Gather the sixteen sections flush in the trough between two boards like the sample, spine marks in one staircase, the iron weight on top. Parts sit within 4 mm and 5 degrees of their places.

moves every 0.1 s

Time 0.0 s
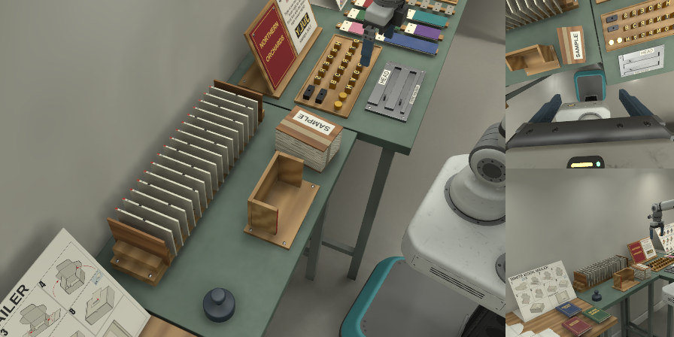C551 R567693492500600500557501582110e640622434

hold
R500497500
R500490500e500491500
R500482500e500482500
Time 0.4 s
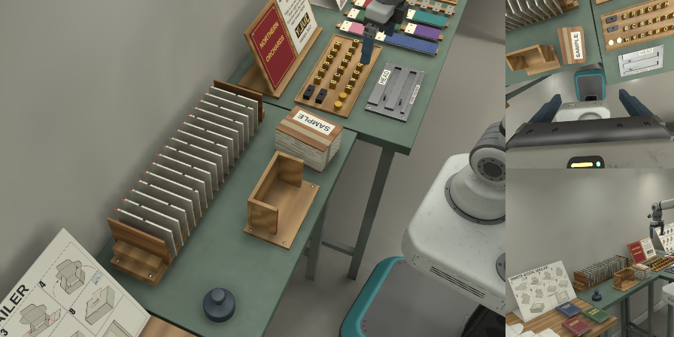C551 R567690492500600500557501582110e640622434

R500475500e500476500
R500473500e500477500
R500474500e500478500
R500477500e500478500
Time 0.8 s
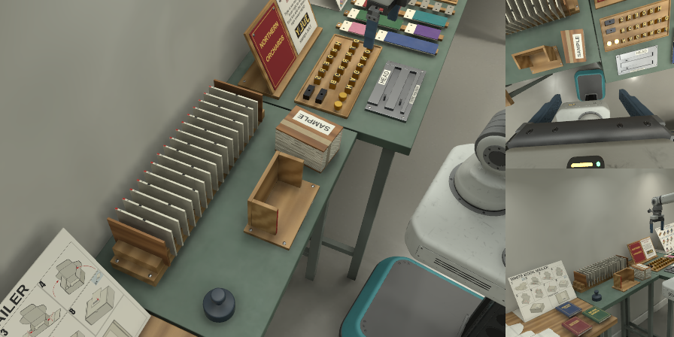C551 R567679492500600500557501582110e640612434

R500481500e500478500
R500487500e499480500
hold
hold
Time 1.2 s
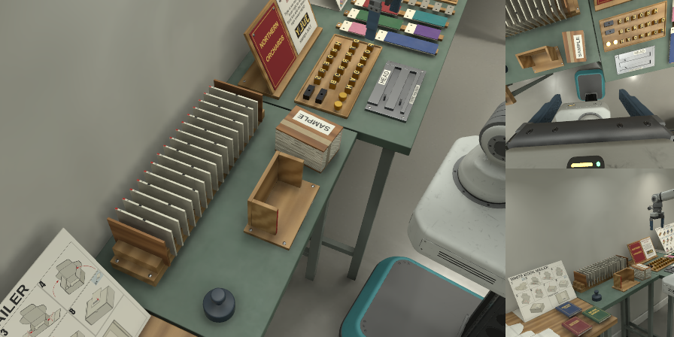C551 R567675492500600500557501582110e640605434

hold
hold
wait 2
B499500504
B497500511
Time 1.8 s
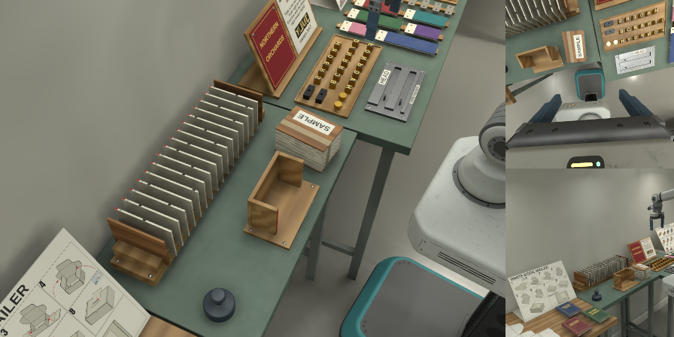C551 R567675492500600500557501582110e640605434

B494500522
B491500534
R500500499 B488500546
B486500557
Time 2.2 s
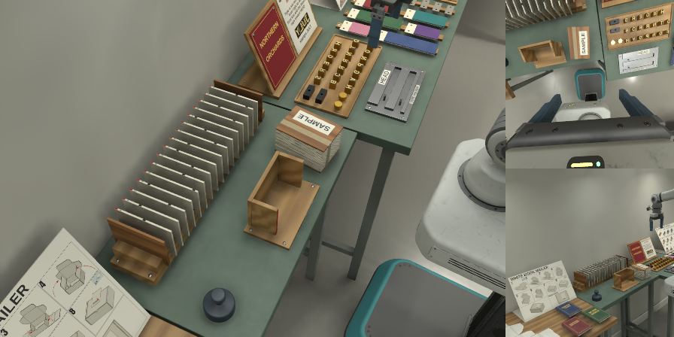C551 R567675484500600500552501586110e643605432

R500500499 B484500569
B482499580
B480499589
R500499499 B478499597
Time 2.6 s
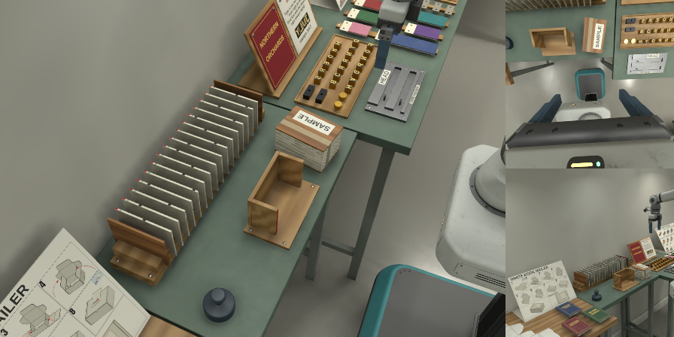C551 R566675468500600500538500592110e649605428

B477499606
R499500499500499500500 B477498615
B475497623
B475497627
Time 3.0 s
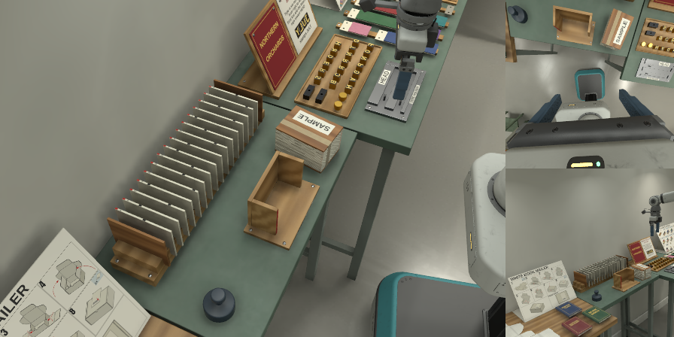C551 R569675445500600499517501599110e658605424

B475497631
B474495630
B473494628
B475497624
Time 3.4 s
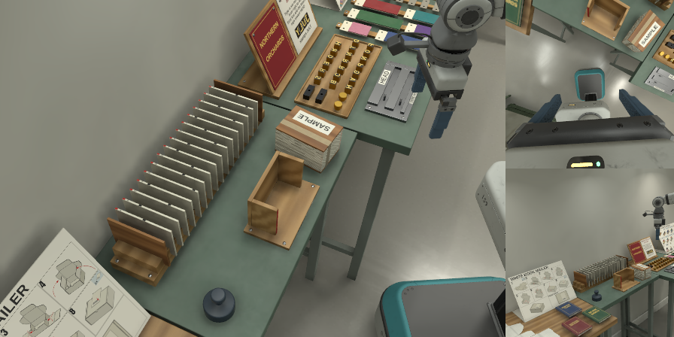C551 R578675419500600499490501600110e669605421

B476497620
B473492609
B476494596
B479498587
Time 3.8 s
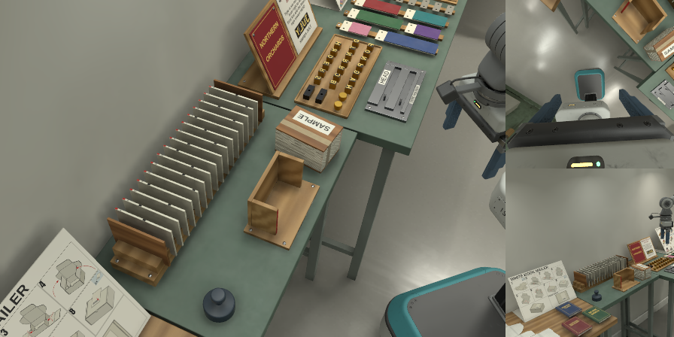C551 R591675395500600499465501594110e679605420

B479494579
R501500504 B480492565
B486497553
B489497548
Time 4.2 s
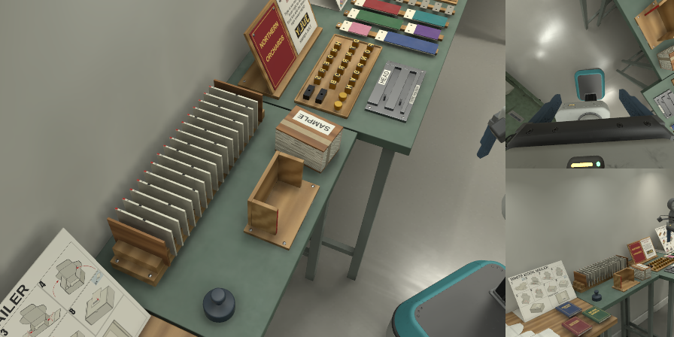C551 R604675381500600500450500586110e687605422

B490494536
R499498508499501500500 B493494528
B496495518
B500495511
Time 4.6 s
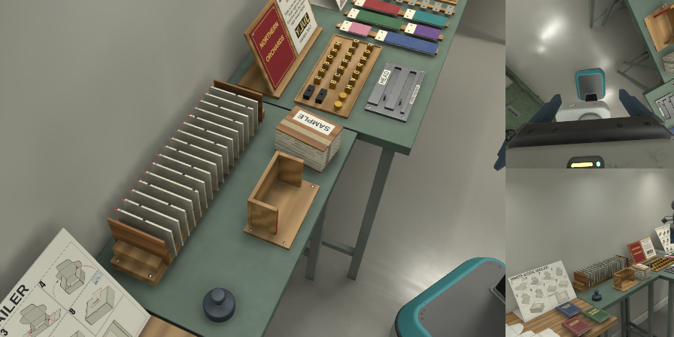C551 R610675376500600499445501583110e690605423

B504494505
B511494504
B518494506
B525495509
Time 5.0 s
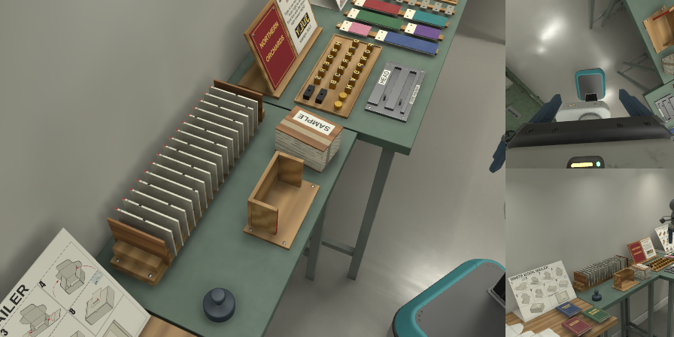C551 R606675376500600499445501584110e688605422

B532495514
B538496518
B543497522
B548498526
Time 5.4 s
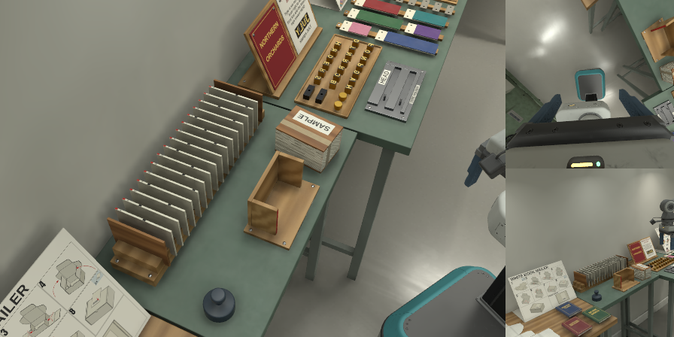C551 R593675368500600499446501584110e676605414

B553499530
B556500533
B558501535
B559502535
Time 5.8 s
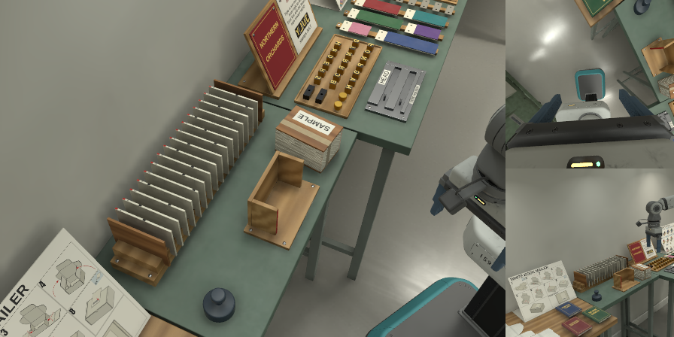C551 R576675353500600499443501582110e658605402

B559503533
B559504531
B557504528
B555504525
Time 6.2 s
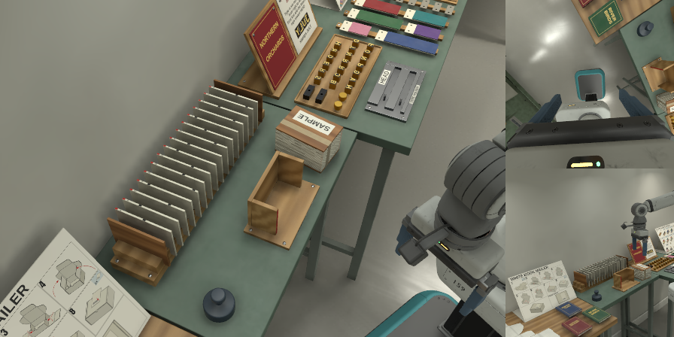C551 R560675336500600499440501580110e640605389

B551505522
B547505519
B542506514
B537506509
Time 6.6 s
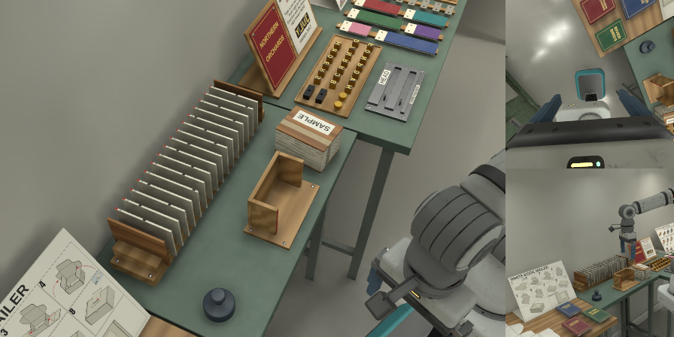C551 R548675320500600499436501577110e624605377

B531506503
B524506498
B517506494
B510506492
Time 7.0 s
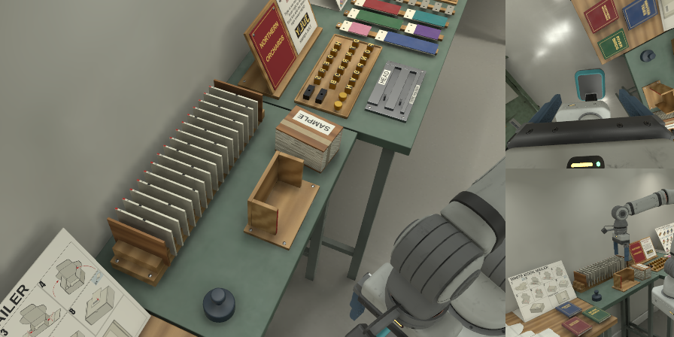C551 R542675313500600499434501575110e616605370

hold
hold
hold
hold
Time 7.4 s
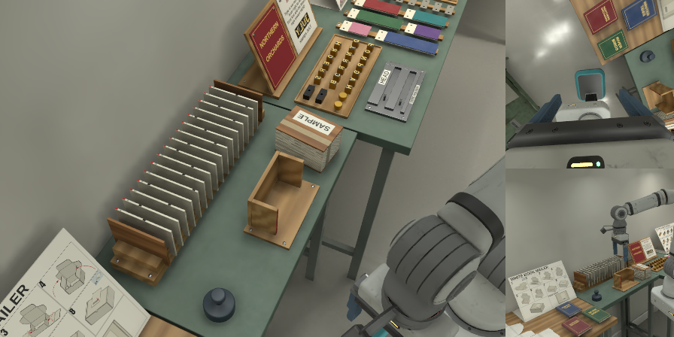C551 R541675313500600499435501576110e615605369

hold
hold
R494505512500502501492 B500500500
R487511525499503502483
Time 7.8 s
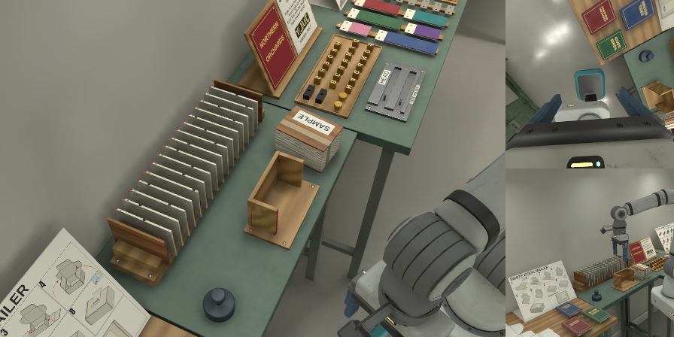C551 R539676316499600499436500577110e616605369

R480517537498505503500
R478519543498506503479
R477521548498508505500
R474522549498509506489
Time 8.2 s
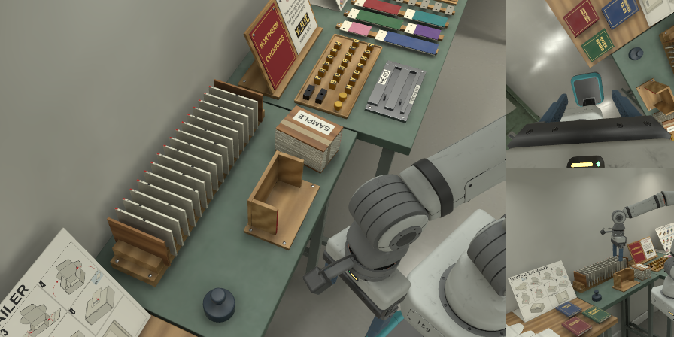C551 R530684333494600496444500583081e619605368

R472522549498510507500
R472522549499510507491
R470523548499511508500
R469523548499513508491
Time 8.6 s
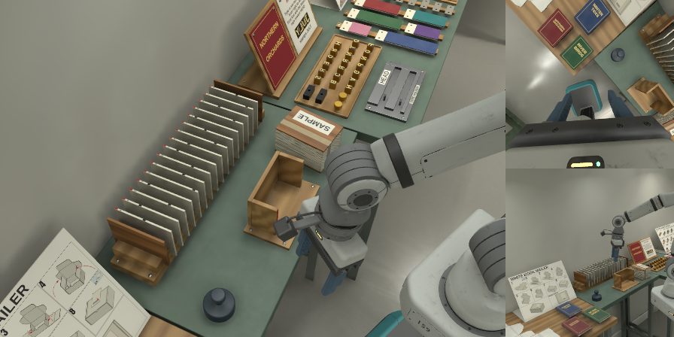C551 R519693353484599495457498590064e617605366

R467523547499514508500
R465523545499515508492
R461524542500515507500
R457524539500516506491
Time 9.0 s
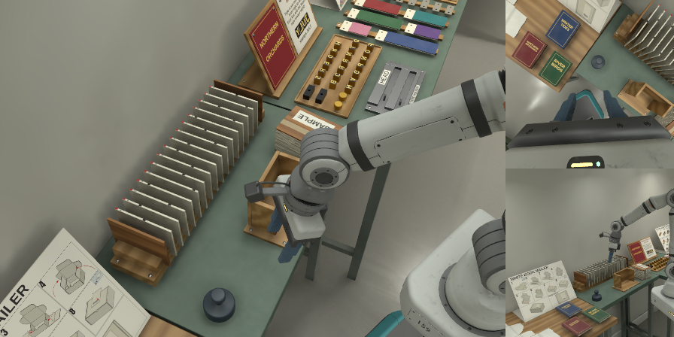C551 R505703371474596498476496597048e606605365

R454524535500516506500
R452524532500517505491
R451524529500517504500
R449524527499517504492
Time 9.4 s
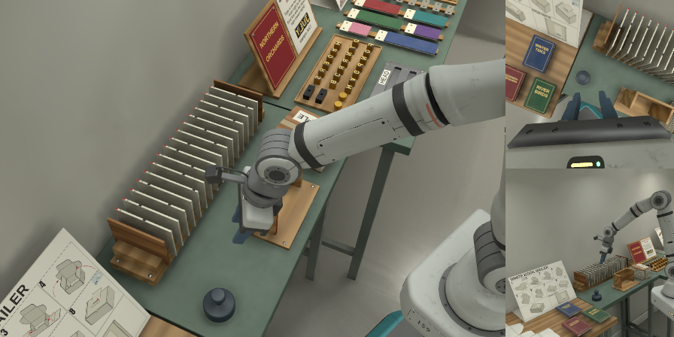C551 R486713384468595504500496600030e586608369

R448525525499516504500
R448524524500516504491
R448525522500515503500
R447525522499514503500
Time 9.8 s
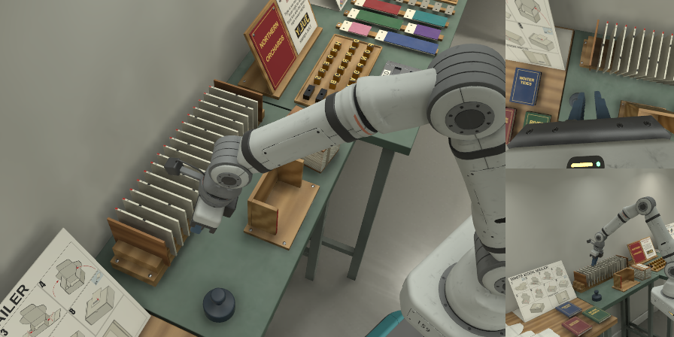C551 R466723394466594510521497598018e565616373

R448525522499513503500
R448525522500513503500
R450525520500511503500
R452524518500510504500
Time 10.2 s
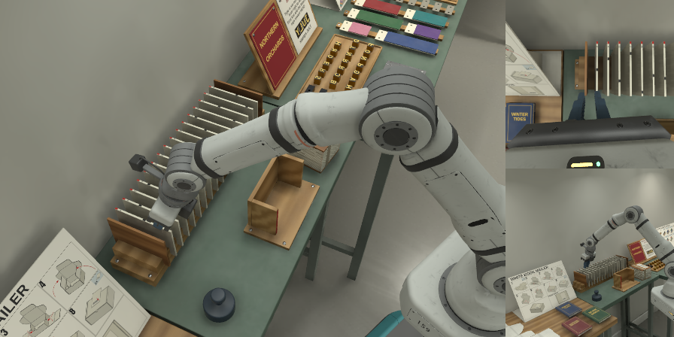C551 R446733403465593515537499593018e546628378

R458521516500508504500
R466517512500506503500
R480510507
hold
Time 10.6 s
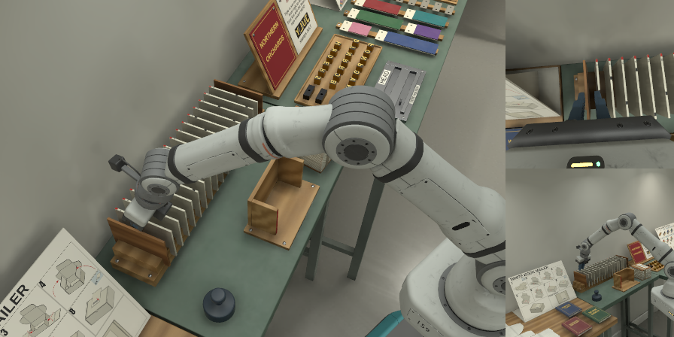C551 R434739408464592517543500590018e536639381

hold
hold
hold
hold
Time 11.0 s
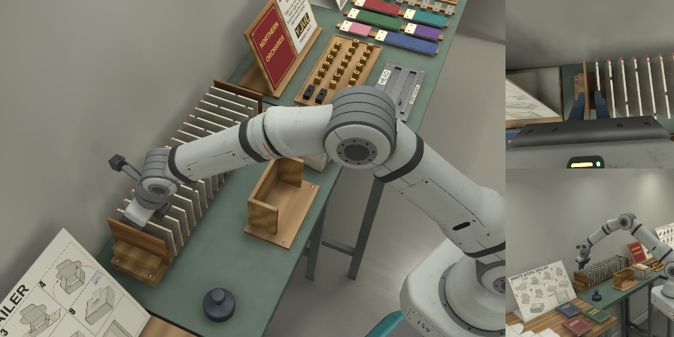C551 R434739408463591517543500590018e536639381

R500499499
hold
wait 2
R493508499
R487516498500501501500
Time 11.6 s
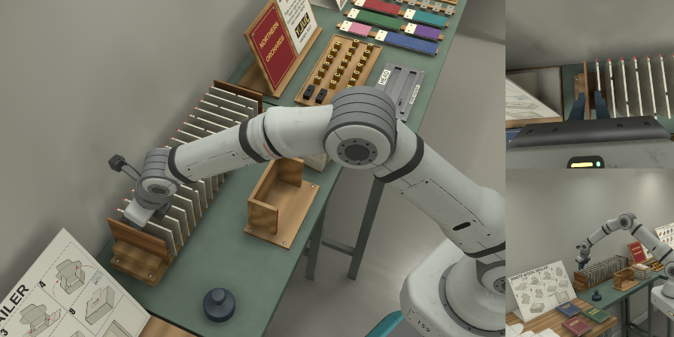C551 R434739407463591517543500590018e535640381

R488523498
R495522499500500501495
R500516500
R501510500
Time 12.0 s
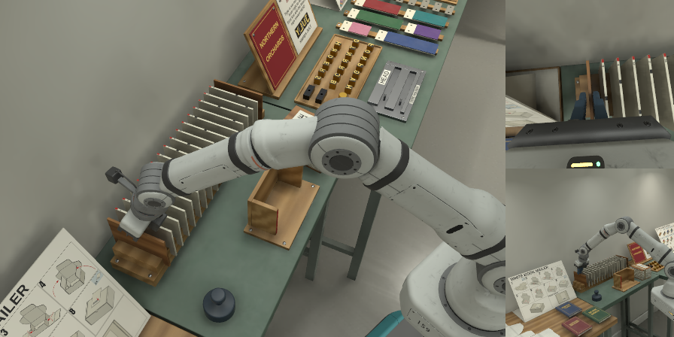C551 R431748407463591517544501590013e531645381

hold
hold
hold
R500500500500500500487
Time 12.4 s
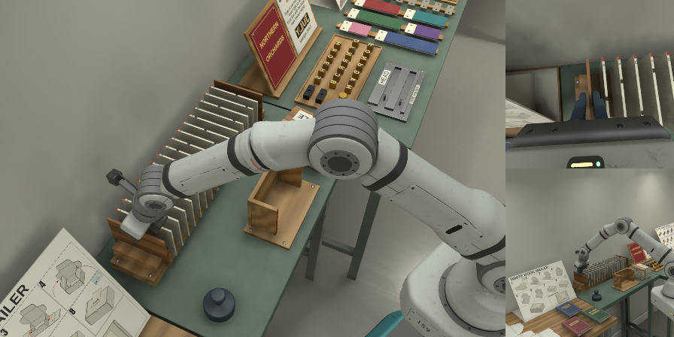C551 R431749407462591517544501590013e530646381

R500500500
hold
hold
hold
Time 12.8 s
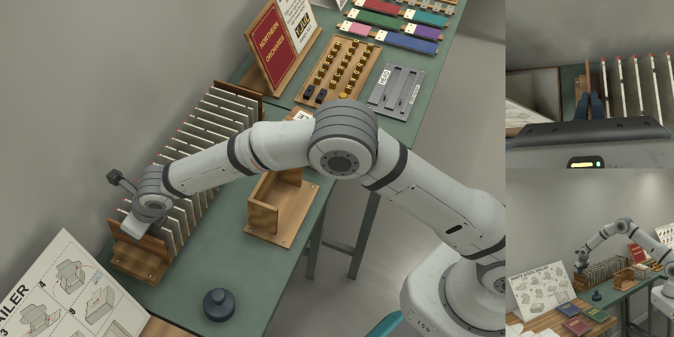C551 R431749407462591517544501590005e530646381

hold
R500493500
R500481500
R500466500
R501455500
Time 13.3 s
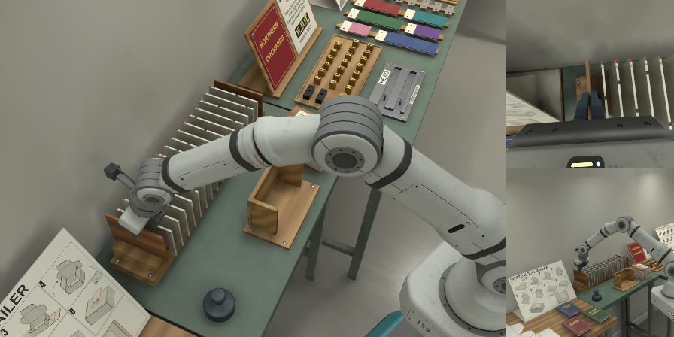C551 R431743407462591517544501590005e532643381

R504450498501499502500
R510449494503497507500
R519452492505493511500
R528457492506490513500
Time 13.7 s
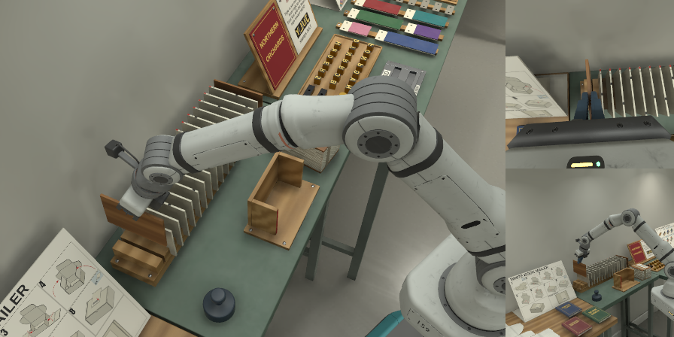C551 R434723405454587519540501592005e544630378

R535465497508489513500
R542474505510488513500
R547481513511488513500
R551487519511488513500
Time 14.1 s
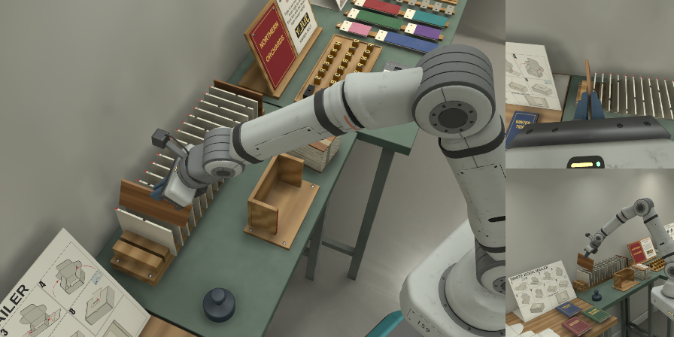C551 R450711406436574521524494597005e564616376

R552492522511488513500
R553497523512489512500
R552500525512489512500
R551501527512489512500
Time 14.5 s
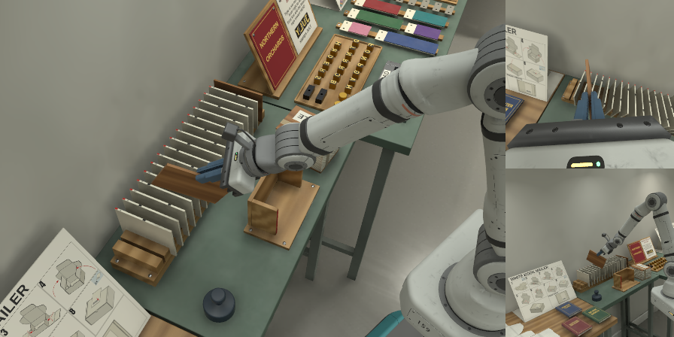C551 R472709416421557520511481598005e580610377

R550503527511487512500
R549504526511487512500
R550505525510487512500
R550506525510487512500
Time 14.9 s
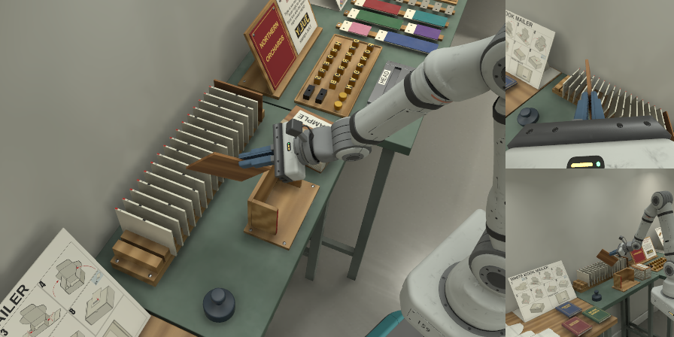C551 R493710426409541512498466594005e586610385

R551507524511487512500
R551508522511488512500
R552510519512488513500
R553512515512489513500
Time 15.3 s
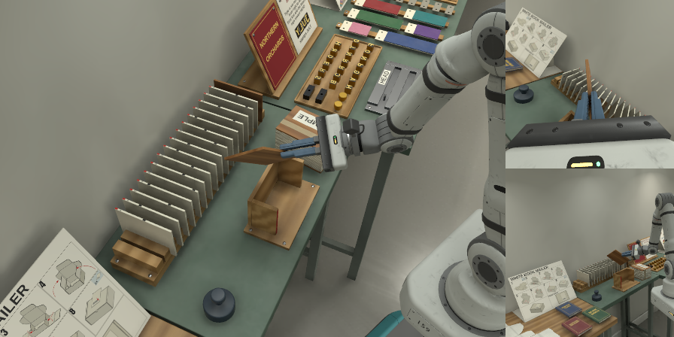C551 R514714435403524501488450586005e589614402

R553515512513490514500
R553518507514492514500
R551524501515494514500
R548530496516497513500
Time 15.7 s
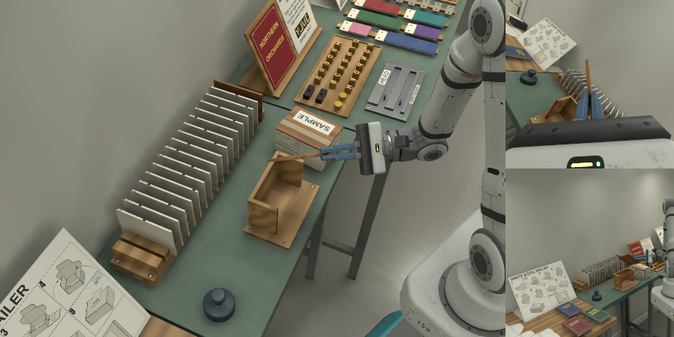C551 R536721437400506492490433573005e598626425

R541538491517499511500
R532546489518502509500
R520552488518505507500
R508556488518506506500
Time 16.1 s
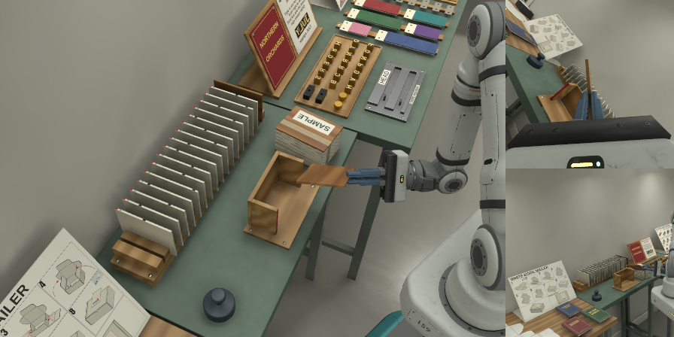C551 R550739433400494495502416555005e609649448

R498558488518507504500
R491559490518507503500
R489553491516507502500
R488544493513505501500
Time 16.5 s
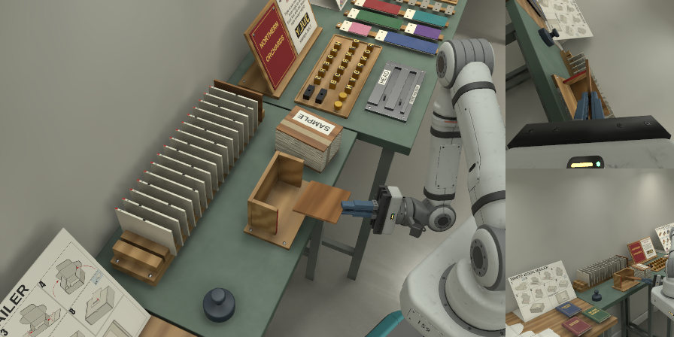C551 R548762429401489502511406533005e605681462

R491529495509504501500
R496514498
hold
hold
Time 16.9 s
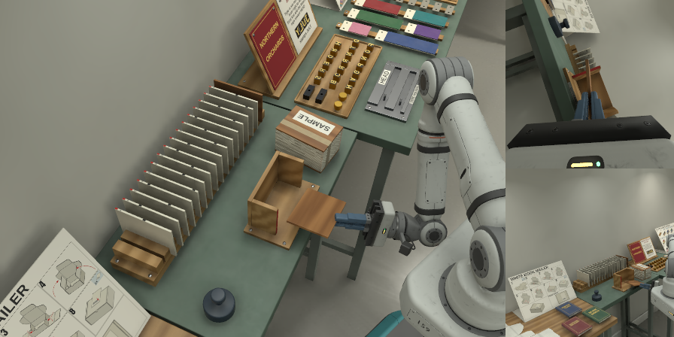C551 R546769427401488505512404525005e601691464

hold
hold
hold
hold
R499499501
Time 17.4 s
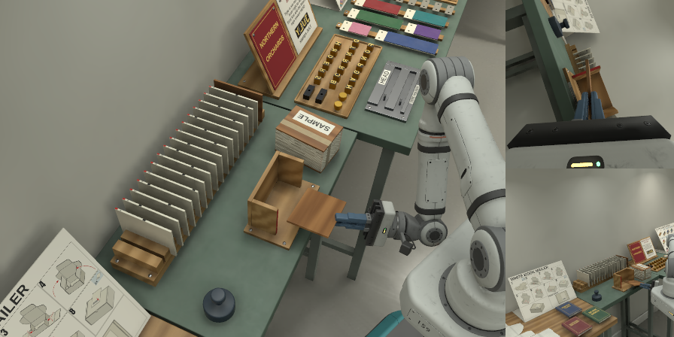C551 R546769427401488505512404525005e601691464

hold
hold
hold
R494505504
R488510508500499499500
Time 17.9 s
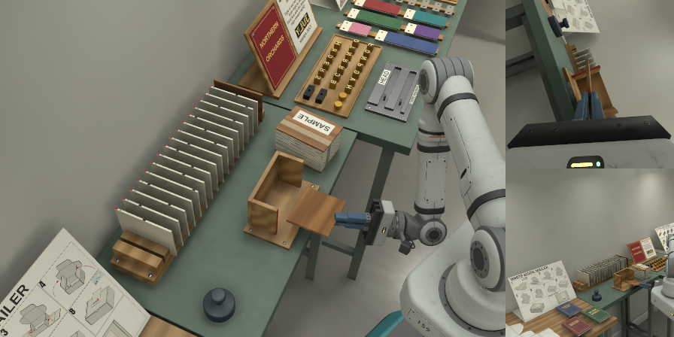C551 R545770428401488505512404525005e599691464

R484509509
R485505508502500499500
R489506505508500497500
R492511504514500494500
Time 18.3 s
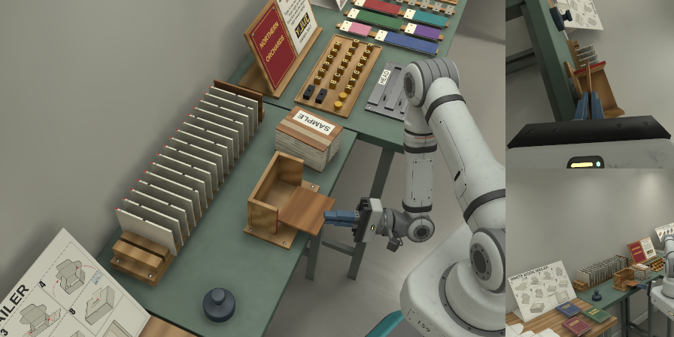C551 R539773431400491503510403521005e592691463

R494514503517500492500
R494514502517500492510
R496509501511500494509
R498504501
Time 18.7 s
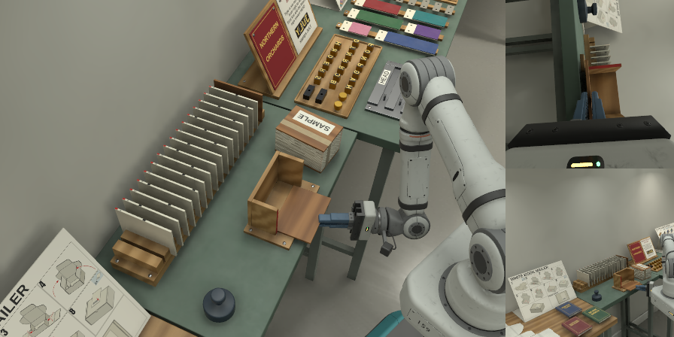C551 R537778432400500502500400500012e590690462

hold
hold
hold
R507499494
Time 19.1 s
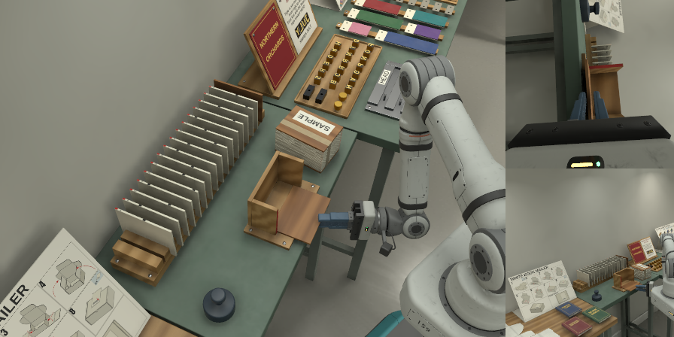C551 R537778433400501502499400499014e589689462

R513497489
R511492489
R501488494
R487490502
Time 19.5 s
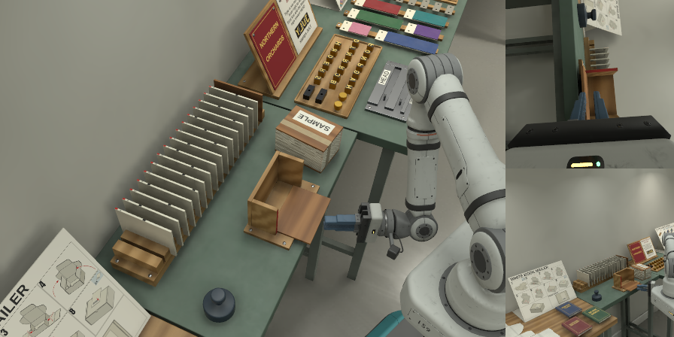C551 R540775429400501503499400500014e593688462

R477496509
R473499513
R474500512
R482500509
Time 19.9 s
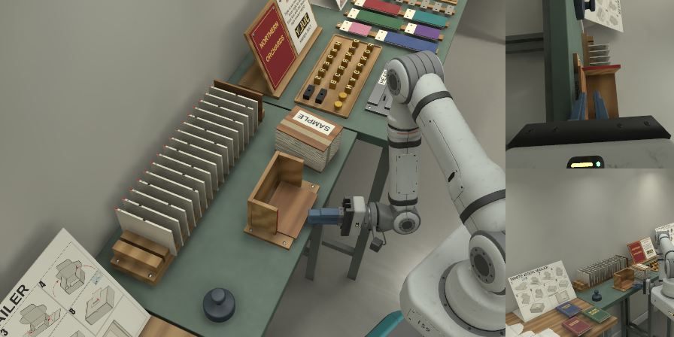C551 R529774434400501502499400500014e581684459

R490500505
hold
R499500501
hold
hold
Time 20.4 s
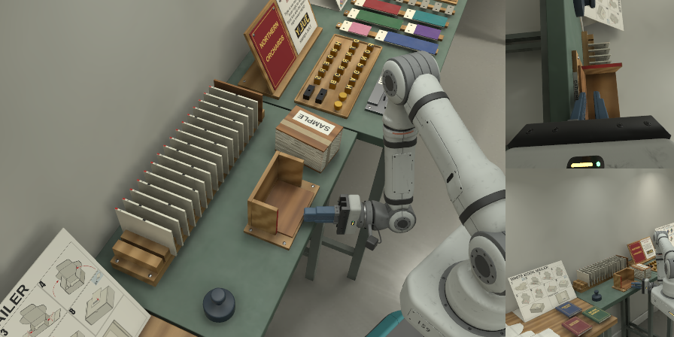C551 R528774435400501502499400500014e579684458

R506494497
R512488494499501500504
R514481497494502499500
R511476502487504497500
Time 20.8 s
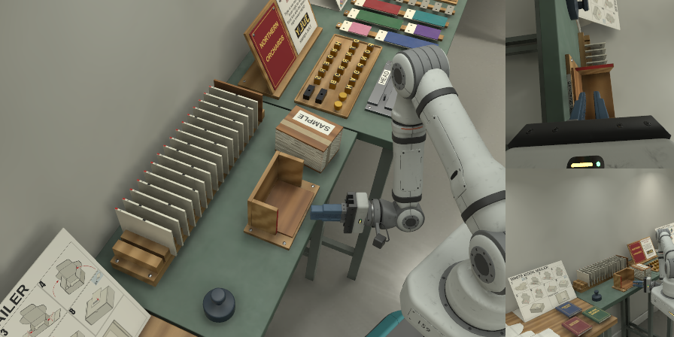C551 R532769434400502504498400505018e583680458

R505472509483505495500
R501469512481506494500
R496466516481507494500
R491466518481507494500
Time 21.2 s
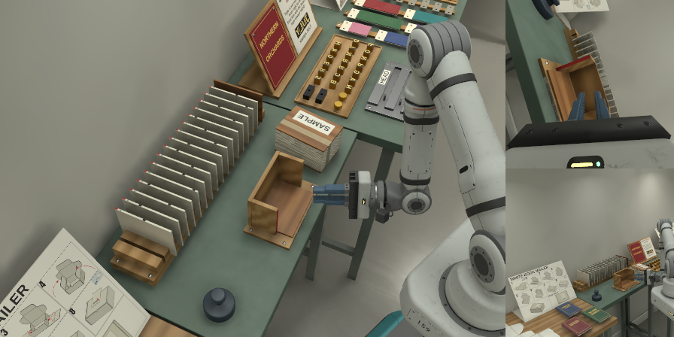C551 R532756439401512512492405532018e585660451

R487466518482507494500
R483468518482508494500
R478471515482509494500
R474474513483510493500
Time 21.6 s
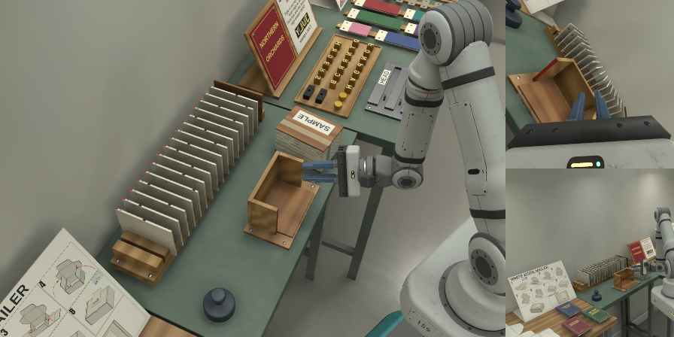C551 R525744446405524518490417555018e583638435

R469479510484511493500
R466483507485512493500
R462488503485513492500
R460490501485513492500
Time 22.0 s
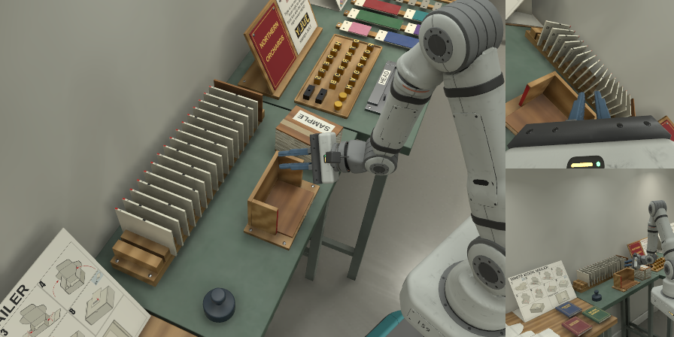C551 R510737449412538527493432573018e577625416

R458492499486513492500
R456494498486513492500
R455497497486513492500
R455498496486513492500
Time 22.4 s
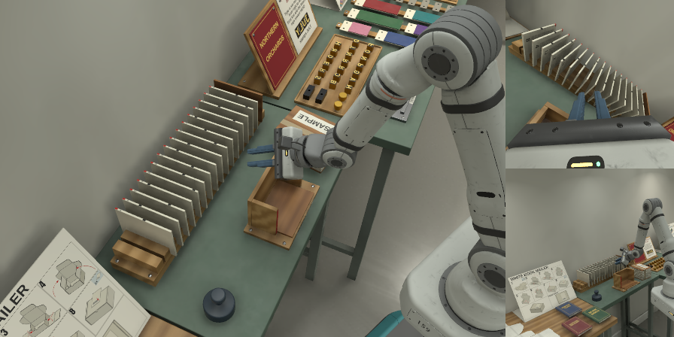C551 R492735448422553533502449586018e570620402

R455500495486513492500
R455500495486513492500
R456502494486513492500
R457503495485512491500
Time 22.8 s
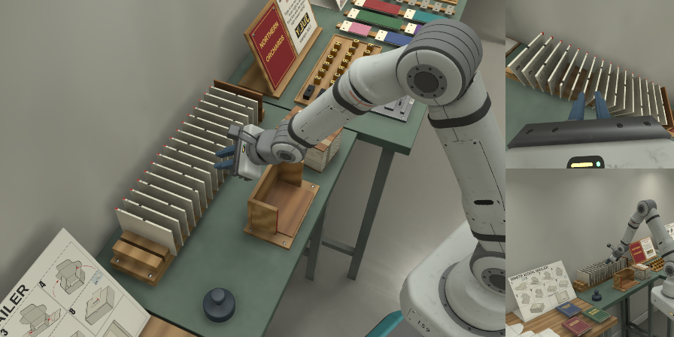C551 R474735445434567534514467593018e563622395

R459504495485512491500
R461504495486512492500
R464506494486512492500
R467507493486513492500
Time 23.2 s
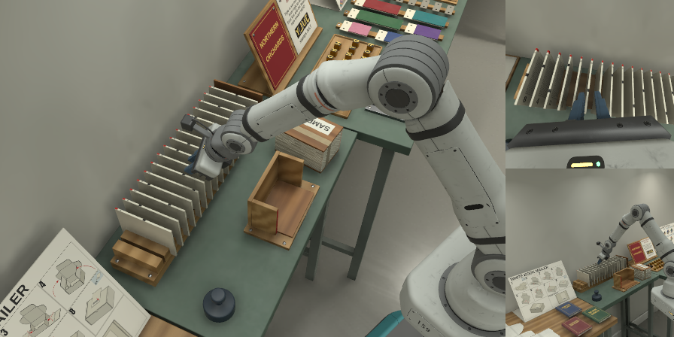C551 R458737443448581528527484595018e553628394

R471509494485513492500
R475510495486512492500
R480511496488510494500
R485510496490508495500
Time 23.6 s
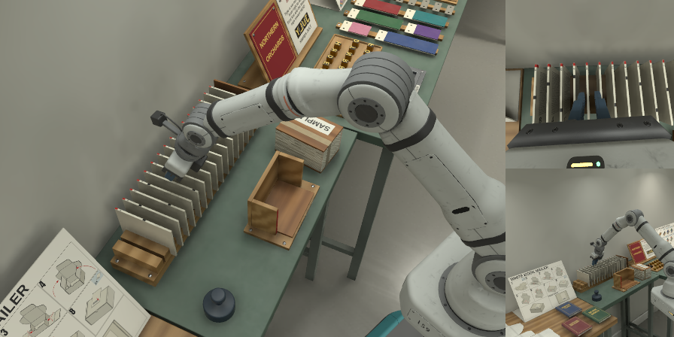C551 R448741441461590520541498591018e543637396

R493506498494505497500
hold
hold
hold
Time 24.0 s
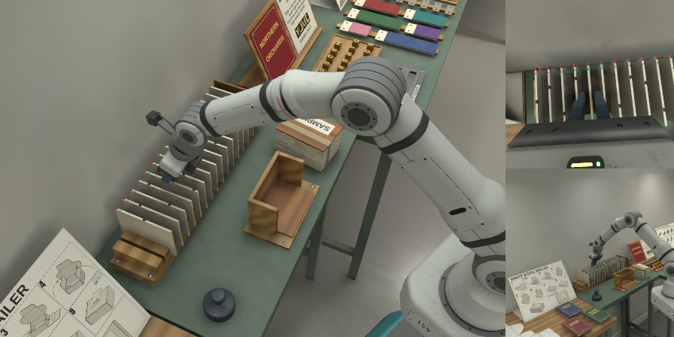C551 R447742441463591517544501590018e541639397

hold
R499514501
R500526501500500501495
R500526500
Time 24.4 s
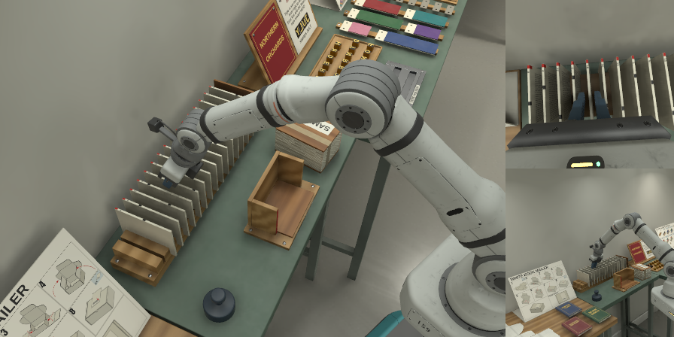C551 R447749441462591517544501590017e539642398

R500513500
R501504499
hold
hold
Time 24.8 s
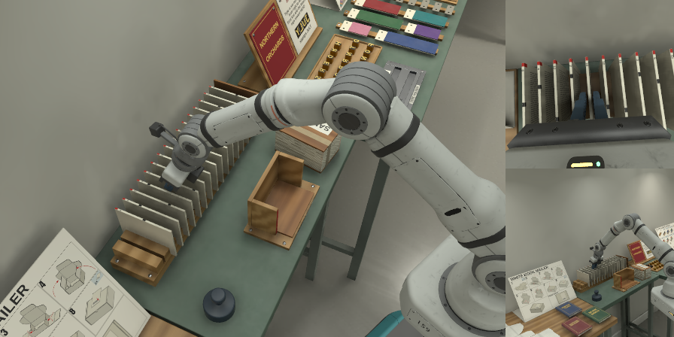C551 R447751441462591517544501590013e538643398

R500500500500500500487
hold
hold
hold
R500497500
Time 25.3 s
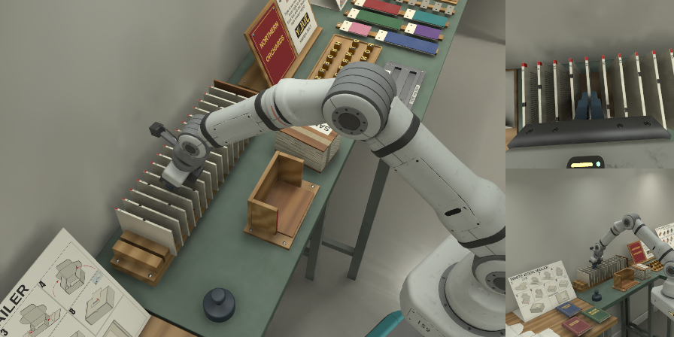C551 R447751441462591517544501590004e538643398

R500487500
R500474501
R500460501
R501452499501500500500
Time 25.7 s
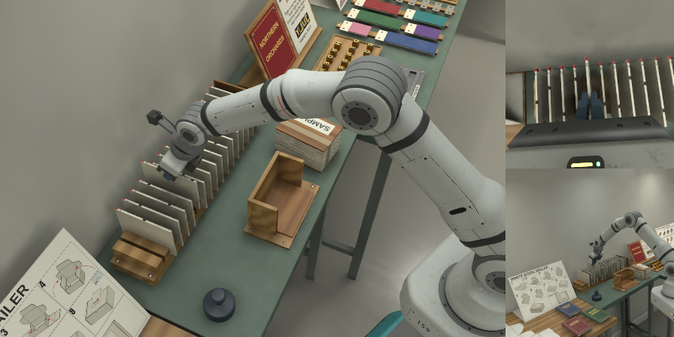C551 R447739441462591518544501590004e541639397

R505450494504498503500
R511452488507496506500
R520457486511493509500
R527462488513491510500
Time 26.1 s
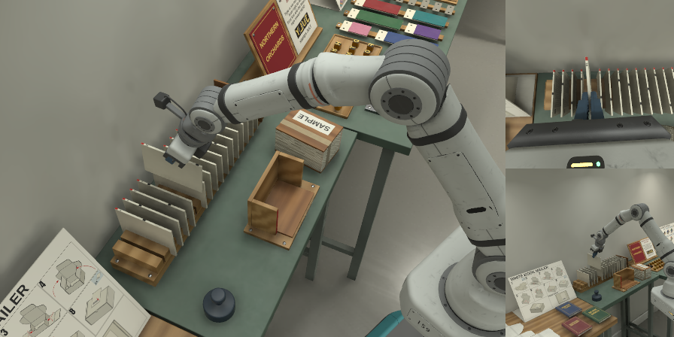C551 R453721437452584525538494592004e553627390

R535470493514490511500
R542476498514490511500
R548483502514490511500
R552487507514490511500
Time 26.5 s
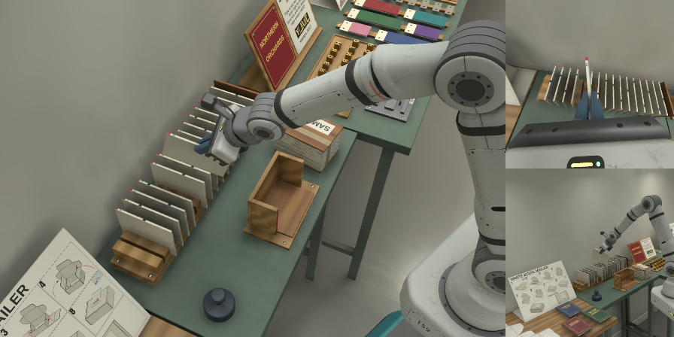C551 R470712436436570533527480594004e571614384

R554492510514489510500
R555496512513488510500
R556499512512487510500
R555502513512486509500
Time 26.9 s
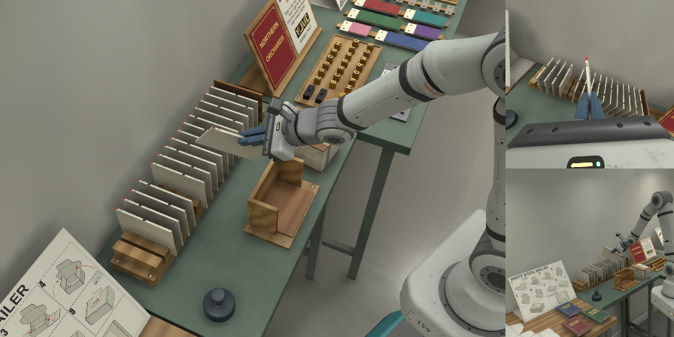C551 R493710441422553532514465593004e586609383

R555504513512485509500
R554506513511484508500
R554508512510484508500
R554511511511484508500
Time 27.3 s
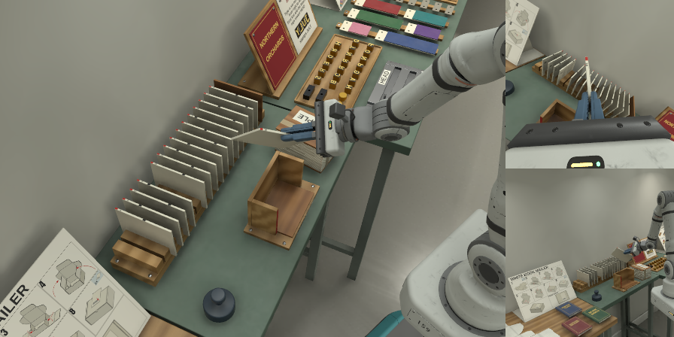C551 R515713446411540521499452588004e593609390

R553515509511484508500
R552519506512485508500
R550525501513486509500
R546530497514487510500
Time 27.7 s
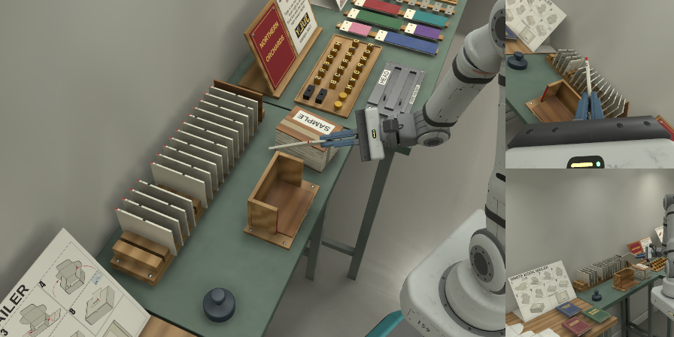C551 R537721447404527507488436576004e599616410

R539537492515489510500
R532542488516492510500
R522547483516494511500
R513550481516495511500
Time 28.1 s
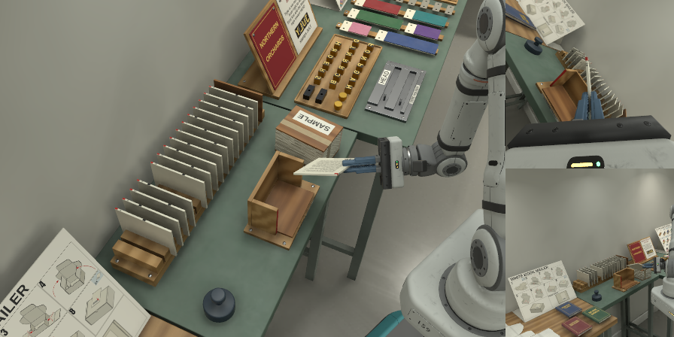C551 R549739441401511501491420559004e607635437

R503552481517497511500
R496552481517500511500
R489550482517502510500
R484547485517503509500
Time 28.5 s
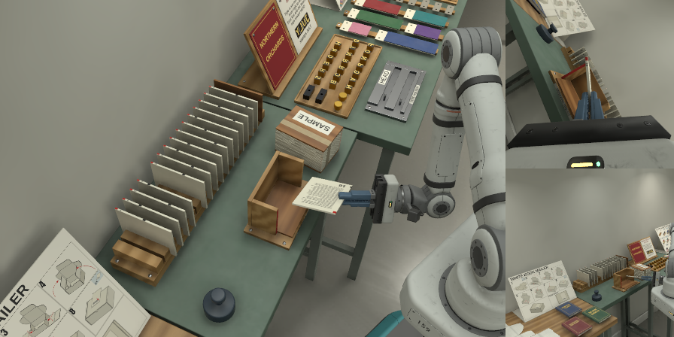C551 R547760434400496502504408538004e605668458

R482540488515503507500
R484531491512503505500
R490517494507502503500
R496506498
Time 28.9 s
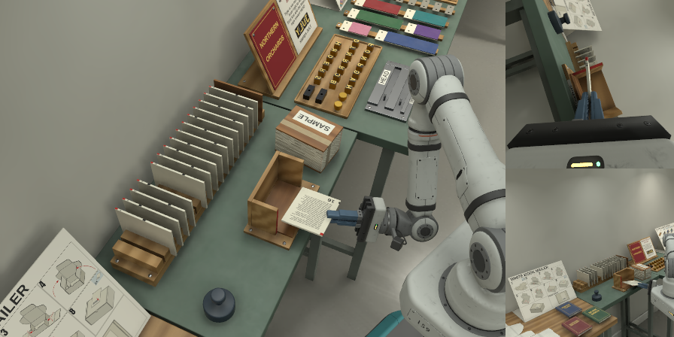C551 R541771430401489504511404524004e595690463

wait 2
R500500500
hold
R501500501
R497500503
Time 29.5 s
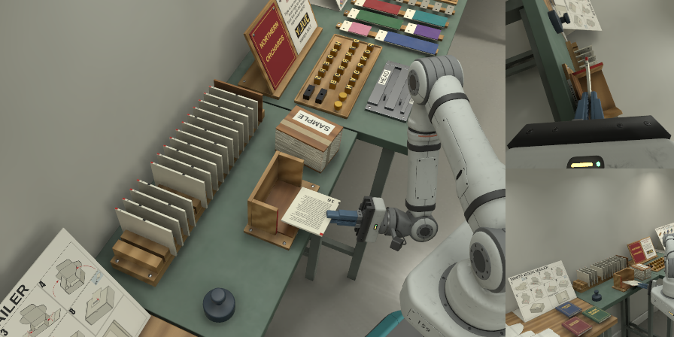C551 R541771431401490504511404525004e594690463

R491501506
R485504507503500499500
R483508507510500496500
R483512508516500493500
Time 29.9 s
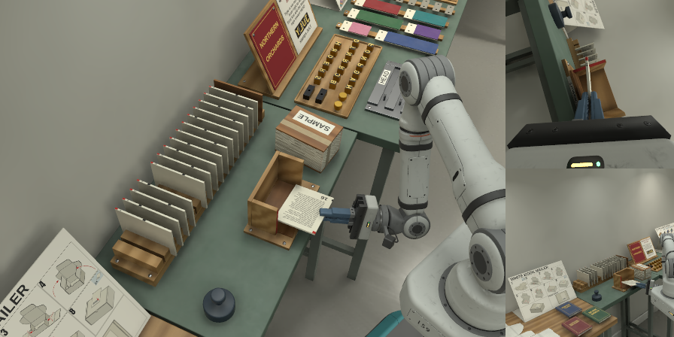C551 R536772433400492503509402519004e588689461

R483514508518500491500
R487512506514500493510
R493506503508500496500
hold
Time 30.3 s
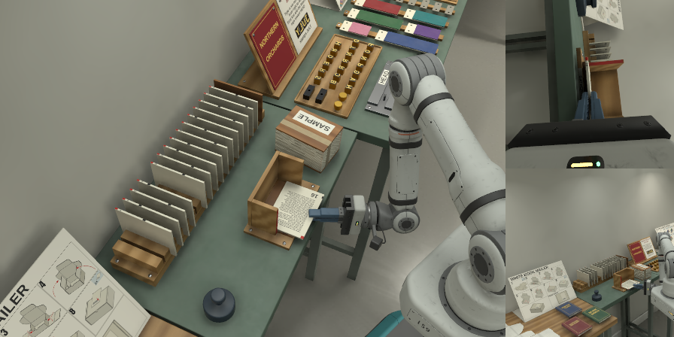C551 R531777436400501502499400500005e583687460

R500500500500500500500
hold
R500500500
hold
hold
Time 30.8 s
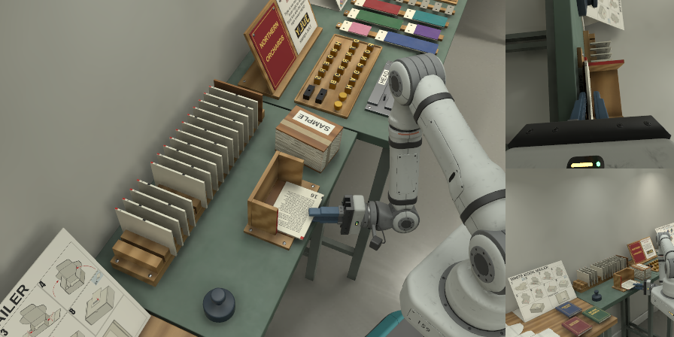C551 R531777436400501502499400500014e583687460

R513499494
R525498489499501500504
R530493495494505498500
R524489505489510496500
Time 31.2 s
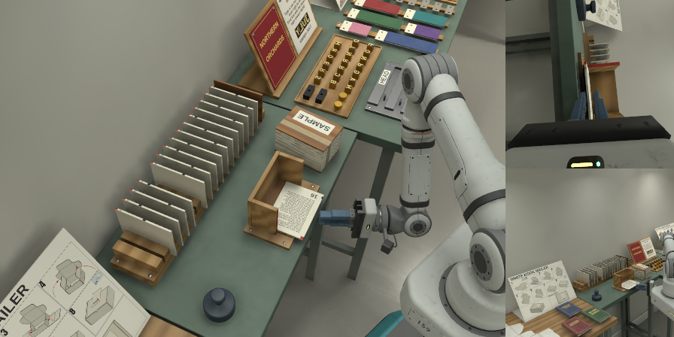C551 R539776433400502505499400503015e592687462

R517483516486513495500
R512479524485513494500
R507475531485513494500
R503472534485514494500
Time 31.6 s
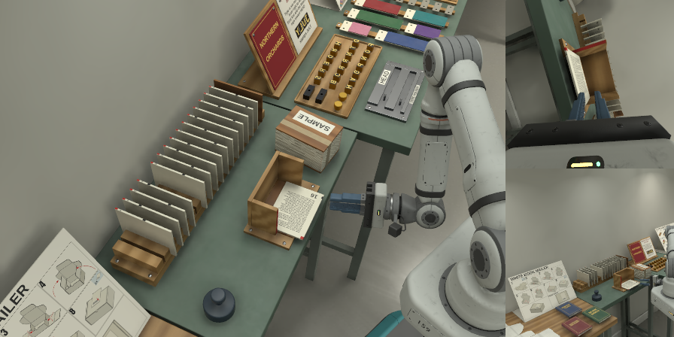C551 R545768442403512521493403524018e598672459

R498470536486514494500
R494469537486514495500
R490469537486515495500
R487469535486515494500
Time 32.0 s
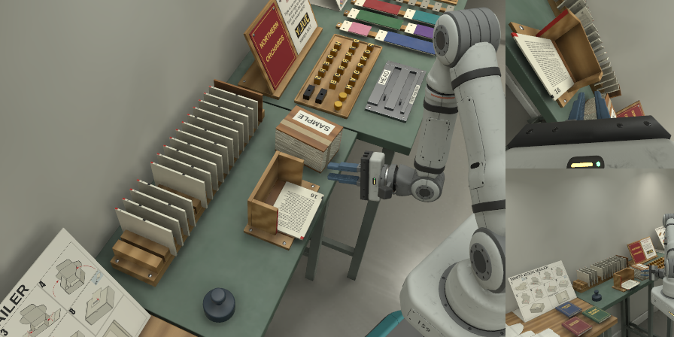C551 R543755458410525537494411544018e594648446

R483469530487515494500
R480471527488516494500
R475475524488516494500
R470479523487516494500
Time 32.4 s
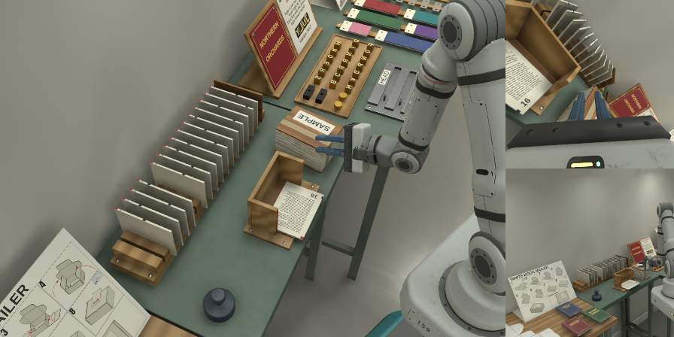C551 R535744469422539549498420561018e587629425

R465483523487516494500
R462487523487516494500
R459491523487515494500
R457493523487515494500
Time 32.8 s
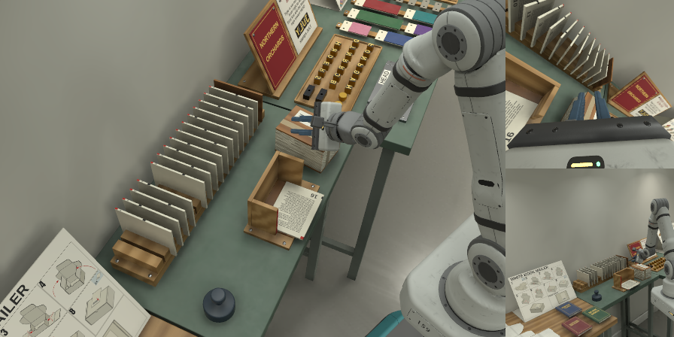C551 R520738479437554556508433574018e579622412

R457495525486514495500
R457497525485514495500
R459498526484513496500
R460499526483512496500
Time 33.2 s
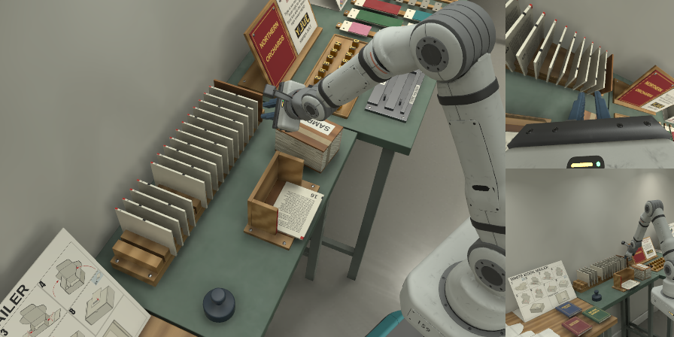C551 R502736489452569554520449584018e571625411

R464501527483511497500
R467503527482510497500
R471505526481509499500
R475506524481509500500
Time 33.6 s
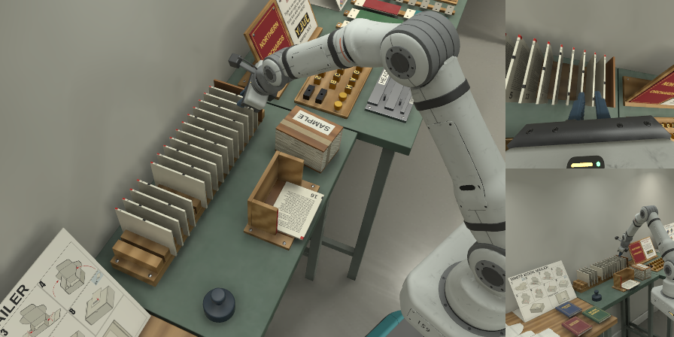C551 R488737499461583540531471590018e562635418

R480508521481509501500
R483509518482508501500
R487510514484506502500
R492509511488505502500
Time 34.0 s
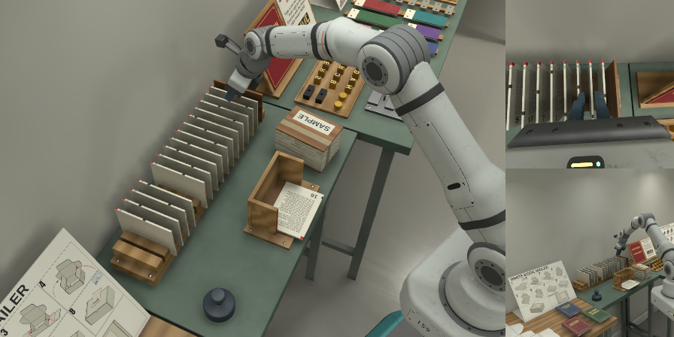C551 R481741507463590522541495591018e557648429

R496506506493503501500
hold
hold
hold
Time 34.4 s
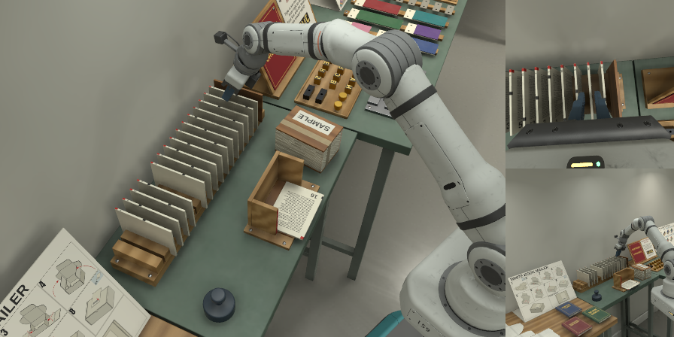C551 R480742508463591517544501590018e556652431

hold
R499514501
R498527501500500501495
R498527501
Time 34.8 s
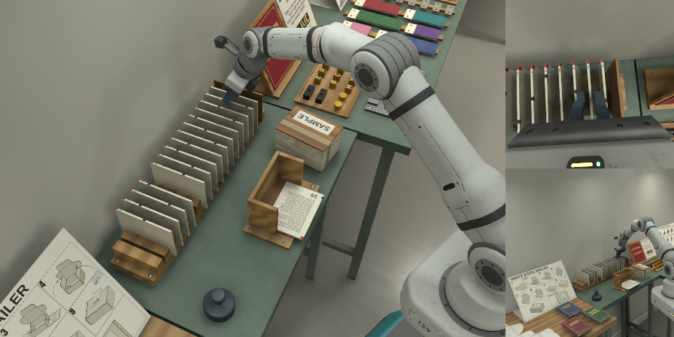C551 R480748508462591517544501590017e555655432

R499513501
R501503500
hold
R500500500
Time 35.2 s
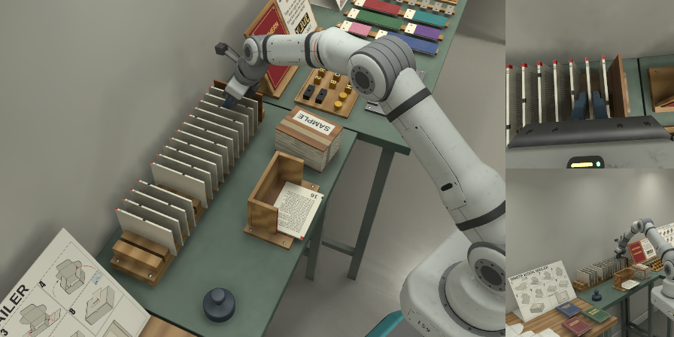C551 R480751509462591517544501590013e555657433

R500500500500500500487
hold
hold
hold
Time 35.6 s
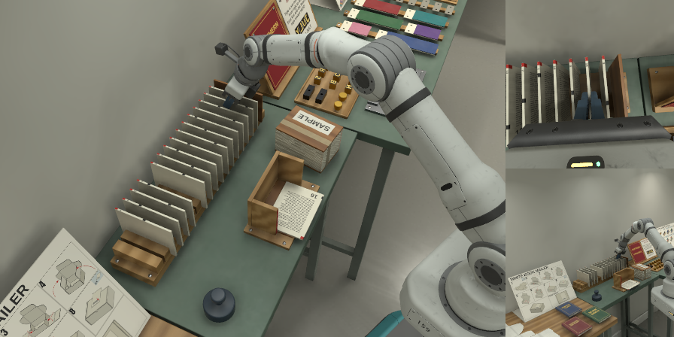C551 R480751509462591517544501590005e555657433

hold
hold
R500497499
R500487499
R500474500
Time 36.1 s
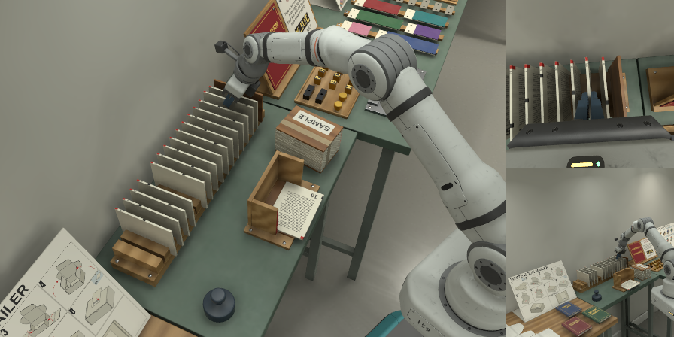C551 R479748509462591518544501590004e555656433

R500460500
R500453499502499500500
R499452494508498500500
R499457487515497500500
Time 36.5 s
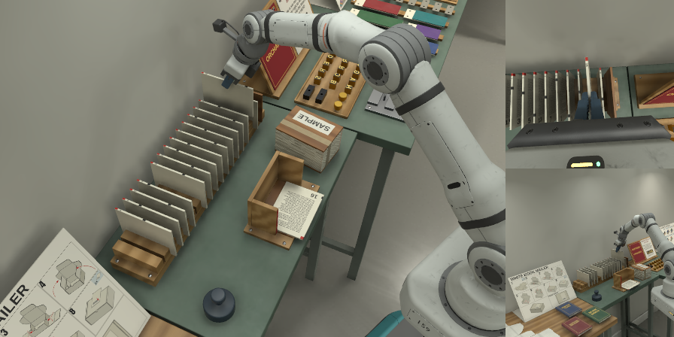C551 R479730507461589523542495591004e558647428

R502463480519497502500
R508470477520497503500
R515477475520496504500
R520483473519495505500
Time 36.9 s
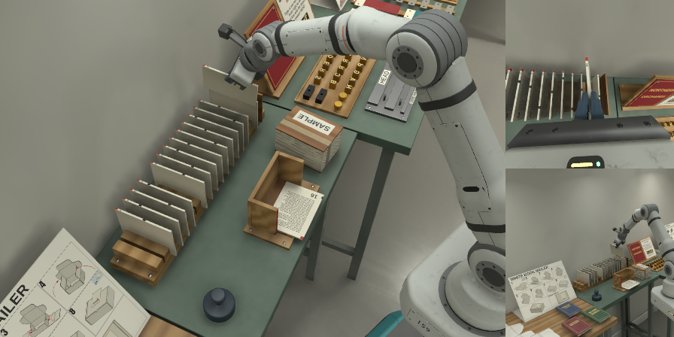C551 R483719498456578545538471588004e564630414

R526488472518494507500
R532491472518493508500
R537495473516491509500
R539498473515489509500
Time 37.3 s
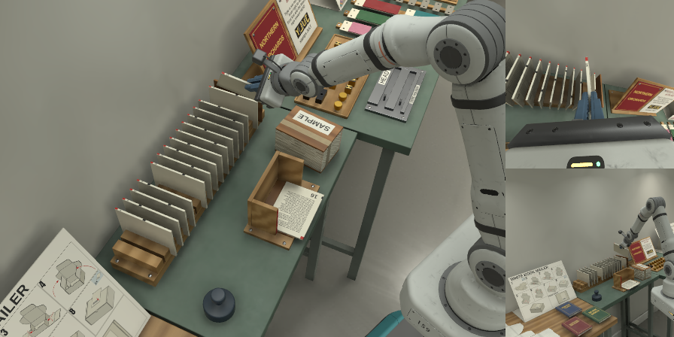C551 R496715487443559556534454582004e575619403

R541501474513487509500
R545502475512486509500
R547503475510484510500
R548504476510484510500
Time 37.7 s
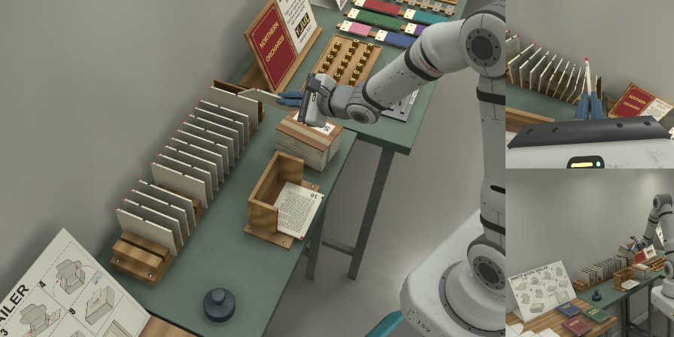C551 R515716476425542552524444580004e586615401

R547506476509484509500
R546508476509484509500
R545511475509483509500
R544514475509483510500
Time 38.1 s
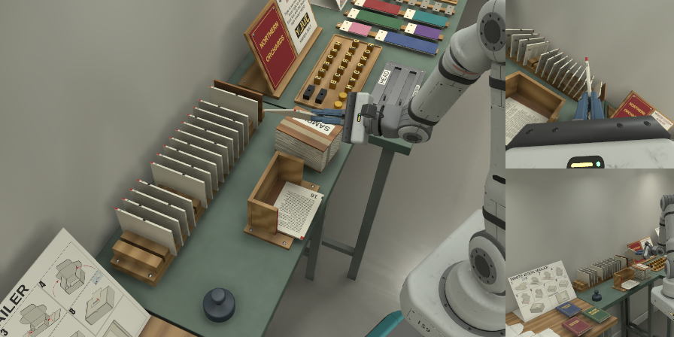C551 R534720466411526537513436576004e595617410

R540517473509483510500
R536521471509484510500
R530527468511485510500
R524533465512486510500
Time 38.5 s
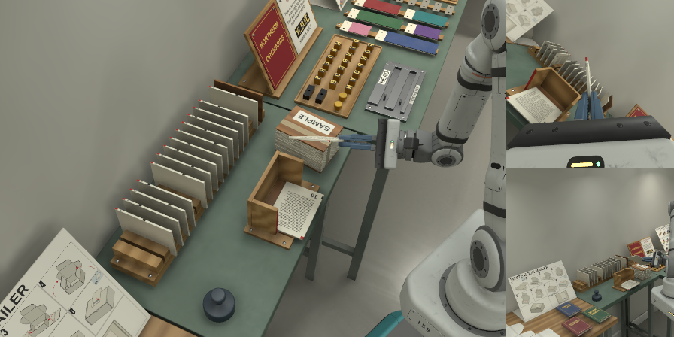C551 R547729453402509519507428569004e604628429

R515538463515488509500
R508543463517490508500
R500548467519493507500
R494551472519495506500
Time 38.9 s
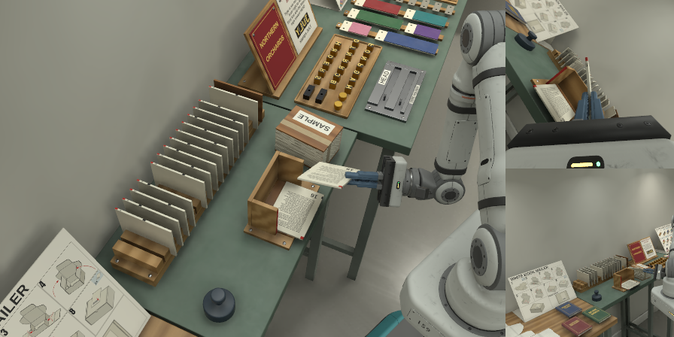C551 R550747438400495507508414551004e609654451

R487553477519497504500
R482552482518499503500
R481545488516500502500
R484535492513501502500
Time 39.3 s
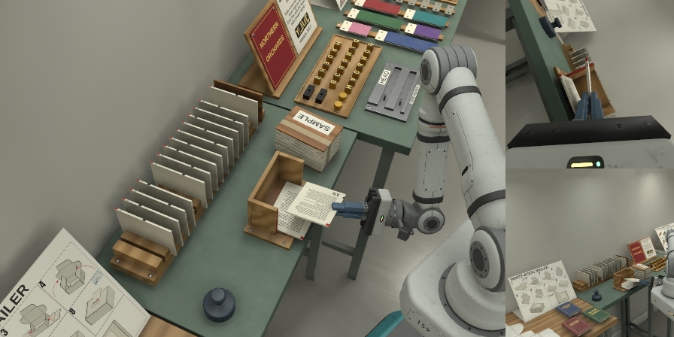C551 R543766432401490503511405529004e599682462

R491520496
hold
hold
R500499500
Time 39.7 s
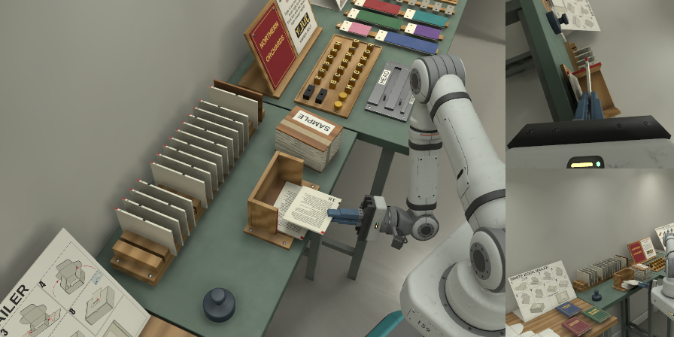C551 R542770431401489504511404525004e595689463

R499499500501500500500
hold
R500500500
hold
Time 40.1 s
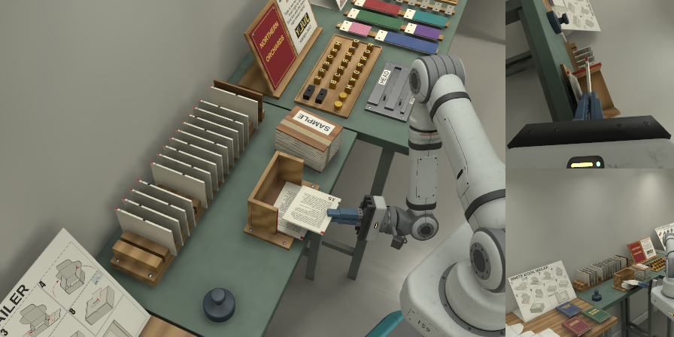C551 R541770431401489503511404524004e595689463

hold
R493500503
R487502505501500500500
R488506505507500497500
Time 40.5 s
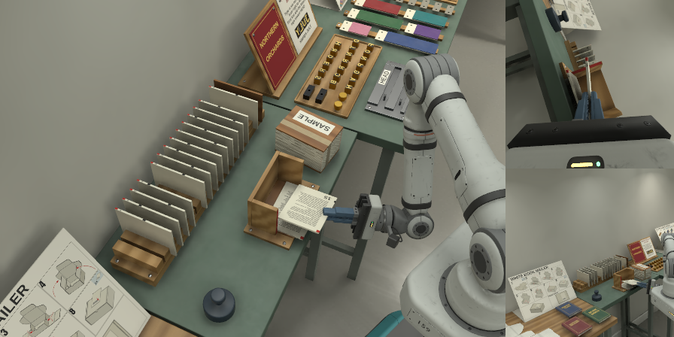C551 R538770432401489503511403523004e591688462

R494511502513500494500
R498513502517500492500
R496514502517500492500
R488509505511500495500
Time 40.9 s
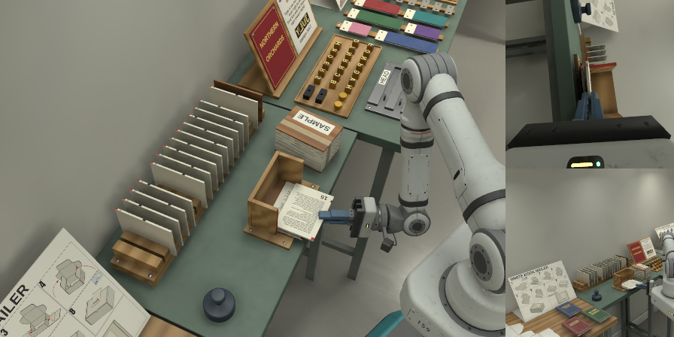C551 R537775433400499502501400502004e590687461

R482504507505500498500
R484500507
R491500504500500500510
R497499502
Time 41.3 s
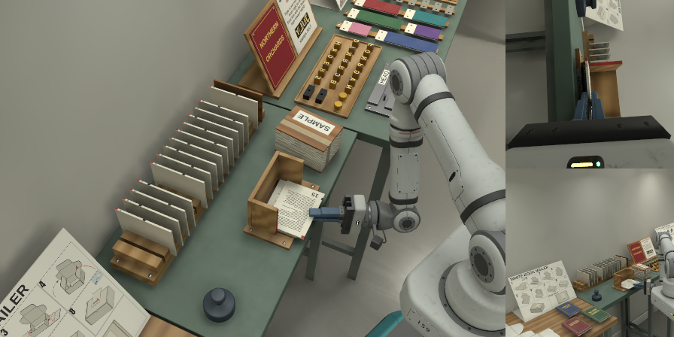C551 R531776436400500502500400500011e583686460

hold
R499500500
hold
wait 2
R513499494
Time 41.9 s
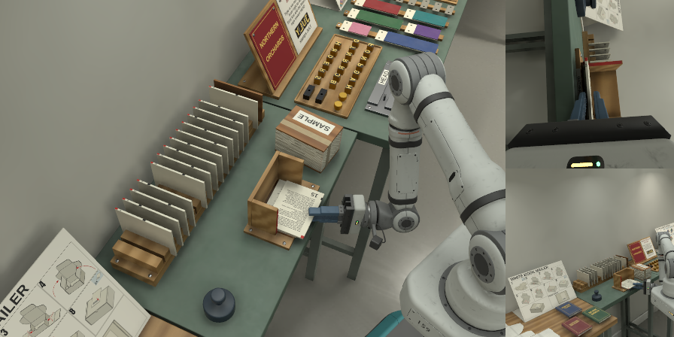C551 R531776436400500502500400500014e583686459

R525498489499501500504
R530494493494504498500
R523489502488508496500
R515484512485510495500
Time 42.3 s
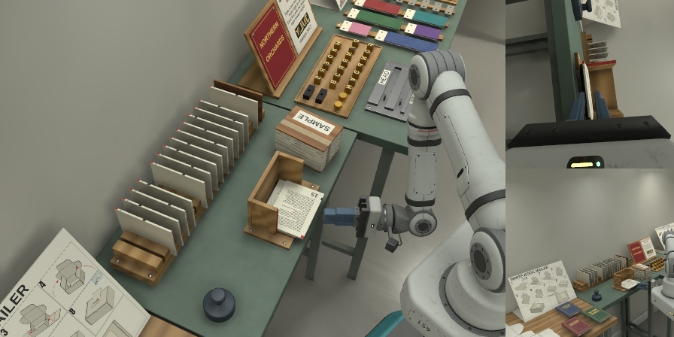C551 R541774434400503507498400508018e594684462

R510480519484511494500
R506476525484511494500
R501474529483512494500
R496472532484512494500
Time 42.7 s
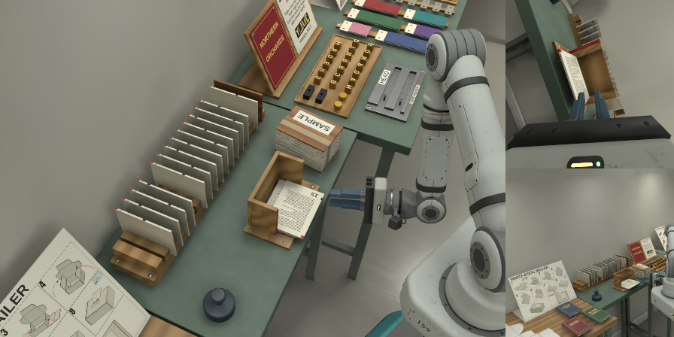C551 R544764443403514521493405531018e597666457

R492471533484513494500
R488470533485513494500
R484470531485513494500
R481470529486514494500
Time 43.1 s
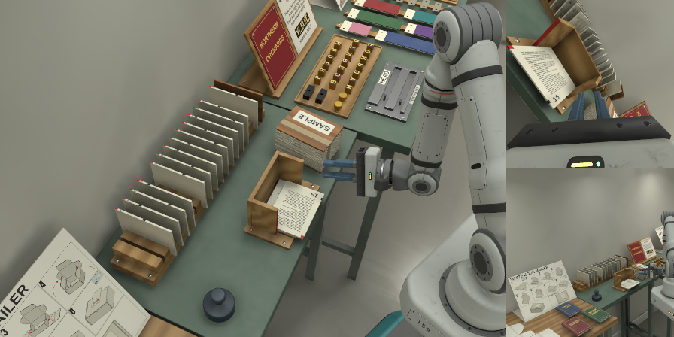C551 R540752457410528533493415552018e592643441

R478471525487515494500
R474474523487516494500
R470477521487516494500
R466482521488516494500
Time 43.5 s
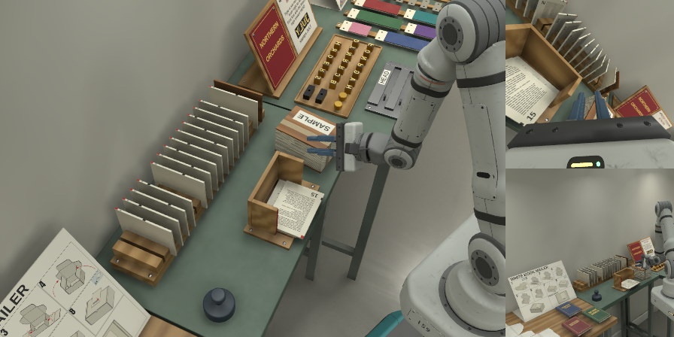C551 R529741467421542545500427568018e584626421

R463486520488516494500
R459490520488516494500
R457492520487515494500
R457495520486515494500
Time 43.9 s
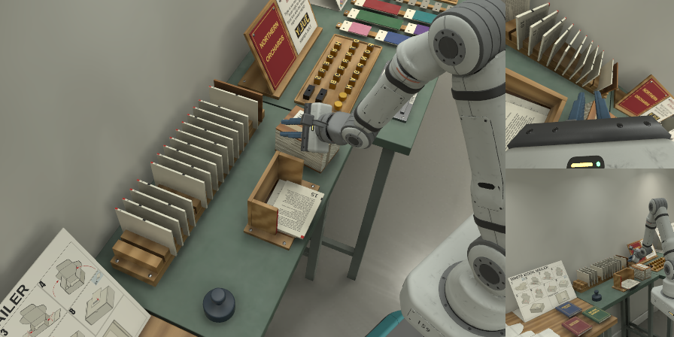C551 R513737475435556552511439579018e577621409

R457497520486514494500
R457499519485513494500
R458500519484513494500
R461502520484512495500
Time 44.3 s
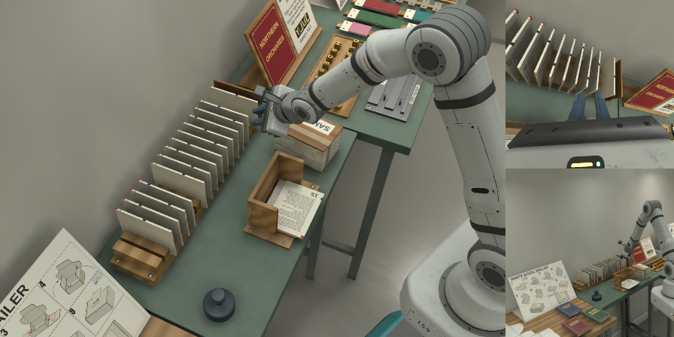C551 R495736483450571550523456587018e568625408

R463503520483511496500
R466506519482510497500
R469508517481509498500
R474511515481508499500
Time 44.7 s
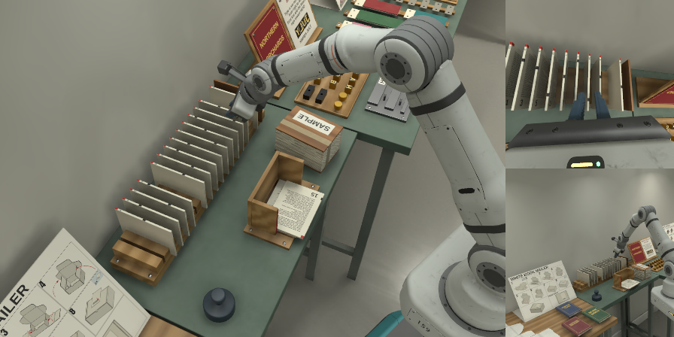C551 R481738490460584536534477591018e559635415

R478512513482508500500
R483513511484506500500
R487513508487504500500
R493508505493502501500
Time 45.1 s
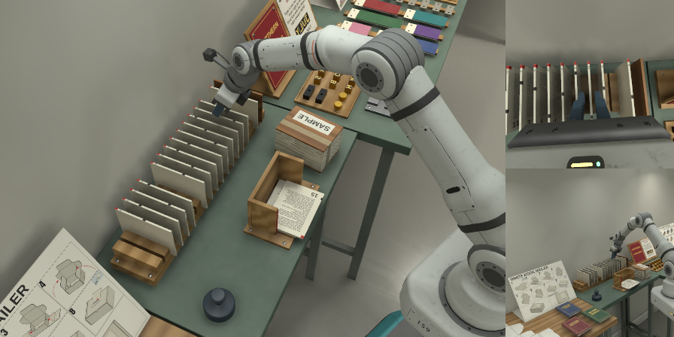C551 R474743495462591519542498591018e553647424

R498503502497501501500
hold
hold
R500500500
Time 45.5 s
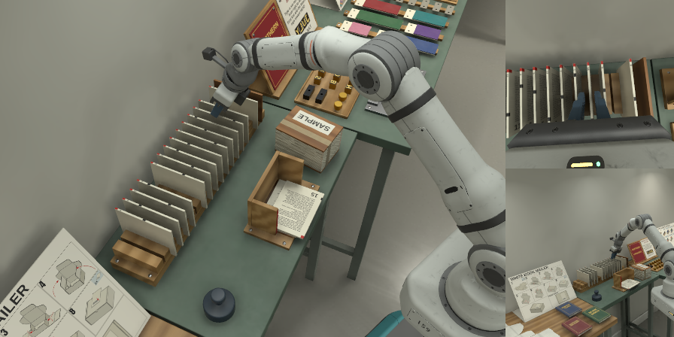C551 R473744495462591517543501590018e553648425

R500505500
R500516500
R500521500500500500495
R500516500
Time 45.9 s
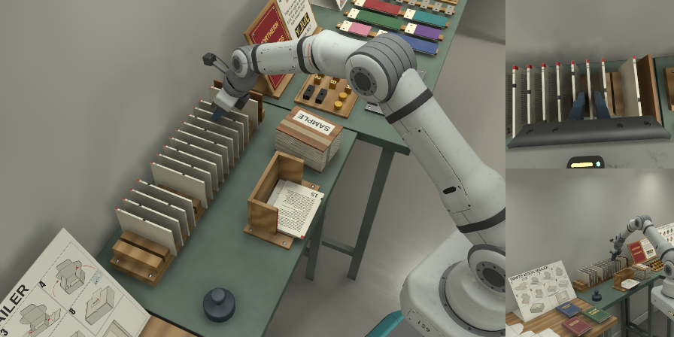C551 R473749495462591517543501590018e552650426

R501507500
hold
hold
R500500500500500499487
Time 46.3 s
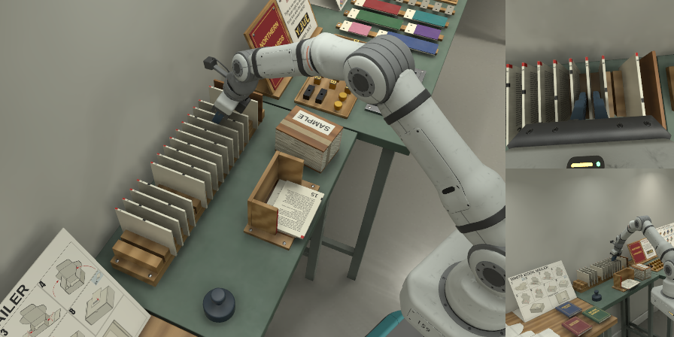C551 R473751495462591517543501590013e552651426

hold
hold
hold
R500497500
R499487500
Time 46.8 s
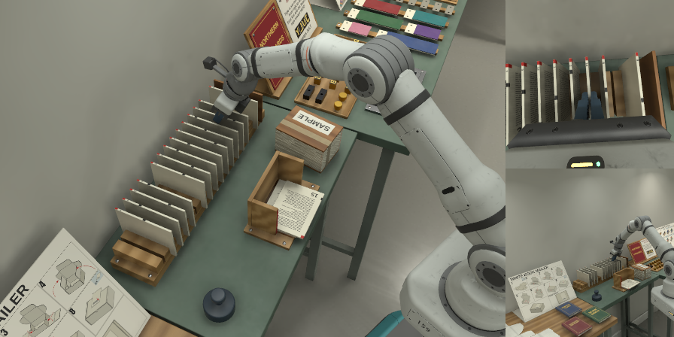C551 R473751495463591517543501590004e551651426

R499474500
R500460500
R501453499501500500500
R502452493507499501500
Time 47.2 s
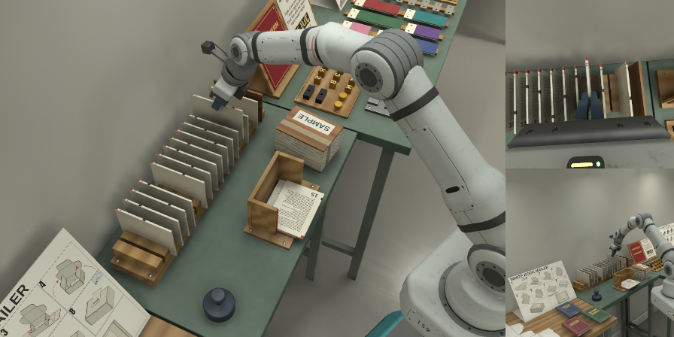C551 R473737495462591518543500590004e554645423

R503457486513497502500
R507464480517496503500
R512470478519496504500
R520477478519495505500
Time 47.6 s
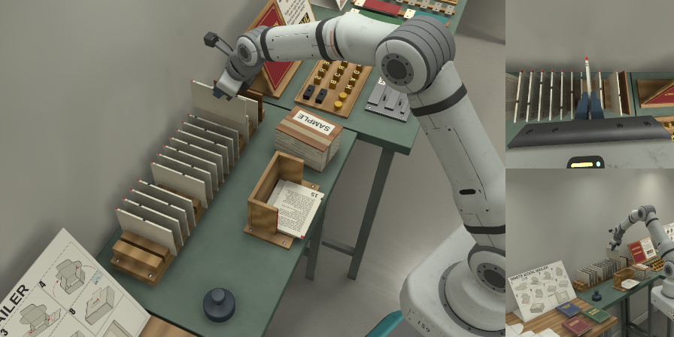C551 R476722489458584535540482590004e561630411

R525481477519494506500
R530487478518493507500
R534491479517492508500
R539495480515490509500
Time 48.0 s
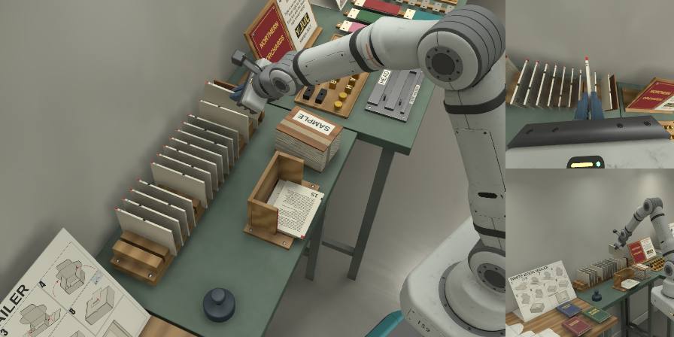C551 R487716480446568550534463586004e573618400

R543497481514489510500
R545500481513487510500
R546502483512487510500
R548503484511485509500
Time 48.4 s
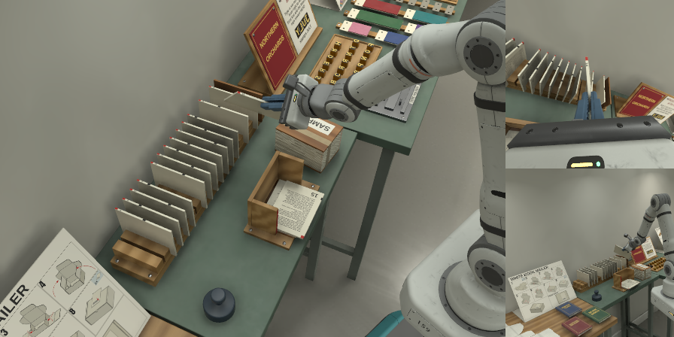C551 R506715472430550551525450583004e584613397

R549504484510484509500
R549506484510484510500
R548509484510484510500
R546512483510484509500
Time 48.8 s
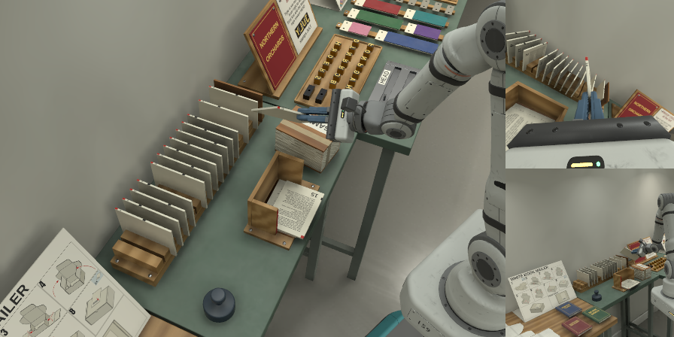C551 R526718465414533540514441579004e592614404

R544514482510484509500
R541518480510484510500
R537522478510484510500
R531527475512485509500
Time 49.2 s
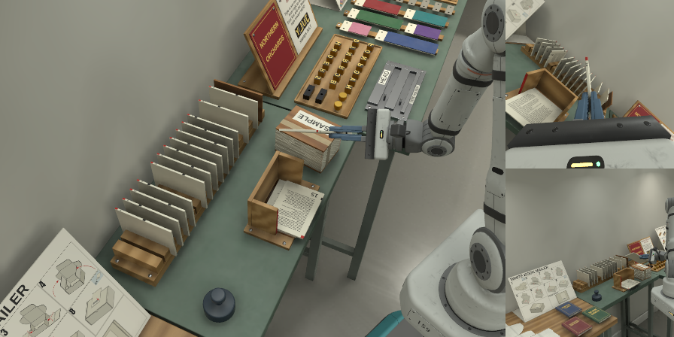C551 R543725456404517523505432573004e602624423

R525532470514487509500
R516538466515489509500
R509542465516491509500
R500546468518494508500
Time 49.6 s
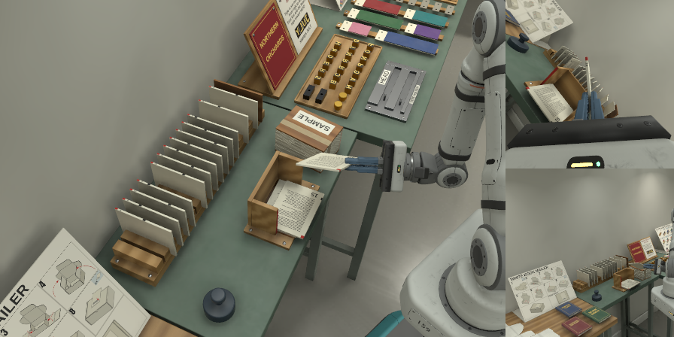C551 R550739443400502509504419558004e609645445

R494550472519496507500
R487551477519497505500
R483549482518499504500
R482542487515500503500
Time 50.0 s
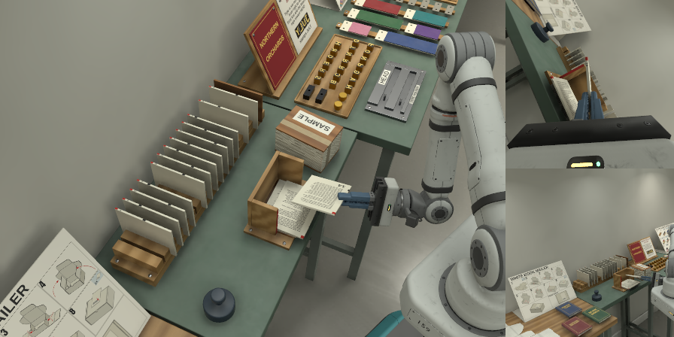C551 R546759433400492504509407535004e602675460

R483533491512501502500
R490519496
R496507499
R500500500500500500500
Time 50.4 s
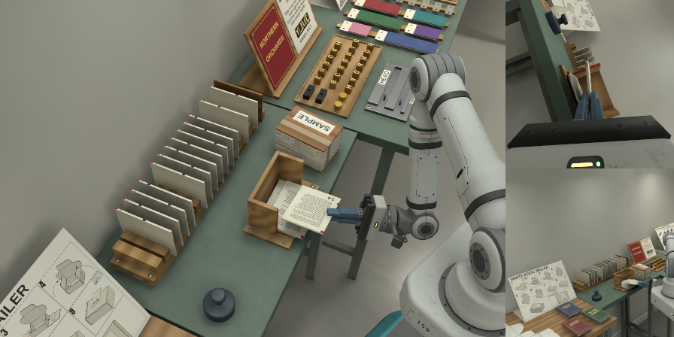C551 R541769431401490503511404525004e595688462

hold
hold
R494500504
R489501507502500500500
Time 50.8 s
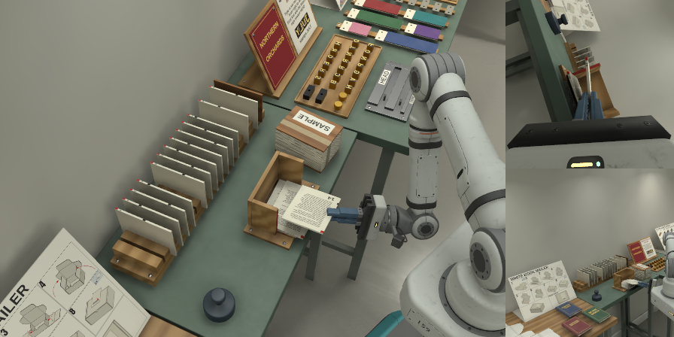C551 R541768431401489503511404525004e594687462

R489505506508500497500
R494510503514500494500
R497513501517500492500
R495514502517500493500
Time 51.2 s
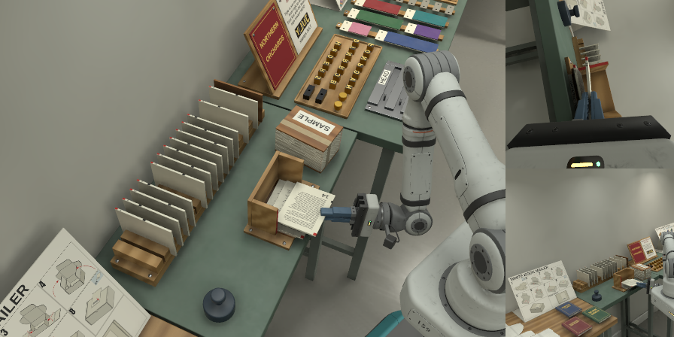C551 R538772433400496502504401509004e590686461

R483509507511500495500
R473504513
R476501511
R488500505
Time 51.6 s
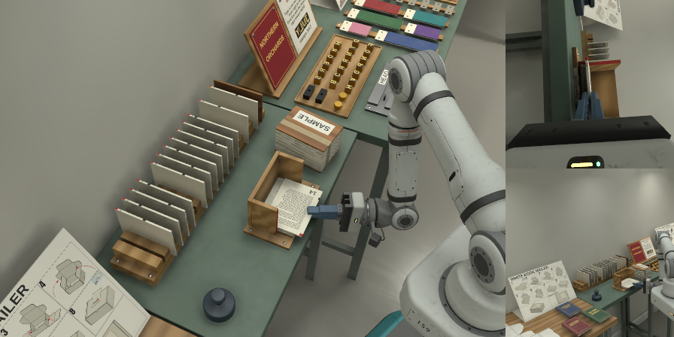C551 R529774437400500502500400500004e582684459

R502499500
R505500498500500500510
R506500497
hold
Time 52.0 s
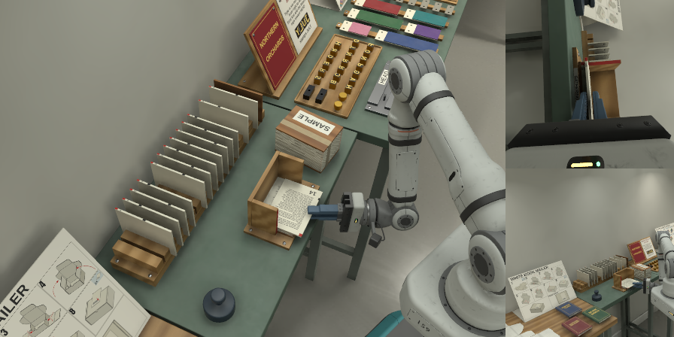C551 R531774436400500502500400500014e583684459

hold
hold
hold
hold
hold
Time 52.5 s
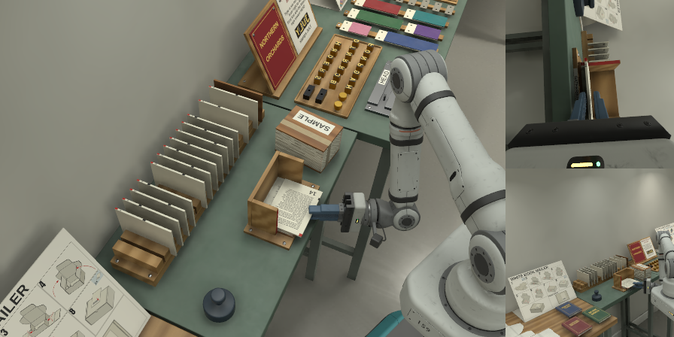C551 R531774436400500502500400500014e583684459

R513499493
R525498489499501500504
R528493493494504499500
R520488501489506497500
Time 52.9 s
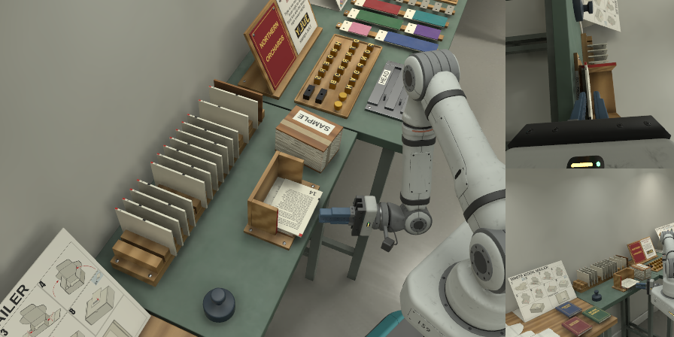C551 R539773433400501504499400503015e592685461

R511481509485507495500
R506476516483509495500
R500472523482510495500
R494470526482510494500
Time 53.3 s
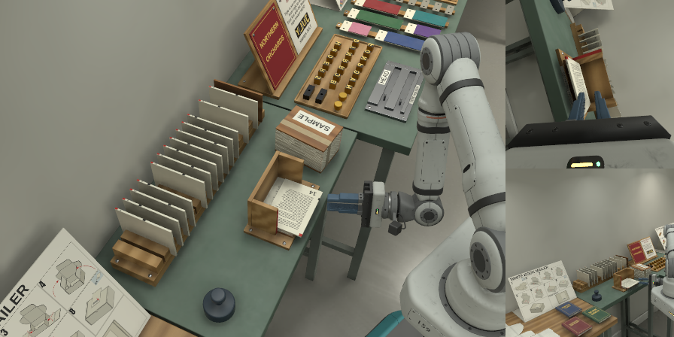C551 R542764439402509515495404526018e596669457

R489469528483510494500
R486468528484511494500
R482468528484511494500
R478468526484512494500
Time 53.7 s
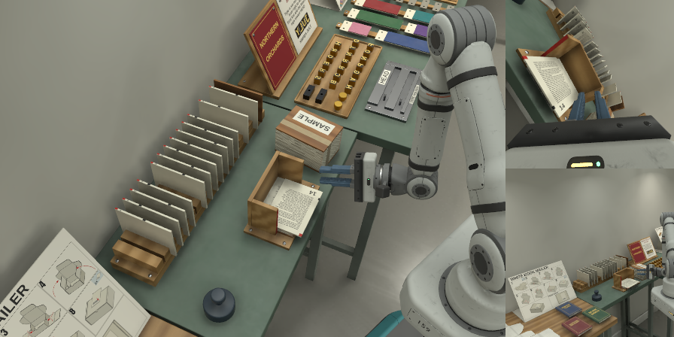C551 R536751451406522525493413549018e590645443

R474471523485513494500
R471473519486514494500
R467478516486515494500
R464481514486515494500
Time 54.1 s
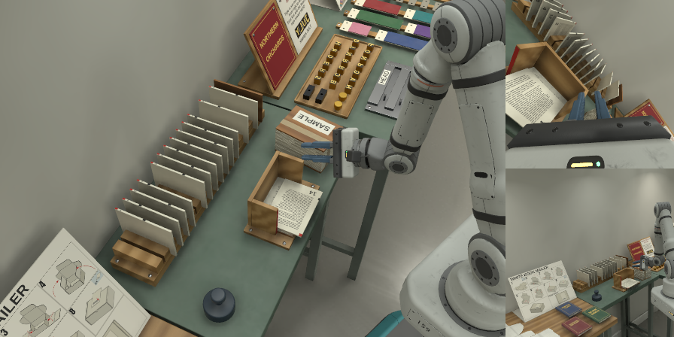C551 R525740459414536537498425567018e583627422

R461486513487515494500
R459489512487515493500
R457493511487515493500
R456495510487515493500
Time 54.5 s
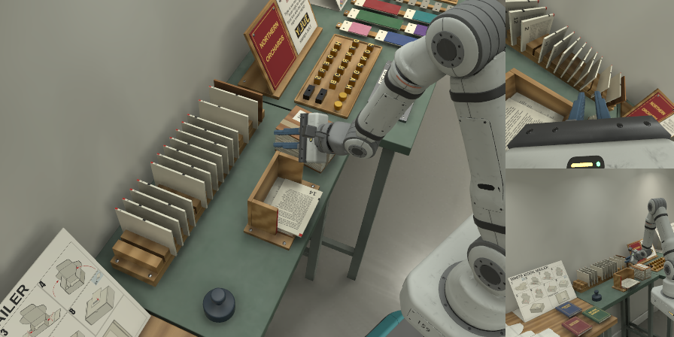C551 R508735464426550545507439579018e576621407

R457498510486514493500
R457499510486514493500
R458501510485513493500
R458503509484512494500
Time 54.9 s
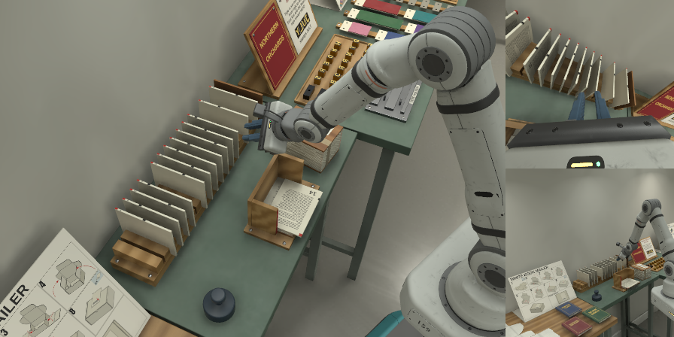C551 R490735468441566547519455587018e568622403

R461504509484511494500
R464505509484511494500
R466507509483511494500
R469509508482510495500
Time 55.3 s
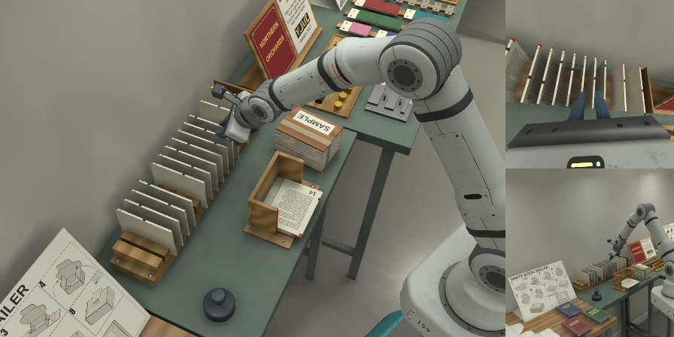C551 R475737472453580538530474592018e558629406

R473512506482509496500
R477513505482509497500
R482513505485508498500
R487512504488506498500
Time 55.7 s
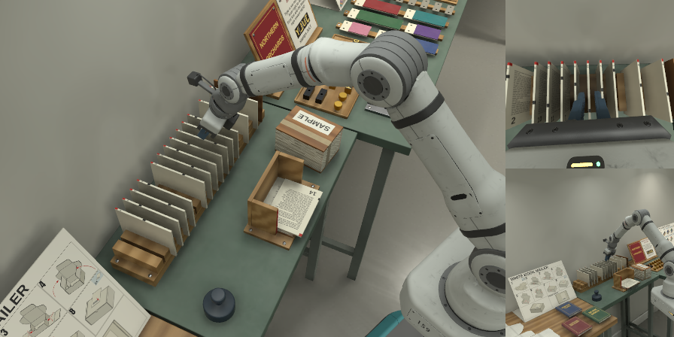C551 R465742474461589522541495591018e550640412

R493508502493503499500
hold
hold
hold
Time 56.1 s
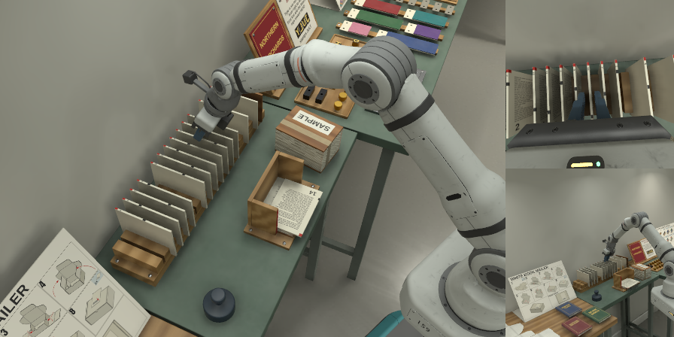C551 R463744475462591517543501590018e548643414

R500511501
R500521501500500500495
R500521500
R499511500
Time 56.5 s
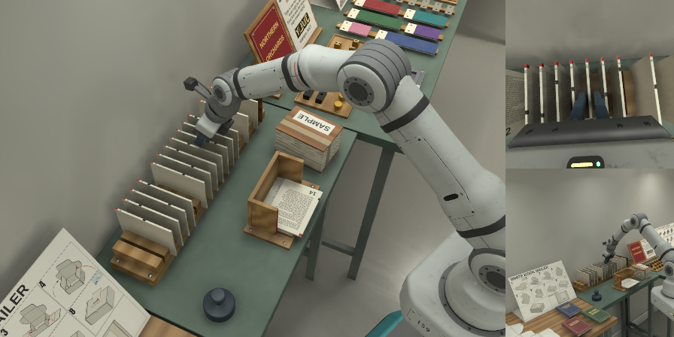C551 R463750475462591517543501590013e547646416

R500504499
R500501500
hold
R500499500500500500487
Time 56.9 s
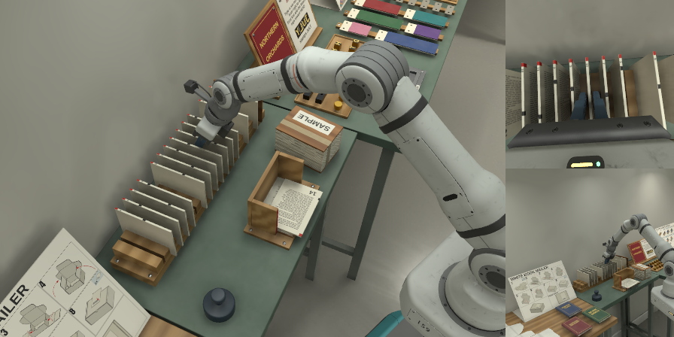C551 R463751475462591517543501590013e546646416

hold
hold
hold
R500498500
R500487500
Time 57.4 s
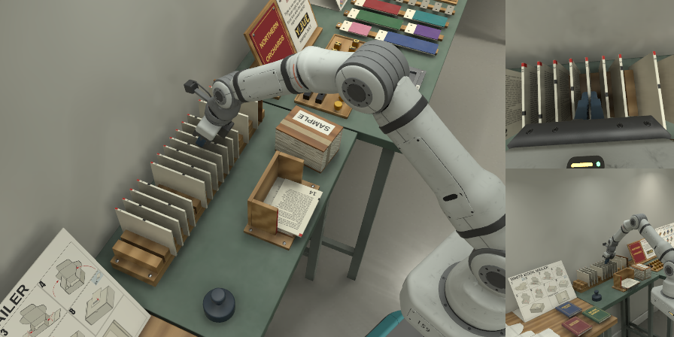C551 R463751475462591517543501590004e546646416

R500474500
R500460500
R501453499
R503451494505499502500
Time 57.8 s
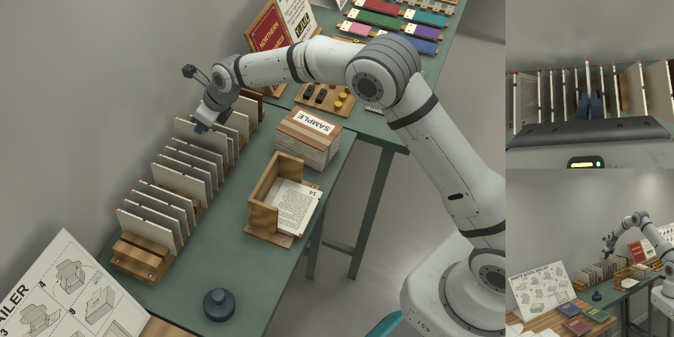C551 R463737475462591518543501590004e550640413

R507455487510497503500
R513460482515495505500
R518465482518494506500
R525473484518493507500
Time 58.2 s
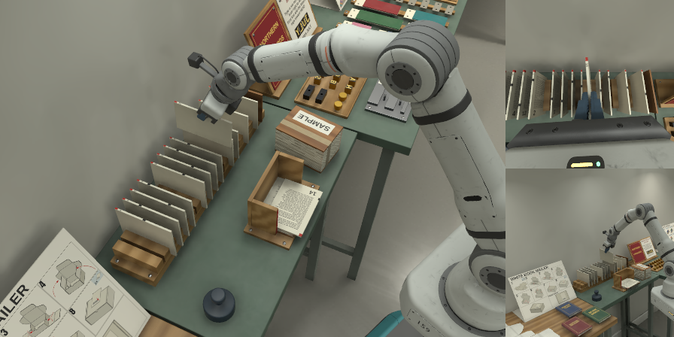C551 R468720469455583532539486591004e560626402

R530478485517492507500
R536484487516492508500
R541489490516491509500
R545494492516490509500
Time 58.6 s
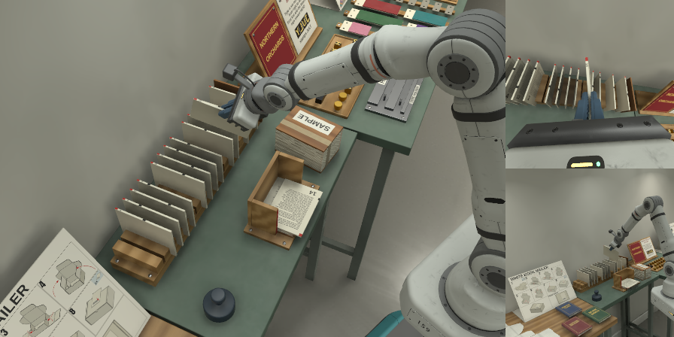C551 R482713464442568545531468590004e574615392

R548497494515488509500
R550499495513487509500
R552501495512486508500
R553503496511485508500
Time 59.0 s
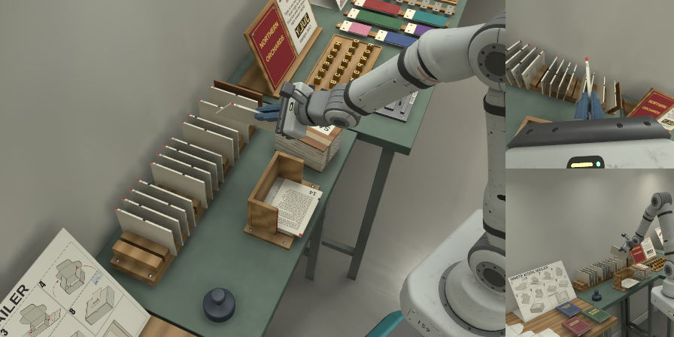C551 R502713461427552545520454586004e586611391

R553506496511484508500
R552509495510483508500
R551511494510483508500
R549514492510483508500
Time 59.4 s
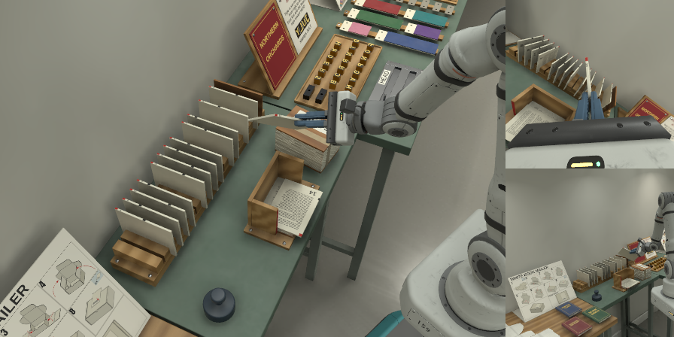C551 R524716459413537533506442581004e594612399

R547517490510484508500
R543522487510484509500
R539526484511485509500
R532532480513486510500
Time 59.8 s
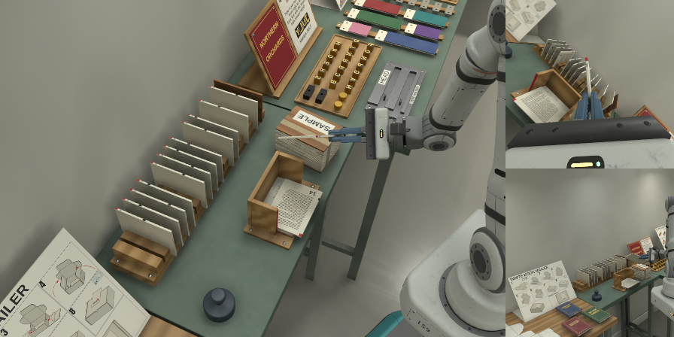C551 R542724453404523517496431572004e602621419

R526537475514488510500
R517541472515490510500
R510543471516492510500
R502546472517494510500
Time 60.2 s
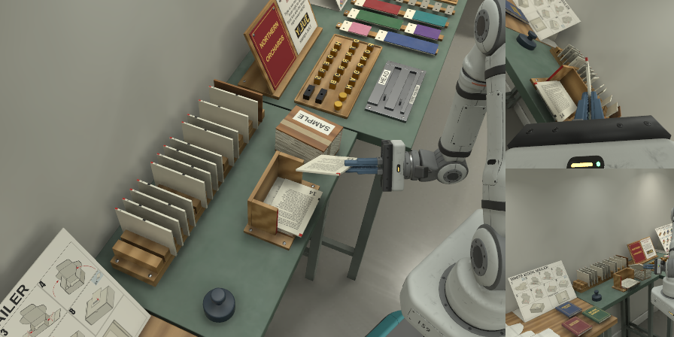C551 R550740442400507506497417556004e609643444

R495547475518497510500
R488546479517499509500
R483543482516500507500
R482536487514501506500
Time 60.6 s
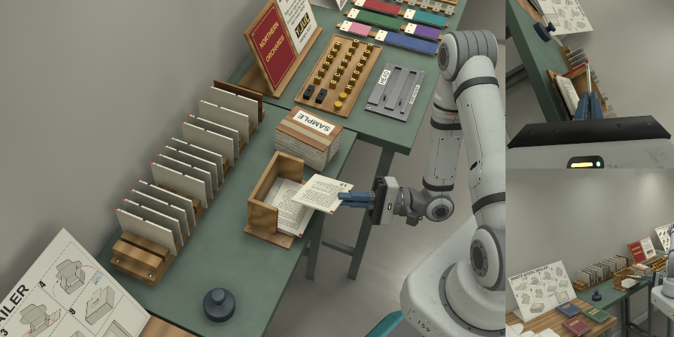C551 R546759433400493503507407535004e603674460

R483529491511502504500
R490517496506502502500
R496506498
R500500500501500500500
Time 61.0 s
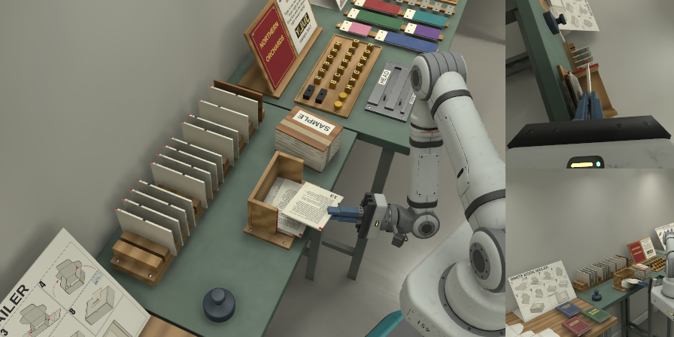C551 R542767431401489504511404525004e595686462

R500499500
hold
hold
R499499498500496501500
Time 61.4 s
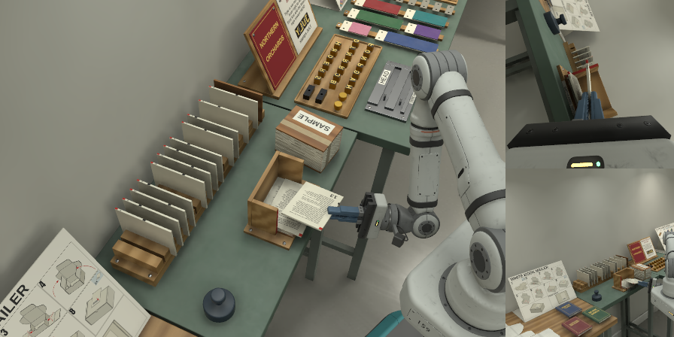C551 R542767431401489504511404524004e595686462

R497499498500493502500
R492499501500494502500
R488501504501497501500
R489506504507500497500
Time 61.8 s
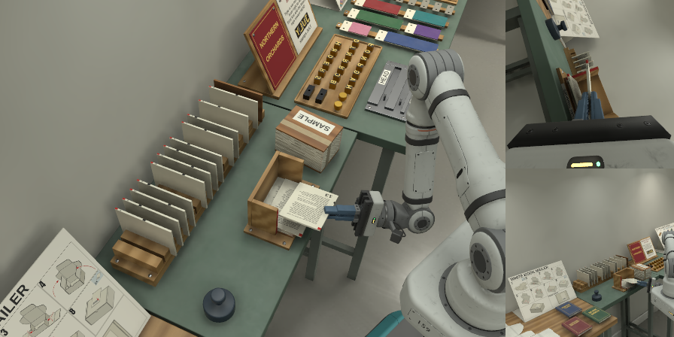C551 R539767431401487496511404525004e592685461

R492511504514500494500
R495514503518500492500
R492514504517500492500
R483510507511500495500
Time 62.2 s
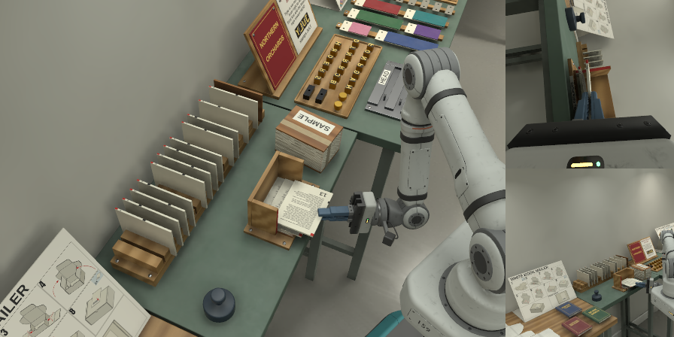C551 R536772433400498495502400504004e589683460

R475504511
R480501509
R491500505
R501500500500501500500
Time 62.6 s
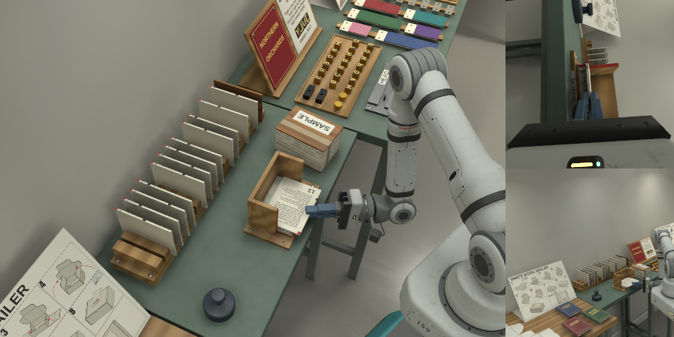C551 R529773436400500494500400500004e582682458

R504500498500501500510
R505500498
R505499498
hold
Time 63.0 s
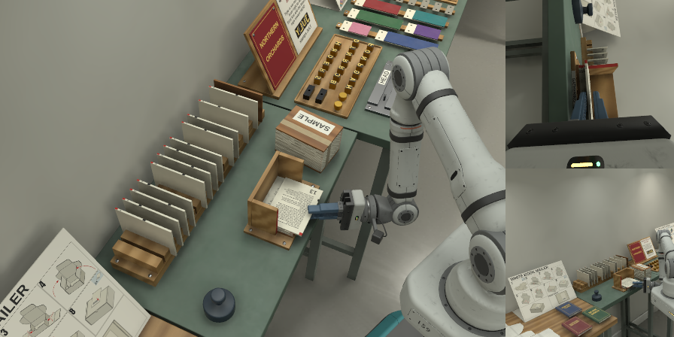C551 R531773435400500495500400500014e584682459

hold
hold
R500500500
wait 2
R512499494
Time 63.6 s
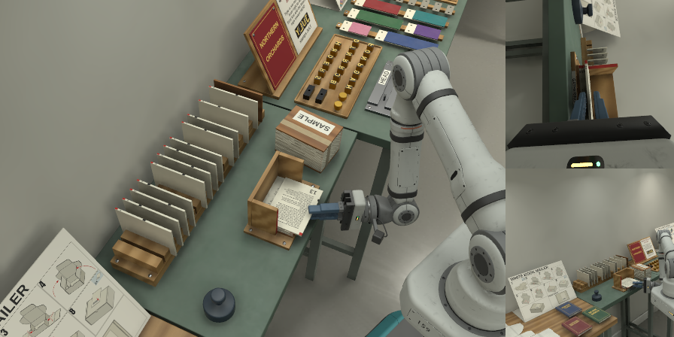C551 R531773435400500495500400500014e584682459

R523498489499500499504
R526493493494504497500
R519486501487507495500
R510479510484509493500
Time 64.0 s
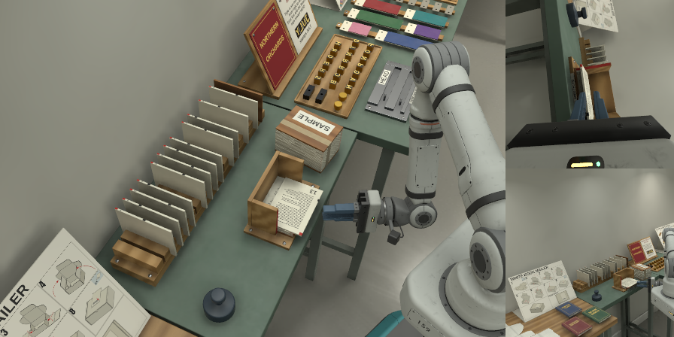C551 R540769433400505501496401512014e593679460

R503475516483510493500
R496471521483510493500
R491469522483510493500
R485467523484510493500
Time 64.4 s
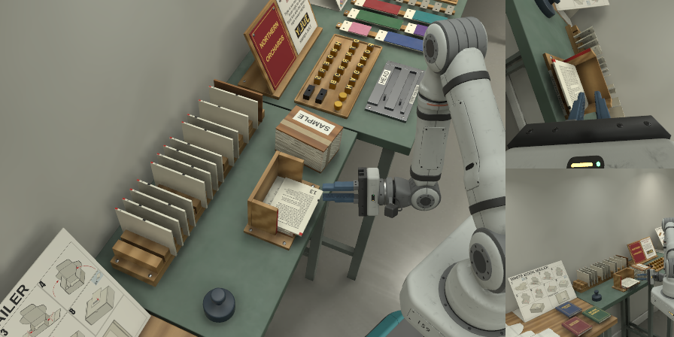C551 R538757442402516513490407536018e593659452

R481467523484511493500
R475468521483511493500
R471470518483511493500
R467473512484511493500
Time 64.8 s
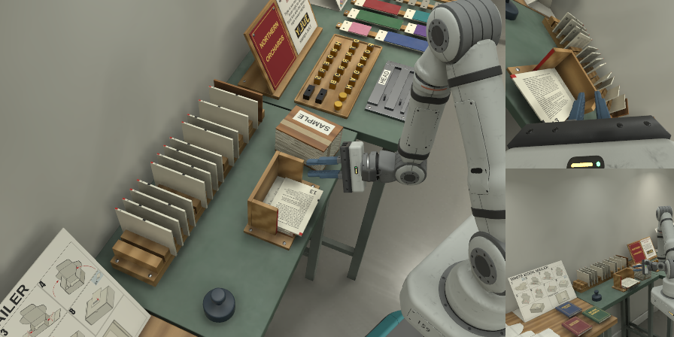C551 R528745450407529522489420558018e586637434

R463475507485511492500
R459479502485512492500
R456483499484512493500
R453488495484513493500
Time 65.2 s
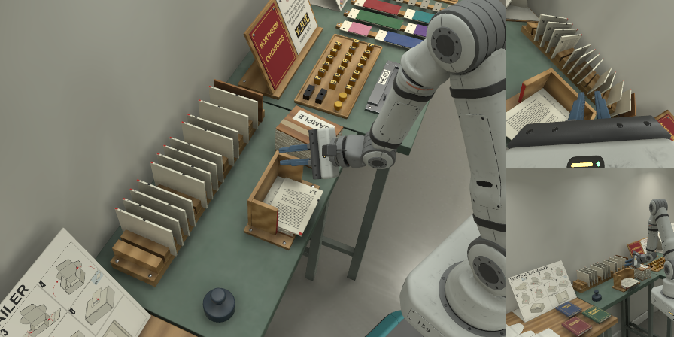C551 R511737451415544529493436576018e578623413

R451491493485513493500
R449493490485512492500
R448495489485512492500
R448498487485512492500
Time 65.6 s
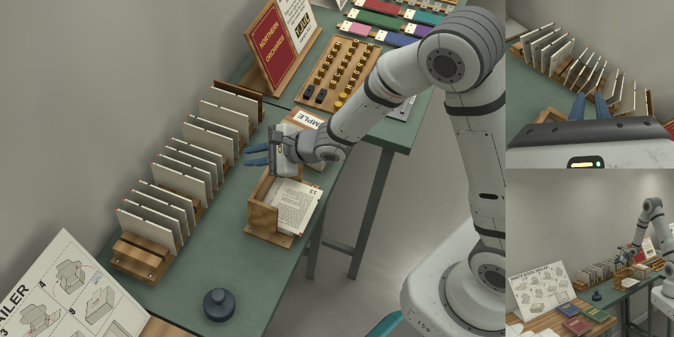C551 R490734447425559532502454589018e571619399

R448500485486512492500
R448502484486512492500
R449503483485513492500
R450505482485513492500
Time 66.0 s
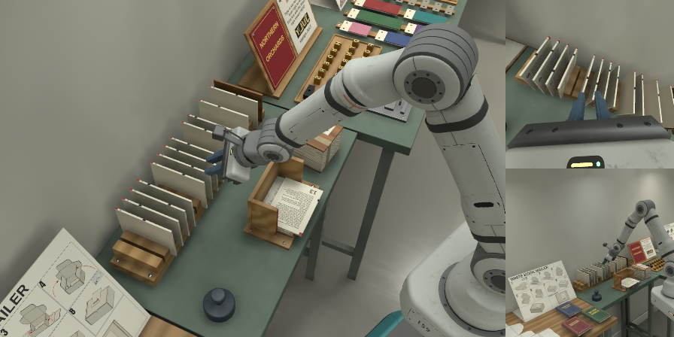C551 R468735440438573530514473595018e561622393

R453507482486513492500
R456509482486513492500
R459511482487513493500
R464513482487514493500
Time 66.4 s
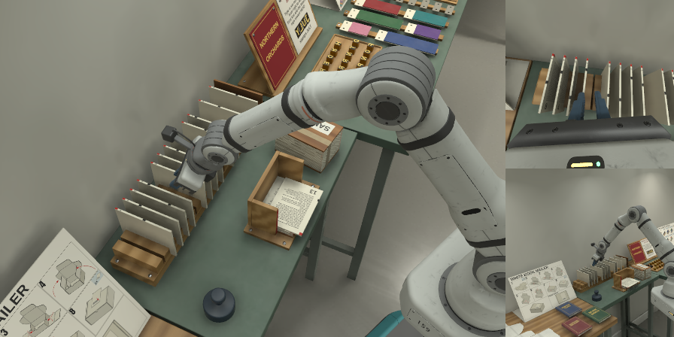C551 R450739433451584525530489595018e548630391

R469514483487514493500
R475513486488511494500
R481511490491508495500
R490507494495505497500
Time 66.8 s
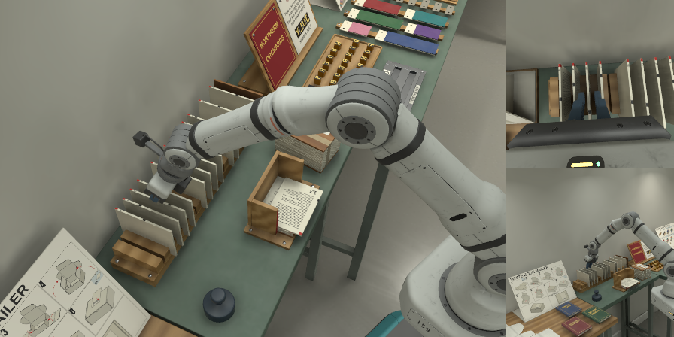C551 R441744428462591518543500590018e538639391

R496502498
hold
hold
hold
hold
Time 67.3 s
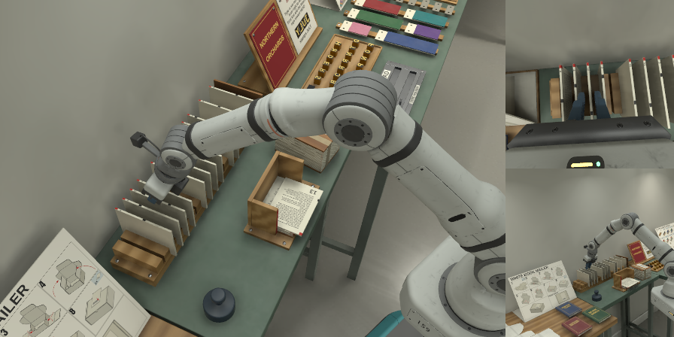C551 R440744427462591518544500590018e537641391

R500511500
R500521500500500500495
R500521500
R500511500
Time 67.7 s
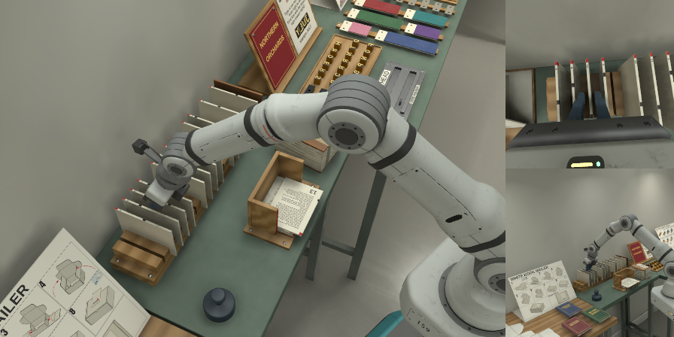C551 R440750427463591518544500590017e535643391

R501503500
hold
hold
R500500500500500500487
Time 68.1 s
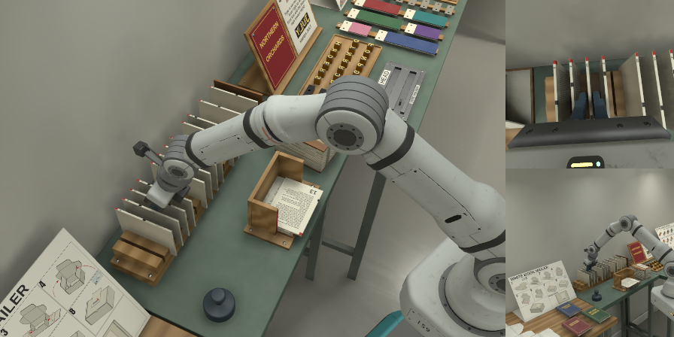C551 R441751427462591518544500590013e535644391

hold
hold
hold
R500493501
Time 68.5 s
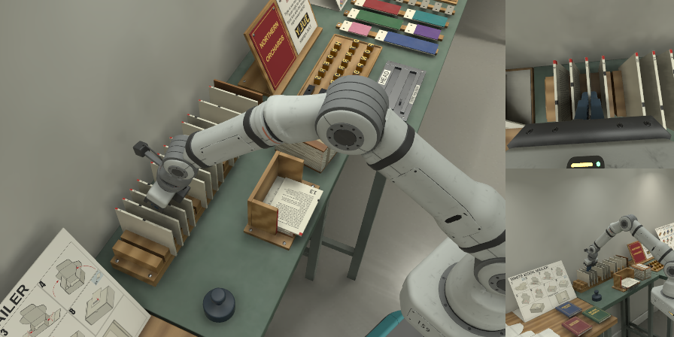C551 R441751427462591518544500590004e535644391

R500481501
R500466500
R500455500
R503450497501499502500
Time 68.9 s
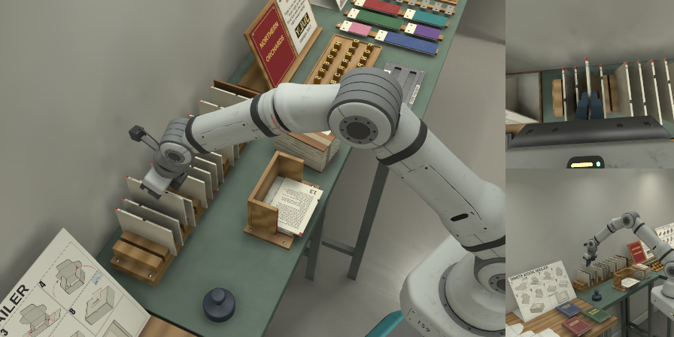C551 R440737427462591518544500590004e539639390

R510450492504497506500
R519453488508494509500
R526457488510491511500
R534465493512490512500
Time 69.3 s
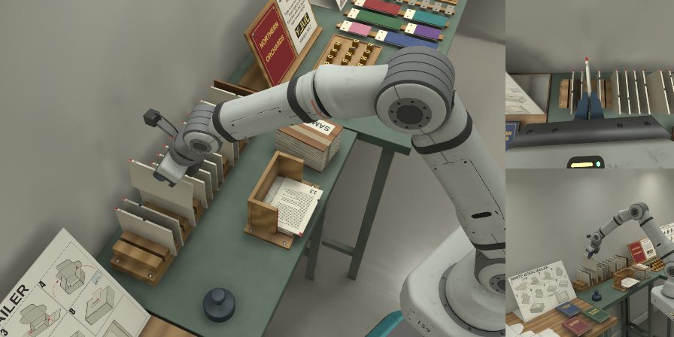C551 R448718423449583524535495593004e553625384

R542473500512489512500
R548480506513489512500
R552486511513489511500
R554492514513488511500
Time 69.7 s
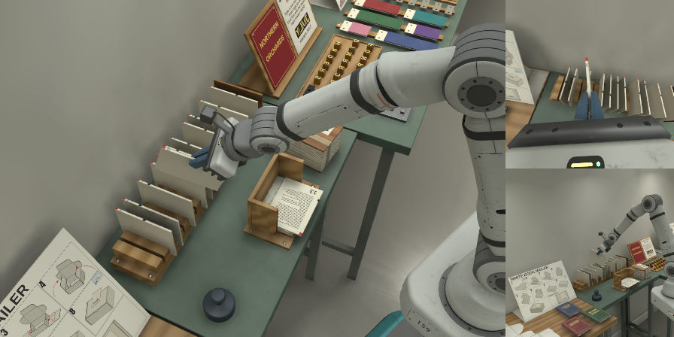C551 R468711426432568528522482596004e572613380

R555495517513488511500
R555498519513487510500
R554500519512487510500
R553503519511486510500
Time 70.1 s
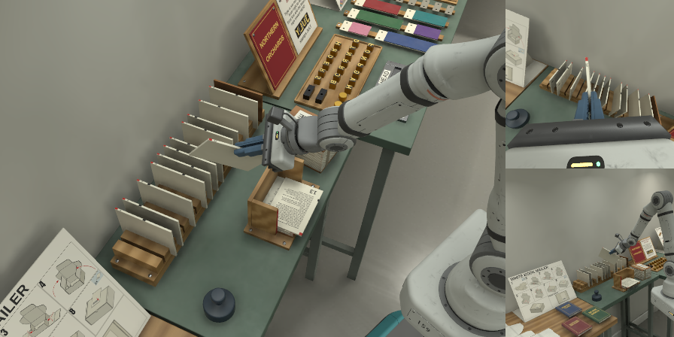C551 R491710433418552525508467594004e586609381

R553505519511486509500
R553506519511485509500
R552507518511485509500
R552510516512485509500
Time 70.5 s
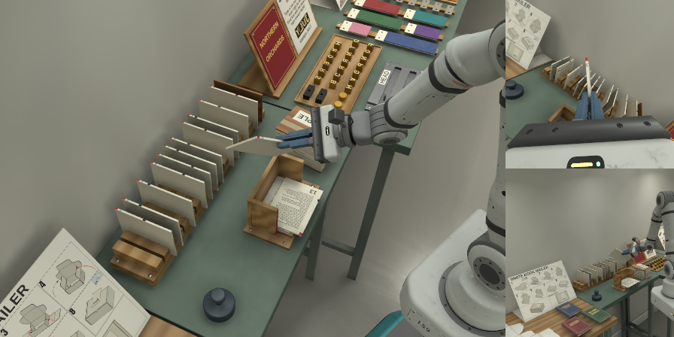C551 R513713441409538514494453588004e592610391

R553513514512486509500
R553517511513487510500
R552521507513488511500
R549526502514490511500
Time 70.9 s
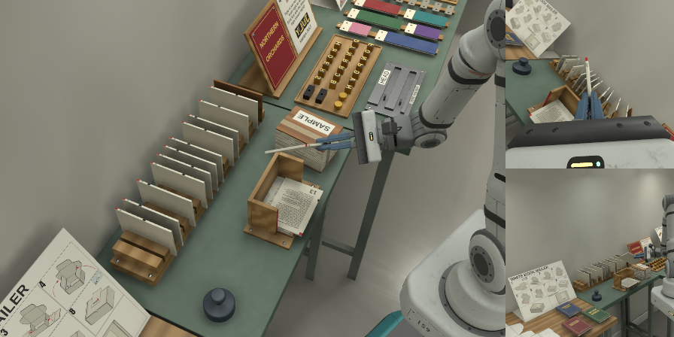C551 R534720444403523503487436576004e597617410

R545532497516492511500
R536539492517494511500
R526544488517496511500
R514549485517498511500
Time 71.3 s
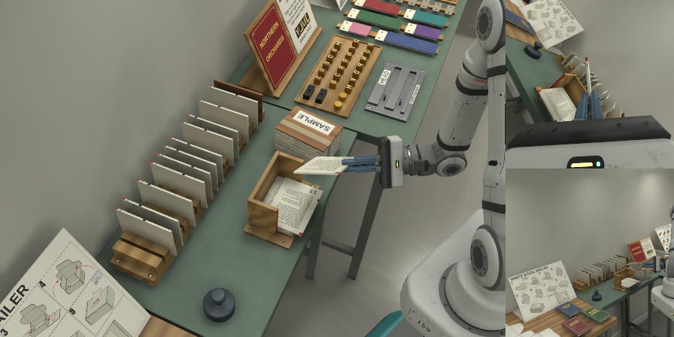C551 R548736440400508499493419558004e606635436

R504551483517500510500
R494552483518502510500
R487550484518503509500
R483545486517503508500
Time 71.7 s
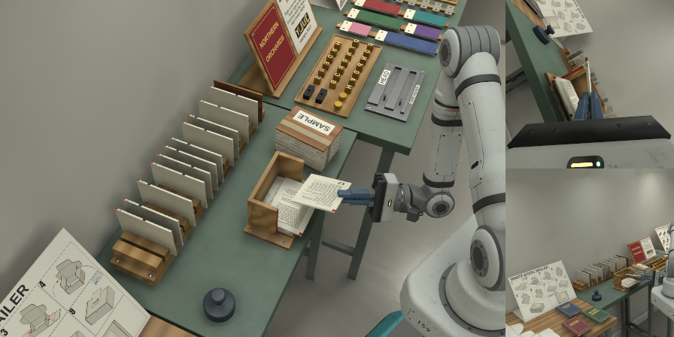C551 R546757433400494502506407536004e604667457

R482537489514503506500
R486525493510503504500
R493512497
hold
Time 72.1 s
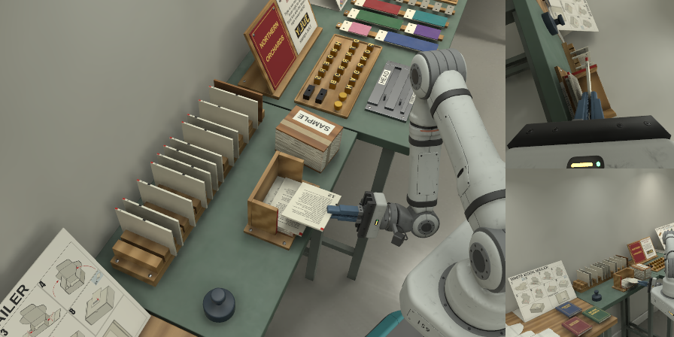C551 R541766431401489504511404525004e594685462

hold
hold
R494500503
R489501505501499500500
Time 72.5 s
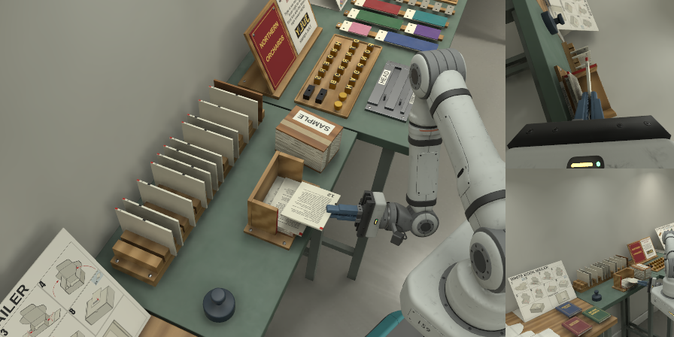C551 R540766432401489504511404525004e594685462

R488506505507499497500
R492511504514500494500
R495513503518501492500
R494513503517500492500
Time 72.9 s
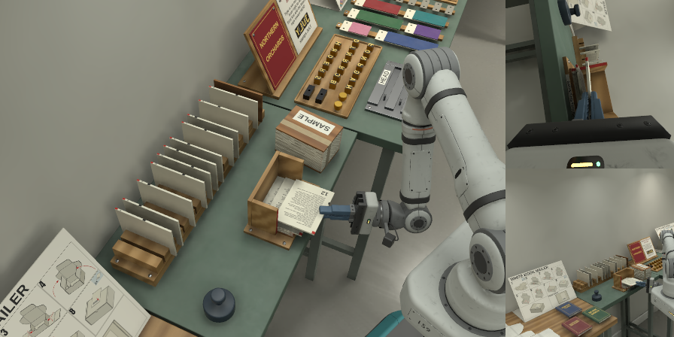C551 R537770433400497502503400507004e590683461

R484509507511500495500
R475504511
R478501509
R490500505
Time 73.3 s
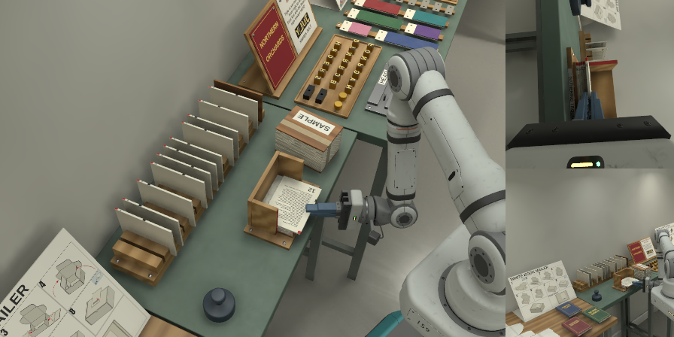C551 R529772436400500502500400500004e581681458

R503499500
R505500498500500500510
R506500497
hold
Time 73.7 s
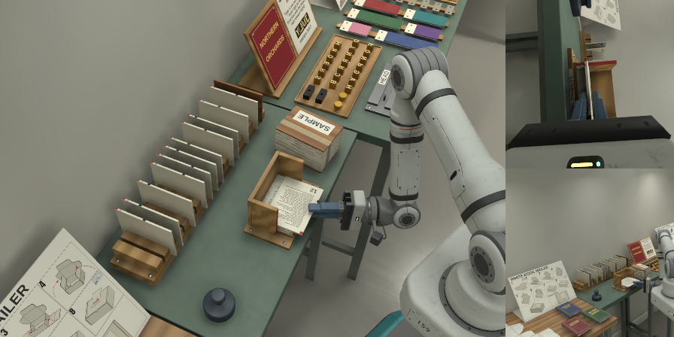C551 R531772436400500502500400500014e583681458

hold
hold
hold
R513499493
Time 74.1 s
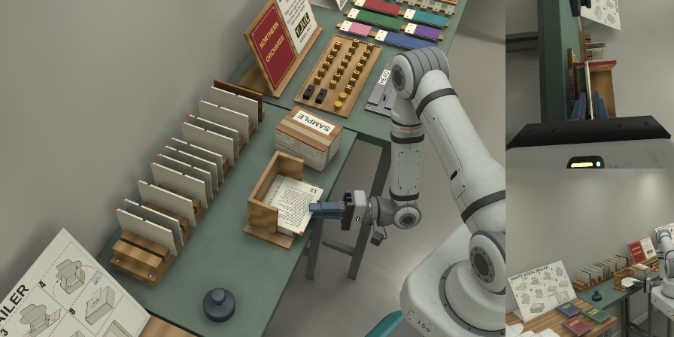C551 R531772436400500502500400500014e583681459

R525498489499500500504
R527493492494502499500
R519488499488505497500
R510482507484506495500
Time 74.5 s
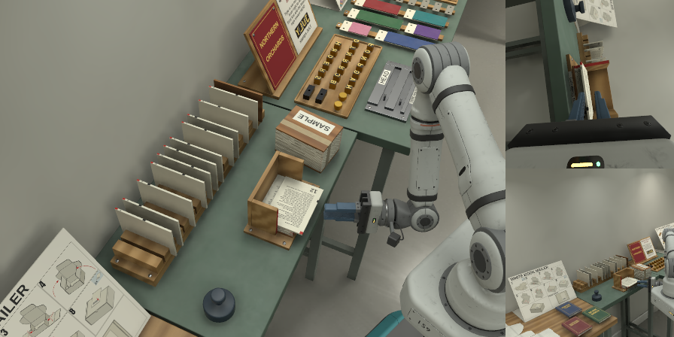C551 R541769433400503506497401511018e594680461

R504478513482507494500
R498474519482507494500
R492472521482508494500
R487470523482508495500
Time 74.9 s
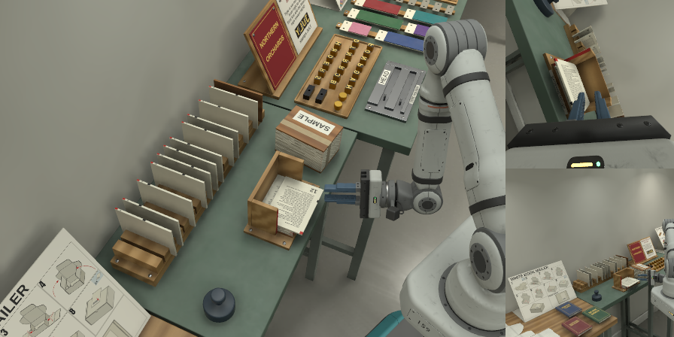C551 R539758441402514515492407537018e594661454

R483470523482509495500
R479470523482510494500
R475471521483510493500
R471473517484511493500
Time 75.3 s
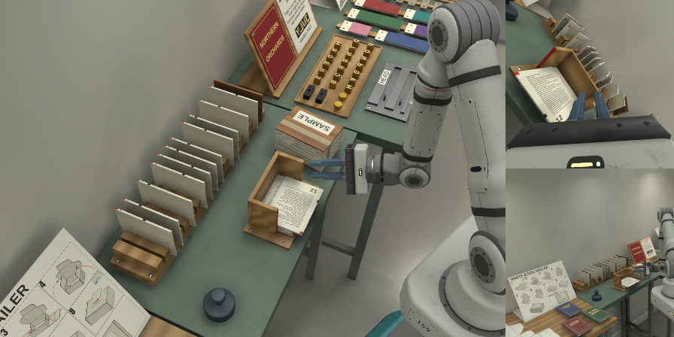C551 R530746451406526523492420559018e587639437

R468476513485513493500
R463481509485514493500
R460485506486514493500
R457489505486514493500
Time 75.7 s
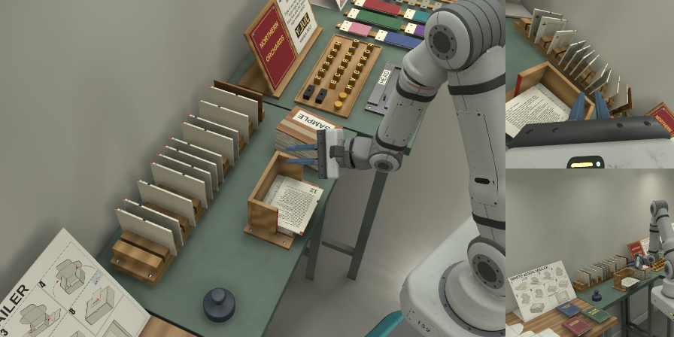C551 R515738454415540533498434575018e579625417

R455491504487514493500
R453493503487514492500
R452495502486514492500
R452497501486514492500
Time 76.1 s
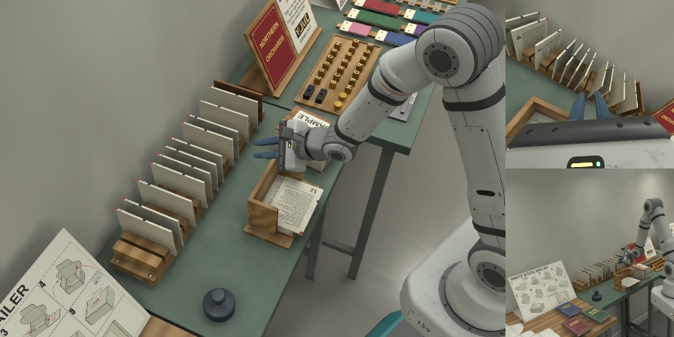C551 R496736455427556539508450586018e572621403

R453499500486513492500
R454500499486513492500
R455502500485512492500
R457504500485512492500
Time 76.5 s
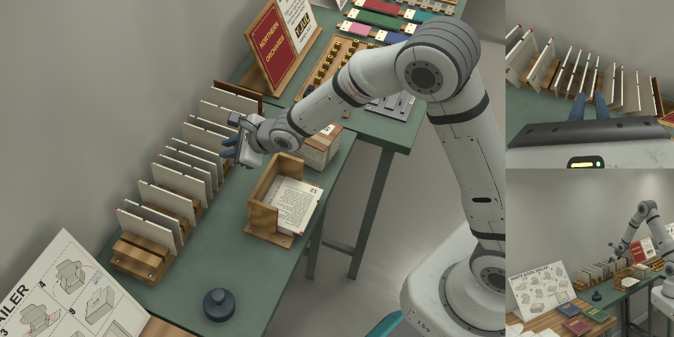C551 R477736455440571538520467592018e563623398

R459505501485512493500
R462506499484511493500
R465507499484511493500
R470510498484511493500
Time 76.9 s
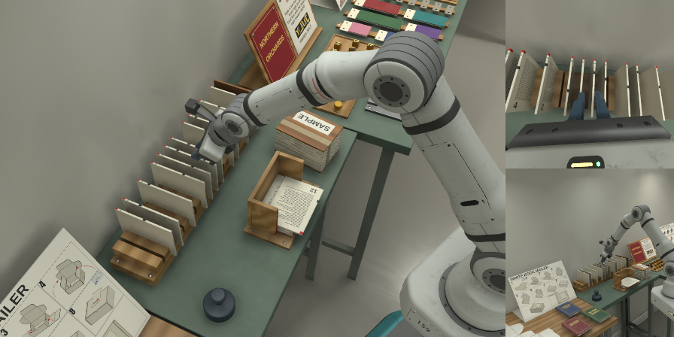C551 R462739455453583529533486593018e553630400

R475513499484511494500
R480513499486509495500
R485512500489507496500
R492507499494504498500
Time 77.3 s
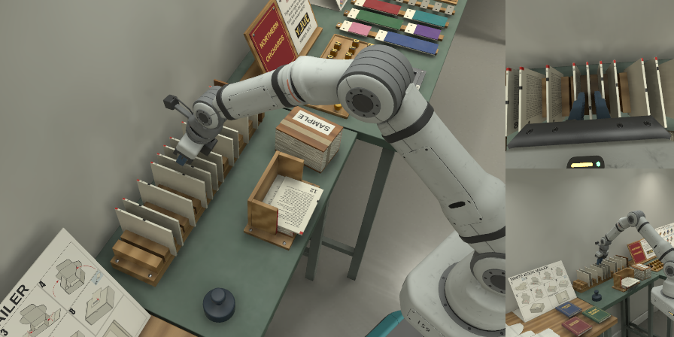C551 R454744455462591518543500590018e545639404

R497503500
hold
hold
hold
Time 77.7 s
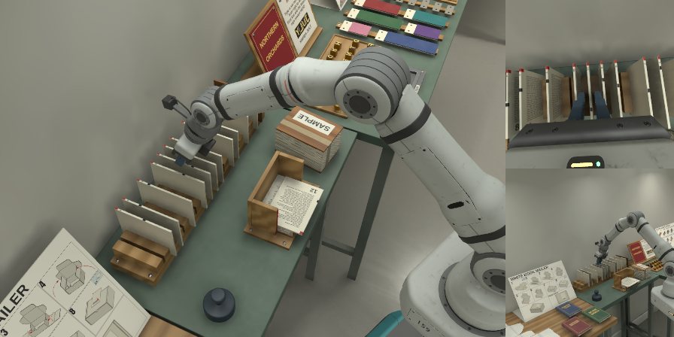C551 R454744455462591518544501590018e544640404

R500511500
R500520500500500500495
R500521500
R500511500
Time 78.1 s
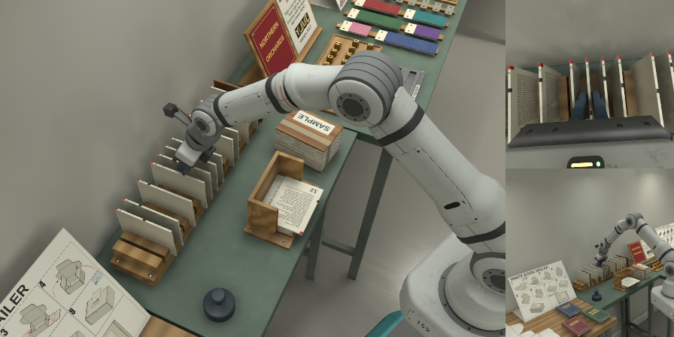C551 R453751455462591518544501590013e542643405

R501504500
hold
hold
R500499500500500500487
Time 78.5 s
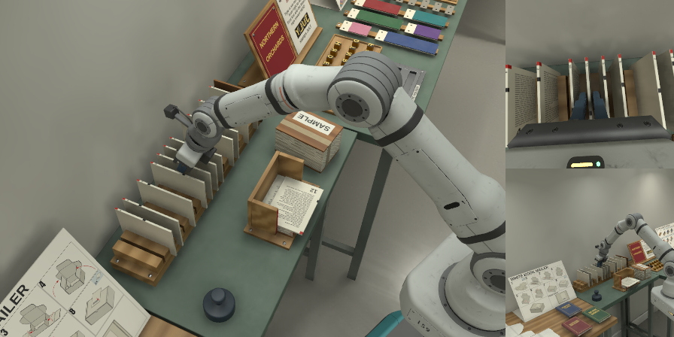C551 R454751455462591518544501590013e542644405

hold
hold
hold
R500498500
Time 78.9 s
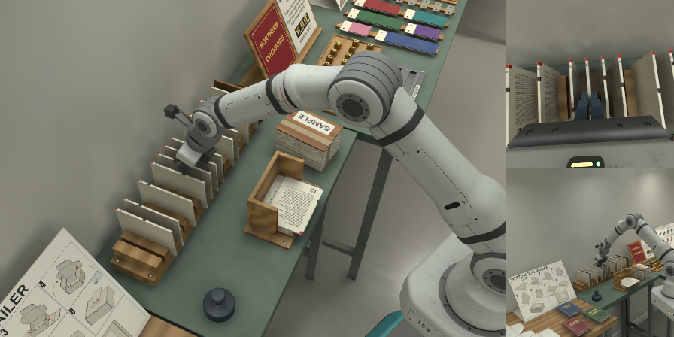C551 R454751455462591518544501590004e542644405

R500488500
R500474500
R500460500
R501452499501499501500
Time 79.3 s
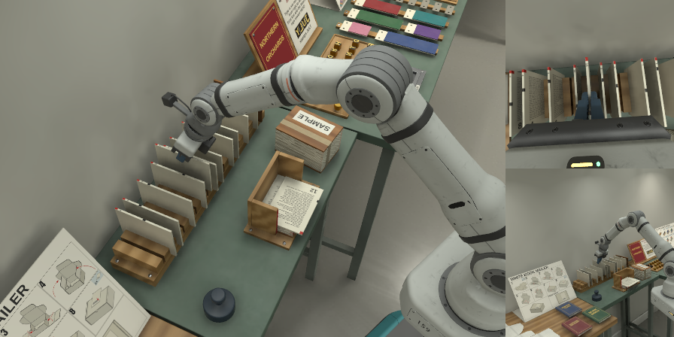C551 R454740455462591518544501590004e544640404

R503448493506497504500
R508449486512494507500
R517455480516492510500
R525462479516490510500
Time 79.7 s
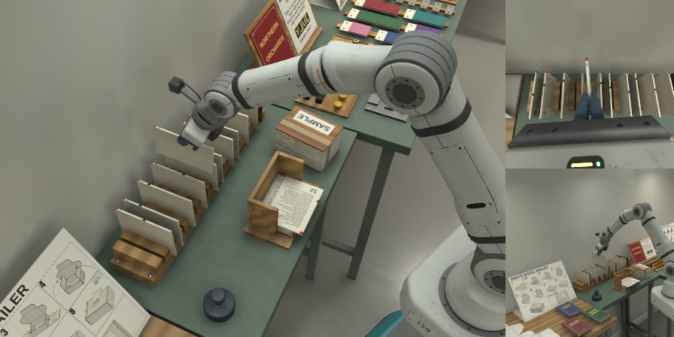C551 R458720449451582529536489593004e556626395

R535472486516490509500
R543479494516490509500
R551488501515491509500
R555492505515490509500
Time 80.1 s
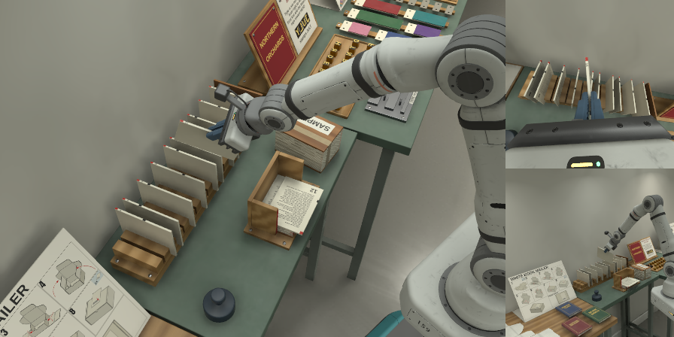C551 R476713447437567538526472593004e573614387

R557497508515489509500
R556500510514489510500
R556502511514489510500
R555504512513487510500
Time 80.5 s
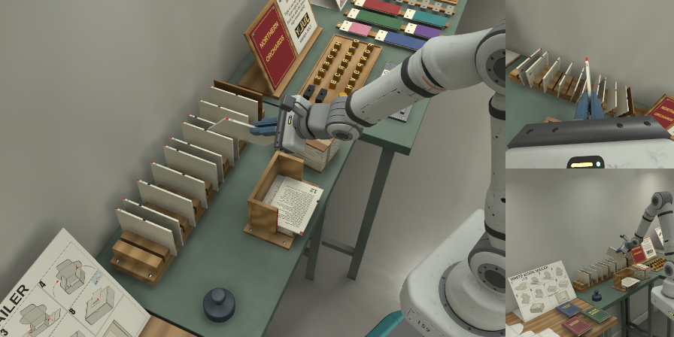C551 R499712451422550539516456588004e586610387

R555506512513486509500
R554508511512486509500
R553510509512486509500
R553512507512486510500
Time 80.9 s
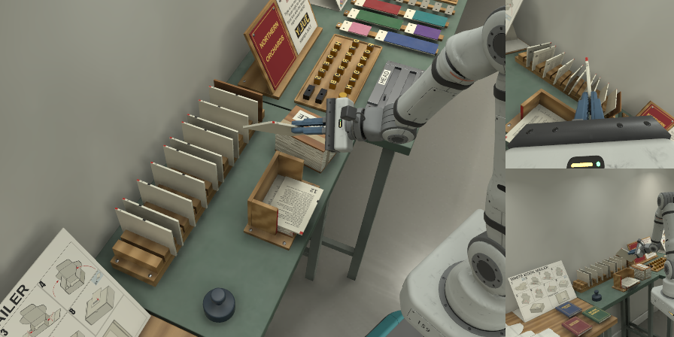C551 R522716455410534529505443582004e592612398

R553516504512486510500
R552520499513487510500
R548526490513488510500
R542532483514488511500
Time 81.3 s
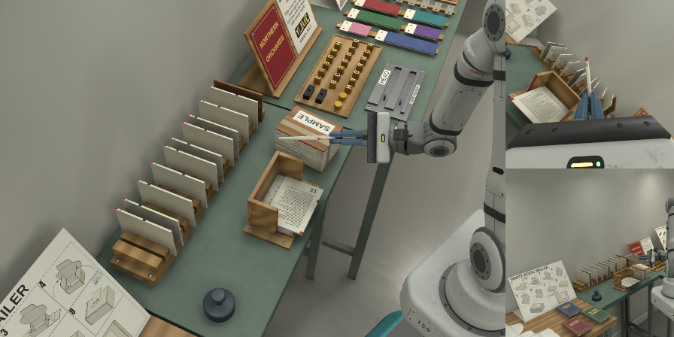C551 R543725452403517517500429570004e601622420

R531538476515489510500
R521543472517491510500
R509547469518493509500
R500550469518495509500
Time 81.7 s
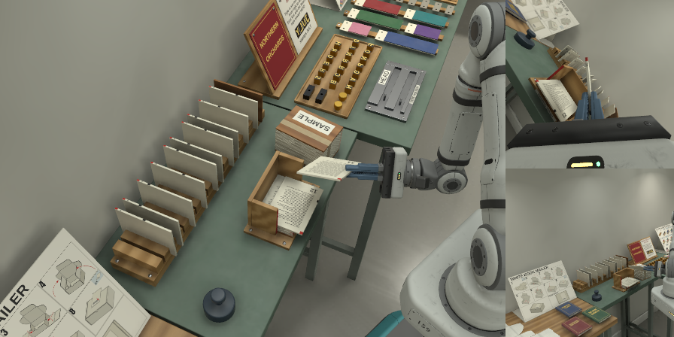C551 R550743441400501507503414552004e609646446

R489550472519497508500
R482549476519498507500
R479542482517499505500
R482532488513500504500
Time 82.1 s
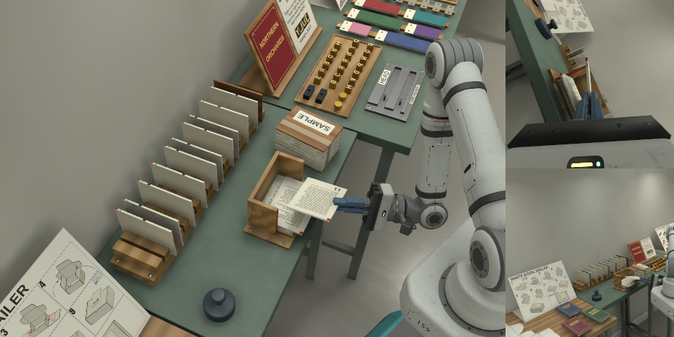C551 R543761432401490503510405530004e600677461

R489517493508501502500
R496507498
hold
hold
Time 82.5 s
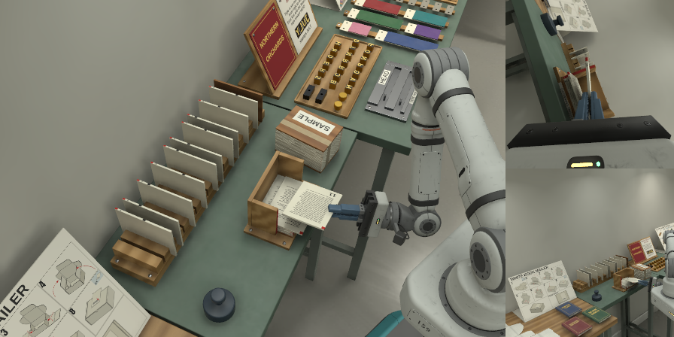C551 R542765431401489504512404525004e595684462

R500499500
R496499501
R490500505
R487504506504499499500
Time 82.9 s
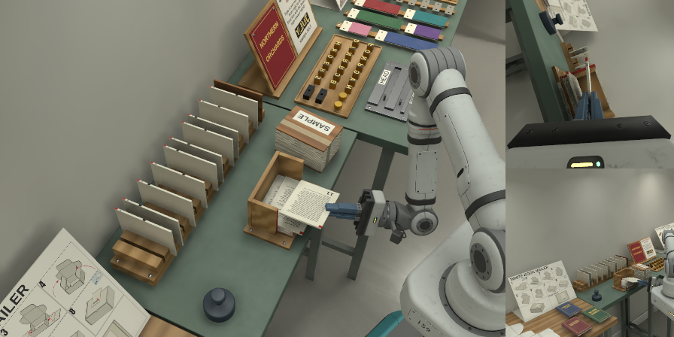C551 R539765432401489504511404525004e593683461

R490509505510499496500
R495512503516500493500
R496514502518501492500
R489512504514500493500
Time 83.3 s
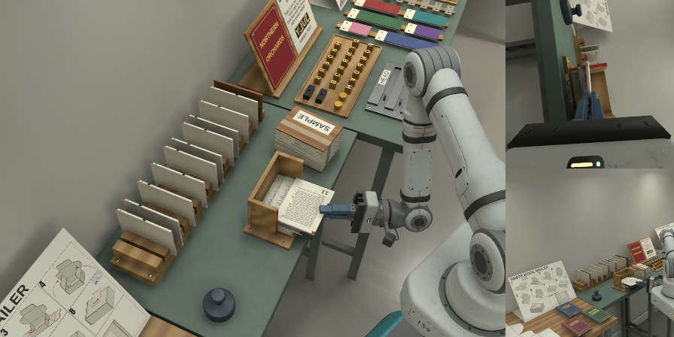C551 R537770433400498502502400504004e590682460

R477507510507500496500
R475502512
R484500507
R497499502
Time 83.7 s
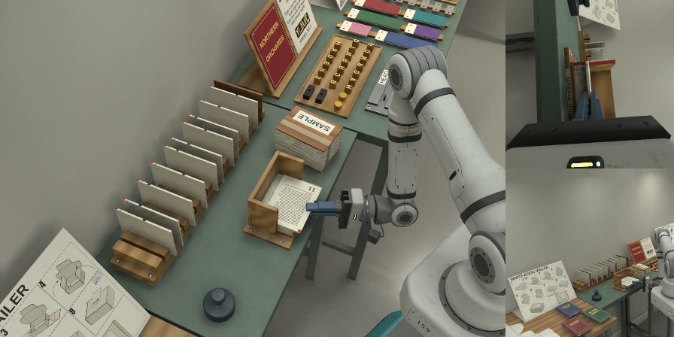C551 R529771437400500502500400501004e581680458

R504499499
R506500497500500500510
hold
R503500499
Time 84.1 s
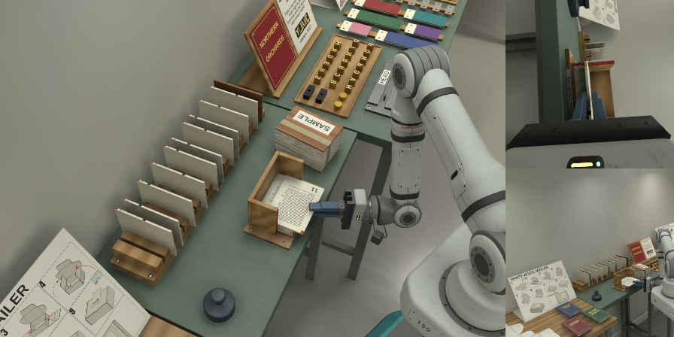C551 R531771436400500502500400501014e583680458

hold
hold
hold
R512499494
R524497489499500500504
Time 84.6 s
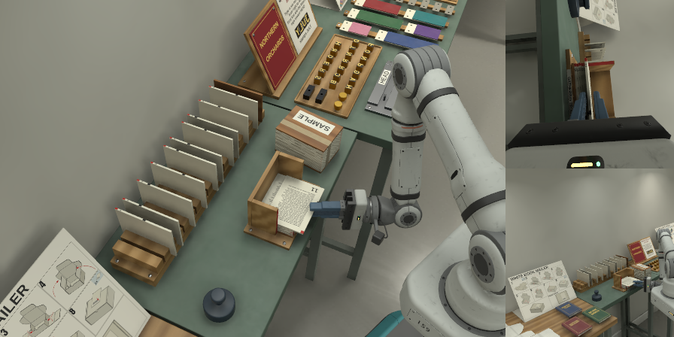C551 R532771435400500502500400501014e585681459

R526493492494502498500
R518488499488504496500
R508482506484506495500
R502478511482506494500
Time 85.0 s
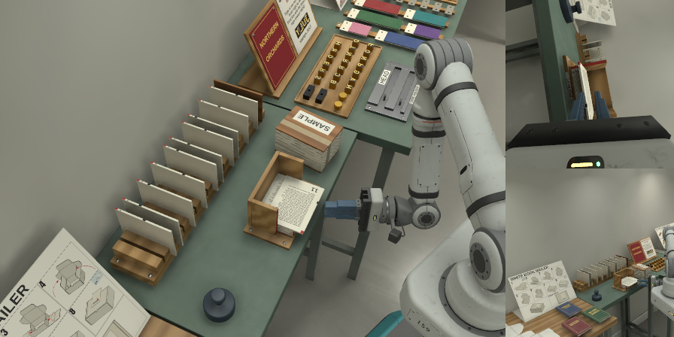C551 R540766434400505507496401515018e594675459

R496474517481507494500
R490472520481507494500
R483471521482507494500
R479470521482508494500
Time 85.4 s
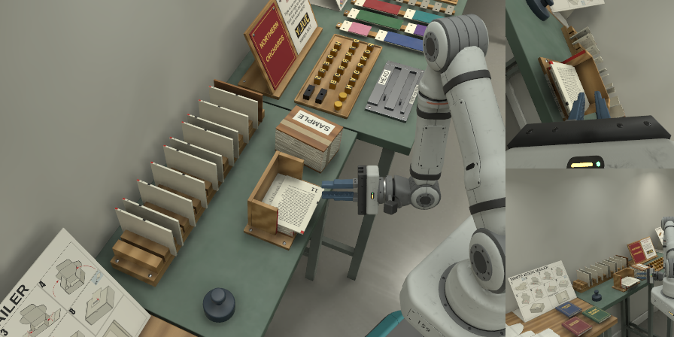C551 R537755442402516513491409541018e591654449

R475470520482509493500
R472471517483510493500
R468474514484511493500
R465477510485513493500
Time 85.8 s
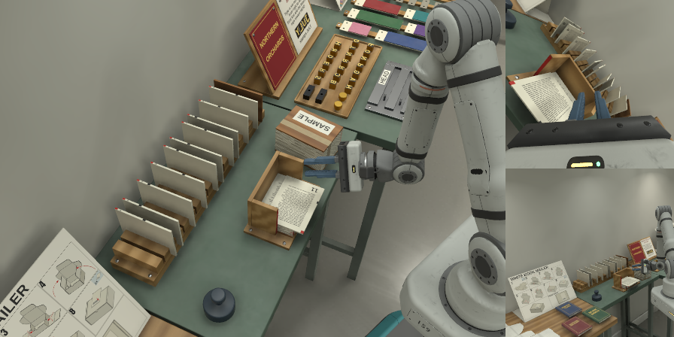C551 R526744449407529521490422562018e584634430

R462481507485513492500
R460484504486514492500
R457488502486514492500
R455492501487514492500
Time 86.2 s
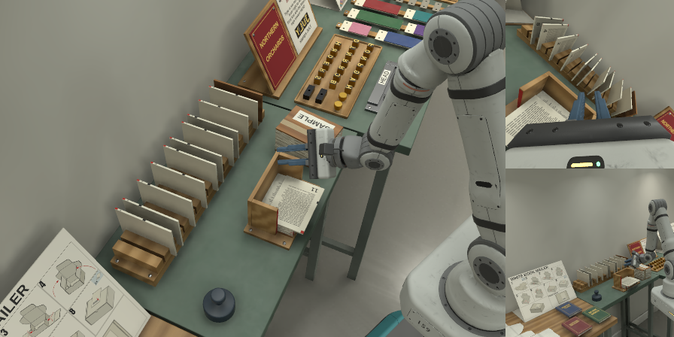C551 R509737452415543531497438578018e576622410

R454495500487514492500
R453497499487514492500
R453498498486513492500
R453499497486513492500
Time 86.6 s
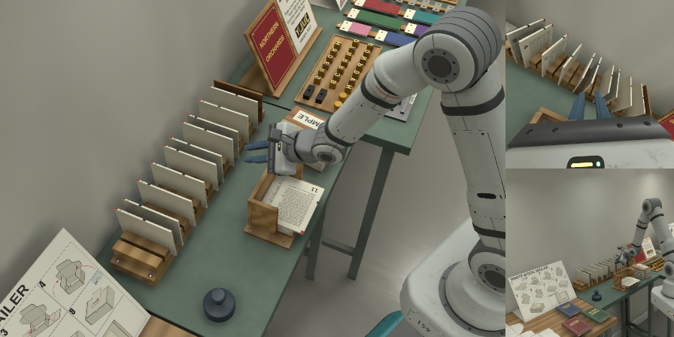C551 R490735451427558536507454588018e569620399

R454501497486513492500
R455503497486513492500
R457505497485512492500
R459505498485512492500
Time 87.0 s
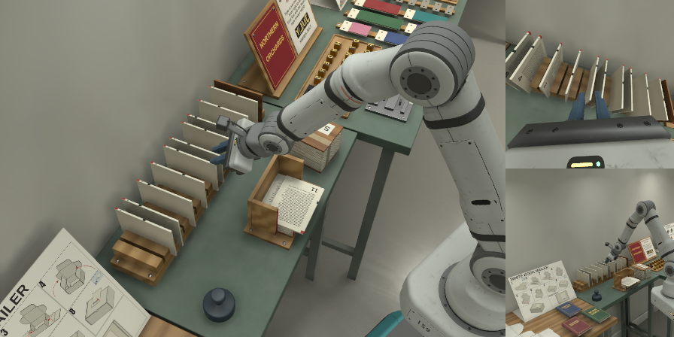C551 R472736450441573535520471594018e560624396

R462507498485512492500
R465509496485512492500
R470511496485512493500
R474512497485512494500
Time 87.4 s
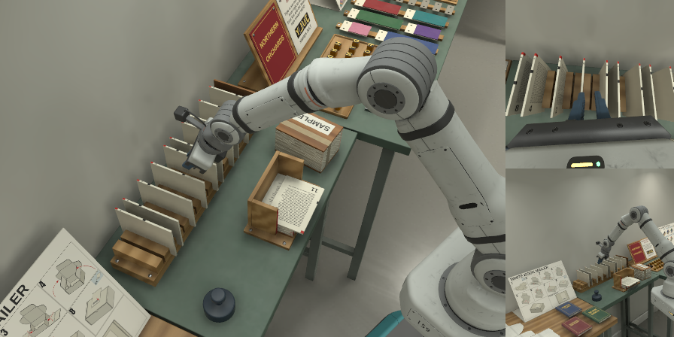C551 R457739448454585527534489594018e549632398

R480513498487510495500
R484512499489507496500
R491507499494504498500
hold
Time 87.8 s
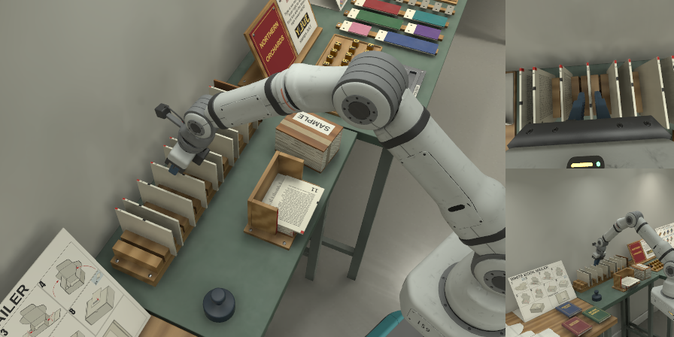C551 R450744448462591518544501590018e542640401

R501500499500500500500
R501500500
hold
hold
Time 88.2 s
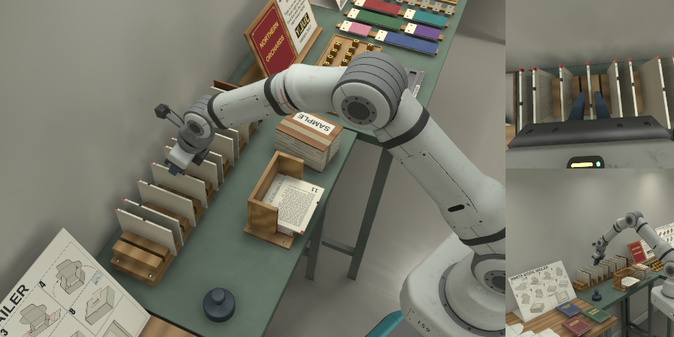C551 R450744448462591518544501590018e542640401

R500511500
R500521501500500500495
R500521501
R500511501
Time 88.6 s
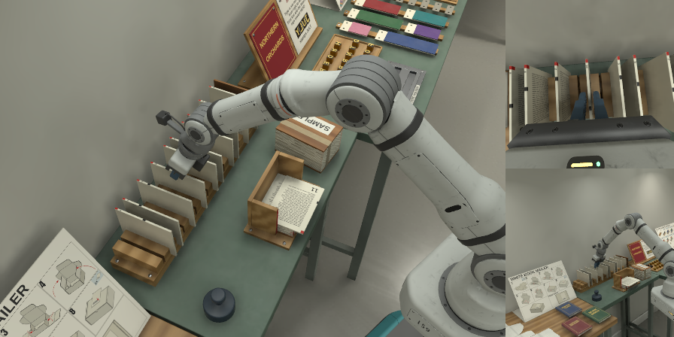C551 R450750448462591517544501590013e540643402

hold
R500501500
hold
R500500499500500500487
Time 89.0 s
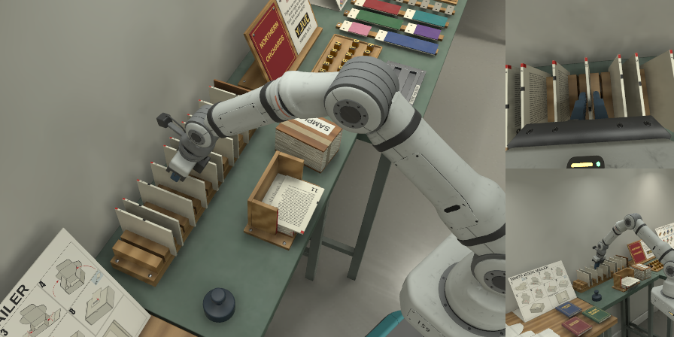C551 R450751448462591518544501590013e540643402

hold
hold
hold
hold
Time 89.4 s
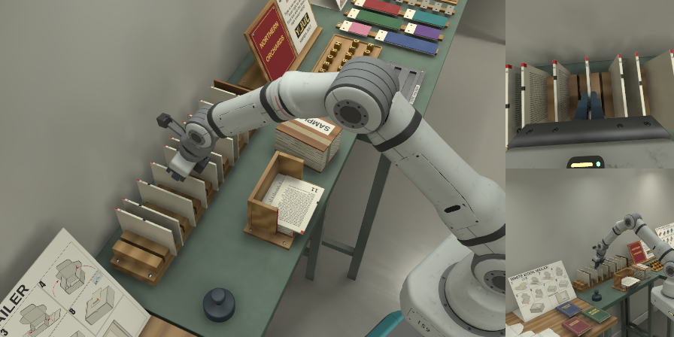C551 R450751448462591518544501590004e540643402

hold
R500493500
R500481501
R500466501
R500456500
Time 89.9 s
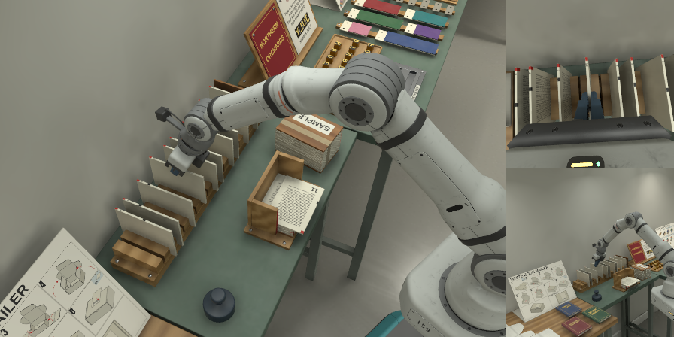C551 R450745448462591517544501590004e542640401

R503449496503498502500
R507448488509495506500
R516451482513492509500
R525458479515490510500
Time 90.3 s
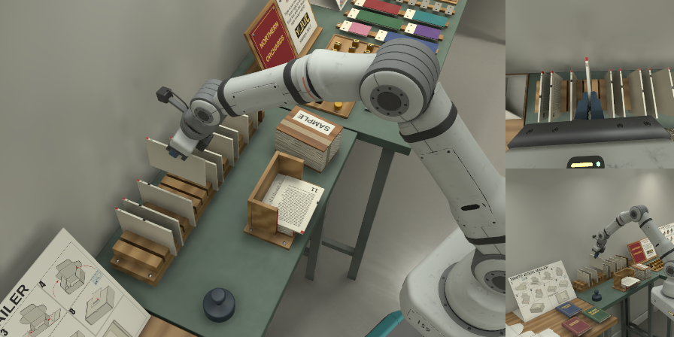C551 R453724444454586524538494592004e553628393

R534467485515490510500
R543476492515490510500
R550484500515490509500
R555490507515490509500
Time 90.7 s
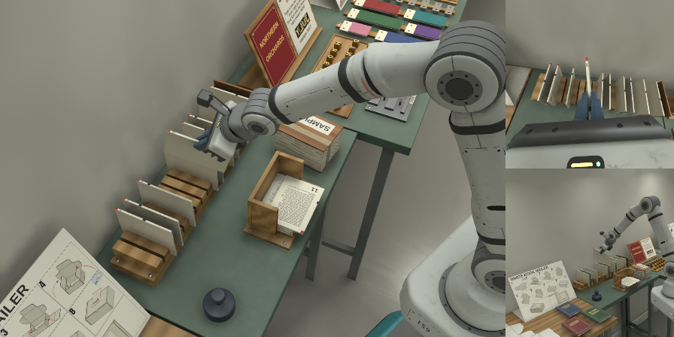C551 R469713440439572534527478594004e571615385

R556495511515489509500
R556499513514489510500
R555502514514488510500
R555503516513488510500
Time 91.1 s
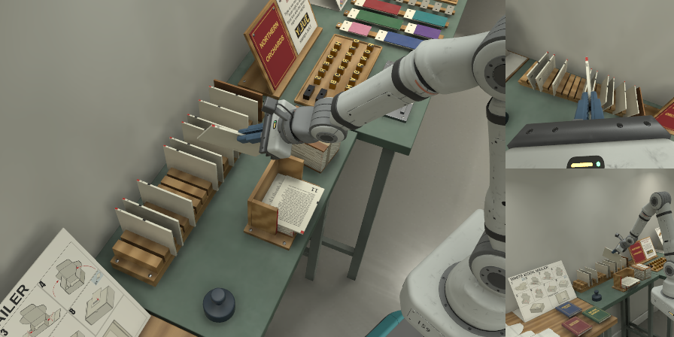C551 R492712445425555536516462591004e585610385

R554505516513487510500
R553506516512487510500
R553508515512487510500
R553510514512487510500
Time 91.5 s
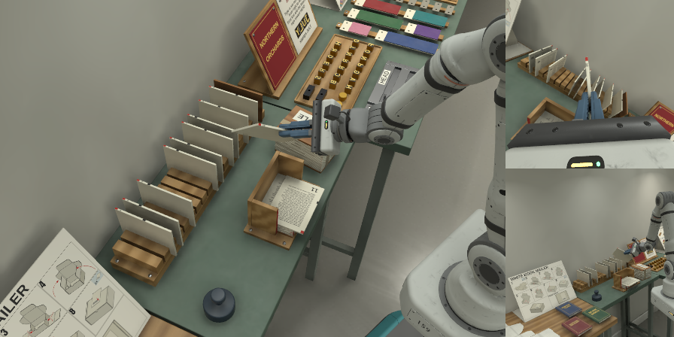C551 R515715451413538530506447585004e591611395

R554512510513487510500
R553515505513487510500
R551521498513487510500
R547528491514488511500
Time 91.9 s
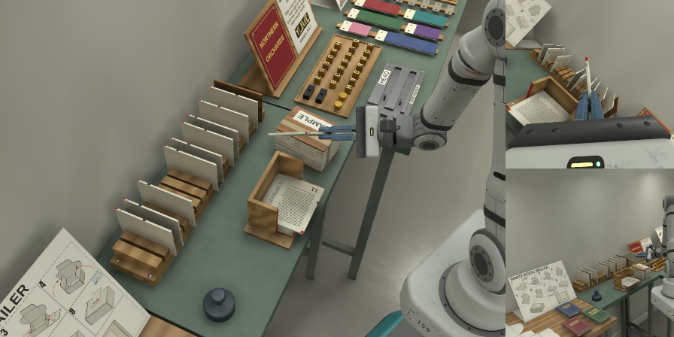C551 R537721453404522518499433574004e599619416

R539535484515490511500
R529541477516491510500
R517545472518493509500
R507548469519495509500
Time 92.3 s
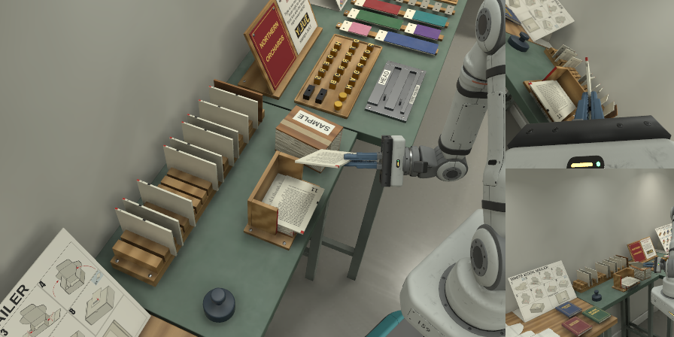C551 R550737444401505509501418557004e608641442

R496549470519496508500
R486550473519497507500
R480545478518498506500
R480537484515499506500
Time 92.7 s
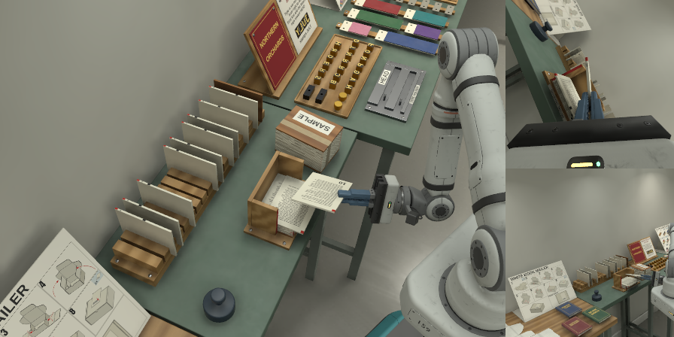C551 R546757433400493504508406534004e602672459

R485524490510500504500
R492511495
hold
R500499500501500500500
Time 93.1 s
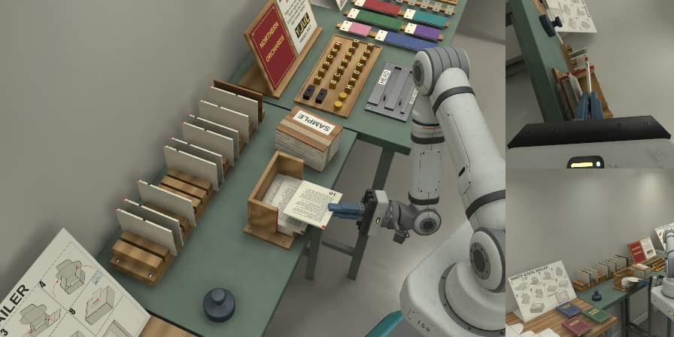C551 R541763431401489503512404526004e595682461

hold
R500500500500500500500
R499500500
R493500503
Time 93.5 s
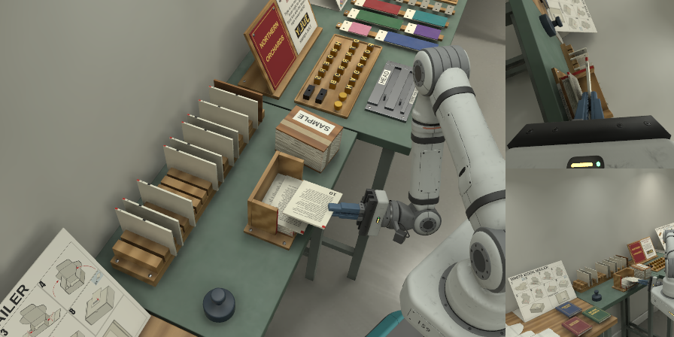C551 R541763431401489503512404526004e595682461

R487501506502500500500
R488506506508500497500
R493511503514500494500
R497513502517500492500
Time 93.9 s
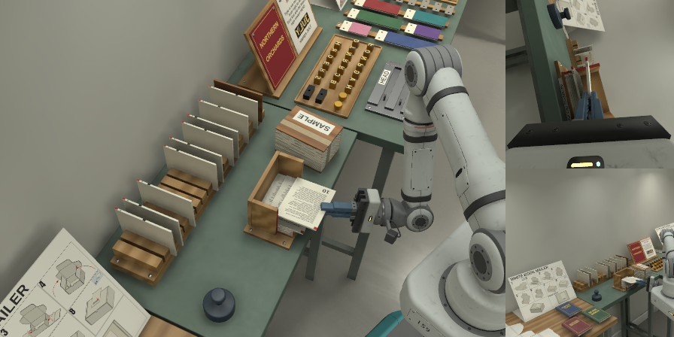C551 R537766433400494502506401513004e590681460

R494513502517500492500
R483509508511500495500
R473504512
R477501510
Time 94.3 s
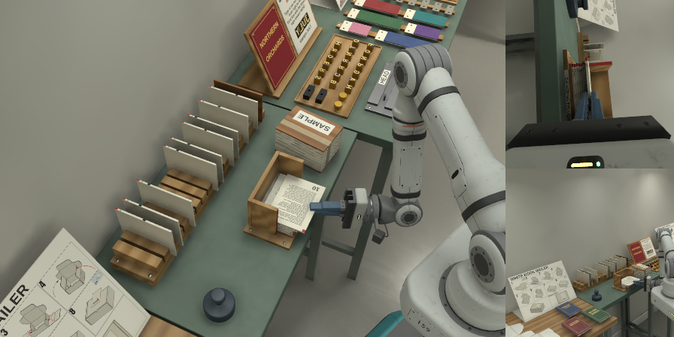C551 R530769436400500501500400500004e584679458

R490500505
R502500501
R505500499500500500510
R505500497
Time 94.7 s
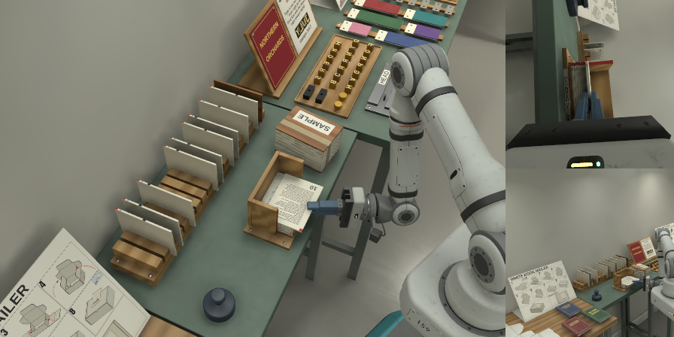C551 R530769436400500501500400500009e582679458

R504499498
hold
hold
hold
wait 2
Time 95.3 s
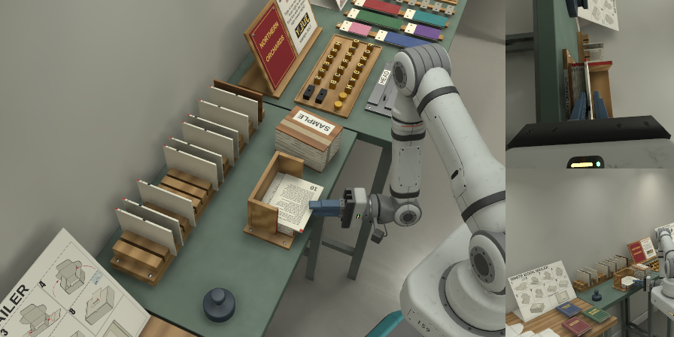C551 R531769436400500502500400500014e583679458

R513500493
R525498489499501500504
R529494495494506498500
R523489506489510496500
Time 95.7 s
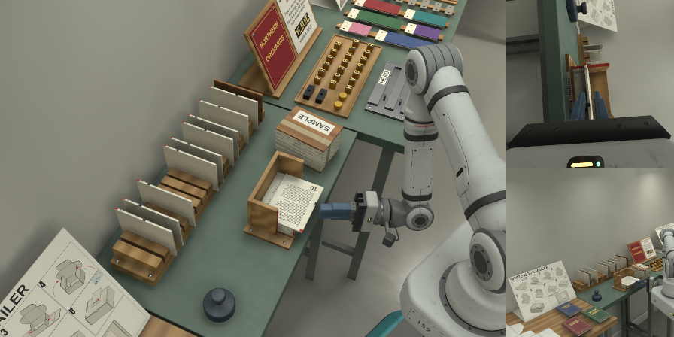C551 R539768434400501505499400503018e592679460

R515484517486512495500
R510480525485513495500
R504477533485514495500
R498476536485514495500
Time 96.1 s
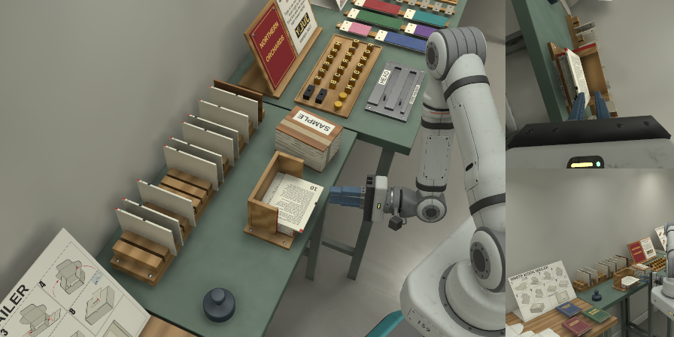C551 R543761443403510522495403524018e597665456

R492474538485513495500
R488473538485514495500
R485472536486514495500
R482472532486515494500
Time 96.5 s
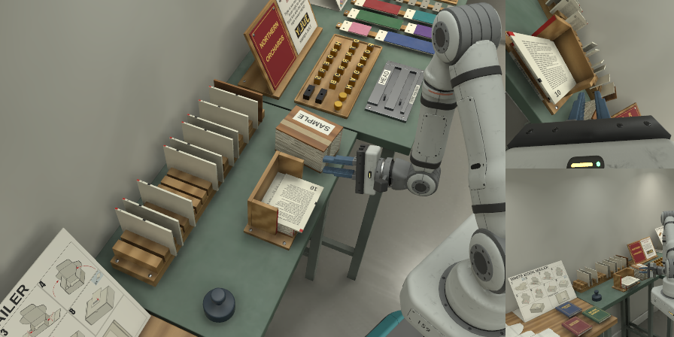C551 R539750458410523536496411545018e591643442

R478473530486515494500
R473476528487516494500
R469481527487515494500
R466485527487515494500
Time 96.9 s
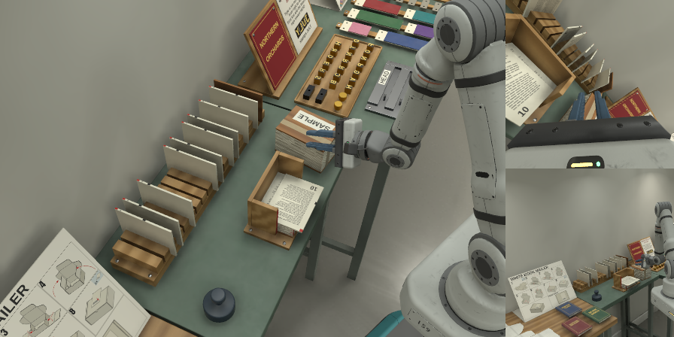C551 R529740470421537548500421561018e584627423

R464488526487515494500
R461491526487516494500
R460494526487516494500
R459496526486515494500
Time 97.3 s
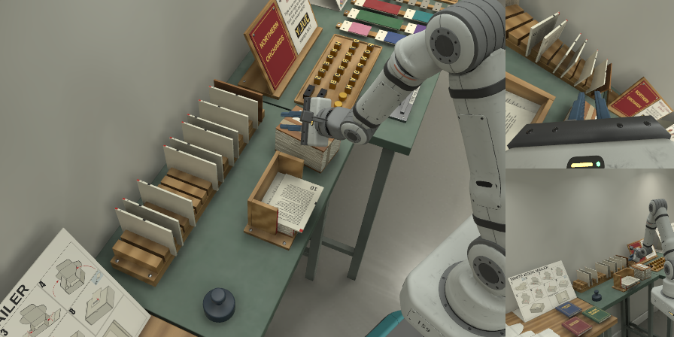C551 R513736481436552556510434574018e577623412

R461498527486514495500
R462498528485514495500
R465499529485513495500
R468500530484512495500
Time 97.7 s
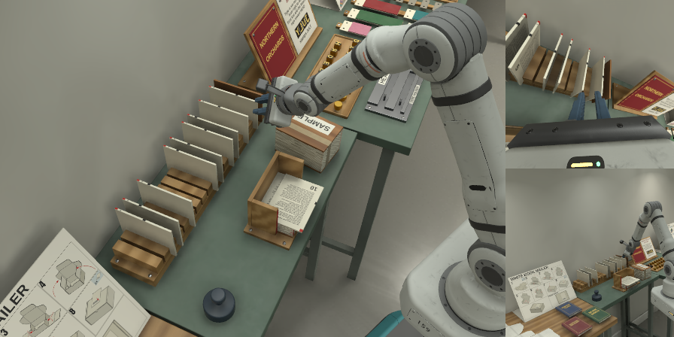C551 R498735492450568554521449583018e569627412

R473503531483511496500
R477504531482510497500
R481506530482509498500
R484508529482508499500
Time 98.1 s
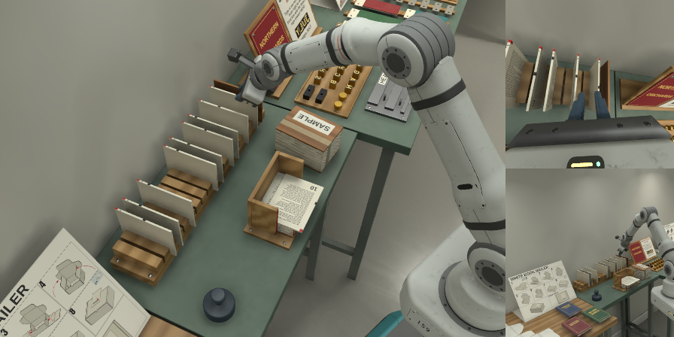C551 R488737504460582542532470590018e562637421

R488511525481508500500
R491513522481507501500
R494513517483506502500
R495513513487504502500
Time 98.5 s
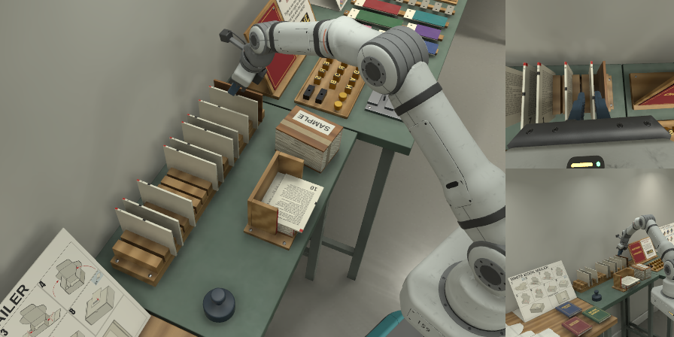C551 R483742513463590523541494591018e558652432

R497509507492503501500
hold
R500499500
hold
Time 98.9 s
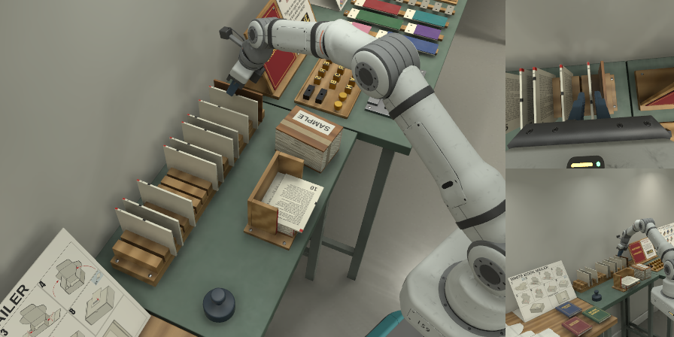C551 R483744515462591517544501590018e557657435

hold
R500511501
R500520501500500500495
R500521500
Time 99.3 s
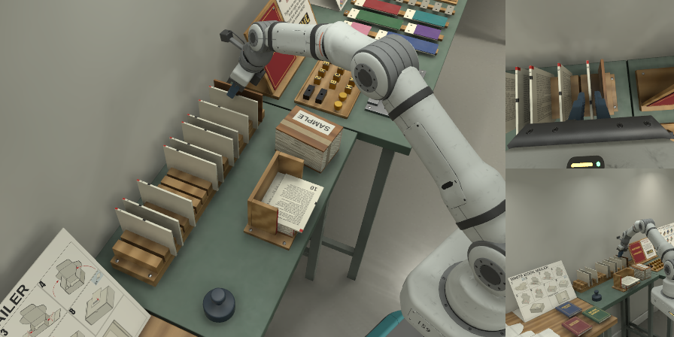C551 R483748515462591517543501590018e557659436

R500512500
hold
hold
R500500500500500500487
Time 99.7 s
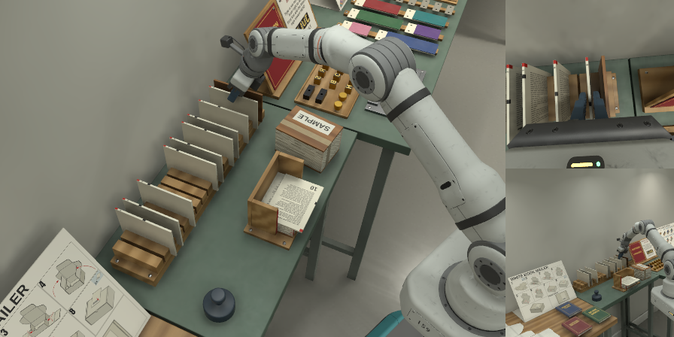C551 R483751515462591517544501590013e556660437

hold
hold
hold
R500498500
R500487500
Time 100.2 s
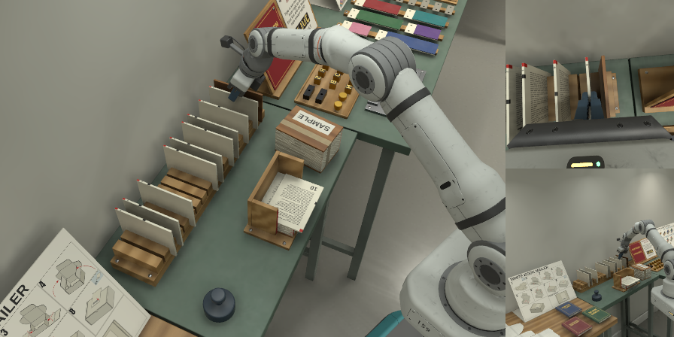C551 R483751515462591517544501590004e556660437

R500474500
R500459500
R500453499502500500500
R500453494508498500500
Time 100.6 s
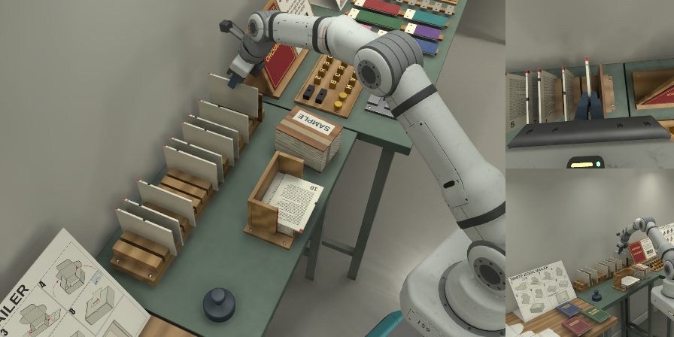C551 R483737516462591518544500590004e558654434

R500459486514497500500
R503466480518496500500
R507472477520496501500
R513480474520495502500
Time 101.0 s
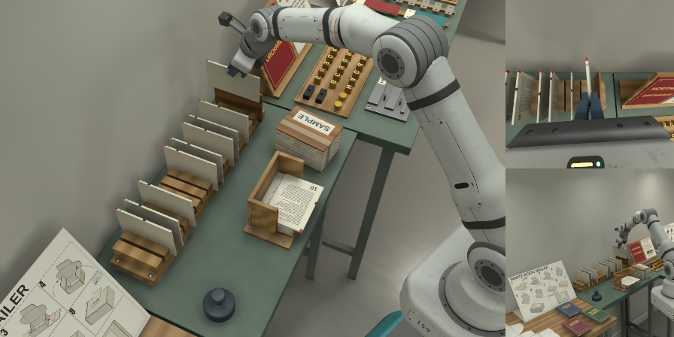C551 R484722509461584537539479590004e563637421

R518485473520494503500
R523490473519494504500
R528494474518493505500
R532497474517492507500
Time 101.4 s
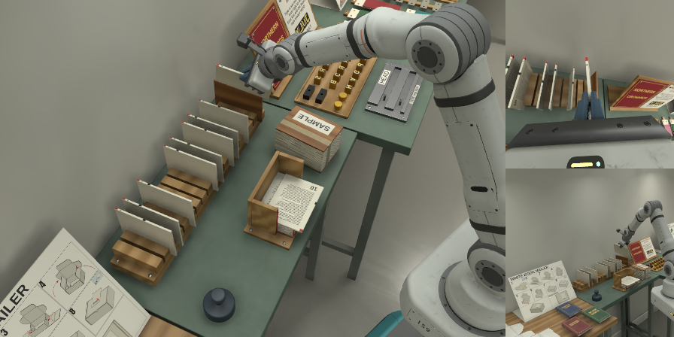C551 R493718498453569554534457584004e571623409

R536500475517491508500
R538503475516489508500
R541504477515488508500
R543505478514487509500
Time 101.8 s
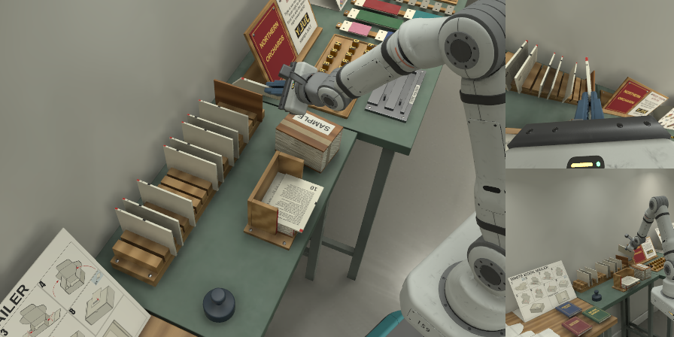C551 R508718488438550560527442576004e581617404

R545506478513487509500
R545508477513487509500
R544509477513486509500
R543511476513486509500
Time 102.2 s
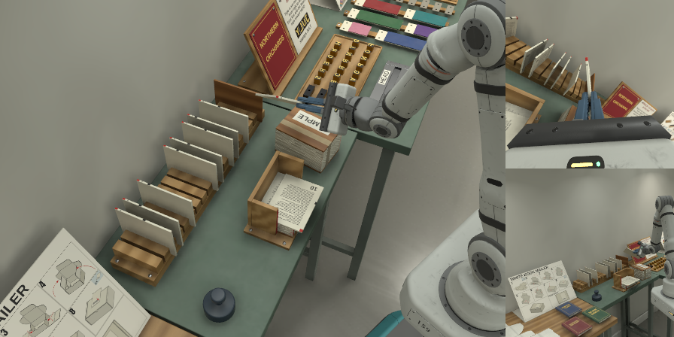C551 R527721478422531555521431569004e589618411

R541512475513485509500
R538514473513486509500
R535516471513486510500
R530519469513486510500
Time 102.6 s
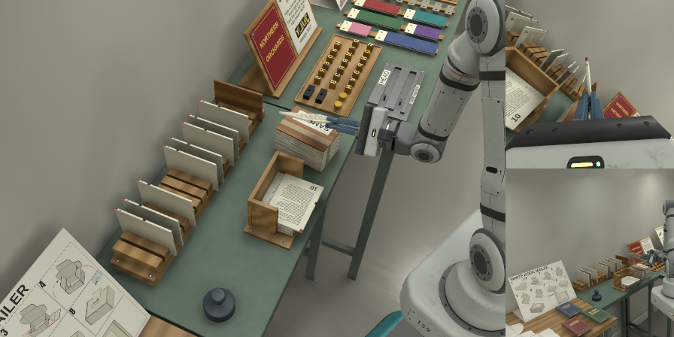C551 R542727467410512542517422560004e598628428

R525521466513486509500
R518524461514487509500
R512528457515487508500
R503533455516488506500
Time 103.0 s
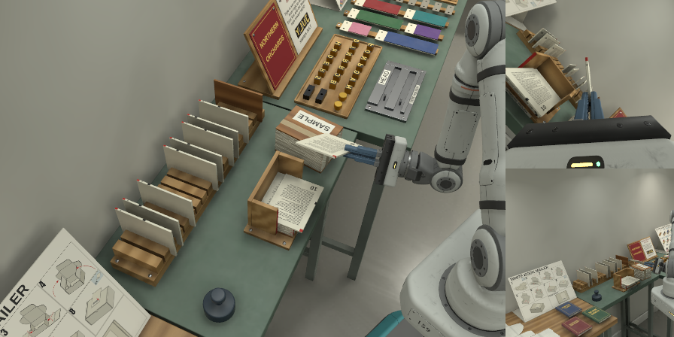C551 R551736451403494525517414547004e607647447

R495538456516489504500
R487543460514490502500
R481546467512491500500
R479541477510492498500
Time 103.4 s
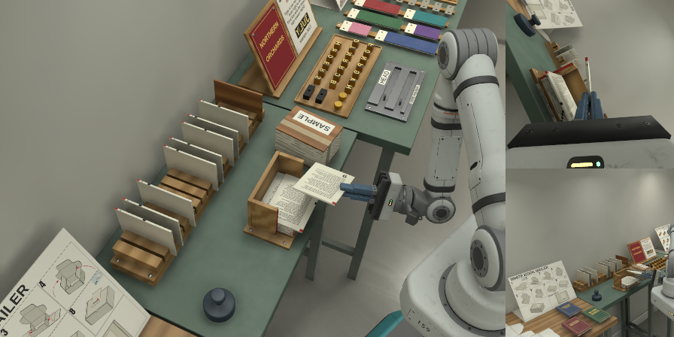C551 R546753435401487509515406532004e602672459

R481533485508494498500
R489519492
R496507497
hold
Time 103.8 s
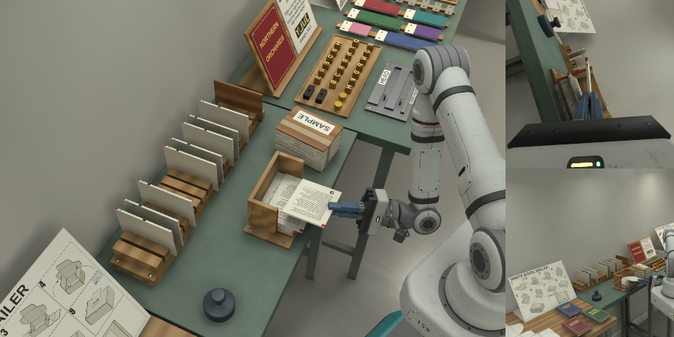C551 R541762431401488503512404526004e595681461

hold
hold
R494500503
R489502505502500499500
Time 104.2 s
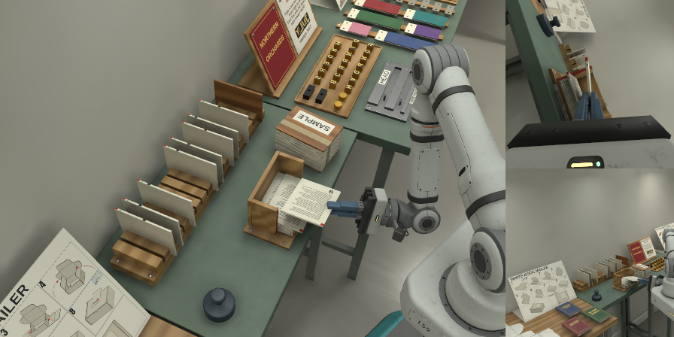C551 R540762432401489503512404526004e594681461

R488506505508500496500
R492511503514500494500
R495513503517500492500
R493514503517500492500
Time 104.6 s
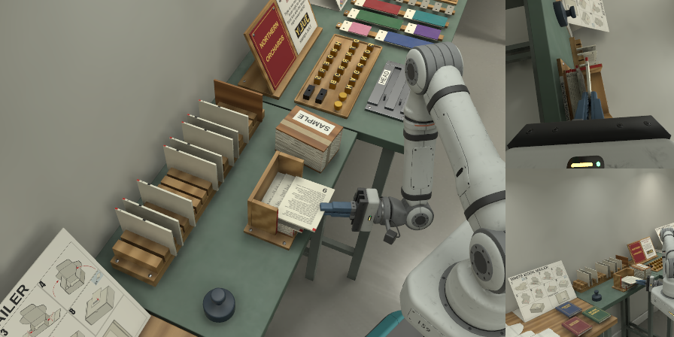C551 R537766433400497502503400507004e590679460

R483509508511500495500
R475504511
R479501509
R490500504
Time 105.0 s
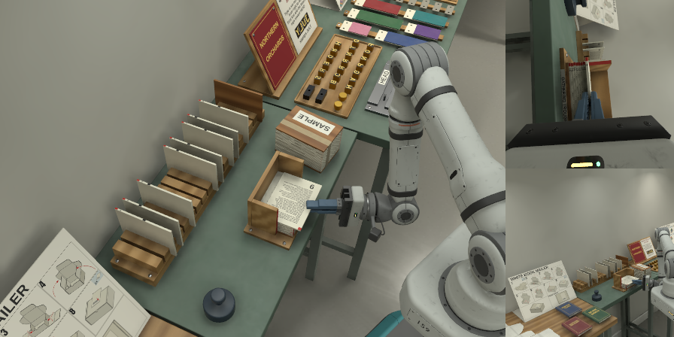C551 R529768437400500502500400500004e582677457

R502499499
R505499498500500500510
R506500497
hold
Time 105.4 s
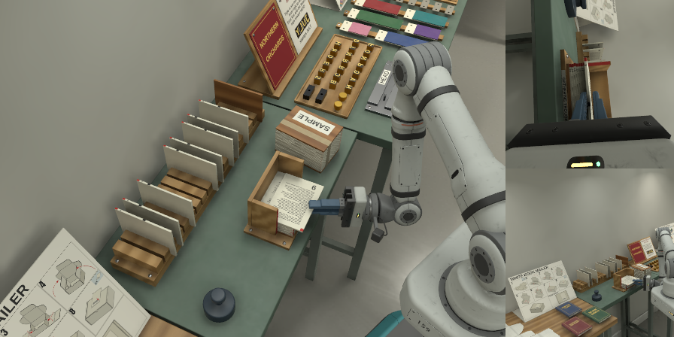C551 R531768436400500502500400500014e583677457

hold
R500500500
hold
hold
hold
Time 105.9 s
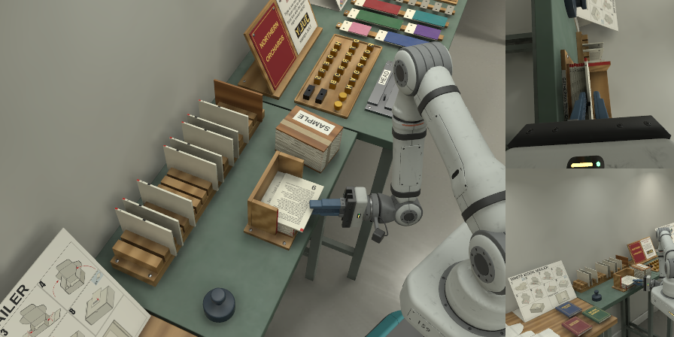C551 R531768436400500502500400500014e583678458

R513499494
R525498489499501500504
R527493491493502498500
R519489498486504495500
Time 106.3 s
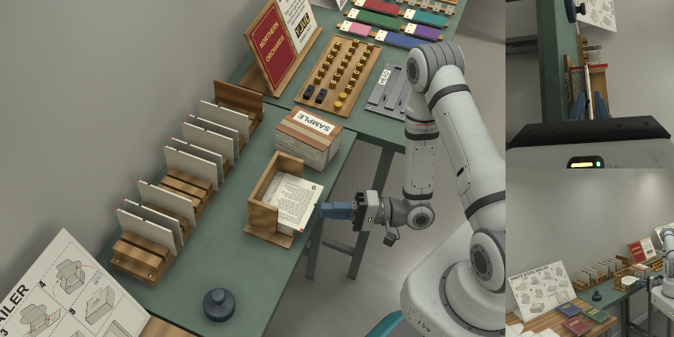C551 R539767433400501503499400504018e592678460

R509483506482505493500
R502479511481505493500
R494476516481505493500
R487474519481506493500
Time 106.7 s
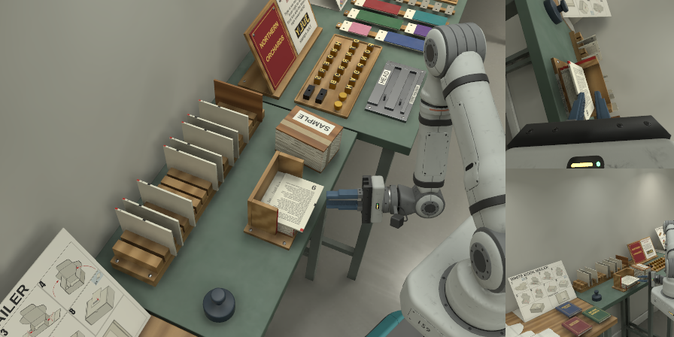C551 R540759437401512509491405530018e595662454

R481473519481506492500
R476472518482507492500
R471473514482507492500
R466474509482508492500
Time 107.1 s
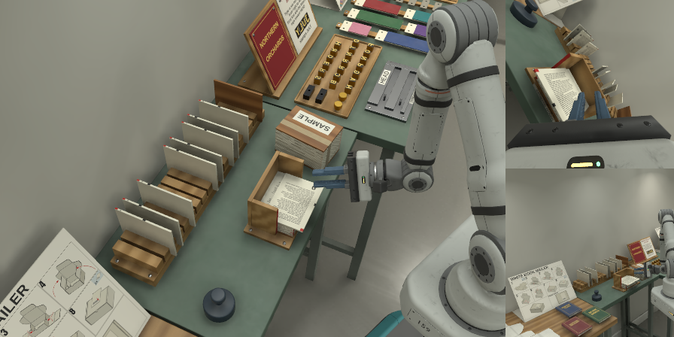C551 R531748444404525513486417554018e587640438

R461477503483509492500
R457479496484511492500
R453483491484511491500
R449486489485511491500
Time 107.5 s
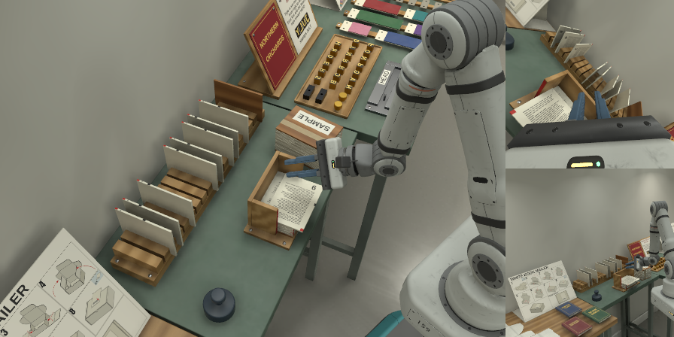C551 R514739444410539518487434574018e577625416

R447489488485511491500
R445492486485512491500
R445494484486513491500
R445496483486513491500
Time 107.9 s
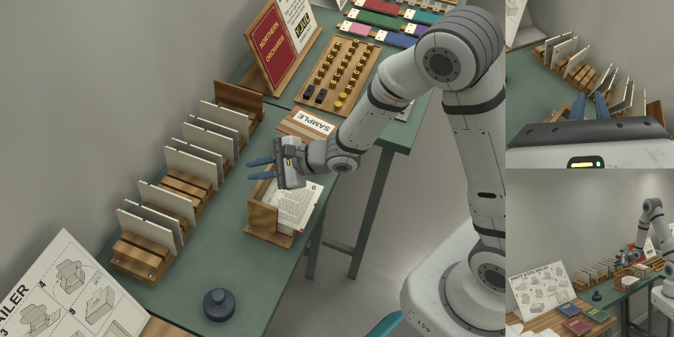C551 R491736438419554523493453588018e570620399

R446497483486513491500
R446499483486512491500
R447501481487512491500
R448502480487513491500
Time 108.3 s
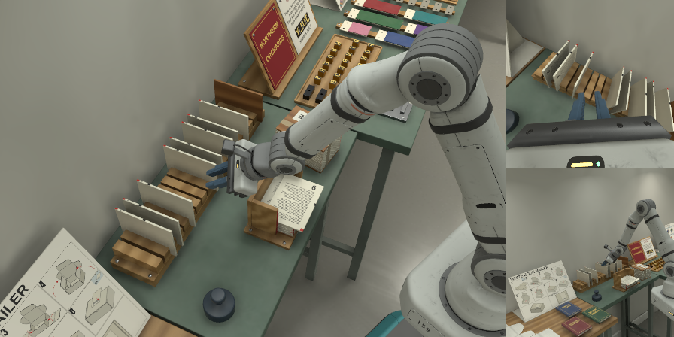C551 R469735431431568524505471596018e561621390

R451504480487514491500
R453505480488514491500
R456508480488514491500
R459509480489514491500
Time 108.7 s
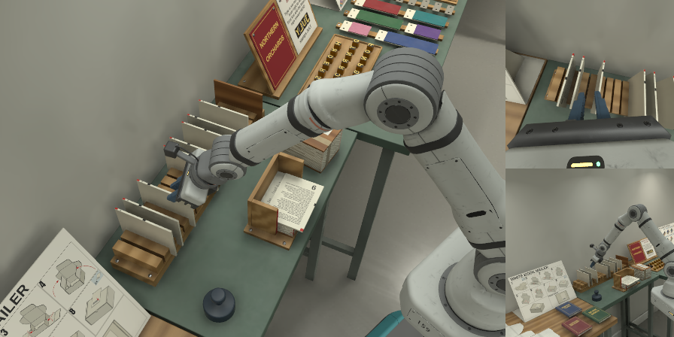C551 R449737423445580523521487597018e548629386

R465512481489515491500
R470513482489515491500
R476513485490513493500
R482511489492509495500
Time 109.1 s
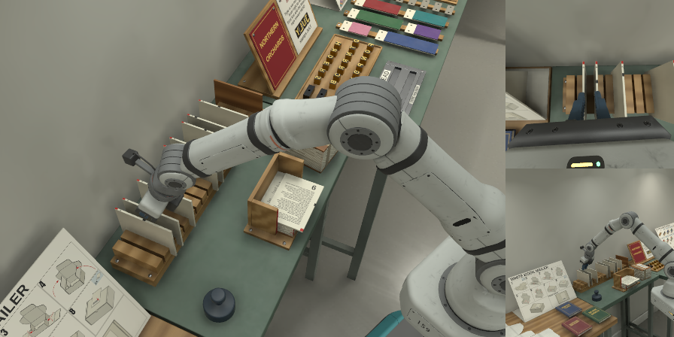C551 R436742415459589520540498592018e537639384

R491507494496505497500
hold
R500500500
hold
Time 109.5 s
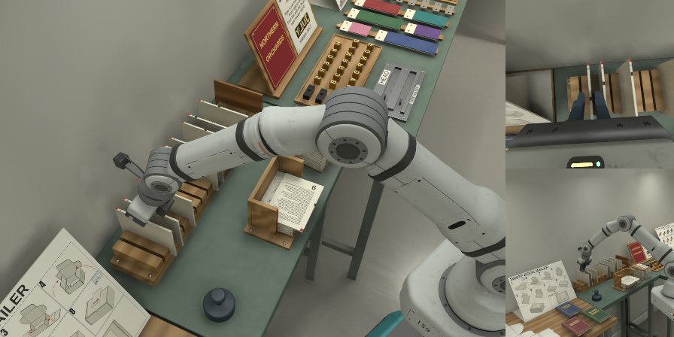C551 R434744414463591518544500590018e534642384

hold
hold
R500511501
R500521501499500500495
R500521500
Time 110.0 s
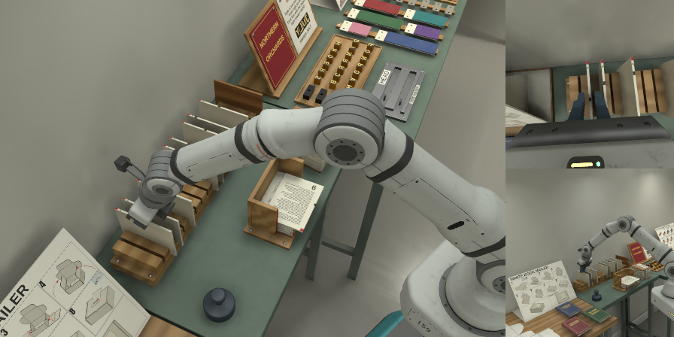C551 R434748414463591518544501590018e532644384

R500511500
hold
hold
hold
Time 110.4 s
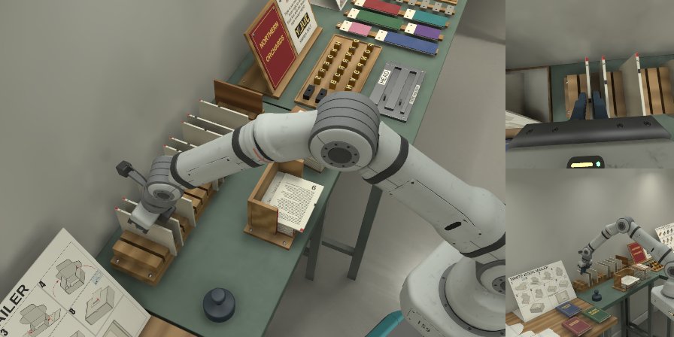C551 R434751414462591517544501590013e531646385

R500500500500500500487
hold
hold
hold
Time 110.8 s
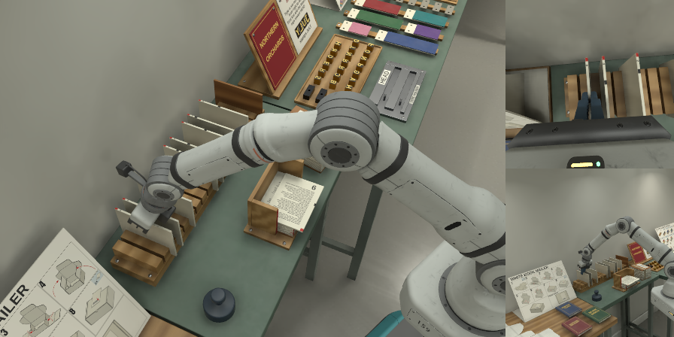C551 R434751414462591517544501590004e531646385

R500493500
R500481500
R500466500
R501455500
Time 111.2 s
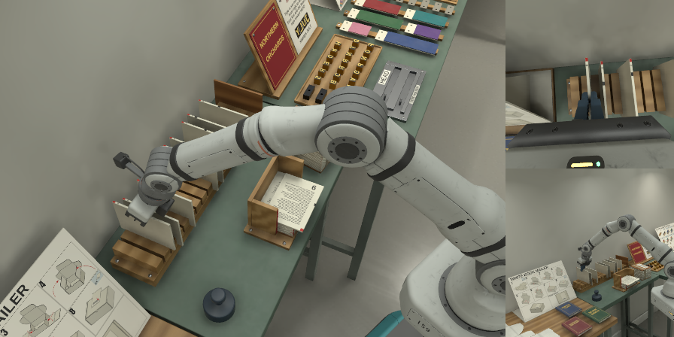C551 R434742414462591517544501590004e534643384

R504449498502499503500
R511448494504496507500
R521451490506493511500
R530456490507490513500
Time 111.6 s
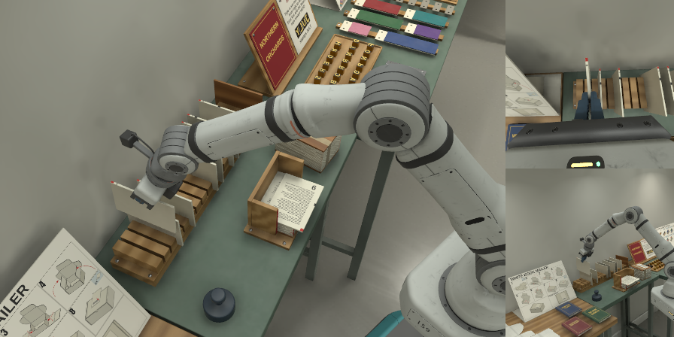C551 R439722411451585520538500593004e545630381

R539465496509489514500
R547474506511489513500
R552483516512489512500
R553490521512489512500
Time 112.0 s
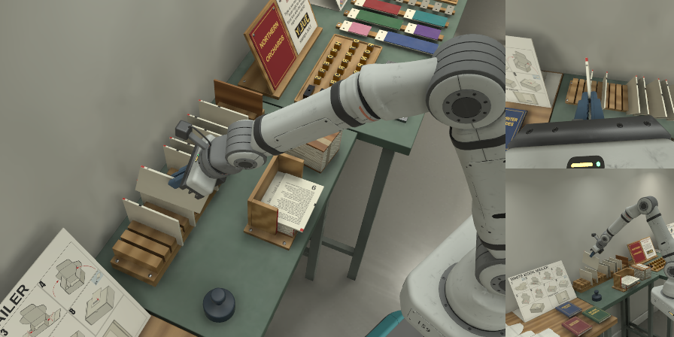C551 R459712414434571523523490597004e567615378

R553497524513489512500
R552500525513489511500
R551503526513489511500
R550505526513489512500
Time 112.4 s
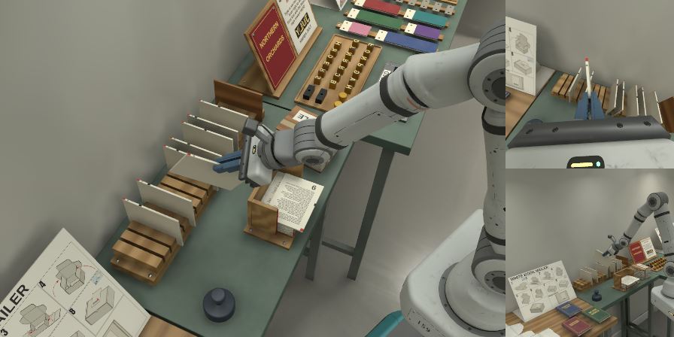C551 R480712424420555523511475596004e580610380

R550506526513489512500
R549507526512488511500
R550508525512487511500
R550508524512487511500
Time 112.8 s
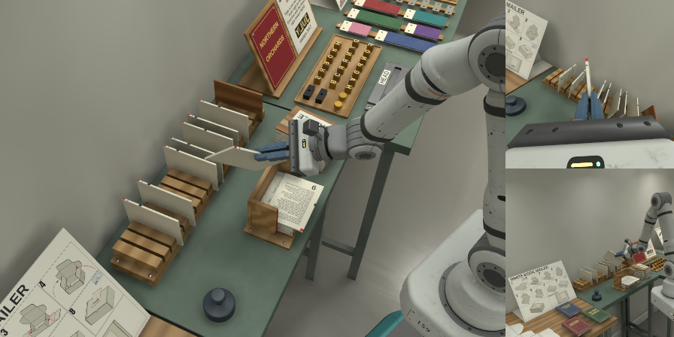C551 R501716435409538516499459591004e585611390

R551508522512488512500
R551509520512488512500
R553511516512488512500
R554513512514489511500
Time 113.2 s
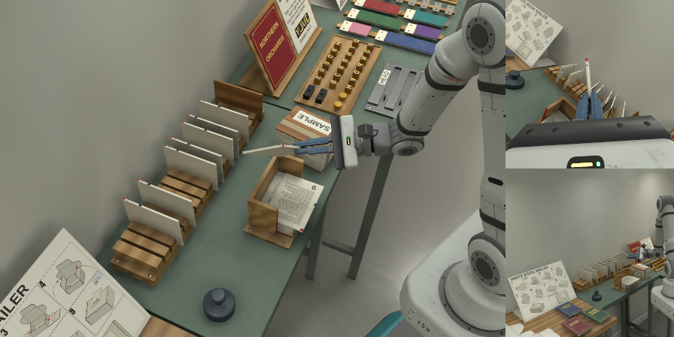C551 R522720442402521505492443582004e589617409

R554516506515491512500
R553520501516493512500
R549526495517495511500
R543532490518497510500
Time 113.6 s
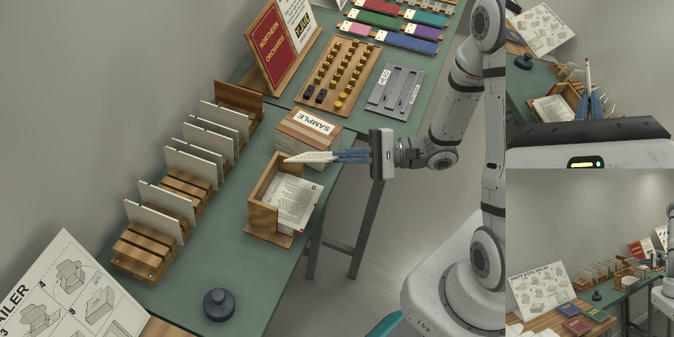C551 R544729441400505500496425566004e602630431

R530539486518500509500
R514545484519502508500
R498548484520502507500
R486549484520502506500
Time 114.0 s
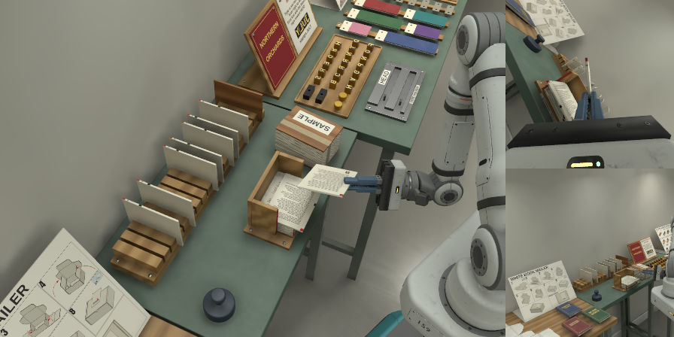C551 R548747435400494501506410543004e607655452

R480546486518503504500
R480539488515503503500
R486526492510503502500
R494512496
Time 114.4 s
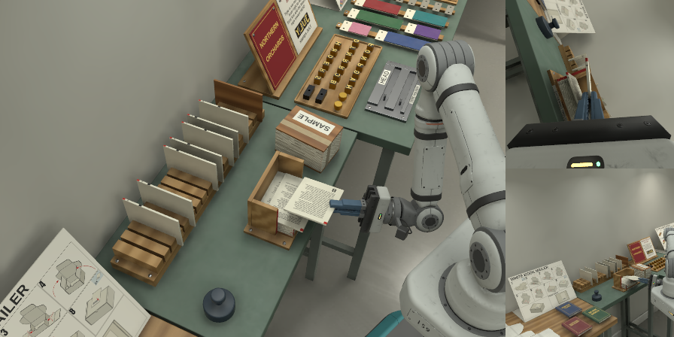C551 R542761431401489504512404526004e596678461

hold
R500499500
hold
hold
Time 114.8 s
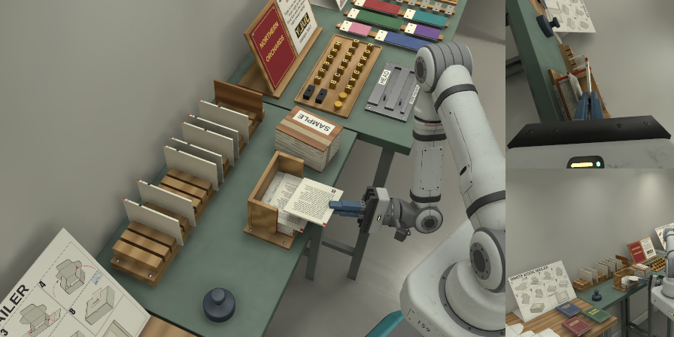C551 R542761431401489504511404526004e595679461

hold
R492500503
R485502506502500500500
R486506505508499497500
R492511503514500494500
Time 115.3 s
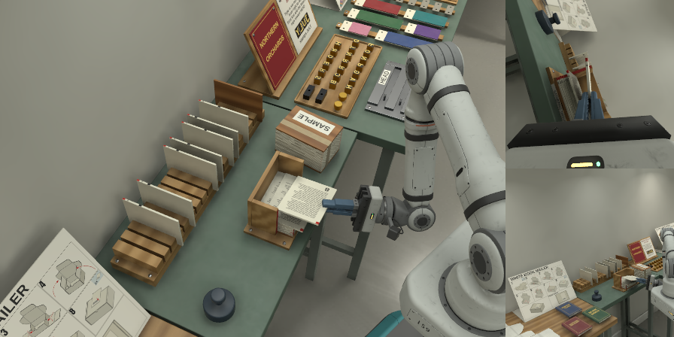C551 R537762432401490503510403522004e590679460

R496513502517500492500
R494514503517500492500
R483509508511500495500
R475504512
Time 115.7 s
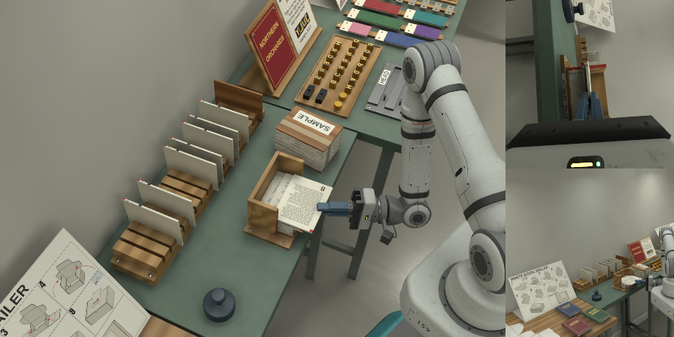C551 R534767434400500502500400501004e587677458

R478501509
R490500504
R501499500
R504499498500500500510
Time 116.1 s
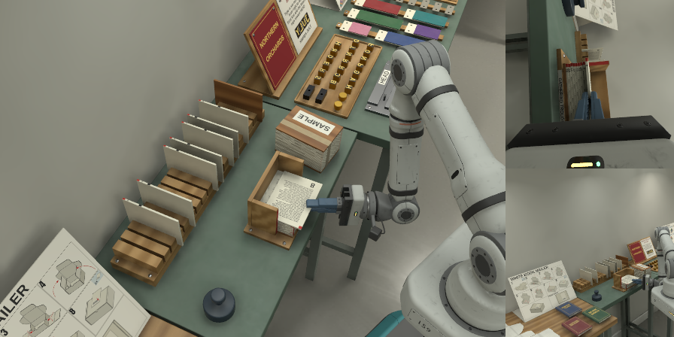C551 R529767436400500502500400501004e581676457

R505500497
R504500498
hold
hold
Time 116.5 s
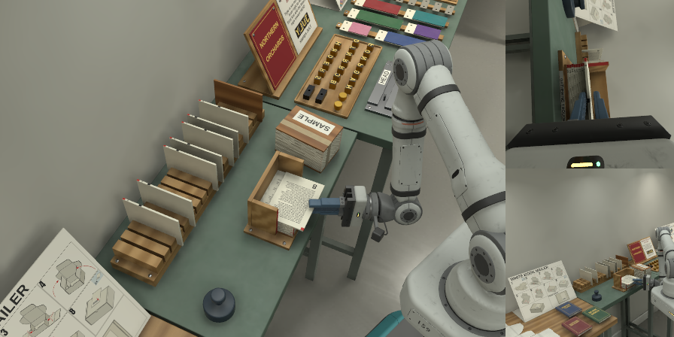C551 R530767436400500502500400501014e583676457

hold
R513499494
R525498489499501500504
R529493492494503499500
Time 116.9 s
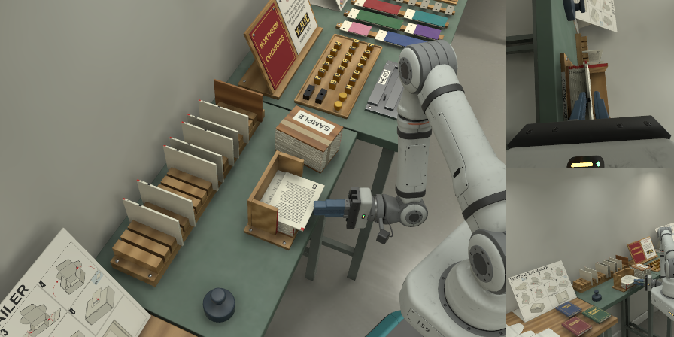C551 R535767434400500503500400501014e588677459

R522489501488506497500
R513484511484508496500
R507481518483509495500
R501478524483509495500
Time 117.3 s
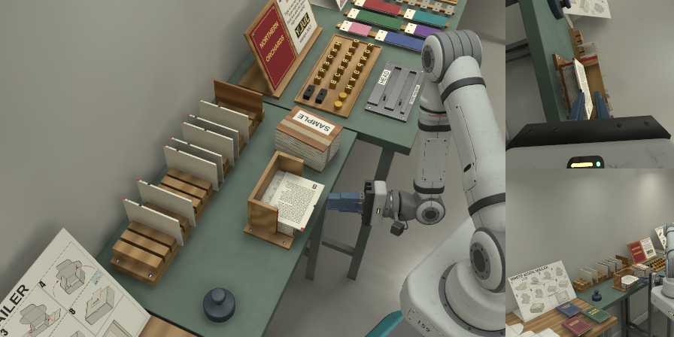C551 R542761437401506512496402521018e596668457

R495477528483510495500
R489477530483510495500
R484476531483511494500
R480476530484512494500
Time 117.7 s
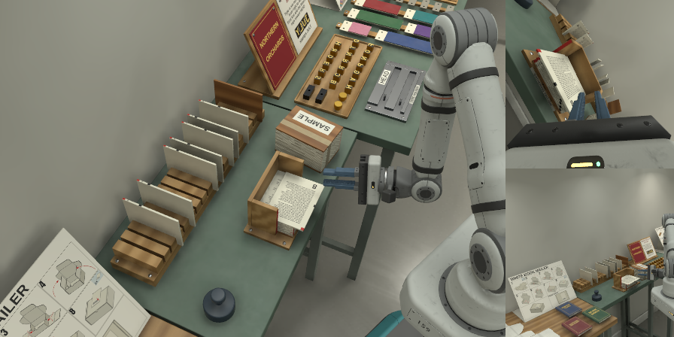C551 R538751449404518523494410544018e593648446

R477476527484513493500
R473478524485514493500
R470479521486514493500
R467483519487515494500
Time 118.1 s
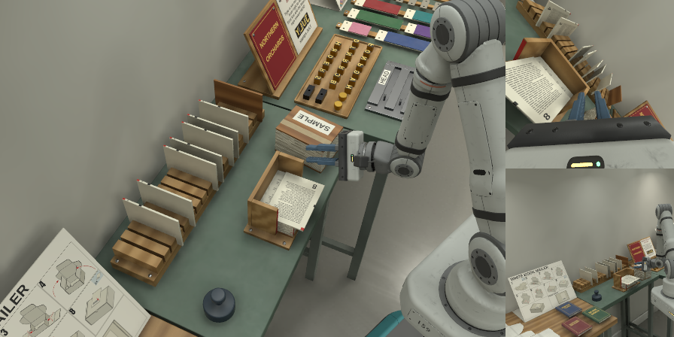C551 R528742459412532535497422563018e584631427

R465486517487515494500
R462490516487515493500
R460491515487515493500
R458493514487515493500
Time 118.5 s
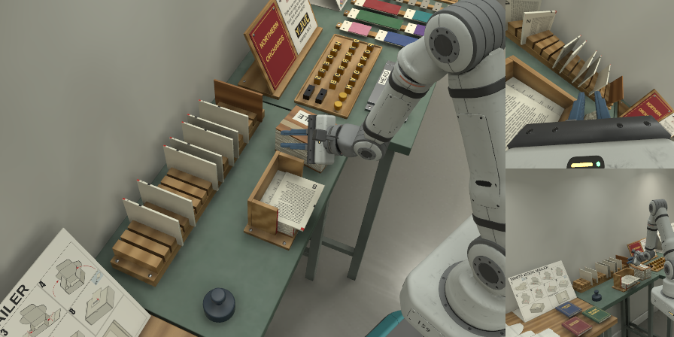C551 R513737466424546545506435576018e577623412

R458495513487515493500
R458497513487515493500
R459499513486514493500
R460500513485513493500
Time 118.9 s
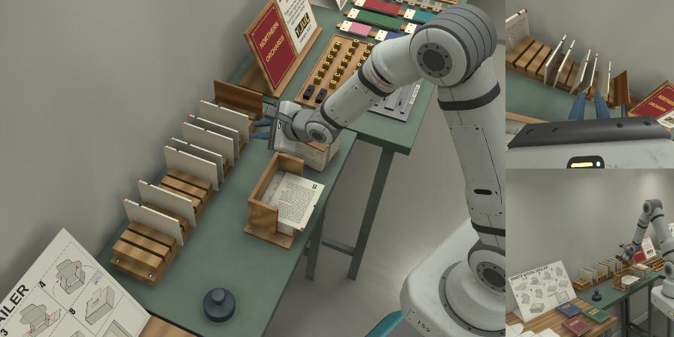C551 R495736472438562549517450585018e569623405

R462501513484512493500
R464502512484511494500
R466504512483511494500
R469506512483510495500
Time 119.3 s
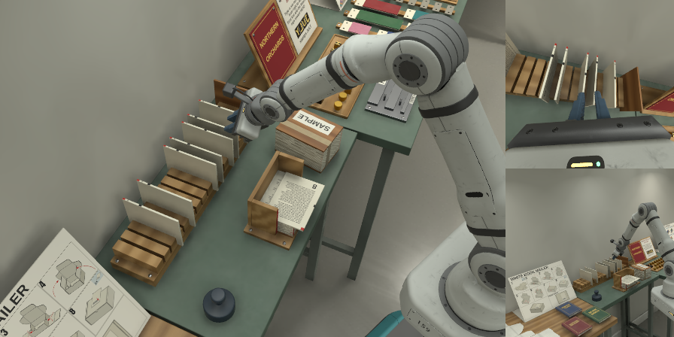C551 R480737477452577542528468591018e561628407

R471508510482509496500
R475511509482509497500
R479512508482509497500
R484514507484507498500
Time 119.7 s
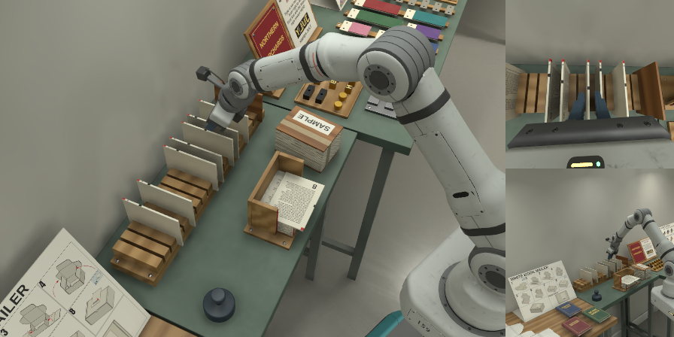C551 R470741480460588526539490592018e553638414

R489513505487505499500
R495508503493503500500
hold
R500499500
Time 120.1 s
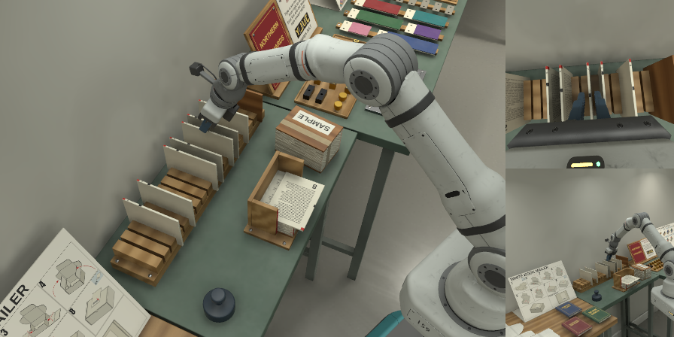C551 R466744482462591517543501590018e550644418

R500500500500500500500
hold
hold
R500511500
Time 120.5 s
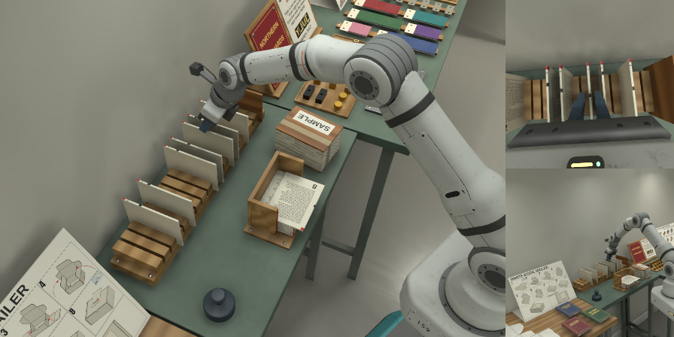C551 R466744482462591517544501590018e550644418

R500521500500500500495
R500521500
R500511500
hold
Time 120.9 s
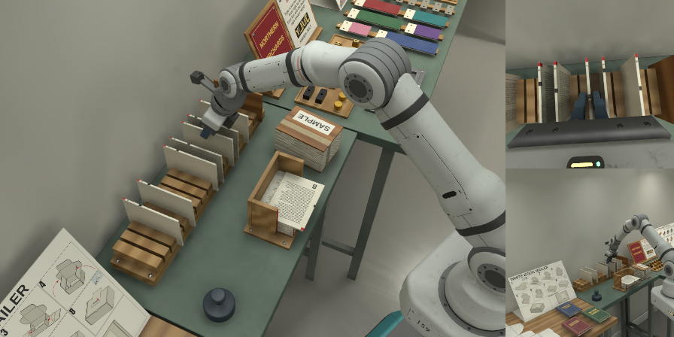C551 R466751482462591517543501590013e548648419

hold
hold
R500500500500500500487
hold
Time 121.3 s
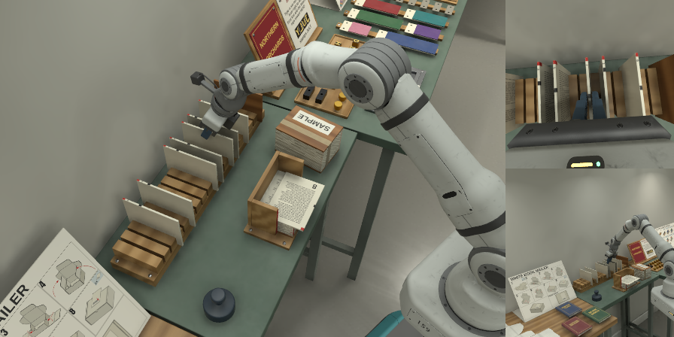C551 R466751482462591517544501590005e548648419

hold
hold
R500493500
R500481500
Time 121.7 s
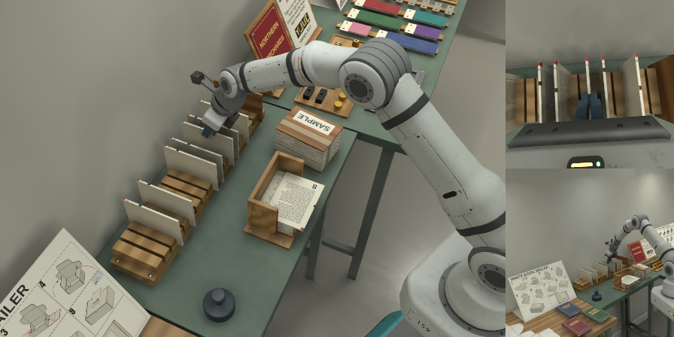C551 R466750482462591517544501590004e548647419

R500466500
R500455500
R501451496504499501500
R503452489511497504500
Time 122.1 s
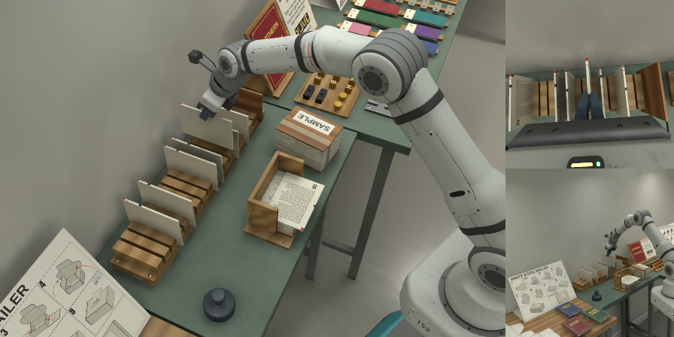C551 R467732481461590520543498590004e552640415

R508457481517495506500
R513463477519494507500
R520471477519494507500
R526478479518493507500
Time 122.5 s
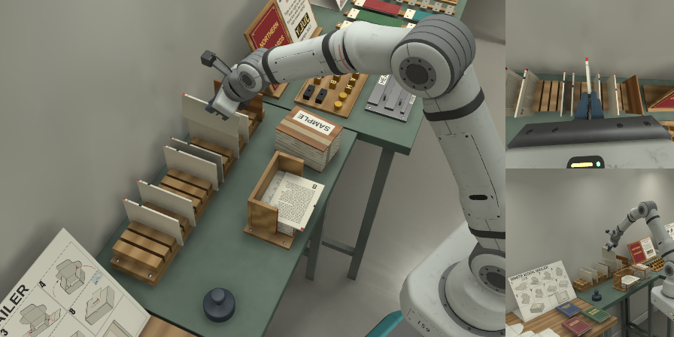C551 R473718472450577539537478590004e563625402

R532484482517492507500
R537490485516491508500
R542495489516491509500
R546498491515489509500
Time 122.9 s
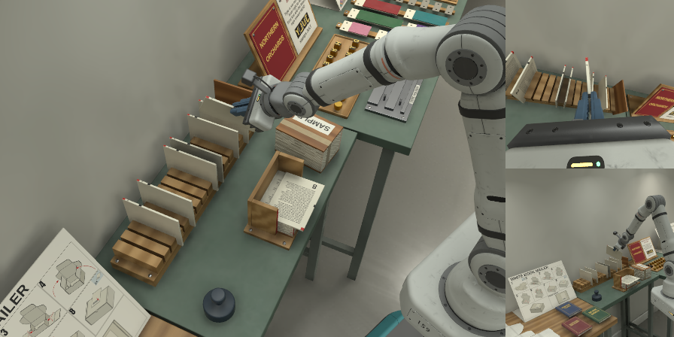C551 R488714467437561548529461587004e575615394

R550501495515489509500
R553503498514488510500
R554505499513487510500
R555505499513487510500
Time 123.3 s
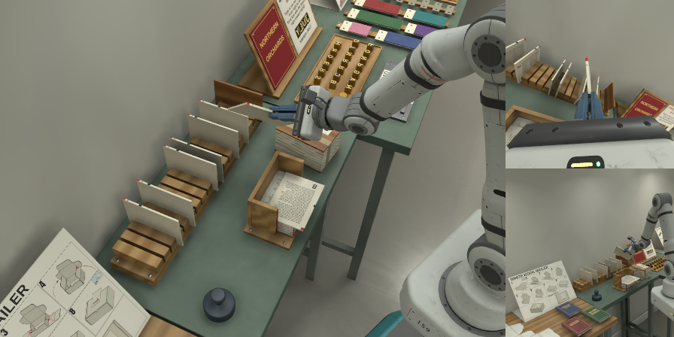C551 R510716465422542546520447582004e585613396

R555507499513487510500
R554509497513487510500
R551512495512486510500
R549515492512486510500
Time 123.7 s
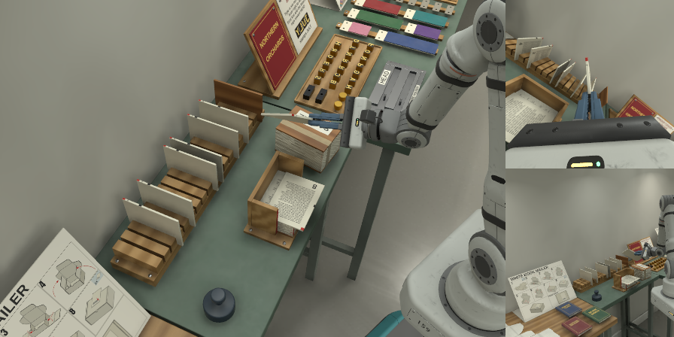C551 R532720463410523536513435575004e593617410

R545519487513487510500
R540523481514487510500
R532527473514487509500
R524532467515488509500
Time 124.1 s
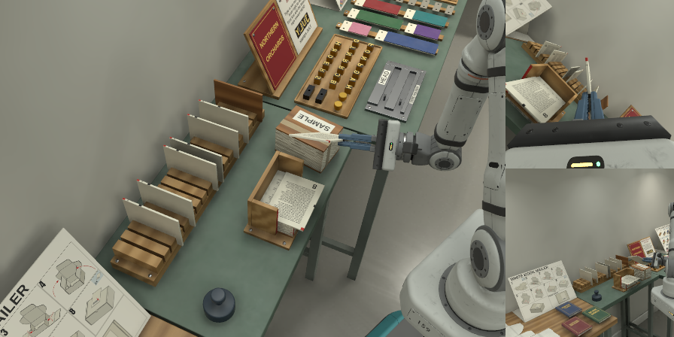C551 R548730454403506522510423563004e604631432

R514537461516489509500
R504540458518491508500
R494543460519493505500
R484546465520494503500
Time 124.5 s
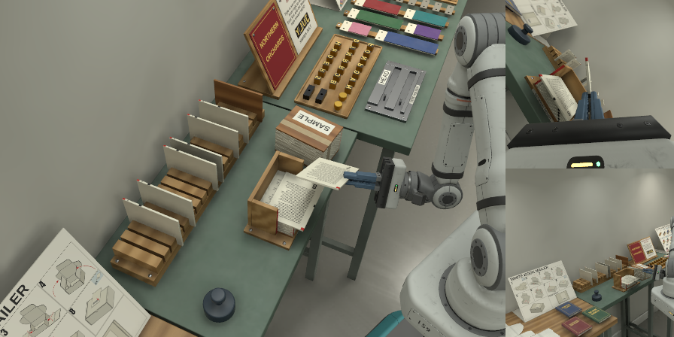C551 R548746438401493510511411544004e607656452

R480544473519495503500
R479537481516496502500
R485524488511498501500
R492511494
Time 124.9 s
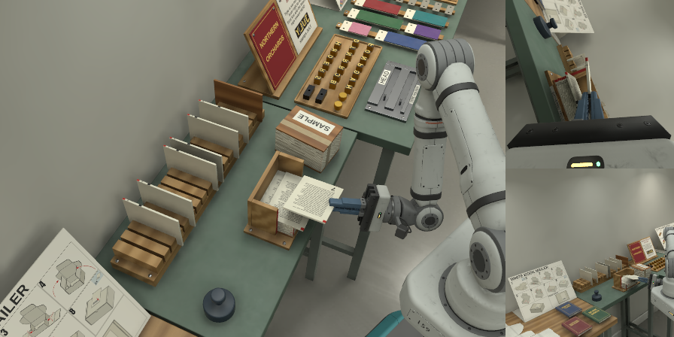C551 R541759431401489504512404526004e595677460

hold
hold
hold
R494501503
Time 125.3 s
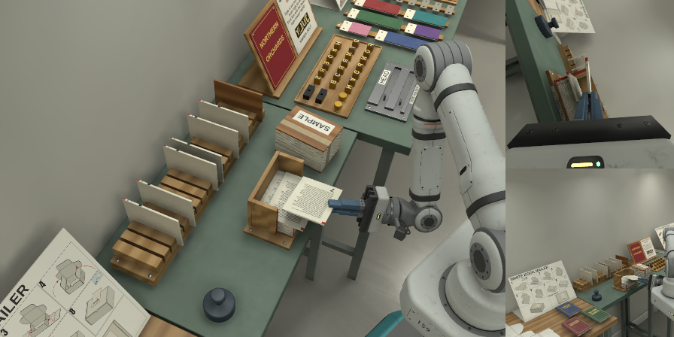C551 R541759431401489504512404526004e594678460

R489502506501500500500
R489506506507500497500
R493511504514500494500
R497514502518500492500
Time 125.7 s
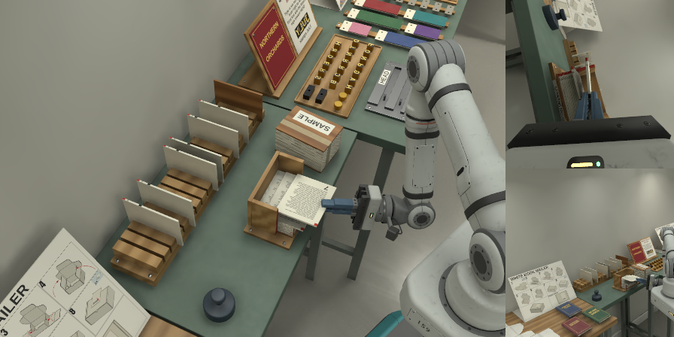C551 R537763433400494502506401513004e590677459

R495514502517500492500
R484509507511500495500
R474503512
R477501510
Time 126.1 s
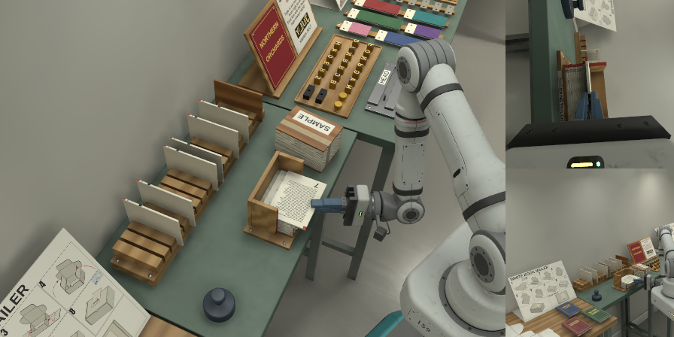C551 R530766436400500502500400500004e584675457

R489500505
R502499500
R505499497500500500510
R506500497
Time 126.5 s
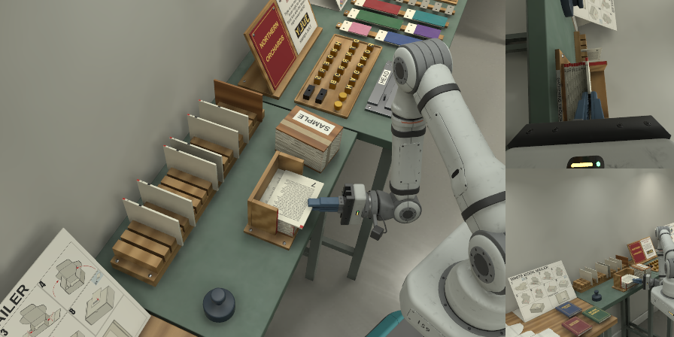C551 R530766436400500502500400500004e582675457

R504500498
hold
hold
hold
R501500500
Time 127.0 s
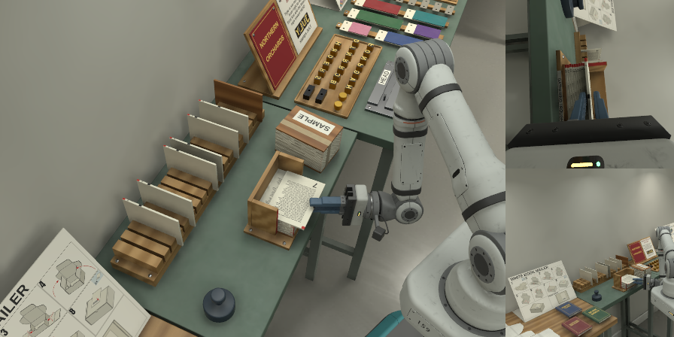C551 R531766436400500502500400500014e583675457

hold
hold
hold
R513499494
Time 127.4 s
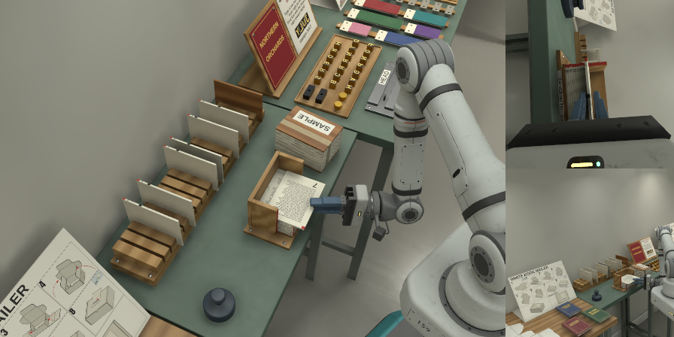C551 R531766436400500502500400500014e584675457

R525498489499501500504
R529494494493504499500
R524489504488508497500
R516484515484510496500
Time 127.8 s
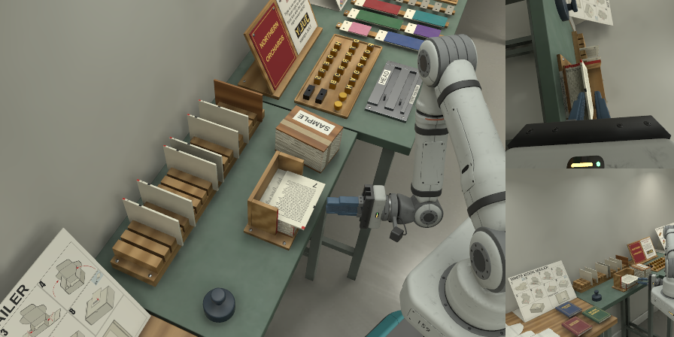C551 R542763435400503509498401512018e595674459

R511481523483511496500
R504480530483511495500
R498479533484512495500
R491478535484512495500
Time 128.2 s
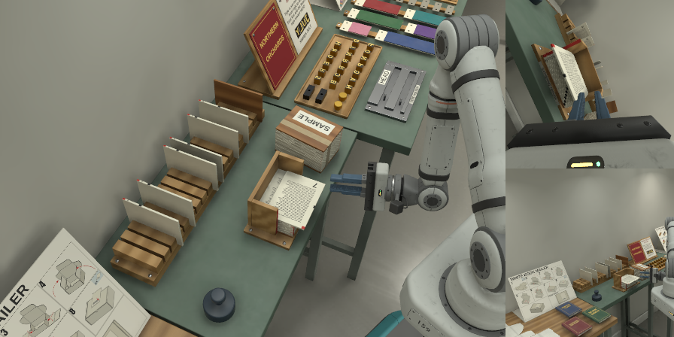C551 R543755447404513524496406535018e598658452

R485477536484513495500
R480477534485514494500
R477477531486514494500
R474479528487515494500
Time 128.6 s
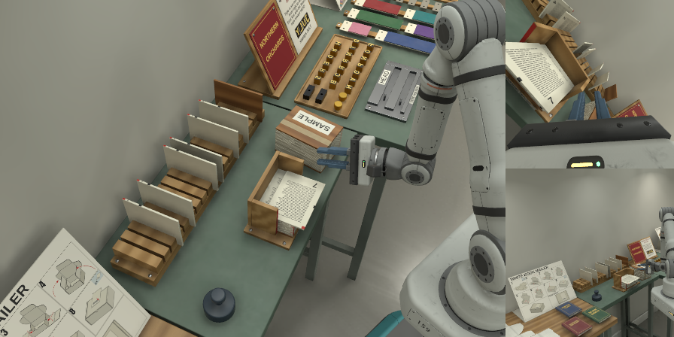C551 R535745461411526537498416554018e590639437

R472481527487515494500
R468484525487515493500
R465486524487516493500
R463489523487516493500
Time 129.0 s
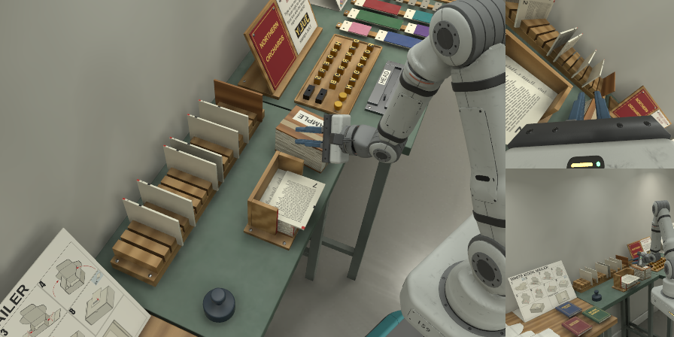C551 R522739471423541549505428569018e582626420

R462492523487515494500
R461494523487515494500
R461495523487515493500
R461497522486515493500
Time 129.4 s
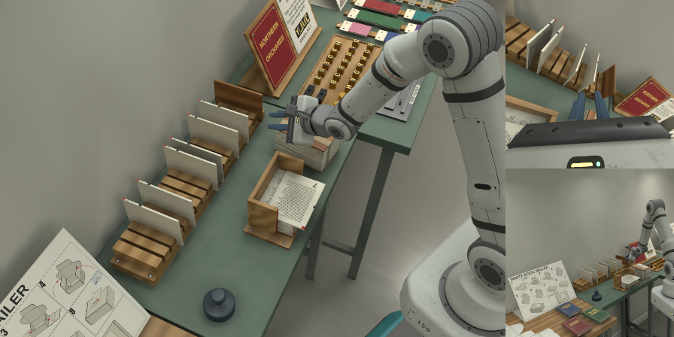C551 R506736480438557554515441579018e574623411

R462498522486514493500
R464500522485513494500
R466500522484512495500
R469502522483511495500
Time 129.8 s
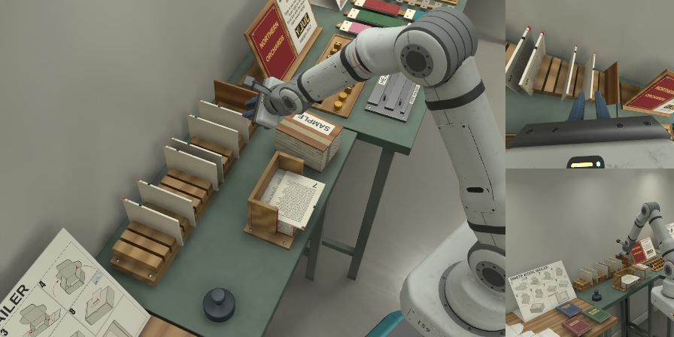C551 R491736489452572550526458587018e566627411

R471504522482510496500
R474506521481509497500
R477508519481508498500
R481510517481508499500
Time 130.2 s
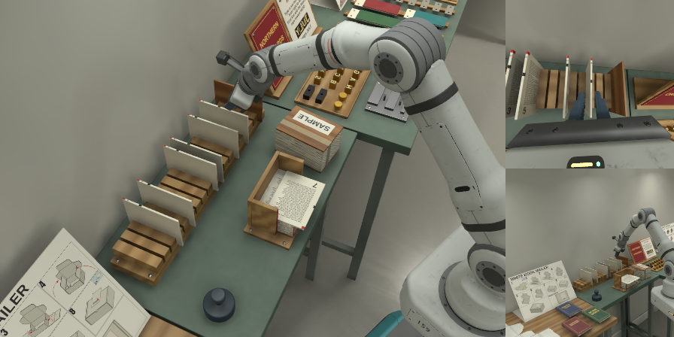C551 R481739497460585534536480591018e559637419

R485513515481507500500
R488514512484506500500
R492513509487504500500
R496507504
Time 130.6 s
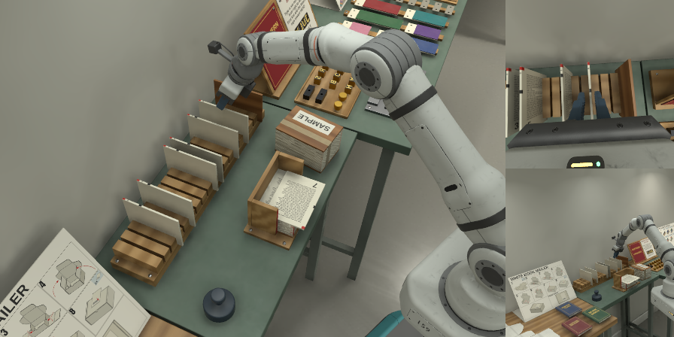C551 R476744502462591518543500590018e555649427

R499502502498501501500
hold
hold
R500500500500500500500
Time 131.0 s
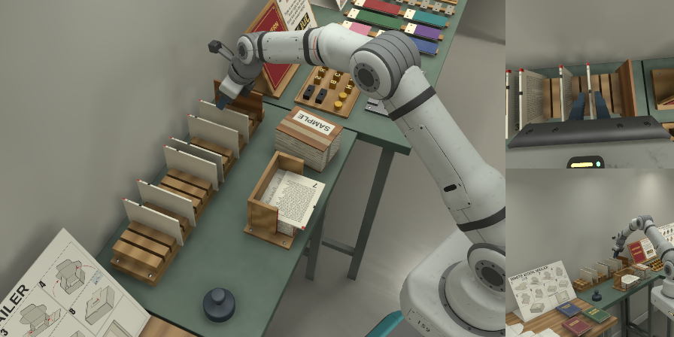C551 R476744502462591518543501590018e554650428

R500506500
R500516500
R500521500500500500495
R500516500
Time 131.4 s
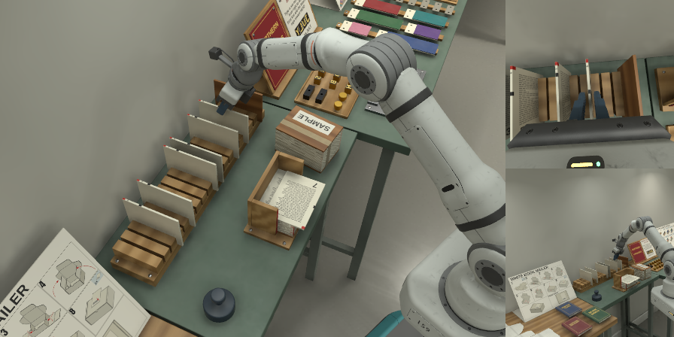C551 R476750502462591518543501590013e553653429

R500507500
R500502500
hold
R500500500500500500487
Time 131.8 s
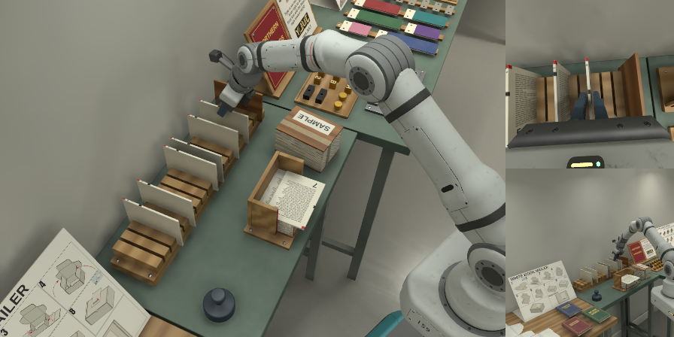C551 R476751502462591518543501590009e553654430

hold
hold
hold
R500498500
R500487500
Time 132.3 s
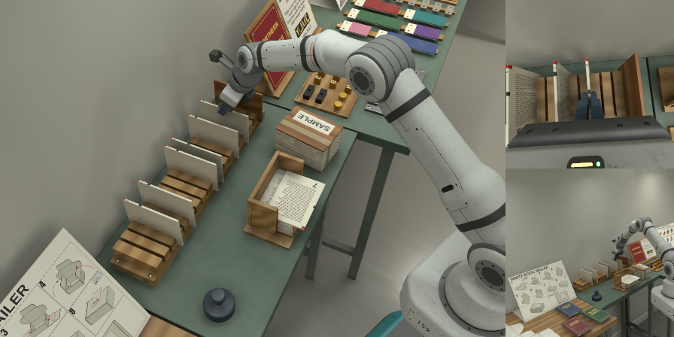C551 R476751502462591518543501590004e553654430

R500474500
R500459500
R501453498501500500500
R500453494508499502500
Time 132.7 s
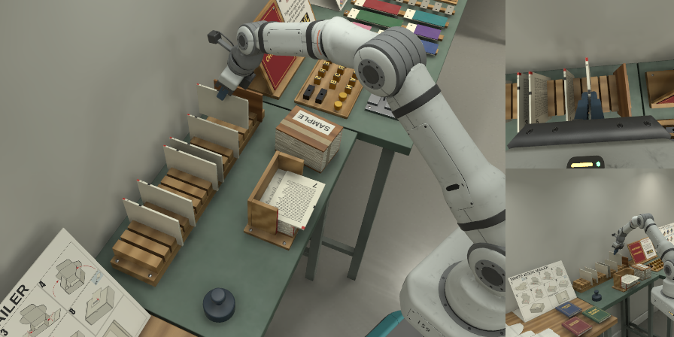C551 R476734502462590519543499590004e556647427

R500459488515497503500
R502467480519495504500
R505473474520495504500
R510482470519494505500
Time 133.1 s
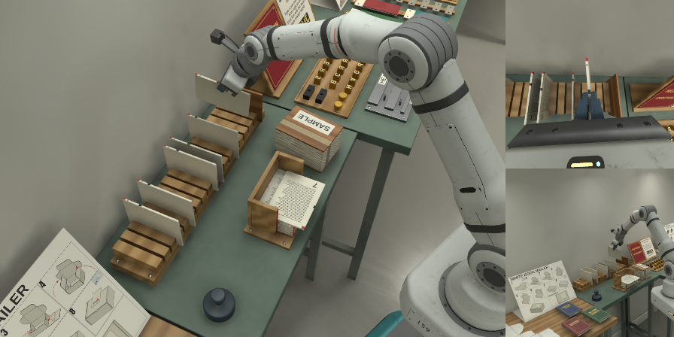C551 R478722494455580539539478590004e561632414

R514487467518494505500
R517493473515494505500
R515497479511495504500
R515500484508495504500
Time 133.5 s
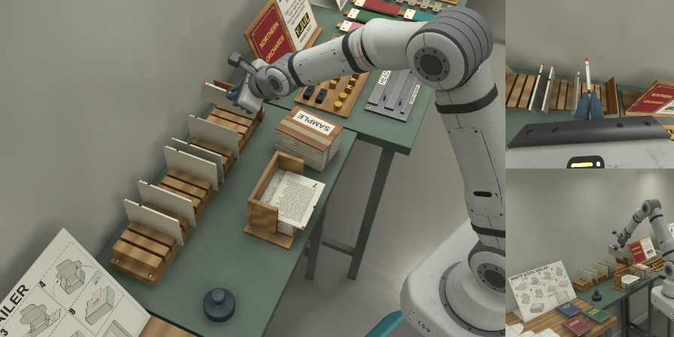C551 R484719483447568550533463587004e568622404

R516500485508495504500
R527500483511492506500
R539501482513490507500
R549502483514488509500
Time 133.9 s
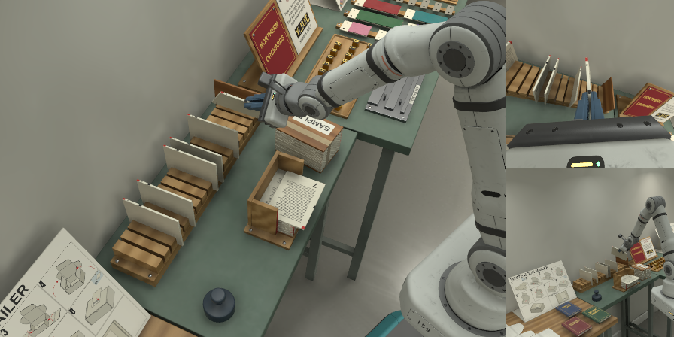C551 R496719476436555553527451583004e575618400

R552502486514488509500
R554503488514487510500
R555504490514487510500
R556505490513487510500
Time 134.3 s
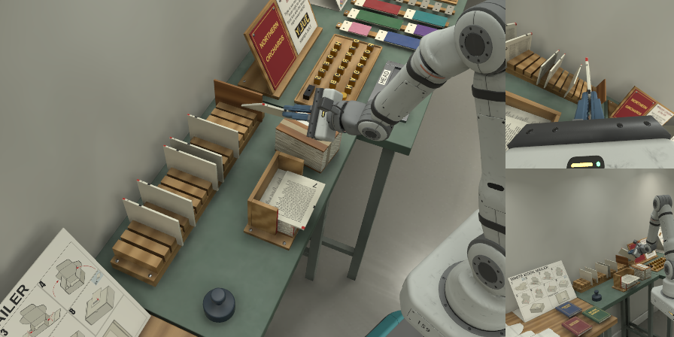C551 R519721471420535549520439576004e585616405

R555506490513487509500
R553508487513487510500
R550511485514487510500
R544515481514487510500
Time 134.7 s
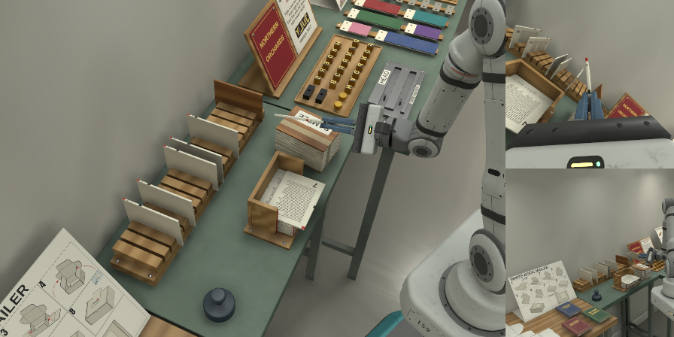C551 R540725465409516539516427567004e596623420

R538520476514487509500
R529526467514487509500
R519531459515487509500
R507535454516488508500
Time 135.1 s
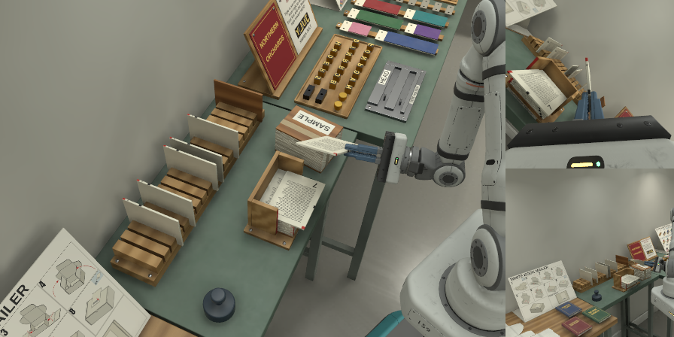C551 R551735451403498523514417554004e607640441

R497538453517489506500
R488541457518490504500
R481543463518491503500
R479539473516492501500
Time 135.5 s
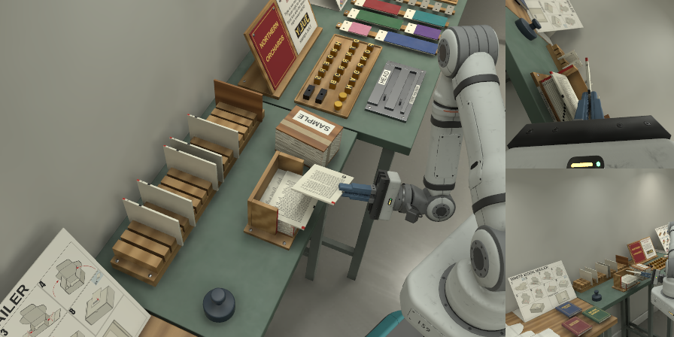C551 R545752434401489508513407534004e603667457

R481532482513494500500
R489518491508497500500
hold
hold
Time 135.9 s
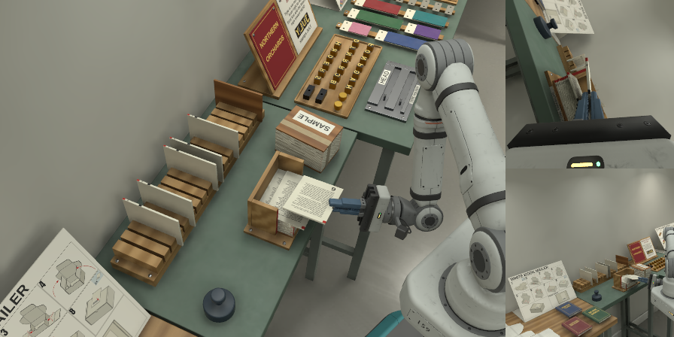C551 R541758431401488503512404526004e595677460

R500499500
hold
R496500502
R490500505
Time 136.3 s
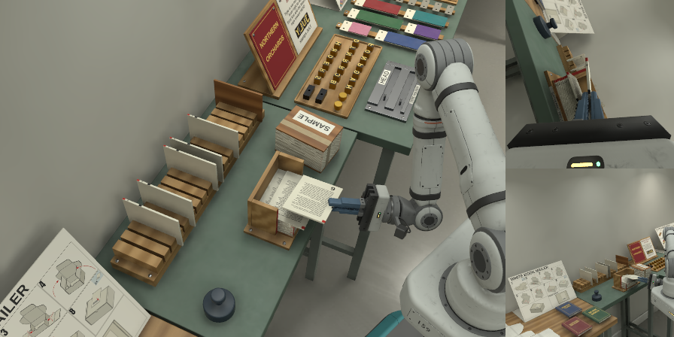C551 R541758431401488503512404526004e594677460

R488503505504500498500
R491508503511500495500
R496512502516500493500
R497514502518500492500
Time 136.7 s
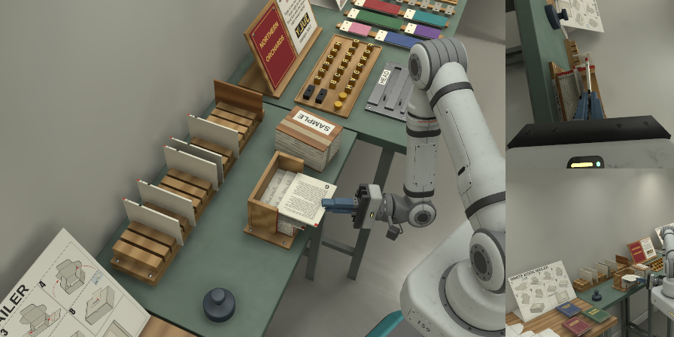C551 R537762433400495502505401510004e591675459

R489512505515500493500
R477507511
R474502512
R483500508
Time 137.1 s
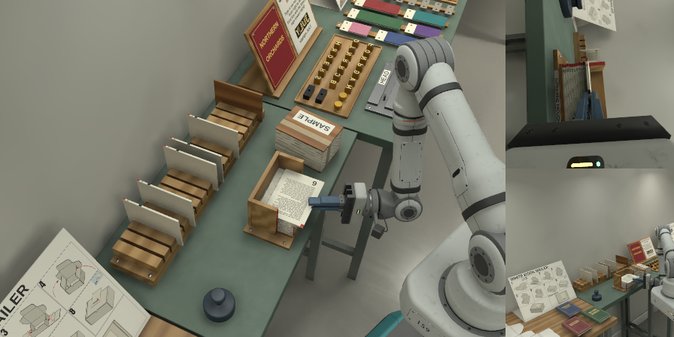C551 R529764436400500501500400500004e583673456

R496499502
R499499500500500500500
hold
hold
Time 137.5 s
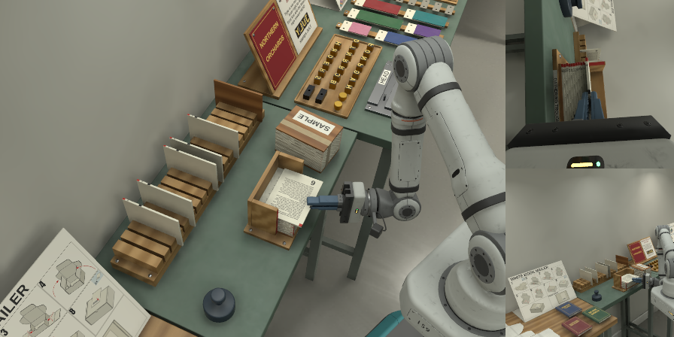C551 R529764436400500501500400500004e582673456

hold
hold
R502501499
R505501498500501501510
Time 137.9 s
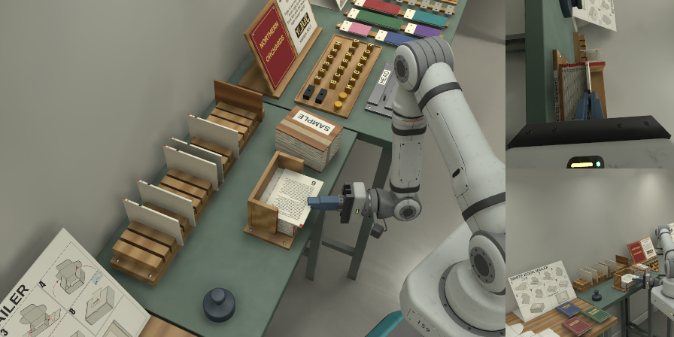C551 R530764436400500501500400500004e582673456

hold
R502500499
hold
hold
hold
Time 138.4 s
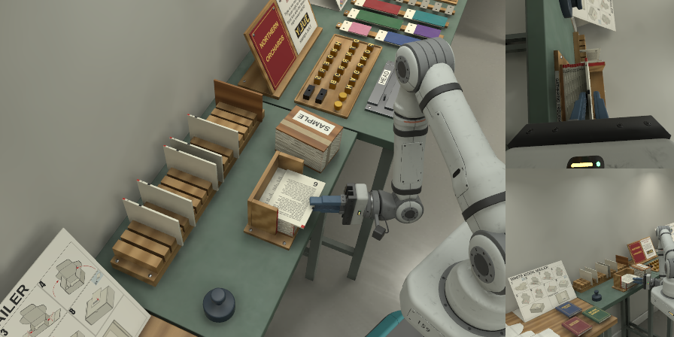C551 R531765436400499502501400500014e583674457

R513499493
R525498489499500499504
R529493492493502499500
R522489501488505498500
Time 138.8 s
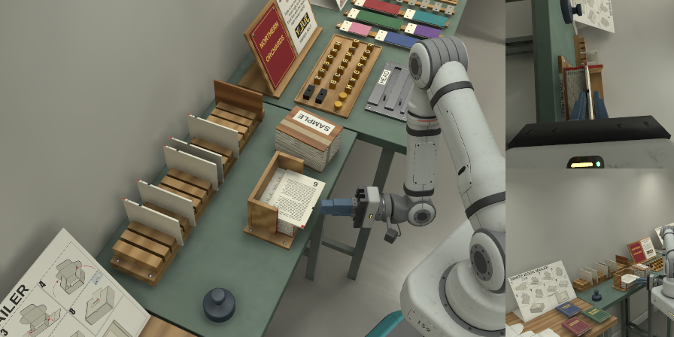C551 R539764433400500503500400504017e592674459

R514484509484507496500
R508481516482508496500
R501479522481508496500
R494479526481508495500
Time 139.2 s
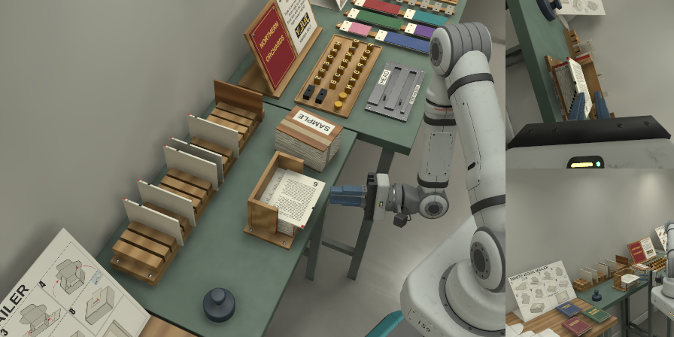C551 R543756439401507513497404528018e597662454

R487479528482509495500
R482479528483510495500
R477480527483511494500
R473480524484512493500
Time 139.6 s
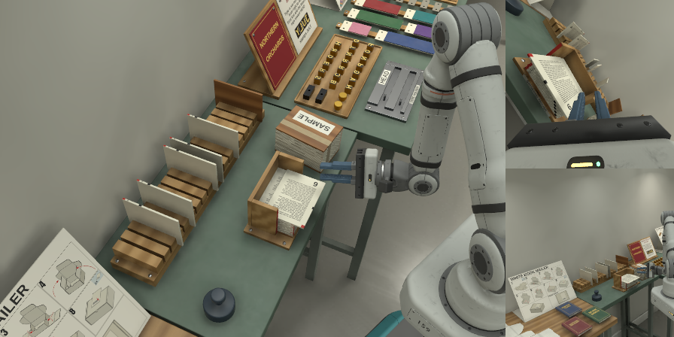C551 R536748450404519523496414551018e591644442

R470481520485513493500
R467483516486513493500
R464486514486514493500
R461488512486514493500
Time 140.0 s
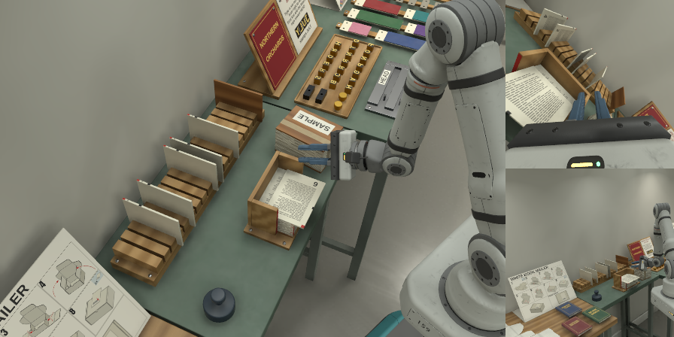C551 R523741458412533534499427568018e581629424

R458490510486515493500
R457493509487514492500
R456495507487514492500
R456496507487514492500
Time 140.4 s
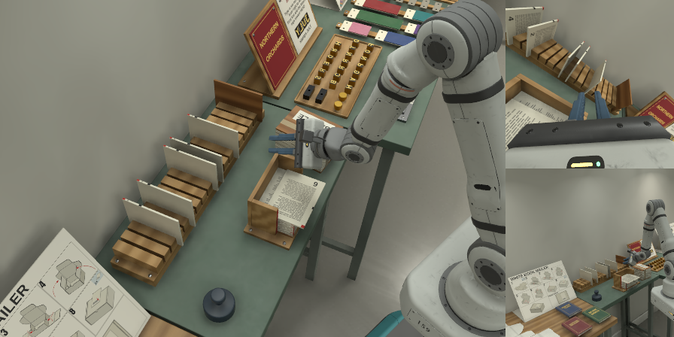C551 R505738462424549543508441581018e573623409

R456497506486514493500
R456498506486513493500
R457499506485513492500
R458500506484512492500
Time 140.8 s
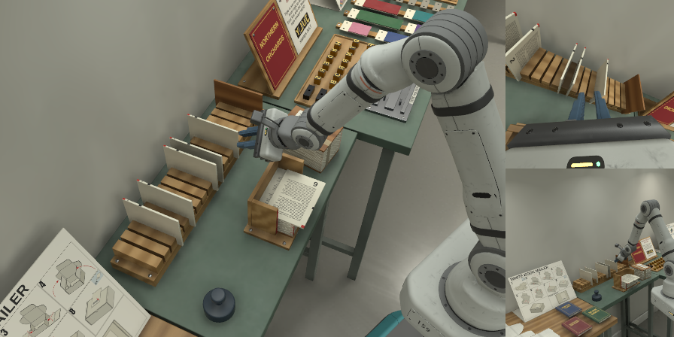C551 R487737464438564544519457588018e566623402

R461501506484511493500
R464503507484511493500
R466505506483511493500
R468507504483510494500
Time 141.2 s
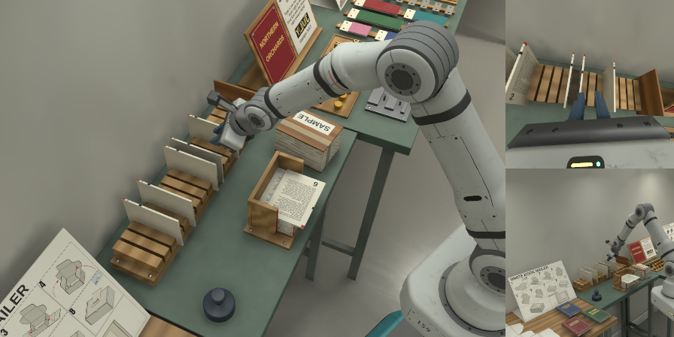C551 R472738467451579536530476592018e557629404

R473510503482509495500
R478512504483509495500
R483513504485508496500
R487513502488506497500
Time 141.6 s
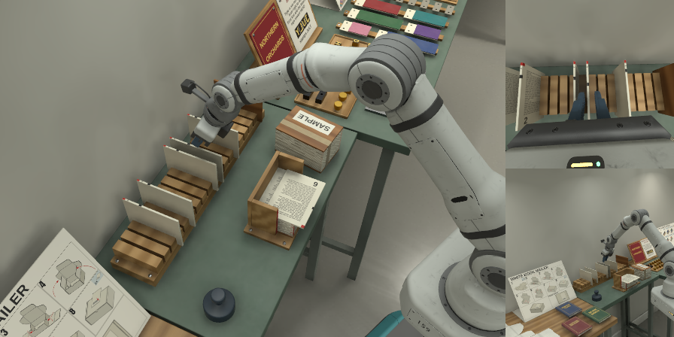C551 R462742468460589522541496591018e549639409

R493508501493504499500
hold
hold
hold
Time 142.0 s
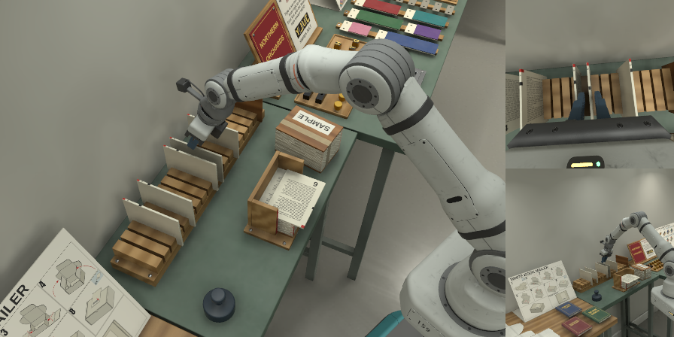C551 R460744468462591517544501590018e547642411

hold
hold
R500511500
R500521500500499500495
R500521500
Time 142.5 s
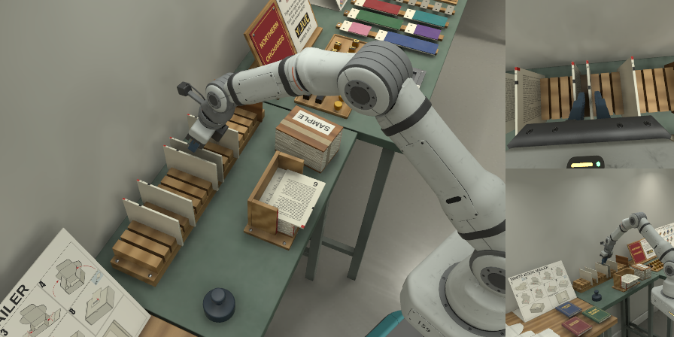C551 R460748468462591517543501590018e546644412

R499511501
hold
R500501500
hold
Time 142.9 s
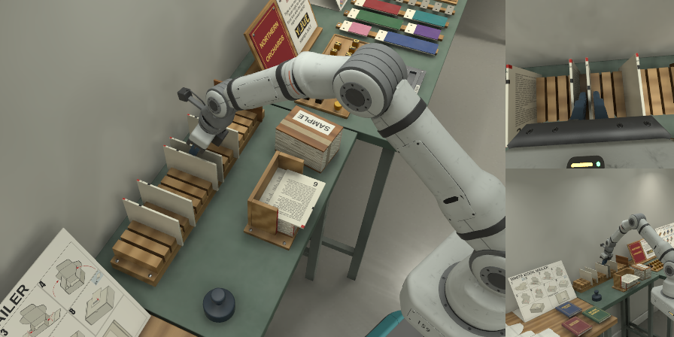C551 R460751468462591517543501590013e545645413

R500500500500500500487
hold
R500500500
hold
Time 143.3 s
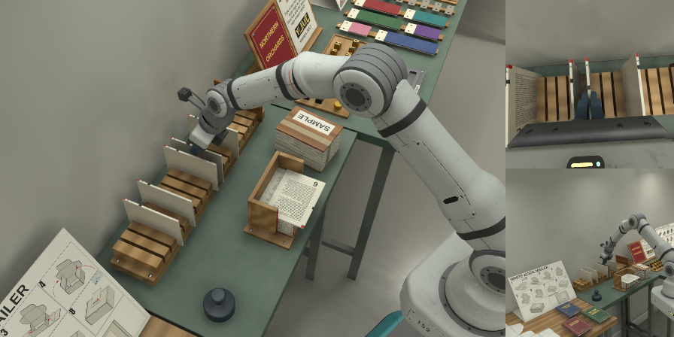C551 R460751468462591517543501590004e545645413

R500493500
R500481500
R500466500
R501455499
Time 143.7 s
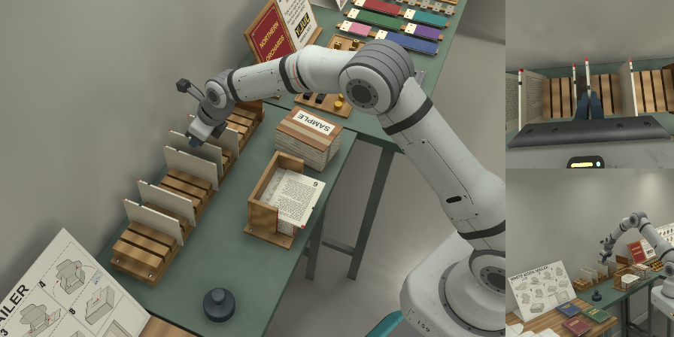C551 R460742468462591517543501590004e547642411

R501450496504499501500
R503450489511496505500
R507454483516494508500
R515458480517493509500
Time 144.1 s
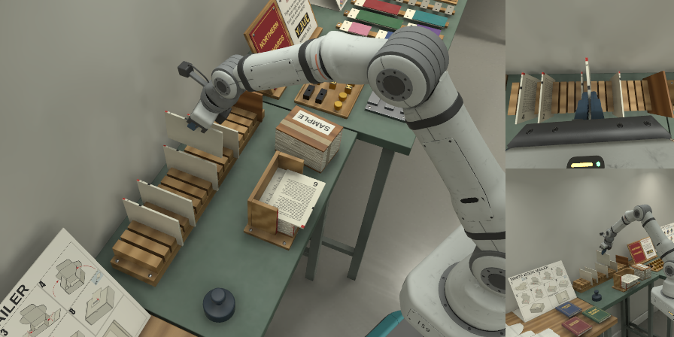C551 R462723464454584529538490592004e555630403

R523466483517493509500
R530473487517492509500
R530482491514493508500
R523490496509495505500
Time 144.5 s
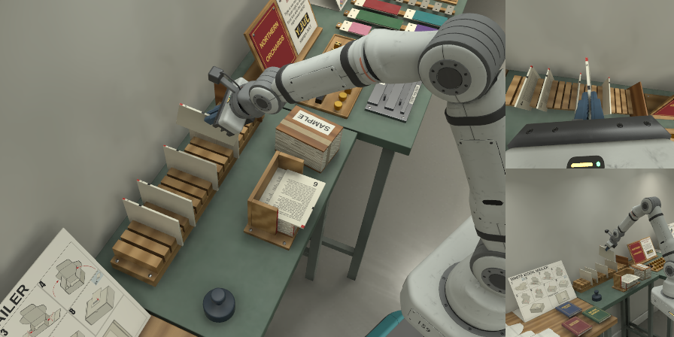C551 R473713458441570540532474591004e569618392

R517496500506498503500
R513498500505497503500
R514497499505497503500
R514496499504497503500
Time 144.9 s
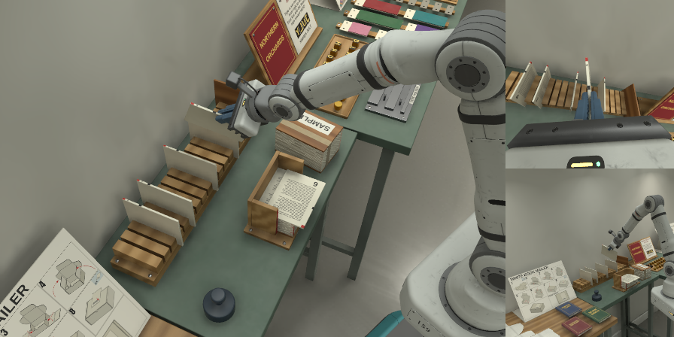C551 R479711458437565543529468590004e574615390

R515497500504497503500
R526499501508494504500
R542499502512491507500
R554501503514489509500
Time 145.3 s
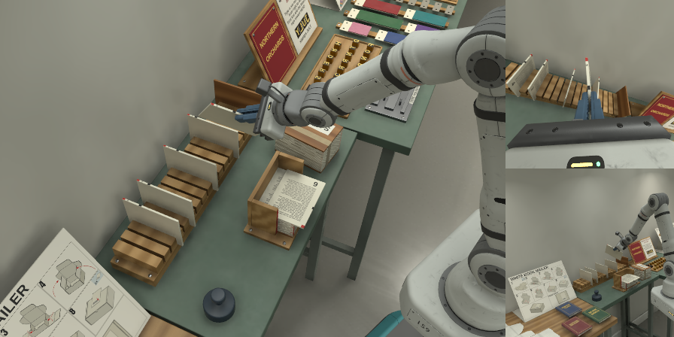C551 R492711459429554545524459588004e581612389

R557503504514488509500
R555507504514487508500
R555509504513486508500
R555511503512486509500
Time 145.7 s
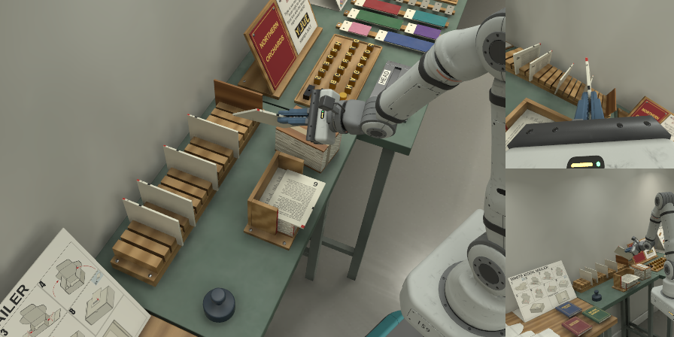C551 R515714460416537539513444582004e589612395

R555513501512485509500
R553517497512485509500
R551520494512485509500
R547523488513486509500
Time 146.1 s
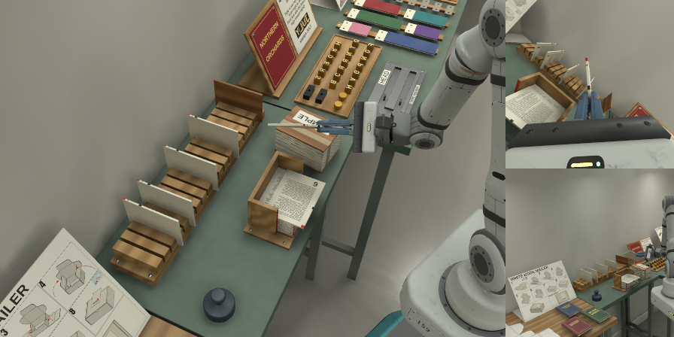C551 R536721458405521525504432573004e597618414

R542527483514487509500
R534532477515488509500
R526537472515489509500
R515540467517491509500
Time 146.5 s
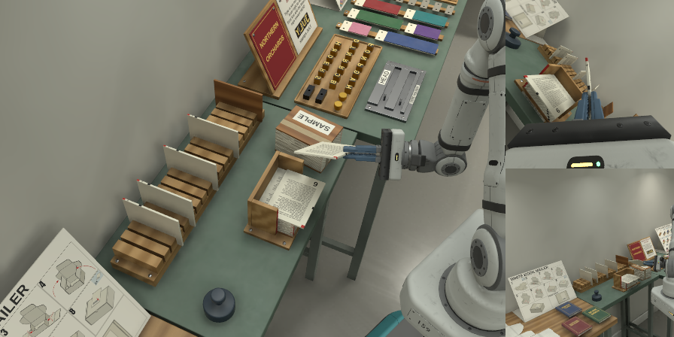C551 R550734448401505512503419558004e607635437

R505541465518493509500
R493540466519495508500
R484539469519496507500
R479535475517497505500
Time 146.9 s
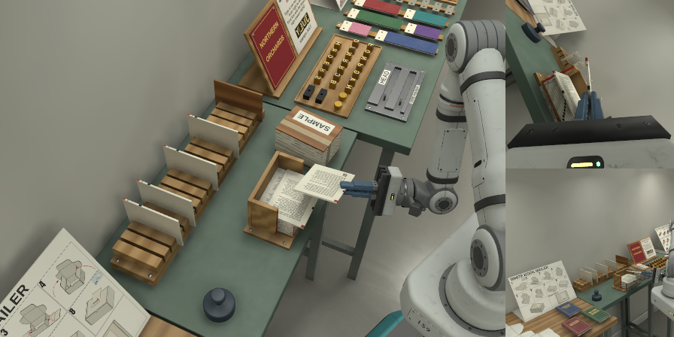C551 R546751435400492505509407535004e605662455

R479529481514499504500
R486518489509500502500
R494508495504500501500
hold
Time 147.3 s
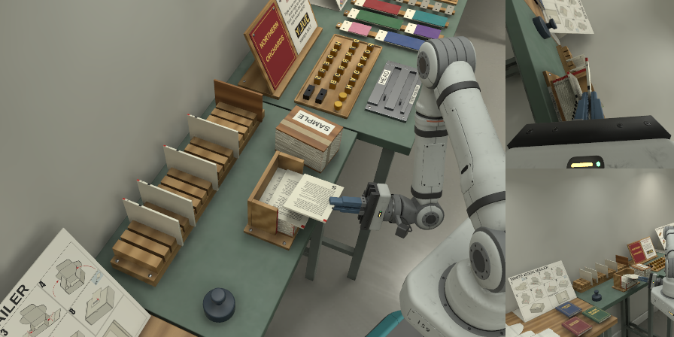C551 R542757431401489503512404525004e595675460

R500499500
hold
R497499501
R491500504
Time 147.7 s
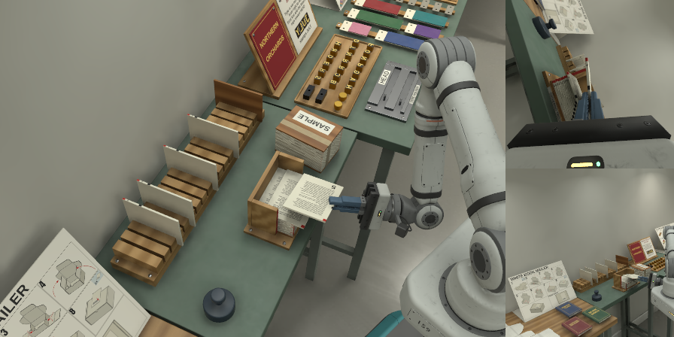C551 R541757431401489503512404525004e595675459

R487502505502500499500
R489507505509500496500
R495511503515500493500
R497514502518500492500
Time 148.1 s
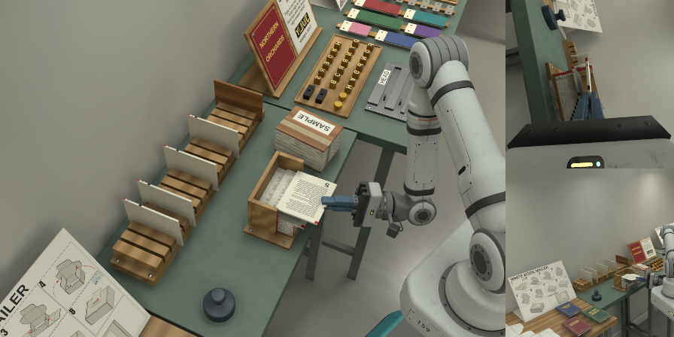C551 R537760433400495502505401512004e591674458

R492513503515500493500
R479508508509500495500
R474503511
R481500508
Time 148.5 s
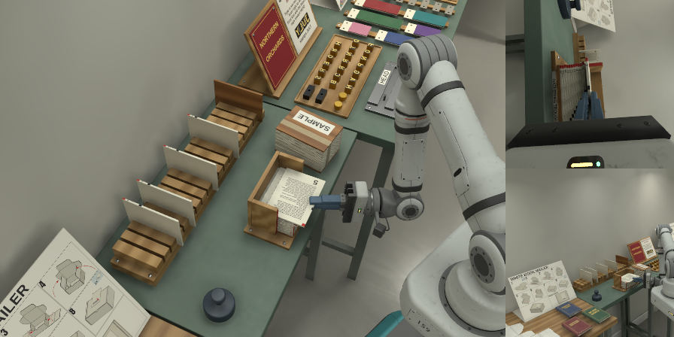C551 R529763436400500501500400500004e584672456

hold
R503500499
R505500497500500500510
R505500497
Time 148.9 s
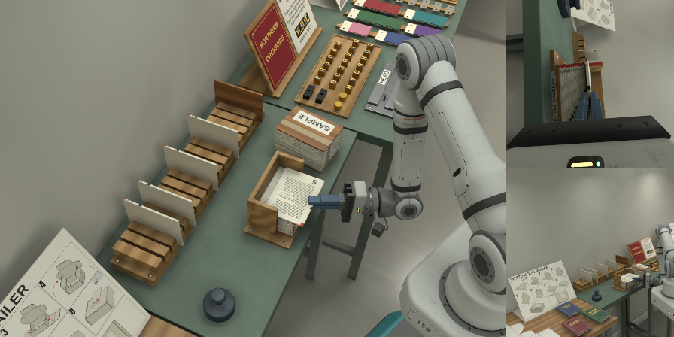C551 R530763436400500501500400500004e583671455

R503500499
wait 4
R500500500
hold
hold
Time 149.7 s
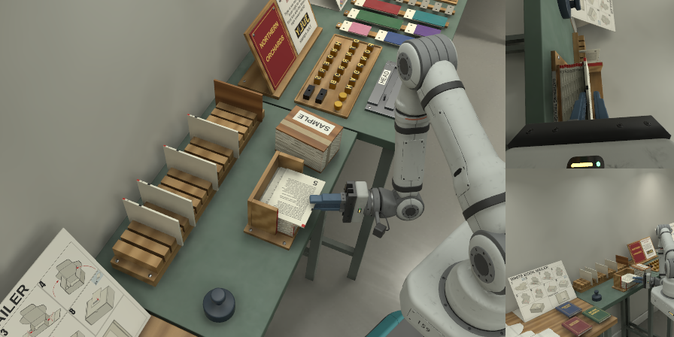C551 R531763436400500501500400501014e584672456

R513499494
R525498489499501500504
R528493491492502499500
R521488498485503497500
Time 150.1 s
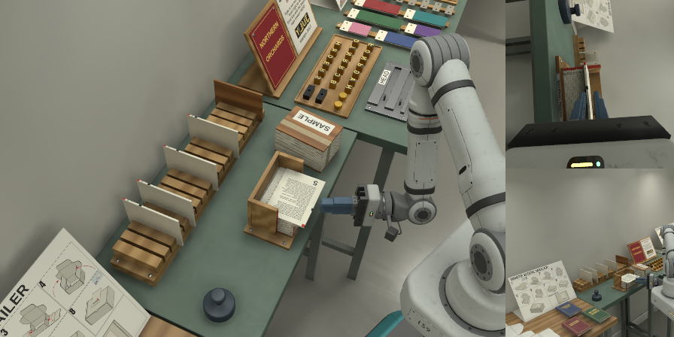C551 R538762433400501503499400504016e592672458

R511483506481504495500
R504480511481505494500
R496479516481505494500
R488479519481505493500
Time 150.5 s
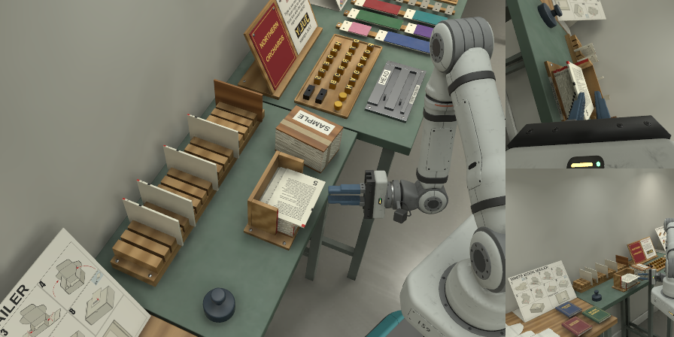C551 R541754437401510508493405531018e596657452

R479479520481505493500
R473480519482507493500
R467481515482508492500
R463482511483509491500
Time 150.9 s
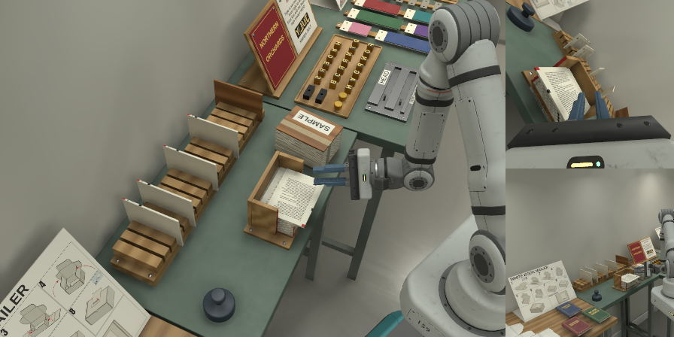C551 R531746445403522513488417555018e587640438

R460482505484510491500
R457484501485511492500
R454487497485512492500
R452490495485512491500
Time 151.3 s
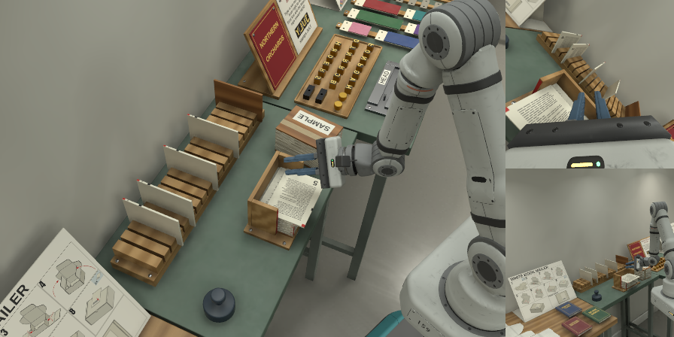C551 R513740446409536520490433574018e577627418

R450492492485512491500
R449493490485512491500
R448495488486512491500
R448496486486512491500
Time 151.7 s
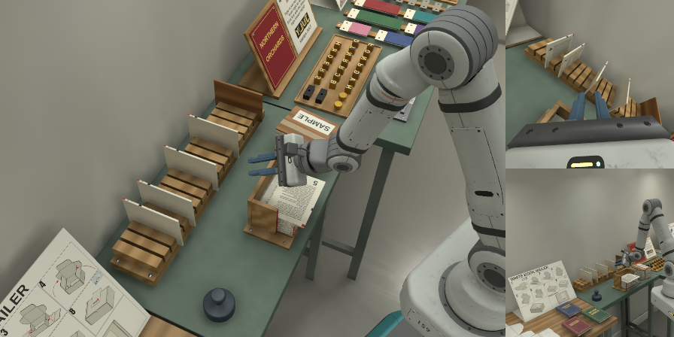C551 R492737442418552525496451587018e569621402

R448498484486513491500
R448499484486513490500
R449500483486512490500
R450501482486512491500
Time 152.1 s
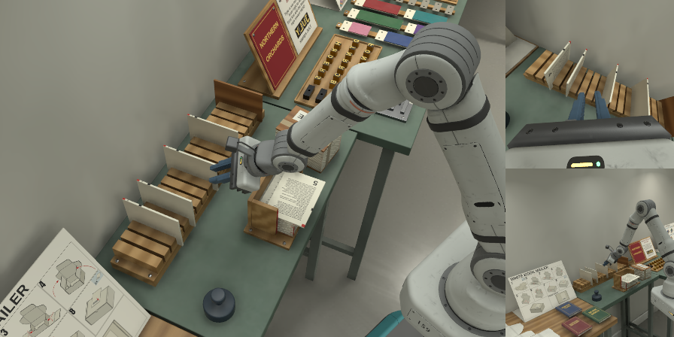C551 R471736436431567527507470595018e561622392

R452502482487513491500
R455504482487513490500
R458506482487513490500
R462508483488514491500
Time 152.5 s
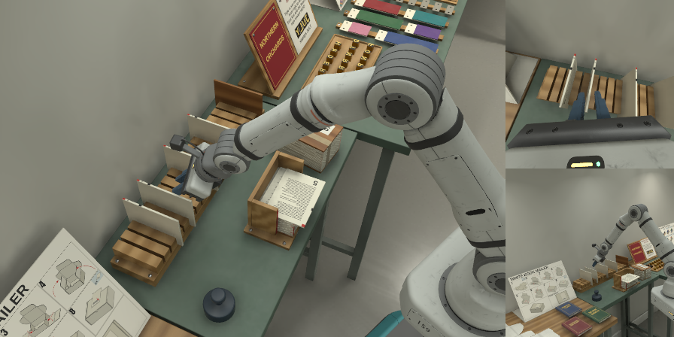C551 R452738428445580524522486597018e549628389

R466510484488514491500
R471512485488514492500
R477513488490512493500
R483512490492509494500
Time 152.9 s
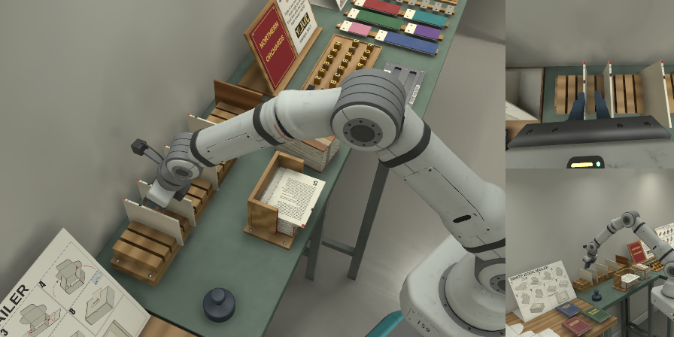C551 R440742422459589519539498592018e538638387

R491507494495505497500
hold
hold
R500499501
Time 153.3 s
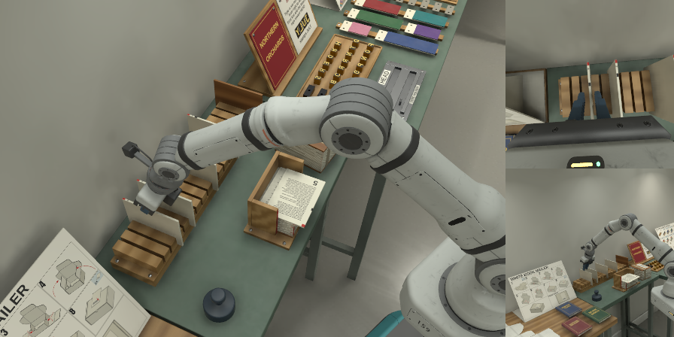C551 R437744420462591517544501590018e536641387

hold
hold
hold
R500511500
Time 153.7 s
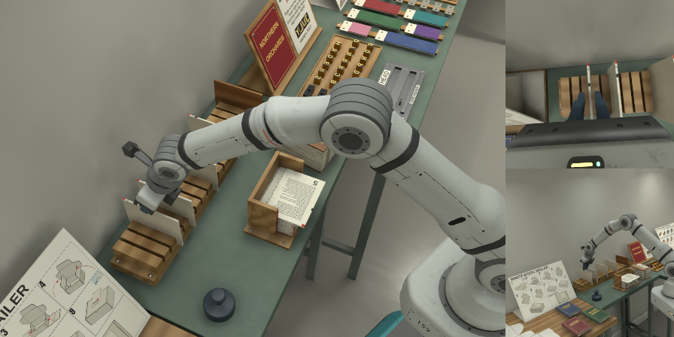C551 R437744421462591517543501590018e535641388

R500521500500500500495
R500521500
R500511500
R501504500
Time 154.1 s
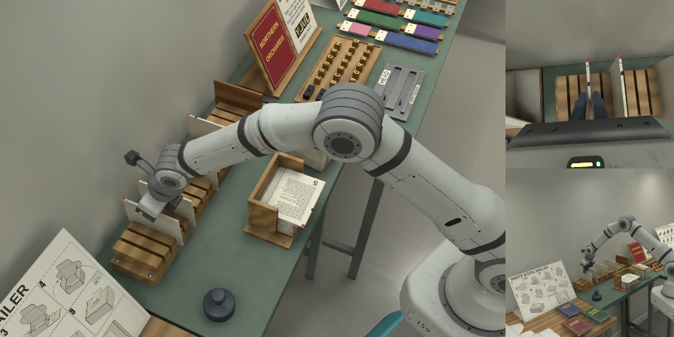C551 R437751421462591517543501590013e533644388

hold
hold
R500500500500500500487
hold
hold
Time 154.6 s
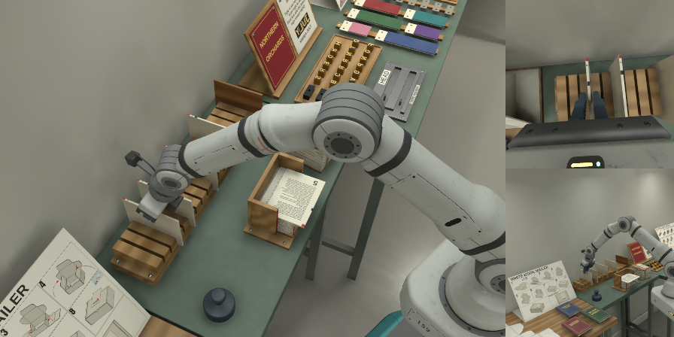C551 R437751421462591517543501590013e533645388

hold
hold
hold
R500497500
R500487500
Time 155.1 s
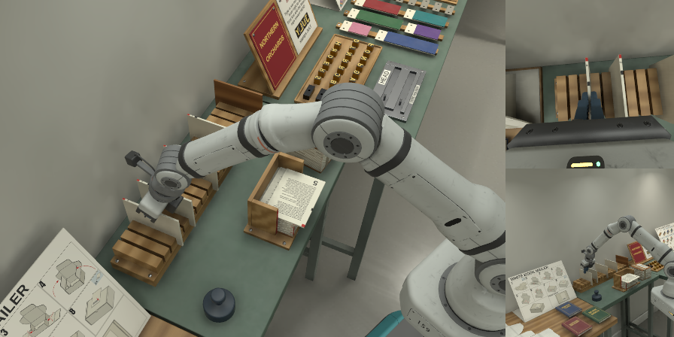C551 R437751421462591517543501590004e533645388

R500474500
R500460500
R501451499501500501500
R501446497504497505500
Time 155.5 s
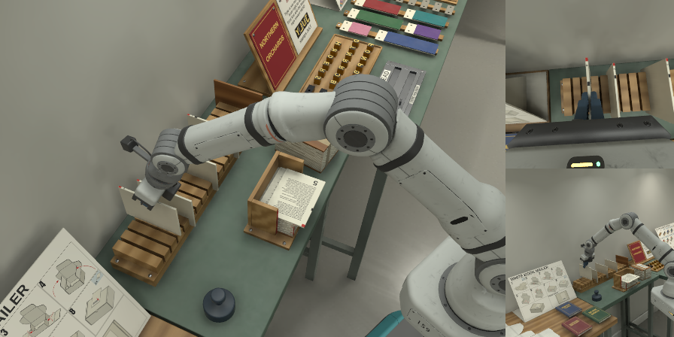C551 R437737421462591518543501590004e538638387

R504446495507493510500
R509450493509490513500
R516457494510489514500
R524467500511488513500
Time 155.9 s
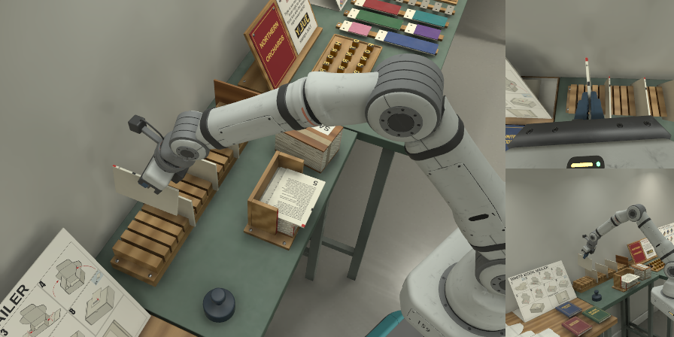C551 R440717418445581522533496594004e551625382

R532475508513488512500
R540483516514489511500
R545489520514490511500
R548496523515490510500
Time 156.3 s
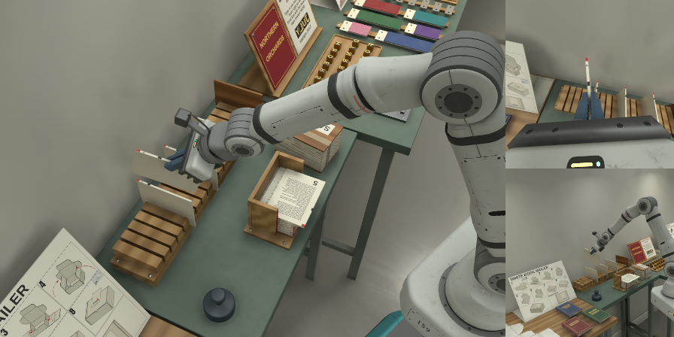C551 R456709423429566527519482596004e568615381

R550501525515490510500
R551504526515491511500
R552507524515491511500
R551509523515491511500
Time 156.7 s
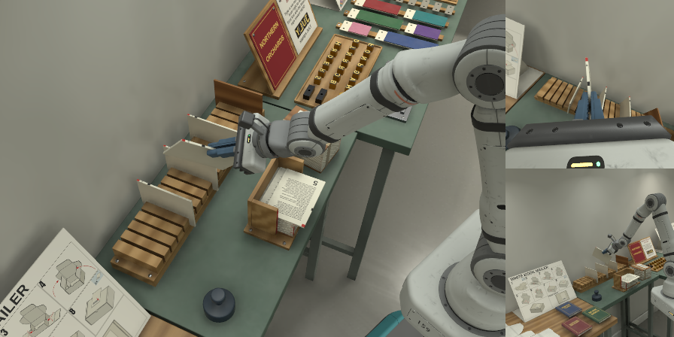C551 R476710433417548529510463592004e578612384

R551510522514490511500
R551511521514490512500
R551513519514490512500
R551514518514491512500
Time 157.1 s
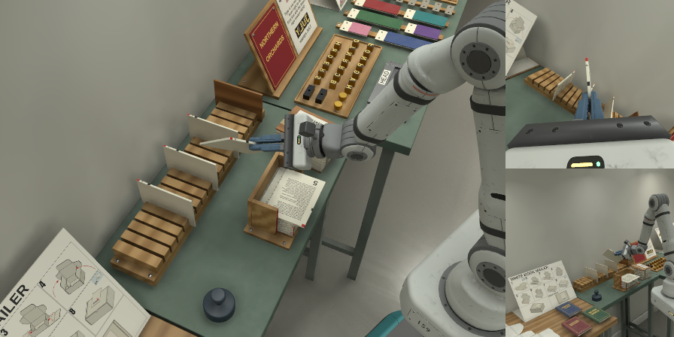C551 R498715442408529524505446584004e581614397

R552515516514491512500
R553516513514491513500
R553517509514491513500
R553518504515493513500
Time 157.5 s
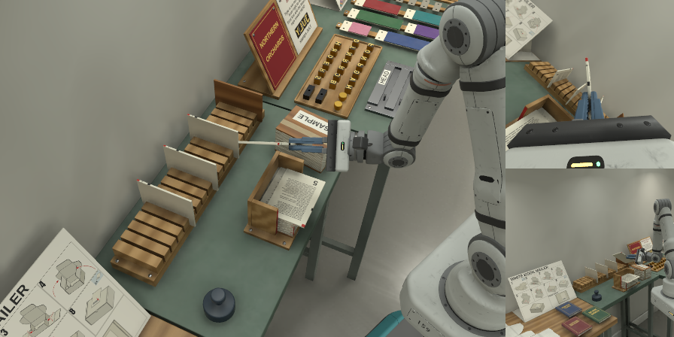C551 R520722447402510516505431572004e585625420

R553519498517494512500
R551521491518496511500
R546524485518497510500
R536528479519499508500
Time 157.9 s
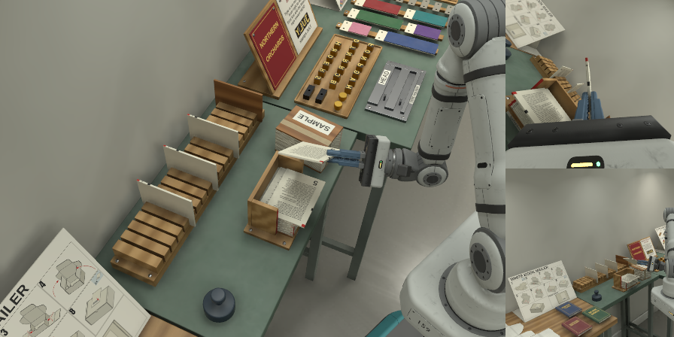C551 R541731444401491510513417554004e598642442

R525533475520500506500
R508540474518499502500
R494545477515498498500
R485543483512498496500
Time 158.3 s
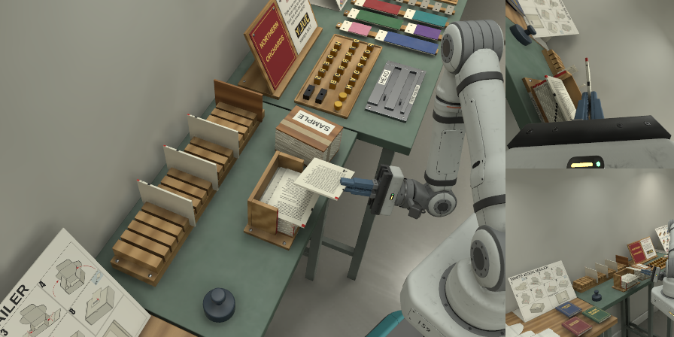C551 R546746434401485506516407532004e602665456

R483535489508498496500
R489520494504498497500
R495507498
hold
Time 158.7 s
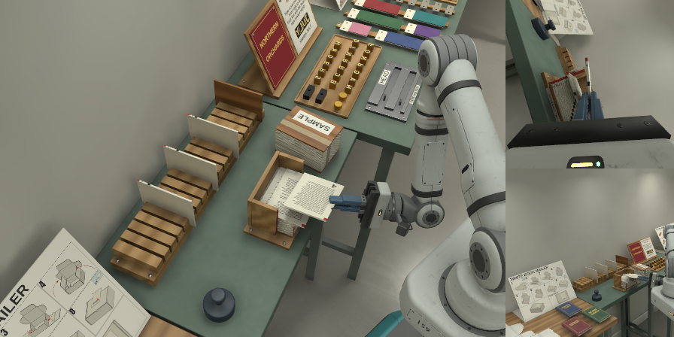C551 R541756431401489503511404526004e595674459

hold
R500500500
R496500502
R490500505
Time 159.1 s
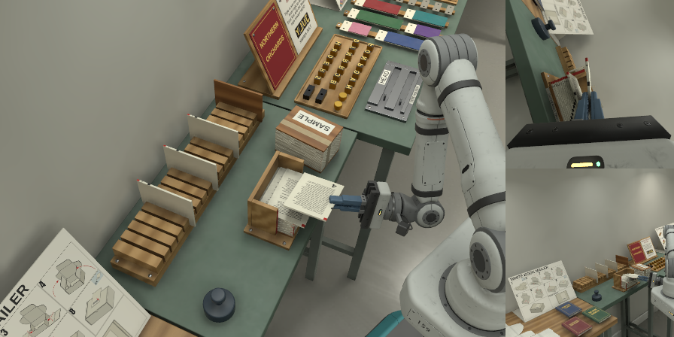C551 R541756431401489503511404526004e595673459

R487503506504500498500
R490509504511500495500
R496513503517501493500
R497514501518500492500
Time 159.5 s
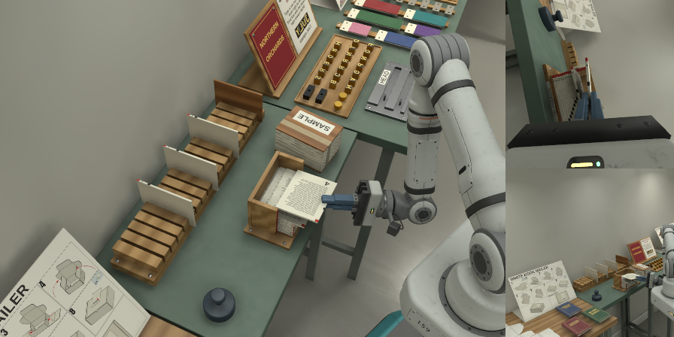C551 R537759433400495502506401513004e591672458

R490511504514500494500
R477506510508500497500
R474502511
R483501507
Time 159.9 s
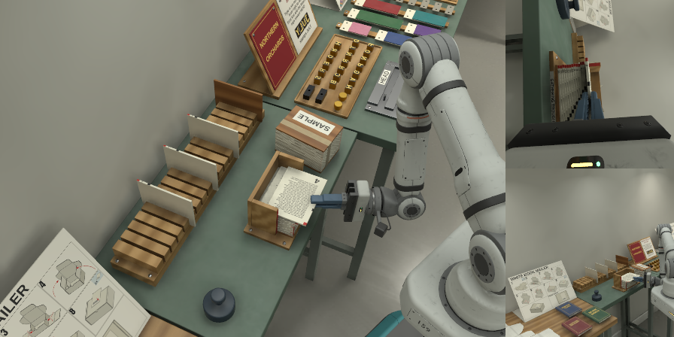C551 R530762436400500501500400500004e583670455

R497500502
R503500499
R505500498500500500510
R505500497
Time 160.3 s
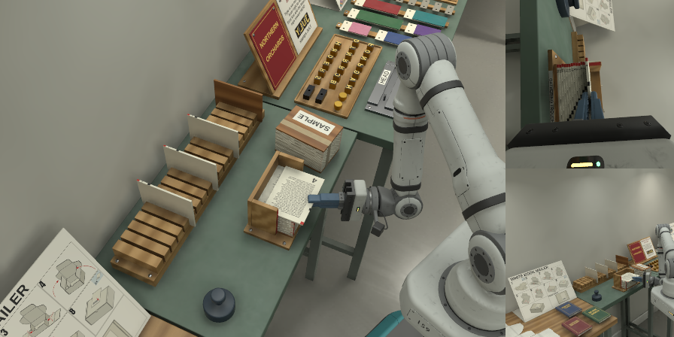C551 R530762436400500502500400500004e583671455

hold
hold
hold
hold
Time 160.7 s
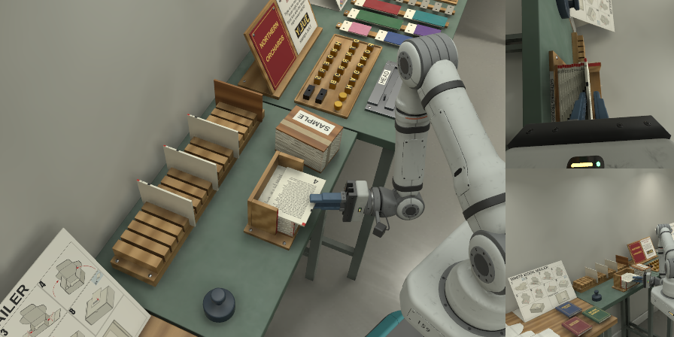C551 R531762436400500502500400500014e584671455

R513499494
R525498489498501500504
R529493492493503499500
R523488501487504498500
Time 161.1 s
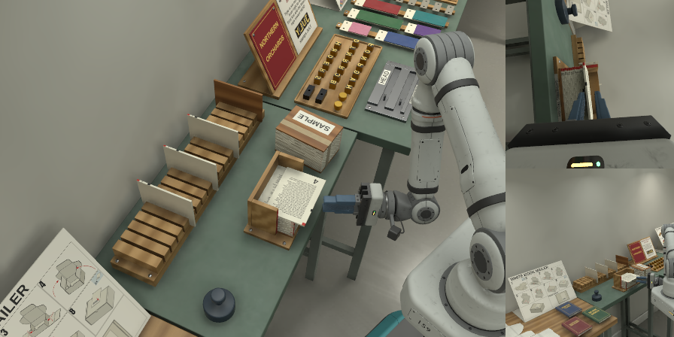C551 R540760433400501504499400506018e592671457

R514483511483506497500
R508481517482507497500
R500479522481507497500
R493480526481508496500
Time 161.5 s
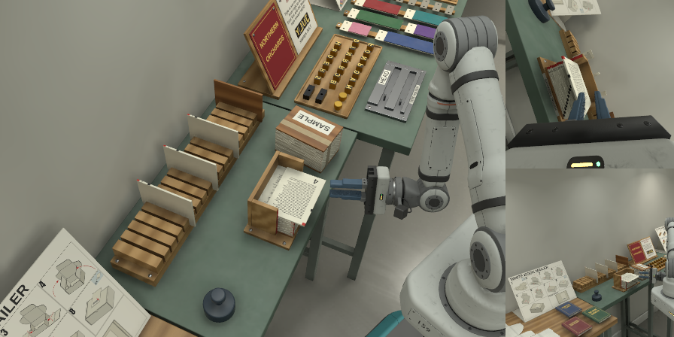C551 R542752441401507513497405532018e598659453

R486480527482509496500
R481482526482510495500
R475484524483510494500
R471485521484511493500
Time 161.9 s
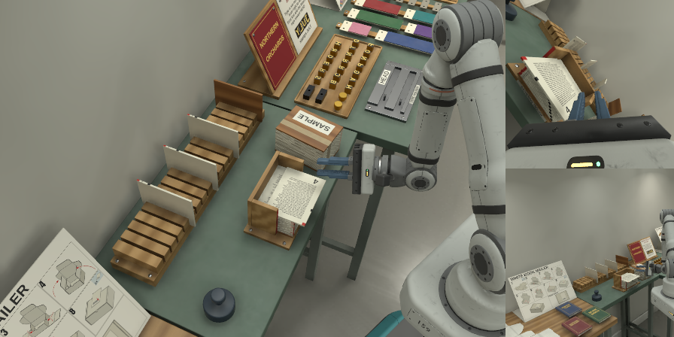C551 R534745451404519523497416554018e591643441

R467486517485512493500
R465488514485513493500
R462490511485513492500
R460491508486514492500
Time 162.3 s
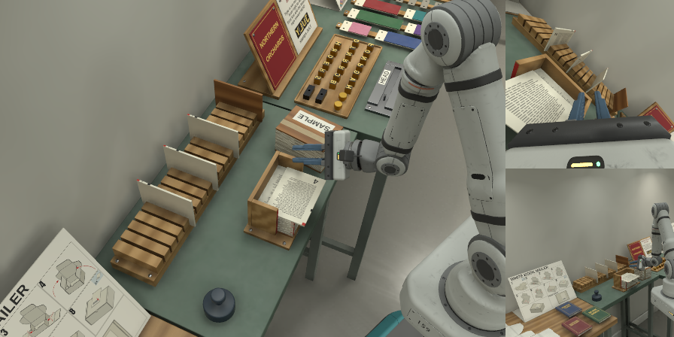C551 R519740457412534534500430571018e580630424

R459492505486514492500
R458494504486514492500
R456495504486514492500
R455496503486513492500
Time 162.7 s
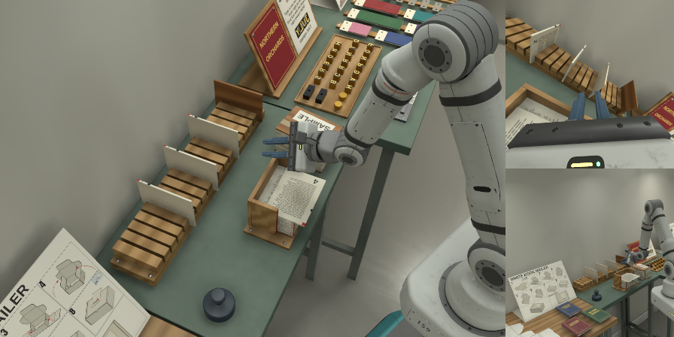C551 R501738459424550541509445583018e572623408

R456497502486513492500
R457498503486513492500
R458498502486513492500
R459499502485512492500
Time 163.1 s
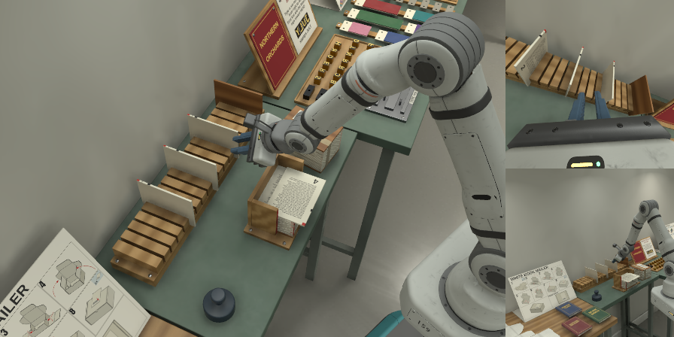C551 R483737459438566542520461590018e565623401

R461501501484511492500
R463503502484511492500
R466504502484511493500
R469506502483510493500
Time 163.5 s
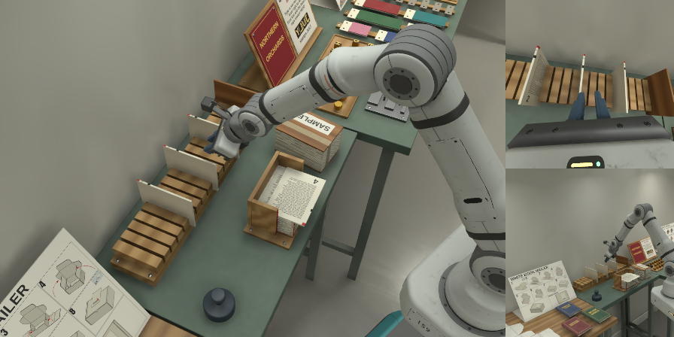C551 R469738460451580534531480593018e557628401

R473509501483510493500
R477512501483510494500
R482513501486508495500
R487512501489506497500
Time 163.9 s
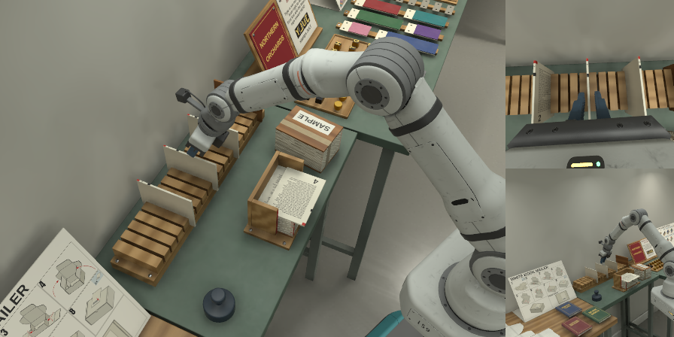C551 R460743460461590520541498591018e548637405

R493508500493504498500
hold
R500500500
hold
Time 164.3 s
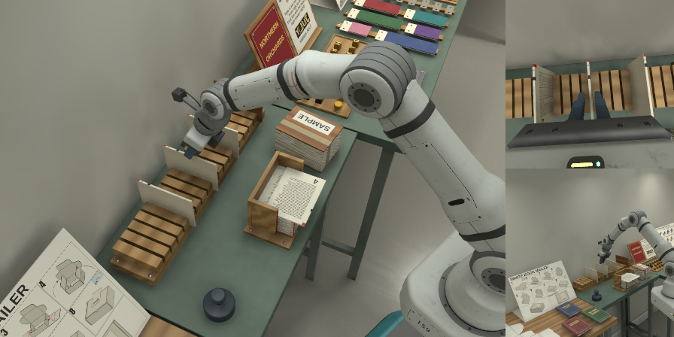C551 R458744460462591517544501590018e546640407

hold
hold
R500511500
R500521500501500500495
R500521500
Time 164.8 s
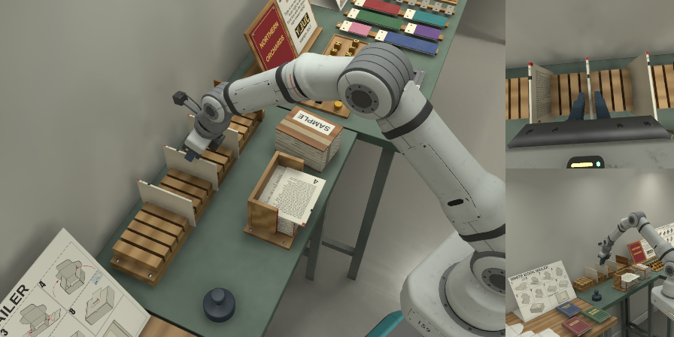C551 R459748461463591518544501590016e545642408

R500510500
R501503499
hold
hold
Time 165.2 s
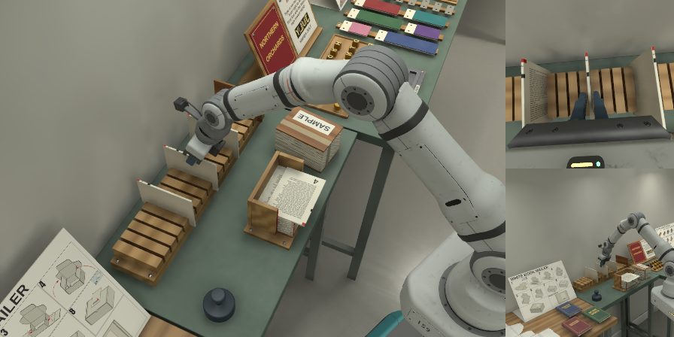C551 R459751460462591518544500590013e544643408

R500500500500500500487
hold
hold
hold
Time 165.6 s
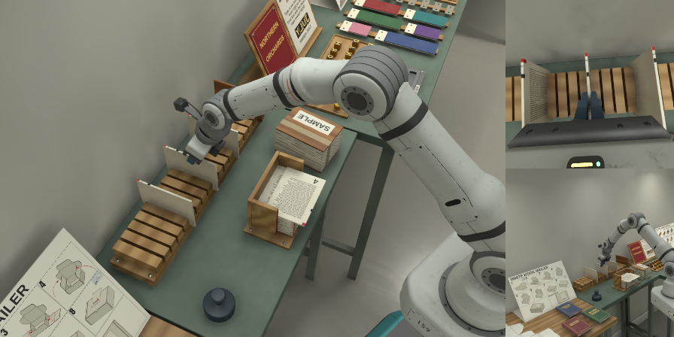C551 R459751460462591518544500590005e544643408

hold
hold
R500497500
R500487500
R500474500
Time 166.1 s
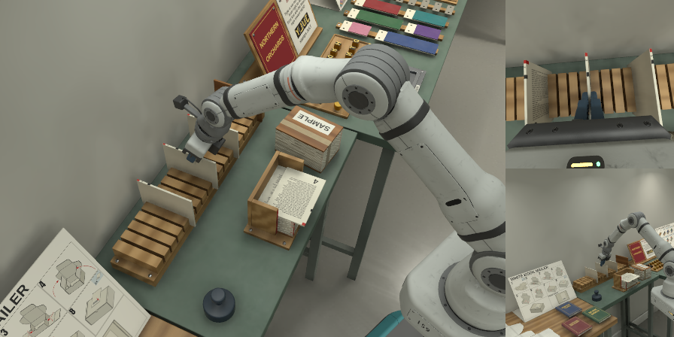C551 R459748461462591518544500590004e545642408

R500460500
R500452499501499501500
R501449495506497504500
R503451489512495508500
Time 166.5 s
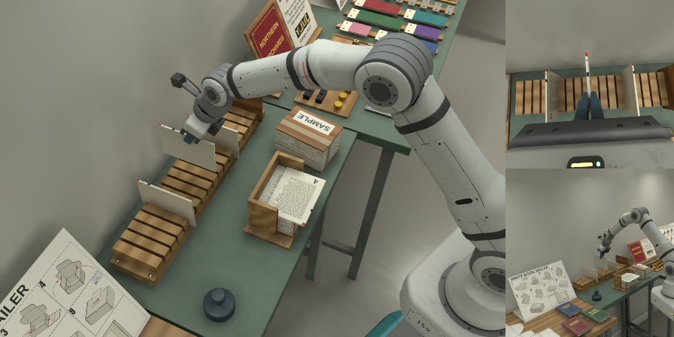C551 R459729459459588522541497591004e551634403

R508455485515493510500
R514462485516492511500
R523471489516492511500
R531478494517493510500
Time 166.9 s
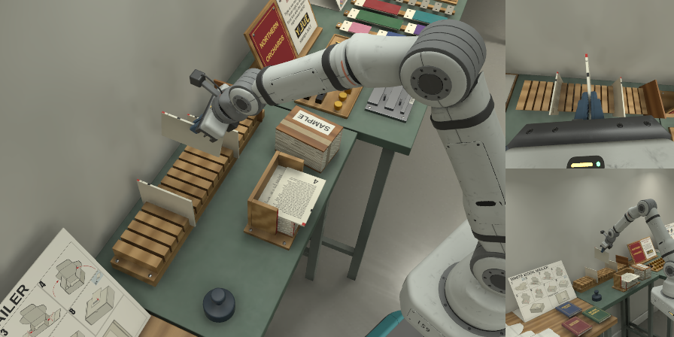C551 R466715454443574535533481592004e563621393

R538486499516493510500
R542493502516492510500
R547500506516491510500
R550503509516491510500
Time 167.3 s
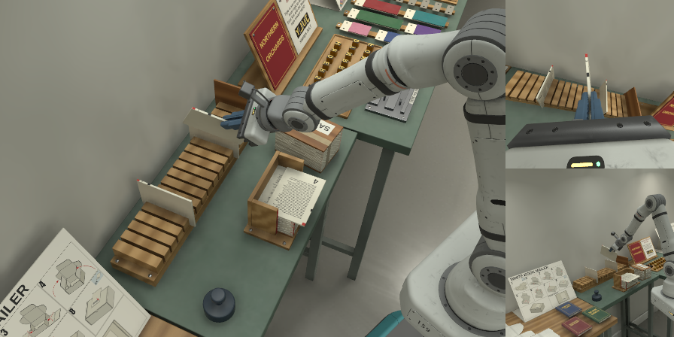C551 R483713455430556543527464590004e576614390

R553506510515491510500
R554509511515490510500
R554511510515489510500
R554512509515489510500
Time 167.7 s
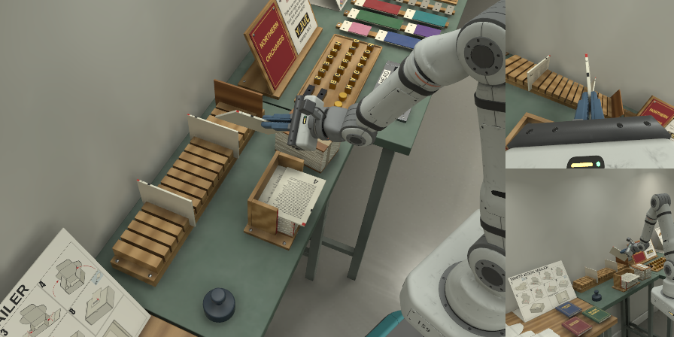C551 R506717459417537542520449584004e583614396

R554512508515489510500
R554513506514489510500
R554514502514489510500
R553516498515489510500
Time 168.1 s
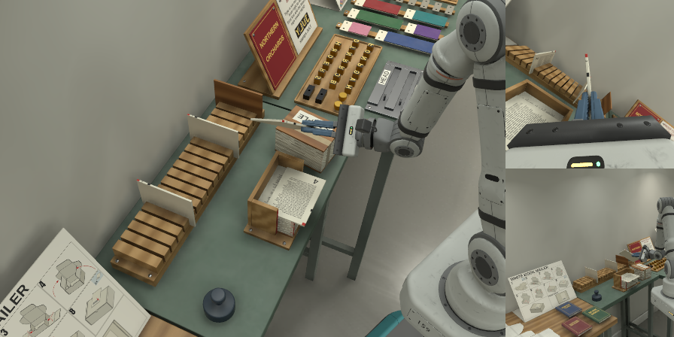C551 R528722461408517534515435574004e589621415

R551517492516489510500
R548520486516490509500
R541523479517491508500
R532527472518492507500
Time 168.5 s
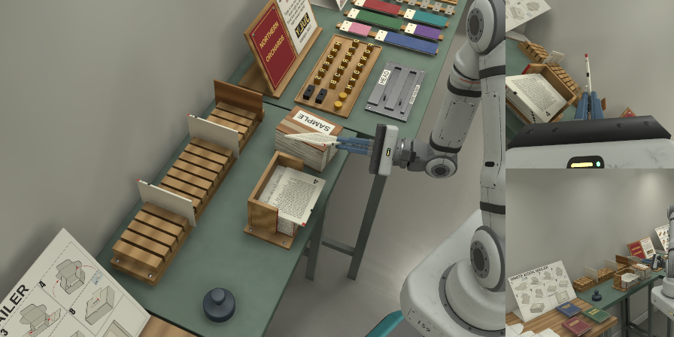C551 R547731454403500523514421559004e603635436

R518531467519492506500
R506535464519493504500
R493538465519493502500
R484538467518492501500
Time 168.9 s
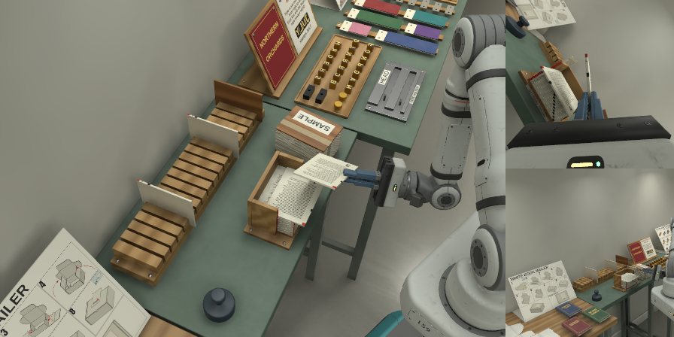C551 R548745440401490512514409538004e606657453

R480534473516492500500
R481528480512494500500
R488516488507497500500
R495506495
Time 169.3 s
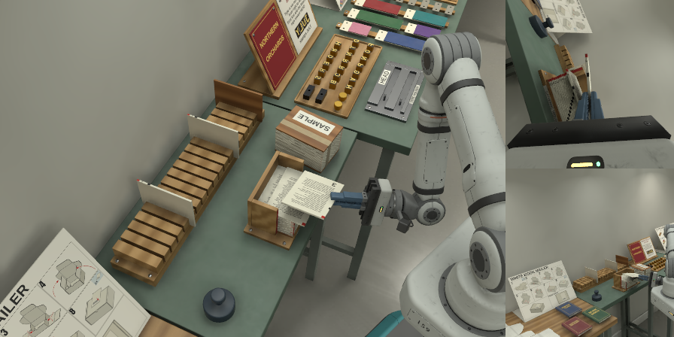C551 R542755432401489504512404525004e597672459

hold
R500500500
hold
hold
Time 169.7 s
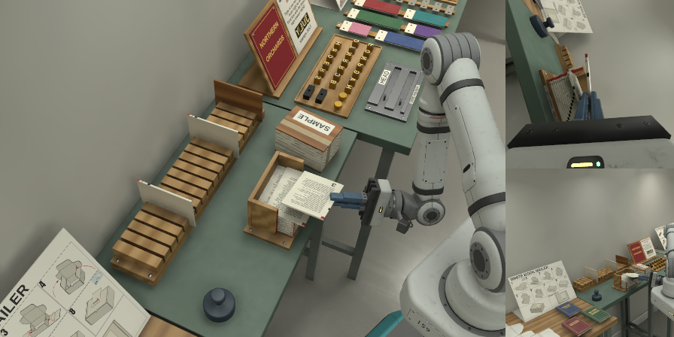C551 R542755432401489504511404525004e596672459

R494501503500499500500
R489502505501499500500
R489506506507499497500
R494510504514500494500
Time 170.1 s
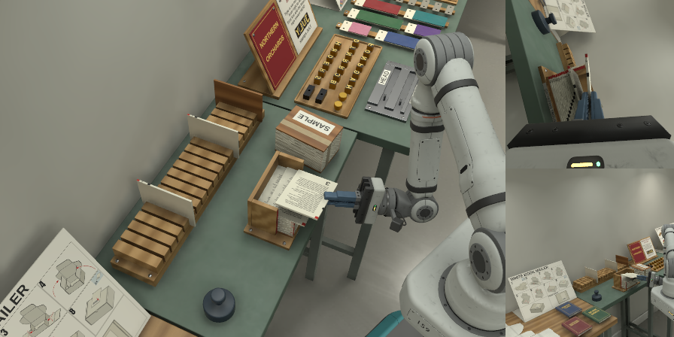C551 R538757434400492502509402519004e593672458

R497512502518500492500
R494512502517500493500
R483508507511500495500
R474504512
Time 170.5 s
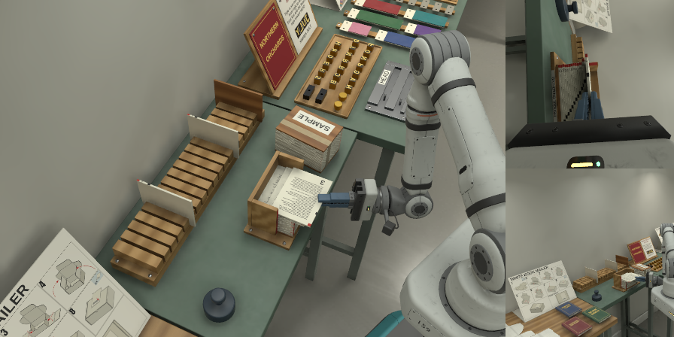C551 R534761436400500501500400500004e590670457

R478501510
R489500505
R502499500
R505500498500501500510
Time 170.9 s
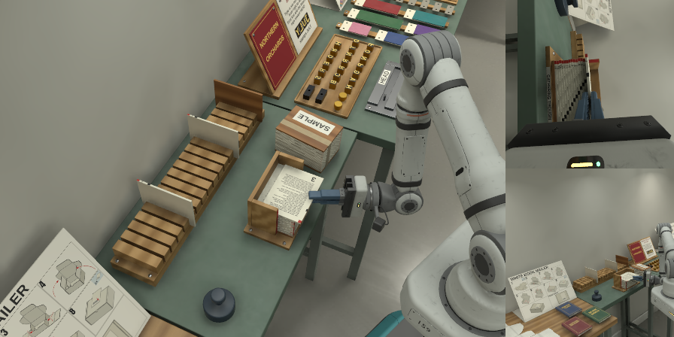C551 R530761438400500501500400500004e584669455

R505500497
hold
hold
R500500500
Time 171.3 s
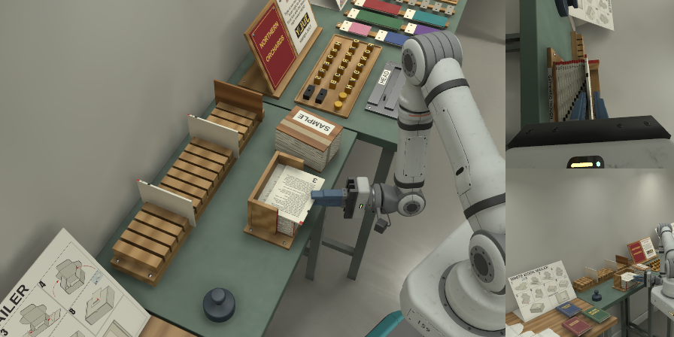C551 R531761438400500502500400500014e585669455

hold
hold
hold
R513499494
R524498489499500500504
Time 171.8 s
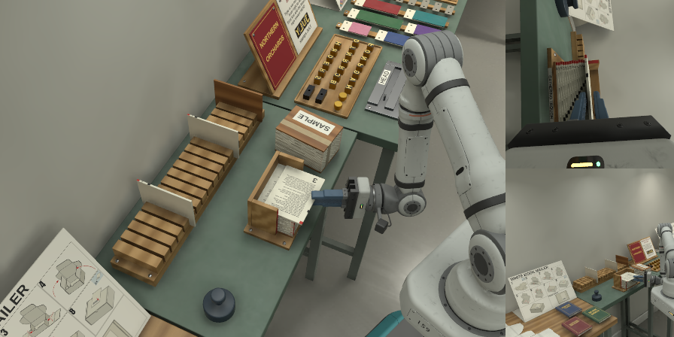C551 R533761437400500501500400500014e587669456

R527493492493502499500
R519488499487503497500
R510482506482505495500
R503479512481505494500
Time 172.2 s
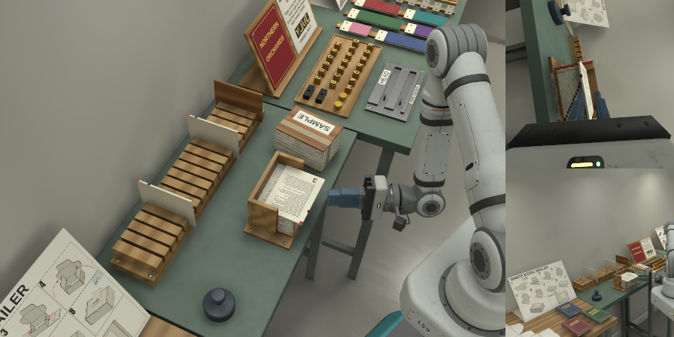C551 R541756436400504505497401516018e597663455

R495479516481505494500
R487480519481506494500
R480482519482507493500
R474483518482508493500
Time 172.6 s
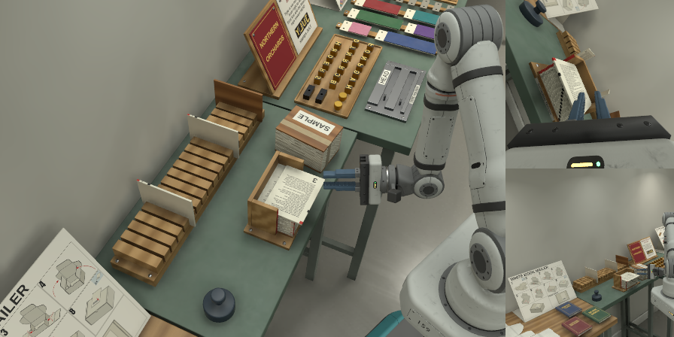C551 R537748443402515511491410542018e593646444

R469485514483509492500
R465486511484510492500
R461488507484511491500
R459490504485512491500
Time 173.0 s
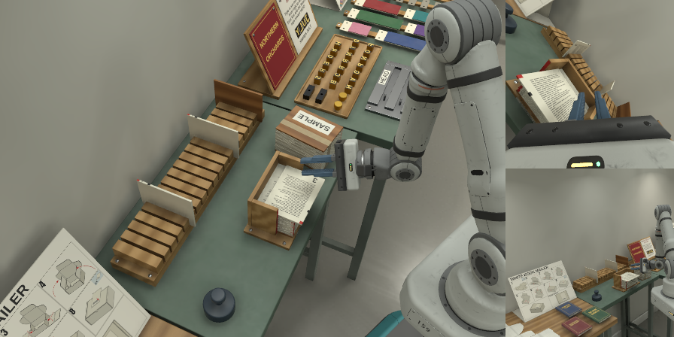C551 R523742448406529519489423563018e582632428

R456491501485513492500
R455492498485513492500
R453493496486513492500
R453494494486512491500
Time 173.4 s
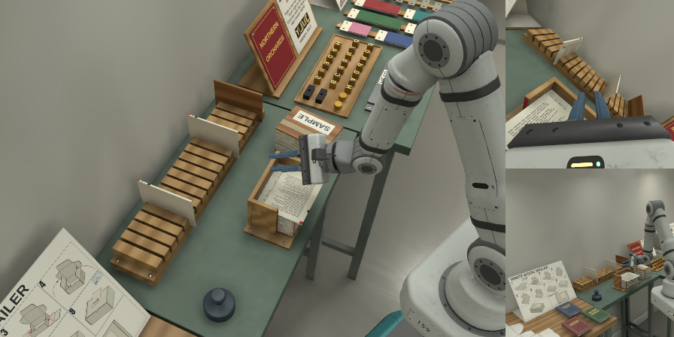C551 R505739448414544528495439579018e572624411

R452495493486513491500
R452496492486513492500
R452497491486513492500
R453498490486512491500
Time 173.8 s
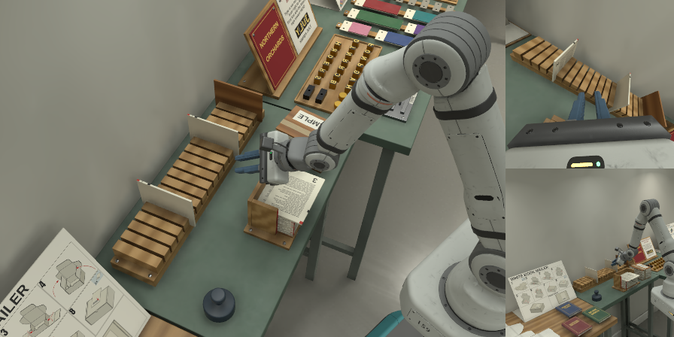C551 R485737445425559532504457590018e566621398

R454498489486512491500
R455500489486513491500
R457501489486513492500
R460503489486512492500
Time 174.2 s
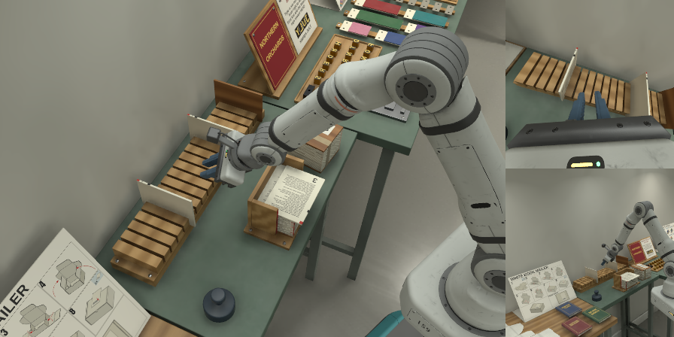C551 R466737440439573530517475595018e557624393

R463504490486513492500
R466506490486513491500
R470510490486513491500
R475512490486513492500
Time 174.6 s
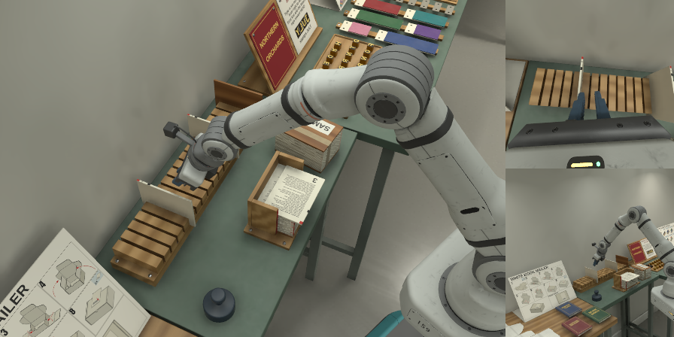C551 R452740436453585524532491594018e547632392

R480513492489511494500
R485512494491509495500
R492508497495505497500
hold
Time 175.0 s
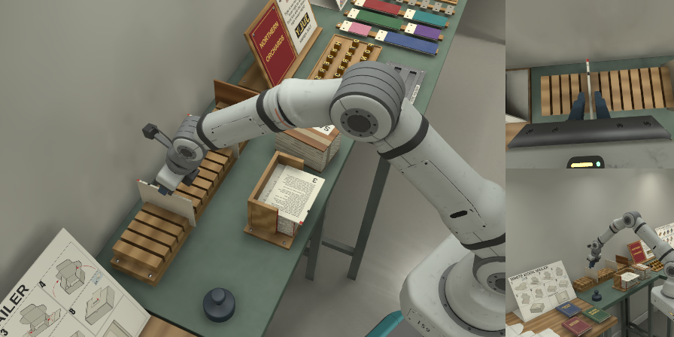C551 R446744433463591518544500590018e540639393

hold
hold
hold
hold
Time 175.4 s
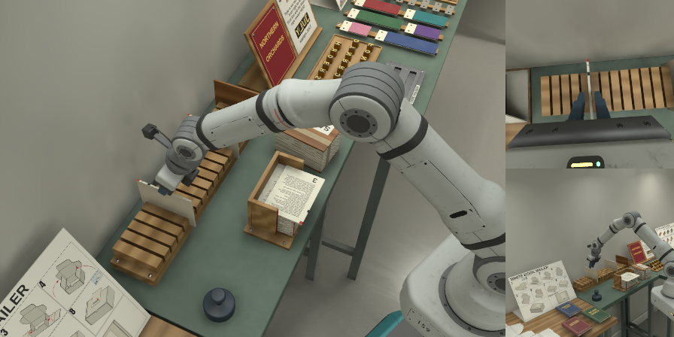C551 R446744433462591518544500590018e540639393

R500511500
R500520500500500500495
R500521500
R500511500
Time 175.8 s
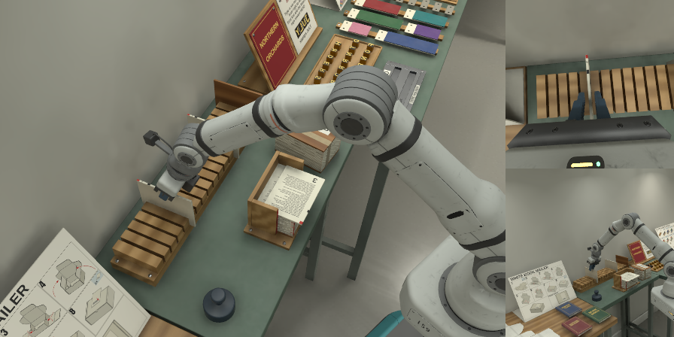C551 R445750433463591518544500590016e538642394

hold
R501501500
R500501500500500500487
hold
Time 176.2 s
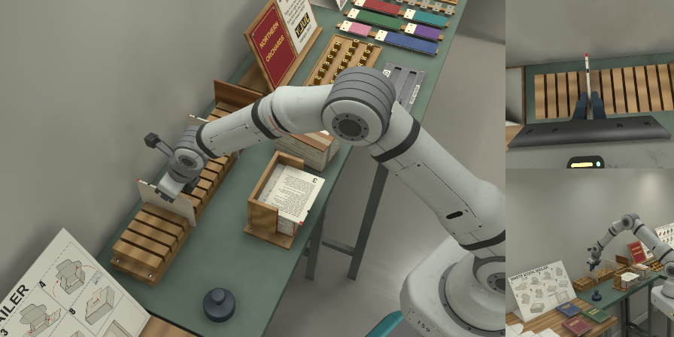C551 R446751433462591518544500590005e537642395

hold
hold
R500498500
R500487500
R500474500
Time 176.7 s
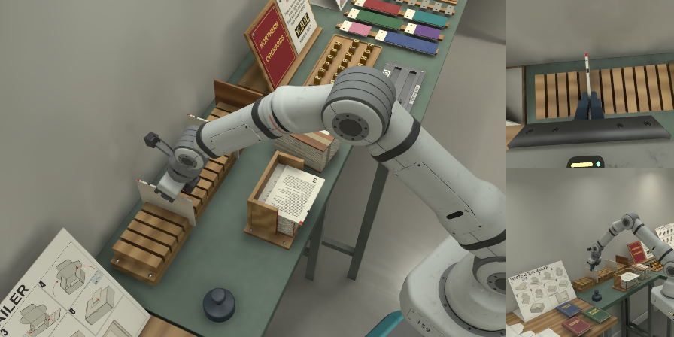C551 R446750433462591518544500590004e538641394

R500460500
R501452499501499501500
R502447496505496506500
R504448492509493510500
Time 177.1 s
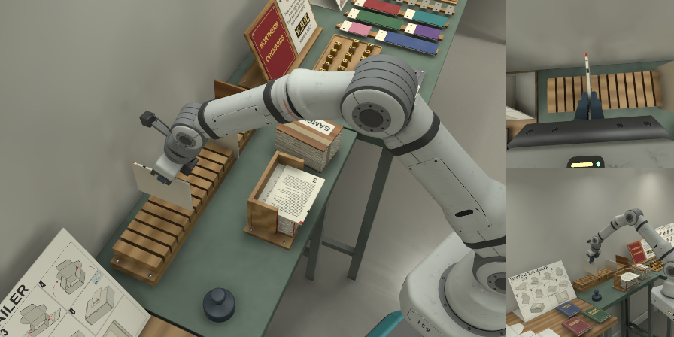C551 R446732433459589519542499591004e545633391

R509452490512490513500
R514459491512489513500
R523469499513489512500
R532477507514490511500
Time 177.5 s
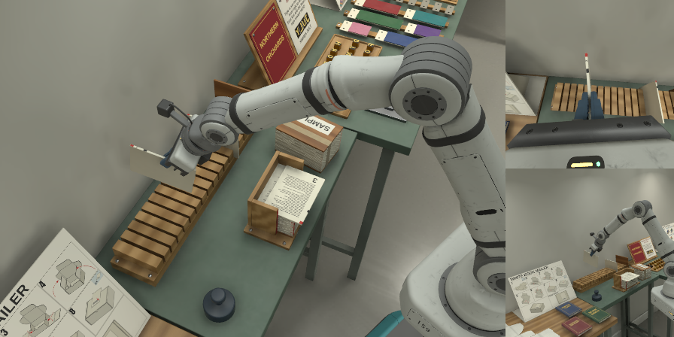C551 R451715430441576527529489595004e560620385

R540486514515491511500
R544493517515491511500
R548499520516491511500
R550503521516492511500
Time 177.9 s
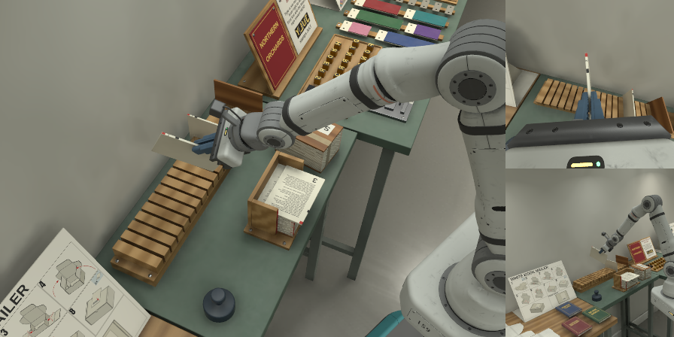C551 R469711436427560533519472594004e573614384

R551506522515492511500
R551508522515492510500
R551509522516491510500
R552510521516491511500
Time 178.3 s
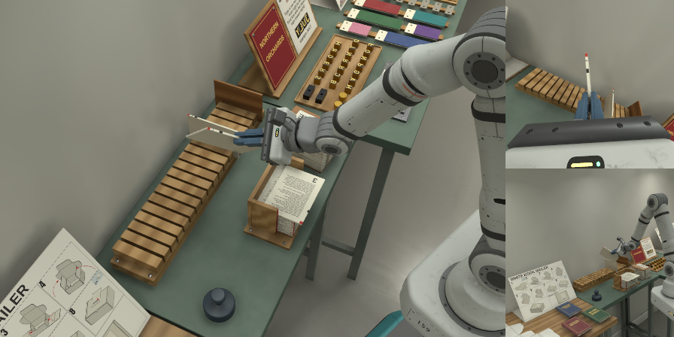C551 R490714445416541535514454588004e580613391

R552512519515491511500
R552513518515491511500
R552514515516491511500
R553515512516492511500
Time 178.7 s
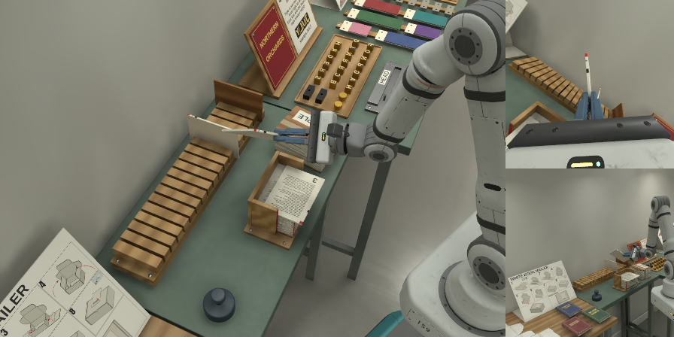C551 R512720452407521530511437577004e583619409

R554516506516492511500
R554517501516492511500
R553519493517492510500
R550521484517492509500
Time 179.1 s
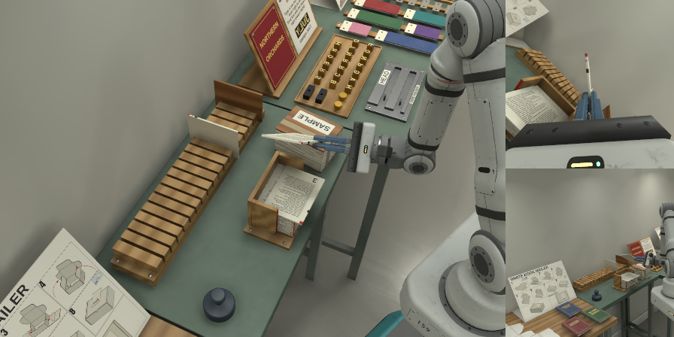C551 R534727452402501522513423562004e593633433

R542526473518493509500
R531532466519493508500
R513540464519494504500
R497545467519495501500
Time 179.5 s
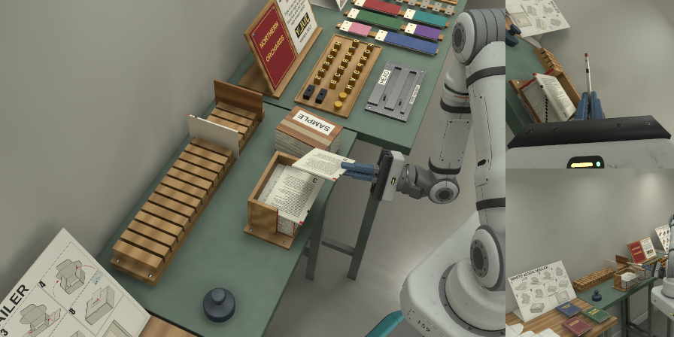C551 R547740440401488512516411542004e604655452

R487543474517495499500
R484535484513495498500
R490520493508496497500
R496508497
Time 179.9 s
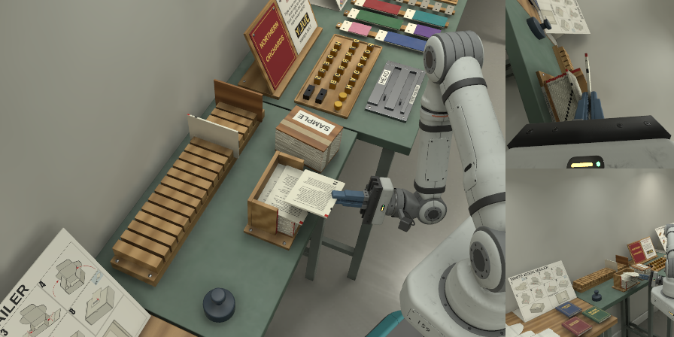C551 R542754433401488503512404526004e597671458

hold
hold
hold
R493500503
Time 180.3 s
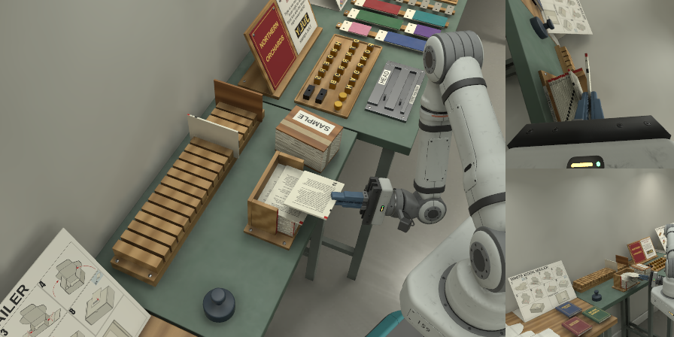C551 R542754432401489503511404525004e597671458

R487501506501501500500
R486505507507500497500
R492509505513500494500
R495512503517500492500
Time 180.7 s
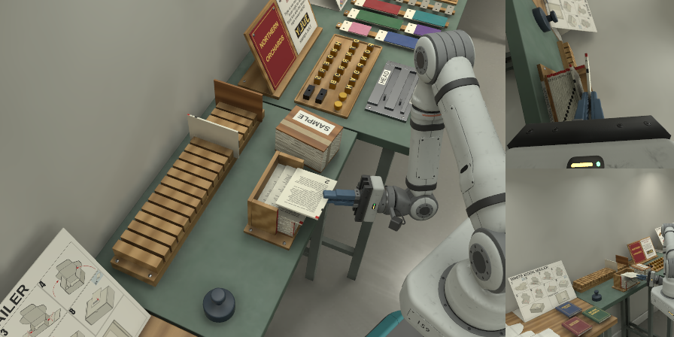C551 R538756435400493502507402516004e592669457

R493512503517501493500
R483509507511500495500
R477504510
R481500509
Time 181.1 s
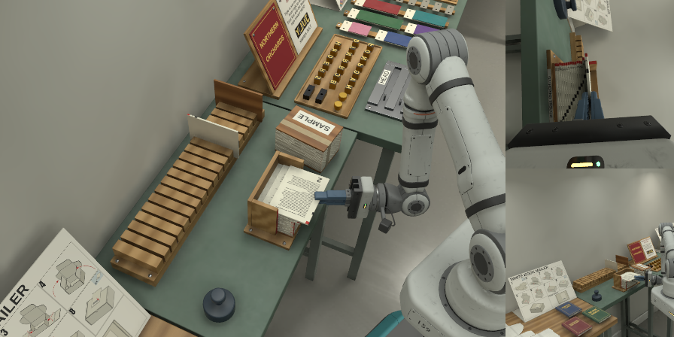C551 R532760437400500501500400501004e586668455

R491499504
R501499500
R505500497500500500510
hold
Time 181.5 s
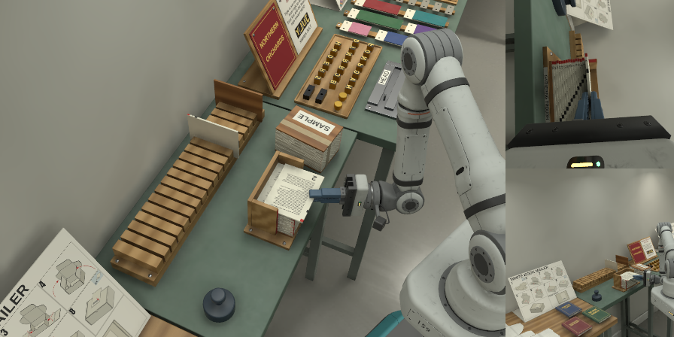C551 R531759438400500502500400501004e585667454

R504500498
hold
hold
hold
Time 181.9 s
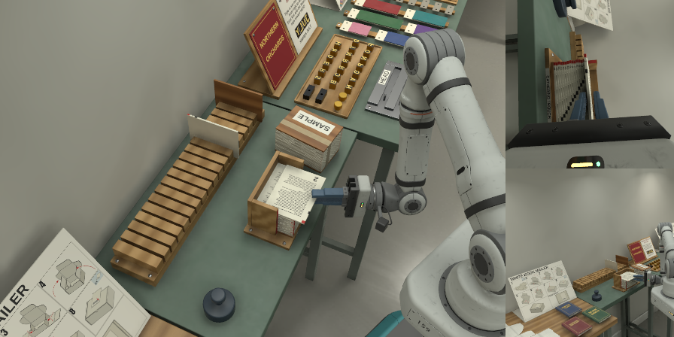C551 R532759438400500501500400501014e586668455

R513499494
R524498489500501500504
R529492494495503500500
R522487503490506500500
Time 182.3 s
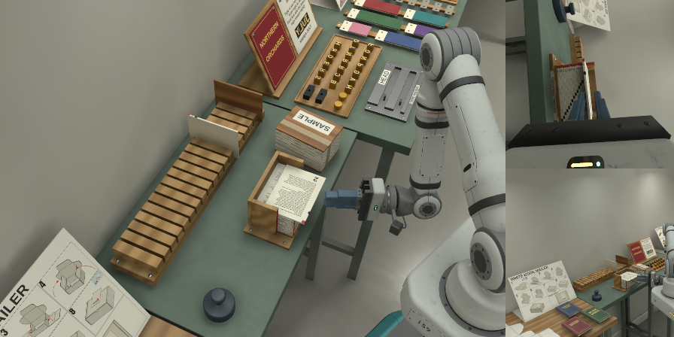C551 R541757435400500504500400505018e594668457

R514482514485508499500
R508480520483509498500
R502479526482510498500
R495480529483511497500
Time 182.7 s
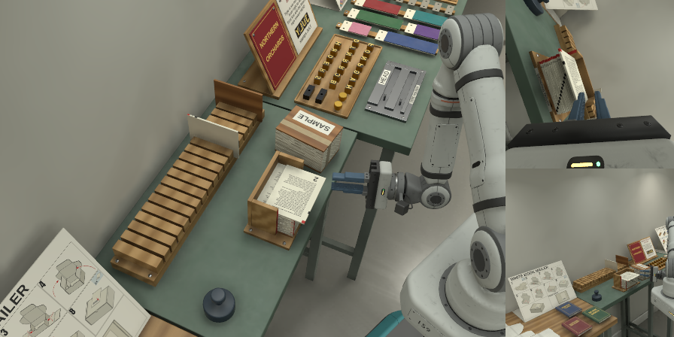C551 R543750444402505517500404529018e599657452

R487483531483511496500
R482485531484512496500
R477488528485513495500
R473490526486514494500
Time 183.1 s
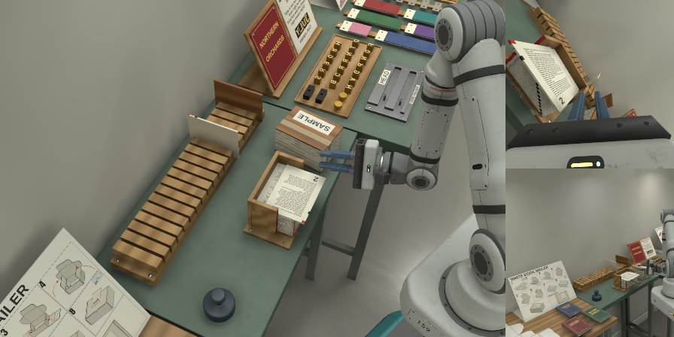C551 R536744456406516531501413549018e592642441

R469491523486515493500
R466492522486515493500
R464493520487515493500
R462493519487515493500
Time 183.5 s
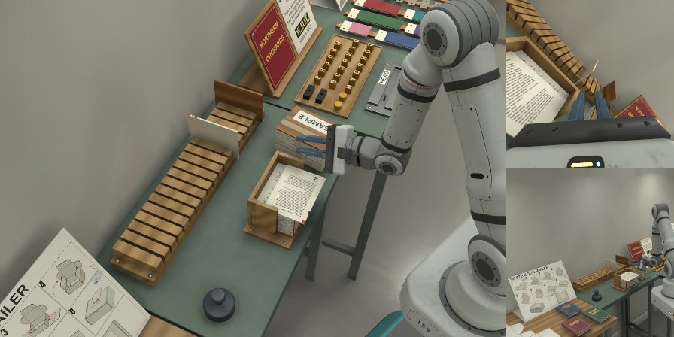C551 R522741465416531545506423564018e580631426

R461494517487515493500
R460494517487515493500
R460496516486515493500
R460496516486514493500
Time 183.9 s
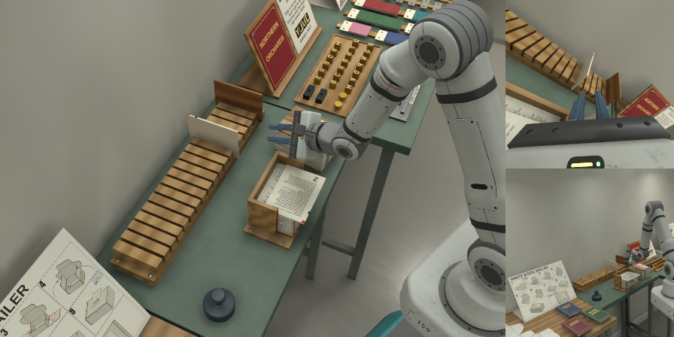C551 R505738472430548553514436576018e572625412

R460496516486514494500
R461497516485513494500
R463499515484512494500
R465499515483511495500
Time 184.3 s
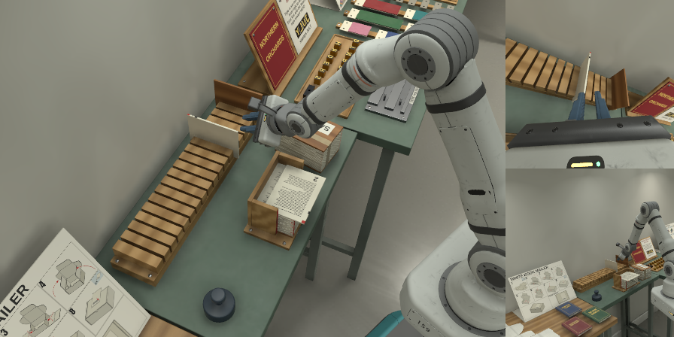C551 R490737478444564552524452585018e566626408

R467500515482510496500
R470502515482510496500
R473504515481509496500
R475505513481508498500
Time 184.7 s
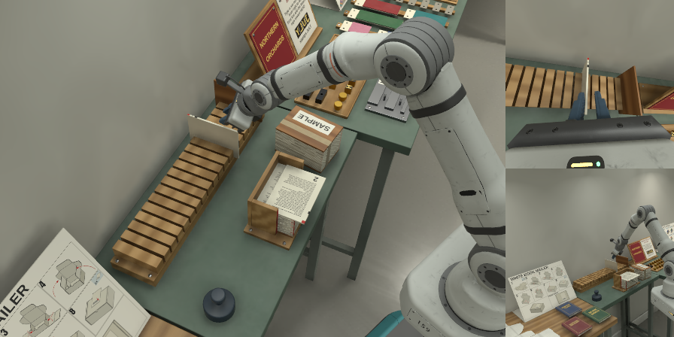C551 R477738484453579540534474590018e559632411

R478508510481507499500
R483511509481507500500
R487513508483506500500
R490513507487504500500
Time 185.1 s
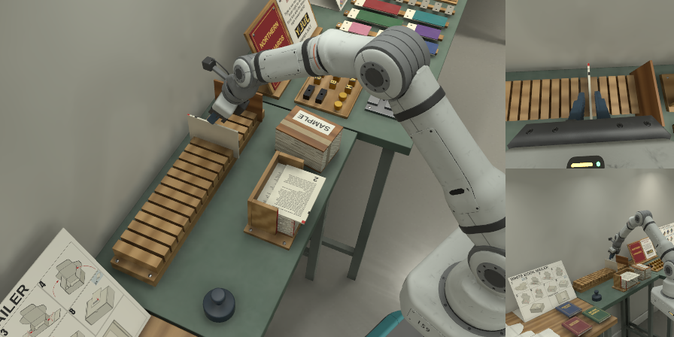C551 R471743488456587523542497591018e554641418

R494509503493502500500
hold
hold
hold
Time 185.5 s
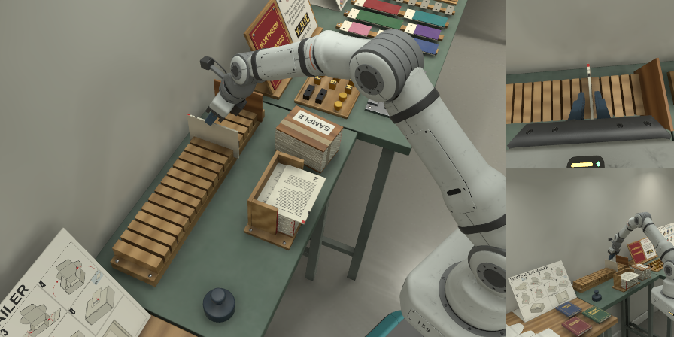C551 R470744488456588520543501590018e553644421

hold
hold
R501511500
R501521501500500500495
R500521501
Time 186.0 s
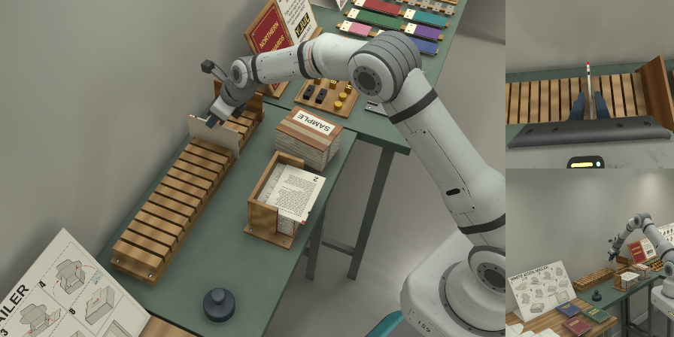C551 R470748488457588520543501590018e552646422

R499511501
hold
hold
hold
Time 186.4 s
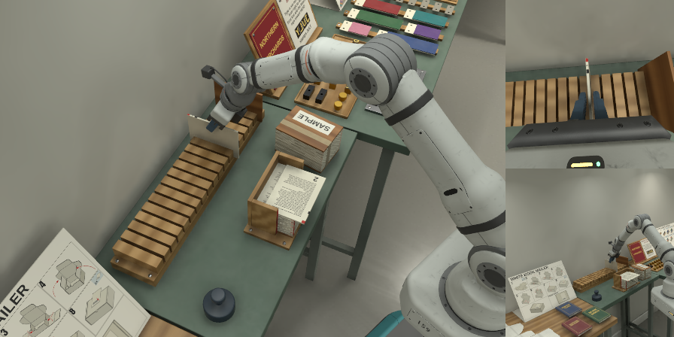C551 R470751489456588520543501590013e551648422

R500500500500500500487
hold
hold
hold
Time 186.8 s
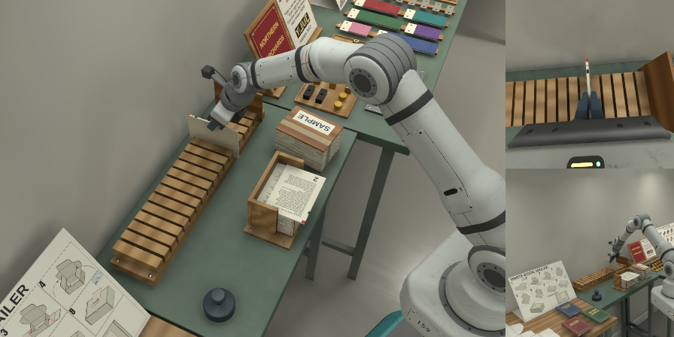C551 R470751489456588520543501590004e551648422

R500493500
R500481500
R500466500
R501455500
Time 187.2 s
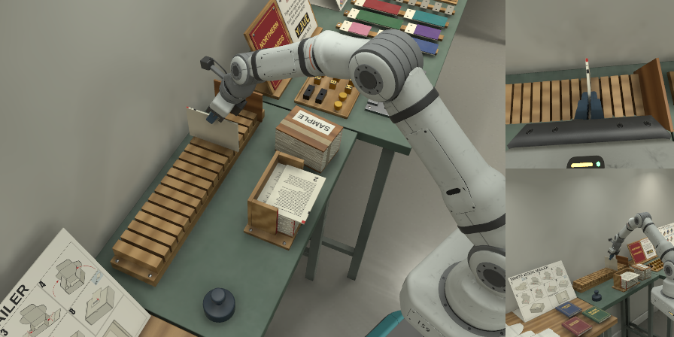C551 R470742489456588520543501590004e553645421

R500452496504499501500
R500455491512498503500
R501461483517497505500
R504468478519495506500
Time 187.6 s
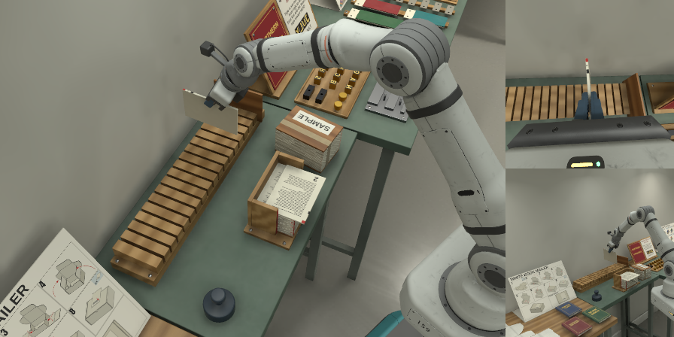C551 R470725484452581533541487590004e558633412

R509475477519494506500
R515481477519494506500
R521486479519494507500
R525490481518493507500
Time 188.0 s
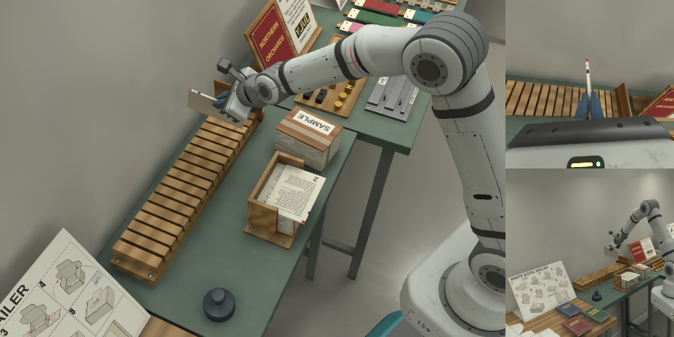C551 R477718475442565549535466587004e566622401

R530495485517492508500
R535498489517491508500
R541500492517490508500
R544502494516490508500
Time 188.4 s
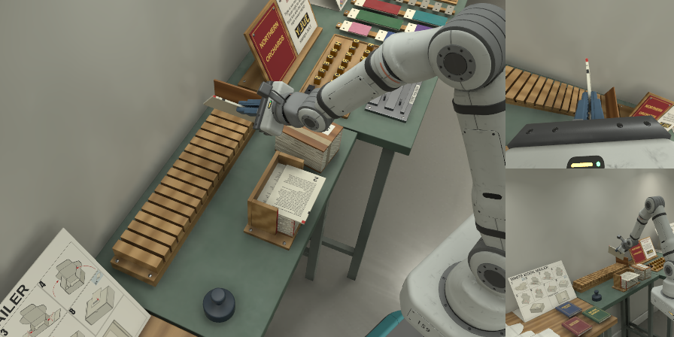C551 R492717471429546554529449581004e574617398

R547505495515489509500
R549507495515489509500
R551508495516489508500
R551509494516489508500
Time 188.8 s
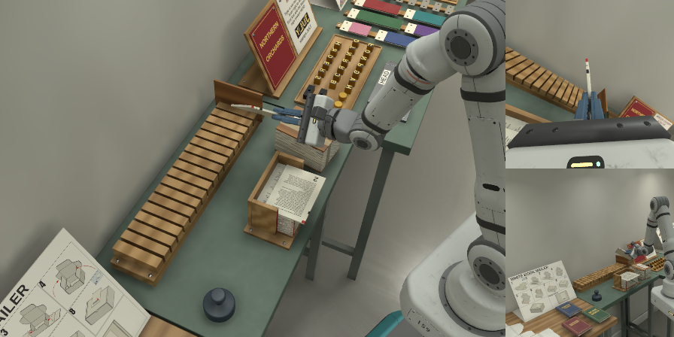C551 R512720468417526550523435572004e581618406

R551511493516489509500
R550513490515488509500
R548514486515488508500
R545515482516488508500
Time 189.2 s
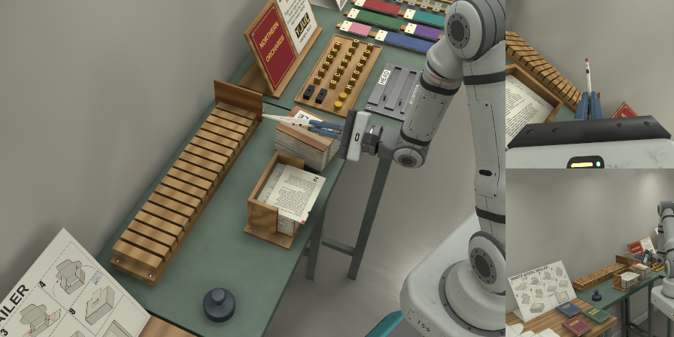C551 R532725463408507539520423561004e589627425

R541517477516489508500
R537520472516489508500
R529523465517488507500
R519526459517488505500
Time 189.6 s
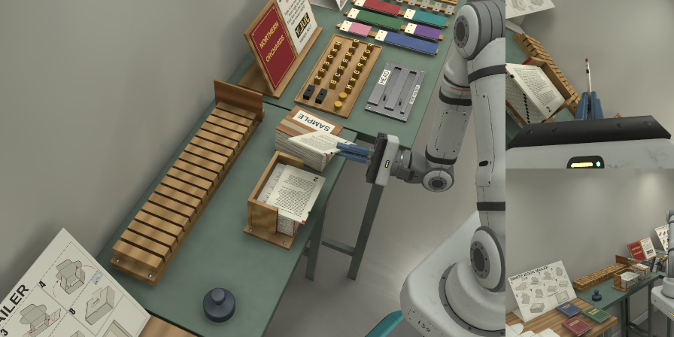C551 R546734451403490523520413545004e601644444

R507531456517487503500
R495536455516486501500
R487537461514486500500
R483534471511487499500
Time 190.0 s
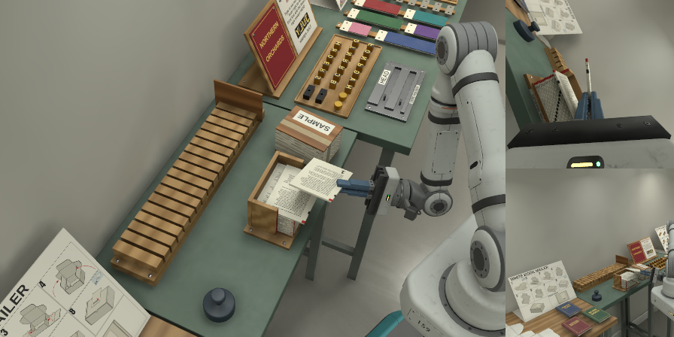C551 R544747434401486503515406529004e601664456

R486524482508491498500
R493512492
hold
hold
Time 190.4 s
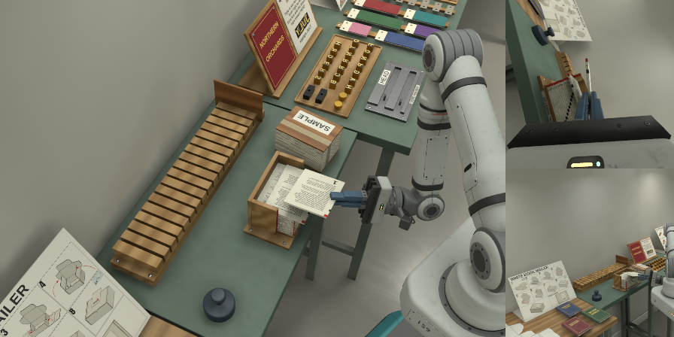C551 R541752431401487497511404525004e596669458

R500500500
R498500500
R493500503
R487501506501499500500
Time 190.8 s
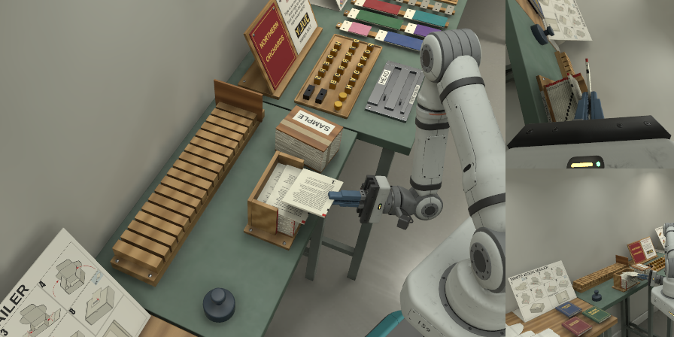C551 R540752432401488497511404525004e595669457

R488506506507499497500
R493511504514500494500
R498514503518501492500
R495513503517500493500
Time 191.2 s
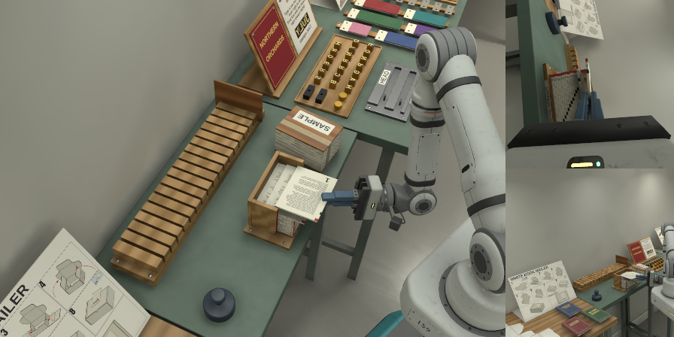C551 R537756433400497495503400507004e592667456

R484509507511500495500
R474504511
R478501509
R489500504
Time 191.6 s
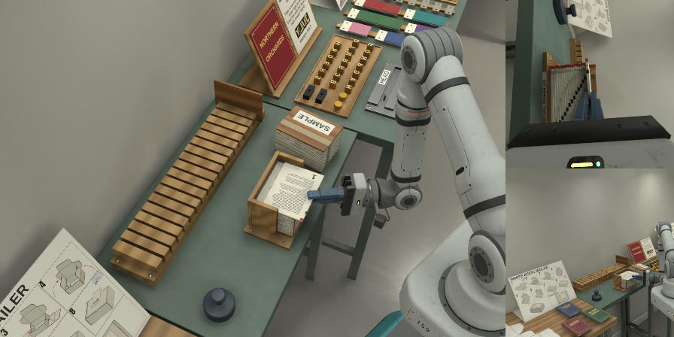C551 R529758436400500494500400500004e584666453

R502499500
R504500498500500500510
R505500497
hold
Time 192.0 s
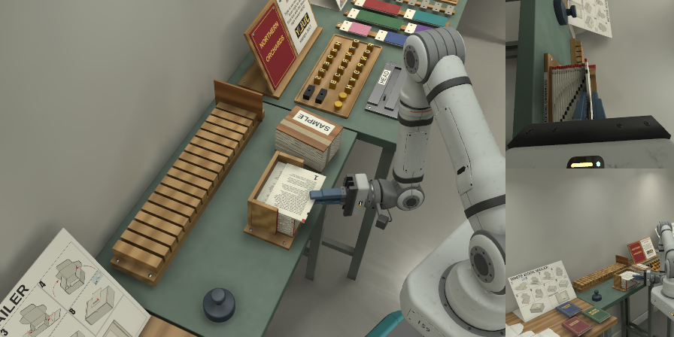C551 R531758436400500495500400500013e585666454

hold
R500500500
hold
hold
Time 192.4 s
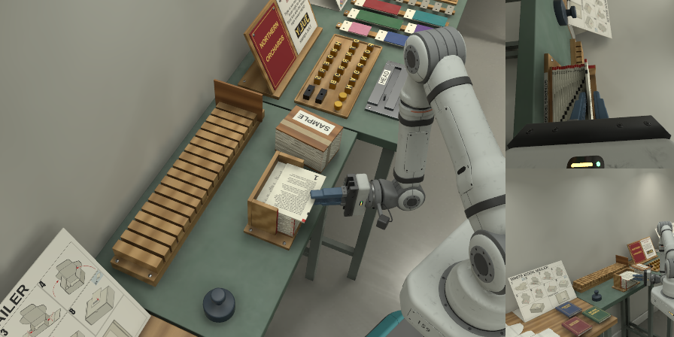C551 R531758436400500494500400500014e586666454

hold
hold
R513499493
R526498489499501500504
R532496495494506498500
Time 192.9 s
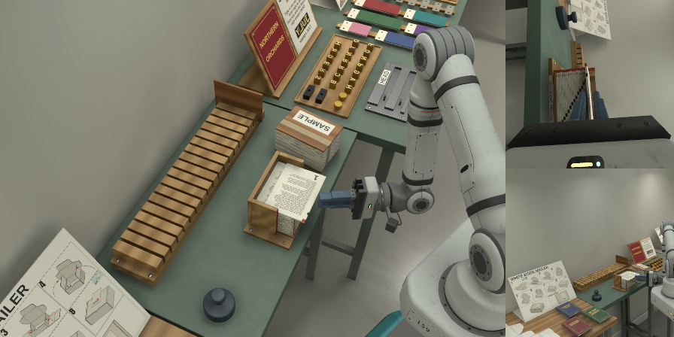C551 R537758433400500496500400502018e591666455

R529494507489510496500
R523492518486513495500
R519490525486514495500
R511488532486514495500
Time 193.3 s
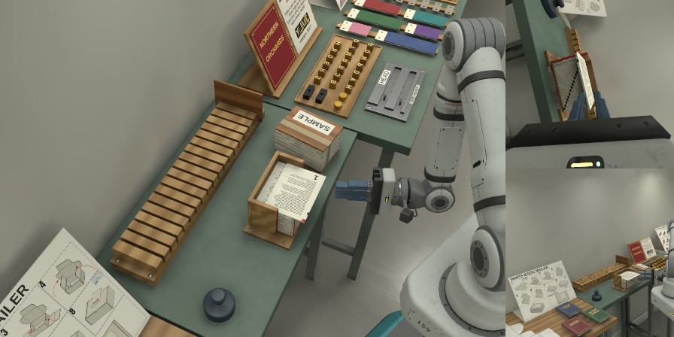C551 R547754441401508513495402521018e603660454

R504487535485514495500
R495485537485514495500
R488484536485514495500
R479483533486514494500
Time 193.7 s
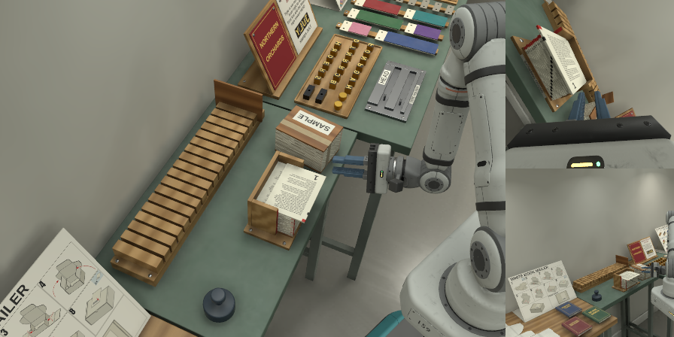C551 R544748456406519529495409542018e600646445

R472482530486515494500
R465482527486515494500
R461483525486515494500
R456486523487515494500
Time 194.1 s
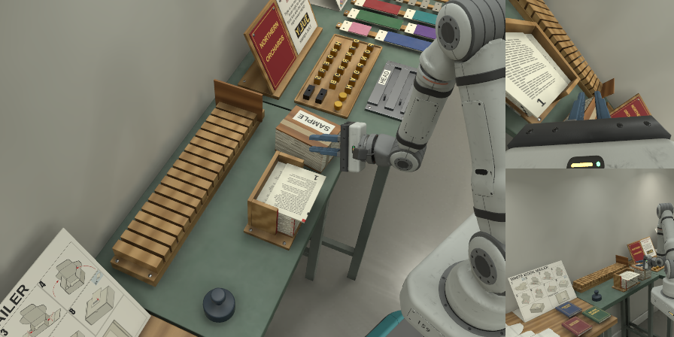C551 R530741467416533543499420560018e587631429

R453488522487515494500
R450491521486515495500
R449492521486515495500
R449494521486515494500
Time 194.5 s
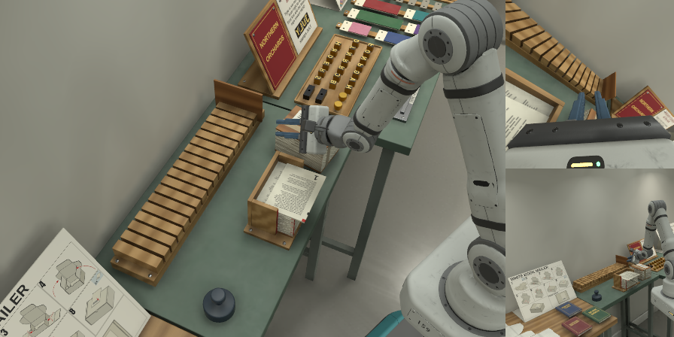C551 R510737476428547551508433574018e576625415

R449495522487514493500
R452497524487514494500
R455498526486514494500
R461499529485514494500
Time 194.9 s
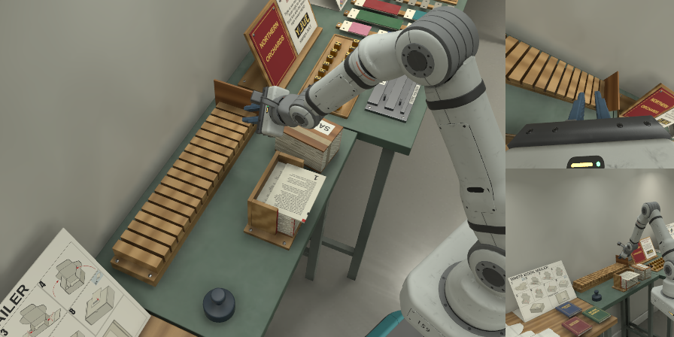C551 R490736486443563553519447583018e567627411

R467499531485513495500
R479500526488510497500
R491500520493506498500
R497500515495504499500
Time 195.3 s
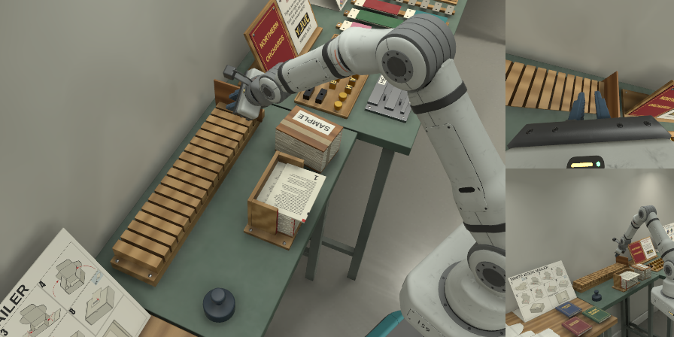C551 R483736495452573549527459587018e561633415

R497500514495503500500
R495502513494503500500
R496501513494502500500
R498503521491504499500
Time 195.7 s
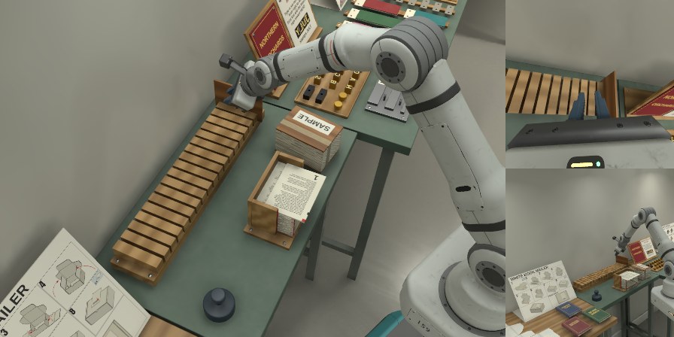C551 R481736501454577545531467589018e560636418

R500505534486506500500
R504510541482507501500
R508513541480507502500
R511514533482506502500
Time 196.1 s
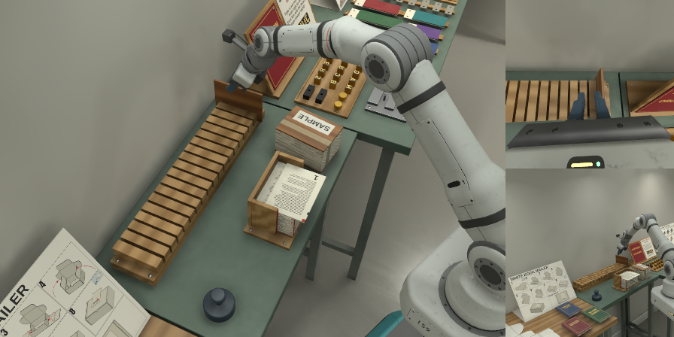C551 R483740516456585528540490591018e559648430

R512514527486505501500
R509510517491503501500
R505504508
hold
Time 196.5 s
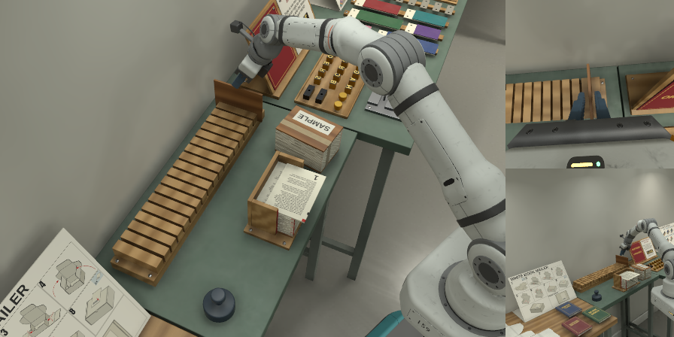C551 R486744522456588520543501590018e560658438

R500500499
hold
hold
R500502500
R499512500
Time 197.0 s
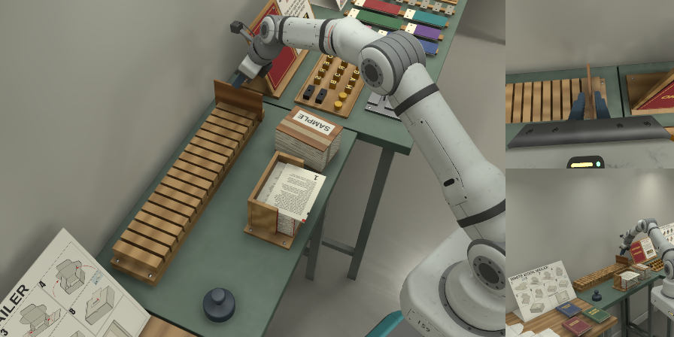C551 R486744522456587521543500590018e560658438

R499522501499500500495
R499520500
R500511501
hold
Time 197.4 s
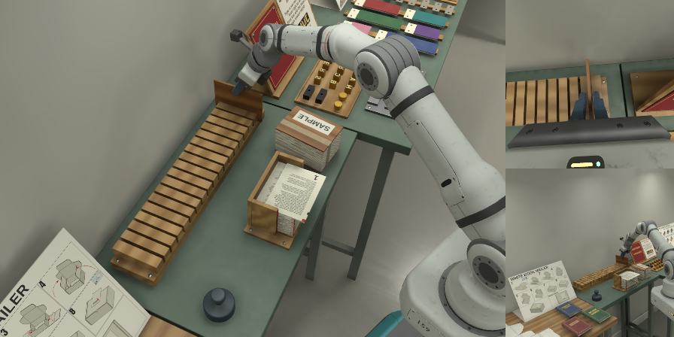C551 R486751522456588520543501590013e559661440

hold
hold
R500500499500500500487
hold
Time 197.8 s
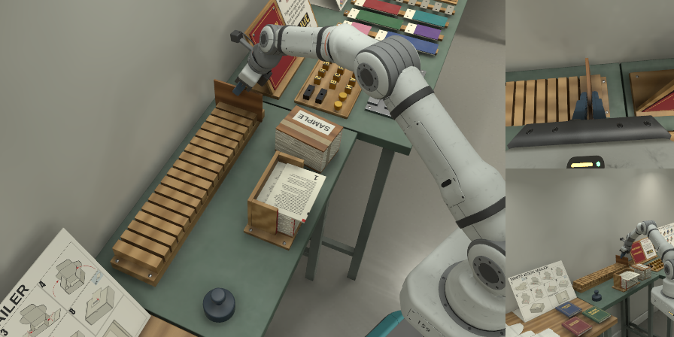C551 R486751522456588520543501590006e559662440

hold
R500500500
R500493500
R500481500
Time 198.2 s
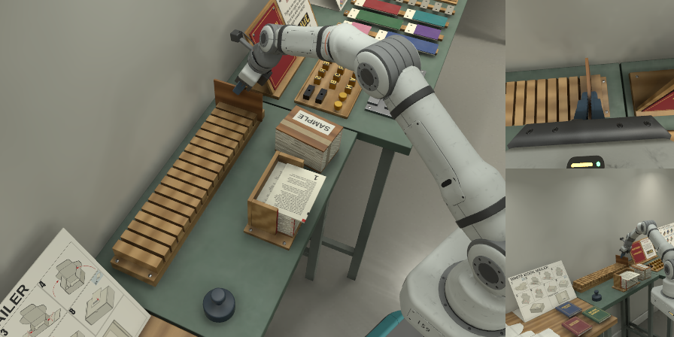C551 R486750522456588520543501590005e560661440

R500466500
R500455500
R499452497504500500500
R499456492510499499500
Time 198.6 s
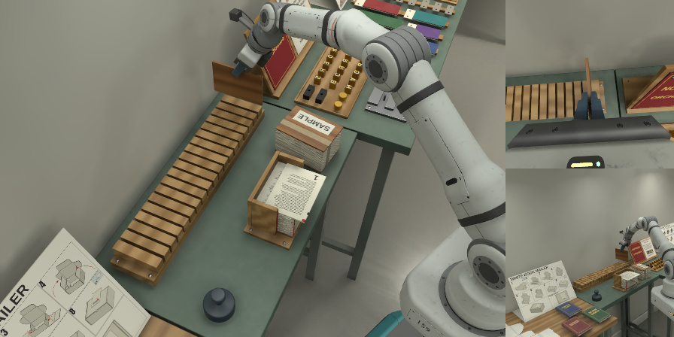C551 R486733522456587523543498590005e561654436

R499464485515498498500
R501470481519497498500
R503477478520496499500
R507482475520496500500
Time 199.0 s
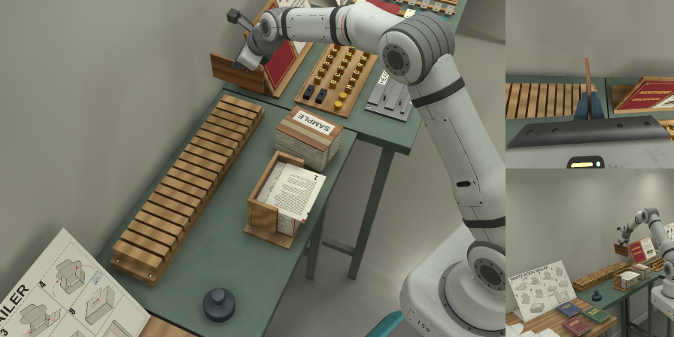C551 R486721514456579543539474588005e564638424

R511487473520496502500
R514492471520495503500
R518496471519493504500
R521499470518492505500
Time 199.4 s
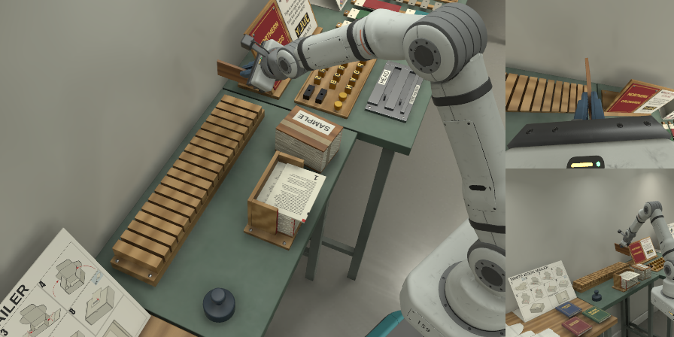C551 R493718503450563559534451581005e570626412

R523502470517491506500
R526504470517489507500
R528506470516488507500
R531506470515487507500
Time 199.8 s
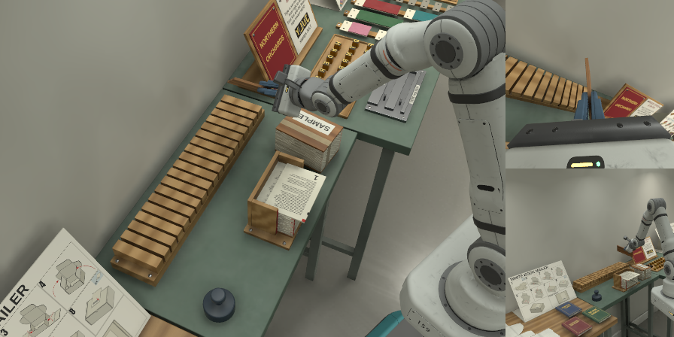C551 R503720490435543563527436572005e576621408

R532507471514487507500
R533508471514487507500
R533509471514486508500
R533509470514486508500
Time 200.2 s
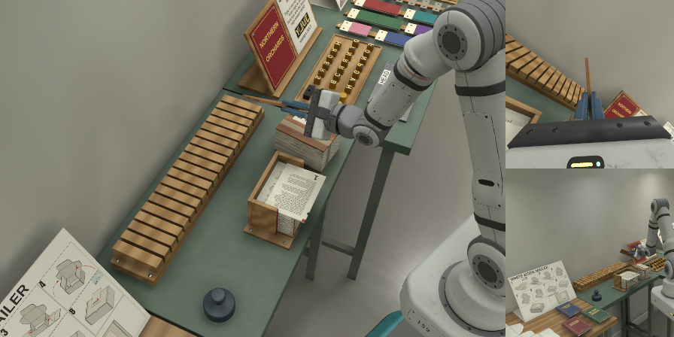C551 R517724478421524556521425563005e581622413

R534510470514485508500
R533511469514485507500
R532513468514486507500
R531513467514486507500
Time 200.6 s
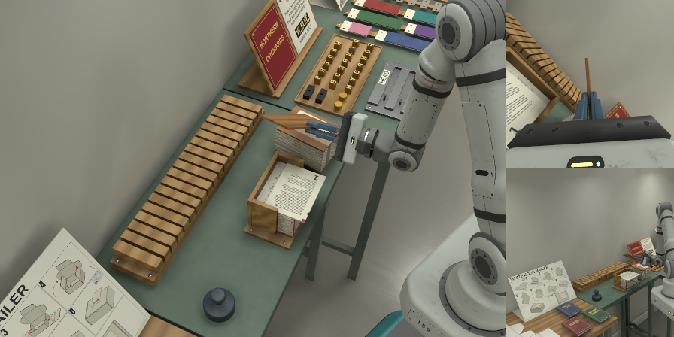C551 R530728465410507542517416551005e586630427

R529515466514486507500
R527516465514485507500
R523518462514485507500
R520519459515486507500
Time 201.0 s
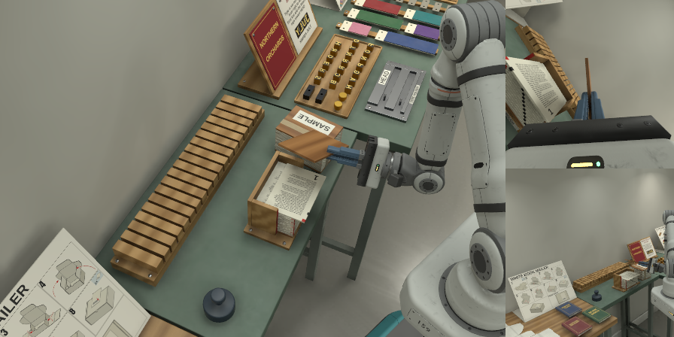C551 R541735449403492523516409537005e595644443

R514522458514486505500
R507526459512486503500
R499530465510486501500
R493533473506487499500
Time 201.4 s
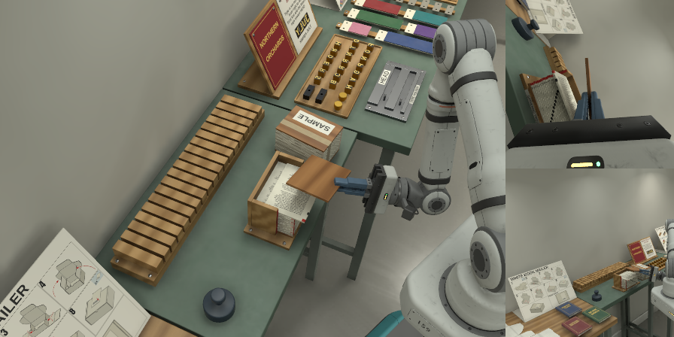C551 R543745434401486503514405526005e599661454

R492526484503490499500
R496514492501495499500
R499504498
hold
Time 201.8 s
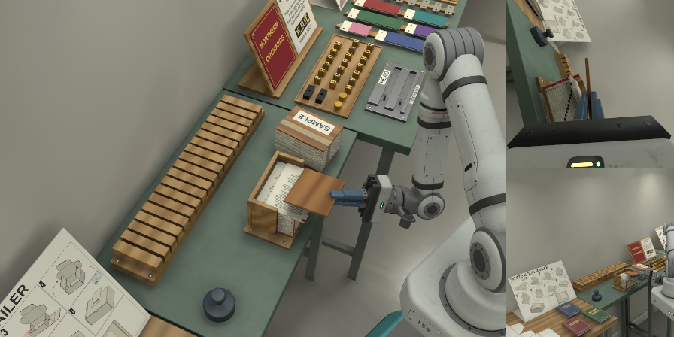C551 R541751431401487496511404526005e596668457

hold
hold
hold
R493500504
R487502507502500500500
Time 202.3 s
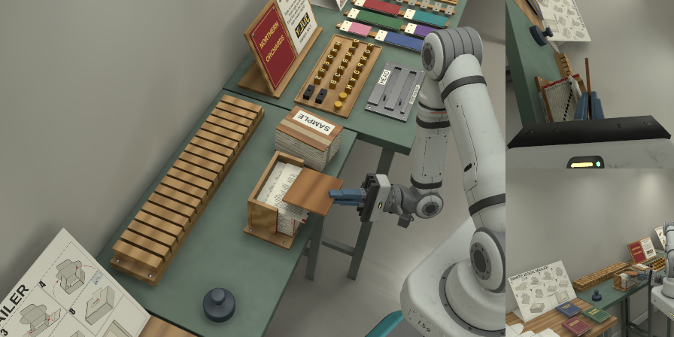C551 R540751432401487496511404525005e595668457

R487507507508500497500
R493511504514500494500
R497513503518501492500
R495514502517500493500
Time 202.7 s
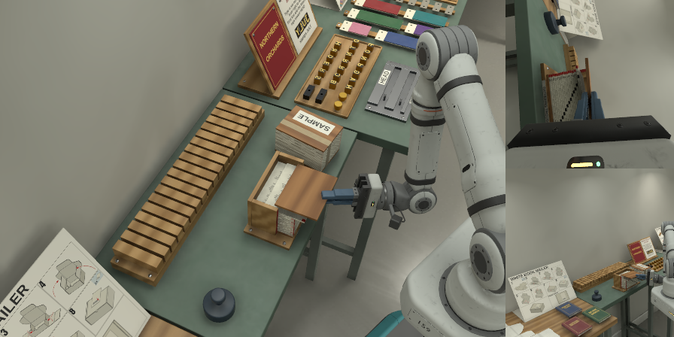C551 R537755433400497495503400506005e592666455

R484510507511500495500
R475504511
R478500509
R489500504
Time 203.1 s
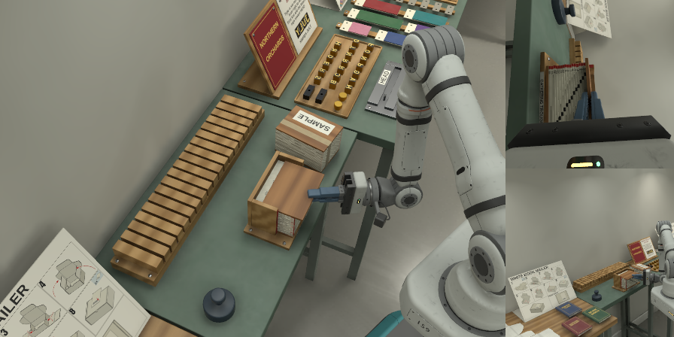C551 R529757436400500494500400500005e584664453

R501499500
R504500498500500500510
R505500498500500500509
hold
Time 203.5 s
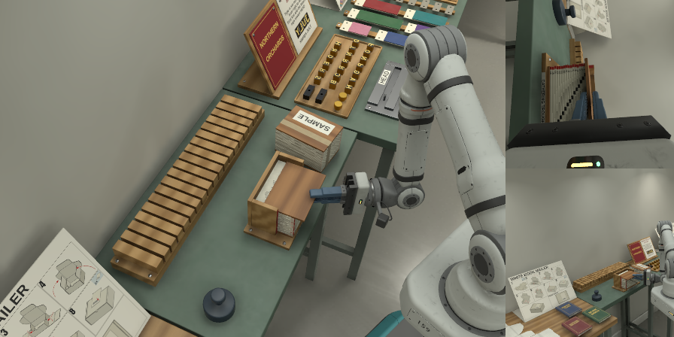C551 R531757436400500494500400500015e585664453

hold
hold
hold
hold
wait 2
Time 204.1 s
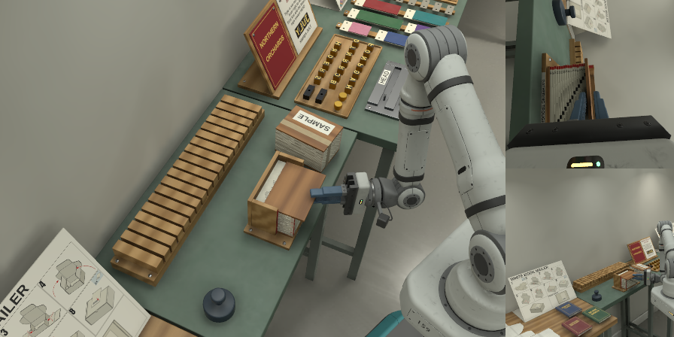C551 R531757436400500494500400500014e586665453

R511499492
R519498486
R516494487
R503491493
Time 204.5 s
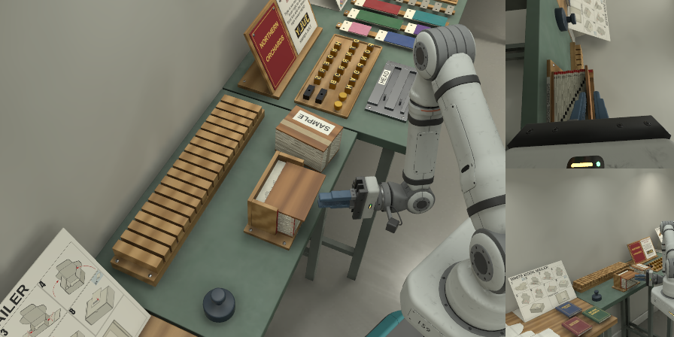C551 R536756432400500495500400500014e590665454

R486493502
R476497509
R479499510
R488500506
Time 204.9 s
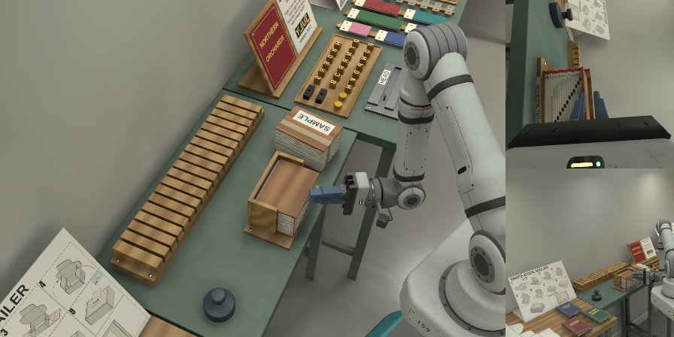C551 R529754434400500494500400500014e584662451

R496500503
hold
hold
R505494498
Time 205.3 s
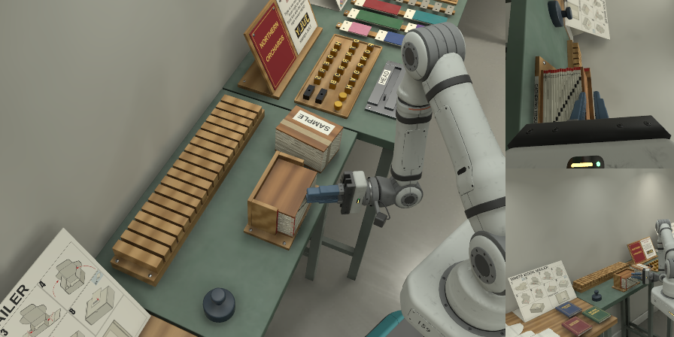C551 R528754435400500494500400500014e583662451

R510488495
R508483492502499496500
R500482491503497491500
R488482490504495486500
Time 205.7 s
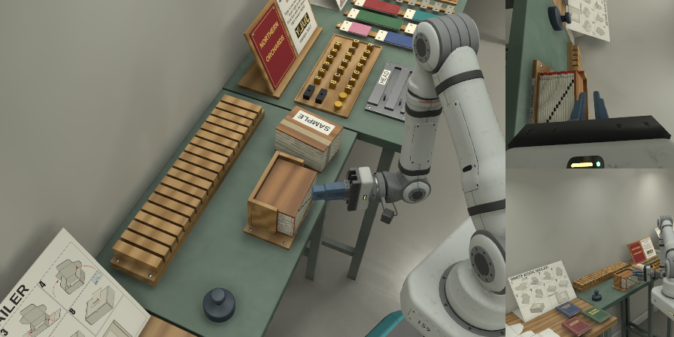C551 R530748432400506493494400498014e586652447

R480484490505495483500
R473486489506496481500
R468489487507497480506
R465493484507498480500
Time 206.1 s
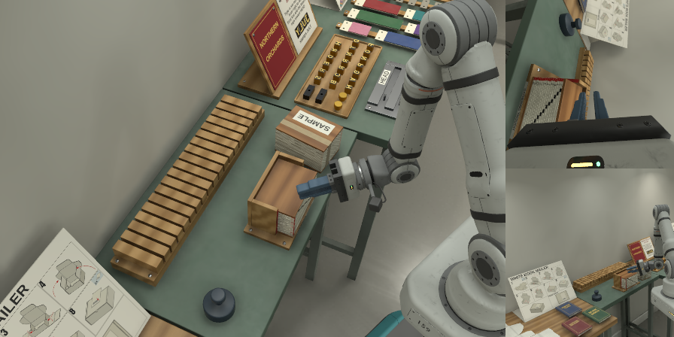C551 R520742428406531488470405489014e580631426

R464496481507500480511
R465499477506503481500
R466502473507505481506
R468506469507506481500
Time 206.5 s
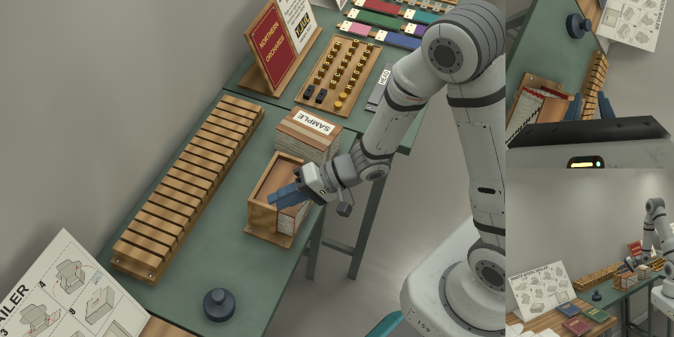C551 R505742419418556495445418483031e573619402

R470509467506506480506
R472512466505506480500
R473512466505506480505
R474514465504505480500
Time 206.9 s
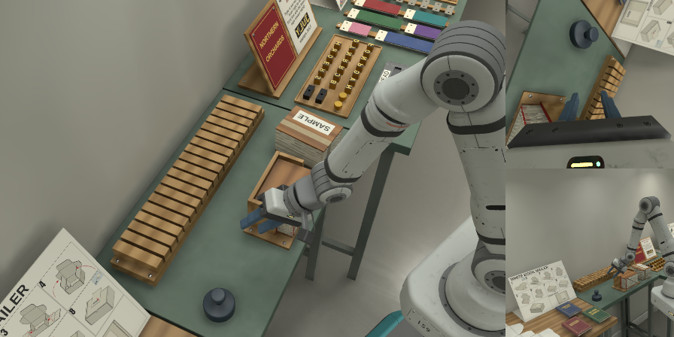C551 R493746405436577506424438483042e567616385

R476514465503504480506
R478514467501504480500
R480514469500503479506
R482515470499503479500
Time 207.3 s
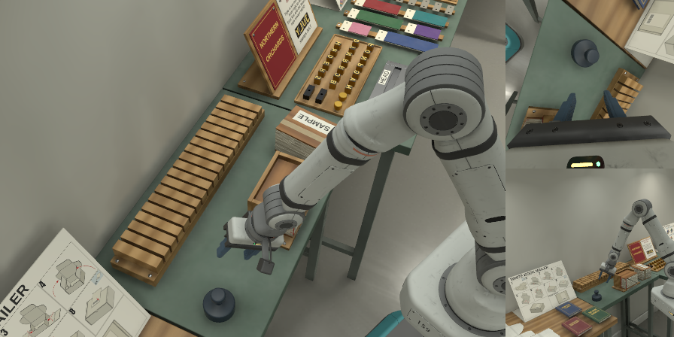C551 R484751392461591510408462487054e558620375

R484515471497503479500
R487514474495503480500
R489514477494502481500
R492514481494501484500
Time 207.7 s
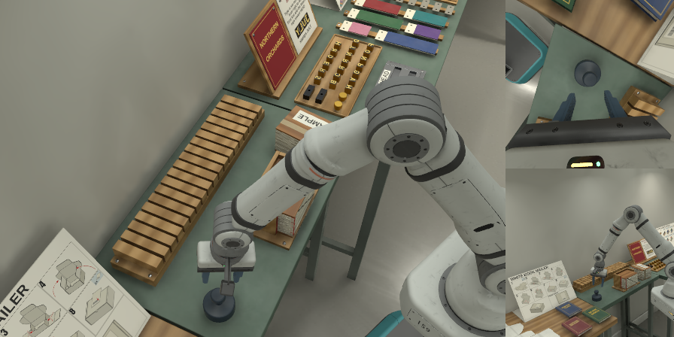C551 R478757380488599505401488492054e546628371

R494512485494501487500
R497507492
hold
R501500500500500500500
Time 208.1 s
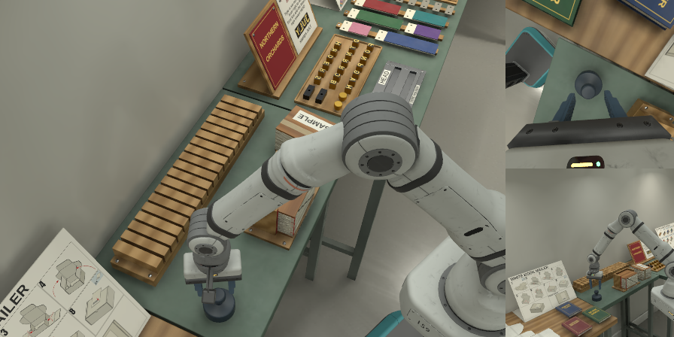C551 R476761376500600500400500493054e540633371

hold
hold
R501516501
R503530500500500500492
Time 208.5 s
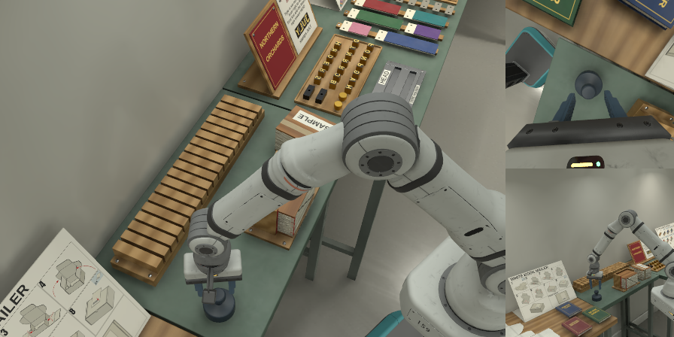C551 R476762376500600500400500493054e539634371

R502530500
R500516500
R501505500
hold
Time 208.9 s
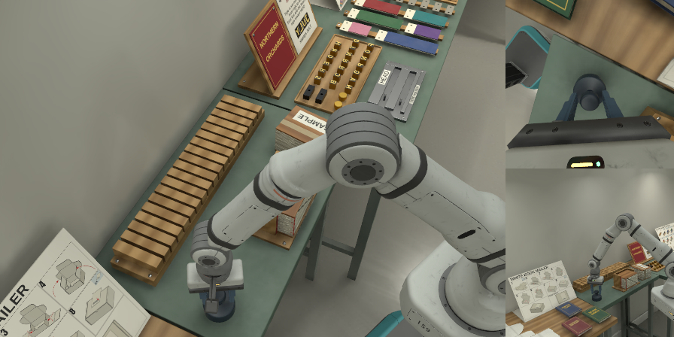C551 R477771376500600500400500493046e535639371

R500500500
R500500500500500500460
R500500500500500500460
R500500500500500500462
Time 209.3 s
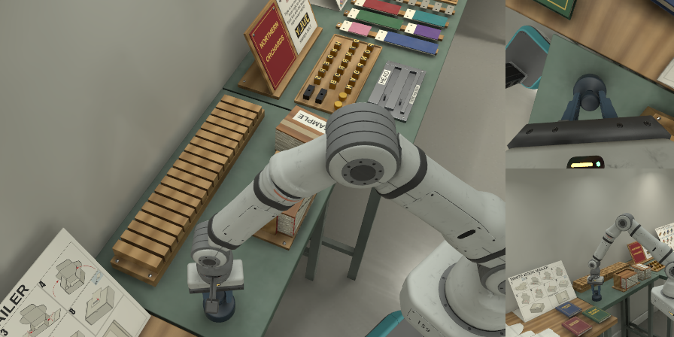C551 R477771376500600500400500493033e535639371

hold
R500498500
R500491500
R500481500
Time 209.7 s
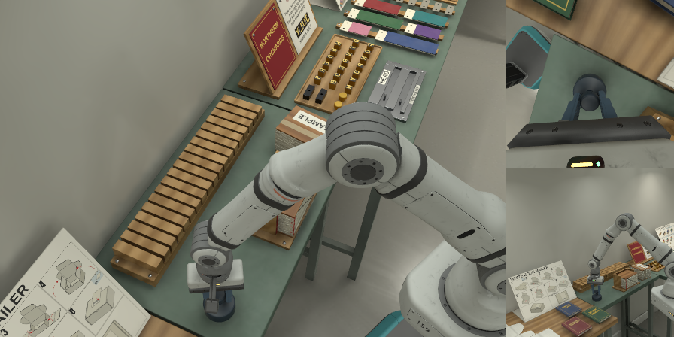C551 R477770376500600500400500493033e535638371

R500466500
R501453502
R505452510
R511458519
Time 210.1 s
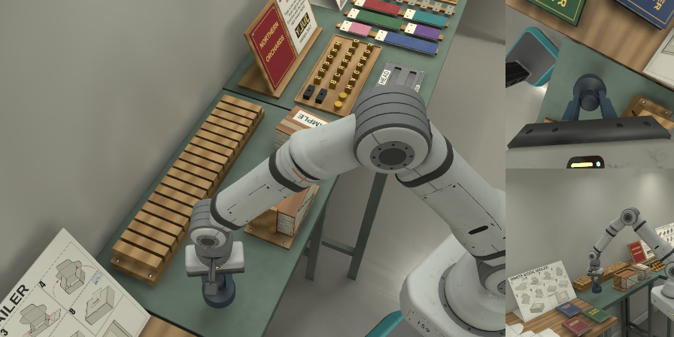C551 R478754378500600500400500493033e543630371

R518466530
R521469536
R525473543
R527476546
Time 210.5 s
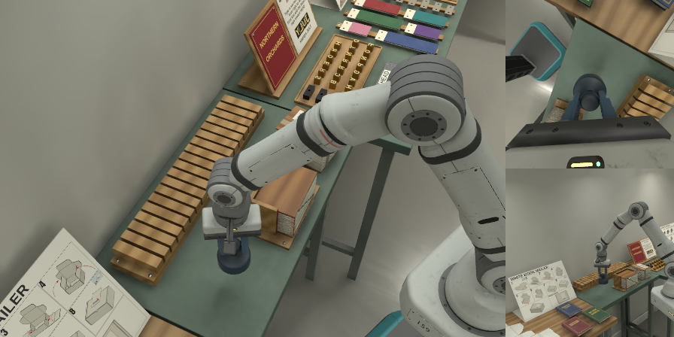C551 R487743394500600500400500493033e554622377

R529480549
R530483550
R531487551
R531490551
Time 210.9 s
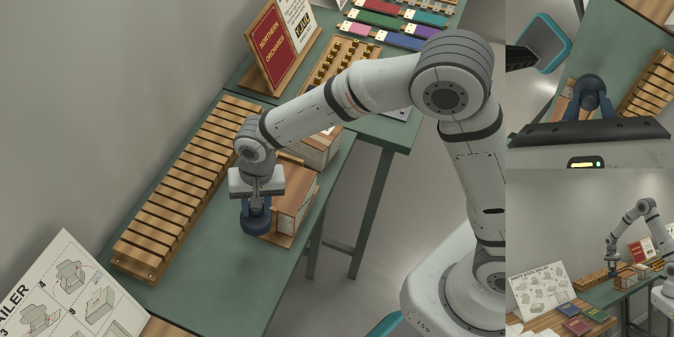C551 R499737414500600500400500493033e564618384

R531493550
R530496548
R527499545
R524503541
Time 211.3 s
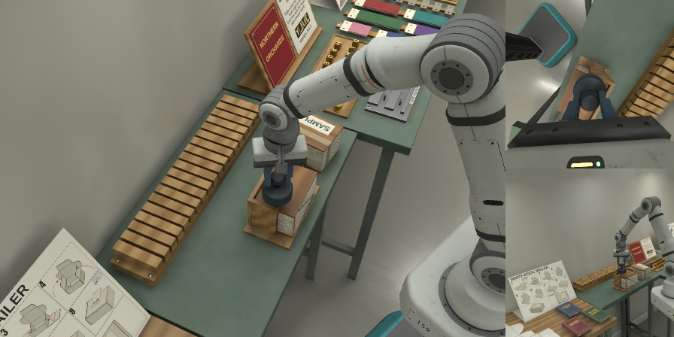C551 R511737433500600500400500493033e569617392

R520506534
R516507526
R509504514
R503500505
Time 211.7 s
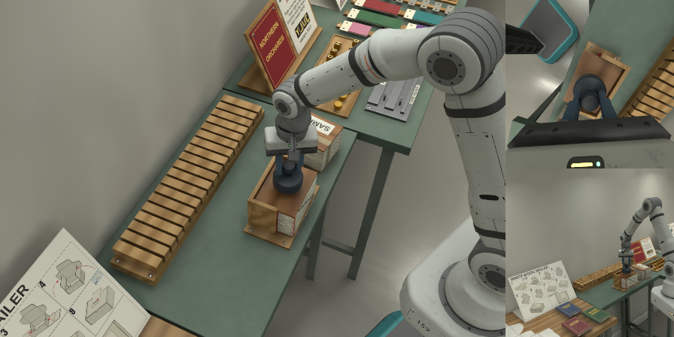C551 R517740442500600500400500493033e570619397

hold
hold
R499505501
R498511502
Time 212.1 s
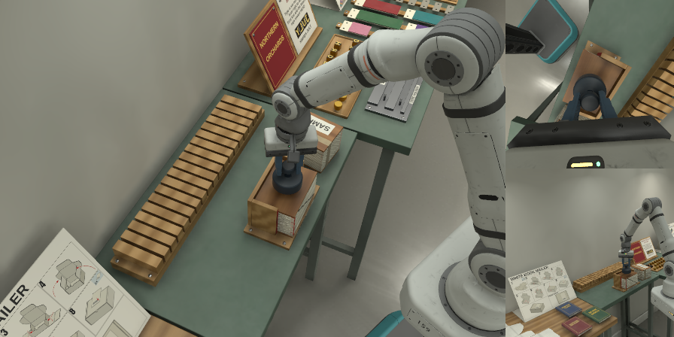C551 R516742442500600500400500493033e570619398

R498512502
R499506501
R500502500
R501500499
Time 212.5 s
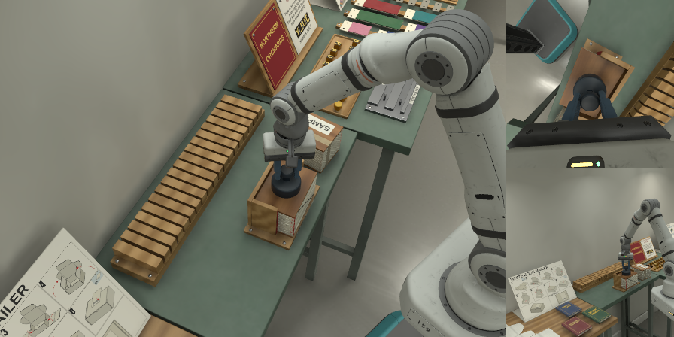C551 R516746443500600500400500493033e568621400

R500499499
hold
hold
R500502500500500500521
hold
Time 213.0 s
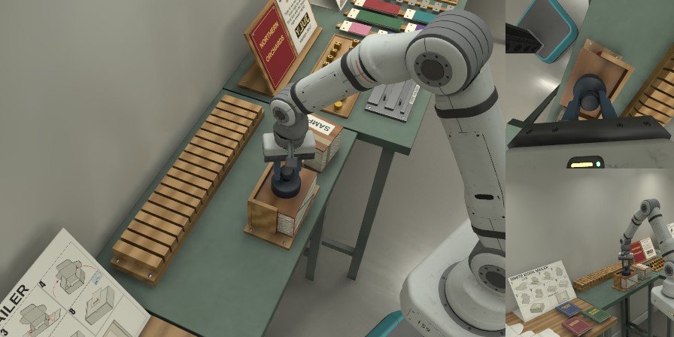C551 R516746443500600500400500493035e567621400

hold
hold
hold
hold
R501492500
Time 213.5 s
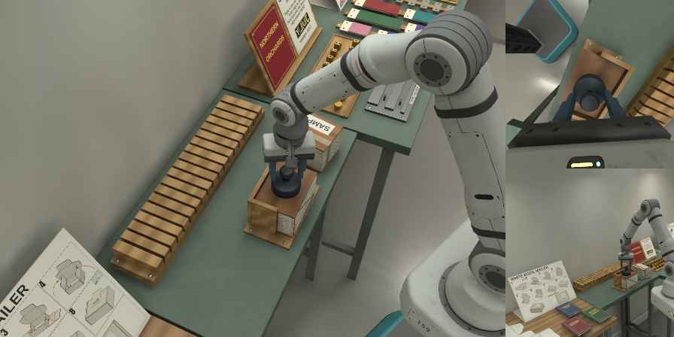C551 R516746443500600500400500493054e567621400

R501478500
R503464498
R508455496
R517456492
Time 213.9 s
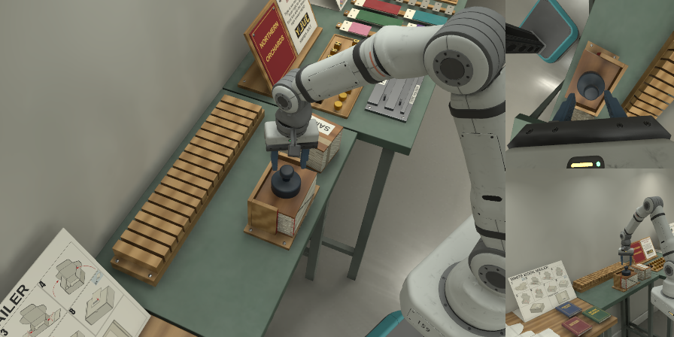C551 R517734442500600500400500493054e574616395

R528462487
R527474487
R515487492
hold
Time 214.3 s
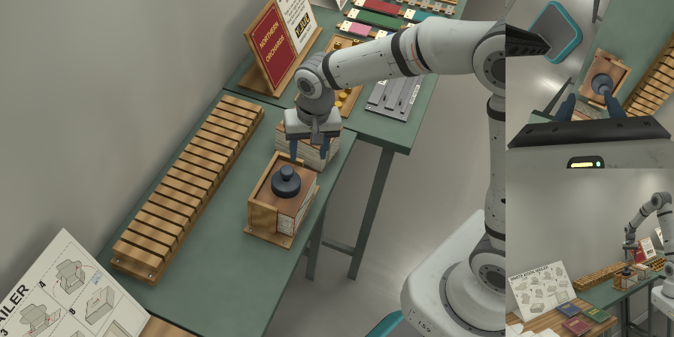C551 R526722437499600501400499493054e585610387

hold
hold
hold
hold
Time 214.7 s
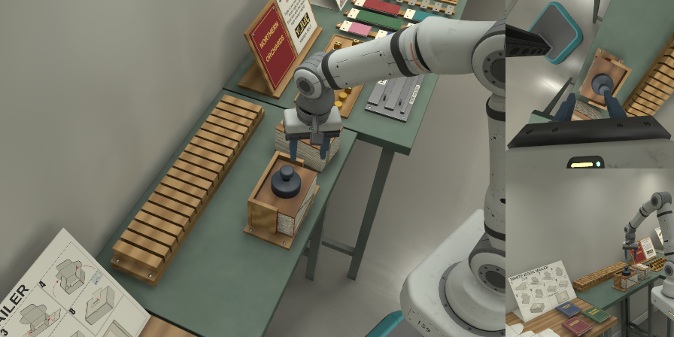C551 R526722437500600500400500493054e584610387

hold
hold
hold
hold
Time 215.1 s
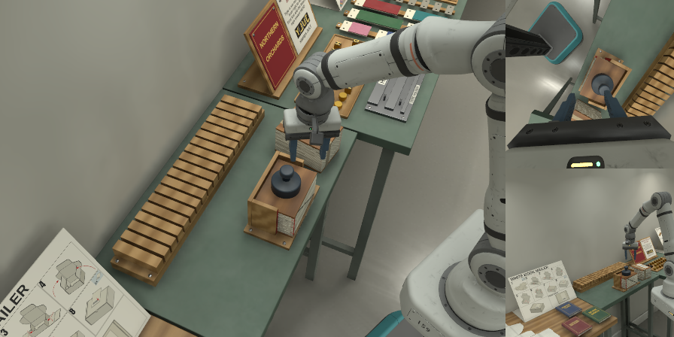C551 R526722438500600500400500493054e584611387

hold
hold
hold
hold
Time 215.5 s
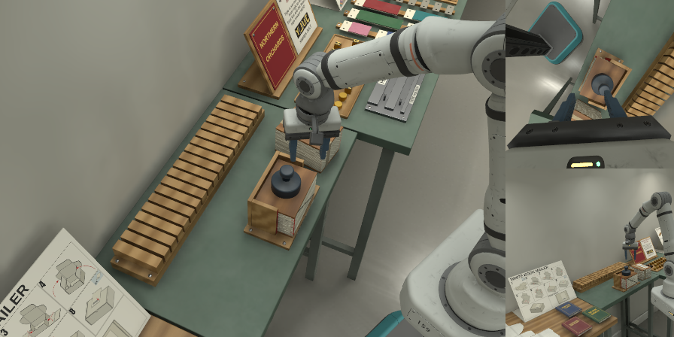C551 R526722438500600500400500493054e584611387

done
